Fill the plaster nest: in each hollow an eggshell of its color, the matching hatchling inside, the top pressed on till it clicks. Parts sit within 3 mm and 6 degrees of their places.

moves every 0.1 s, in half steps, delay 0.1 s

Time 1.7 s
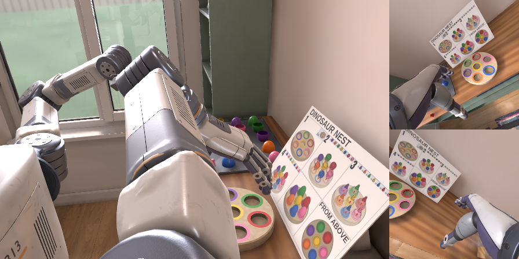C526 R508576356500600500600500509096t515488623i521606624m504606625r487607622l472604602e494540272 L471590441500600500400500491096t515512623i521394624m504394625r487393622l472396602e375573468

hold
R500496500 L500496500
R500484500e500484500 L500484500e500484500
R500470500e500468500 L500470500e500468500
R500456500e500456500 L500456500e500456500
R499446498e498452501 L499446498e506456501
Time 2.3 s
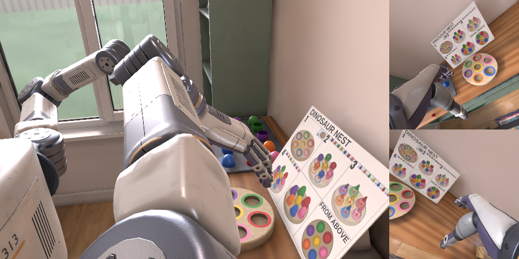C526 R508572356500600500600500509096t515488623i521606624m504606625r487607622l472604602e494537272 L471585441500600500400500491096t515512623i521394624m504394625r487393622l472396602e376570468

R500446500e498452501 L500446500e507456503
R500450500e498454501 L500450500e504456502
R500460500e500458500 L500460500e499456498
R500458500e500458500 L500460500e500458500
R500460500e500458500 L500460500e499458498
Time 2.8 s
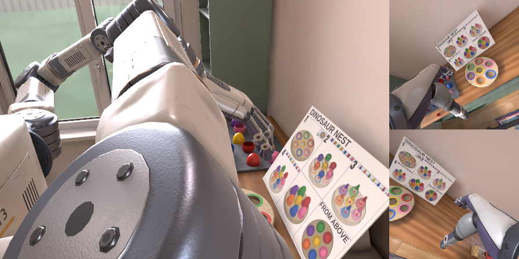C526 R508558356500600500600500509096t515488623i521606624m504606625r487607622l472604602e494523272 L471571441500600500400500491096t515512623i521394624m504394625r487393622l472396602e376557468

R500458500e500458500 L500458500e500458500
R500460500e500458500 L500460500e499458498
R500460500e500458500 L500460500e500458500
R500466500e502462499 L500466500e496458498
R500478500e504472499 L500478500e492464496
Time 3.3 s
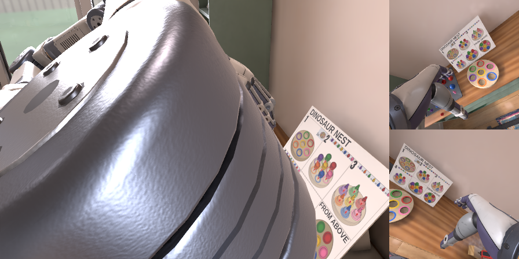C526 R507548356500600500600500509096t515488623i521606624m504606625r487607622l472604602e494514272 L471562441500600500400500491096t515512623i521394624m504394625r487393622l472396602e376548468

hold
hold
hold
hold
R500498500
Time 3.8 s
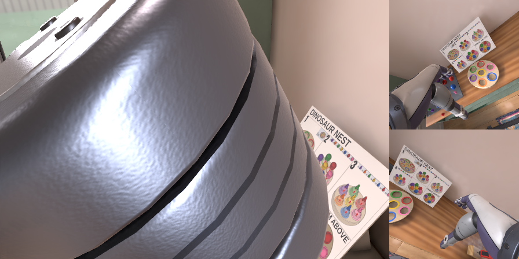C526 R508546356500600500600500509096t515488623i521606624m504606625r487607622l472604602e494511272 L471560441500600500400500491096t515512623i521394624m504394625r487393622l472396602e375543468

hold
B500504500
B500512499
B500521499
B500530498
B500539498
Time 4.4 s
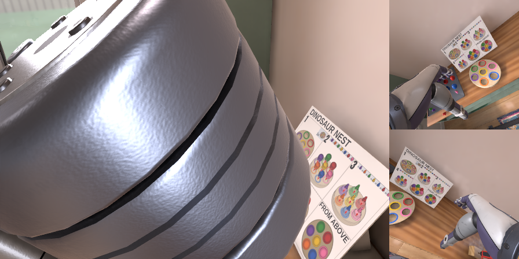C526 R507546363500600500600500508096t515488623i521606624m504606625r487607622l472604602e494511280 L470560447500600500400500492096t515512623i521394624m504394625r487393622l472396602e375543476

B499547497
B499553497
B500558496
B499563496
B499566496
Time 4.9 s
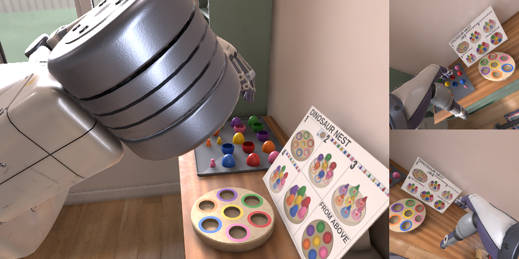C526 R505546391500600500600500507096t515488623i521606624m504606625r487607622l472604602e490511307 L469560476500600500400500493096t515512623i521394624m504394625r487393622l472396602e374543505

B499570496
B498570496
B498571496
B498570496
B498567496
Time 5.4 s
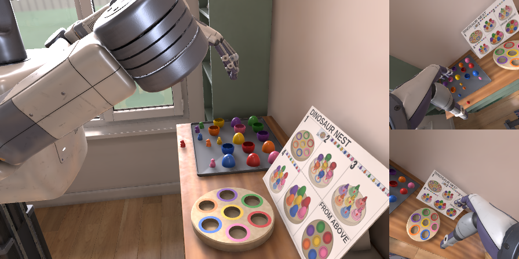C526 R502546424500600500600500506096t515488623i521606624m504606625r487607622l472604602e487511336 L467560509500600500400500494096t515512623i521394624m504394625r487393622l472396602e373543535

B498563496
B498558496
B498553496
B498546497
B498539498
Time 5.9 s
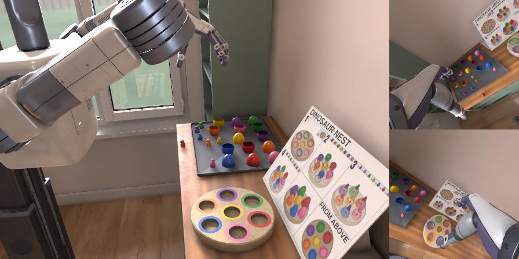C526 R499546454500600500600500504096t515488623i521606624m504606625r487607622l472604602e483511368 L466560540500600500400500496096t515512623i521394624m504394625r487393622l472396602e372543569

B498531498
B499522499
B500513499
hold
hold
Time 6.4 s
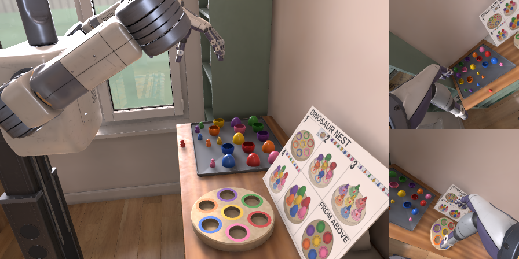C526 R498546466500600500600500504096t515488623i521606624m504606625r487607622l472604602e481511382 L465560553500600500400500496096t515512623i521394624m504394625r487393622l472396602e372543584

hold
hold
hold
hold
hold
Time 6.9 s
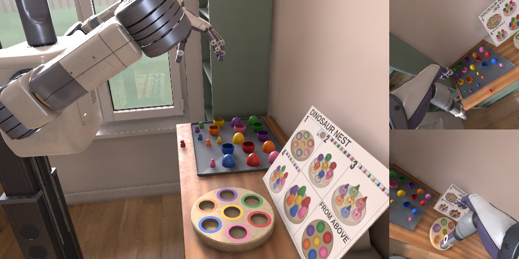C526 R498546465500600500600500504096t515488623i521606624m504606625r487607622l472604602e481511382 L466560552500600500400500496096t515512623i521394624m504394625r487393622l472396602e372543584

hold
hold
hold
Li501500500r500513502l500503502
Li502500500m501500500r501546492l502524507
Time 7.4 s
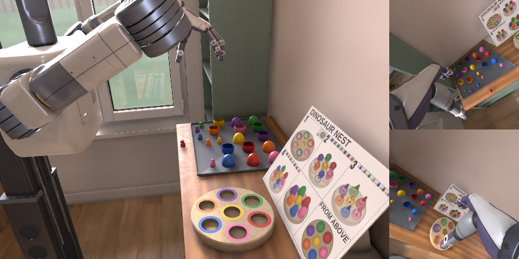C526 R498546465500600500600500504096t515488623i521606624m504606625r487607622l472604602e481511382 L466560552500600500400500496096t515512623i521394624m504394625r487396622l472396603e372543584

Li502500500m502500500r502561468l506556494
Lr502548450l507560465
Lr502521459l504537454
Ll501508468
Ll500499486
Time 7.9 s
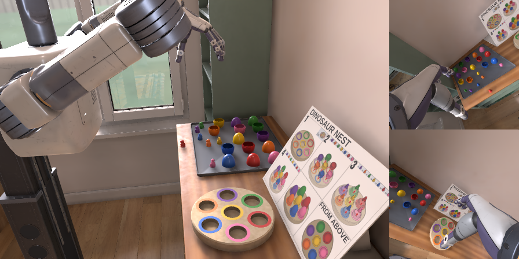C526 R498546465500600500600500504096t515488623i521606624m504606625r487607622l472604602e481511382 L466560552500600500400500496096t515512623i523394624m506394625r490461572l478462565e372543584

Lr500500495l501499494
Lr500499495
L507498500503502501500
L516496499506506498500
L526496499511510498500
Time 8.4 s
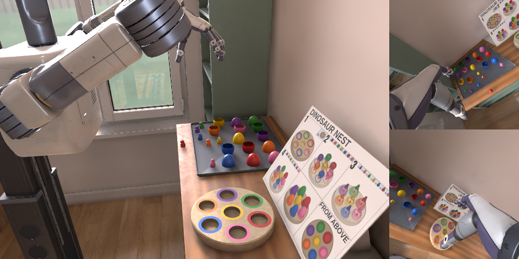C526 R498546465500600500600500504096t515488623i521606624m504606625r487607622l472604602e481511382 L467560552500600502400500498096t515512623i523394624m506394625r490460567l479461559e374543584

L538494498513512498500e543492514
L547492494515514497500e557494516
L556492490517518493500e565500516
L564494487519520492500e576508515
L572496484516522491500e587518513
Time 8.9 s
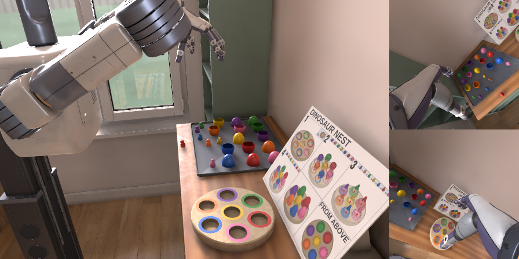C526 R498546465500600500600500504096t515488623i521606624m504606625r487607622l472604602e481511382 L478558551505599514401504511096t515512623i523394624m506394625r490460566l479461559e385543588

L578500480515522490500e594530510
L582504478511520488500e595540505
Re500500500 L583510477508520487500e595554497
L582516478504516488500e592570490
L580530482499512488500e588588480
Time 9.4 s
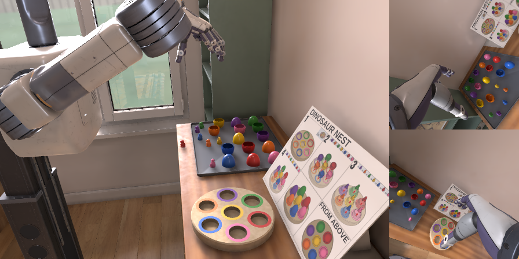C526 R498546465500600500600500504096t515488623i521606624m504606625r487607622l472604602e481511382 L499559546517596522405510530096t515512623i523394624m506394625r490460566l479461559e410551589

L573538489498508489500e576596472
L567550498494504492500e560606464
L558564506491498494500e544612455
L547578516489494498500e530616448
L534592525487488502500e515616441
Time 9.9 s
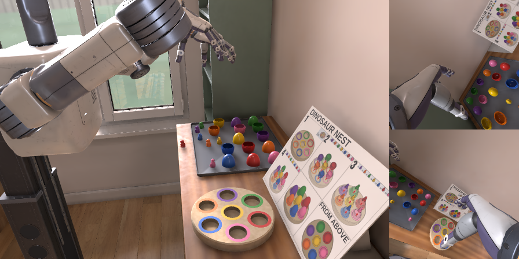C526 R498546465500600500600500504096t515488623i521606624m504606625r487607622l472604602e481511382 L518574545524596515407519531096t515512623i523394624m506394625r490460566l479461559e429583578

L522602531487484506500e501610438
L509612535487482509500e489604435
L496614537487482514500e480592436
L483616536489482515500e473580436
L476612531491482516500e469570441
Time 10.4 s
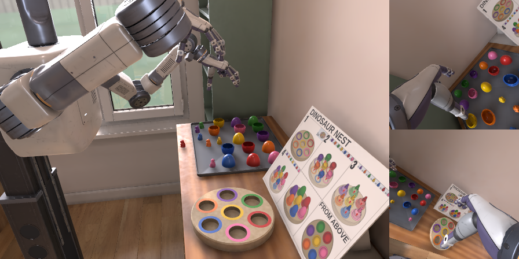C526 R498546465500600500600500504096t515488623i521606624m504606625r487607622l472604602e481511382 L519603554514599505402513515096t515512623i523394624m506394625r490460566l479461559e426609562

L470602528493482515500e469556448
L469590522493486515500e471546454
L471574518495488513500e476534461
L476554511497492509500e482522474
L483534507497494507500e489514484
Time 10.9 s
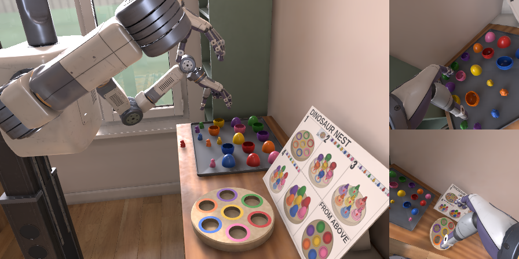C526 R498546465500600500600500504096t515488623i521606624m504606625r487607622l472604602e481511382 L512624559502600501400502503096t515512623i523394624m506394625r490460566l479461559e419619552

L492514503
L498504501
hold
hold
L500506500t500498501i500503501m500502500
L500514500t500488501i500515501m500512500
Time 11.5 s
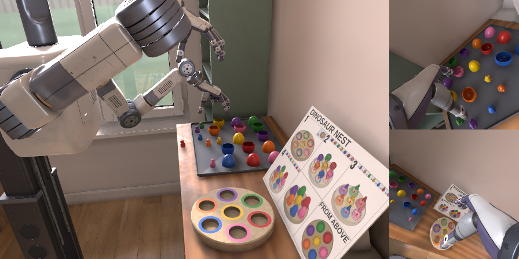C526 R498546465500600500600500504096t515488623i521606624m504606625r487607622l472604602e481511382 L510627559500600500400500501096t515512623i523395624m506394625r490460566l479461559e418621550

L500520500t500489501
L500522500t500487501i501511500m500512500
L500522500t500498500i501498500m500501500
L500520500t500488501i500504501m500506500r500500498l500500499
L500520500t500496500i500504500r500500499l500500501
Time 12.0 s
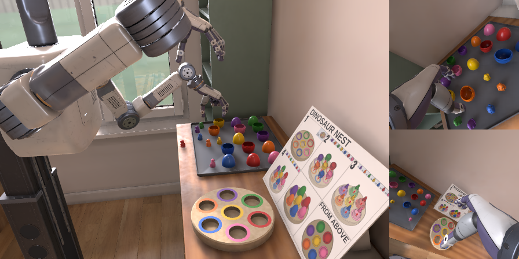C526 R498546465500600500600500504096t515488623i521606624m504606625r487607622l472604602e481511382 L510632559500600500400500501075t515498625i524409626m506408625r490460566l479461559e416622548

L500522500i500502500l500500501
L500520500t500500499i500501499m500503500r500500501
L500516500t500491500i500503500m500506500r500499500l500500499
L500510500t501476497i499511499m500512498r500500497l500500497
Lt500501500i500501500m501500500r500499500l501500500
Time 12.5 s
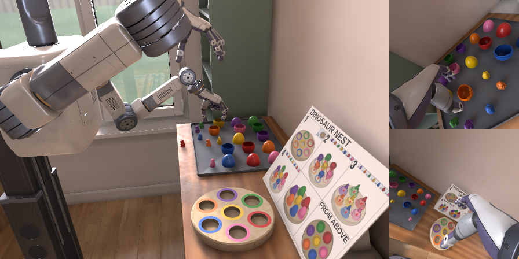C526 R498546465500600500600500504096t515488623i521606624m504606625r487607622l472604602e481511382 L510637559500600500400500501063t515491625i524413626m506414625r490460566l479461560e414623547

Li500497500r500500501l500500501
L500500500
hold
Lt500502500
hold
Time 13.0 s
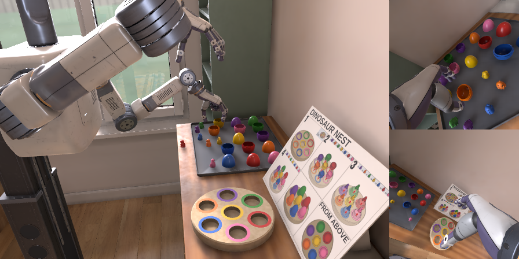C526 R498546465500600500600500504096t515488623i521606624m504606625r487607622l472604602e481511382 L510637559500600500400500501064t515492625i524414626m507414625r490460566l478461560e414624547

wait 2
L499516498
L499532498
L499544498501500502500
L499542498t500496500i500504500m500505500
L499536498
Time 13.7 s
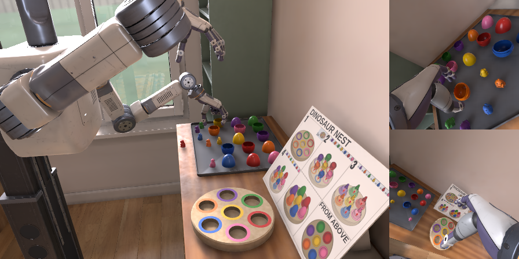C526 R498546465500600500600500504096t515488623i521606624m504606625r487607622l472604602e481511382 L510644559500600500400500501064t515493625i524414626m507414625r490460566l478461560e411625545

L499526498t500496500i500504500m500505500
Lt500496500i500505500m500505500
L500504500t500496500m500505500
Lt500496500i500505500m500505500
Lt500496500i500505500m500505500
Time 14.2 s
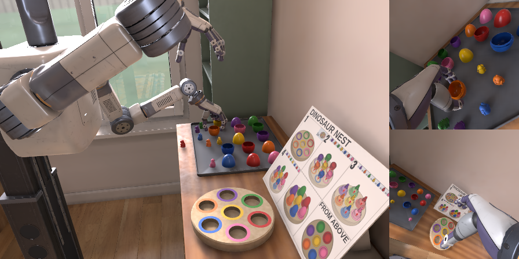C526 R498546465500600500600500504096t515488623i521606624m504606625r487607622l472604602e481511382 L510648559500600500400500501050t515487625i524421626m507422625r490460566l478461560e410626544

Lt500501500i500505500m499500500
Lt500499500i500501500m500501500
Lt500492499i500502499m500503499r500500499l501500499
Lt501486498i500504499m500506498r500500497l501500497
Lt501484498i499506499m500507498
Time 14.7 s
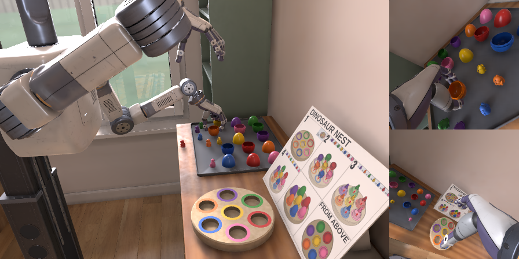C526 R498546465500600500600500504096t515488623i521606624m504606625r487607622l472604602e481511382 L510648559500600500400500501047t515486625i524424626m507424626r490460566l479461559e411626544

Li499507499r500500497l501500497
Lt501485498i499508499m500509498r500500497l501500498
R503500491500502500500e496494491 L500488500l501500498
R506500474500504500500e486482473 L500470500r500500497l500500498
R513500448500508500500e482482449 L500444493500502500500
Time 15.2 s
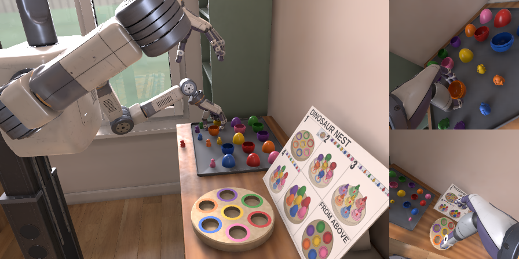C526 R499546465500600500600500503096t515488623i521606624m504606625r487607622l472604602e481510382 L510648559500600500400500501045t516484624i524425625m507425625r490460561l479461555e411625544

R520498420500514500500e482496432 L498420480500506500500r500499497l500500498
R525498403500518500500e483508422 L497420453500510500500
R528500396500522500500 L496444423500514500500
R529502397500524500500e468500422 L492472401500518500500r499499498l500499499e513510477
R527500399500524500500e458492425 L491488392500520500500
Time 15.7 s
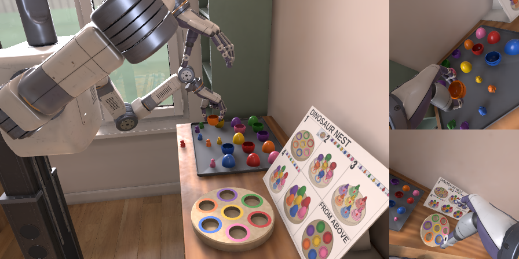C526 R504546442500600500599500488096t515488623i521606624m504606625r487607622l472604602e474510360 L509631547500600500400500509045t516485624i524425625m507425625r490459558l479461553e415624545

R526498397500526500500e460498428 L489496389498522501500
R526500397498526501500 L489500389498524501500r500498499l500499499
R529500397498524501500 L490500390500524500500
R529500397500524500500 L492502389500526500500
R527500401499522498500 L491500388498526501500
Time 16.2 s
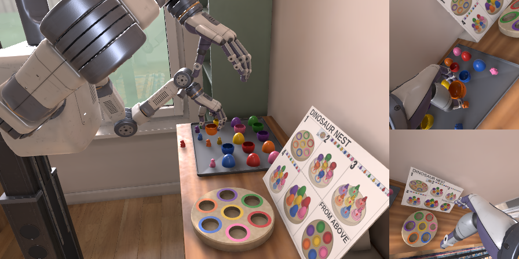C526 R511546418500600500595500468096t515488623i521606624m504606625r487607622l472604602e467511346 L506630521500600501404500527045t516485624i524425625m507425625r490457556l478459551e417627539

R522500412499518498500 L490500390498526501500
R518500431498512501500 L490498390498528501500e524510461
R513500452500508500500 L490500390500528500500e527510457
R509500474 L491500392499528498500e528508456
R503500491 L491500392500526500500e528506456
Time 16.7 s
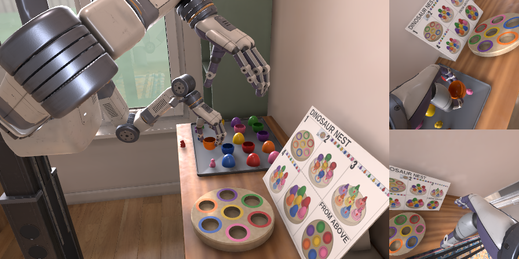C526 R516546397500600500589500455096t515488623i521606624m504606625r487607622l472604602e460517335 L504630492500600501413499550045t516485624i524425625m507425625r490457556l478459551e423629530

L492500389498526501500e532502458
L492500389498526501500e537492477
L490500390497526499500e546484493
L490500390499524498500e553482493
L489500389500522500500e560476492
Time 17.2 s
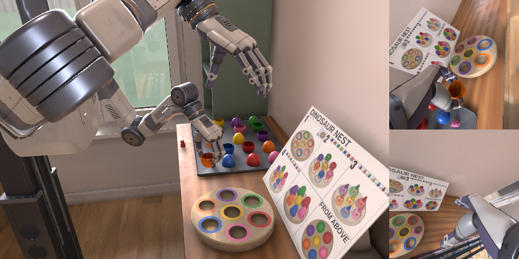C526 R516546396500600500589500455096t515488623i521606624m504606625r487607622l472604602e459517334 L501630463500600500427500569045t516485624i524425625m507425625r490457556l478459551e432628522

L491500388498520501500e569468494
L492506396498518501500e567464495
L491514409498514501500e558468492
L493520430497510499500e538478488
L497524456e513492491
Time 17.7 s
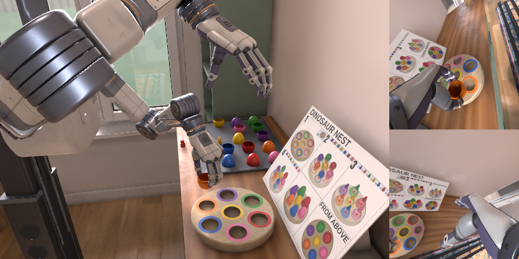C526 R516546396500600500589500455096t515488623i521606624m504606625r487607622l472604602e459517334 L498632434500600501441499581045t516485624i524425625m507425625r490457556l478459551e451619518

L498520480497502499500e498502494
L500510493
L500504500
hold
hold
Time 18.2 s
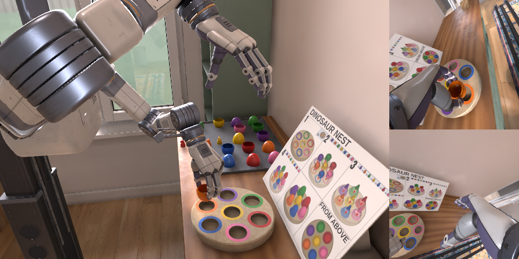C526 R516546396500600500589500455096t515488623i521606624m504606625r487607622l472604602e459517334 L498635430500600500443500582045t516485624i524425625m507425625r490457556l478459551e451620517

hold
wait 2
L501514502
L501530502
L501538502
L500538500
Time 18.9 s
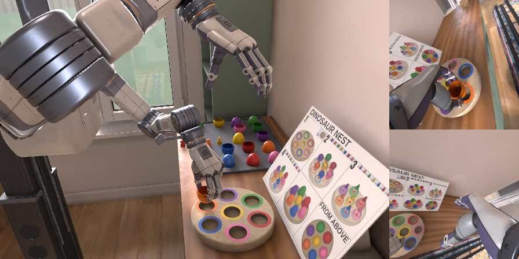C526 R516546396500600500589500455096t515488623i521606624m504606625r487607622l472604602e459517334 L498639430500600500442500582045t516485624i524425625m507425625r490457556l478459551e449621518

L500530500
L500522500t501488499i500505500m499506499
L500512500t500496500i500502500m500502500
L500506500t500501500i500499500m500499500
Lt500503500i500497500m500497500
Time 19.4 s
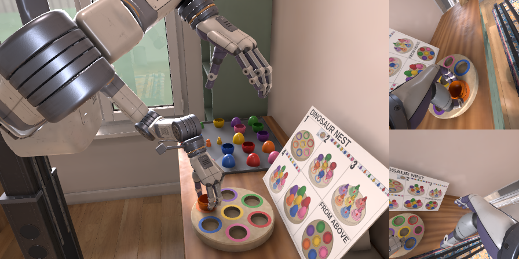C526 R516546396500600500589500455096t515488623i521606624m504606625r487607622l472604602e459517334 L498645430500600500442500582046t516485625i524424626m506425626r490457556l478459551e447622519

Lt500505500i500495500m500495500
Lt500507500i500492500m500491500r500502504l500500503
Lt500504500i500494500m500494500l500501503
L500500500t500501500r500502507l501502506
L500490500r500500504
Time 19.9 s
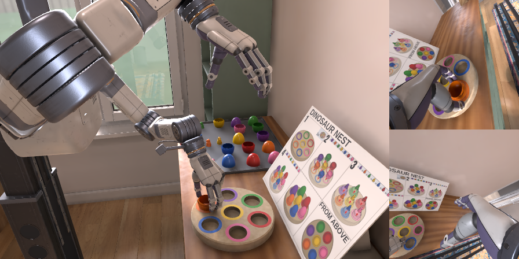C526 R516546396500600500589500455096t515488623i521606624m504606625r487607622l472604602e459517334 L498645430500600500442500582061t515492625i524416626m506416626r490459559l478460554e447622519

L500470500r500500504l500500503
L505448514500498500500t500501500i500498500m500498500l500500502
L512432538500494500500r500500502
R500500500 L520440568501490502500
L529464592501486502500r500501501l501500501
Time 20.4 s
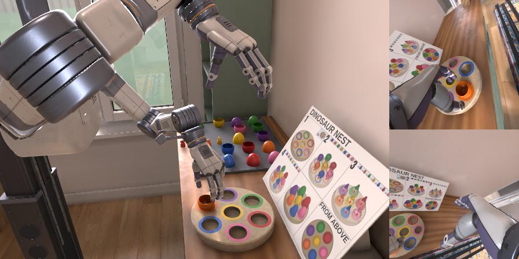C526 R516546396500600500589500455096t515488623i521606624m504606625r487607622l472604602e459517334 L500634435500600500440501580063t515492625i524414626m506414626r490459565l478461559e450619523

L533486604501482502500r500501501
L533496608500478500500
L534500605500476500500
L534500605500476500500
L535500607500476500500
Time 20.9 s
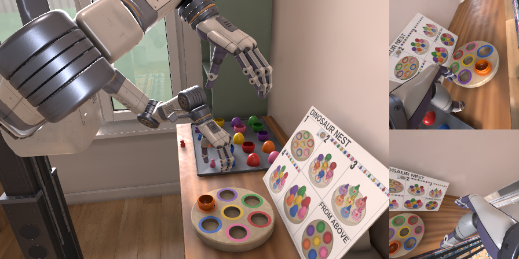C526 R516546396500600500589500455096t515488623i521606624m504606625r487607622l472604602e459517334 L507630460500600500428500569064t515492625i524414626m506414626r490460566l479461559e446616537

L532500607500474500500
L533502608503472501500
L533502608503472501500
L535500607500472500500
L535500607500472500500
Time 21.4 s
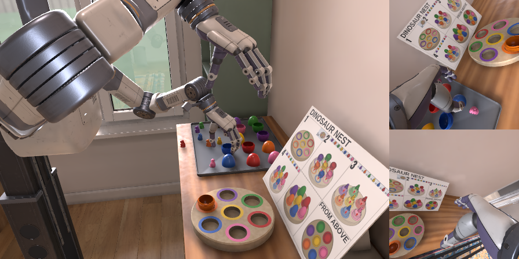C526 R516546396500600500589500455096t515488623i521606624m504606625r487607622l472604602e459517334 L516631488500600500414500551064t515492625i524414626m506414626r490460566l479461559e438612551

L532500607500472500500
L533500608502472499500
L532500607502472499500
L535500607500472500500
L533500608500474500500
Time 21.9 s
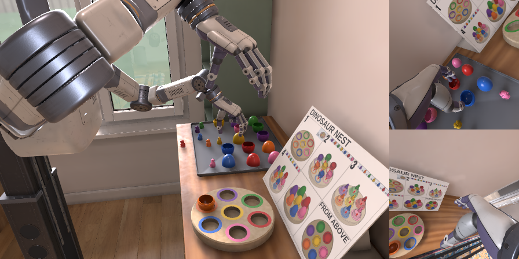C526 R516546396500600500589500455096t515488623i521606624m504606625r487607622l472604602e459517334 L526630518500600500403500525064t515492625i524414626m506414626r490460566l479461559e432607561

L535500607502476499500
L533502608502478499500
L533504608500478500500
L530508601500480500500
L528518587502484499500
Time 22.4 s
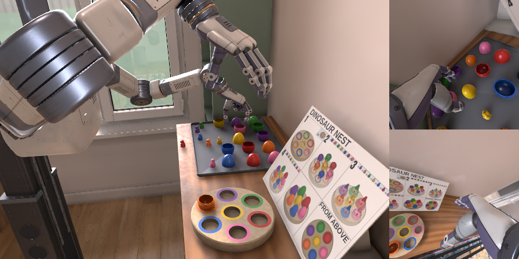C526 R516546396500600500589500455096t515488623i521606624m504606625r487607622l472604602e459517334 L535631547500600499400500504064t515492625i524414626m506414626r490460566l479461559e433602565

L521528566502488499500
L513530540
L504524517
L501512504
L500504500
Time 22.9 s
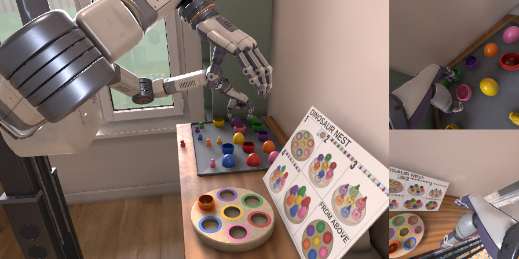C526 R516546396500600500589500455096t515488623i521606624m504606625r487607622l472604602e459517334 L539637559500600500400500497064t515492625i524414626m506414626r490460566l479461559e434602565

hold
hold
hold
L502514499
L502530499
L500544500
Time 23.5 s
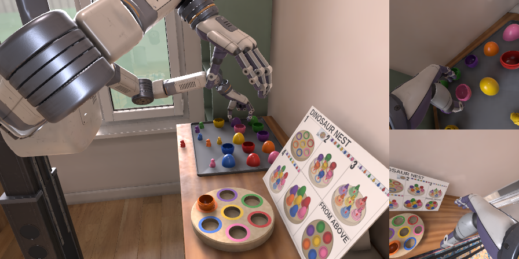C526 R516546396500600500589500455096t515488623i521606624m504606625r487607622l472604602e459517334 L539640559500600500400500497064t515492625i524414626m506414626r490460566l479461559e434603564

L499544503t500496500i500504500m500505500
L500536500
L500526500i500504500m500505500
Lt500497500i500505500m500505500
L500504500t500496500i500505500m500505500
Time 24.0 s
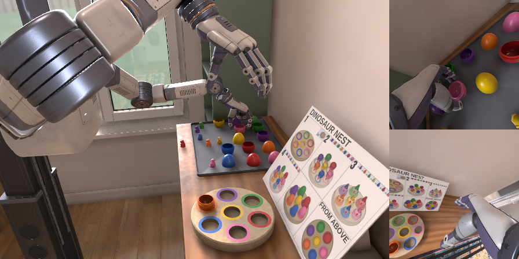C526 R516546396500600500589500455096t515488623i521606624m504606625r487607622l472604602e459517334 L539648559500600500400500497055t515489625i524418626m506419626r490460566l479461559e433605562

Li500505500m500506500
Lt499496500i500505500m500506500
Lt499501500i500506500m500501500
Li500506500
Lt500496499i499502499m500503499
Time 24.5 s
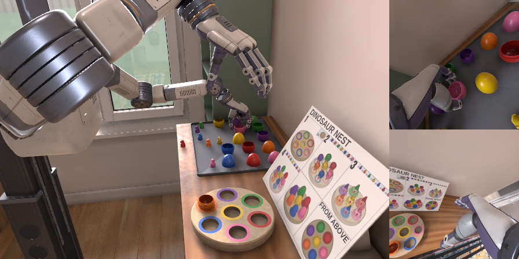C526 R516546396500600500589500455096t515488623i521606624m504606625r487607622l472604602e459517334 L539648559500600500400500497048t515488625i524426626m506424626r490460566l479461559e433605562

Lt501488498i499503499m500506498r500499498l500500498
Lt502482498i499505499m500508498r500500497
Li499507499r500500497l501500497
Li499508499m500509498r500500497
L500488500r500500497l501500498
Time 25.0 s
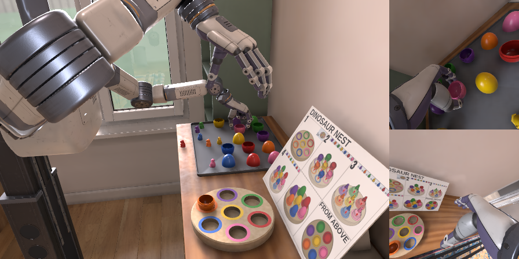C526 R516546396500600500589500455096t515488623i521606624m504606625r487607622l472604602e459517334 L539648559500600500400500497045t516485624i524425625m506425625r490460563l479461557e433605562

L500468500r500500497l500500498
L500442493t500484498r500500497l500500498
L497420478500504500500
L493422451500510500500r500499497l500499498
L490444419500514500500
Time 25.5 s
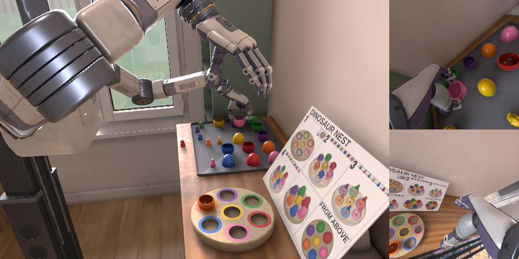C526 R516546396500600500589500455096t515488623i521606624m504606625r487607622l472604602e459517334 L538633554501600500400501500045t515486625i524426626m507426625r490460559l479460553e434602565

L486474395499516503500
L485490386499516503500r499499499l500499499
L485498384500518500500
L487500385500520500500
L485502386498522501500r500499499l500499499
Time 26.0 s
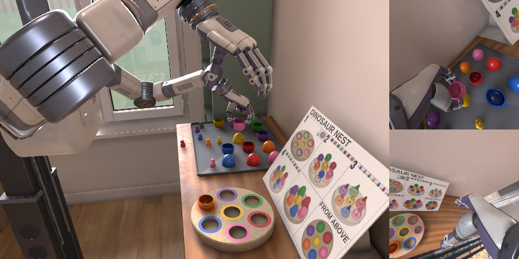C526 R516546396500600500589500455096t515488623i521606624m504606625r487607622l472604602e459517334 L535630529500600501401500514045t515486625i524426626m507426625r490458557l478459552e437605560

L486500388498522501500
L487500385500522500500
L487500385500524500500
L485500386500524500500
L485500386499524498500
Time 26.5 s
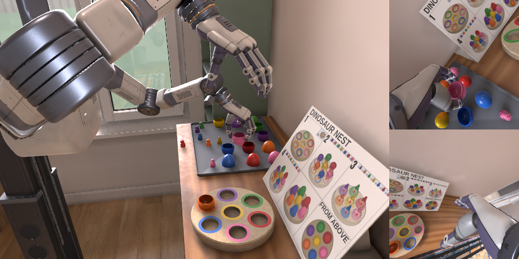C526 R516546396500600500589500455096t515488623i521606624m504606625r487607622l472604602e459517334 L531630499500600501406499534045t515486625i524426626m507426625r490458556l478458551e443609551

L483500388498524501500
L484500389498524501500
L486500388500524500500
L487500385500524500500
L487498385500524500500
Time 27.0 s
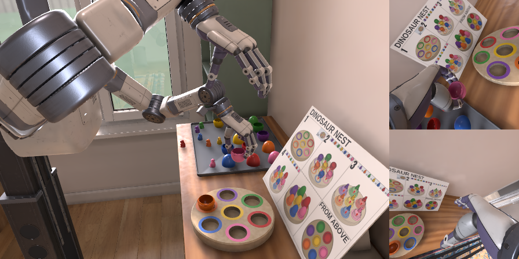C526 R516546396500600500589500455096t515488623i521606624m504606625r487607622l472604602e459517334 L527630466500600501417500555045t515486625i524426626m507426625r490458556l478458551e453612534

L485500386500522500500
L485500386497522499500
L485500386497522499500
L485500386500522500500
L486500388500520500500
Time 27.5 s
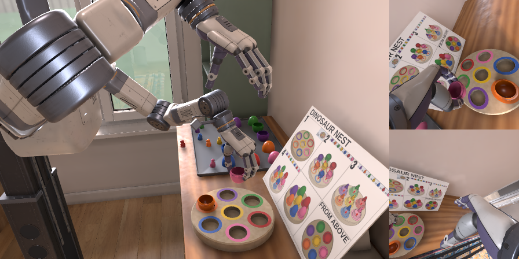C526 R516546396500600500589500455096t515488623i521606624m504606625r487607622l472604602e459517334 L523630436499600500429499571045t515486625i524426626m507426625r490458556l478458551e461612515

L485500386499518498500
L484502385499516498500
L486504391500516500500e528466439
L486512403500514500500e540450460
L491518426499508498500e537452477
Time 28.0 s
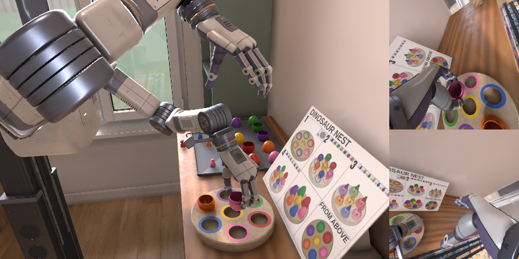C526 R516546396500600500589500455096t515488623i521606624m504606625r487607622l472604602e459517334 L519631408500600501441499581045t515486625i524426626m507426625r490458556l478458551e468604498

L495526457497504499500e525468490
L498520480e513482498
hold
L500502500
hold
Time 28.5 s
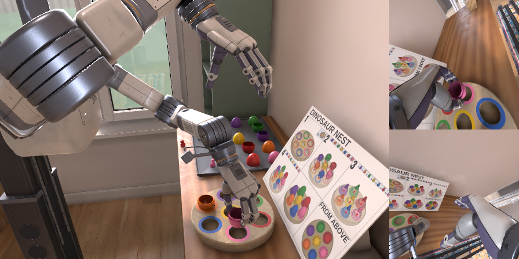C526 R516546396500600500589500455096t515488623i521606624m504606625r487607622l472604602e459517334 L518635402500600500442500582045t515486625i524426626m507426625r490458556l478458551e471600496

hold
hold
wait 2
L500516500e505494504
L499530498e510490508
L500538500e511488509
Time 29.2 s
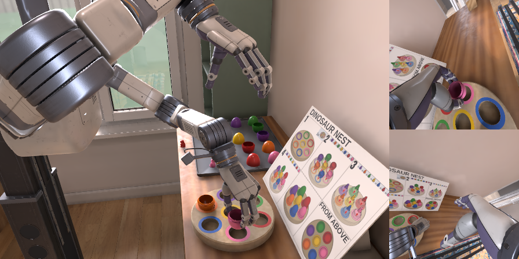C526 R516546396500600500589500455096t515488623i521606624m504606625r487607622l472604602e459517334 L518637402500600500442500582045t515486625i524426626m507426625r490458556l478458551e471599497

L500536500500500500500e510488508
L500530500e508488504
L500522500t500488498i500505499m499506498r500499500e507490503
L500512500t500496500i500502500m500502500r500499500e507490503
Lt500501500i500499500m500499500r500501500e507490503
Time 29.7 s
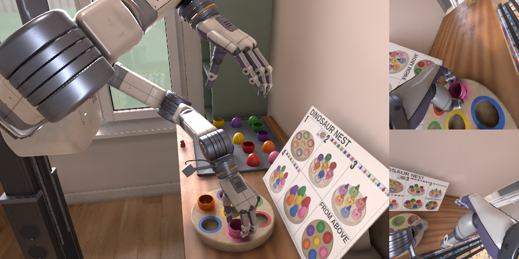C526 R516546396500600500589500455096t515488623i521606624m504606625r487607622l472604602e459517334 L518645402500600500442500582045t515486624i524426626m506426625r490457556l478458551e474596498

Lt500503500i500497500m501497500r500501500
Lt500505500i500495500m500495500
Lt500507500i500490500m500490500r500501504l500502504
Lt500503500i500492500m500492500r500501503l500501503
Lr500501507l501502505
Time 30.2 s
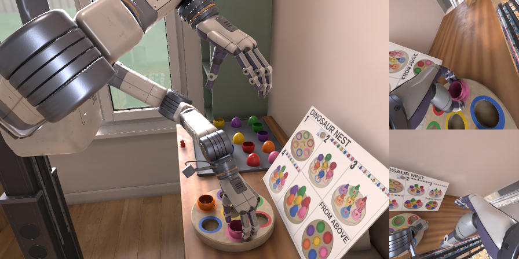C526 R516546396500600500589500455096t515488623i521606624m504606625r487607622l472604602e459517334 L518645402500600500442500582062t515493625i524416626m507416626r490459559l478460554e475595499

L500490500t500498500i500499500m500499500l500500503e507490503
L500470500l500500503e519470506
L501448516t500501500i500499500m500499500r500500502l500500502e524460525
L501432543500496500500r500500502e520464547
L501440572501492502500r500500502e511476573
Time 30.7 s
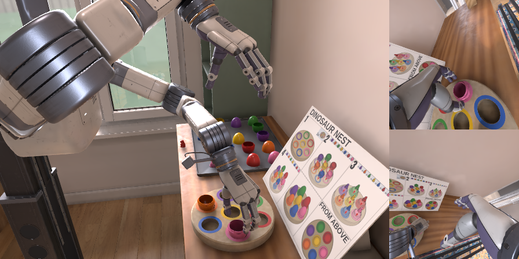C526 R516546396500600500589500455096t515488623i521606624m504606625r487607622l472604602e459517334 L518637404500600500442500582062t515492625i524415626m507415626r490460564l478460558e478590501

L501462597500488500500l501500501
L503486610500486500500
L503496614501484502500
L503500614501482502500l500501501
L502502615501480502500e466496596
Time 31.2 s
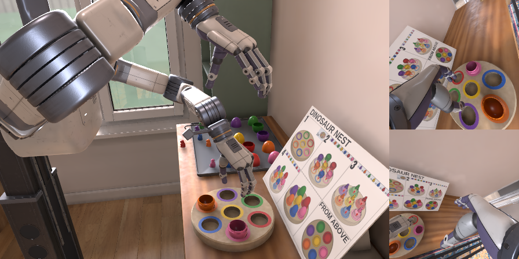C526 R516546396500600500589500455096t515488623i521606624m504606625r487607622l472604602e459518334 L519630430500600500432500574064t515493625i524414626m507414626r490460566l479460559e476588524

L502502613501480502500e464492593
L503500614500480500500e459490589
L503500614500480500500
L503500614500480500500
L503502614501478502500
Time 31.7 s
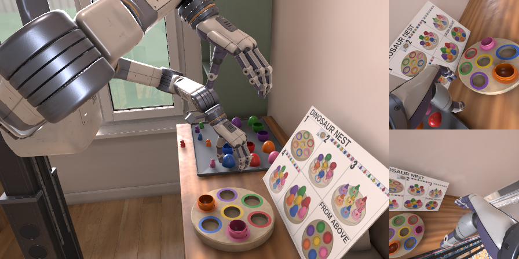C526 R516546396500600500589500455096t515488623i521606624m504606625r487607622l472604602e459517334 L520630460501600500420500560064t515493625i524414626m507414626r490460566l479461560e466587548

L503500614501478502500
L503500614501480502500
L502502615500482500500e442470567
L502502613500484500500
L503502614500482500500
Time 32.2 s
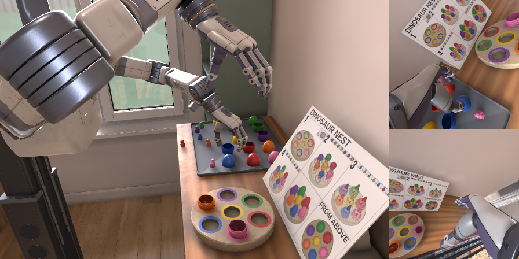C526 R516546396500600500589500455096t515488623i521606624m504606625r487607622l472604602e459518334 L520631490500600500411500545064t515493625i524414626m507414626r490460566l479461560e451582567

L503508607500484500500
L503520595501488502500
L502528574501492502500
L502530545
L501524519500498500500
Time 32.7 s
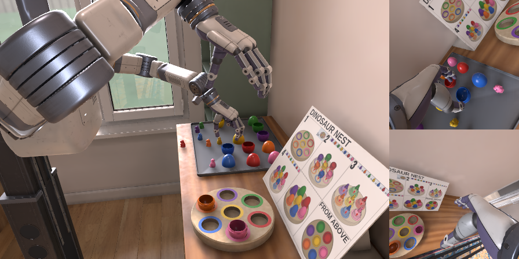C526 R516546396500600500589500455096t515488623i521606624m504606625r487607622l472604602e459518334 L521635514499600500406499535064t515493625i524414626m507414626r490460566l479461560e438577577

L501512504
hold
hold
hold
hold
L500516500
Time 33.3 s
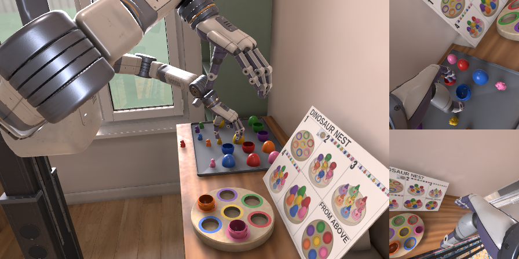C526 R516546396500600500589500455096t515488623i521606624m504606625r487607622l472604602e459518334 L521637515499600500406499534064t515493625i524414626m507414626r490460566l479461560e437577578

L502532499
L502544499
L502542499t500496500i500504500m500505500
L500536500
L500524500t500496500i500504500m500505500
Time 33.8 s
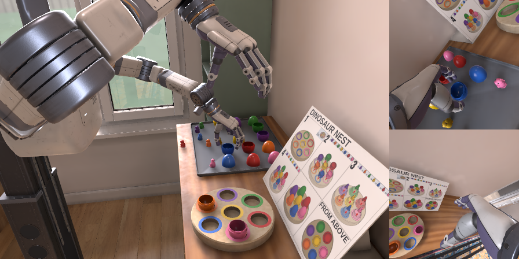C526 R516546396500600500589500455096t515488623i521606624m504606625r487607622l472604602e459518334 L522646515499600500406499534060t515491625i524416626m507417626r490460566l479461560e437580576

Lt500496500i500505500m500505500
L498504501t500496500i500505500m500505500
L500500500t500496500i500505500m500506500
Lt500496500i500506500m500506500
Lt500501500i500506500m500501500
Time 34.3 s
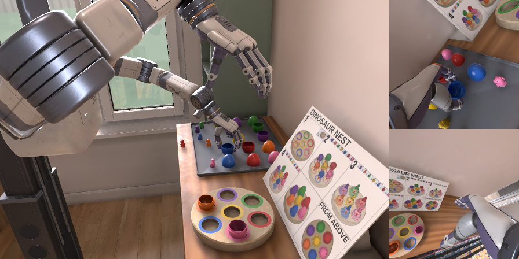C526 R516546396500600500589500455096t515488623i521606624m504606625r487607622l472604602e459518334 L521648515499600500406499534047t515486625i524424626m507424626r490460566l479461560e437582576

Li500506500
Lt500494499i499502499m500503498
Lt501486498i499503499m500506498r500500497l500499498
Lt501482498i499505499m499508498l501500497
Lt501484498i499507499r500500497l501499497
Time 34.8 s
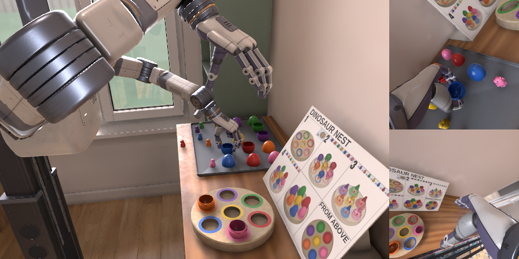C526 R516546396500600500589500455096t515488623i521606624m504606625r487607622l472604602e459518334 L521648515499600500406499534045t515486624i524426625m507425625r490460564l479461558e437582576

Lm500509498r500500497l501499497
L500488500i499508498r500500497
L500470500r500500497l500500498
L498444494r500500497l500500498e501474509
L496422481500504500500e507466510
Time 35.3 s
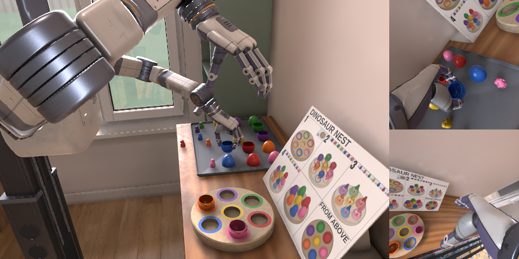C526 R516546396500600500589500455096t515488623i521606624m504606625r487607622l472604602e459517334 L521642515500600500406500534044t515485624i524427625m507426625r490460560l479460554e437579577

L491420455500508500500t500485498r500499497l500499498
L484444424500512500500
L481472402500516500500
L481488392500518500500r499499499l500499499
L478498391500518500500
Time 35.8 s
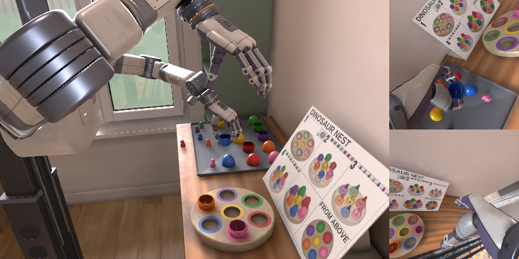C526 R516546396500600500589500455096t515488623i521606624m504606625r487607622l472604602e459517334 L518630498500600500410500543044t515485624i524427625m507426625r490459557l479459552e443578574

L477500389500518500500
L477500389500520500500r500499499
L478500391500522500500e554520441
L477500389500522500500e555516435
L478500391498520501500e553516432
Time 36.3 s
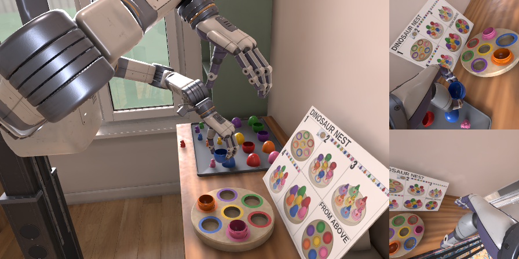C526 R516546396500600500589500455096t515488623i521606624m504606625r487607622l472604602e459517334 L511630466500600501420500560044t515485624i524427625m507426625r490458556l478458551e459586557

L478500391498520501500
L478500391500520500500
L477498389500520500500
L477500389499520498500
L477500389499520498500
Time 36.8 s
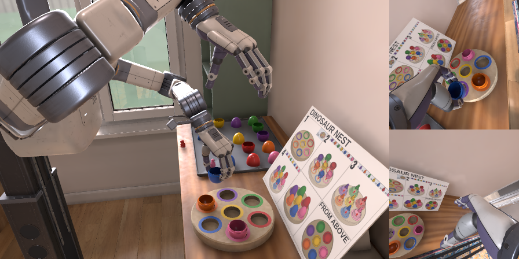C526 R516546396500600500589500455096t515488623i521606624m504606625r487607622l472604602e459518334 L506630441500600500431499572044t515485624i524427625m507426625r490457556l478458551e469589541

L478502391500518500500e531504408
L479506398500514500500e525502413
L480514407500512500500
L484520428499508498500
L492522457497504499500
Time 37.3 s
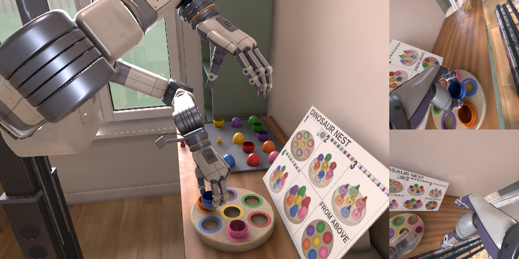C526 R516546396500600500589500455096t515488623i521606624m504606625r487607622l472604602e459517334 L501632414500600501442499581044t515485624i524427625m507426625r490457556l478458551e476591518

L496520481
hold
hold
L500500500
hold
hold
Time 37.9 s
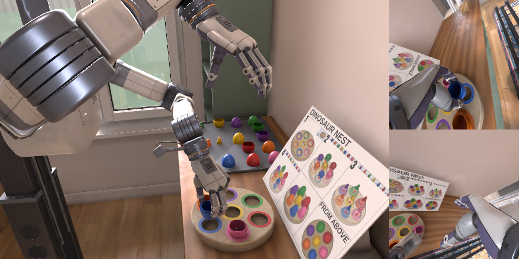C526 R516546396500600500589500455096t515488623i521606624m504606625r487607622l472604602e459517334 L500635410500600500442500582044t515485624i524427625m507426625r490457556l478458551e475594513

hold
hold
L500514500
L499528498502500499500i500506499r500499500
L499538498
L499538498
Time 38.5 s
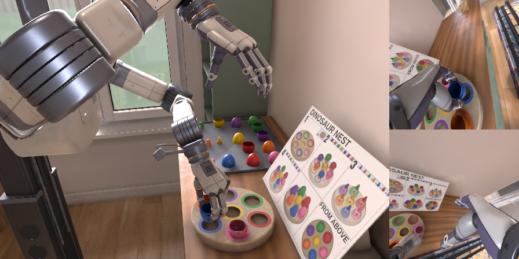C526 R516546396500600500589500455096t515488623i521606624m504606625r487607622l472604602e459517334 L500638410500600500442500582044t515485624i524427625m507426625r490457556l478458551e475595512

L499532498
L500522500t500488499i499505500m499506499
L498512501t500496500i500502500m500502500
Lt500501500i500499500m500499500
L500502500t500503500i500497500m500497500
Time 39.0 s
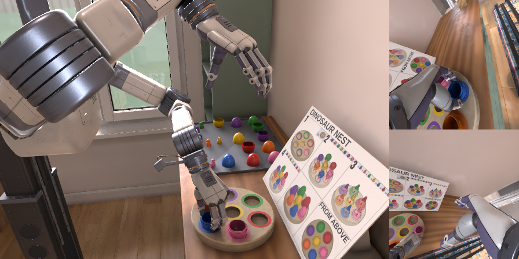C526 R516546396500600500589500455096t515488623i521606624m504606625r487607622l472604602e459517334 L500645410500600500442500582045t515486625i524426626m506425626r490457556l478458551e473598512

Lt500505500i500495500m500495500
Lt500507500i500490500m500491500r500502503l501502502
Lt500503500i500492500r500501503l500501502
Li499495500m500496500r500502506l500502505
L500488500r500501504
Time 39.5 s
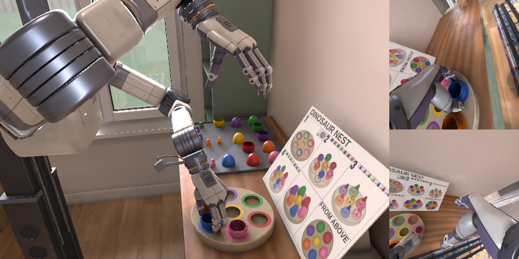C526 R516546396500600500589500455096t515488623i521606624m504606625r487607622l472604602e459517334 L500645410500600500442500582061t515493625i524417626m507416626r490458558l479459553e473598512

L500468500t500499500
L506446515500498500500t500501500i500498500m500498500r500500502l500500502e516472516
L517434542500496500500r500500502e518462536
L529440570500492500500r500500502l501500502
L536464592501486502500r500500502
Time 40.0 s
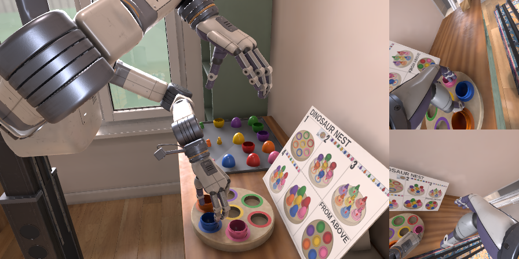C526 R516546396500600500589500455096t515488623i521606624m504606625r487607622l472604602e459517334 L502634415501600500441500580064t515492625i524414626m507414626r490459564l478460558e475592519

L540486604501482502500r500500502
L542496607500482500500l500500501
L540500608500480500500
L542500607500478500500e471484578
L543500609500478500500
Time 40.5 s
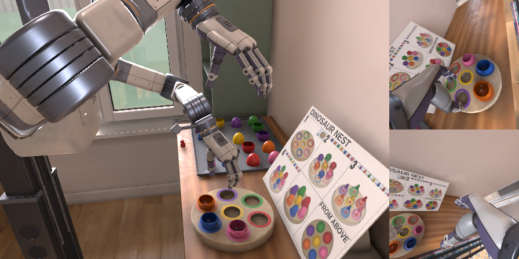C526 R516546396500600500589500455096t515488623i521606624m504606625r487607622l472604602e459517334 L512630442500600500428500570064t515493625i524414626m507414626r490459566l479461559e469589540

L543500609500478500500
L539502606501476502500
L542500607501476502500
L543500609500476500500
L544500606500476500500
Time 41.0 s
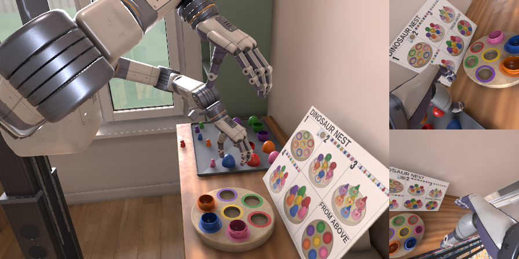C526 R516546396500600500589500455096t515488623i521606624m504606625r487607622l472604602e459517334 L522630468500600500416500555064t515493625i524414626m507414626r490459566l479461559e462586554

L542502607500476500500e470478545
L542500607500478500500
L542502607502480499500
L543502609502482499500
L540510604500482500500
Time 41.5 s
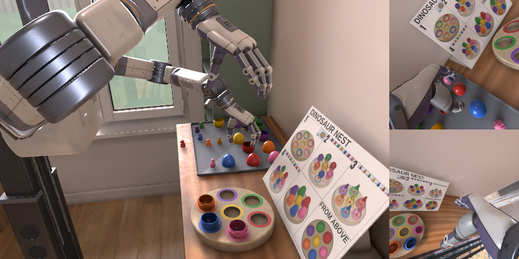C526 R516546396500600500589500455096t515488623i521606624m504606625r487607622l472604602e459518334 L534631495500600500407500537064t515493625i524414626m507414626r490459566l479461559e454581565

L536518592500484500500
L527528567500490500500
L517530542
L507524517
L501512504
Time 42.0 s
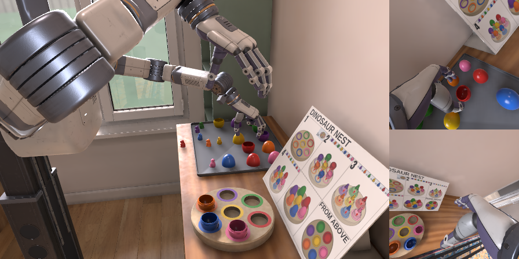C526 R516546396500600500589500455096t515488623i521606624m504606625r487607622l472604602e459518334 L542636516500600500404500526064t515493625i524414626m507414626r490459566l479461559e450581569

hold
L500500500
hold
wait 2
L500514500
L502530499
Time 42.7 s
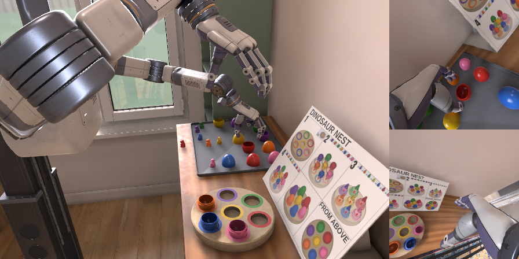C526 R516546396500600500589500455096t515488623i521606624m504606625r487607622l472604602e459518334 L542637517500600500404500526064t515493625i524414626m507414626r490459566l479461559e450581568

L500544500e503510493
L501544502t500496500i500504500m500505500
L500536500
L500526500t500496500i500505500m500505500
Lt500496500i500505500m500505500
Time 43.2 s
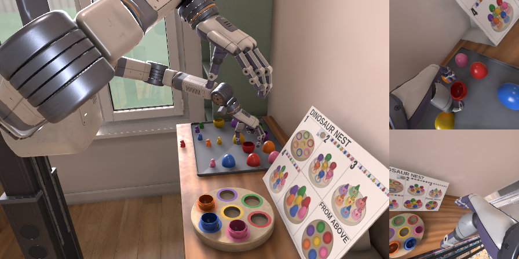C526 R516546396500600500589500455096t515488623i521606624m504606625r487607622l472604602e459518334 L542647517500600500404500526058t515490625i524417626m507417626r490459566l479461559e450584567

L500504500t500496500i500505500m500505500
Lt500496500i500505500m500506500
Lt500496500i500505500m500506500
Lt500501500i500505500m500501500
Lt500499500i500501500m500501500
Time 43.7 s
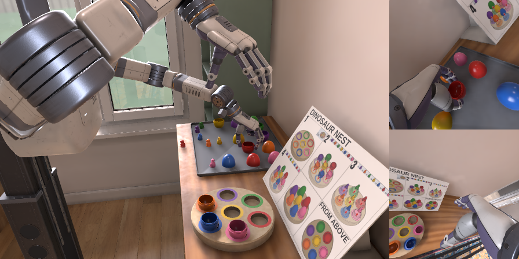C526 R516546396500600500589500455096t515488623i521606624m504606625r487607622l472604602e459518334 L542648517500600500404500526047t515486625i524424626m507424626r490459566l479461559e450585566

Lt500493499i500502499m500503498
Lt501487498i499504499m500506498r500500497l500500497
Lt501484498i499507499m500508498l501500497
Lr500500497
Lt501485498i499508499m499509498r500500497l501499498
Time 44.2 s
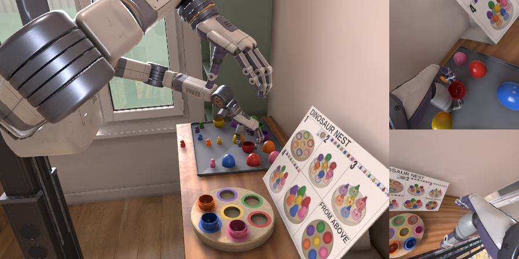C526 R516546396500600500589500455096t515488623i521606624m504606625r487607622l472604602e459518334 L542648517500600500404500526045t515485624i524425625m507425625r490459564l479461557e450585566

L500490500l500500498
L500472500r500500497l500500498
L501446494i500507499m500508498r500500497l500500498
L499422481500504500500
L498420458500508500500t500485498r500499497l500499498
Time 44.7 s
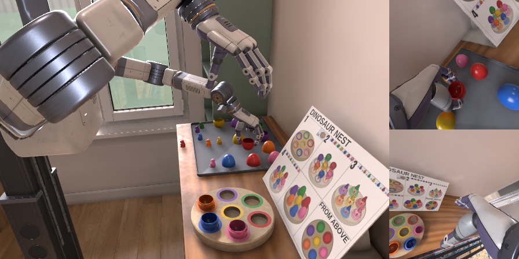C526 R516546396500600500589500455096t515488623i521606624m504606625r487607622l472604602e459518334 L542641516500600500404500526045t515485624i524426625m506425625r490459559l479460554e450581568

L493442427500514500500
L494468402500518500500
L493486391500520500500r499499499l500499499e544506458
L493498391501520502500e544504455
L493502391501522502500
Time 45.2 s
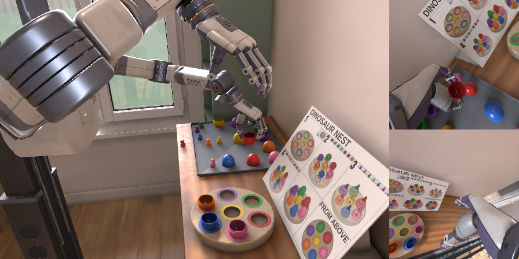C526 R516546396500600500589500455096t515488623i521606624m504606625r487607622l472604602e459517334 L541630497500600500408500538045t515485624i524426625m506425625r490458557l478459552e457581562

L493500391500522500500
L491500392499524498500
L491500392499524498500
L493500391500524500500
L493500391500524500500
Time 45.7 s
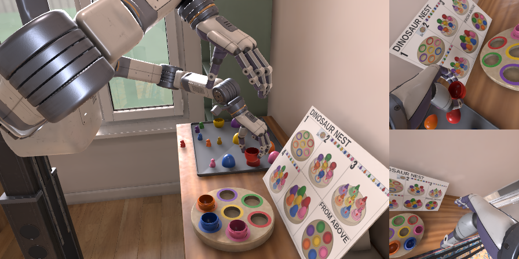C526 R516546396500600500589500455096t515488623i521606624m504606625r487607622l472604602e459517334 L538630466500600500419500558045t515485624i524426625m506425625r490458556l478458551e470584544

L492500394500524500500e537498431
L491500392498522501500e535496427
L492498389500522500500
L492500389499520498500
L491502392499520498500
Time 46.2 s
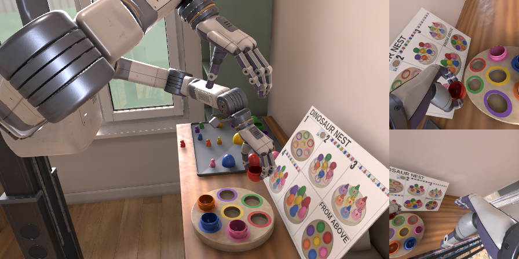C526 R516546396500600500589500455096t515488623i521606624m504606625r487607622l472604602e459518334 L536630440500600501431499572045t515485624i524426625m506425625r490458556l478458551e477584528

L491506399500518500500
L494512410500514500500
L496520430499508498500
L497524456499504498500
L499520481
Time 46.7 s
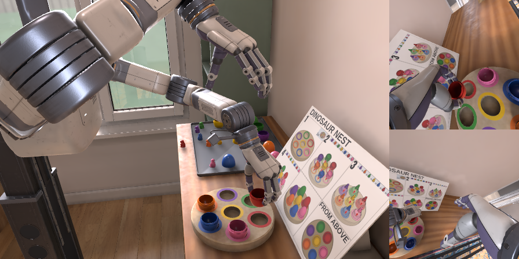C526 R516546396500600500589500455096t515488623i521606624m504606625r487607622l472604602e459518334 L534632416500600501442499581045t515485624i524426625m506425625r490458556l478458551e480585507

hold
hold
hold
hold
hold
hold
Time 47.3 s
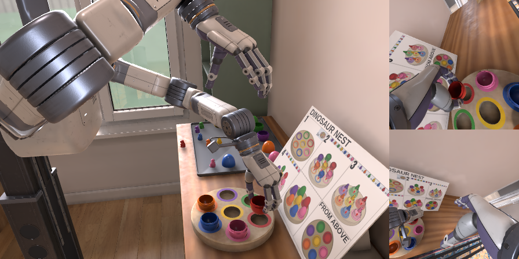C526 R516546396500600500589500455096t515488623i521606624m504606625r487607622l472604602e459518334 L534635413500600500442500582045t515485624i524426625m506425625r490458556l478458551e480586505

hold
L500514500
L500530500e497506495
L499540498
L502538499
L500530500
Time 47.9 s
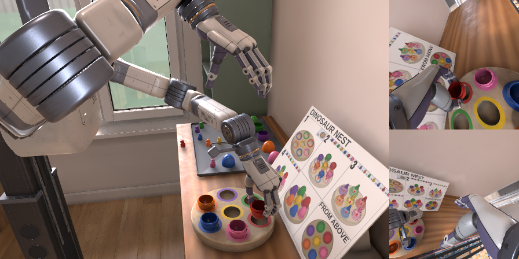C526 R516546396500600500589500455096t515488623i521606624m504606625r487607622l472604602e459517334 L534640413500600500442500582045t515485624i524426625m506425625r490458556l478458551e479587504

L500522500t500488499i499505499m500506499r500499499
L500512500t500496500i500502500m500502500r500499500
Lt500501500i500499500m500499500r500501500
Lt500503500i500497500m500497500r500501500
Lt500505500i500495500m500495500
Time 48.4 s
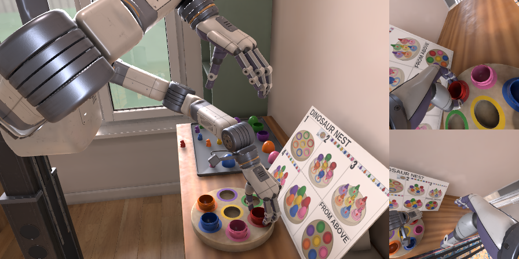C526 R516546396500600500589500455096t515488623i521606624m504606625r487607622l472604602e459517334 L534645413500600500442500582048t515487625i524424625m506424626r490458556l478458551e478589503

Lt500507500i500491500m500491500r500500503l501502502
Lt500503500m500493500r500501504l501503503
Lr500501508l500502506
L500488500
L500468500l500500503
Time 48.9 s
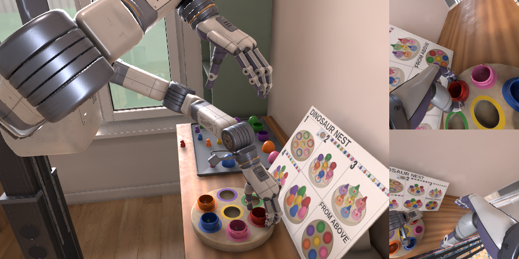C526 R516546396500600500589500455096t515488623i521606624m504606625r487607622l472604602e459517334 L534644413500600500442500582061t515492625i524415625m506415626r490460564l478461557e478589503

L499446516500498500500t500501500i500498500m500498500r500500502l501500502
L495432545500494500500l501500502
L491440579500490500500
L488464603498486501500e492488601
L487486616499482503500
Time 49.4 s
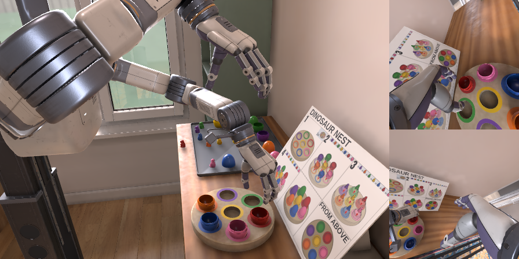C526 R516546396500600500589500455096t515488623i521606624m504606625r487607622l472604602e459517334 L533631427501600500437501577064t515492625i524414625m506414626r490460566l479461559e479585519

L487498618501480502500
L487502618501478502500
L487502616501478502500
L487500618501476502500
L488500617500476500500e451490587
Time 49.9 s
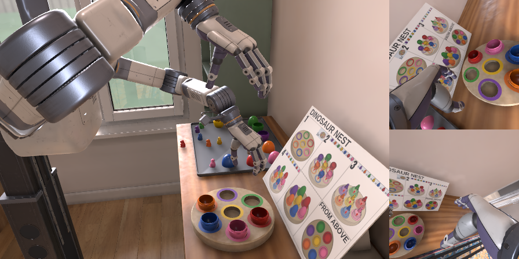C526 R516546396500600500589500455096t515488623i521606624m504606625r487607622l472604602e459517334 L530631455500600500424500565064t515492625i524414625m506414626r490460566l479461559e471586540

L487502616500476500500e447486582
L488500617500474500500e442486579
L487500616501472502500e441486572
L486500617501472502500e437484568
L486500617501472502500e437478563
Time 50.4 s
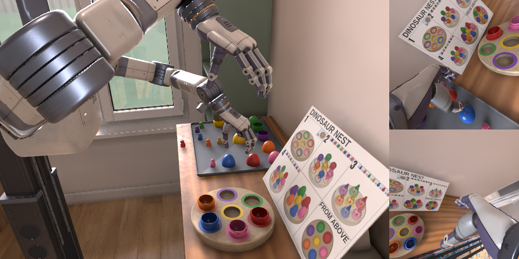C526 R516546396500600500589500455096t515488623i521606624m504606625r487607622l472604602e459518334 L526631488500600500410500543064t515492625i524414625m506414626r490460566l479461559e453582565

L488500617500474500500
L487502616500474500500
L487500618500472500500
L487500618501472502500
L487500616501474502500
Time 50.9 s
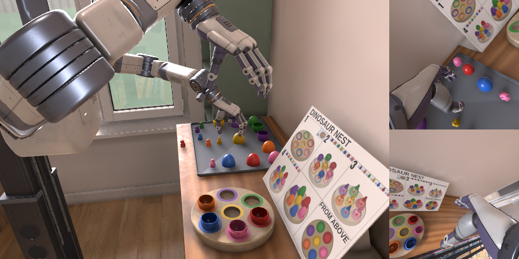C526 R516546396500600500589500455096t515488623i521606624m504606625r487607622l472604602e459517334 L523630516500600500402500522064t515492625i524414625m506414626r490460566l479461559e440577576

L488500617500474500500
L487502618500474500500
L487500618500476500500
L487500616500478500500
L487500618500478500500
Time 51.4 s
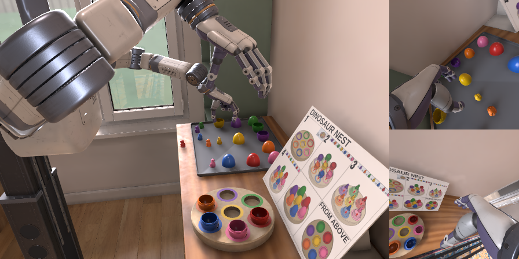C526 R516546396500600500589500455096t515488623i521606624m504606625r487607622l472604602e459517334 L520630550500600500400500498064t515492625i524414625m506414626r490460566l479461559e422567586

L487504616500480500500
L488510610500482500500
L489518600501484502500
L490526577501488502500
L495530545
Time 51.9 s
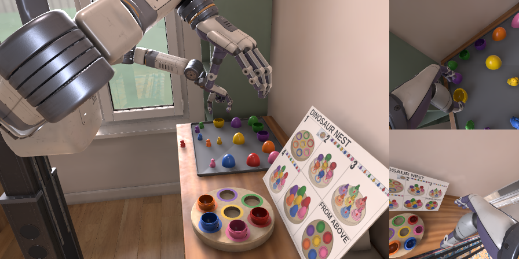C526 R516546396500600500589500455096t515488623i521606624m504606625r487607622l472604602e459517334 L517634576499600500402499482064t515492625i524414625m506414626r490460566l479461559e415563588

L496526519502498499500
L499514506
hold
hold
hold
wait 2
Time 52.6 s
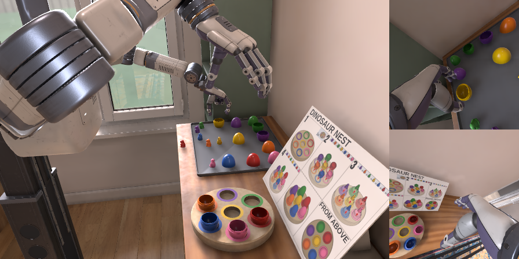C526 R516546396500600500589500455096t515488623i521606624m504606625r487607622l472604602e459517334 L517637579500600500402500482064t515492625i524414625m506414626r490460566l479461559e415563588

hold
Le496516498
Le491526497
Le492530496
L501500502e494530495
Le493534493
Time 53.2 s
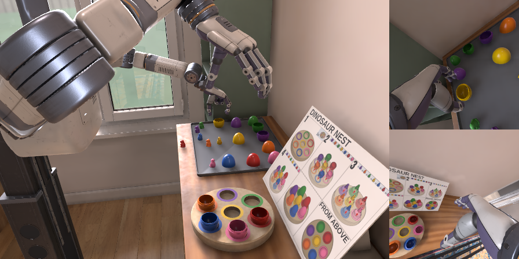C526 R516546396500600500589500455096t515488623i521606624m504606625r487607622l472604602e459517334 L517637579500600500402500482064t515492625i524414625m506414626r490460566l479461559e414567587

Le492540491
Le489546488
Le490550485
L500500500e491558480
Le492566474
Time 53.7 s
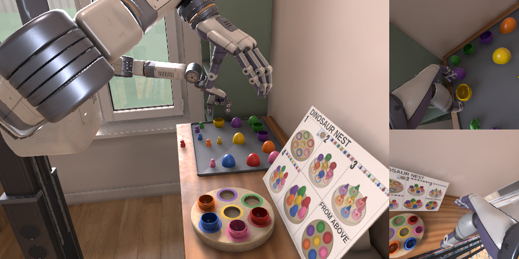C526 R516546396500600500589500455096t515488623i521606624m504606625r487607622l472604602e459517334 L517637579500600500402500482064t515492625i524414625m506414626r490460566l479461559e411578585

Le497572468
Le500574461
Le505576455
L500500500e511576449
Le516572445
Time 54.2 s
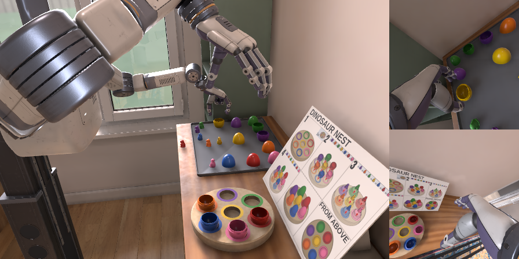C526 R516546396500600500589500455096t515488623i521606624m504606625r487607622l472604602e459517334 L517637579500600500402500482064t515492625i524414625m506414626r490460566l479461559e411596576

Le521568439
Le528564435
Le533558431
Le537552431
Le536540436
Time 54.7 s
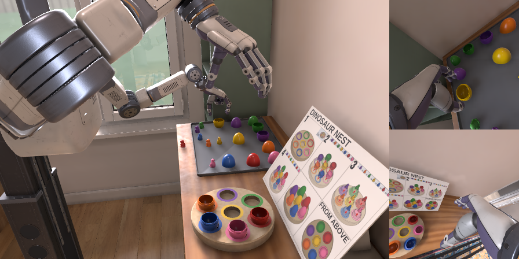C526 R516546396500600500589500455096t515488623i521606624m504606625r487607622l472604602e459517334 L517637579500600500402500482064t515492625i524414625m506414626r490460566l479461559e416614560

L500500500
hold
hold
hold
hold
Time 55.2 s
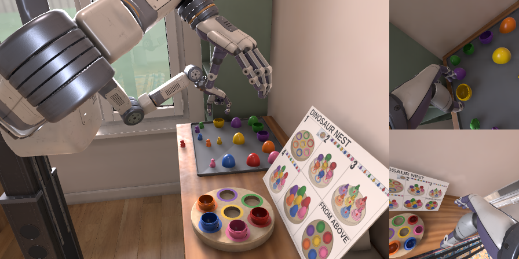C526 R516546396500600500589500455096t515488623i521606624m504606625r487607622l472604602e459517334 L516637579500600500402500482064t515492625i524414625m506414626r490460566l479461559e421619552

L502516499
L502532499
L500542500
L501542502t500496500i500505500m500505500
L500536500
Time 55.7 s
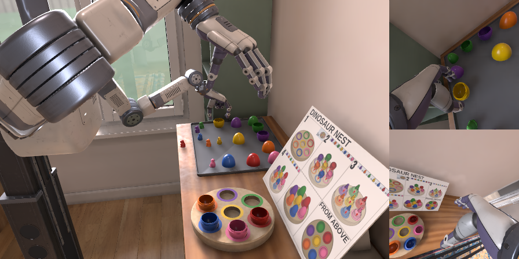C526 R516546396500600500589500455096t515488623i521606624m504606625r487607622l472604602e459517334 L517645579500600500402500482062t515492625i524415625m506414626r490460566l479461559e419620550

L501526497t500496500i500505500m500505500
L500512500t500496500i500505500m500505500
L500504500t500496500i500505500m500505500
Lt500496500i500505500m500506500
Lt500496500i500505500m500506500
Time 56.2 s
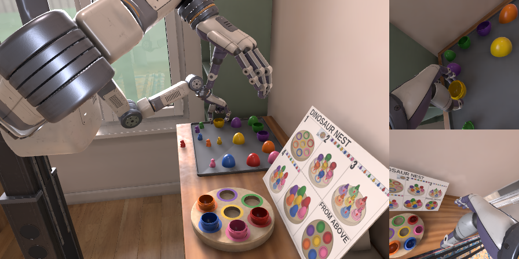C526 R516546396500600500589500455096t515488623i521606624m504606625r487607622l472604602e459517334 L517648579500600500402500482048t515486625i524423626m506423626r490460566l479461559e419621549

Lt500501500i500505500m500502500
Lt500496499i499501499m500502499
Lt501490499i499502500m500503499r500500498l500500498
Lt501483498i499504499m500506498r500500497
Li499507499l501500497
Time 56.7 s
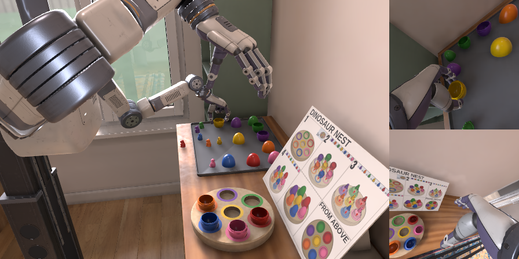C526 R516546396500600500589500455096t515488623i521606624m504606625r487607622l472604602e459517334 L517648579500600500402500482046t515485624i524424626m506425625r490460565l479461558e419621549

Lt501485498i499509499m500509498r500500497l501499497
Lr500500497
L500490500l500500498
L500470500m500508498r500500497l500500498e508498502
L500442493500502500500
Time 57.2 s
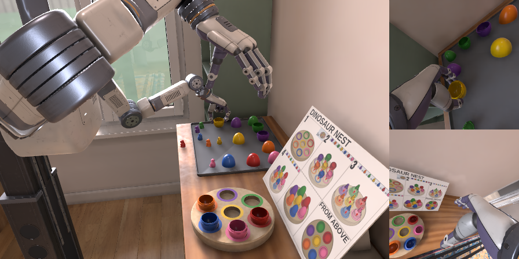C526 R516546396500600500589500455096t515488623i521606624m504606625r487607622l472604602e459517334 L517645579500600500402500482045t515485624i524425626m506425625r490460560l479461554e419621549

L500420478500506500500r500499497l500499498
L502420453500510500500
L500446420500514500500
L501472395498518501500t500484498r500499499l500499499
L499490386498520501500
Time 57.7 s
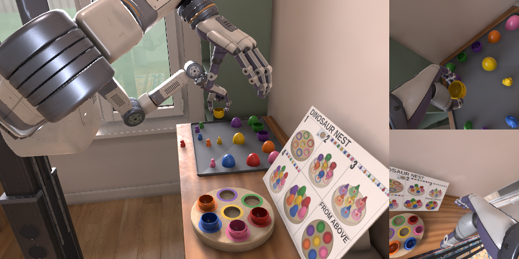C526 R516546396500600500589500455096t515488623i521606624m504606625r487607622l472604602e459517334 L517630566500600501401500490045t515485624i524425626m506425625r490459557l478459552e422620550

L501498388498522501500
L501502388500522500500i500507499r499499499l500499499
L501500388500524500500e509516464
L498500385498526501500
L499500386497526499500
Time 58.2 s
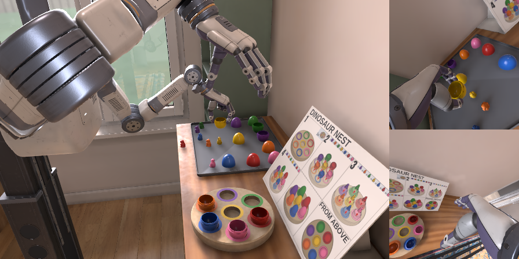C526 R516546396500600500589500455096t515488623i521606624m504606625r487607622l472604602e459517334 L517630537500600501401500510045t514485625i524425626m506425625r490458556l478458551e423624543

L501500388498526501500
L501500385500528500500
L502498387500528500500
L501500385497528499500
L501500388497528499500e527508455
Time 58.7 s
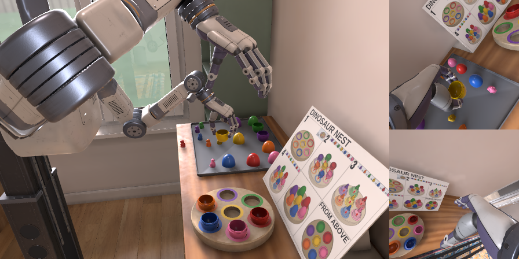C526 R516546396500600500589500455096t515488623i521606624m504606625r487607622l472604602e459517334 L517630504500600500407500536045t514485625i524425626m506425625r490457556l478458551e429626532

L499500386500528500500
L499500386500528500500
L499500386500526500500e534492472
L499500386497526499500t502484497e539488478
L499500386498526501500e545482484
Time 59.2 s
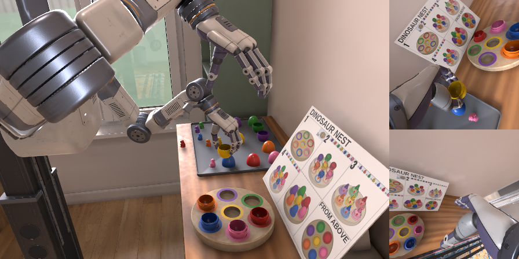C526 R516546396500600500589500455096t515488623i521606624m504606625r487607622l472604602e459517334 L516630474500600500418500558045t514485625i524425626m506425625r490457556l478458551e438626523

L501500385498526501500e554472494
L502498387499524498500e563462503
L501500388499522498500e566456501
L501500388497522499500e569452491
L499502386498520501500e562458470
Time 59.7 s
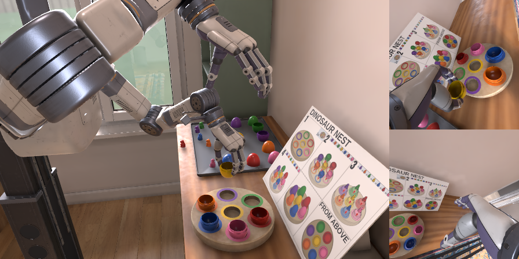C526 R516546396500600500589500455096t515488623i521606624m504606625r487607622l472604602e459517334 L516630448500600501431499573044t515485624i524425626m506425625r490457556l478458551e451618522

L500506391498518501500e546474447
L500512401497516499500
L499518425497510499500
L500524454
L500522478500502500500
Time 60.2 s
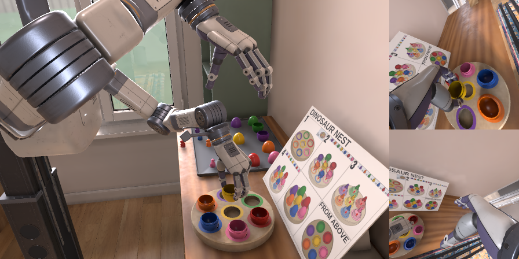C526 R516546396500600500589500455096t515488623i521606624m504606625r487607622l472604602e459517334 L516634422500600500442500581044t515485624i524425626m506425625r490457556l478458551e461612508

hold
hold
L501500502499500498500
L500500500
hold
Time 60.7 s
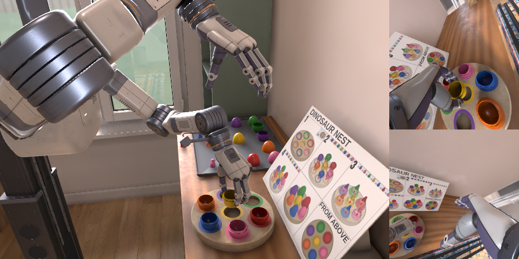C526 R516546396500600500589500455096t515488623i521606624m504606625r487607622l472604602e459518334 L516635422500600500442500582044t515485624i524425626m506425625r490457556l478458551e461613507

hold
hold
L500514500
L501528502
L501538502
L502538499
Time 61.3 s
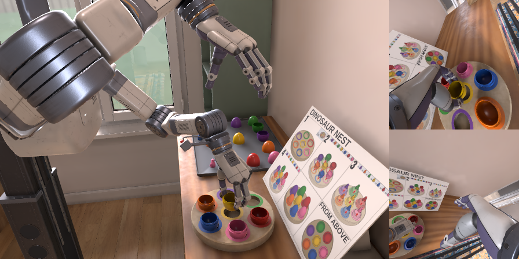C526 R516546396500600500589500455096t515488623i521606624m504606625r487607622l472604602e459518334 L516639422500600500442500582044t515485624i524425626m506425625r490457556l478458551e460613507

L500532500
L500522500t501488499i499506499m500506499
L500512500t500496500i500502500m500502500
L500506500t500501500i500499500m500499500
Lt500503500i500497500m500497500
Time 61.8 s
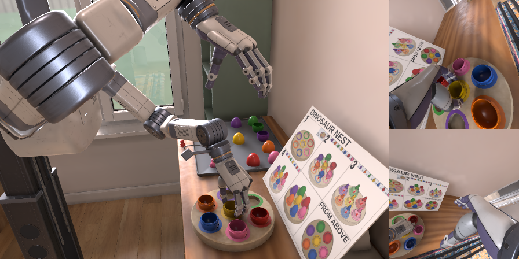C526 R516546396500600500589500455096t515488623i521606624m504606625r487607622l472604602e459518334 L516645422500600500442500582047t515486624i524425626m507424626r490457556l478458551e458615508

Lt500504500i500495500m500495500
Lt500507500i500490500m500491500r500500503l501502503
Lt500504500i500493500r500501504l501503504
Lt500501500m500496500r500502507l500501504
L500498500i499500500r500500504l500501502
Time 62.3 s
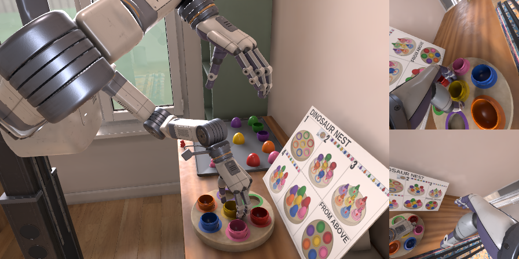C526 R516546396500600500589500455096t515488623i521606624m504606625r487607622l472604602e459518334 L516645422500600500442500582062t515492624i524415626m507415626r490458559l478460554e458615508

L500482500r500499503l500500502
L501460502t500501500i500498500m500498500r500500502
L508440522500496500500r500500502l501500502
L514432549500492500500
L523448579500488500500t500501500r500501501l500500502
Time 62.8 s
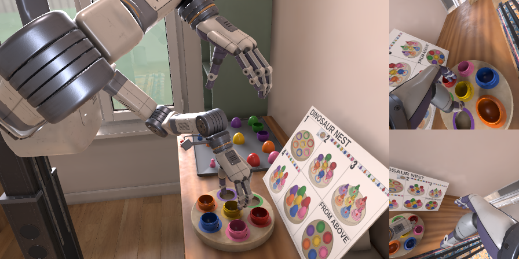C526 R516546396500600500589500455096t515488623i521606624m504606625r487607622l472604602e459518334 L518634426500600500440500580064t515492624i524413626m507413626r490459565l479460557e460613511

L530472596501486502500r500501501l500500502
L533490608501482502500
L535498607500480500500
L532502607500478500500r500500501
L531500605500476500500
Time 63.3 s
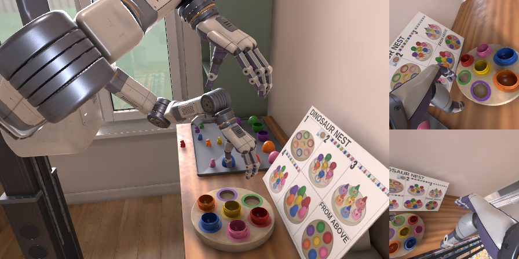C526 R516546396500600500589500455096t515488623i521606624m504606625r487607622l472604602e459518334 L526630453500600500428500569064t515493624i524413626m507413626r490460566l478461559e458612527

L533500608500474500500
L534500605500474500500
L535502607501474502500
L532502607501474502500
L533500608500472500500
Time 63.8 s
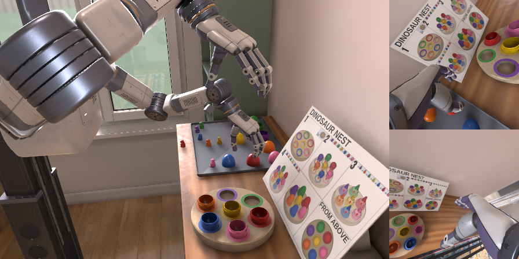C526 R516546396500600500589500455096t515488623i521606624m504606625r487607622l472604602e459518334 L534630478500600500415500553064t515493624i524413626m507413626r490460566l478460559e453610538

L532500607500472500500
L532500607502474499500
L532500607502474499500
L533500608500472500500
L535500607500472500500
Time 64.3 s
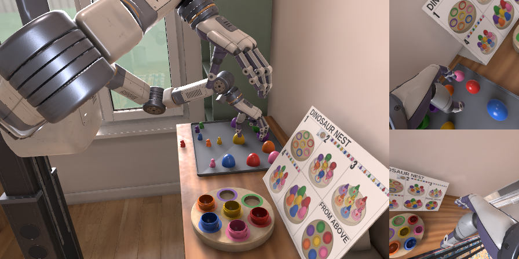C526 R516546396500600500589500455096t515488623i521606624m504606625r487607622l472604602e459518334 L543631509500600500404500528064t515493624i524413626m507413626r490460566l478460559e449606549

L534500605502474499500
L534500605502476499500
L533500608500476500500
L533500608500478500500
L532502607502480499500
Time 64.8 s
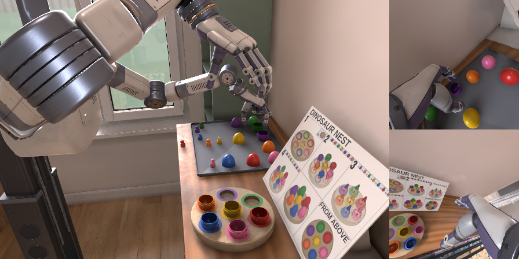C526 R516546396500600500589500455096t515488623i521606624m504606625r487607622l472604602e459518334 L552631537500600499400500506064t515493624i524413626m507413626r490460566l478460559e450601554

L531504605502480499500
L530514596502482499500
L526524580500486500500
L517530554500492500500
L509528528502496499500
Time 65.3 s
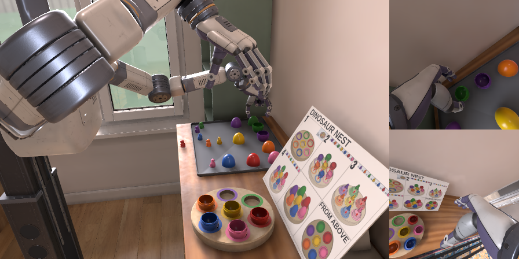C526 R516546396500600500589500455096t515488623i521606624m504606625r487607622l472604602e459518334 L559635560500600499400499492064t515493624i524413626m507413626r490460566l478460559e454596554

L502520511
hold
hold
hold
hold
L502516499
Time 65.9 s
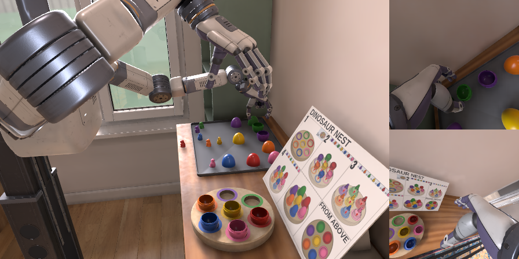C526 R516546396500600500589500455096t515488623i521606624m504606625r487607622l472604602e459518334 L560637561500600500400500492064t515493624i524413626m507413626r490460566l478460559e454597554

L502532499
L499542498
L499542498t500495500i500503500m500505500
L500536500
L502524499i500504500m500505500
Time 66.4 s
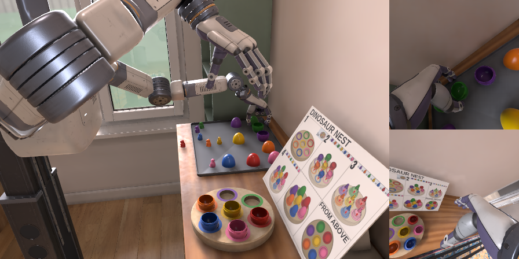C526 R516546396500600500589500455096t515488623i521606624m504606625r487607622l472604602e459518334 L560647561500600500400500492058t515489625i524415626m507417626r490460566l478460559e454599552

L500512500t500496500i500504500m500506500
Lt500496500i500504500m500506500
Li500504500m500506500
Lt500496500i500505500m500506500
Lt500501500i500506500m500501500
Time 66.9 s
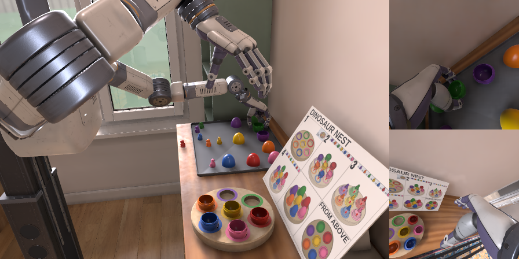C526 R516546396500600500589500455096t515488623i521606624m504606625r487607622l472604602e459518334 L560648561500600500400500492048t515486625i524422626m507424626r490460566l478460559e454600551

Li500506500m500500499
Li500503500
Lt500492499i499502499m500505499r500500499
Lt501486499i499504499m500507499r500500497l501500498
Lt501483498i499506499m499509498
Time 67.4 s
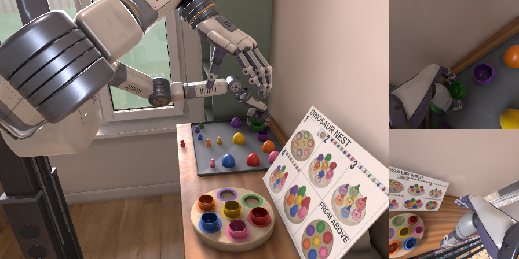C526 R516546396500600500589500455096t515488623i521606624m504606625r487607622l472604602e459518334 L560648561500600500400500492046t515486624i524425626m507425625r490460566l478460559e454600551

Li499507499r500500497l501499497
L500490500t501484498i499508499m500509498r500500497
L500470500l501500498
L500444493500502500500r500500497l500500498
L496420481500506500500
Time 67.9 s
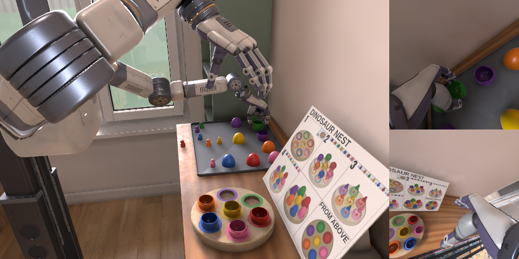C526 R516546396500600500589500455096t515488623i521606624m504606625r487607622l472604602e459518334 L560642560500600500400500492045t515485625i524426626m506426626r490460561l479460555e454598553

L491420455500510500500r500499497l500500498
L484444424500516500500e491498508
L478472401498520501500r500499497l500499498
L477488392498522501500
L478500391498524501500
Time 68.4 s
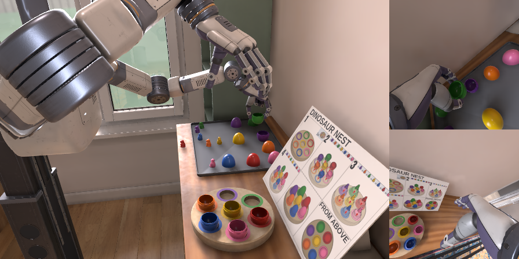C526 R516546396500600500589500455096t515488623i521606624m504606625r487607622l472604602e459517334 L556630543501600500400501505045t515485625i524426626m506426626r490459557l478459552e452598554

L478502391500526500500r500499499l500499499
L478500391500528500500
L477500389498528501500
L478500391498528501500
L477502389499530503500
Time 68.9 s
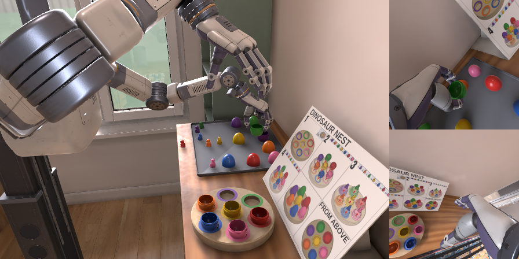C526 R516546396500600500589500455096t515488623i521606624m504606625r487607622l472604602e459517334 L550630515500600500404500528045t515485625i524426626m506426626r490458556l478458551e452603549

L477500389500530500500
L477498392500530500500
L476500391500530500500
L478498391500530500500
L477500389498528501500
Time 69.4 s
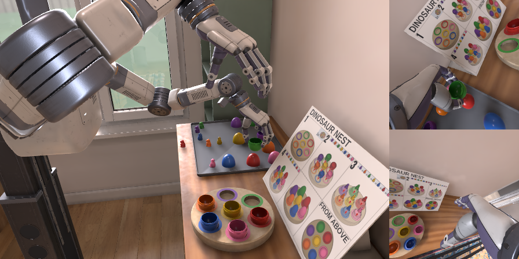C526 R516546396500600500589500455096t515488623i521606624m504606625r487607622l472604602e459517334 L543630483500600501417500555045t515485625i524426626m506426626r490458556l478458551e457606538

L477500389498528501500
L477500389498528501500
L478498391500526500500
L477502392500524500500
L477502392500522500500t500484498i500507499r500499499
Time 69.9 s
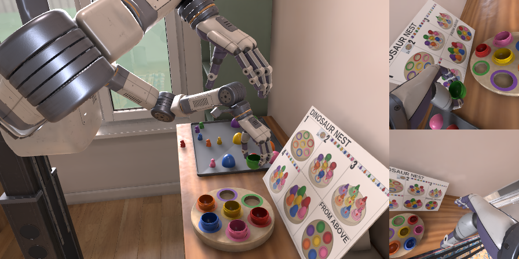C526 R516546396500600500589500455096t515488623i521606624m504606625r487607622l472604602e459517334 L538630457500600500431499572045t515485625i524426626m506426626r490458556l478458551e462607527

L479506398499520498500
L480514407499516498500
L486520430500512500500
L491522455
L496520481
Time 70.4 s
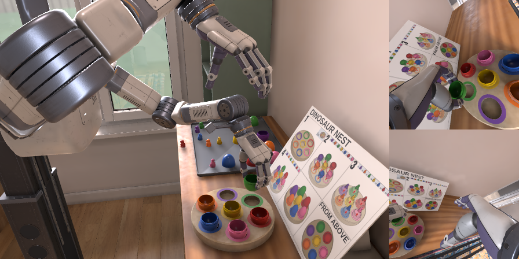C526 R516546396500600500589500455096t515488623i521606624m504606625r487607622l472604602e459517334 L533633435500600501442499582045t515485625i524426626m507426626r490457556l478458551e466607512

L498512494
hold
hold
hold
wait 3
L500514500
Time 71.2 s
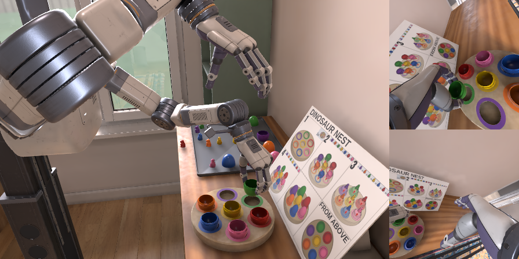C526 R516546396500600500589500455096t515488623i521606624m504606625r487607622l472604602e459517334 L533635433500600500442500582045t515485625i524426626m507426626r490457556l478458551e465607510

L501530502
L500538500
L500536500
L500530500
L500522500t501488498i499505499m499507498
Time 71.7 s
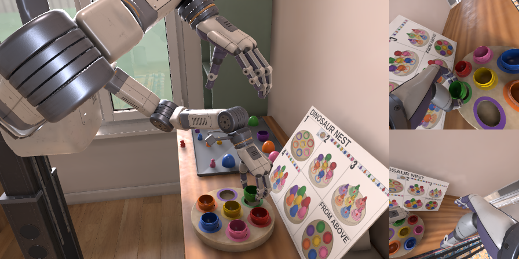C526 R516546396500600500589500455096t515488623i521606624m504606625r487607622l472604602e459517334 L533642433500600500442500582045t515485625i524426626m507426626r490457556l478458551e463609510

L500512500t500496500i500502500m500502500
L500508500t500501500i500499500m500499500
Lt500503500i500497500m500497500
Lt500504500i500495500m500495500
Lt500507500i500490500m500489500r500502504l501502503
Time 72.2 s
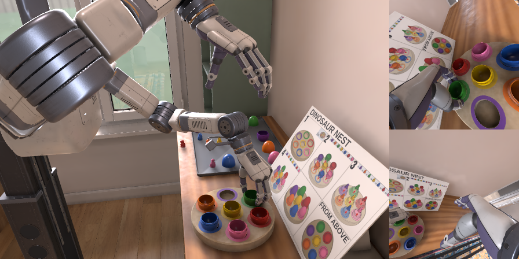C526 R516546396500600500589500455096t515488623i521606624m504606625r487607622l472604602e459517334 L533645433500600500442500582048t515488625i524424626m506424626r490457556l478458551e463610510

Lt500504500i500492500m500492500l500501503
Lt500501500i499496500r500502507l500501504
L500488500t500498500l500501502
L500468500l500500502
L503448515t500501500i500498500m500498500r500500502l501502503
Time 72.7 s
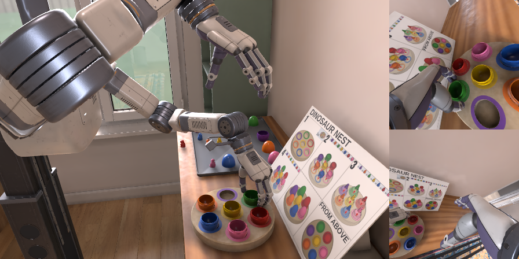C526 R516546396500600500589500455096t515488623i521606624m504606625r487607622l472604602e459517334 L533644433500600500442500582061t515491625i524415626m506415626r490460563l478460555e463610510

L506434540498496501500r500500502
L510440568498490501500r500500502l501501503
L515462592500484500500r500500502
L517486605500482500500
L518496611500478500500
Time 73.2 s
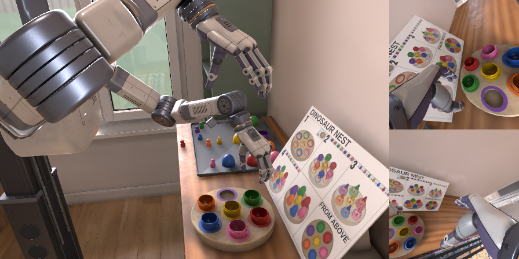C526 R516546396500600500589500455096t515488623i521606624m504606625r487607622l472604602e459517334 L535631446500600500437500578064t515493625i524414626m506413626r490460566l479461559e464607519

L518498611501476502500
L518500611501476502500
L519500608500476500500
L523502611500474500500
L524502609500472500500
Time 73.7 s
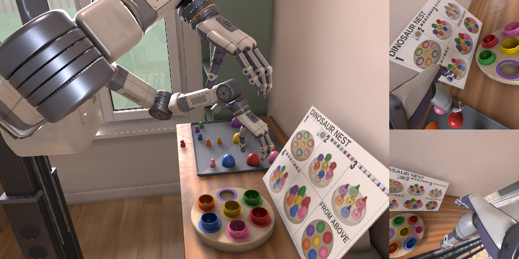C526 R516546396500600500589500455096t515488623i521606624m504606625r487607622l472604602e459517334 L540630477500600500421500561064t515493625i524414626m506413626r490460566l479461559e456607537

L528500607500472500500
L530500608500472500500
L532500607501474502500
L535500607503476501500
L538500605502476499500
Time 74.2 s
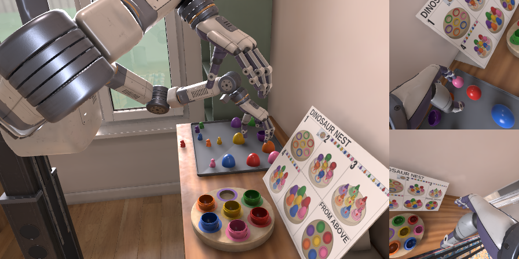C526 R516546396500600500589500455096t515488623i521606624m504606625r487607622l472604602e459517334 L547631503499600499409500542064t515493625i524414626m506413626r490460566l479461559e454605545

L540502604502476499500
L539504606500478500500
L538510598500480500500
L533520587502484499500
L524526563502490499500
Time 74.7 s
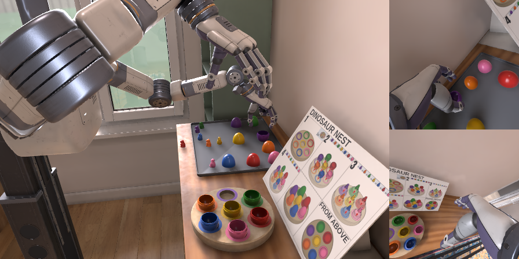C526 R516546396500600500589500455096t515488623i521606624m504606625r487607622l472604602e459517334 L558632532499600499402499521064t515493625i524414626m506413626r490460566l479461559e456599549

L513528537502494499500
L506524513
L502512503
hold
hold
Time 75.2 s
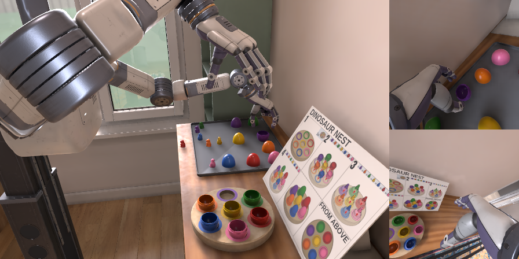C526 R516546396500600500589500455096t515488623i521606624m504606625r487607622l472604602e459517334 L561637539500600500402500518064t515493625i524414626m506413626r490460566l479461559e457599549

hold
hold
L500516500
L501532502
L500544500
L502544499t500496500i500504500m500505500
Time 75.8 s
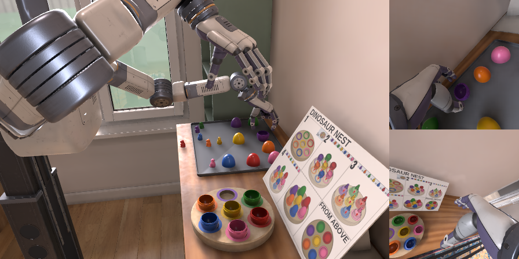C526 R516546396500600500589500455096t515488623i521606624m504606625r487607622l472604602e459517334 L561641539500600500402500518064t515493625i524414626m506413626r490460566l479461559e456599548

L502536499
L500524500m500505500
L500512500t500497500i500504500m500505500
Lt500497500i500504500m500506500
Lt500496500i500504500m500506500
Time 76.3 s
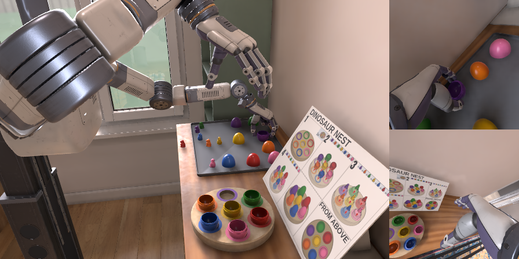C526 R516546396500600500589500455096t515488623i521606624m504606625r487607622l472604602e459517334 L561648539500600500402500518054t515488625i524419626m506420626r490460566l479461559e456601546

Lt500496500i500505500m500506500
Lt500501500i500505500m500503500
Li500506499m500501499
Li500506500
Lt500499500i500501500m500501500
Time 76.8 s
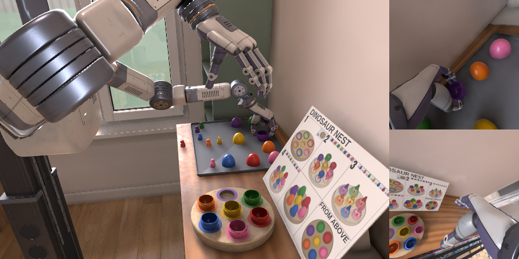C526 R516546396500600500589500455096t515488623i521606624m504606625r487607622l472604602e459517334 L561648539500600500402500518048t515489625i524426625m506425626r490460566l479461559e456601546

Lt501492499i500502499m500504499r500500499
Lt501486499i499504499m500506499r500500497l500500498
Lt501483498i499507499m500508498l501500497
L500488500t501485498r500500497
L500468500t500485498i499509499m500509498r500500497l501499497
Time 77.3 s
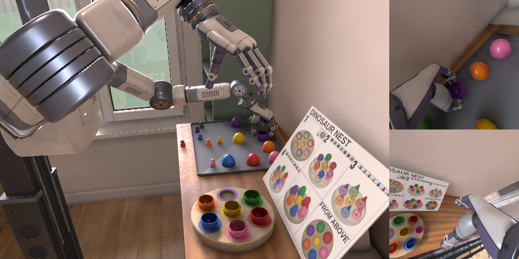C526 R516546396500600500589500455096t515488623i521606624m504606625r487607622l472604602e459517334 L561648539500600500402500518045t515486625i524426625m506426625r490460564l479461557e456601546

L497444495500502500500
L490420482500506500500r500500497l500500498
L481422458500510500500r499500497l500500498
L467444428498514501500e487502514
L455472407498518501500t501484498r500499497l500499498
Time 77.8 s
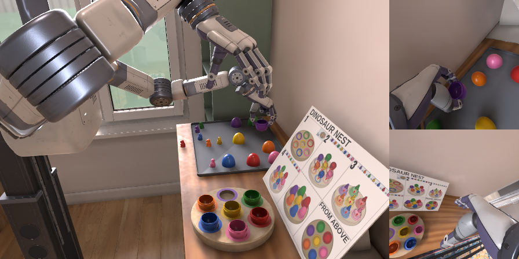C526 R516546396500600500589500455096t515488623i521606624m504606625r487607622l472604602e459517334 L558632533501600500403500523045t515486624i524427626m506427625r490460559l479460554e456599549

L452490399498522501500
L452498395498524501500
L452500395500526500500r499499499l500499499
L451500398500526500500
L451502398498526501500
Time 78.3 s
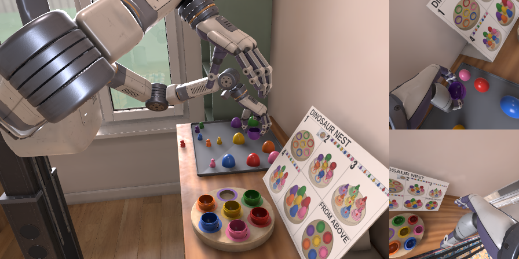C526 R516546396500600500589500455096t515488623i521606624m504606625r487607622l472604602e459518334 L545630504501600500410501544045t515486625i524427626m506427625r490458557l478459551e452605548

L451502398498526501500r500498499l500499499
L451500398499528503500
L452498399500528500500
L454500398500526500500
L453500396498526501500
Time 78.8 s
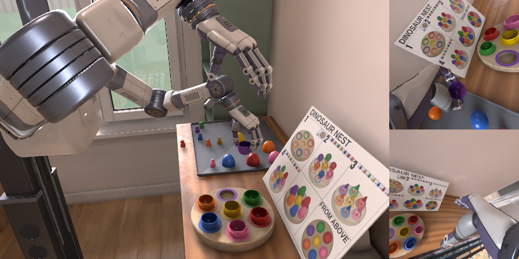C526 R516546396500600500589500455096t515488623i521606624m504606625r487607622l472604602e459517334 L533630480501600500422500563045t515486625i524427626m506427625r490457556l478458551e452608542

L453500396498526501500
L452500399500524500500
L451502398500522500500
L456506404500518500500
L460512414498514501500
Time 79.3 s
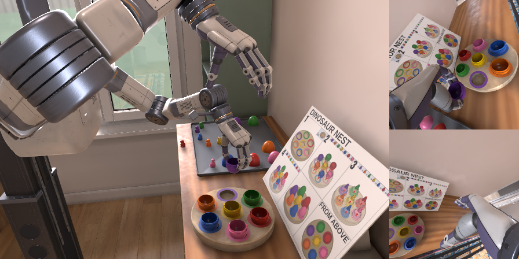C526 R516546396500600500589500455096t515488623i521606624m504606625r487607622l472604602e459517334 L521630454500600500437500578045t515486625i524427626m506427625r490457556l478458551e455612531

L468520432498510501500
L479524459500506500500
L489520481
L497512495
L500504500
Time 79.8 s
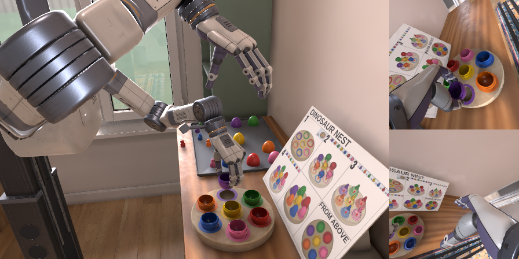C526 R516546396500600500589500455096t515488623i521606624m504606625r487607622l472604602e459517334 L514635441500600500442500582045t515486625i524427626m506427625r490457556l478458551e455615523

hold
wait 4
L500514500
L500530500
L500540500
L500538500
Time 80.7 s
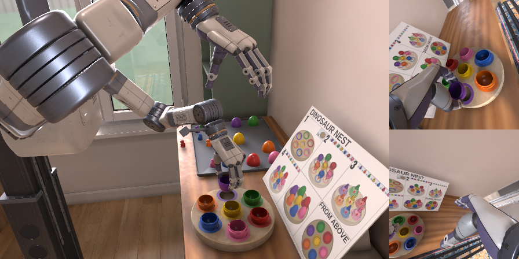C526 R516546396500600500589500455096t515488623i521606624m504606625r487607622l472604602e459518334 L515638441500600500442500582045t515486625i524427626m506427625r490457556l478458551e454616523

L500530500
L500522500t501488499i499506499m500506499
L500512500t500496500i500502500m500502500
L500506500t500501500i500499500m500499500
Lt500503500i500497500m500497500
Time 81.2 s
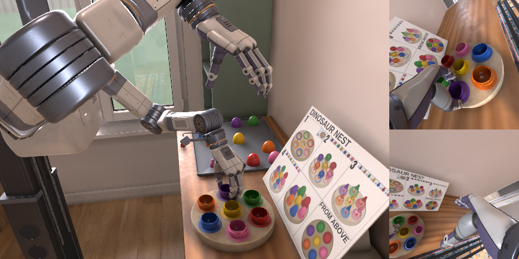C526 R516546396500600500589500455096t515488623i521606624m504606625r487607622l472604602e459518334 L515645441500600500442500582046t515487625i524427626m506426626r490457556l478458551e452617523

Lt500505500i500495500m500495500
Lt500508499i500488499m500489499r500502503l500502504
Lt500503500i500491500m500492500r500501503l500501503
Lt500499500m500495500r500502506l501502505
L500490500m500499500r500501503l501501502
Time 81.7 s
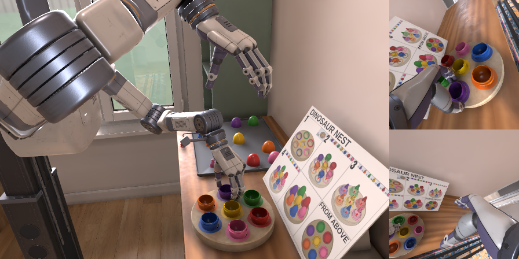C526 R516546396500600500589500455096t515488623i521606624m504606625r487607622l472604602e459518334 L515645441500600500442500582064t515494624i524415626m506416626r490458559l478459554e452617523

L500470500i500501500l500500502
L497446514t500489500i500510500m500512500r500501505l500501504
L492432542500498500500t500488500m500512500
L487440572499492498500t500489500i500511500m500512500
L482462597497488499500t500497500i500507500
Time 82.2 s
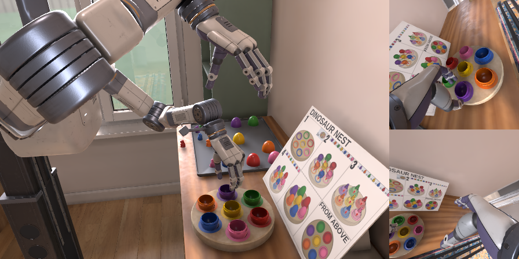C526 R516546396500600500589500455096t515488623i521606624m504606625r487607622l472604602e459518334 L514636445500600500442500581046t515484625i524422626m506424626r490460565l478461559e454615526

L478486610497486499500t500497500
L479496614499484498500t500497500
L479502611499484498500t500497499i500503499m500502499
L481506610497484499500t500498500i500501500m500500499
L481514603497486499500
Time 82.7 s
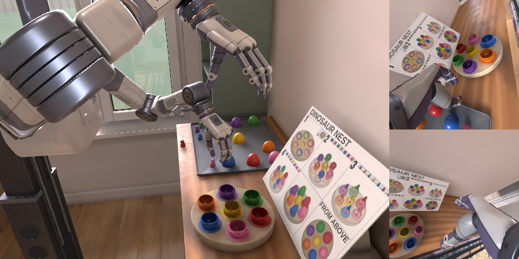C526 R516546396500600500589500455096t515488623i521606624m504606625r487607622l472604602e459518334 L509630472502600498432503573033t515478624i524430626m506430625r490460566l478461559e441613547

L483524592500488500500i500499500m500499500
L487534570500492500500
L493536539500496500500
L496528515
L501512504
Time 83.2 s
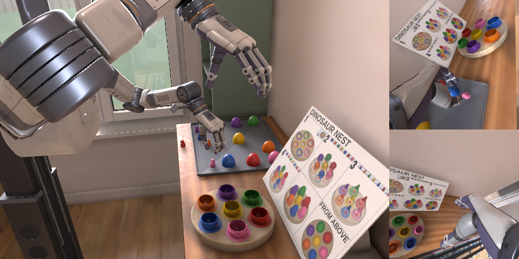C526 R516546396500600500589500455096t515488623i521606624m504606625r487607622l472604602e459518334 L505637493503600497425505566032t515477625i524430625m506430625r490460566l478461559e425610561

hold
L500500500
hold
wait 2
L502514499
L502528499
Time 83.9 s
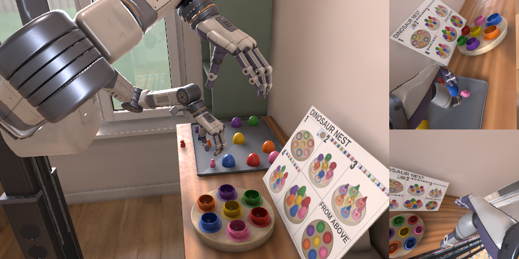C526 R516546396500600500589500455096t515488623i521606624m504606625r487607622l472604602e459518334 L505638493503600497425504566032t515477625i524430625m506430625r490460566l478461559e424610562

L500540500
L500540500t500494500i500505500m500504501
L498532501
L500522500t500494500i500505500m500505500
L500512500t500495500i500505500m500506500
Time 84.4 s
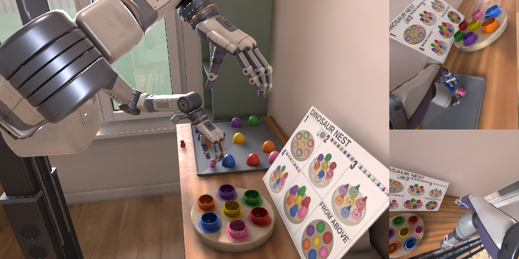C526 R516546396500600500589500455096t515488623i521606624m504606625r487607622l472604602e459518334 L505648493503600497425504566023t515472625i524434625m506433626r490460566l478461559e422612560

Lt500495500i500505500m500506500
Lt500495500i500506500m500505500
Lt500497500i500506500m500506500
Lt500497499i499501499m500502499
Lt501492497i499502498m500503498r500499498l501499498
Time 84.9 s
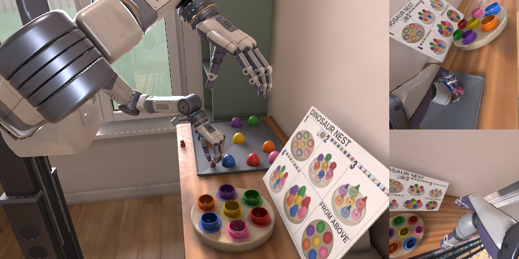C526 R516546396500600500589500455096t515488623i521606624m504606625r487607622l472604602e459518334 L505649493503600497425504566014t515468625i524440626m506440626r490460566l478461559e422612560

Li499501499m500502498r500500497
Lt501491498i499504500m500504499r500500497l501500497
Lt500493499r500500497l500500498
hold
Li500504498r500500497l500499498
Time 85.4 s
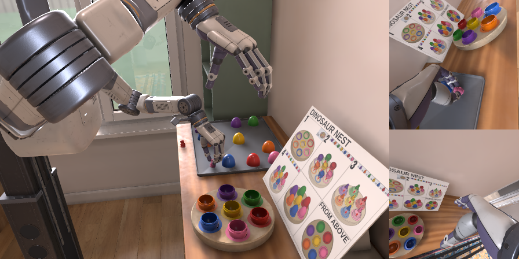C526 R516546396500600500589500455096t515488623i521606624m504606625r487607622l472604602e459518334 L505649493503600497425504566013t515467625i524440626m507440626r490460563l479461556e422612560

hold
hold
L500478500i499503499r500499499l500500499
L501452497
L503424483
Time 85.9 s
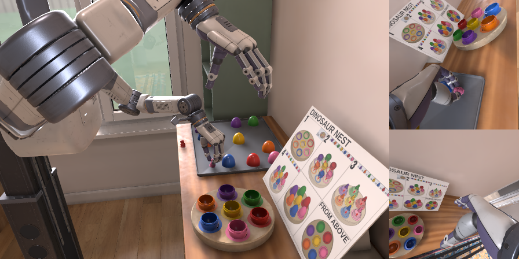C526 R516546396500600500589500455096t515488623i521606624m504606625r487607622l472604602e459518334 L505647493503600497425504566013t515468625i524440625m507440626r490460560l479460554e422612560

L507414464500502500500
L510432430500506500500
L514462400500508500500
L517484384501508502500
L517494384500510500500
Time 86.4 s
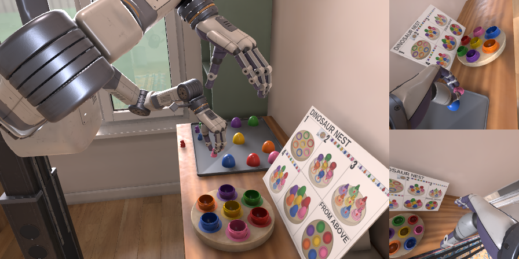C526 R516546396500600500589500455096t515488623i521606624m504606625r487607622l472604602e459517334 L507631480503600497427505569013t515468625i524440625m507440626r490459559l478460554e435612553

L516498382500510500500
L516500382500510500500
L516500382500510500500e548508404
L516500382499510498500
L517500384499510498500
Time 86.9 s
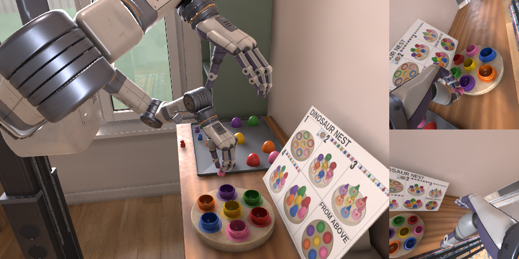C526 R516546396500600500589500455096t515488623i521606624m504606625r487607622l472604602e459517334 L511630449502600497434504575013t515468625i524440625m507440626r490459559l478460554e451616530

L516500382499510498500
L516500382500508500500
L515500385500508500500
L514502390499506498500e534470423
L514504403499506498500e541456447
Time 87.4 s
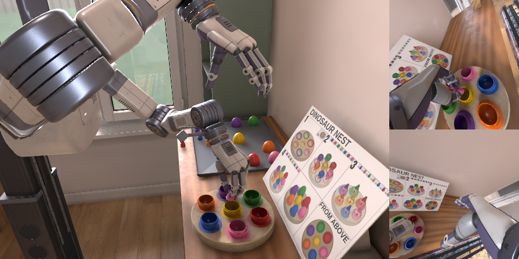C526 R516546396500600500589500455096t515488623i521606624m504606625r487607622l472604602e459517334 L516630415502600497441503581013t515468625i524440625m507440626r490459559l478460554e463610501

L511508432e538456471
L508510458e527466486
L504510481e512484496
hold
hold
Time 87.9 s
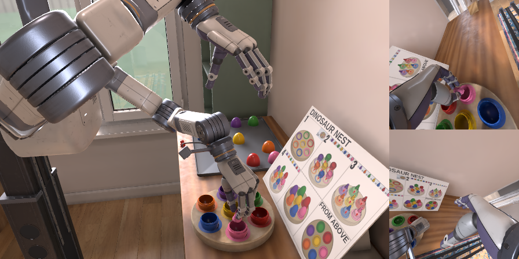C526 R516546396500600500589500455096t515488623i521606624m504606625r487607622l472604602e459517334 L518632402502600497443504582013t515468625i524440625m507440626r490459559l478460554e469603496

hold
hold
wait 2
L500512500e504494509
L500526500e509490516
L501534502e511488516
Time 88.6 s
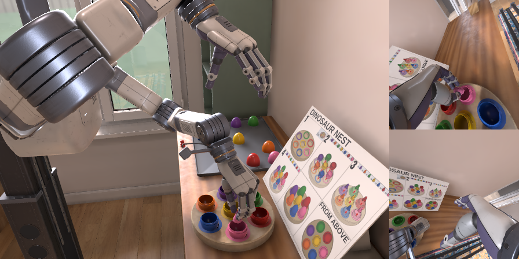C526 R516546396500600500589500455096t515488623i521606624m504606625r487607622l472604602e459517334 L518634402503600497442504582013t515468625i524440625m507440626r490459559l478460554e470602498

L500536500e510488515
L500528500e508488512
L500520500t501494499i500502500m499503499e506492508
L498510501t500498500i500501500m500501500e503496505
Lt500501500i500499500m500499500
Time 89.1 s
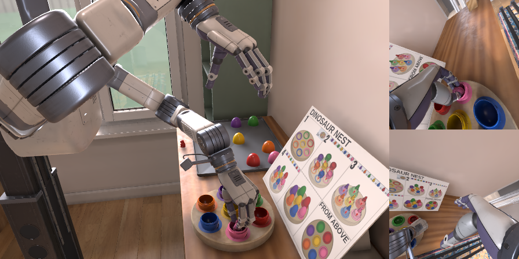C526 R516546396500600500589500455096t515488623i521606624m504606625r487607622l472604602e459517334 L518640402503600497442504582013t515468625i524440626m507440626r490459559l478460554e472600500

Lt500503500i500497500m501497500
Lt500504500i500496500m500496500
Lt500503500m500497500
Lt500503500i500498500
Lt500504500i500498500m500498500
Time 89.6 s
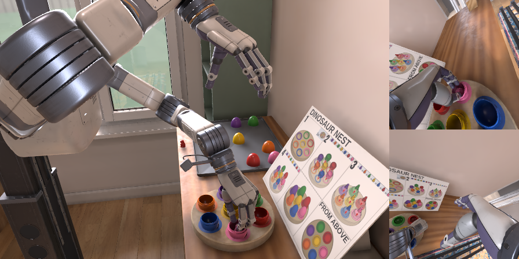C526 R516546396500600500589500455096t515488623i521606624m504606625r487607622l472604602e459517334 L518641402503600497442504582017t515469625i524437625m507437626r490459559l478460554e472600500

hold
Lt500504500
Lt500504501
Lt500505501
hold
Lm500498501
L499492503i500501500
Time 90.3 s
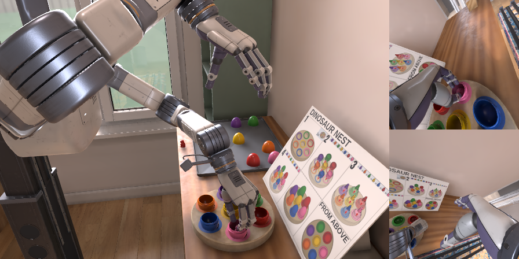C526 R516546396500600500589500455096t515488623i521606624m504606625r487607622l472604602e459517334 L518641402503600497442504582020t515470625i524435625m507436625r490459559l478460554e472600500

L499472506t501505501
L497456527498498501500t501511500i500495500m500492500r500500502l500500502
L490452560500494500500t500504499i500494500m500494499l501502503
L486462592500488500500t500501499m500497499l501502503
L482478605500482500500r500500502l501501503
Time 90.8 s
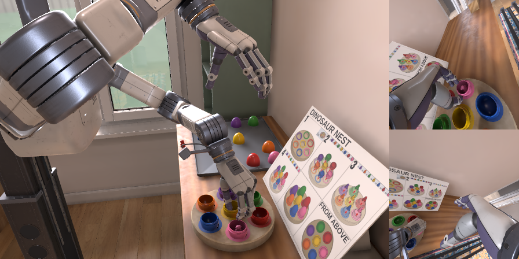C526 R516546396500600500589500455096t515488623i521606624m504606625r487607622l472604602e459517334 L516632410503600497440504580034t515479625i524431625m507429626r490459561l479461556e472599511

L481494610500476500500t500498500
L481500610500474500500r500500502e465512594
L480502608501472502500r500500502l500500501e463508591
L481500610501470502500e458506587
L481500610501468502500r500500502l500499501e452504582
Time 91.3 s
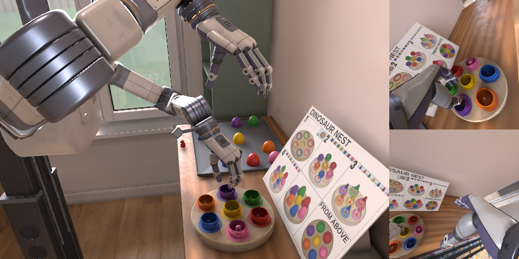C526 R516546396500600500589500455096t515488623i521606624m504606625r487607622l472604602e459517334 L512630436504600497426505567032t515477624i524430625m507430625r490459564l479462558e465602531

L482502612501466502500e448502580
L481502613501464502500r500501501e445498579
L481502610500466500500e443494573
L482500607500466500500e442488571
L481500610501464502500e440484568
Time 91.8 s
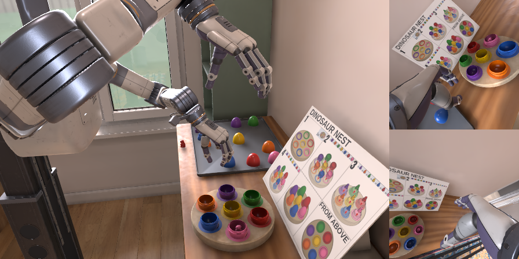C526 R516546396500600500589500455096t515488623i521606624m504606625r487607622l472604602e459517334 L507630468504600498408505538032t515477624i524430625m507430625r490460566l479461559e448601555

L481500610501462502500e439478566
L481502610501464502500
L480502608500466500500
L481500610500466500500
L481500610503464501500
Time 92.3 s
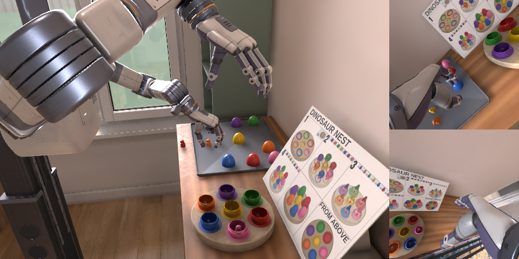C526 R516546396500600500589500455096t515488623i521606624m504606625r487607622l472604602e459517334 L502631497505600499400505507032t515477624i524430625m507430625r490460566l479461559e431593572

L483500609503466501500
L483500609500468500500
L481500610500470500500e439424549
L481502610501472502500
L481504610501474502500
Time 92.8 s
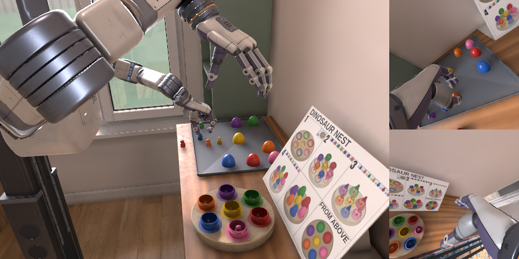C526 R516546396500600500589500455096t515488623i521606624m504606625r487607622l472604602e459518334 L498631522505600500402505480032t515477624i524430625m507430625r490460566l479461559e418581582

L483514602500476500500
L484526589500480500500
L489534566500486500500
L493534536500492500500
L497526514
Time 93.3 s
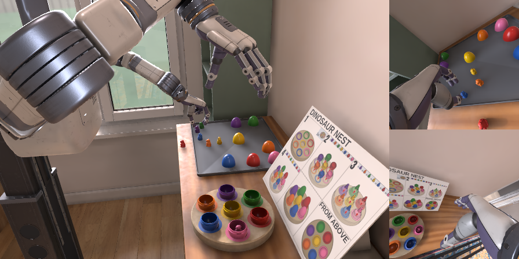C526 R516546396500600500589500455096t515488623i521606624m504606625r487607622l472604602e459518334 L494636548504600501408504461032t515477624i524430625m507430625r490460566l479461559e407564589

hold
hold
hold
L500500500
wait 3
Le492512498
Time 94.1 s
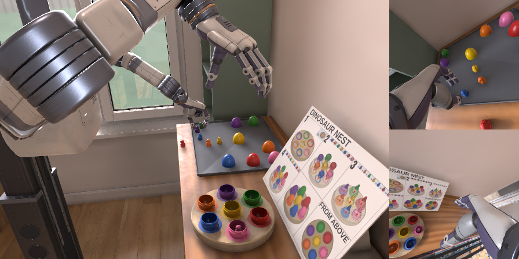C526 R516546396500600500589500455096t515488623i521606624m504606625r487607622l472604602e459518334 L493639549504600501408504461032t515477624i524430625m507430625r490460566l479461559e407564588

Le488522496
Le488528494
Le485532493
Le480542489
Le475552485
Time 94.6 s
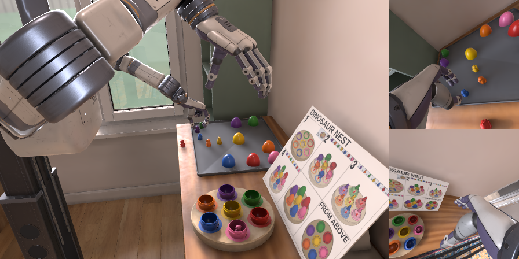C526 R516546396500600500589500455096t515488623i521606624m504606625r487607622l472604602e459517334 L493639549504600501408504461032t515477624i524430625m507430625r490460566l479461559e403572587

Le474562479
L500500500e472572473
Le472578466
Le472584456
Le475586449
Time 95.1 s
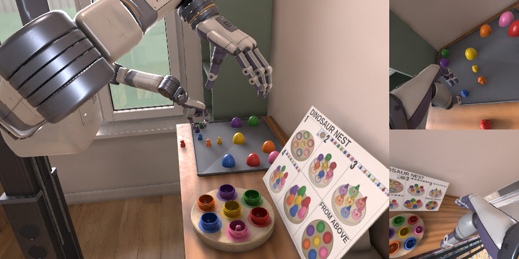C526 R516546396500600500589500455096t515488623i521606624m504606625r487607622l472604602e459518334 L493639548504600501408504461032t515477624i524430625m507430625r490460566l479461559e397586582

Le479586442
L500500500e485586435
Le489584427
Le496580423
Le501574417
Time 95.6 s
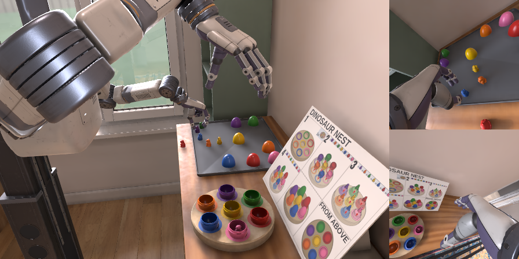C526 R516546396500600500589500455096t515488623i521606624m504606625r487607622l472604602e459517334 L493638549504600501408504461032t515477624i524430625m507430625r490460566l479461559e392612562

Le507568415
Le512562412
Le519558407
Le522550405
Le528544403
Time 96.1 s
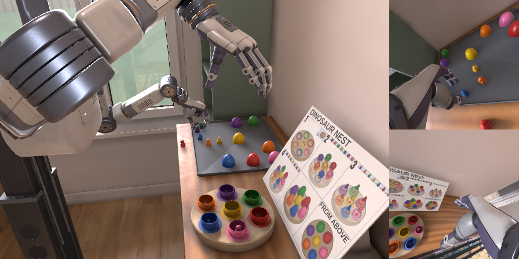C526 R516546396500600500589500455096t515488623i521606624m504606625r487607622l472604602e459517334 L493638549504600501408504461032t515477624i524430625m507430625r490460566l479461559e394626544

Le526532421
hold
hold
hold
hold
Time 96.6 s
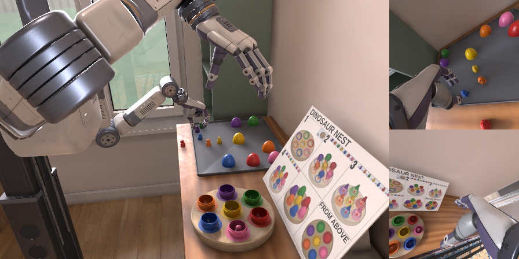C526 R516546396500600500589500455096t515488623i521606624m504606625r487607622l472604602e459517334 L494638548504600501408504461032t515477624i524430625m507430625r490460566l479461559e398632529

L500500500
L500504500
L500516500
L500528500
L500538500503500501500
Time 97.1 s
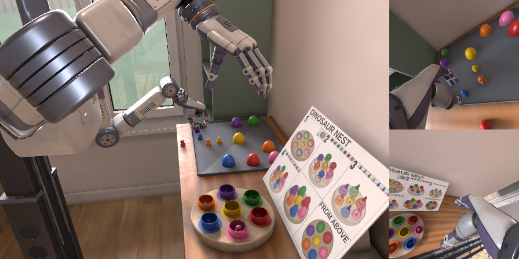C526 R516546396500600500589500455096t515488623i521606624m504606625r487607622l472604602e459517334 L493640549504600501408504461032t515477624i524430625m507430625r490460566l479461559e398632528

L498540501t500495500i500505500m500505500
L500532500
L500522500t500495500i500505500m500505500
L500510500t500495500i500505500m500505500
Li500505500m500505500
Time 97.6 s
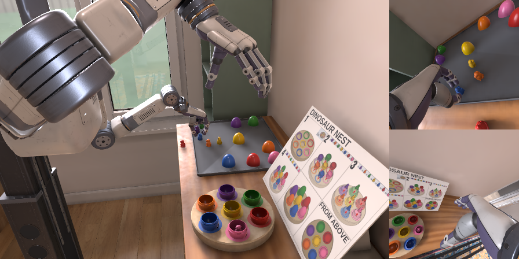C526 R516546396500600500589500455096t515488623i521606624m504606625r487607622l472604602e459517334 L494648549504600502408504461022t516472625i524435625m507435625r490460566l479461559e394632526

Lt499496500i500506500m500505500
Lt499495500i500506500m500505500
Lt500500499i499500500m500506500
Lt501496499i499503499m500502499
Lt501492497i499504498m499502498r500500498l500500498
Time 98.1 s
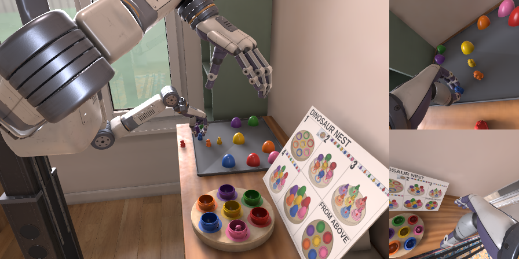C526 R516546396500600500589500455096t515488623i521606624m504606625r487607622l472604602e459517334 L493648549504600502408504461014t515470625i524440626m507442626r490460566l479461559e394632526

Lt501493499i500503499m499500499r500500497
Ll500500497
Lr500500497
Lr500499498l500499498
hold
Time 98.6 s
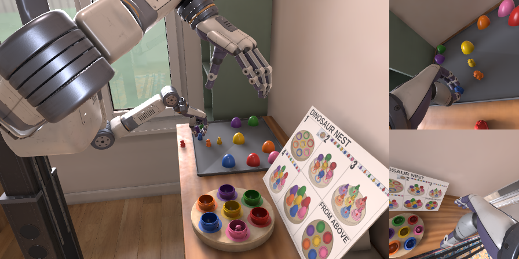C526 R516546396500600500589500455096t515488623i521606624m504606625r487607622l472604602e459517334 L493648549504600502408504461013t515468625i524440626m506441625r491460562l479461556e394632526

hold
L500488500
L500466500i499504499r499499499l500500499
L500438490500502500500
L502414474500508500500
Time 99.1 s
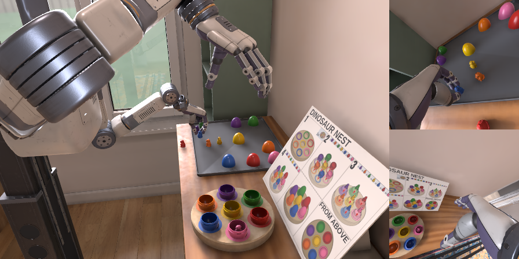C526 R516546396500600500589500455096t515488623i521606624m504606625r487607622l472604602e459517334 L493644549504600502408504461013t515468625i524440626m506441625r490459561l478460555e395632527

L504422446500516500500t500494498m500502499r500500499
L504448415498522501500i499505498
L506476392498526501500t501494498l501500499
L507490383500530500500
L507498383500532500500
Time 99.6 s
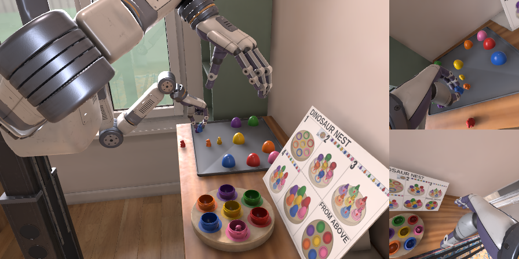C526 R516546396500600500589500455096t515488623i521606624m504606625r487607622l472604602e459517334 L494630526504600502402504480012t514468624i524440625m506441625r490459560l479460554e404633527

L505500385498534501500
L505500385498536501500
L507500386499536498500e526498502
L505500385499536498500e532496505
L505500385498538501500e536498489
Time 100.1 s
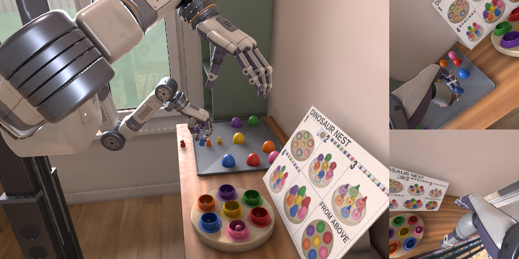C526 R516546396500600500589500455096t515488623i521606624m504606625r487607622l472604602e459517334 L496630499505600501400505509012t514468624i524440625m506441625r490459560l479460554e408633523

L507500383498540501500e548494492
L506500382498540501500e554492497
L507500386497538499500e555492491
L507498383497538499500e564488490
L505500385497538499500e574480498
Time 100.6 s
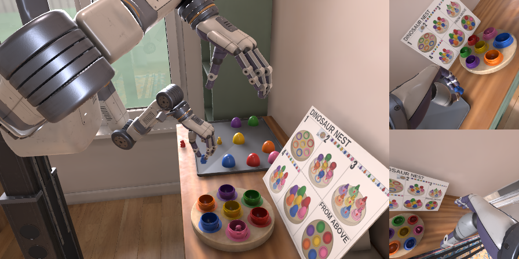C526 R516546396500600500589500455096t515488623i521606624m504606625r487607622l472604602e459517334 L497630465504600499411504545012t514468624i524440625m506441625r490459560l479460554e424631521

L504500383498538501500e585470504
L507500383498536501500e585466493
L507500383497534499500e589460485
L507500383497530499500e586458477
L507500383497528499500e570464454
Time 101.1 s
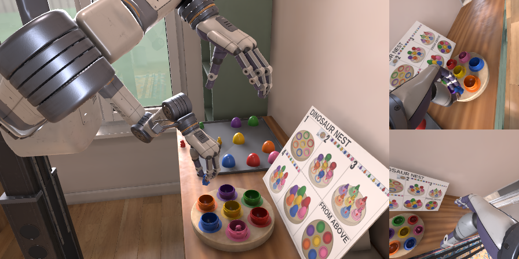C526 R516546396500600500589500455096t515488623i521606624m504606625r487607622l472604602e459517334 L498630438503600498428504569012t514468624i524440625m506441625r490459560l479460554e442624519

L506500389498526501500
L505504397498522501500
L505506419497516499500
L504510446
L502510472499502498500
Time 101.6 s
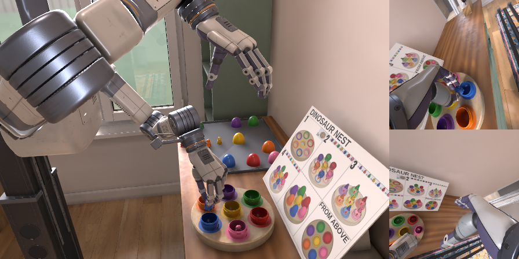C526 R516546396500600500589500455096t515488623i521606624m504606625r487607622l472604602e459517334 L499631413502600497442504581012t514468624i524440625m506441625r490459560l479460554e455618504

hold
hold
L500500500
hold
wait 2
L503512501
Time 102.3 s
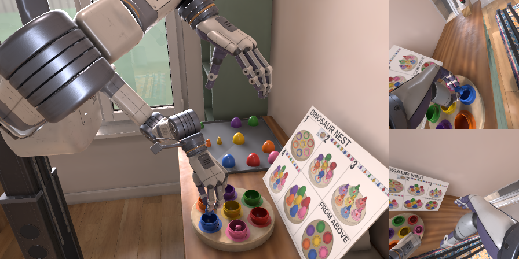C526 R516546396500600500589500455096t515488623i521606624m504606625r487607622l472604602e459517334 L500632410503600497442504581012t514468624i524440625m506441625r490459560l479460554e455617501

L503526501
L503536501
L502534499
L500528500
L500518500t502495499i499503499m500501500r500500499
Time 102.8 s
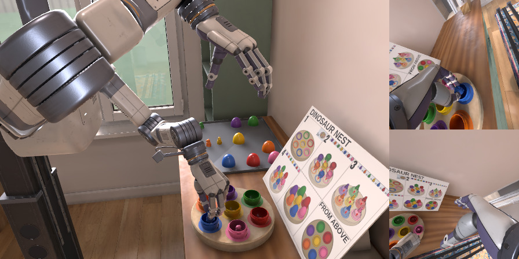C526 R516546396500600500589500455096t515488623i521606624m504606625r487607622l472604602e459517334 L500639410503600497442504581012t514468624i524440625m506441625r490459560l479460554e453619502

L500510500t501498500i500501500r500500499
Lt500501500i500499500m500499500r500500501
Lt500503500i500497500m500497500r500500501
hold
hold
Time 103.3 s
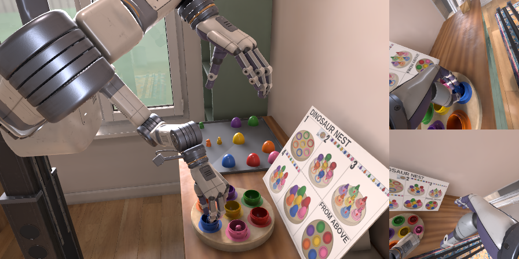C526 R516546396500600500589500455096t515488623i521606624m504606625r487607622l472604602e459517334 L500641410503600497442504581016t515470624i524438625m506440625r490459560l479460554e452620503

Li500499500
hold
Lm500499500
hold
Lt499502500
Lm500499500
L499490503
L498470508
L494454531t500506500i500493500m500492500r500500502l500500502
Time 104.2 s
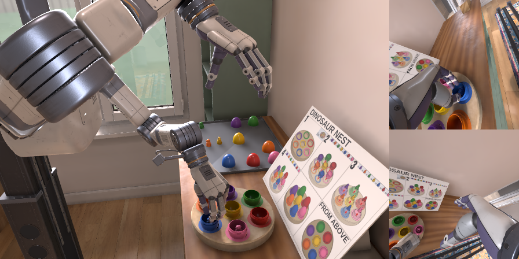C526 R516546396500600500589500455096t515488623i521606624m504606625r487607622l472604602e459517334 L500640411503600497442504581019t514471624i524437625m506438625r490459560l479460554e452620503

L488450564498498501500t501505500r500500503l500500503
L481464593499494503500r500499503l500500503
L477482608501492502500t501501500r500500502
L476496614501490502500r500500502l500500502
L476500614500490500500
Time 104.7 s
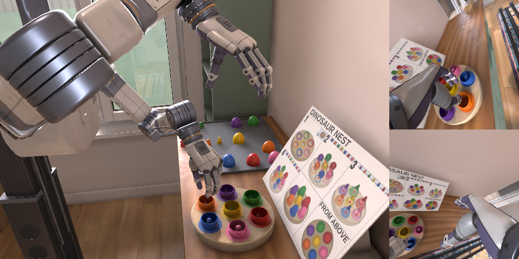C526 R516546396500600500589500455096t515488623i521606624m504606625r487607622l472604602e459517334 L497630428503600496439505579032t515477624i524430625m506430625r490458563l478460557e450620516

L476500614500488500500r500500502
L477502611501488502500r500501501l500501501
L476502614501486502500r500501501
L477500615501486502500
L478500612501486502500
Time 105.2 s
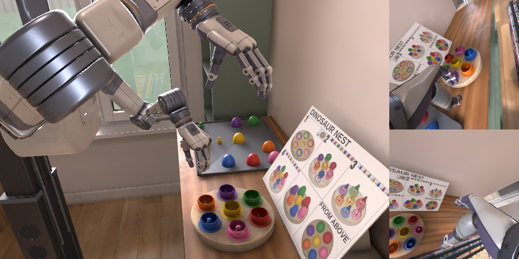C526 R516546396500600500589500455096t515488623i521606624m504606625r487607622l472604602e459517334 L490630460503600496430505571032t515477624i524430625m506430625r490460566l478461559e433618547

L478502612501486502500l501500501
L477502611500486500500
L476500614502486499500
L478500612502486499500
L477502615501486502500
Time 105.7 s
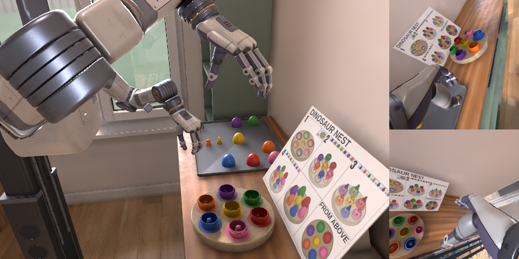C526 R516546396500600500589500455096t515488623i521606624m504606625r487607622l472604602e459517334 L485630487504600497422505563032t515477624i524430625m506430625r490460566l479461560e416607566

L477502608501486502500
L479500600500488500500
L482500590500490500500
L486502575500492500500e467378537
L488504557e466436514
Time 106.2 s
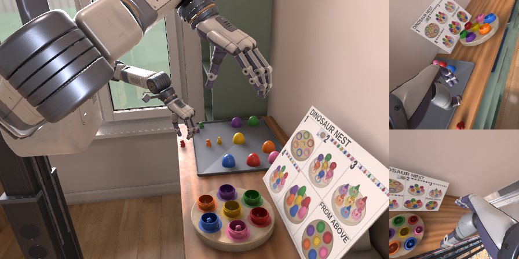C526 R516546396500600500589500455096t515488623i521606624m504606625r487607622l472604602e459517334 L479630514504600498416505554032t515477624i524430625m506430625r490460566l479461560e398576585

L489506551501496502500e451496495
L489506554501494502500
L487514562500494500500
L486530571500494500500
L488540557500494500500
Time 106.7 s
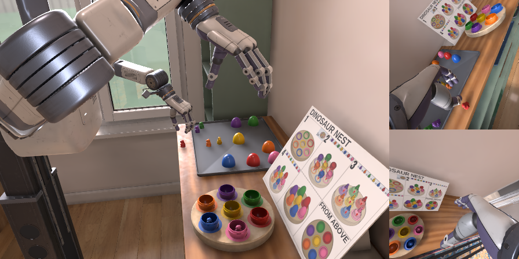C526 R516546396500600500589500455096t515488623i521606624m504606625r487607622l472604602e459517334 L477632529504600498413505550032t515477624i524430625m506430625r490460566l479461560e385572585

L493538529
L498526508
hold
hold
hold
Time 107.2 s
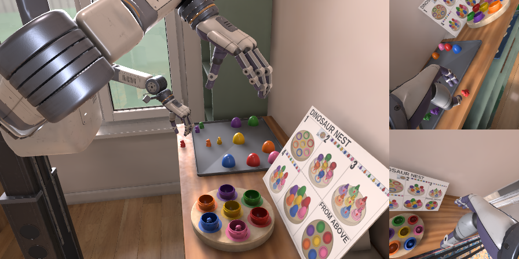C526 R517546396500600500589500455096t515488623i521606624m504606625r487607622l472604602e459517334 L475640537504600498412505547032t515477624i524430625m506430625r490460566l479461560e379574583

hold
hold
L500514500
L502528499
L500540500
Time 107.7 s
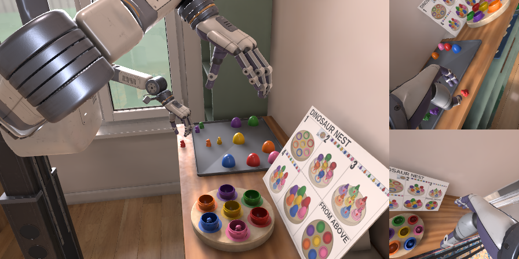C526 R516546396500600500589500455096t515488623i521606624m504606625r487607622l472604602e459517334 L475641537504600498412505547032t515477624i524430625m506430625r490460566l479461560e379574583

L500540500t500495500i500505500m500504500
L500532500e511504502
L500522500i500505500m500504500
L499512498t500496500i500505500m500504500
Lt500496500i500505500m500504500
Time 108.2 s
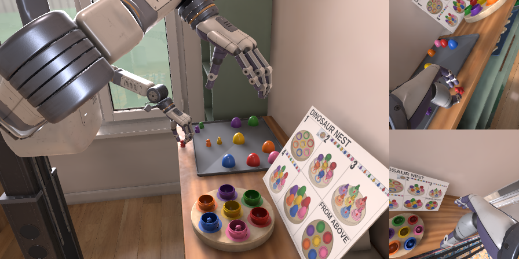C526 R516546396500600500589500455096t515488623i521606624m504606625r487607622l472604602e459518334 L475650537504600498412505548021t515471624i524436625m506435625r490460566l479461560e382576583

L500500500t500496500i500505500m500504500
Lt500496500i500505500m500505500
Lt500501500i499500500
Lm500505500
Lm500505500
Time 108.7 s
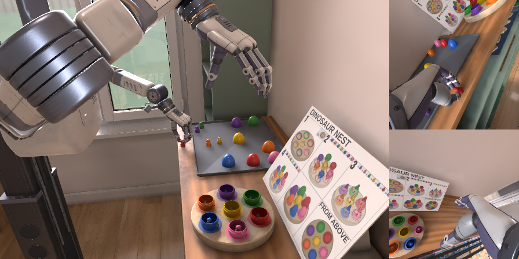C526 R516546396500600500589500455096t515488623i521606624m504606625r487607622l472604602e459518334 L475649537504600498412505547015t515470625i524439626m506441625r490460566l479461560e382576583

Lt501494499i500504499m500500499l500500499
Lt501492498i500505499r500500498l500500497
Lr500500497
Lt500495499m500501500
Lr500500497l500499498
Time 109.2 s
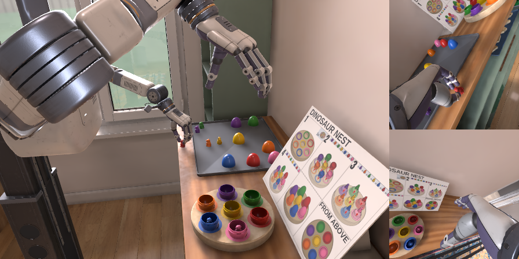C526 R516546396500600500589500455096t515488623i521606624m504606625r487607622l472604602e459518334 L475649537504600498412505547013t515468624i524440626m506441625r490460563l479461557e382576583

Lr500499498
L500488500
L500468500
L503442493
L509416484500502500500
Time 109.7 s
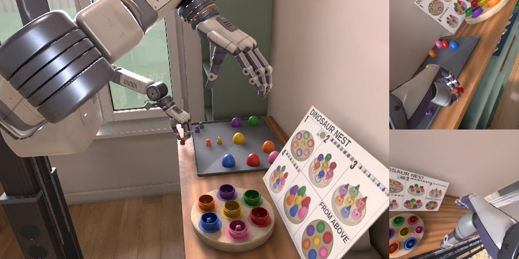C526 R516546396500600500589500455096t515488623i521606624m504606625r487607622l472604602e459518334 L475643536504600498412505547013t514469624i524441626m506441625r490459561l479460556e381574584

L518418466501506502500
L526444443501508502500
L534470433500506500500
L529484451502502499500t502495499r499500499l500500499e563492510
L521494464500502500500e515584480
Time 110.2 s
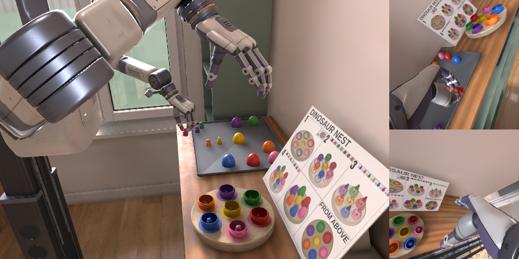C526 R516546396500600500589500455096t515488623i521606624m504606625r487607622l472604602e459518334 L481630525504600498414504551013t514469624i524441626m506441625r490459561l479460556e393567588

L514500461497504499500e503618466
L513500462497506499500e518586470
L515498468e521558478
L518500470500504500500i499504499e524550479
L517500469
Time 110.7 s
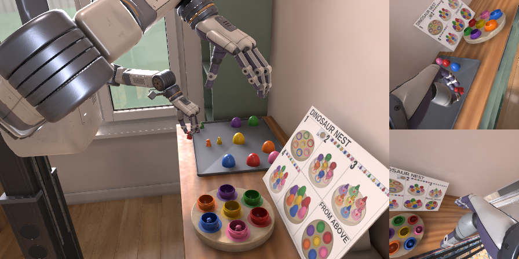C526 R516546396500600500589500455096t515488623i521606624m504606625r487607622l472604602e459517334 L485630516503600498416504554013t515469624i524440626m506441625r490459560l478460555e398586582

L526500446500506500500
L538500418500508500500
L551498397500512500500
L554498395500514500500
L553500393499514498500
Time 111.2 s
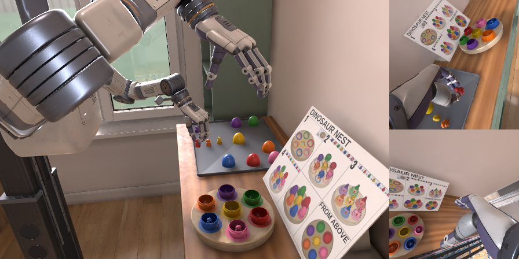C526 R517546396500600500589500455096t515488623i521606624m504606625r487607622l472604602e459517334 L495630495503600498421504561013t515469624i524440626m506441625r490459560l478460555e419606567

L551500394499512498500
L548498397500512500500
L549498396500514500500t502494499i499505498
L551500394499514498500r500499499
L552500396499512498500l501500499
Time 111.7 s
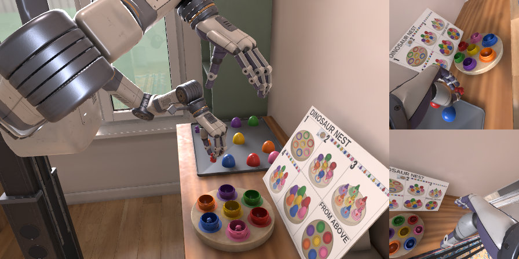C526 R516546396500600500589500455096t515488623i521606624m504606625r487607622l472604602e459517334 L507630470502600497428504569013t515469625i524441626m506441625r490459560l478460555e438614549

L549500396499512498500
L549498396501512497500
L551500397499512498500
L552500396499510498500
L551500397500510500500e555470414
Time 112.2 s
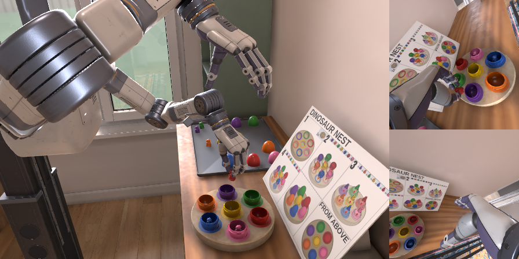C526 R516546396500600500589500455096t515488623i521606624m504606625r487607622l472604602e459517334 L520630443502600497436504577013t515468625i524441625m506441625r490458560l479459554e456613526

L551500397500510500500e550466414
L548502404499508498500e541466416
L542506413499506498500e534464426
L532508434e530462452
L521512456e524466479
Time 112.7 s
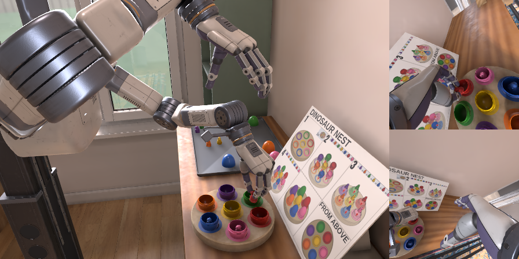C526 R516546396500600500589500455096t515488623i521606624m504606625r487607622l472604602e459517334 L533631416502600498442503582013t515468625i524441625m506441625r490458560l479459554e470602501

L512510482497500499500e514482495
L504504495
Lt502495499r500500499
Li499504499
Lr500500501
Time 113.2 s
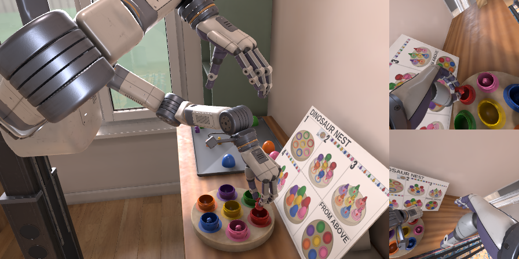C526 R516546396500600500589500455096t515488623i521606624m504606625r487607622l472604602e459517334 L534632414502600497443504582013t515469625i524441625m506441625r490459559l479459554e472600500

Ll500500501
Lt501495499
hold
hold
L503512501e503494505
L504526499e507490510
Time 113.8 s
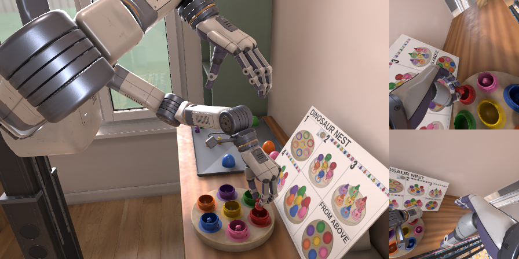C526 R516546396500600500589500455096t515488623i521606624m504606625r487607622l472604602e459517334 L534632414502600496442504582013t515469625i524440626m506441625r490459560l478459555e472600500

L504534502e503496508
L503534501
L500528500
L499520498t501496499i499503499m501500500
Lt500499500i500501500m501500500
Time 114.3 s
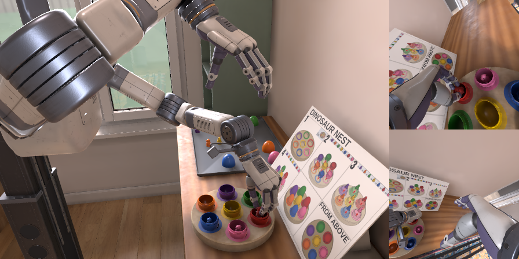C526 R516546396500600500589500455096t515488623i521606624m504606625r487607622l472604602e459517334 L535640414502600497442504582013t515469625i524440626m506441625r490459560l478459555e472600501

L500504500t500501500i500499500m500499500
Lt500503500i500497500m499497500
hold
hold
Lt500502500
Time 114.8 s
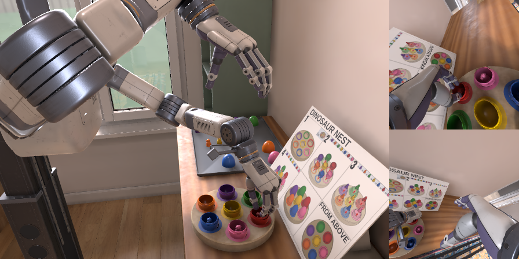C526 R516546396500600500589500455096t515488623i521606624m504606625r487607622l472604602e459517334 L535641414502600497442504582017t515470625i524438626m506439625r490459560l478459555e471600501

Lt500502500
Lt500502500i500498500
Lt500502500
Lt500503500
hold
L499498503
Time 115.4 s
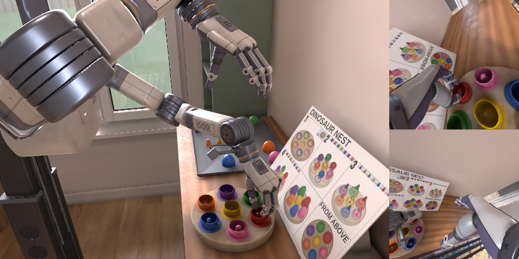C526 R516546396500600500589500455096t515488623i521606624m504606625r487607622l472604602e459517334 L535641414502600496442504582020t515472624i524437625m506438625r490459560l478459555e472600501

L499482506t501502501
L497464514t500501500m501499500r500501503l500501503
L493454543500496500500i500499500m501497500
L489456576500492500500t500501500i500496500m500494500r500500502
L483470599500488500500t500503500i500494500m500493500r500500502l501500502
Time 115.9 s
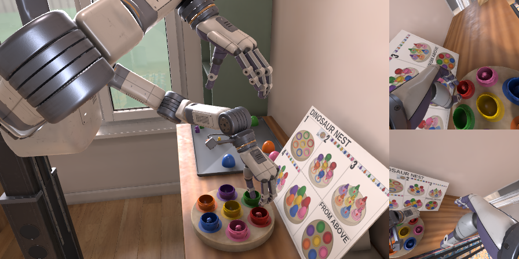C526 R516546396500600500589500455096t515488623i521606624m504606625r487607622l472604602e459517334 L534633420503600497441504581023t515474624i524435626m506436625r490460563l478460557e472599505

L482486607500486500500r500500502
L481496610501482502500r500500502
L481500610501480502500r500500502l500500501
L482500607500478500500e459506589
L481502610501478502500
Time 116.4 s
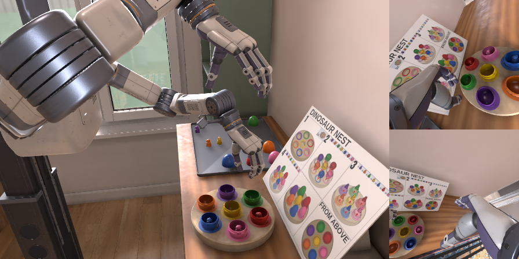C526 R516546396500600500589500455096t515488623i521606624m504606625r487607622l472604602e459517334 L529630450504600497428505569031t515476624i524430626m506430625r490459566l479461559e462603534

L481500610501476502500
L481502610501476502500
L481500610500476500500
L483500609500476500500
L482500607500474500500
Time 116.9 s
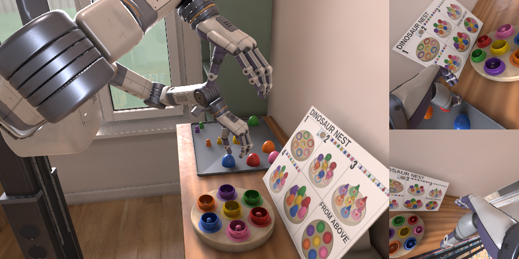C526 R516546396500600500589500455096t515488623i521606624m504606625r487607622l472604602e459517334 L524630477504600498416505554031t515476624i524430626m506430625r490459566l478461560e452603550

L481502610501474502500
L481502610501476502500
L481500610500476500500
L481500610500478500500
L481500610500478500500
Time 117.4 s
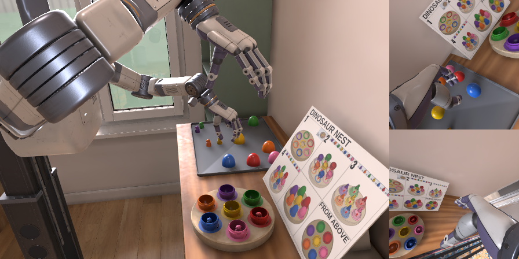C526 R516546396500600500589500455096t515488623i521606624m504606625r487607622l472604602e459517334 L519631508504600499405505532031t515476624i524430626m506430625r490459566l478461560e432596570

L483504609500480500500e440448554
L483508606501482502500
L484518596501484502500
L486530578500486500500
L491536550
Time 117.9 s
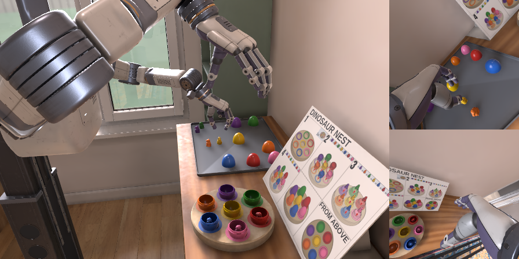C526 R516546396500600500589500455096t515488623i521606624m504606625r487607622l472604602e459518334 L515633532504600500402504518031t515476624i524430626m506430625r490459566l478461560e420585580

L497532524
L499520506
hold
L500500500
hold
hold
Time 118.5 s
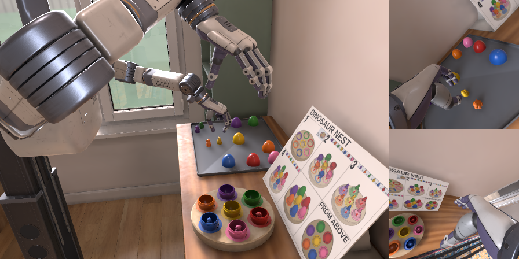C526 R516546396500600500589500455096t515488623i521606624m504606625r487607622l472604602e459518334 L514638537504600500401504516031t515476624i524430626m506430625r490459566l478461560e416584582

hold
L500514500
L500528500
L500540500
L501540502t500495500i500506500m500505500
L500534500
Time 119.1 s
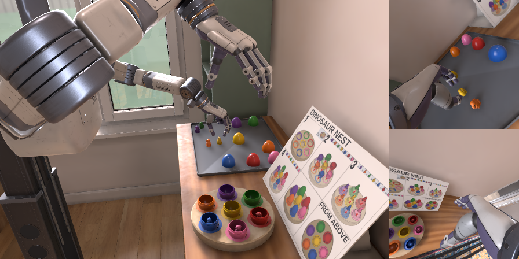C526 R516546396500600500589500455096t515488623i521606624m504606625r487607622l472604602e459517334 L514644537504600500401504516031t515476624i524430626m506430625r490459566l478461560e416586581

L500524500t500495500i500506500m500505500
Lt500495500i500506500m500505500
Li500506500m500505500
Lt500496500i500506500m500505500
L500500500t499500500i500502500m500505500
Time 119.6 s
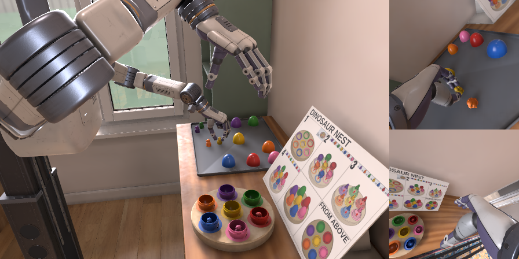C526 R516546396500600500589500455096t515488623i521606624m504606625r487607622l472604602e459517334 L514648537504600500401504516015t515469625i524439626m506439625r490459566l478461560e416588580

Li500501499m500505500
Lt500497499i500504499m500501500
Lt501492498i499505499m500501499r500500499l501500499
Lr500500497l500500498
Ll500500497
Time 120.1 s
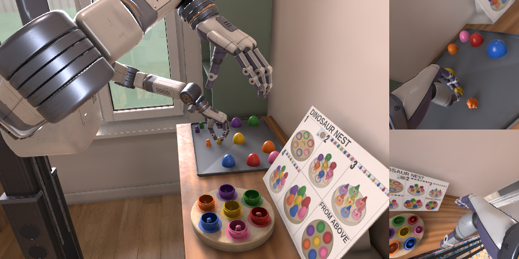C526 R516546396500600500589500455096t515488623i521606624m504606625r487607622l472604602e459517334 L514648537504600500401504516013t515469624i524442626m506441625r490459565l479461559e416588580

Lt501494499r500500497
Lr500500497l501500498
hold
hold
L500478500
L501454497
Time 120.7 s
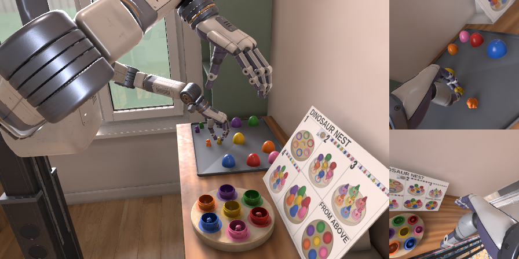C526 R516546396500600500589500455096t515488623i521606624m504606625r487607622l472604602e459518334 L514648537504600500401504516013t515469625i524442626m506441625r490460561l479460556e416588580

L501424484500502500500
L499414464500508500500
L501430431500514500500
L502460401498518501500
L504486386499520503500
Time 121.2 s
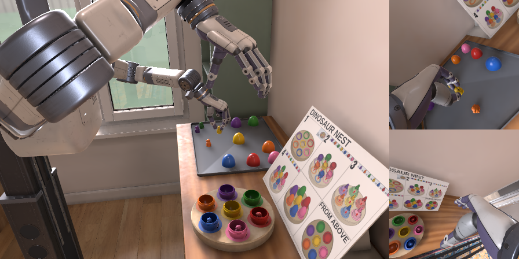C526 R516546396500600500589500455096t515488623i521606624m504606625r487607622l472604602e459517334 L514631527505600499403505522013t515469625i524441626m506441625r490460561l479460556e422587579

L505496385500522500500
L504500383500526500500
L500498381500526500500
L502498382500526500500
L503500381500528500500
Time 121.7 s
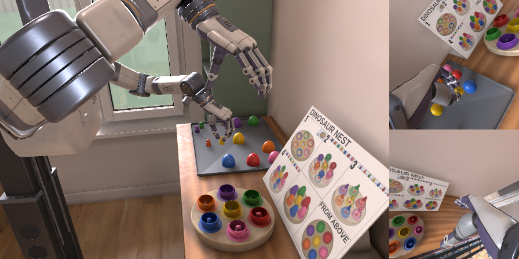C526 R516546396500600500589500455096t515488623i521606624m504606625r487607622l472604602e459517334 L515630496504600499409504542013t515469625i524441626m506441625r490460561l479460556e437599565

L504502383500528500500
L504500383499528498500
L502500382497528499500
L502500382498526501500
L502500382500524500500e556504423
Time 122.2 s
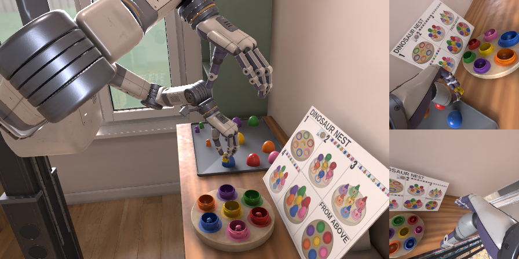C526 R516546396500600500589500455096t515488623i521606624m504606625r487607622l472604602e459517334 L516630465503600497423504564013t515469625i524441626m506441625r490460561l479460556e453605546

L503500384500524500500
L503500384499524498500
L503500384499522498500m500502499r500499499l500499499
L503500391499518498500t502493498
L502504404500514500500m500503498r500499498l500499499
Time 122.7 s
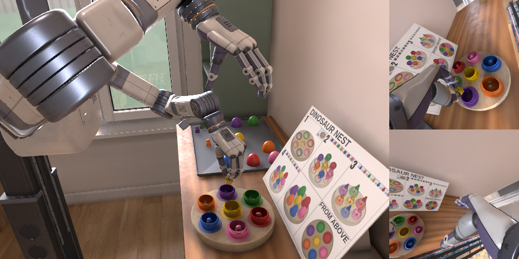C526 R516546396500600500589500455096t515488623i521606624m504606625r487607622l472604602e459517334 L516630435503600497438504578013t515469625i524441626m506441625r490459561l479460555e465605524

L502510428500508500500l500500499
L501512456
L499508481
hold
hold
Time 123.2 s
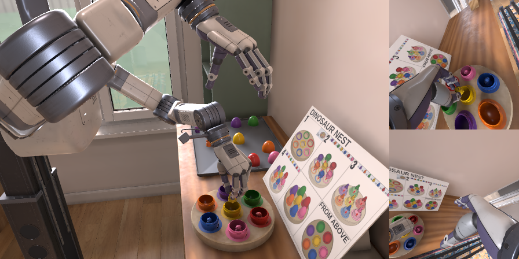C526 R516546396500600500589500455096t515488623i521606624m504606625r487607622l472604602e459517334 L516632422502600497442504581012t515469625i524441626m507442625r490459559l478460554e467605515

hold
hold
hold
hold
L500514500500502500500
L502526499
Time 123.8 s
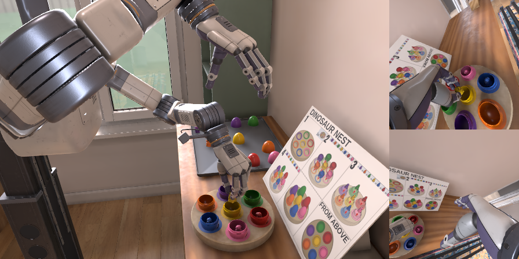C526 R516546396500600500589500455096t515488623i521606624m504606625r487607622l472604602e459517334 L516632422502600497442504581012t515469625i524441626m507442625r490458559l478460554e467605515

L502536499t500493498m499502499
L500534500
L500528500
L500518500t501495499i500504499m500501500
L499510498t501498500i500501500
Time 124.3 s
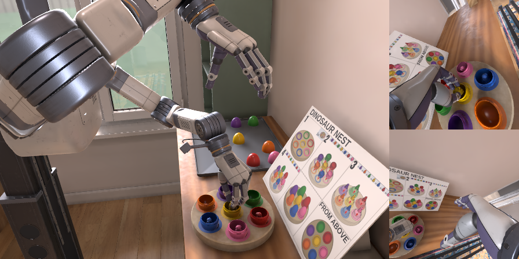C526 R516546396500600500589500455096t515488623i521606624m504606625r487607622l472604602e459517334 L517640422502600497442504582012t515469624i524441626m506442625r490458559l478460554e464608515

Lt500501500i500499500m500499500
Lt500503500i499497500m500497500
hold
hold
Li500498500
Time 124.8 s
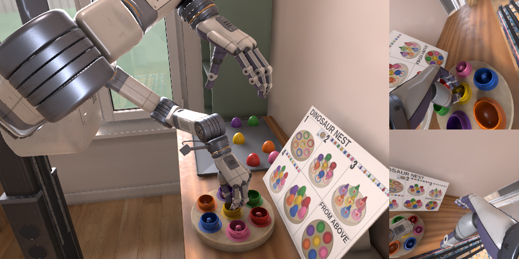C526 R516546396500600500589500455096t515488623i521606624m504606625r487607622l472604602e459517334 L516641422502600497442504582017t515471624i523439626m506439625r490458559l478460554e464608515

Lt500502500
Li501498500
hold
Lt501502500i501498500
hold
L499490503i500498501
L500472507i500498501m500499500
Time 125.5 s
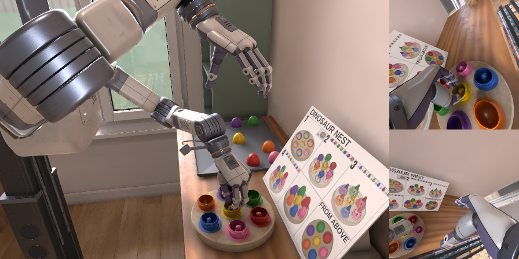C526 R516546396500600500589500455096t515488623i521606624m504606625r487607622l472604602e459517334 L516641422502600497442504582019t515472624i524438626m506439625r490458559l478460554e464608515

L498456528500498500500t500506500i499490500m500492500r500500502l500500502
L492452559500494500500t500504500i499492499r500501505l501502503
L488460588500490500500i500495499
L487478604500484500500r500501503l501501503
L487492611500480500500m500499500r500500502l500500502
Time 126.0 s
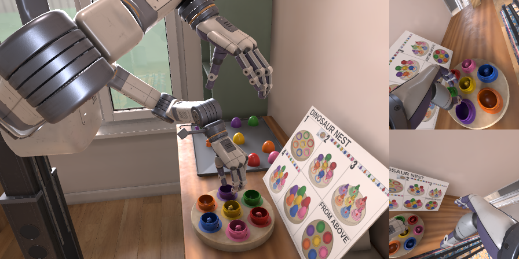C526 R516546396500600500589500455096t515488623i521606624m504606625r487607622l472604602e459517334 L515631435503600497438504578032t515477624i524429625m506431625r490460564l479461557e462606529

L487500611500476500500r500500502
L486502610501476502500l500500501e451494587
L484502608501474502500
L486500610500472500500
L486500610500472500500
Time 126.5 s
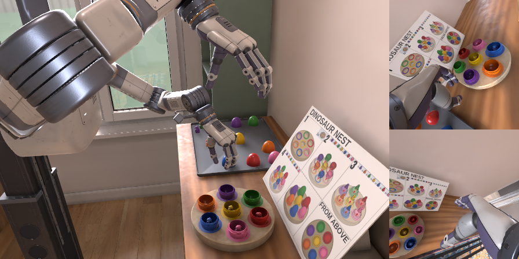C526 R516546396500600500589500455096t515488623i521606624m504606625r487607622l472604602e459517334 L511630464504600497422505563032t515477624i524430625m506430625r490460566l479461559e448605551

L487500611501470502500
L486502610501470502500
L487502608500472500500
L486500610500472500500
L486500610501472502500
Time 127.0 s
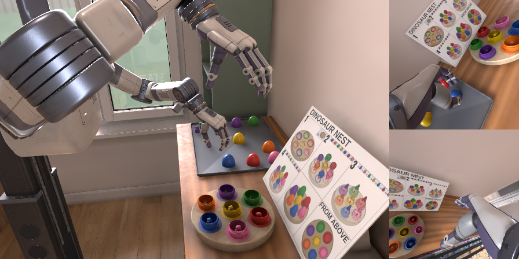C526 R516546396500600500589500455096t515488623i521606624m504606625r487607622l472604602e459517334 L508631490504600498410505543032t515477624i524430625m506430625r490460566l479461559e434600566

L486500610501472502500
L486502610500474500500
L486506610500478500500t500499500
L487514601500480500500
L490526587500482500500e458440531
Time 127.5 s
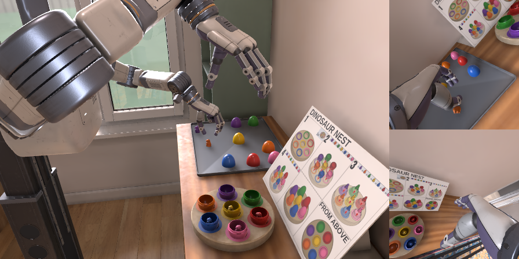C526 R516546396500600500589500455096t515488623i521606624m504606625r487607622l472604602e459517334 L504631519504600499402504521032t515477624i524430625m506430625r490460566l479461559e417586580

L494534565500488500500
L496534537
L497524514500498500500
L499512503
L500504500
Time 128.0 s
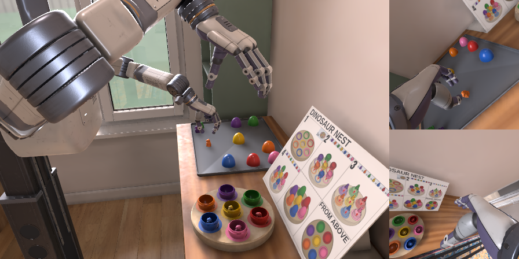C526 R516546396500600500589500455096t515488623i521606624m504606625r487607622l472604602e459518334 L503638533504600499401504512031t515476624i524430625m506430625r490460566l479461559e410578585

hold
hold
hold
L500514500
L500528500
L500538500501500502500
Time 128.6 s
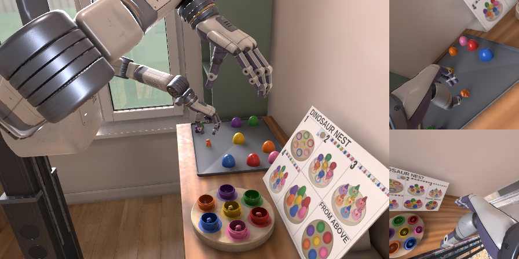C526 R516546396500600500589500455096t515488623i521606624m504606625r487607622l472604602e459518334 L503640533504600499401504511031t515476624i524430625m506430625r490460566l479461559e410580584

L500540500t500496500i500505500m500504500
L500534500
L500522500i500505500m500504500
L500510500t499497500i500505500m500504500
L500504500t499497500i500505500m500504500
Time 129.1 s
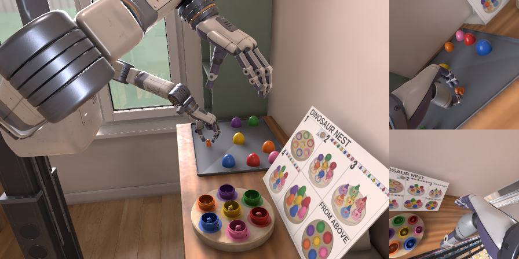C526 R516546396500600500589500455096t515488623i521606624m504606625r487607622l472604602e459518334 L503648533504600500401504512023t516472624i524435625m506434625r490460566l479461559e410584583

Lt500497500i500505500m500504500
Lt500496500i500506500m500504500
Li500506500m500504500
Lt500501500i500500499m500504500
Lm500505500
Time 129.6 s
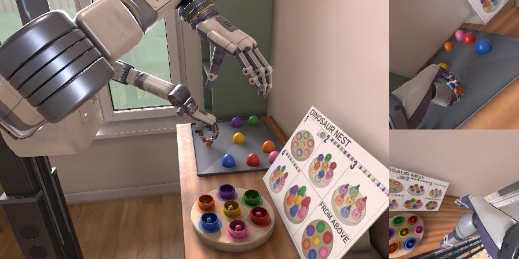C526 R516546396500600500589500455096t515488623i521606624m504606625r487607622l472604602e459518334 L503648533504600500401504511014t515469624i525441626m506440625r490460566l479461559e410584583

Lm501502500
Lt501493499i499505500r500500499
Lm500499499r500500497l500499498
Lm500500499
Lm499502499r500500497l500500498
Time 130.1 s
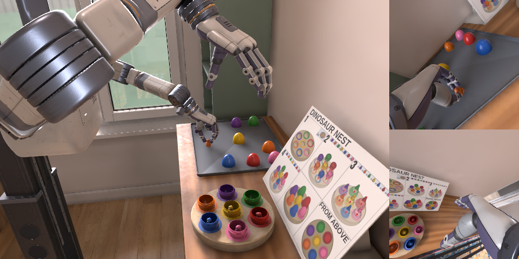C526 R516546396500600500589500455096t515488623i521606624m504606625r487607622l472604602e459518334 L503648533504600500401504511013t515470625i524441626m507442626r490460565l479461559e410584583

Ll500499498
L500490500r499499498
L500468500
L502440492500502500500
L500416476500506500500
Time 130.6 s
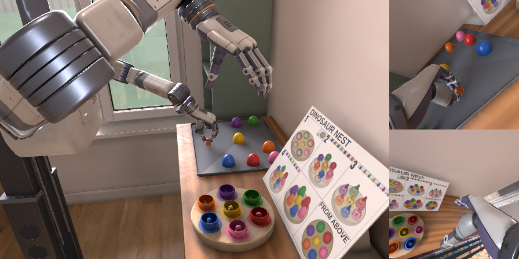C526 R516546396500600500589500455096t515488623i521606624m504606625r487607622l472604602e459518334 L503646533504600500401504511013t515469625i524442626m506442625r490459561l478460556e410582583

L498420448500514500500
L495446416500520500500
L496474391500524500500
L497490383500526500500m501500500l501500499
L496498381500528500500
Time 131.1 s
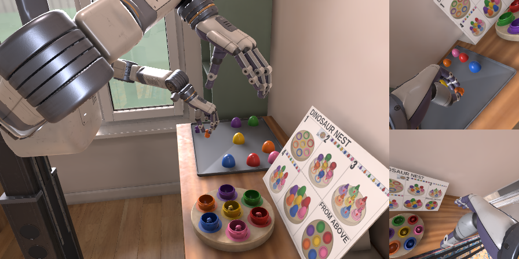C526 R516546396500600500589500455096t515488623i521606624m504606625r487607622l472604602e459518334 L502630517504600499403504524012t515469625i524442626m506442625r490459561l478460556e416585581

L496500381500530500500
L496500381500532500500
L497500383500532500500
L494500382498532501500
L494500382498532501500
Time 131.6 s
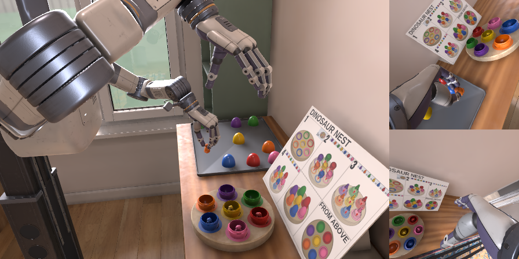C526 R516546396500600500589500455096t515488623i521606624m504606625r487607622l472604602e459517334 L501630483504600499415504552013t515469625i524441626m507442625r490459561l479460555e436603563

L494500382499532498500
L496500381499530498500
L497500383500528500500
L497500383498528501500
L495502387498524501500e553506418
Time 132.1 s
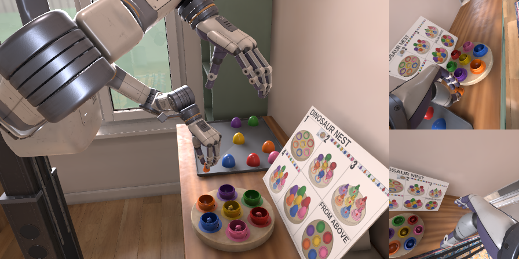C526 R516546396500600500589500455096t515488623i521606624m504606625r487607622l472604602e459517334 L500630456503600498430504571013t515469625i524441626m507442625r490459561l479460555e449609546

L495504397499520498500
L495506416499514498500i499505498r500500499
L496510442m499501499
L498510470500502500500
Lt502496499
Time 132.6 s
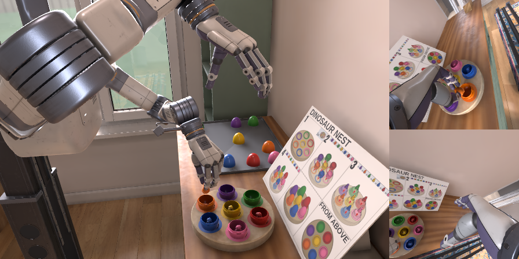C526 R516546396500600500589500455096t515488623i521606624m504606625r487607622l472604602e459517334 L498631432502600497442504581013t514469625i524442626m506442625r490459560l479460555e459610527

hold
L500500500
Lt501495499i499504499
hold
hold
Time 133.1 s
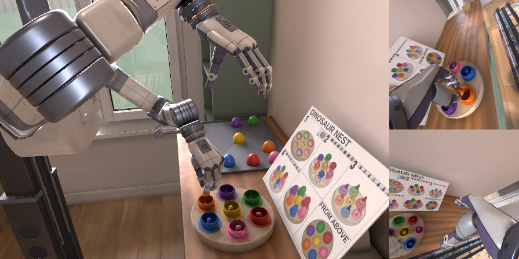C526 R516546396500600500589500455096t515488623i521606624m504606625r487607622l472604602e459517334 L498632430502600497442504582013t515470625i524442626m506442625r490459560l479460555e459611526

hold
L500512500
L500526500
L500536500
L501534502
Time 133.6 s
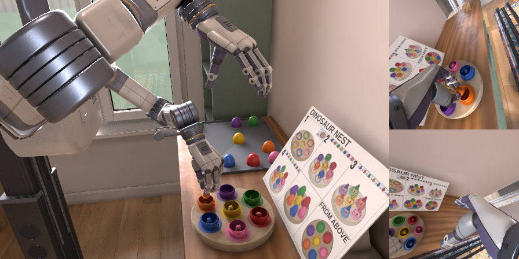C526 R516546396500600500589500455096t515488623i521606624m504606625r487607622l472604602e459517334 L498635430502600497442504582013t515470625i524442626m506442625r490459560l479460555e458612526

L500528500
L500520500t501496499i499503499
Lt500499500i500501500
Lt500501500i500499500m500499500
L500500500t500503500i500497500m500496500
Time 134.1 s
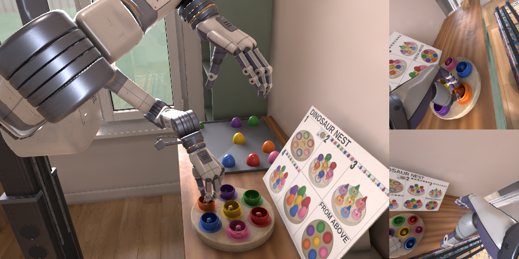C526 R516546396500600500589500455096t515488623i521606624m504606625r487607622l472604602e459517334 L498641430502600497442504582013t515470625i524441626m506442625r490459560l479460555e455613527

hold
Lt500501500i500496500r500500501
Lt500499500i500496500r500500502l500500501
Li500495500
hold
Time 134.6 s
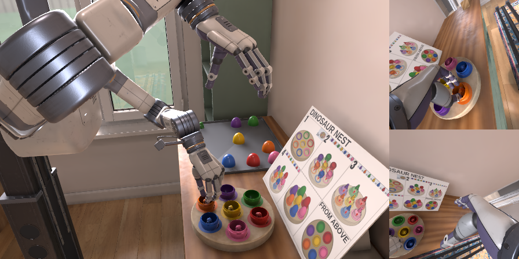C526 R516546396500600500589500455096t515488623i521606624m504606625r487607622l472604602e459517334 L498641430502600497442504582018t515471625i524438626m506438625r490459561l479460555e455614527

Li500496500
hold
Li500501500r500500502l500500501
L499490503t500499500i500503500m500499501l500500502
L500472507r500500502
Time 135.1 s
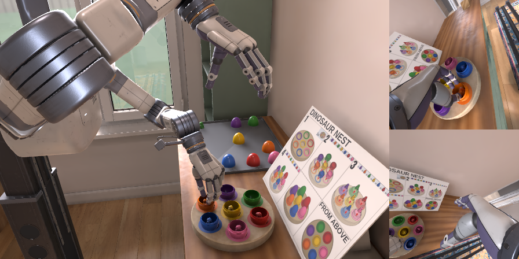C526 R516546396500600500589500455096t515488623i521606624m504606625r487607622l472604602e459517334 L498641430502600497442504582020t514471625i524434626m506438625r490459563l478460556e455614527

L500456529500498500500t500506500i500495500m501492501r500500502
L499452559500494500500l500500501
L498462589500490500500m500494500
L498480606500486500500r500501501
L498494613500480500500l501501501
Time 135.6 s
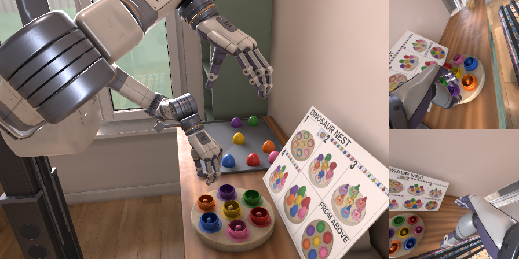C526 R516546396500600500589500455096t515488623i521606624m504606625r487607622l472604602e459518334 L498631447503600497437504577031t514476625i524430626m506430626r490459565l478460558e452609540

L496500610500478500500
L496500610501476502500
L498500610501474502500
L499500612500474500500
L498502610500474500500
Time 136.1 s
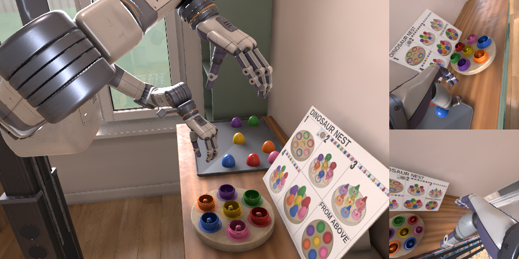C526 R516546396500600500589500455096t515488623i521606624m504606625r487607622l472604602e459518334 L498630473504600497423504563032t514476625i524430626m506430626r490460566l479461559e440605558

L497500612500472500500
L497500609501470502500e436442566
L497500609501470502500
L498500610500470500500
L498500613500470500500
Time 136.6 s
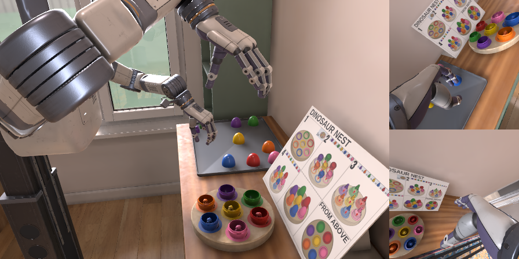C526 R516546396500600500589500455096t515488623i521606624m504606625r487607622l472604602e459517334 L497630502504600498409504541032t514476625i524430626m506430626r490460566l479461559e423592576

L498500613500470500500
L497502612500470500500
L497502612501470502500
L497500609501470502500
L498500610502472499500
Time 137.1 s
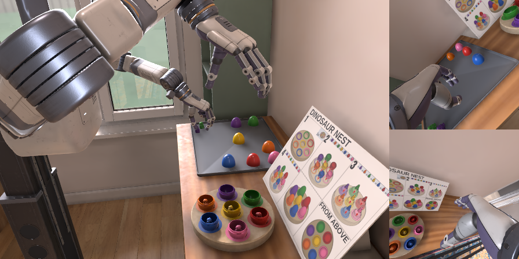C526 R516546396500600500589500455096t515488623i521606624m504606625r487607622l472604602e459517334 L497630531504600499401504516032t514476625i524430626m506430626r490460566l479461559e408571587

L498500613502474499500
L497500612500474500500
L497502612500476500500
L497506612500478500500
L498514606500480500500
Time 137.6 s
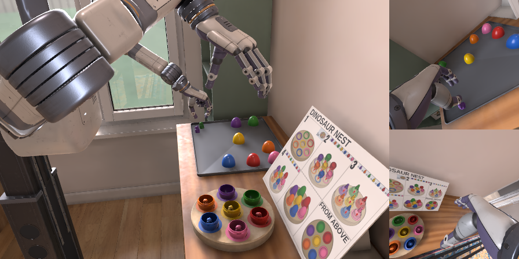C526 R516546396500600500589500455096t515488623i521606624m504606625r487607622l472604602e459517334 L496631563504600500401504491032t514476625i524430626m506430626r490460566l479461559e403543589

L499524590500482500500
L498532564501488502500
L499536537
L500528514502498499500
hold
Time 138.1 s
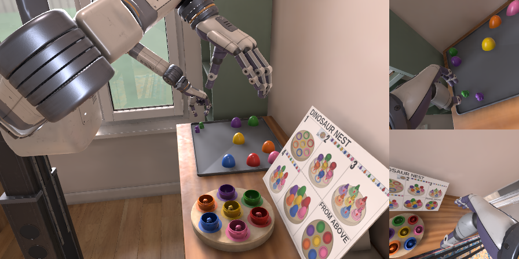C526 R516546396500600500589500455096t515488623i521606624m504606625r487607622l472604602e459517334 L496638578504600501402504482032t514476625i524430626m506430626r490460566l479461559e403543589

hold
hold
hold
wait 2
Le491510501
hold
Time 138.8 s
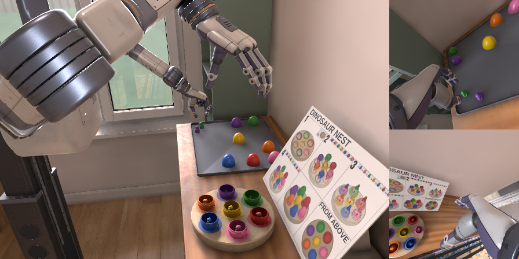C526 R516546396500600500589500455096t515488623i521606624m504606625r487607622l472604602e459517334 L496639578504600501402505481032t514476625i524430626m506430626r490460566l479461559e402546590

hold
Le494512502
hold
hold
Re500500500 Le496506501
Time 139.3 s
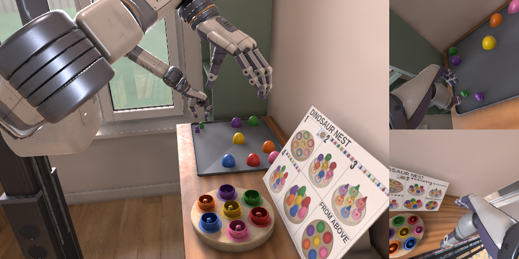C526 R516546396500600500589500455096t515488623i521606624m504606625r487607622l472604602e459518334 L496638578505600501402505481032t514476625i524430626m506430626r490460566l479461559e401548590

hold
hold
Re500498500 Le496508501
hold
L502498499500500500500
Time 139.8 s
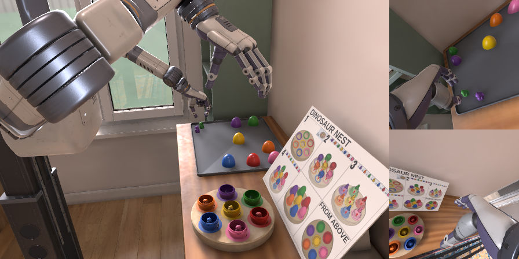C526 R516546396500600500589500455096t515488623i521606624m504606625r487607622l472604602e459517334 L496638578504600501402504481032t514476625i524430626m506430626r490460566l479461559e400549590

hold
Re501500502 Le496508501
hold
L503498501
Re500498500 Le496508501
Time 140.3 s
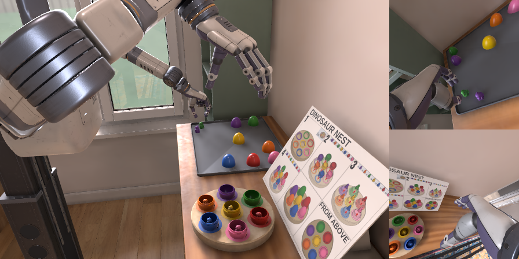C526 R516546396500600500589500455096t515488623i521606624m504606625r487607622l472604602e459517334 L496638578504600501402504481032t514476625i524430626m506430626r490460566l479461559e399551590

hold
hold
Re500500500 Le494508499
hold
hold
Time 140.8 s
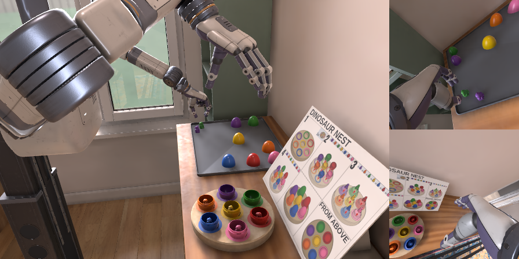C526 R516546396500600500589500455096t515488623i521606624m504606625r487607622l472604602e459517334 L496639578504600501402504481032t514476625i524430626m506430626r490460566l479461559e399552590

Re499500498 Le494508499
hold
Le496510498
hold
Re502502499 Le492514498
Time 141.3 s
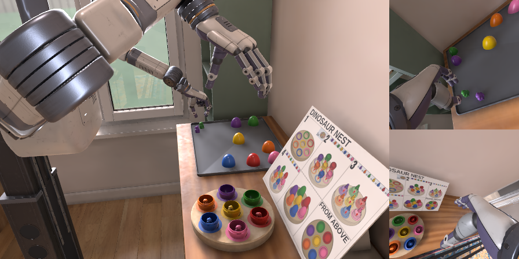C526 R516546396500600500589500455096t515488623i521606624m504606625r487607622l472604602e459518334 L496639578504600501402504481032t514476625i524430626m506430626r490460566l479461559e397554589

hold
Le492518496
hold
hold
hold
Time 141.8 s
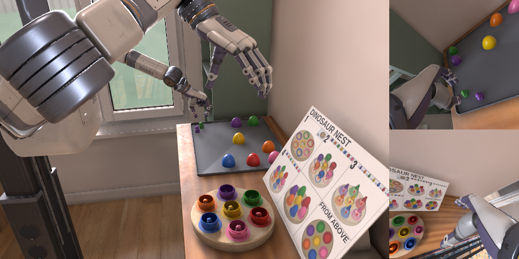C526 R516546396500600500589500455096t515488623i521606624m504606625r487607622l472604602e459518334 L496638578504600501402504481032t514476625i524430626m506430626r490460566l479461559e396557589

hold
L500512500
L500528500
L501538502
L501540502t501494500i500507500m500506500
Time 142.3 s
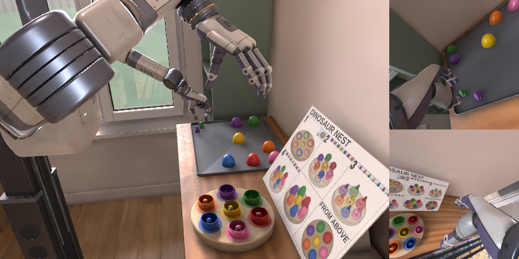C526 R516546396500600500589500455096t515488623i521606624m504606625r487607622l472604602e459518334 L496642578504600501402504481032t514476625i524430626m506430626r490460566l479461559e398556589

L500534500
L499522498t500494500i500507500m500506500
L499510498t500495500i500507500m500506500
Lt500496500i500507500m500506500
Lt500495500i500507500m500506500
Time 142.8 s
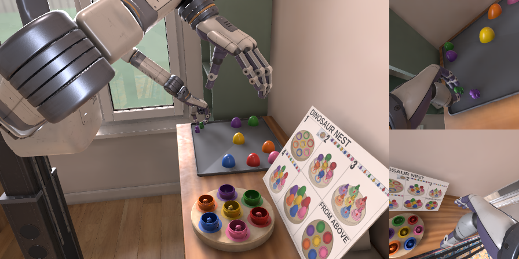C526 R516546396500600500589500455096t515488623i521606624m504606625r487607622l472604602e459518334 L496648578504600501402504481015t515469625i524440626m506438626r490460566l479461559e404553590

Lt500500499i499502499m500506499
Lt500496499i499504499m500502499
Lt501491497i499505498m500502498r500499498l500500499
Lt501492498m500501499r500500497l500500497
Lr500500497
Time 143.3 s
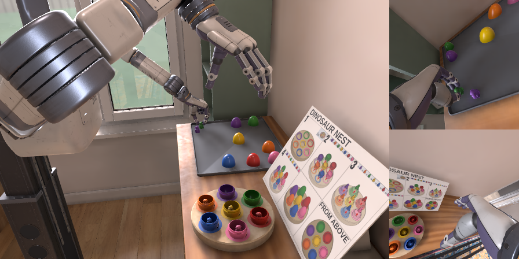C526 R516546396500600500589500455096t515488623i521606624m504606625r487607622l472604602e459518334 L496648578504600501402504481012t515469625i524442626m506441625r490460565l479461558e404553590

Lr500500497
Ll500499499
hold
hold
L502480499r500499499l501500499
L503454498
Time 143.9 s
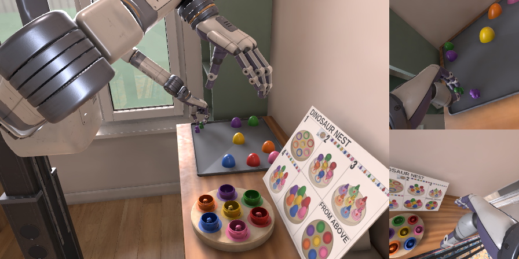C526 R517546396500600500589500455096t515488623i521606624m504606625r487607622l472604602e459518334 L496647578504600501402504481012t515469624i524442626m506441626r490459561l478460555e403554590

L504426485500504500500r500499499e457508501
Re500500500 L507414468500510500500e467498498
L515430437500514500500e498490501
L523462406498518501500m500503499r500500499
L532480391500522500500t501493498l500500499
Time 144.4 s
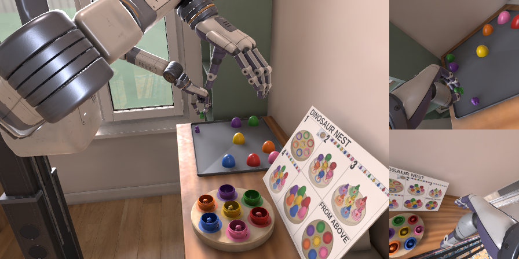C526 R516546396500600500589500455096t515488623i521606624m504606625r487607622l472604602e459517334 L499630566504600500401504490012t515469624i524442626m506441626r490459560l479460555e400553590

L532496388500524500500
L529500387498524501500r500499499
L528500389498526501500
L529500387500528500500
L531500389499528498500
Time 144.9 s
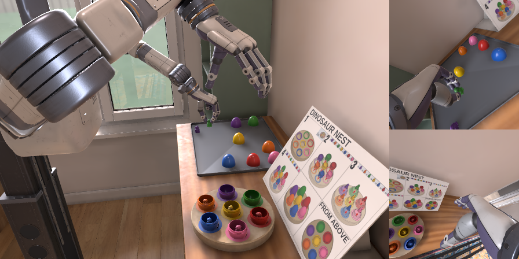C526 R516546396500600500589500455096t515488623i521606624m504606625r487607622l472604602e459517334 L506630537504600500401504513012t515469624i524442626m506441626r490458559l479460554e420550588

L531500386499528498500
L529500387500530500500
L529500387500530500500
L529498387498530501500e594490453
L529500387498530501500e591490449
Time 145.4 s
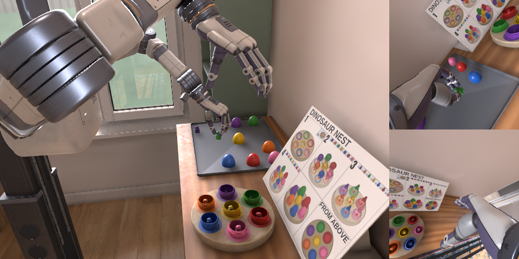C526 R516546396500600500589500455096t515488623i521606624m504606625r487607622l472604602e459517334 L514630507503600498408504539012t515469624i524442626m506441626r490458559l479460554e444549579

L529500387500530500500e588494442
L529500387499528498500e586494434
L529500390499528498500
L529498387499528498500
L528498389500528500500
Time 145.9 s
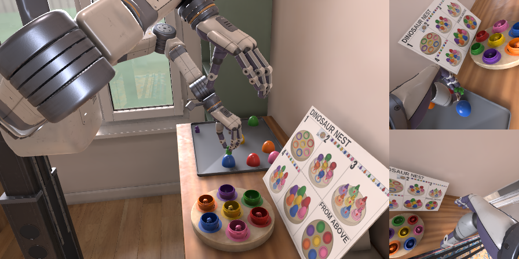C526 R516546396500600500589500455096t515488623i521606624m504606625r487607622l472604602e459517334 L521630481503600498420504559012t515469624i524442626m506441626r490458559l479460554e462548565

L529500387500526500500e569488409
L531500389499524498500e562488404
L529500387499524498500
L529500390500522500500
L528500396500518500500
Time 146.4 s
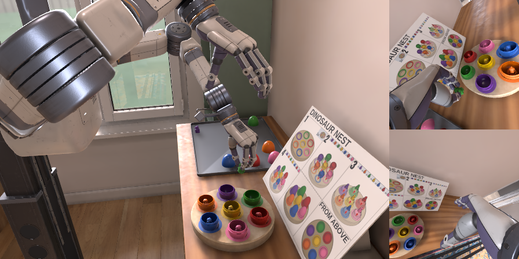C526 R516546396500600500589500455096t515488623i521606624m504606625r487607622l472604602e459517334 L528630451502600497435504576012t515469624i524442626m506441626r490458559l479460554e479545541

L524504411499514498500
L516510435499508498500e517512440
Re497496502 L510512459499504498500
L505508482
L502502496
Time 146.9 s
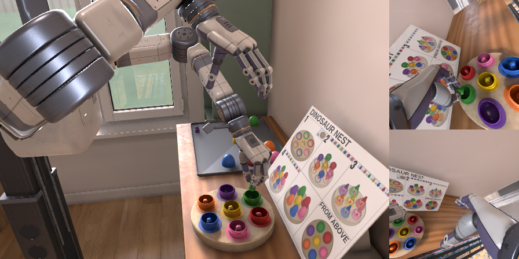C526 R517546396500600500589500455096t515488623i521606624m504606625r487607622l472604602e459517334 L533632433502600497443504582012t515469624i524442626m506441626r490458559l479460554e486548521

hold
hold
hold
hold
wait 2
L500512500e501520504
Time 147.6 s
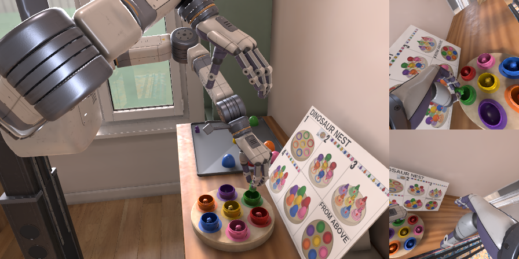C526 R516546396500600500589500455096t515488623i521606624m504606625r487607622l472604602e459517334 L533632433503600496442504582012t515469624i524442626m506441626r490458559l479460554e486548521

L500526500e499540506
L500536500e500542500
L502536499
L501528497
L499520498t501495499i499504499m500502499
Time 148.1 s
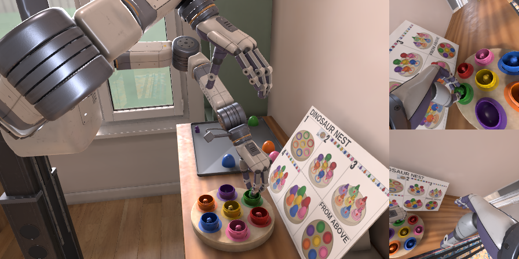C526 R516546396500600500589500455096t515488623i521606624m504606625r487607622l472604602e459517334 L533640433503600497442504582012t515469624i524442626m506441626r490458559l479460554e486556521

Lt500498500i500501500m500501500
Lt500501500i500499500m500499500
Lt500503500i500497500m500497500
Li500497500m500497500
hold
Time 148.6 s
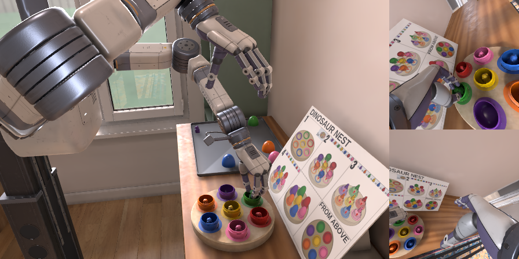C526 R516546396500600500589500455096t515488623i521606624m504606625r487607622l472604602e459517334 L533641433503600496442504582016t515471624i524440626m506440626r490458559l479460554e486557521

Lt500502500i500498500m500498500
Li500498500
Lm500498500
Lt500502500i500498500
hold
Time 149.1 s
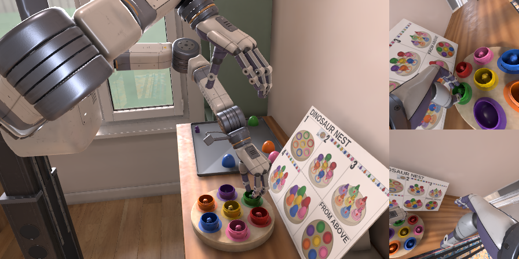C526 R516546396500600500589500455096t515488623i521606624m504606625r487607622l472604602e459517334 L533641433503600497442504582019t515472624i524439626m506437625r490458559l479460554e486557521

Lm500500501
Lm500501500
Lt501501500
L499492503
L497472507t501500500i500501500
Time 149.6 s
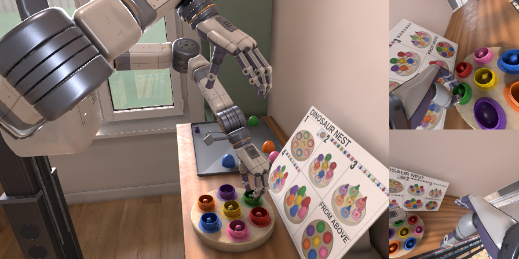C526 R516546396500600500589500455096t515488623i521606624m504606625r487607622l472604602e459517334 L533640433503600497442504582021t515473624i524438626m506438626r490458559l479460554e486557521

L492454527500498500500t500506500i500491500m500492500r500500502l500500502
L482450561500494500500t500503500i500492500r500500503l500500503
L473464591501490502500r499500503l500500503e472464587
L467480603499486503500e462476597
L464494610498482501500r500500502l500500502e455490597
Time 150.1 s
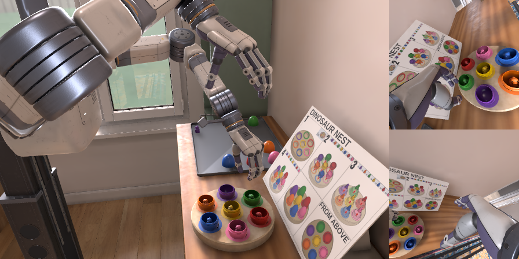C526 R516546396500600500589500455096t515488623i521606624m504606625r487607622l472604602e459516334 L528630450503600497437504578032t515477624i524430626m506430626r490458562l478460557e480549539

L463502608500480500500
L466498609500478500500
L464500610501476502500r500501501
L464500607501476502500l501501501
L466502609501474502500r500501501e424502577
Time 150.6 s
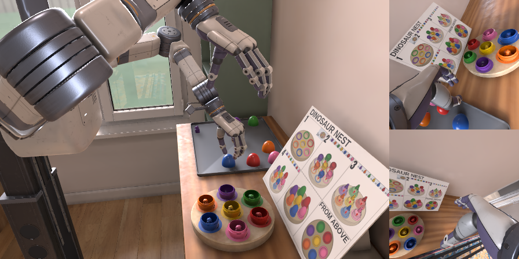C526 R516546396500600500589500455096t515488623i521606624m504606625r487607622l472604602e459517334 L519630479504600497423505563032t515476624i524430626m506430626r490459565l478460559e464551564

L466502609501474502500r500501501e419500570
L466500609500472500500e414498566
L464502607500472500500e408502561
L466502609501472502500
L466500609501474502500
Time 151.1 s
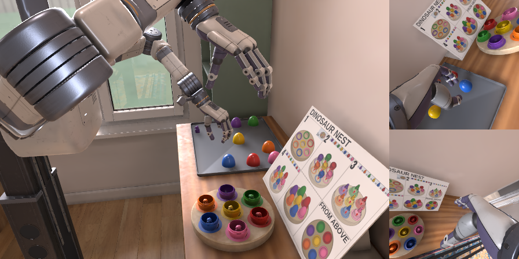C526 R516546396500600500589500455096t515488623i521606624m504606625r487607622l472604602e459517334 L510630504504600498410505544032t515476624i524430626m506430626r490460566l479461559e446551578

L466500609500474500500
L464500610500474500500
L466500609501474502500
L466500606501476502500
L466500609500476500500
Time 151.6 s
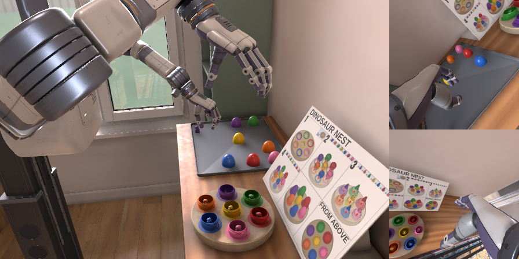C526 R516546396500600500589500455096t515488623i521606624m504606625r487607622l472604602e459517334 L501630536504600499402504520032t515476624i524430626m506430626r490460566l479461559e414552589

L466502609500478500500
L466506609500478500500
L468514602501480502500
L472524590501484502500
L479532565502490499500
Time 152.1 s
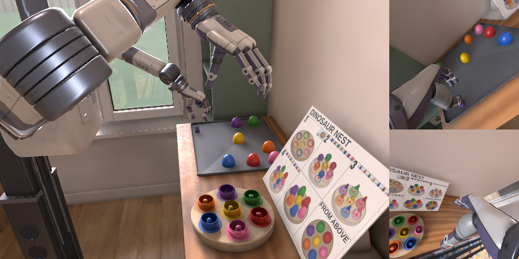C526 R516546396500600500589500455096t515488623i521606624m504606625r487607622l472604602e459517334 L492633563504600499400504502032t515476624i524430626m506430626r490460566l479461559e395553589

L489534537502494499500
L496528515
hold
hold
hold
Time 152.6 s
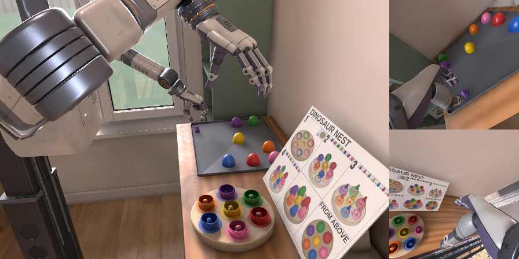C526 R516546396500600500589500455096t515488623i521606624m504606625r487607622l472604602e459517334 L491638568504600500400504499032t515476624i524430626m506430626r490460566l479461559e394553589

hold
L500500500
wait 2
Le496506498
hold
Re502502499 Le492514498
hold
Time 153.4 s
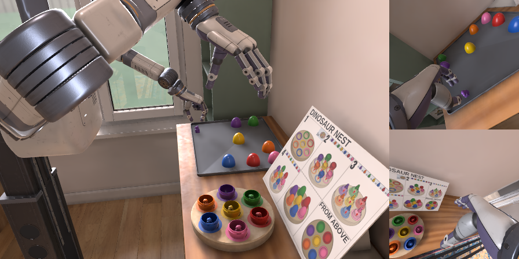C526 R516546396500600500589500455096t515488623i521606624m504606625r487607622l472604602e459517334 L491638567504600500400504499032t515476624i524430626m506430626r490460566l479461559e393554589

Le491514497
Le491518497
Le491520497
Le491518497
Le491518497
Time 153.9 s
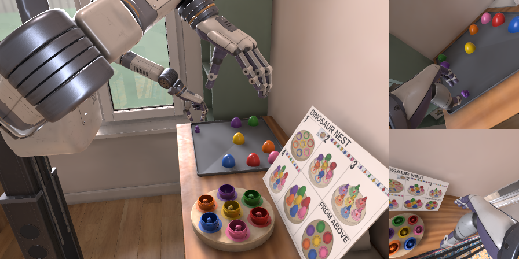C526 R516546396500600500589500455096t515488623i521606624m504606625r487607622l472604602e459517334 L491638567504600500400504499032t515476624i524430626m506430626r490460566l479461559e391559589

hold
hold
L500514500
L500528500
L498540501
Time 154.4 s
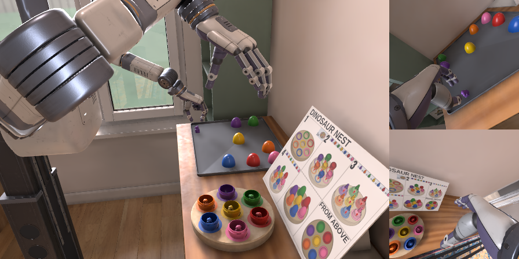C526 R516546396500600500589500455096t515488623i521606624m504606625r487607622l472604602e459517334 L491640567504600500400504499032t515476624i524430626m506430626r490460566l479461559e392559589

L501540502t500496500i499507499m500506499
L500534500
L502522499t500496500i500506500m500505500
L500510500t500496500i500504500m500504500
Li500504500m500504500
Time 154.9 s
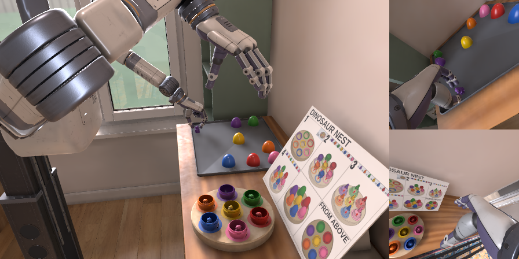C526 R516546396500600500589500455096t515488623i521606624m504606625r487607622l472604602e459517334 L491648568504600500400504499021t515472624i524437625m506436625r490460566l479461559e400555589

Lt500496500i500505500m500505500
L500500500t500496500i500505500m500504500
Lt500498500i500501500m500504500
Lt500501500m500505500
Lt500498500i500502500m501500500
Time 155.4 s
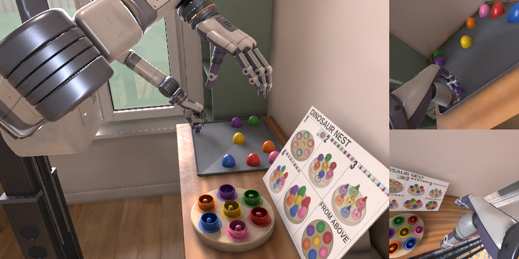C526 R516546396500600500589500455096t515488623i521606624m504606625r487607622l472604602e459517334 L491648568504600500400504499014t515470625i524440626m506442625r490460566l479461559e400555589

Lt500493498i499505499m500501499r500500499l500500499
Li499504499m500500499r500500497l500500498
Lm499502499l500500497
Lt501495499r500500497
Lm500502499r500499498l500499498
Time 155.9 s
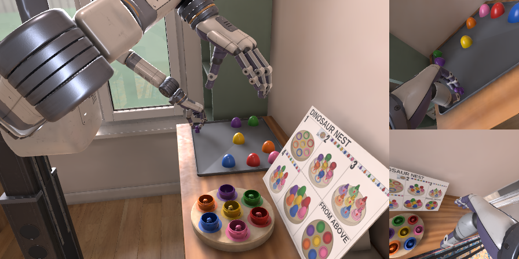C526 R516546396500600500589500455096t515488623i521606624m504606625r487607622l472604602e459517334 L491648568504600500400504499013t515469624i524441626m506442625r490460563l479461557e400555589

hold
L500490500
L500468500
L502440492498502501500e463504499
L503416476498506501500e466496499
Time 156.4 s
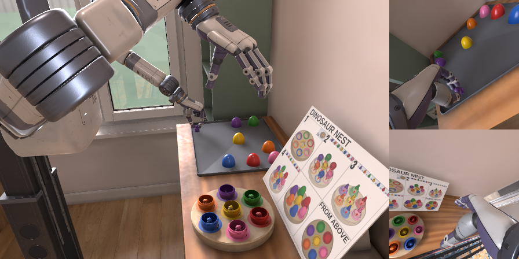C526 R517546396500600500589500455096t515488623i521606624m504606625r487607622l472604602e459517334 L491646568504600500400504499013t515469624i524441626m506442625r490459561l478460555e397556589

L510418447500512500500e488488501
L517446415500518500500
L524472394500522500500
L524492386500524500500
L523500382500526500500
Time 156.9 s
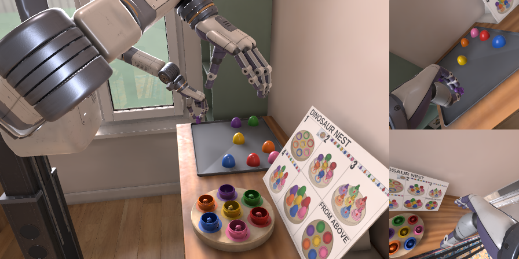C526 R516546396500600500589500455096t515488623i521606624m504606625r487607622l472604602e459517334 L494630549504600499401504513013t515469624i524441626m506442625r490459561l478460555e402553590

L523502382500526500500
L523500385498528501500
L522500383498528501500
L524498384499530498500
L523500385499530498500
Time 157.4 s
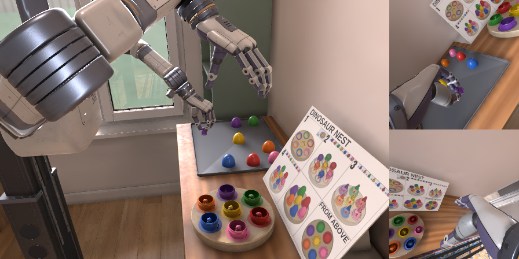C526 R516546396500600500589500455096t515488623i521606624m504606625r487607622l472604602e459517334 L499630521503600498406504534013t515469624i524441626m506442625r490459561l478460555e423551587

L523500385500530500500
L522500383500530500500
L523500385500530500500e601498442
L524500384500528500500e600494431
L523498385500528500500e593494426
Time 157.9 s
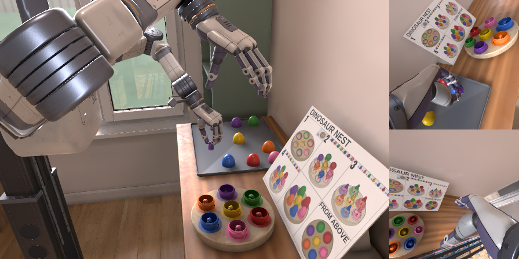C526 R516546396500600500589500455096t515488623i521606624m504606625r487607622l472604602e459517334 L505630491503600498419504558013t515469624i524441626m506442625r490459561l478460555e450551575

L523498385497526499500e583496423
L521500386497524499500r500500499l501500499e577496418
L523500385499524498500t501494499e572496411
L522500388500522500500t502493498r500499498e565498407
L521504396500518500500l500500499e554500412
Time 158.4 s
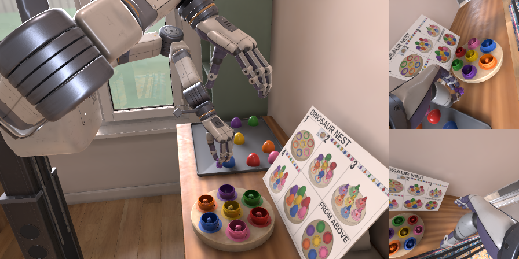C526 R516546396500600500589500455096t515488623i521606624m504606625r487607622l472604602e459517334 L511630461502600497435504576013t515469624i524441626m506442625r490459561l479460555e472549554

L517508418499512498500i500504498e539506430
L510510444499506498500t501494499e525510451
L504510471e512510472
L502506489t500496499i499504499
Lr500500501
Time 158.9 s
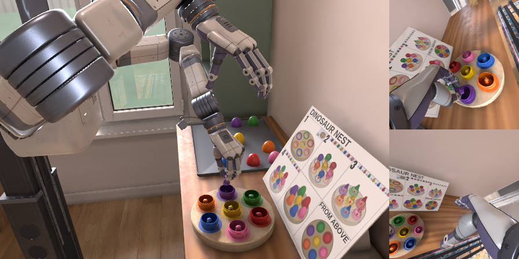C526 R516546396500600500589500455096t515488623i521606624m504606625r487607622l472604602e459517334 L514632442502600497442504582012t516469624i524441625m506442625r490458559l479460554e481551537

Ll500500501
Lt501495499
hold
hold
hold
L501512502
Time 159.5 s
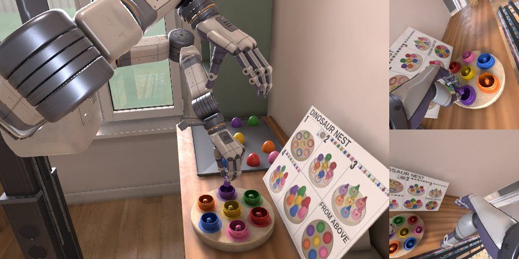C526 R516546396500600500589500455096t515488623i521606624m504606625r487607622l472604602e459517334 L515632442502600496442504582013t515469624i524441625m506442625r490458560l478460555e481551536

L501526502
L500534500
L500534500
L500528500
L500520500t501496499i499502499
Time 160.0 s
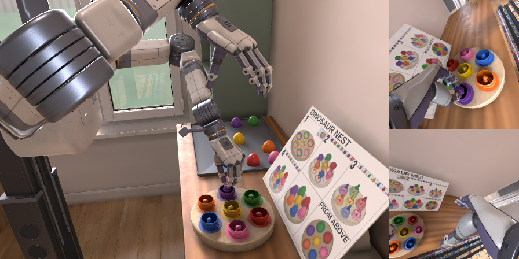C526 R516546396500600500589500455096t515488623i521606624m504606625r487607622l472604602e459517334 L515638442502600496442504582013t515469625i524441625m506442625r490458560l478460555e481555536

L500510500t500499500i500501500m500501500
Lt500501500i500499500m500499500
Lt500503500i500497500m500497500
hold
hold
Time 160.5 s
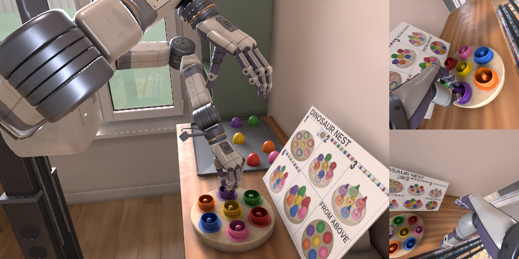C526 R516546396500600500589500455096t515488623i521606624m504606625r487607622l472604602e459517334 L515641442502600496442504582016t515470624i524439625m506440625r490458560l478460555e481558536

Lt500502500
Lt500502500m500499500
L500500500t500503500
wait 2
Li501498500
Lt500503501
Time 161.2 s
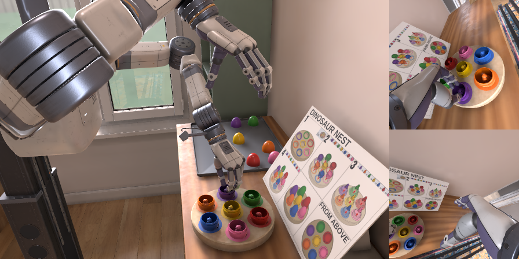C526 R516546396500600500589500455096t515488623i521606624m504606625r487607622l472604602e459517334 L515641442502600496442504582018t515472624i524439625m506439625r490458560l478460555e481558536

hold
hold
Li500499501
L499494503
L502478506
L510462518t500511500i500488500m500489500r500501502l500500501
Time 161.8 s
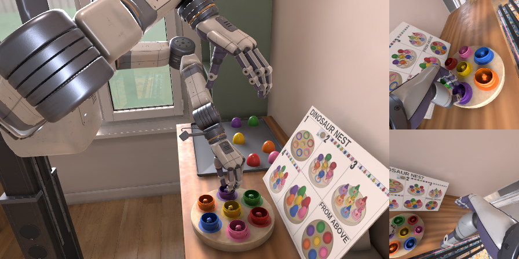C526 R516546396500600500589500455096t515488623i521606624m504606625r487607622l472604602e459517334 L515640442502600496442504582020t515473625i525437626m506439625r490458560l478460555e481557536

L523452545500494500500t500520499i499478499m500478500r500502503l500501502
Re500498500 L536456570500488500500t500517499i499479499m500478500r500502503l501501503e479450544
L544472589501480502500m500486500r500501503
L552490593501474502500t500503500l500500502
L558500591501470502500r500500502l500500502
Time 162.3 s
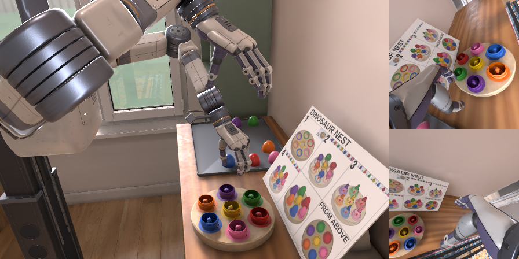C526 R516546396500600500589500455096t515488623i521606624m504606625r487607622l472604602e459517334 L522631455502600497436504577062t515492624i524415625m506415625r490460564l479461558e477547545

L566500588501468502500
L570500581502466503500e488496518
L577500576502464503500e496496505
L580500571503464501500e502496496
L584502569503466501500
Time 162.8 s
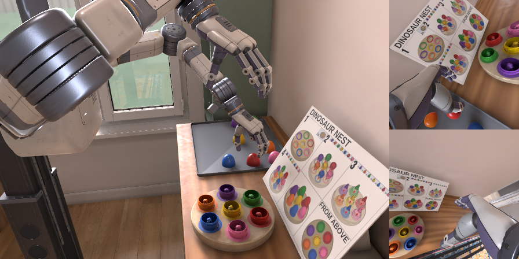C526 R516546396500600500589500455096t515488623i521606624m504606625r487607622l472604602e459517334 L539630477501600498416501555064t515493624i524414625m506414625r490460566l479461559e473547551

L586504565501468502500
L584512561501472502500
L573522554502476499500
L556528542502484499500
L531532524502490499500
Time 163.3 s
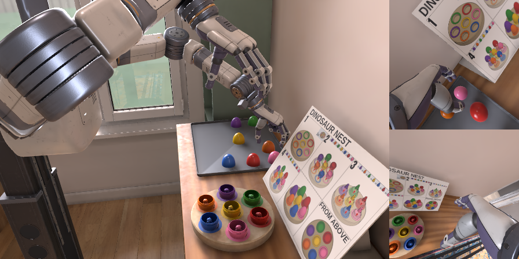C526 R516546396500600500589500455096t515488623i521606624m504606625r487607622l472604602e459517334 L561634495500600499404500529064t515493624i524414625m506414625r490460566l479461559e477553546

L515526511
L504514502
hold
hold
hold
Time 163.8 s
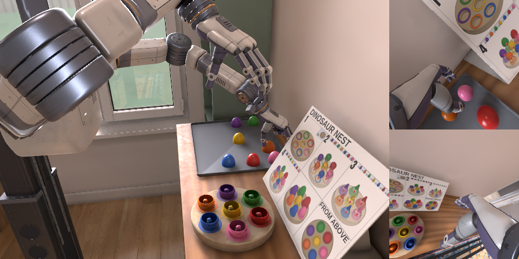C526 R516546396500600500589500455096t515488623i521606624m504606625r487607622l472604602e459517334 L564638497500600500403500526064t515493624i524414625m506414625r490460566l479461559e478555544

hold
hold
L502500499e496520505
Le487542514
Le484554516
Le485552513
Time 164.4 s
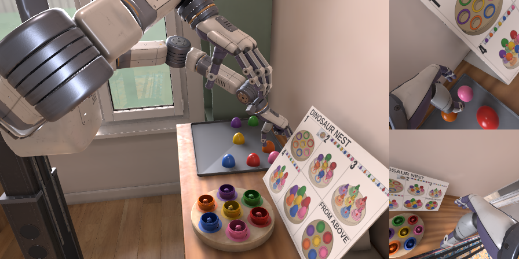C526 R516546396500600500589500455096t515488623i521606624m504606625r487607622l472604602e459517334 L564638497500600500403500526064t515493624i524414625m506414625r490460566l479461559e476562546

Le484552509
Le483554504
Le483556500
Le484558494
L500500500e484554491
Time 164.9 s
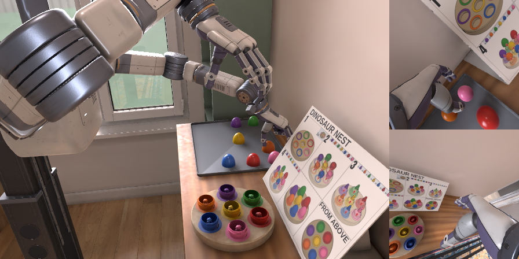C526 R516546396500600500589500455096t515488623i521606624m504606625r487607622l472604602e459517334 L564638497500600500403500526064t515493624i524414625m506414625r490460566l479461559e472576547

Le486552487
Le486552483
Le485552479
Le485552474
Le487550470
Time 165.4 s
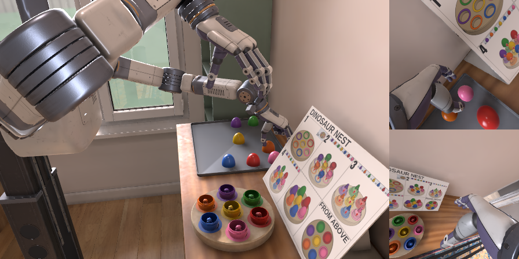C526 R516546396500600500589500455096t515488623i521606624m504606625r487607622l472604602e459517334 L564638497500600500403500526064t515493624i524414625m506414625r490460566l479461559e469587543

Le487548467
Le488546462
Le489544456
L500500500e490542454
Le490538451
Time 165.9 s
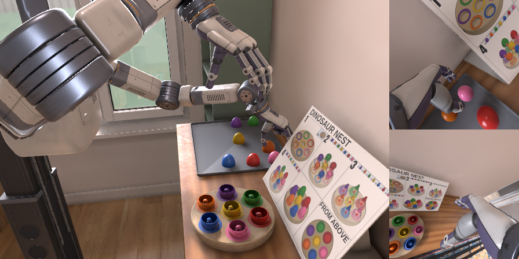C526 R516546396500600500589500455096t515488623i521606624m504606625r487607622l472604602e459517334 L564638497500600500403500526064t515493624i524414625m506414625r490460566l479461559e465601532

Le493534447
Le493528444
Le495526440
Le497518453
hold
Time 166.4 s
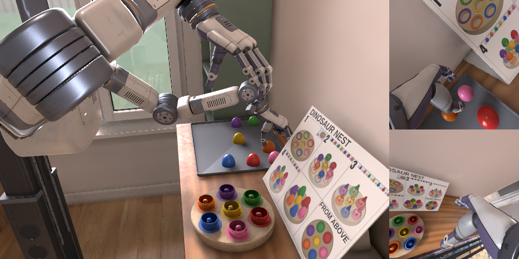C526 R516546396500600500589500455096t515488623i521606624m504606625r487607622l472604602e459517334 L564638497500600500403500526064t515493624i524414625m506414625r490460566l479461559e463608520

hold
hold
L501518502e498500508
L503538501e495500518
L502554499e493500522
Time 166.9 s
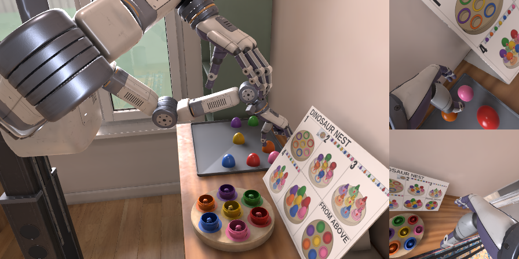C526 R516546396500600500589500455096t515488623i521606624m504606625r487607622l472604602e459517334 L564640497500600500403500526064t515493624i524414625m506414625r490460566l479461559e463609519

L502554499t500494500i500506500m500505500e494500519
L498544501
L498530501i500506500m500505500
L500514500t500496500i500505500m500505500
Lt500496500i500505500m500505500
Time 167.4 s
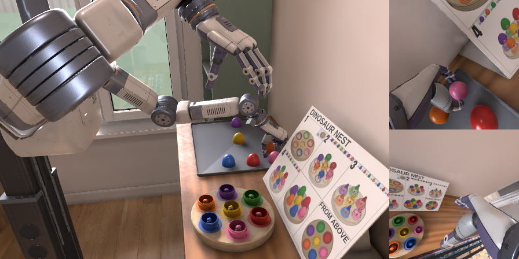C526 R516546396500600500589500455096t515488623i521606624m504606625r487607622l472604602e459517334 L564651497500600500403500526053t515488624i524420625m506419625r490460566l479461559e462609522

Lt500496500i500505500m500505500
Lt500496500i500504500m500505500
L500500500t500501500i500499500m500505500
Lt500499500i500501500m500501500
Lt500493499i500502500m500501499r500499499l500500499
Lt500488499i499505500m500503499r500500497l500500497
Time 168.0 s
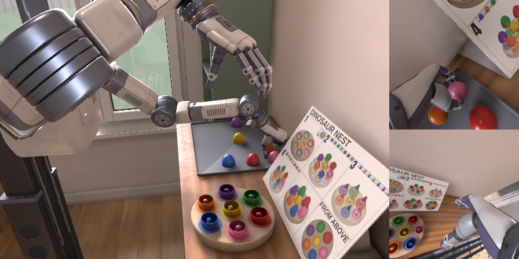C526 R516546396500600500589500455096t515488623i521606624m504606625r487607622l472604602e459517334 L565651497500600500403500526046t515486624i524424625m506425625r490460566l479461559e462609521

Lt500487499i499505500m500504499l501500497
Li499507499m500506499r500500497
Lm500507499r500500497l501499498
L500490500t501488498l500500498
L500470500r500500497l500500498
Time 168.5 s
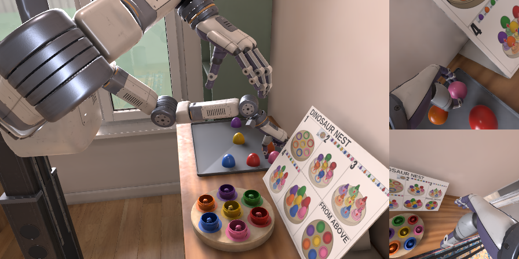C526 R516546396500600500589500455096t515488623i521606624m504606625r487607622l472604602e459517334 L564651497500600500403500526043t515483625i523425625m506425625r491460561l479460555e462609522

L501440502500502500500l500500498
L501412502500504500500r499500497l500499498
L492400491500508500500
L474406472500512500500
L453430450500516500500r500499499l500499498
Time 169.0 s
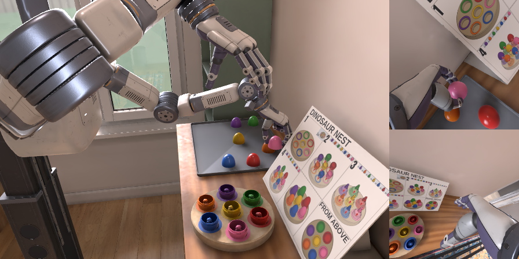C526 R516546396500600500589500455096t515488623i521606624m504606625r487607622l472604602e459517334 L563632496500600500405500530043t515483625i523425625m506425626r490460558l479460553e464606524

L435462433500516500500
L427484419499518503500
L430496412499520503500r500498499
L437500405500522500500e489510498
L442502402500520500500e497502499
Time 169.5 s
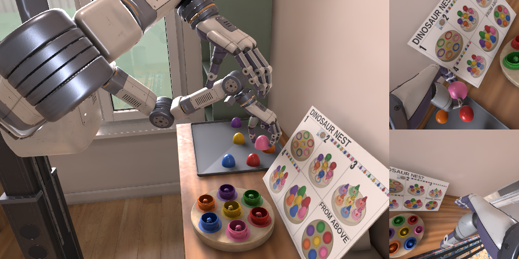C526 R516546396500600500589500455096t515488623i521606624m504606625r487607622l472604602e459517334 L547624477501600500411500545043t515483625i523425625m506425626r490458556l478459551e460611522

L448500400499522503500e509492499
L453500396498522501500e517484493
L460498396500522500500e528472498
L462500395498522501500e529474485
L465502396498522501500e526484463
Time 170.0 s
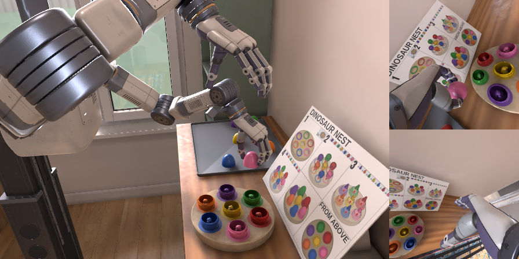C526 R516546396500600500589500455096t515488623i521606624m504606625r487607622l472604602e459517334 L533624448501600501422500563043t515483625i524425625m506425626r490458556l478459551e464607521

L465502393498522501500
L464500391500520500500
L465498393500518500500
L467502392500518500500
L468506393500518500500e515482437
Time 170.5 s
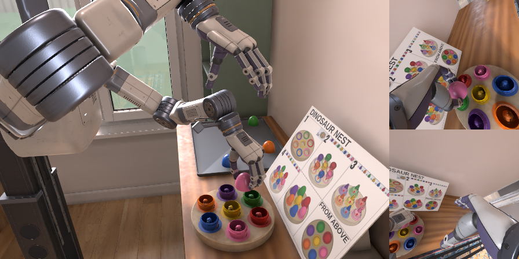C526 R516546396500600500589500455096t515488623i521606624m504606625r487607622l472604602e459517334 L524625420500600501435500576043t515483625i524425625m506425626r490458556l478459551e468605504

L469518402497516499500e520472455
L474534420497512499500e521468471
L484544448500508500500e517474486
L493542476e514480500
L498532494e508488509
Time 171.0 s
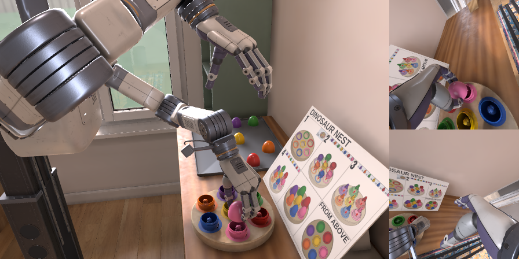C526 R516546396500600500589500455096t515488623i521606624m504606625r487607622l472604602e459517334 L518633402500600501442499582043t515483625i524425625m506425626r490458556l478459551e473598496

hold
hold
hold
hold
hold
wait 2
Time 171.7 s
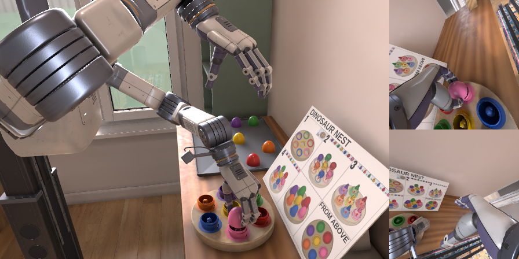C526 R516546396500600500589500455096t515488623i521606624m504606625r487607622l472604602e459517334 L518635402500600500442500582043t515483625i524425625m506425626r490458556l478459551e473597497

L500512500t501481496i499510498m499510497
L497522499t502474494i499513497m499513496e502498506
L497524499e506494508
L500520500t502473493i499514497m500514495e506492508
L501522502498500501500e503496505
L501522502l500499500e503496505
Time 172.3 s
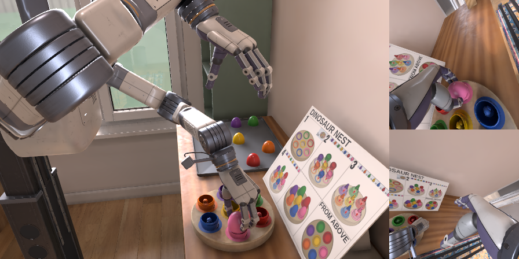C526 R516546396500600500589500455096t515488623i521606624m504606625r487607622l472604602e459517334 L518640402500600500442500582041t515482624i524426625m506426625r490458556l478459551e474596498

L499526503e502496503
L501532502e501498502
L501532502e499502503
hold
hold
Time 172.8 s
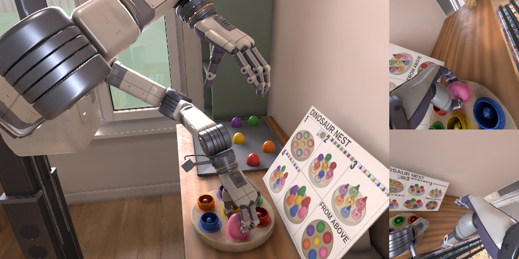C526 R516546397500600500589500455096t515488623i521606624m504606625r487607622l472604602e459517334 L518641401501600499442501582042t515484624i524427625m506427624r490458556l478458551e475594499

hold
L501516504e505494507
L501504504e512478511
L502498503e511480509
L501494504
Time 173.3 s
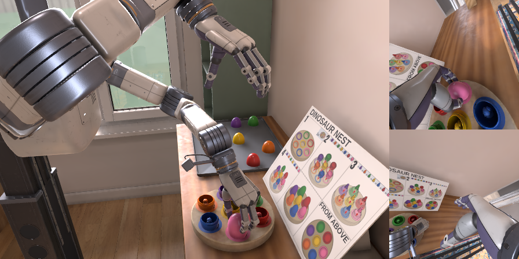C526 R516546396500600500589500455096t515488623i521606624m504606625r487607622l472604602e459517334 L518640402500600500442500582042t515483624i524427625m506427624r490458556l478458551e477592500

L499494503
Lt501479496i498510498m500510498
Lt500493499i499503499m500503499
L499502498t500501500i500499500m500499500
Lt500503500i501497500m500497500
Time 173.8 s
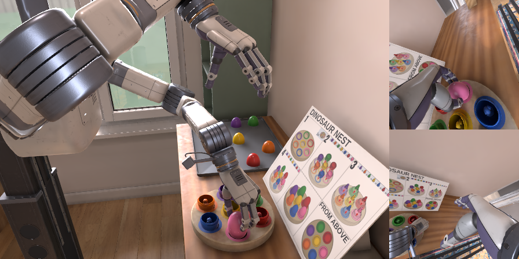C526 R516546396500600500589500455096t515488623i521606624m504606625r487607622l472604602e459517334 L518639402500600500442500582042t515484624i524427625m506427625r490458556l478458551e478590500

L500498500t500505500i500495500m500495500
L500480500t500509500i500489500m500489500r500500503l500502503
L501458504t500504500i499493500m500493500r500501504l500501503
L500442529500498500500t500504500i500494500m500494500r500500505l501502505
L502436559500494500500t500501500r500501504l501501502
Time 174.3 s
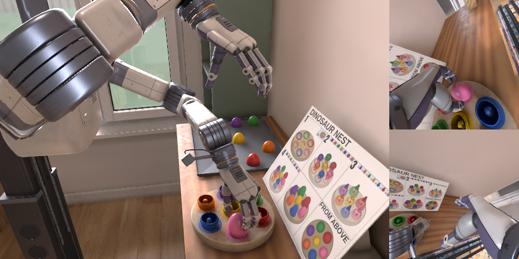C526 R516546396500600500589500455096t515488623i521606624m504606625r487607622l472604602e459517334 L518634403500600500442500582061t515492624i524416625m506416625r490458559l478459553e479588503

L501454587500490500500i500498500r500500503l500500502
L504474604500486500500l501501503
L502492613501482502500r500500502e483498599
L502498613501480502500l501501503e478496595
L502502613501480502500r500500502
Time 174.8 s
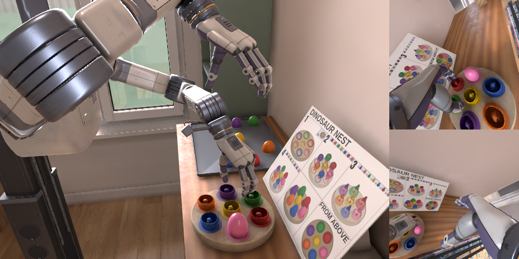C526 R516546396500600500589500455096t515488623i521606624m504606625r487607622l472604602e459517334 L519625424500600499434501575064t515493624i524414625m506414625r490458563l479461558e478587521

L502502613500480500500r500501501l500500501
L502502613500478500500r500501501
L502500613501478502500
L502502613501478502500
L504500611500478500500e452482579
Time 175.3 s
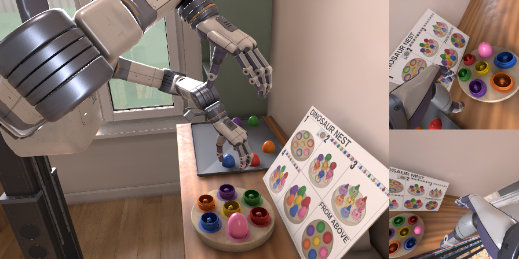C526 R516546396500600500589500455096t515488623i521606624m504606625r487607622l472604602e459517334 L519626454500600500421501561064t515493624i524414625m506414625r490460565l479461559e468587545

L502502613500478500500
L503500610501480502500
L503508610501482502500
L502518605500482500500
L500538585500486500500
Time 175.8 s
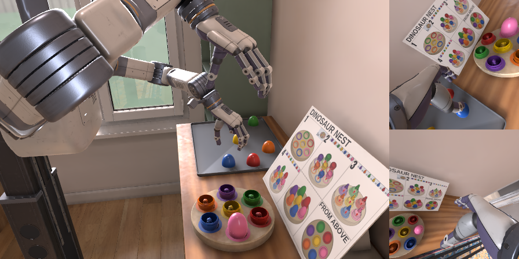C526 R516546396500600500589500455096t515488623i521606624m504606625r487607622l472604602e459517334 L520627486500600500410500544064t515493624i524414625m506414625r490460566l479461559e450582567

L501552558501490502500
L502554530503492501500
L501542509
L499522498
L499506498
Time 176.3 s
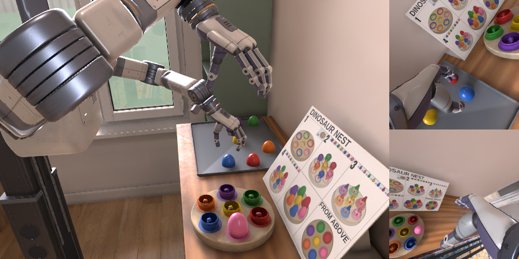C526 R516546396500600500589500455096t515488623i521606624m504606625r487607622l472604602e459517334 L520638496500600500407500537064t515493624i524414625m506414625r490460566l479461559e445584570

L500500500
hold
hold
hold
L502518499
L502538499e499508496
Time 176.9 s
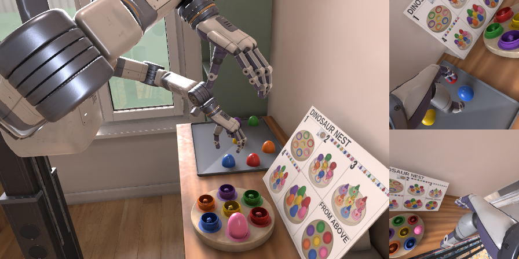C526 R516546396500600500589500455096t515488623i521606624m504606625r487607622l472604602e459517334 L521639496500600500407500537064t515493624i524414625m506414625r490460566l479461559e445585570

L500552500
L500554500t500494500i500506500m500505500
L500546500
L500530500t500494500i500506500m500505500
Lt500495500i500505500m500505500
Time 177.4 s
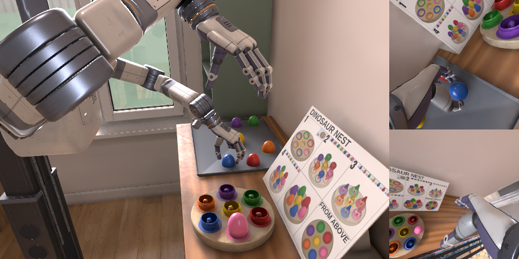C526 R516546396500600500589500455096t515488623i521606624m504606625r487607622l472604602e459517334 L521651496500600500407500537053t515488624i524420625m506419625r490460566l479461559e445589568

L500504500t500496500i500505500
Lt500496500i500505500m500504500
L500500500498500501500t500496500i500504500m500504500
Lt500501500i500499500m500504500
Lt501500500i499500500m501500500
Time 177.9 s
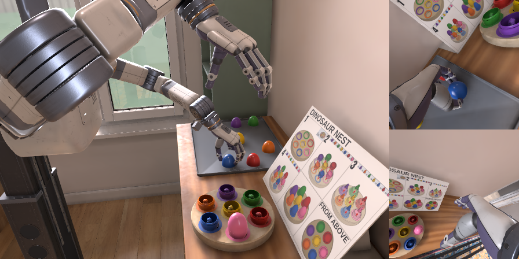C526 R516546396500600500589500455096t515488623i521606624m504606625r487607622l472604602e459517334 L521651496500600500407500537045t515484624i524424625m506424625r490460566l479461559e445589568

Lt501495500i499502500m500501500
Lt501489499i499505500m500502500r500500498l500499498
Lt500487498i500506499m500505499r500500497l501500497
Ll501500497
Lt500488498i500508499m500506498r500500497l501500497
L500490500i499507499r500500497
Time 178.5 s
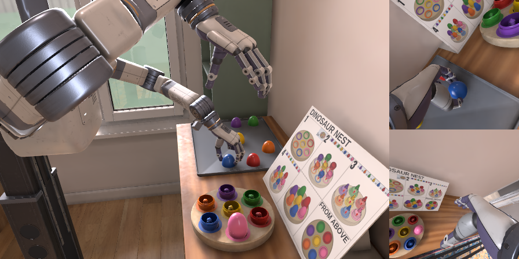C526 R516546396500600500589500455096t515488623i521606624m504606625r487607622l472604602e459517334 L521651496500600500407500537043t515483624i524425625m506425625r490460563l479461556e445589568

L500468500l500500498
L500438500500502500500m500506499r500500497l500500498
L500410500500504500500
L496400483500508500500t501488498r500499497l500499498
L490406458500514500500
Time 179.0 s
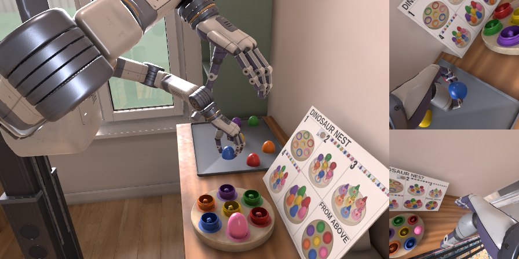C526 R516546396500600500589500455096t515488623i521606624m504606625r487607622l472604602e459517334 L521637496500600500408500539043t515483624i524425625m506425625r491460559l479461553e446583570

L483430426500518500500e543484478
L479462403500518500500r499499499l500499499e552500459
L474486389501520502500e556514447
L474496384500520500500e556520437
L473500387500522500500r500499499l500499499
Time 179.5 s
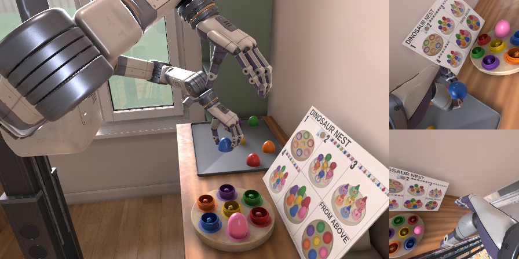C526 R516546396500600500589500455096t515488623i521606624m504606625r487607622l472604602e459517334 L516624477500600500414500552043t515483624i524425625m506425625r490458557l479459551e456582563

L473500387500522500500
L473502387500522500500
L475500386500522500500
L474500384498522501500
L472500386498520501500
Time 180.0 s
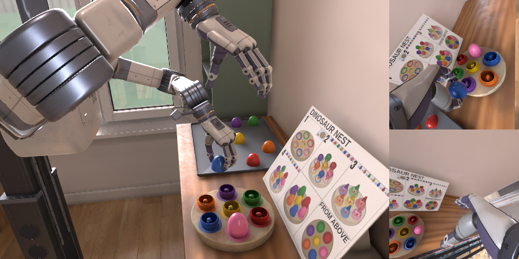C526 R516546396500600500589500455096t515488623i521606624m504606625r487607622l472604602e459517334 L508625444500600500427500569043t515483624i524425625m506425625r490458556l478458551e471588539

L473502387499520498500e534504409
L473506387499518498500e530500409
L476516398500516500500e519508414
L479534413500514500500e507518425
L485544440499510498500
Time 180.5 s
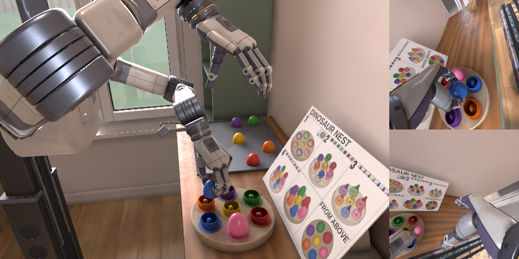C526 R516546396500600500589500455096t515488623i521606624m504606625r487607622l472604602e459517334 L502626418500600500439500579043t515483624i524425625m506425625r490458556l478458551e477589519

L493542473
L498530494
L498514501498500501500
L500504500
hold
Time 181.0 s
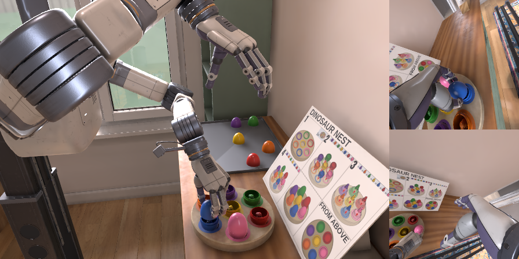C526 R516546396500600500589500455096t515488623i521606624m504606625r487607622l472604602e459517334 L500635410500600500442500582043t515483624i524425625m506425625r490458556l478458551e476593513

hold
Lt502488498
hold
hold
L498510501t502481496i499510498m499509497r500500501l500500501
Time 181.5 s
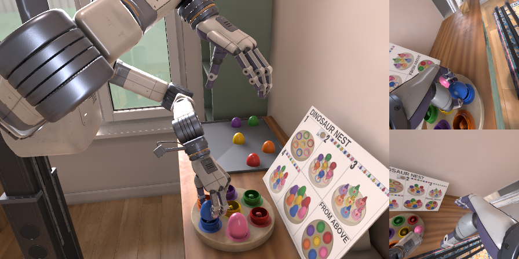C526 R516546396500600500589500455096t515488623i521606624m504606625r487607622l472604602e459517334 L500635410500600500442500582043t515483624i524425625m506425625r490458556l478458551e476593513

L497520502t502474494i499514497m499512496
L498524504t502474494r500499500
L499522503t502473494m500512496
L500522500
L499524498
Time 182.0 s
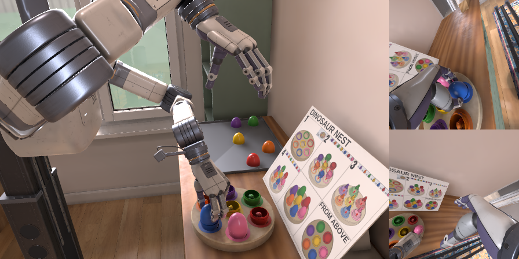C526 R516546396500600500589500455096t515488623i521606624m504606625r487607622l472604602e459517334 L500640411500600500442500582041t516482624i524426625m506426625r490457556l478458551e474596513

L500526500502500499500
L500532500
L500532500
hold
hold
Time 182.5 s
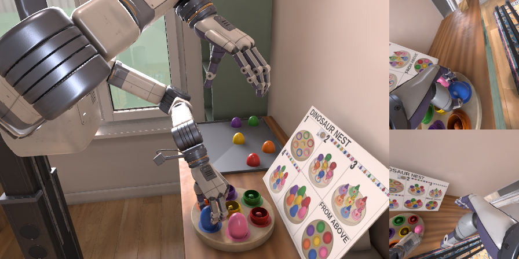C526 R516546397501600500589500455096t515488623i521606624m504606625r487607622l472604602e459517334 L500641410501600499442501582042t515483624i524427625m506427624r490457556l478458551e474597512

L501516502
L502504503
L504498502
L503494501
L501494502
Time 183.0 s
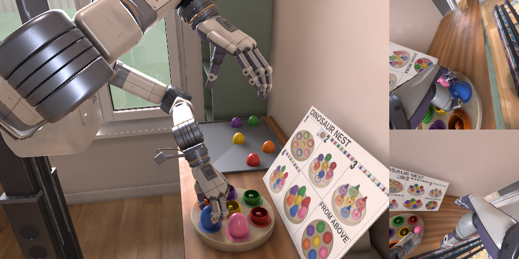C526 R516546396500600500589500455096t515488623i521606624m504606625r487607622l472604602e459517334 L500640410500600500442500582041t516482624i524426625m506426624r490457556l478458551e474596513

Lt501480496i499510498m500509498
Lt500493499i499504499m500503499
Lt500501500i500499500m500499500
Lt500503500i500497500m500497500
L500498500t500505500i500495500m500495500
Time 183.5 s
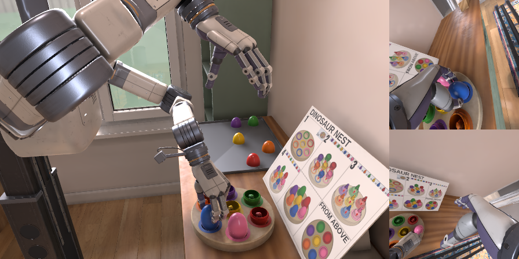C526 R516546396500600500589500455096t515488623i521606624m504606625r487607622l472604602e459517334 L500639411500600500442500582046t515485624i524424625m506424625r490457556l478458551e474596513

L500480500t500509500i500489500m500489500r500502503l501502503
L502460503t500505500i500494500m500494500r500501503l500501503e513476505
L513442525500498500500t500504500i500494501m500494501r500502506l500501504
L527436554500494500500
L540452579500488500500i499498500
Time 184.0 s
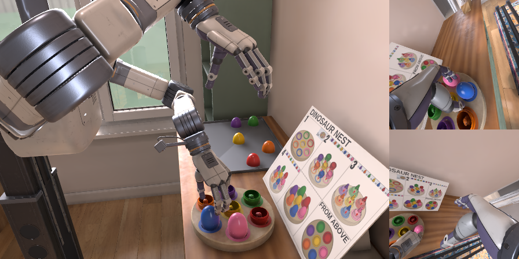C526 R516546396500600500589500455096t515488623i521606624m504606625r487607622l472604602e459517334 L502630414501600500441500581062t515492625i524414626m506415625r490459561l478460555e476592515

L547476594501486502500r500500502l500500502
L550494601501482502500r500500502
L553498602500480500500r500500502
L552500600500480500500r500500502l501500501e477486572
L550502601500480500500l501501502e476484567
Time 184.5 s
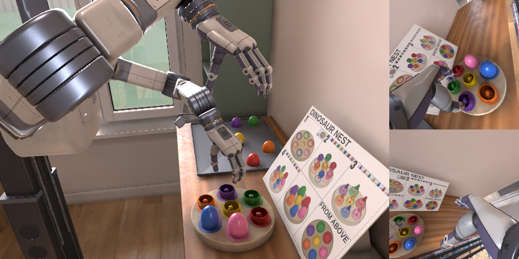C526 R516546396500600500589500455096t515488623i521606624m504606625r487607622l472604602e459517334 L515625439500600500430500571064t515493624i523413625m506414626r490459565l478460558e474588533

L550500601500478500500e474486561
L550500601500476500500e472488558
L552500600500478500500
L553502602500478500500
L551502603500478500500
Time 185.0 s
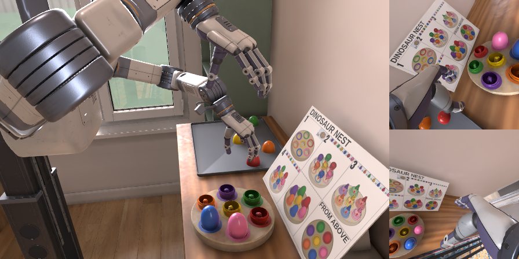C526 R516546396500600500589500455096t515488623i521606624m504606625r487607622l472604602e459517334 L528625465500600500417500556064t515493624i523413625m506414626r490459566l479461559e467584549

L549502600500480500500
L551508599501480502500
L550518597500482500500
L539538578502486499500
L527554554502488499500e488506508
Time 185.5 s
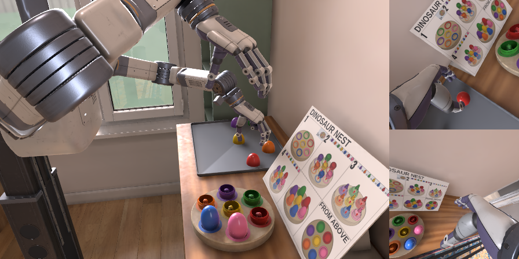C526 R516546396500600500589500455096t515488623i521606624m504606625r487607622l472604602e459517334 L541628491500600499409500541064t515493624i523413625m506414626r490459566l479461559e460582558

L514552527e494510499
L504540509500496500500
L499522498
hold
hold
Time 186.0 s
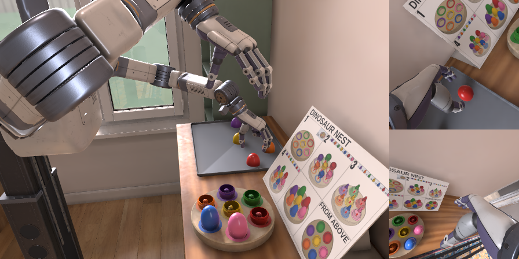C526 R516546396500600500589500455096t515488623i521606624m504606625r487607622l472604602e459517334 L544638496500600500407500536064t515493624i523413625m506414626r490459566l479461559e458584559

hold
hold
L502518499
L502538499
L500554500
L501554502t500495500i500505500m500505500
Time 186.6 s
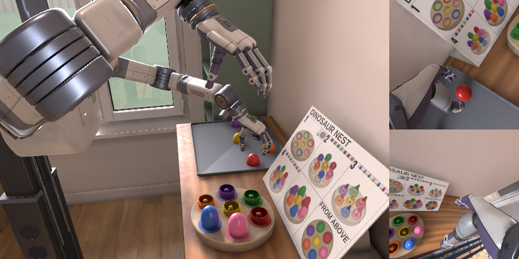C526 R516546396500600500589500455096t515488623i521606624m504606625r487607622l472604602e459517334 L544643495500600500407500537064t515493624i523413625m506414626r490459566l479461559e458586558

L500546500
L500528500i500505500m500505500
L500514500t500496500i500505500m500506500
Lt500496500i500505500
Lt500496500i500505500m500506500
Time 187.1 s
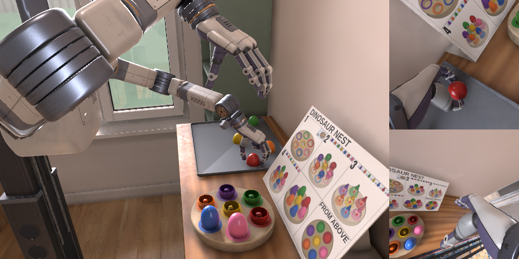C526 R516546396500600500589500455096t515488623i521606624m504606625r487607622l472604602e459517334 L544651496500600500407500537049t515486625i523421625m506422626r490459566l479461559e458590556

Lt500496500i500505500m500506500
Lt500496500i500505500m500506500
Lt500501500i500502500m500500499
Lt500495500m500502499
Lt500490498i500502499m500504498r500500498l500500498
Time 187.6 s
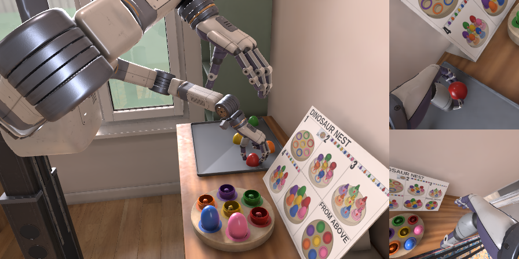C526 R516546396500600500589500455096t515488623i521606624m504606625r487607622l472604602e459517334 L544651496500600500407500537046t515486625i523425626m506426626r490459566l479461559e458590556

Lt500486498i500504499m500506498r500500497
Lt500488498i500505499l501500497
Li499506499m500508498r500500497
L500490500r500500497l501499498
L500470500l500500498
L500442500500502500500t501488499m500507499r500500497l500500498
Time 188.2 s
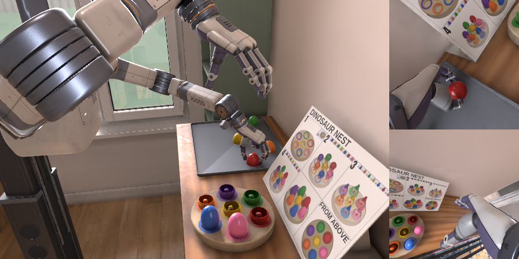C526 R516546396500600500589500455096t515488623i521606624m504606625r487607622l472604602e459517334 L544651496500600500407500537043t515484624i523426625m506426625r490459562l479460556e458590556

L500416500500504500500
L500402486500508500500r500499497l500499498e515456514
L497406463500512500500
L492426435500516500500
L491458409500520500500r499499498l500499498
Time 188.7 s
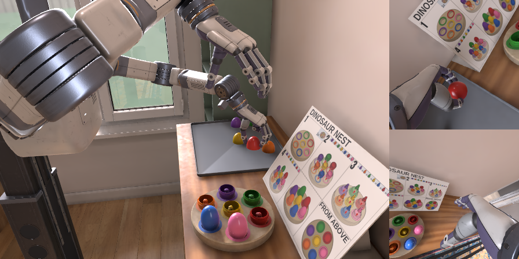C526 R516546396500600500589500455096t515488623i521606624m504606625r487607622l472604602e459517334 L544630492500600500409500541043t516484625i523426625m506426626r491459558l479460553e460582559

L490482393500522500500
L489496389501522502500
L489500389500522500500
L488500391500522500500e538500435
L487500390500522500500e536498432
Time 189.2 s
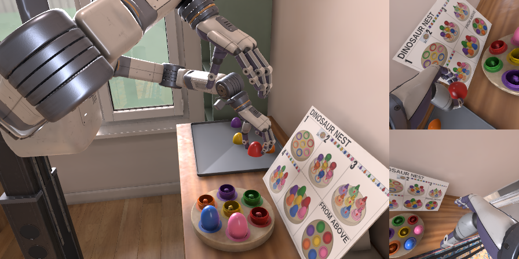C526 R516546396500600500589500455096t515488623i521606624m504606625r487607622l472604602e459517334 L541625466500600500418500558043t516484625i523426625m506426626r490458556l478459551e470582545

L489498389500522500500e534500426
L486500388500522500500e532500422
L487498390499522498500
L489502389499520498500
L487510390498518501500
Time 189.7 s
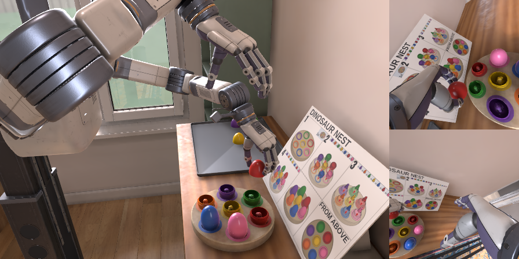C526 R516546396500600500589500455096t515488623i521606624m504606625r487607622l472604602e459517334 L537624437500600500432500573043t516484625i523426625m506426626r490458556l478459551e479582526

L488520399498516501500
L490536419499514498500
L494544446
L497542475500504500500
L499528496500502500500
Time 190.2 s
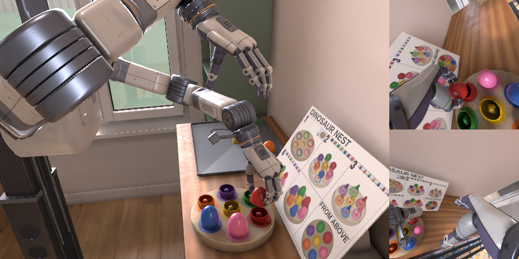C526 R516546396500600500589500455096t515488623i521606624m504606625r487607622l472604602e459517334 L535631414500600500442500581043t516484625i523426625m506426626r490458556l478459551e481584506

hold
hold
hold
hold
L502500499
hold
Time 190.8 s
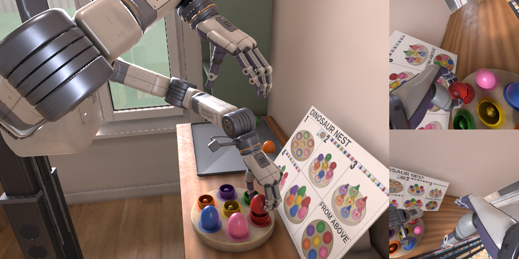C526 R516546396500600500589500455096t515488623i521606624m504606625r487607622l472604602e459517334 L535635413500600500443500582043t516484625i523426625m506426626r490458556l478459551e480586505

hold
hold
L498510501t501481496i500508499m500510497r500499500
L498522501t501473494i499512498m500513496
L499526503
L500520500t501472493i499513497m500515495
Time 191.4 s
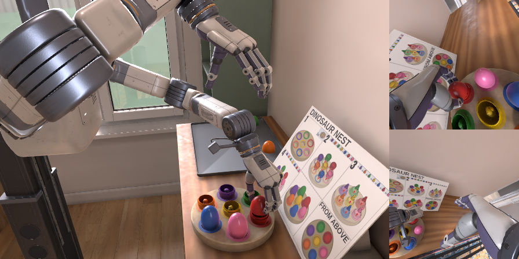C526 R516546396500600500589500455096t515488623i521606624m504606625r487607622l472604602e459517334 L535638414500600500442500582042t515483624i524426625m506426626r490457556l478459551e479587504

L500522500
L500524500t502473493
L500526500e497504499
L499532503
L499532503
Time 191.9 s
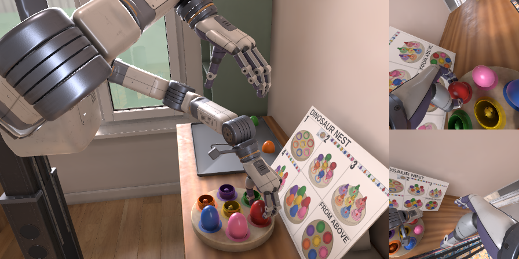C526 R516546396500600500589500455096t515488623i521606624m504606625r487607622l472604602e459517334 L535640413501600499442501582042t515484624i524427625m507427625r490457556l478459551e479588504

hold
hold
L499516503
L499502503
L501496502
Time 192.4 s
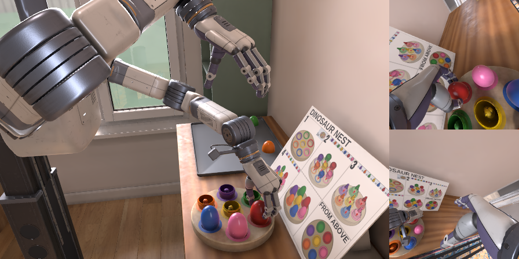C526 R516546396500600500589500455096t515488623i521606624m504606625r487607622l472604602e459517334 L535640413500600500443500582042t515484624i524428625m507427625r490457556l478459551e479588504

L501492502
hold
Lt502479496i498509498m499511497
Lt500493499i499503499m500504499
L500502500t500501500i500499500m500499500
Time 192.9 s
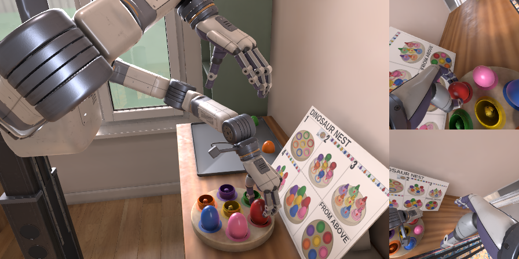C526 R516546396500600500589500455096t515488623i521606624m504606625r487607622l472604602e459517334 L535639414500600500442500582043t515485624i524427625m506427625r490457556l478459551e479587504

Lt500503500i501497500m500497500
L500498500t500504500i501495500m500495500
L500478500t500509500i500489501m500487500r500500503l500500503
L500456507t500504500i499493501m500492500r500501504l500501503
L499438534500496500500t500503500i499493500m500493500r500502507l501502506
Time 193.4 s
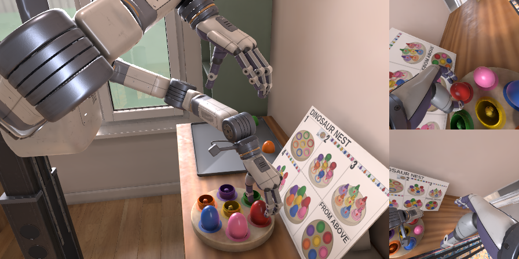C526 R516546396500600500589500455096t515488623i521606624m504606625r487607622l472604602e459517334 L535637414500600500442500582059t514492624i525418625m506417625r490457558l478459552e479587504

L501436565500492500500l500501504
L500456595500488500500r500500503
L499478612500484500500i500499500r500500502l500500502e484492601
L501494621500482500500r500500502e475496602
L501498618500480500500e469498596
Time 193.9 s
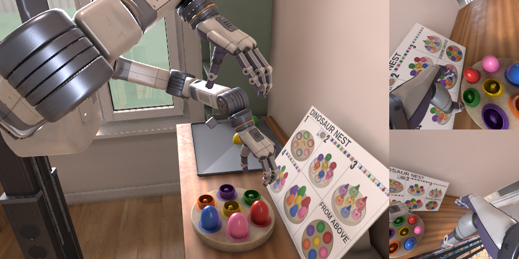C526 R516546396500600500589500455096t515488623i521606624m504606625r487607622l472604602e459517334 L535625438501600500433501574065t514493624i524414625m506414625r490459565l478460558e478583528

L500502616499478503500l501500501e465500590
L500502619499476503500r500501501
L500500616501476502500
L500500616501476502500l500501501
L500502619501476502500
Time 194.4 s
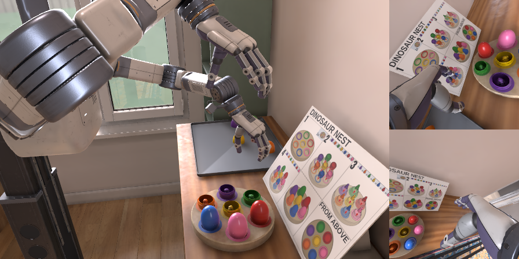C526 R516546396500600500589500455096t515488623i521606624m504606625r487607622l472604602e459517334 L535625465500600500420500560065t514493624i524414625m506413625r490460566l479460559e469583546

L500502619500476500500
L501500618500474500500e448482565
L501500618500474500500e449478560
L501500618500476500500
L498500618501476502500
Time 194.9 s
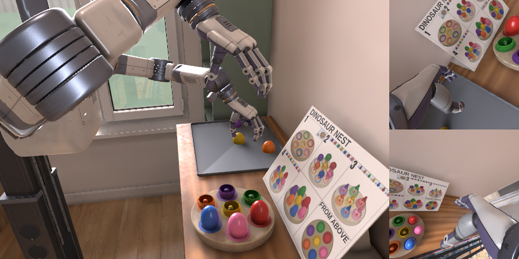C526 R516546396500600500589500455096t515488623i521606624m504606625r487607622l472604602e459517334 L535625497500600499409501541065t514493624i524414625m506413625r490460566l479461560e456579564

L500500616501478502500
L501502618500478500500
L501508618502480499500
L499516615502480499500
L500536595500484500500
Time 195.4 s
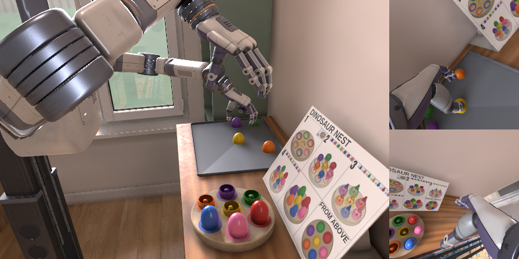C526 R516546396500600500589500455096t515488623i521606624m504606625r487607622l472604602e459517334 L535626527500600500403500522065t514493624i524414625m506413625r490460566l479461560e442575576

L500552568500488500500e478502510
L501554536500492500500e494506502
L501542512
L500524500
hold
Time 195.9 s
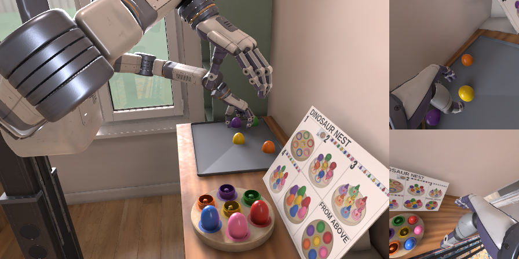C526 R516546396500600500589500455096t515488623i521606624m504606625r487607622l472604602e459517334 L535638540500600500401500514065t514493624i524414625m506413625r490460566l479461560e437576578

hold
hold
hold
L502520499
L502538499
L500554500501500502500
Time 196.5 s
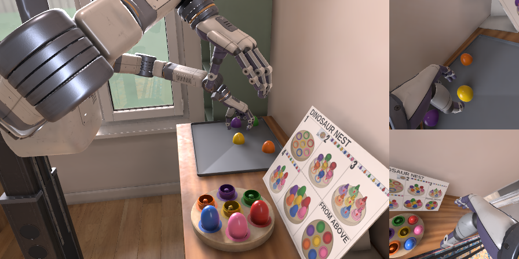C526 R516546396500600500589500455096t515488623i521606624m504606625r487607622l472604602e459517334 L535640539500600500401500514065t514493624i524414625m506413625r490460566l479461560e437577578

L501554502t501494500i500506500m500505500
L500544500
L500530500t500494500i500506500m500505500
L500514500t500495500i500505500m500505500
Li500505500m500505500
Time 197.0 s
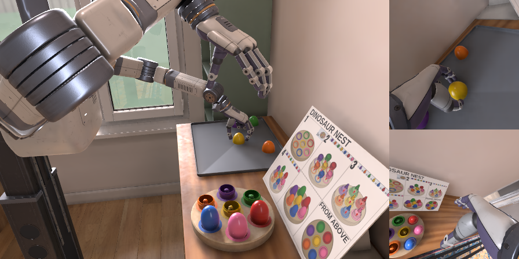C526 R516546396500600500589500455096t515488623i521606624m504606625r487607622l472604602e459517334 L536651540500600500401500514053t515487624i524420625m506419625r490460566l479461560e438581575

Lt500496500i500505500m500505500
Lt500496500i500505500m500505500
Lt500501500i500499500m500505500
Lt500498500i499500500m500501500
Lt500493500i499502500m500502499r500499499l500499499
Lt501488499i499505500m500503499r500500497l501500497
Lt501488498i500506499m500505498l501500497
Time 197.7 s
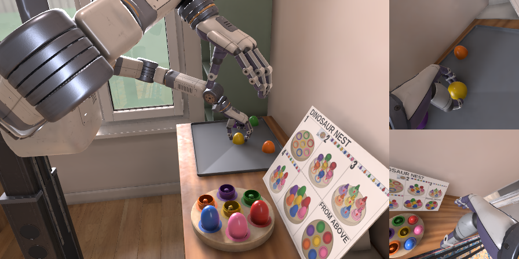C526 R516546396500600500589500455096t515488623i521606624m504606625r487607622l472604602e459517334 L536651539500600500401500514045t515484624i523424625m506424626r490460565l478461559e438582575

Lt501488498i500507499m500507498r500500497l501499497
Li500507499r500500497l501499497
L500490500t500488498r500500497
L500470500r500500497l500500498
L500440500
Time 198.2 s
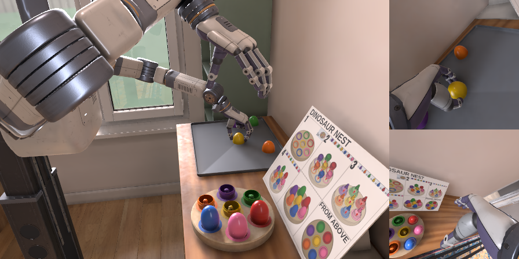C526 R516546396500600500589500455096t515488623i521606624m504606625r487607622l472604602e459517334 L535651539500600500401500514043t515483624i524425625m507425625r490460561l479460555e438581575

L500414500500504500500r500499497l500500498
L498400487500508500500
L494406463500512500500
L489430435500516500500t501488498r499499498l500499499e514478500
L488458409500518500500
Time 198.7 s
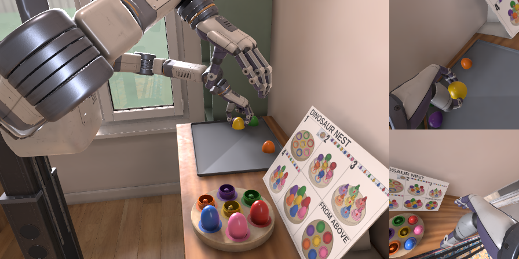C526 R516546396500600500589500455096t515488623i521606624m504606625r487607622l472604602e459517334 L535630536500600500402500519043t515483624i524425625m507425625r490459558l479460552e438574578

L485482394500520500500
L483496388499520503500r500498499l500499499
L482500389499522503500
L482500389500522500500
L482500389499522498500e544514465
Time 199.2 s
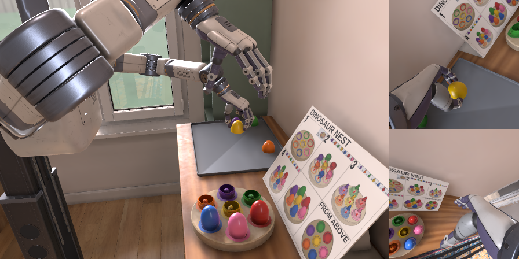C526 R516546396500600500589500455096t515488623i521606624m504606625r487607622l472604602e459517334 L531625510500600500407499536043t515483624i524425625m507425625r490457556l478458551e446576573

L482500389500524500500
L484500389498524501500
L483500388498524501500
L483500388500522500500
L482500389500524500500
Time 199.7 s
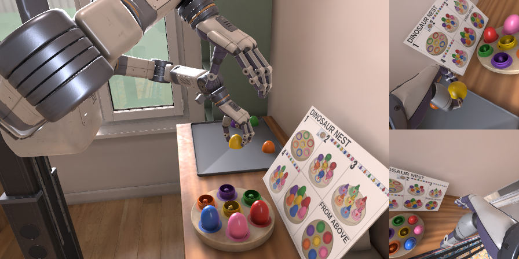C526 R516546396500600500589500455096t515488623i521606624m504606625r487607622l472604602e459517334 L526625481500600500416500555043t515483624i524425625m507425625r490457556l478458551e458581562

L482500389500522500500
L483500390500522500500e546508432
L481500387499522498500e543506429
L483500390499520498500t502488499
L482502389500518500500
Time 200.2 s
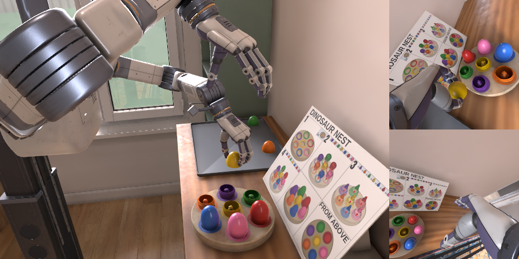C526 R516546396500600500589500455096t515488623i521606624m504606625r487607622l472604602e459517334 L521625452500600500429500571043t515483624i524425625m507425625r490457556l478458551e470584544

L483506390500518500500
L484518399500516500500
L487536417497512499500
L490546444497508499500
L495542475499506498500
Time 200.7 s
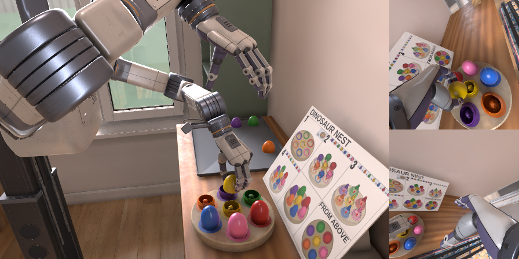C526 R516546396500600500589500455096t515488623i521606624m504606625r487607622l472604602e459517334 L517630424500600500441500581043t516483625i524426625m507425625r490457556l478458551e477589521

L499528496
L501514502500500500500
hold
hold
hold
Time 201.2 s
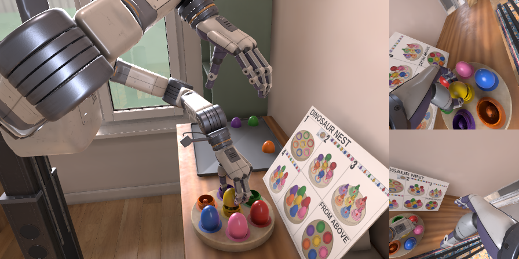C526 R516546396500600500589500455096t515488623i521606624m504606625r487607622l472604602e459517334 L516635422500600500442500582043t516483625i524426625m507425625r490457556l478458551e476591520

hold
hold
Lt500487498m500505499
hold
hold
L498512501t501480496i498510498m500509498r500500501
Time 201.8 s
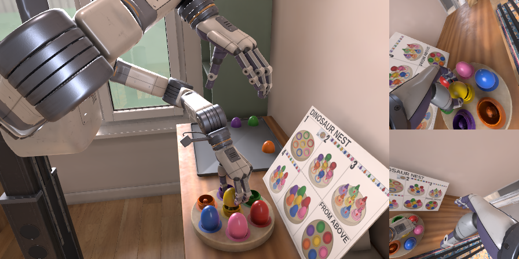C526 R516546396500600500589500455096t515488623i521606624m504606625r487607622l472604602e459517334 L516635422500600500442500582043t515483625i524425625m507425625r490457556l478458551e476591520

L497522499t502473493i498513497m499512497e498502501
L497524499i498514497m499513497e497504499
L500520500t502473493i499515497m499513496r500500499
L500522500m500514496
L500524500
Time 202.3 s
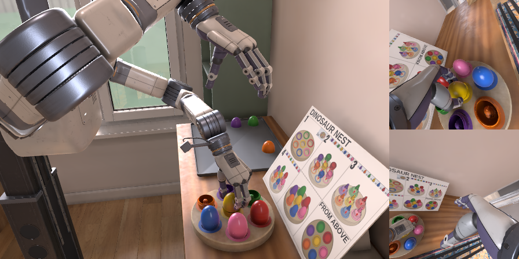C526 R516546396500600500589500455096t515488623i521606624m504606625r487607622l472604602e459517334 L516640422500600500442500582042t516482624i524426625m506426625r490457556l478458551e475592520

L498526501
L498532501
L499534503
hold
hold
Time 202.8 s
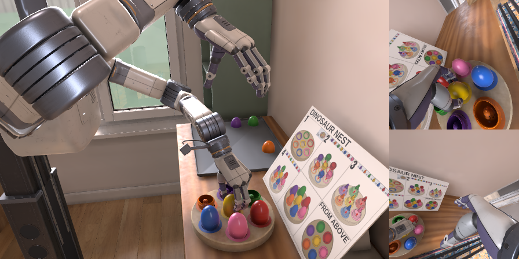C526 R516546396501600500589500455096t515488623i521606624m504606625r487607622l472604602e459517334 L516641421501600499442501582042t515483624i524427625m506426625r490457556l478458551e475593520

L502516503
L504504502
L504498502
L502494503
L501494502
Lt501479496i499510498m500510497
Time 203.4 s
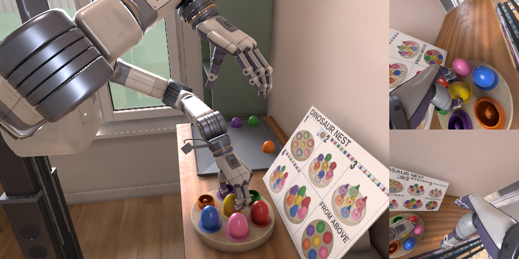C526 R517546396500600500589500455096t515488623i521606624m504606625r487607622l472604602e459517334 L517640422500600500442500582041t515483624i524427625m506427625r490457556l478458551e475592520

Lt500493499i500503499m500503499
L500502500t500501500i500499500m500499500
Lt500503500i500497500m500497500
L500498500t500505500i500495500m500495500
L500480500t500510500i499488500m500488500r500502504l500502504
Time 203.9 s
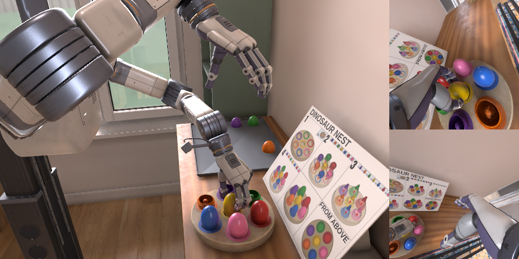C526 R516546396500600500589500455096t515488623i521606624m504606625r487607622l472604602e459517334 L517640422500600500442500582047t515486624i524425625m507424625r490457556l478458551e475592520

L501458504t500504500i499493500m500493500r500501504l500501503
L514442527500496500500t500504500i500494500m500494500r500502507l501502506
L526436552500494500500t500501500l501500503
L537454579500490500500t500501500i500498500r500500503l500500503e499468559
L544474596500486500500r500500502l500500502
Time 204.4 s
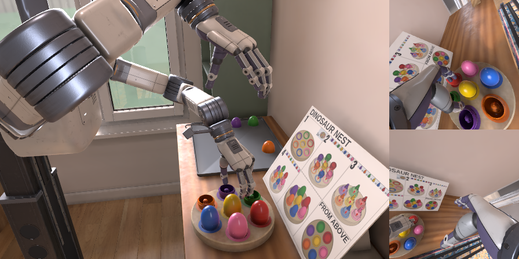C526 R516546396500600500589500455096t515488623i521606624m504606625r487607622l472604602e459517334 L520627429500600500440500580064t515493624i524415625m507414625r490460563l479460557e476586528

L548492601501482502500r500500502
L549498602501480502500r500500502
L549500602500478500500l500500501
L549502602500478500500r500500501
L548500601500478500500
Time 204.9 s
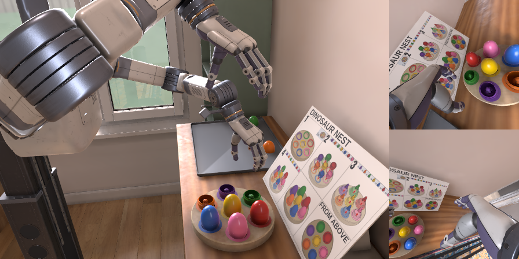C526 R516546396500600500589500455096t515488623i521606624m504606625r487607622l472604602e459517334 L531625453500600500428500570065t515493624i524414625m507414625r490459565l478460558e472583541

L549502602500476500500e480482545
L549500602500476500500e481484540
L549500602502476499500e482488534
L548500601502476499500e483490529
L549500602500476500500
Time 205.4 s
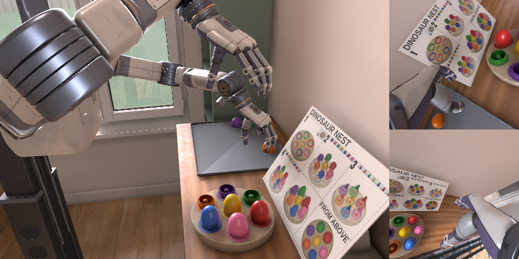C526 R516546396500600500589500455096t515488623i521606624m504606625r487607622l472604602e459517334 L544625479500600500415500553065t515493624i524414625m507414625r490459566l478460559e466580552

L549500602500478500500
L549504602500478500500
L549508600500480500500
L547516596502482499500
L537536579502484499500
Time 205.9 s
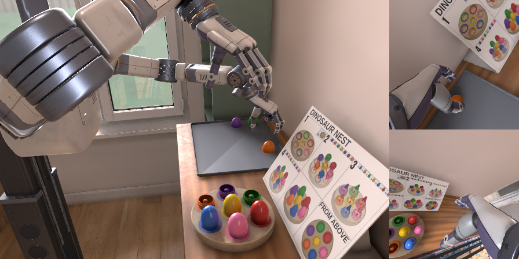C526 R516546396500600500589500455096t515488623i521606624m504606625r487607622l472604602e459517334 L557626506500600500406500535065t515493624i524414625m507414625r490459566l478460559e464578557

L525554553502488499500
L513554525500492500500
L504542509
L500522500
hold
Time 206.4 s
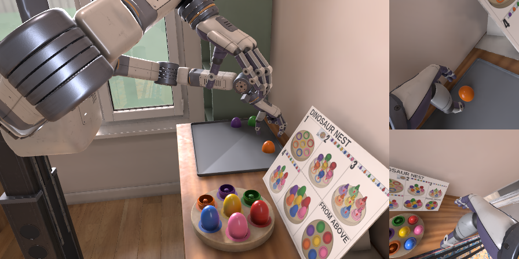C526 R516546396500600500589500455096t515488623i521606624m504606625r487607622l472604602e459517334 L563638518499600500404500527065t515493624i524414625m507414625r490459566l478460559e463582555

hold
hold
hold
L500518500e502500499
L502538499
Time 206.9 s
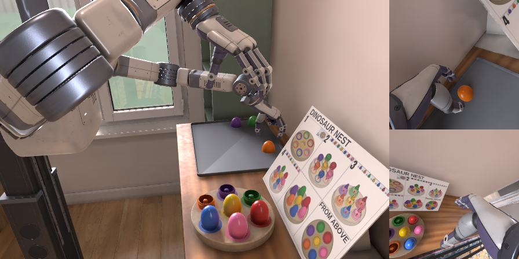C526 R516546396500600500589500455096t515488623i521606624m504606625r487607622l472604602e459517334 L563638518500600500404500527065t515493624i524414625m507414625r490459566l478460559e463582555

L502552499
L500554500t500494500i500505500m500505500
L500544500
L500530500i500505500m500505500
L501514502t500496500i500505500m500505500
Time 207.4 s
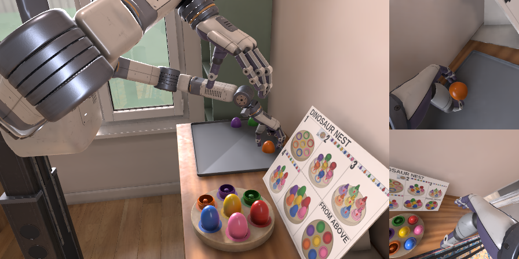C526 R516546396500600500589500455096t515488623i521606624m504606625r487607622l472604602e459517334 L563651518500600500404500527055t515488624i524419625m507419625r490459566l478460559e464587551

Lt500496500i500505500m500505500
Lt500496500i500505500m500505500
Lt500496500i500505500m500505500
Lt500501500i500505500m500505500
Lt500498500i500501500m500501500
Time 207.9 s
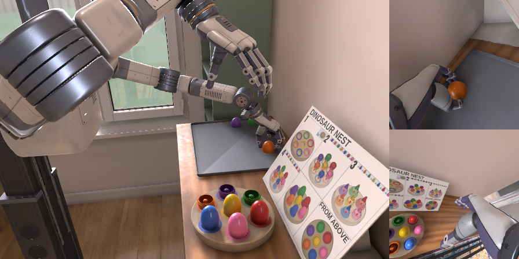C526 R516546396500600500589500455096t515488623i521606624m504606625r487607622l472604602e459517334 L563651518500600500404500527045t515486624i524425625m507425626r490459566l478460559e464587551

Lt500492499i500501500m500502499r500500499l501500499
Lt501486498i499502499m500503498r500500497l501500497
Li499504499m499504498
Lt501488499i499507499m499507499r500500497
Lr500500497l501500498
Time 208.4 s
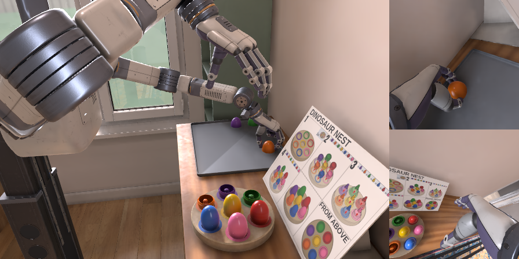C526 R516546396500600500589500455096t515488623i521606624m504606625r487607622l472604602e459517334 L563651518500600500404500527044t515483624i523425625m506424625r490460563l479460556e464587551

L500488500m500507499l501499498
L500470500t500488498r500500497l500499498
L500440500
L500412500500504500500r500499497l500500498
L492400488500508500500
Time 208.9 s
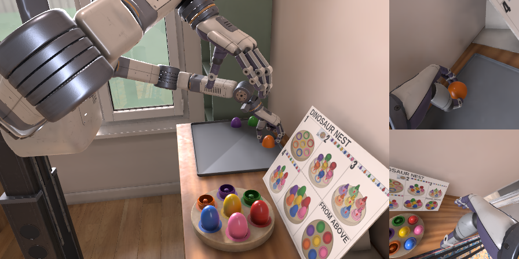C526 R516546396500600500589500455096t515488623i521606624m504606625r487607622l472604602e459517334 L563640518500600500404500527043t515483624i523426625m506425626r490459559l479459553e463583554

L477404467500512500500r500499498l500499498e497460527
L459430443500516500500
L443460425500518500500r499499498l500499499
L434484412501518502500
L435498409499518503500
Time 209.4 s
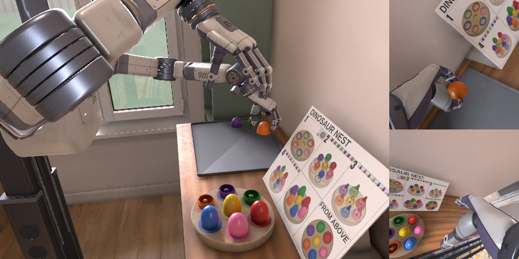C526 R516546396500600500589500455096t515488623i521606624m504606625r487607622l472604602e459517334 L553625505501600500408501539043t515483624i523426625m506425626r490458556l478458551e462578559

L434500407498520501500
L434502407498522501500
L431500407500522500500e506508488
L434500407500522500500e511506485
L434500407498522501500
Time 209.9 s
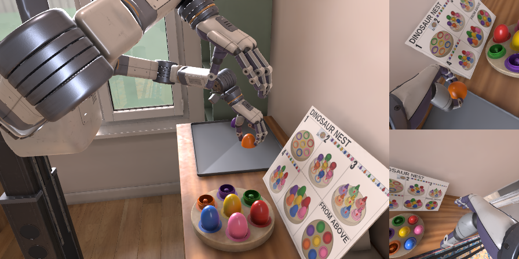C526 R516546396500600500589500455096t515488623i521606624m504606625r487607622l472604602e459517334 L534624479501600501418500557043t515483624i523426625m506425626r490458556l478458551e462581557

L434500407498522501500
L432500408501520502500
L432500408501520502500
L434500407498520501500
L435500409498520501500
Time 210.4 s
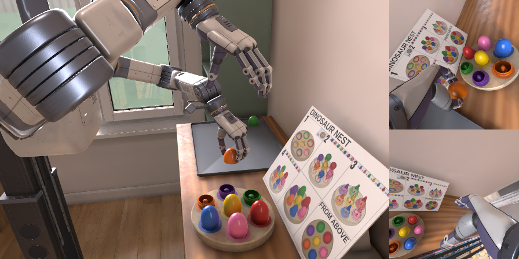C526 R516546396500600500589500455096t515488623i521606624m504606625r487607622l472604602e459517334 L518624457500600501428500570043t515483624i523426625m506425626r490458556l478458551e466584550

L432502408500518500500
L433508410500518500500e524514443
L437520415500516500500e519518443
L448534429500512500500
L467544452498508501500
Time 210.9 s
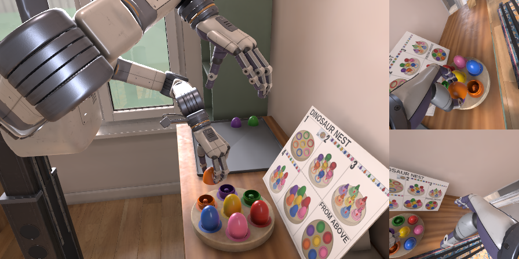C526 R516546396500600500589500455096t515488623i521606624m504606625r487607622l472604602e459517334 L500628433500600501441500580043t515483624i523426625m506425626r490458556l478458551e472590534

L485542479
L498530497500502500500
L498514501
hold
hold
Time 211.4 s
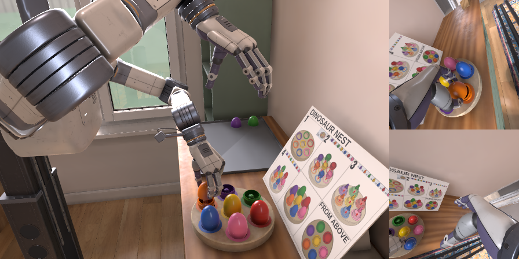C526 R516546396500600500589500455096t515488623i521606624m504606625r487607622l472604602e459517334 L498635430500600500442500582043t515483624i523426625m506425626r490458556l478458551e471594532

hold
hold
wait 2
L499512498t500481496i499509498m500509497r500499500
L496522498t501474494i499512498m500513496
L497524499t501474494i499513498
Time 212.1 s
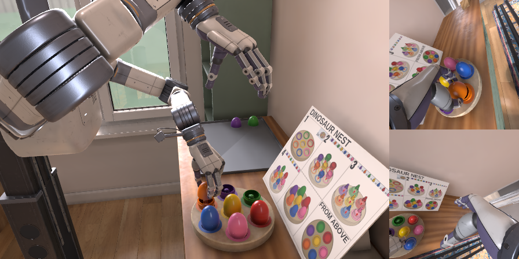C526 R516546396500600500589500455096t515488623i521606624m504606625r487607622l472604602e459517334 L498636430500600500442500582042t515483624i523426625m506426625r490458556l478458551e470595532

L500520500t501473494i499514498m500514496
L500522500
L500524500i499513497
L500526500
L500532500t503472493
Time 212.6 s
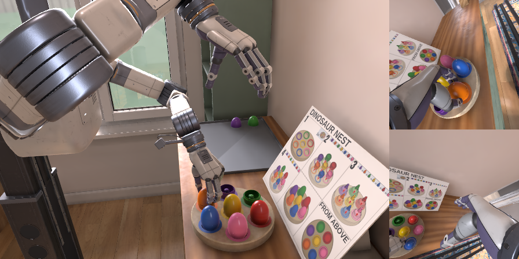C526 R516546396500600500589500455096t515488623i521606624m504606625r487607622l472604602e459517334 L498640430500600500442501582042t513483624i524427625m507426625r490457556l478458551e469597531

L499532503
L499530503
hold
hold
L502516503
L503502505
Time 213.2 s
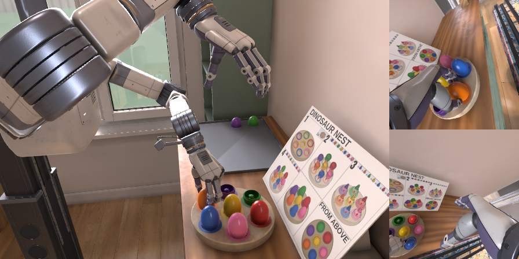C526 R516546396500600500589500455096t515488623i521606624m504606625r487607622l472604602e459517334 L498641430501600500442501582042t513484624i524428625m507427625r490457556l478458551e469597531

L502496503
L502492503
hold
Lt502479496i498509498m499510497
Lt501493499i499503499m500504499
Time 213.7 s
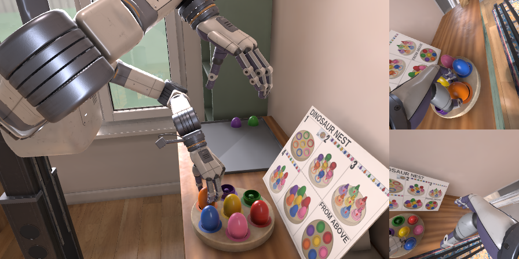C526 R517546396500600500589500455096t515488623i521606624m504606625r487607622l472604602e459517334 L498639430500600500442500582042t513483624i524427625m507426625r490457556l478458551e469596532

L502502499t500501500i500499500m500499500
Lt500503500i501497500m500497500
L500498500t500504500i501495500m500495500
L498478501t501510500i500488500m500488500r500501502l501502502
L502456506t501504500i499493500m500493500r500502506l501503503e513474508
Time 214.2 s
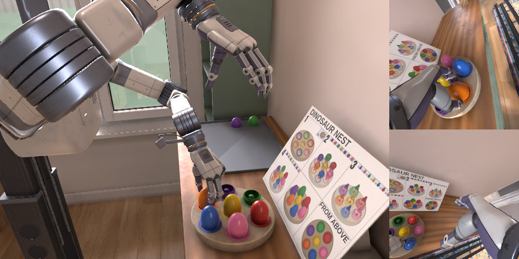C526 R517546396500600500589500455096t515488623i521606624m504606625r487607622l472604602e459517334 L498639430500600500442500582048t514487624i525424625m506423625r490457556l478458551e469596532

L513438530500496500500t501504500i499493500m500494500r500501504l500502505
L525436561500490500500
L534454588500484500500i500498500r500500502l500501503
L540480604500480500500l501500502
L543494611500478500500r500500502l501500502
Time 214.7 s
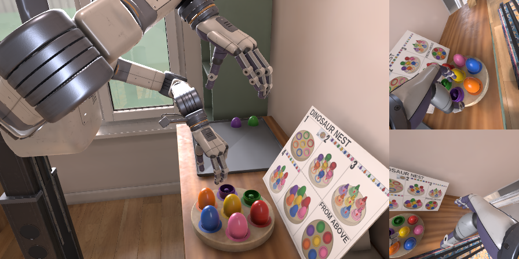C526 R516546396500600500589500455096t515488623i521606624m504606625r487607622l472604602e459517334 L503626441500600500437500578064t515493624i524414625m507414625r490459561l478461556e469588541

L542500610500476500500t500499500r500500502
L542500607501474502500r500500502l500500502e458476570
L543502609501474502500r500500502
L544500610500472500500
L543502611500470500500r500501501
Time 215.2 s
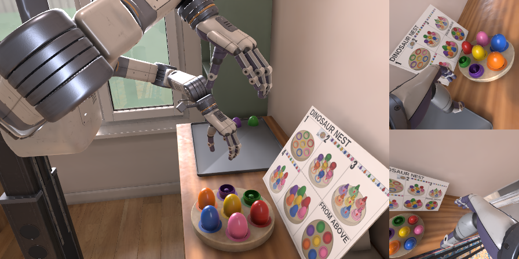C526 R516546396500600500589500455096t515488623i521606624m504606625r487607622l472604602e459517334 L514625470500600500422500562064t515493624i524414625m507414625r490459565l479461559e459583559

L543500611500468500500r500501501
L542500610500470500500
L544500610502470499500
L544502610502468499500e472480526
L543500611500466500500e475478524
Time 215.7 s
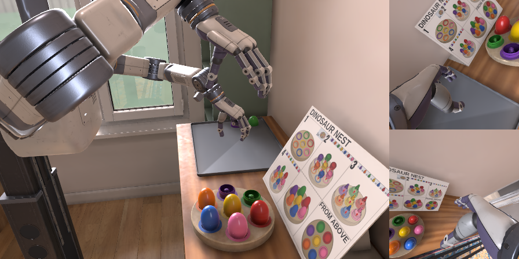C526 R516546396500600500589500455096t515488623i521606624m504606625r487607622l472604602e459517334 L526625501500600500407500536064t515493624i524414625m507414625r490460566l479461560e447578572

L543500611500468500500
L542500610500468500500
L543500609502468499500
L543500611502468499500
L543500611500470500500
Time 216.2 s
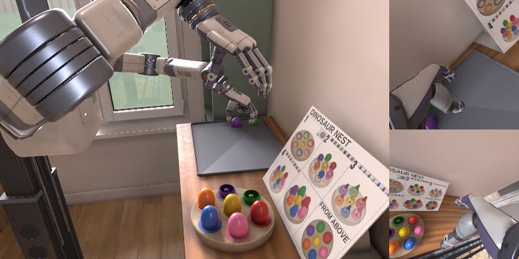C526 R516546396500600500589500455096t515488623i521606624m504606625r487607622l472604602e459517334 L537625527500600500401500511064t515493624i524414625m507414625r490460566l479461560e443575575

L543500609500470500500
L542500607502472499500e511490498
L543500609502472499500
L543500609502474499500
L543508609500476500500
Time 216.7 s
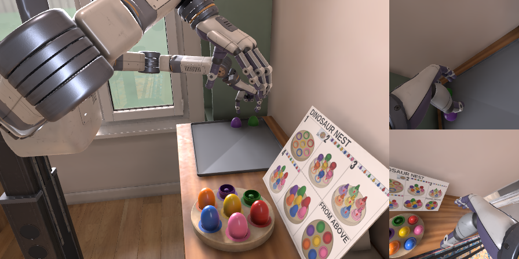C526 R516546396500600500589500455096t515488623i521606624m504606625r487607622l472604602e459517334 L548625556500600500401500484064t515493624i524414625m507414625r490460566l479461560e444573575

L541516605502478499500
L533536587502480499500
L525552561502484499500
L514554531503490501500
L505544511
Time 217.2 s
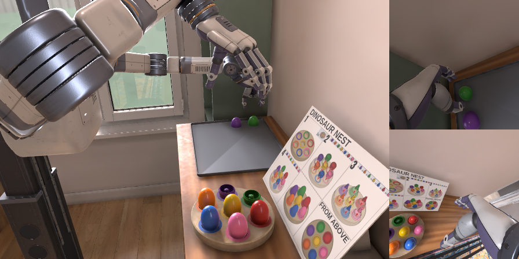C526 R516546396500600500589500455096t515488623i521606624m504606625r487607622l472604602e459517334 L557632580500600499406500466064t515493624i524414625m507414625r490460566l479461560e452575569

L500526500502498499500
hold
hold
hold
hold
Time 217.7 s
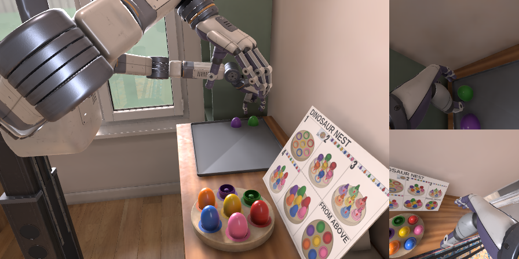C526 R516546396500600500589500455096t515488623i521606624m504606625r487607622l472604602e459517334 L558638581500600500407500464064t515493624i524414625m507414625r490460566l479461560e453578567

L500520500
L501538502
L501552502
L503554501t500494500i500505500m500505500
L502546499
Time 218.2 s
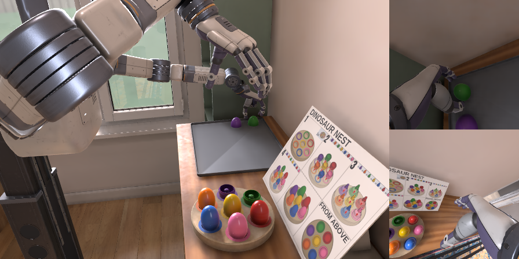C526 R516546396500600500589500455096t515488623i521606624m504606625r487607622l472604602e459517334 L558646582500600500407500464064t515492624i524414625m507414625r490460566l479461560e454580565

L500530500t500495500i500505500m500505500
L500514500500500500500t500496500i500505500m500505500
Lt500496500i500505500m500505500
L500498500t500496500i500505500m500505500
Lt500496500i500505500m500505500
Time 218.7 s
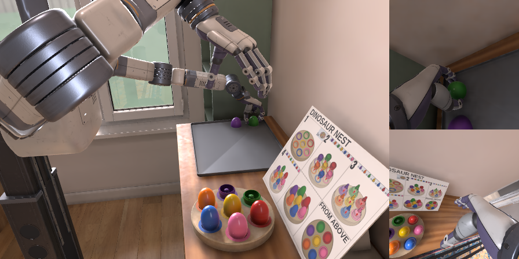C526 R516546396500600500589500455096t515488623i521606624m504606625r487607622l472604602e459517334 L558651582500600500407500464047t515485624i524423625m506423626r490460566l479461560e456583562

Lt500501500i500505500m500501500
Lt500498500i500501500m500501499
Lt501492500i500501500m500503499r500500499l500499499
Lt501487498i499503499m500505498r500500497l501500497
Li499504499l501499497
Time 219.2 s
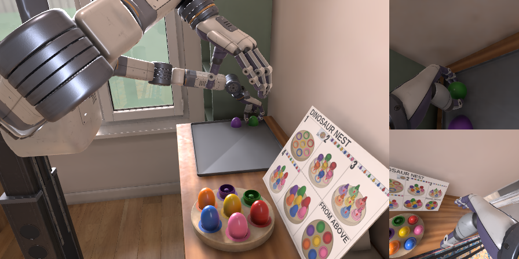C526 R516546396500600500589500455096t515488623i521606624m504606625r487607622l472604602e459517334 L558651582500600500407500464045t515484625i524425626m506424625r490460565l478461559e456583562

Lt501488498i499507499m500507499r500500497
Lr500500497l501500498
L500488500t500489499l500500498
L500468500r500500497l500500498e494480516
L500438500500502500500
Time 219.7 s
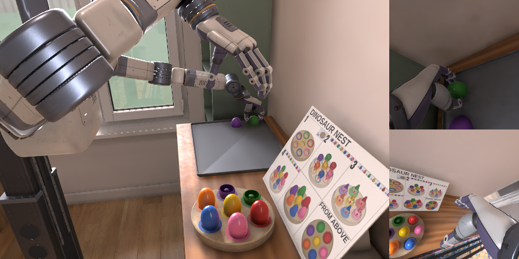C526 R516546396500600500589500455096t515488623i521606624m504606625r487607622l472604602e459517334 L558650582500600500407500464044t515484624i524425625m506425625r490460561l479460555e456583562

L500410500500506500500t500487498r500499497l500499498
L496398483500512500500
L491404455500518500500
L487432424498522501500t501487498r500499498l500499498
L485462401498524501500
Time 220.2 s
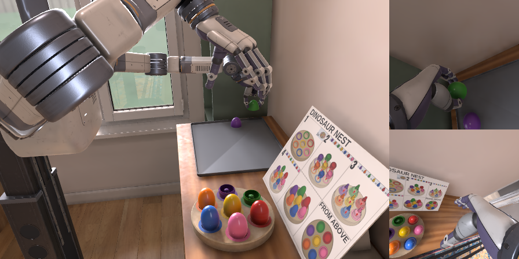C526 R516546396500600500589500455096t515488623i521606624m504606625r487607622l472604602e459517334 L557626573500600500403501475043t515484624i524426625m506425626r490459557l478459552e450574571

L483488388498526501500e488496508
L483498383500528500500r499498499
L480500383500528500500
L480502383498528501500
L480500383498530501500
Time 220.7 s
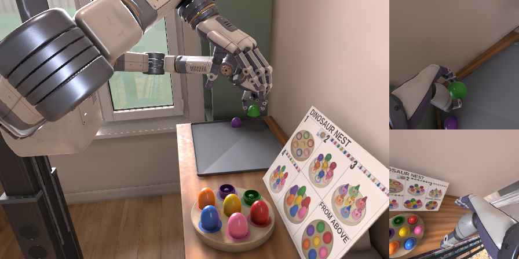C526 R516546396500600500589500455096t515488623i521606624m504606625r487607622l472604602e459517334 L552624543501600501400501499043t515484624i524426625m506425626r490457556l478458551e449575571

L482500386498532501500
L481500384498532501500e522506482
L481500384500532500500e525504480
L482498382500532500500
L481500384500532500500
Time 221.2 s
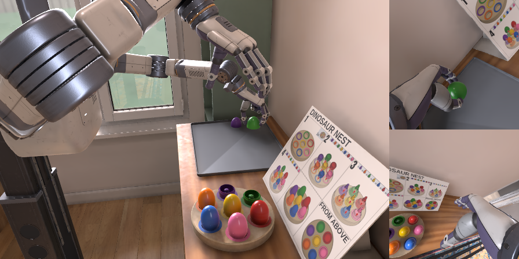C526 R516546396500600500589500455096t515488623i521606624m504606625r487607622l472604602e459517334 L546624513500600501404500528043t515484624i524426625m506425626r490457556l478458551e455577566

L481500387498532501500
L481500384498532501500
L482500386500530500500
L480500383500532500500
L481500384500530500500e540504448
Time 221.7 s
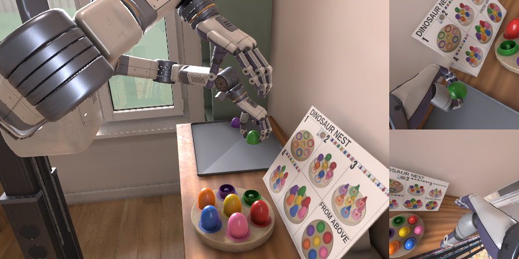C526 R516546396500600500589500455096t515488623i521606624m504606625r487607622l472604602e459517334 L541625483500600500416500554043t515484624i524426625m506425626r490457556l478458551e464581556

L481500384498528501500
L481500384498528501500
L481500384500528500500
L482500386499526498500
L481506384499524498500
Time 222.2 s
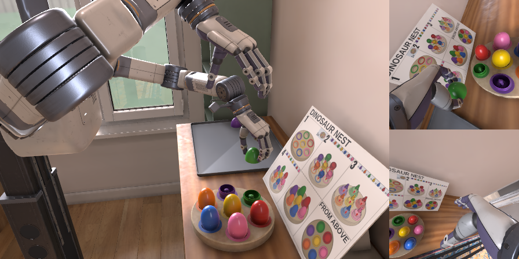C526 R516546396500600500589500455096t515488623i521606624m504606625r487607622l472604602e459517334 L536625453500600500432500573043t515484624i524426625m506425626r490457556l478458551e474582539

L481518394500520500500e528506427
L485534411500516500500
L490544436500512500500
L495544472
L498530494499504498500
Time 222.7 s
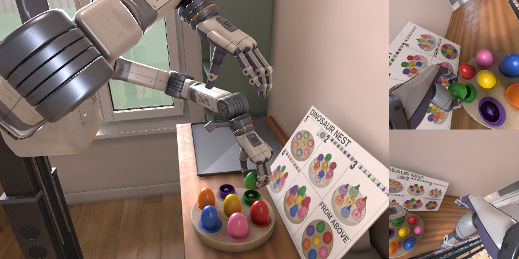C526 R516546396500600500589500455096t515488623i521606624m504606625r487607622l472604602e459517334 L533632433500600501442499581043t515484624i524426625m506425626r490457556l478458551e478585525

L498514501
hold
hold
hold
hold
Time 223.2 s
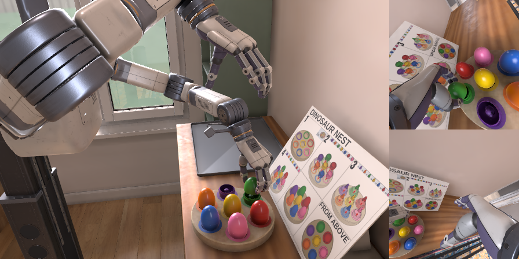C526 R516546396500600500589500455096t515488623i521606624m504606625r487607622l472604602e459517334 L533635433501600500443500582043t515484624i524426625m506425626r490457556l478458551e477587524

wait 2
L497510499t502481496i499509498m499510497r500500501
L496522498t503473494i499512498m499513496
L496526498
L499520498500498500500t502473493i498514497m500514495r500500499
L500520500m500514496
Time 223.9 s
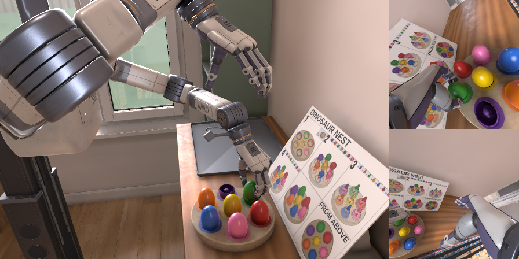C526 R516546396500600500589500455096t515488623i521606624m504606625r487607622l472604602e459517334 L532638433500600500443500582042t515482624i524426625m505426625r490457557l478458551e476589524

L500522500
L500524500
L498532501
L499532503
hold
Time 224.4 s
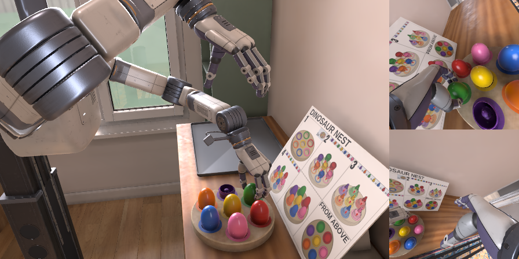C526 R516546396501600500589500455096t515488623i521606624m504606625r487607622l472604602e459517334 L532641433501600499442501581042t515483624i523427625m505426625r490457556l478458551e475590523

hold
L502516503
L502502503
L502496503
L502492503
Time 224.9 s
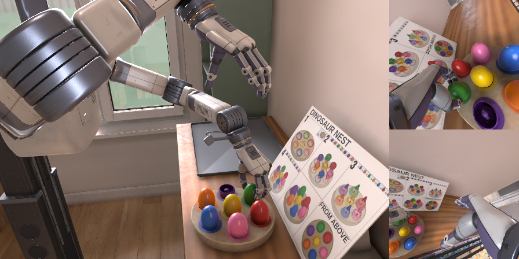C526 R516546396500600500589500455096t515488623i521606624m504606625r487607622l472604602e459517334 L532640433500600500442500582042t515483624i523427625m505426625r490457556l478458551e476590523

hold
Lt501479496i499510498m500510497
Lt500493499i500503499m500503499
Lt500501500i500499500m500499500
L500502500t500503500i500497500m500497500
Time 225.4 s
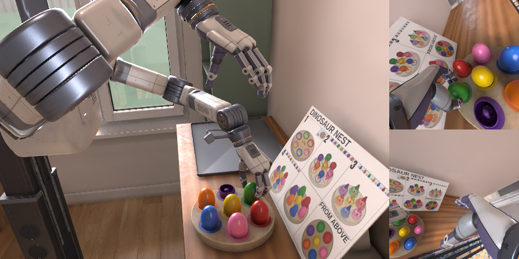C526 R516546396500600500589500455096t515488623i521606624m504606625r487607622l472604602e459517334 L532639433500600500442500581043t515484624i524426625m505426625r490457556l478458551e476589523

L500498500t500505500i500495500m500495500
L500480500t500509500i500489500m500488500r500502504l500501504
L499456506t500504500i500493500m501493500r500501504l500501503
L500440532500496500500t500504500i500494500m501494500r500503504l501502506e507468534
L503436564500492500500r500501505l500500503
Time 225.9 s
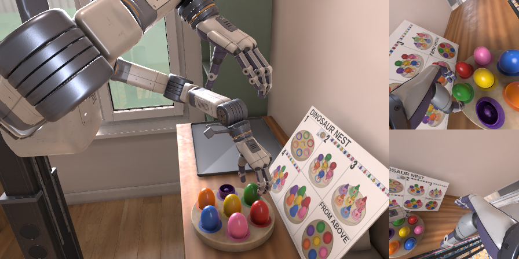C526 R516546396500600500589500455096t515488623i521606624m504606625r487607622l472604602e459517334 L532634434500600500442500581061t515492624i524416625m506415625r490459559l478460554e476588524

L505454591501488502500t500501500r500501505l500500503
L504476609499482503500r500499503l500500502
L503494617498480501500r500500502
L502500615500478500500r500500502
L503500614500476500500l501500501e455488575
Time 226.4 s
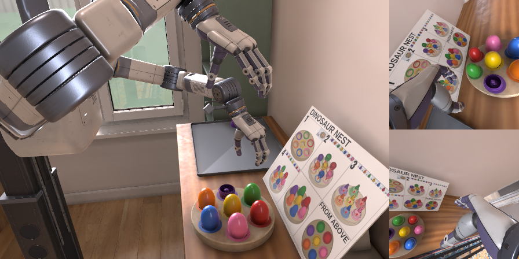C526 R516546396500600500589500455096t515488623i521606624m504606625r487607622l472604602e459517334 L533625463500600500429501571064t515493624i524414625m506414625r490460565l478460558e469583547

L505500616501474502500
L505502616501474502500
L503502617501474502500l500501501
L502500615500472500500
L503500617500472500500
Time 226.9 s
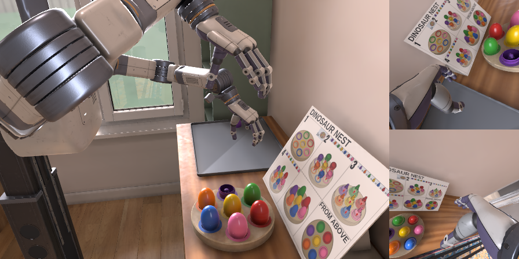C526 R516546396500600500589500455096t515488623i521606624m504606625r487607622l472604602e459517334 L534625493500600500415500552064t515493624i524414625m506414625r490460566l479461560e455580564

L505500616500470500500
L503502614500470500500e453476545
L503500614500472500500
L505498616500472500500
L505500616501472502500
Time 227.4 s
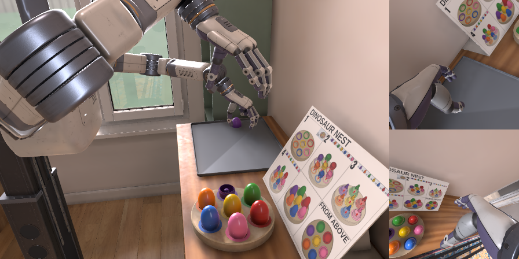C526 R516546396500600500589500455096t515488623i521606624m504606625r487607622l472604602e459517334 L535625523500600499404500528064t515493624i524414625m506414625r490460566l478461560e443575576

L503500617503472501500
L502502615502472499500
L503500614500472500500
L505500616500474500500
L505502616500476500500
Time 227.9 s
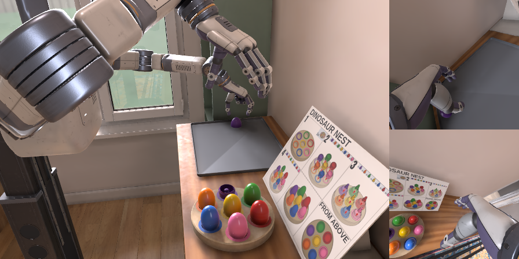C526 R516546396500600500589500455096t515488623i521606624m504606625r487607622l472604602e459517334 L536625553500600500400500503064t515493624i524414625m506414625r490460566l478461560e434571581

L503508614500478500500e482486510
L501516611502480499500
L502536591502482499500
L501554565500486500500
L502554530500492500500
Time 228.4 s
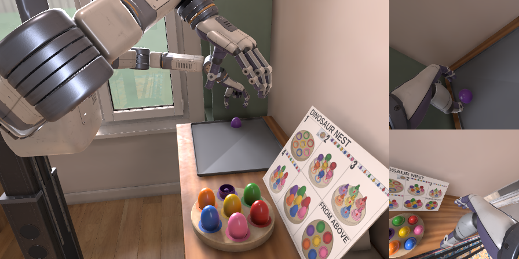C526 R516546396500600500589500455096t515488623i521606624m504606625r487607622l472604602e459517334 L537631577500600500401500487064t515493624i524414625m506414625r490460566l478461560e431570582

L501542509503496501500
L500522500
hold
hold
hold
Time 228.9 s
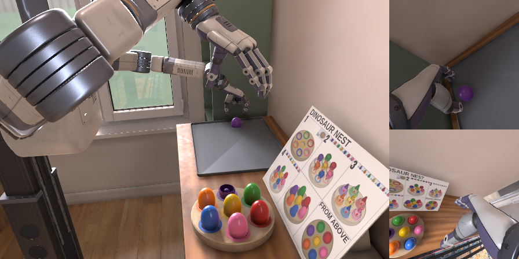C526 R516546396500600500589500455096t515488623i521606624m504606625r487607622l472604602e459517334 L537638580500600500401500485064t515493624i524414625m506414625r490460566l478461560e432573581

hold
L503520501
L503538501
L502552499
L501554502t500494500i500506500m500505500
L500546500
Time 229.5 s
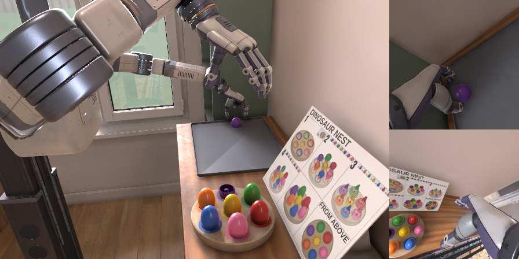C526 R516546396500600500589500455096t515488623i521606624m504606625r487607622l472604602e459517334 L538644580500600500401500485064t515493624i524414625m506414625r490460566l478461560e434576580

L500530500499500498500t500494500i500505500m500505500
L498514501t500495500i500505500m500505500
Li500505500m500505500
Lt500496500i500505500m500505500
Lt500496500i500505500m500505500
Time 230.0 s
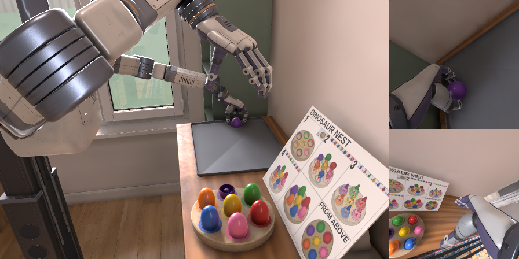C526 R516546396500600500589500455096t515488623i521606624m504606625r487607622l472604602e459517334 L537651580500600500401500485047t515485624i524423625m506422625r490460566l478461560e435579578

Lt500501500i499500500m500505500
Lt501498500i500501500m500501500
Lt501493500i500502500m500502499r500500498l501499498
Lt501487498i500505499m500503498r500500497
Lm500505498r500500497l501500497
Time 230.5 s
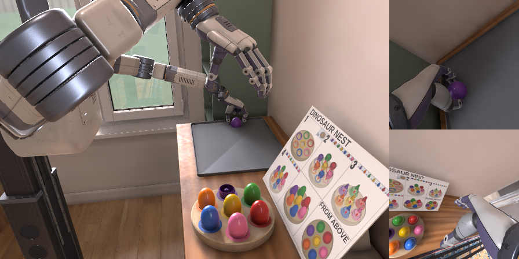C526 R516546396500600500589500455096t515488623i521606624m504606625r487607622l472604602e459517334 L537651580500600500401500485044t515484624i524425625m506425625r490460565l479461558e435579578

Lt500488498i499507499m500507498r500500497l501500497
Lm500507499r500500497
L500490500r500500497l500500498
L500470500m500506499r500500497l500500498
L502442499
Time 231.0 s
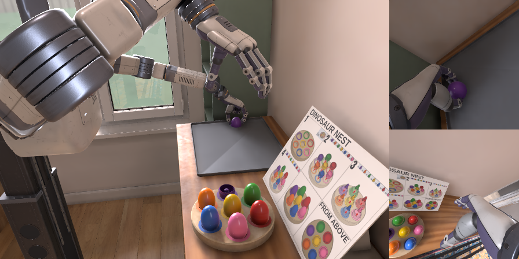C526 R516546396500600500589500455096t515488623i521606624m504606625r487607622l472604602e459517334 L537650580500600500401500485043t515483624i524426625m506425625r490460561l479461555e434578578

L500414500500504500500r500499497l500499498e488458518
L498402487500510500500e488456518
L495406467500514500500
L490426436498518501500r500499498l500499498
L486458413499520503500
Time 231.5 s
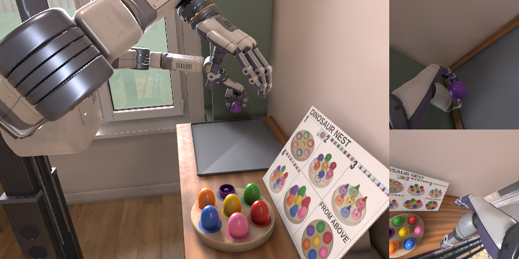C526 R516546396500600500589500455096t515488623i521606624m504606625r487607622l472604602e459517334 L537628576501600500400501492043t515483624i524426625m506425625r490459558l479460553e431570582

L485480396500522500500
L484494392500522500500r499498499
L483500390498524501500
L483502390498524501500
L483502390500526500500
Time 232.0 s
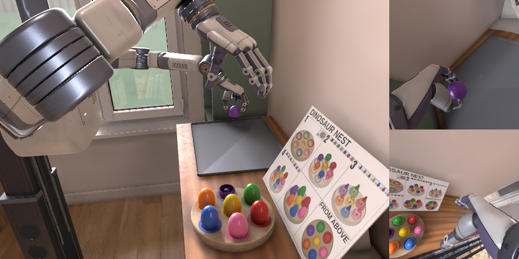C526 R516546396500600500589500455096t515488623i521606624m504606625r487607622l472604602e459517334 L532624548500600500401500512043t515483624i524426625m506425625r490457556l478459551e431569582

L482500389500526500500e524508489
L482500389498526501500
L483500390498526501500
L483502390500528500500
L483500390500528500500
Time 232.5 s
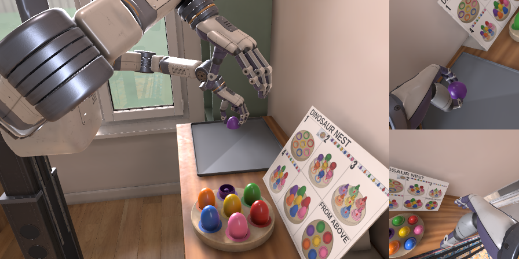C526 R516546396500600500589500455096t515488623i521606624m504606625r487607622l472604602e459517334 L527625520500600500406500535043t515483624i524426625m506425625r490457556l478459551e438573579

L484500392500528500500
L482500389498528501500
L483498390498526501500e549516462
L483498390500526500500e551514458
L483500390500526500500e552516452
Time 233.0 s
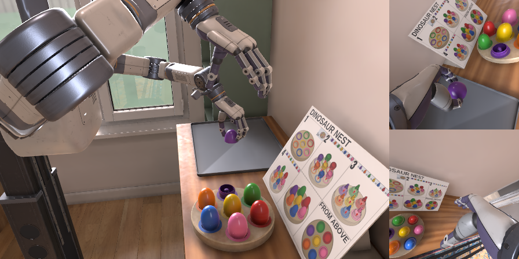C526 R516546396500600500589500455096t515488623i521606624m504606625r487607622l472604602e459517334 L522624488500600500419500559043t515483624i524426625m506425625r490457556l478459551e452579568

L482500389500526500500
L483500390500524500500
L482500389498522501500
L481504392498520501500
L484506392499520498500
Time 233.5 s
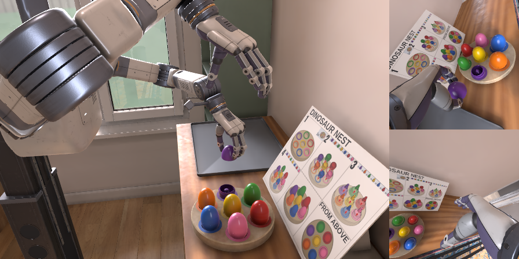C526 R516546396500600500589500455096t515488623i521606624m504606625r487607622l472604602e459517334 L518625462499600500432499573043t515483624i524426625m506425625r490457556l478459551e463583555

L485520401499518498500
L486536420500514500500e525518441
L490544446500510500500
L497540475
L498530494
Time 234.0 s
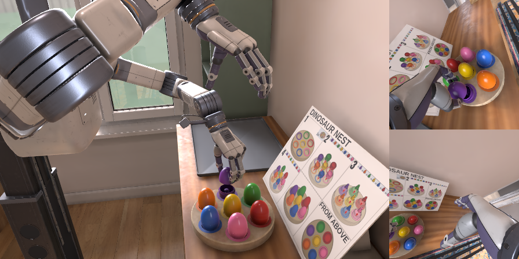C526 R516546396500600500589500455096t515488623i521606624m504606625r487607622l472604602e459517334 L515633442500600500442499581043t515483624i524426625m506425625r490457556l478459551e470589538

hold
hold
hold
hold
hold
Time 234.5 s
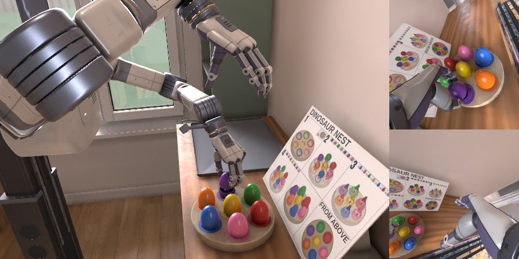C526 R516546396500600500589500455096t515488623i521606624m504606625r487607622l472604602e459517334 L515635442500600500442500581043t515483624i524426625m506425625r490457556l478459551e470590538

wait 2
L498512501t502481497i499509499m500509498r500500501
L497522502500502500500t502474494i499513497m500513496
L497526502
L500520500t502473494i498514497m500514496
L499520498r500500499
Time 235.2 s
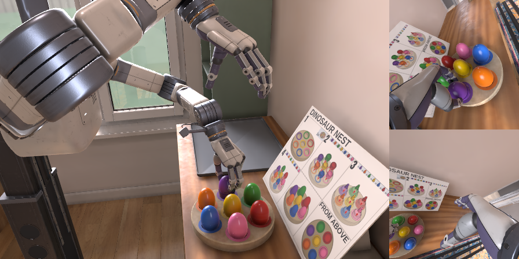C526 R516546396500600500589500455096t515488623i521606624m504606625r487607622l472604602e459517334 L514639442500600500443500582041t515483624i524427625m506426625r490457557l478459551e469592538

L499522498
L500526500
L498532501
L499532503
hold
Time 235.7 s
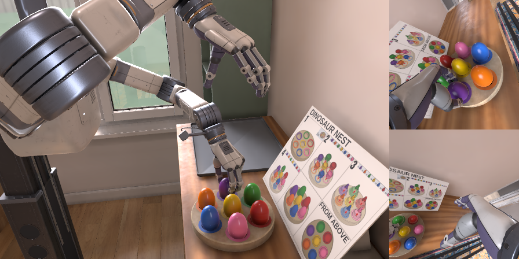C526 R516546396501600500589500455096t515488623i521606624m504606625r487607622l472604602e459517334 L514641442501600499443501582042t514483624i524427625m506426625r490457556l478459551e468593538

hold
L499516503
L501504502
L501498502
L500494500
L500494500
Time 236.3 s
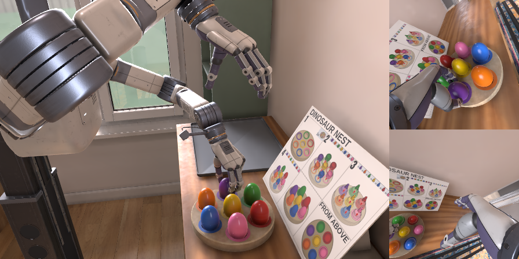C526 R516546396500600500589500455096t515488623i521606624m504606625r487607622l472604602e459517334 L514640442500600500443500582042t514483624i524427625m506426625r490457556l478459551e468593538

L500494500t502479496i499510498m499510497
L500498500t501493499i500503499m500504499
L501502502t500501500i500499500m500499500
Lt500503500i500497500m501497500
L500498500t500504500i500495500m500495500
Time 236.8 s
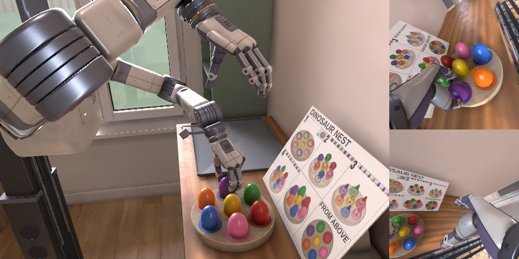C526 R516546396500600500589500455096t515488623i521606624m504606625r487607622l472604602e459517334 L514639442500600500443500582044t514484624i524426625m506425625r490457556l478459551e469592538

L500482500t500510500i500488500m500489500r500502504l500500503
L498462501t501507500i500491500m500491500r500501504l500501503
L493438507500498500500t501504500m500495500r500502507l501502506
L484422516500496500500t501500500l500501504e509464523
L470420530500486500500t500499500r500500503l500500503e501464536
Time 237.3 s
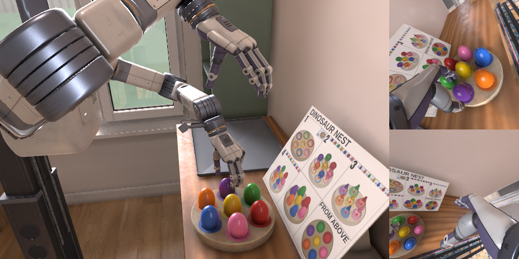C526 R516546396500600500589500455096t515488623i521606624m504606625r487607622l472604602e459517334 L514632442500600500442500582063t515493625i524415625m507414625r490459560l478460554e470590539

L457430544500474500500r500500502l500500502
L450444551501468502500r500500502
L450454554501466502500
L451464553501468502500r500500501l501500501
L455472548500474500500r500500501
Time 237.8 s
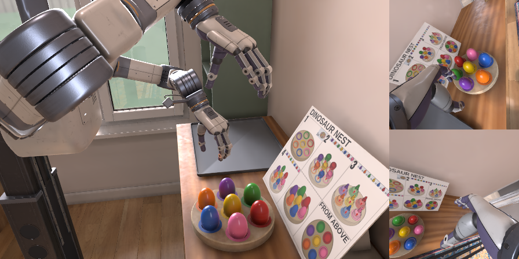C526 R516546396500600500589500455096t515488623i521606624m504606625r487607622l472604602e459517334 L503615453500600500426500567063t515492625i524415625m506414625r490460565l478461558e467583550

L464480537500482500500
L475488524501490502500l500500501
L488494511
L495498503501498502500
L500502500
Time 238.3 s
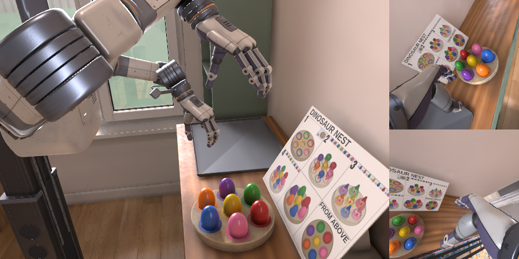C526 R516546396500600500589500455096t515488623i521606624m504606625r487607622l472604602e459517334 L495610462500600500417500556063t515492625i524415625m506414625r490460566l479461560e463582556

hold
hold
L500500500
hold
hold
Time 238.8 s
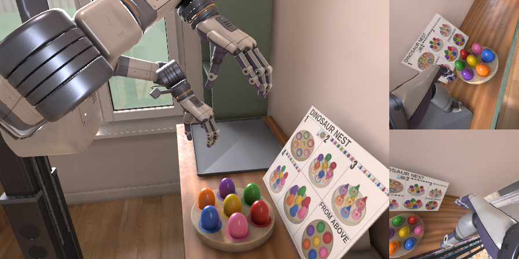C526 R516546396500600500589500455096t515488623i521606624m504606625r487607622l472604602e459517334 L495610462500600500417500555063t515492625i524415625m506414625r490460566l479461560e463582556

hold
hold
hold
hold
hold
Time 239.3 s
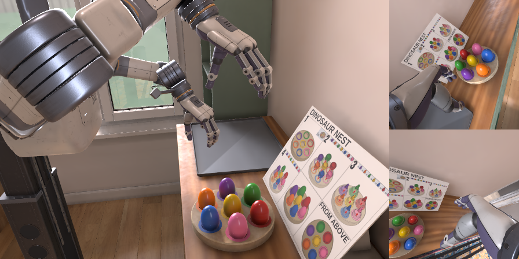C526 R516546396500600500589500455096t515488623i521606624m504606625r487607622l472604602e459517334 L495610462500600500417500555063t515492625i524415625m506414625r490460566l479461560e463582556

done
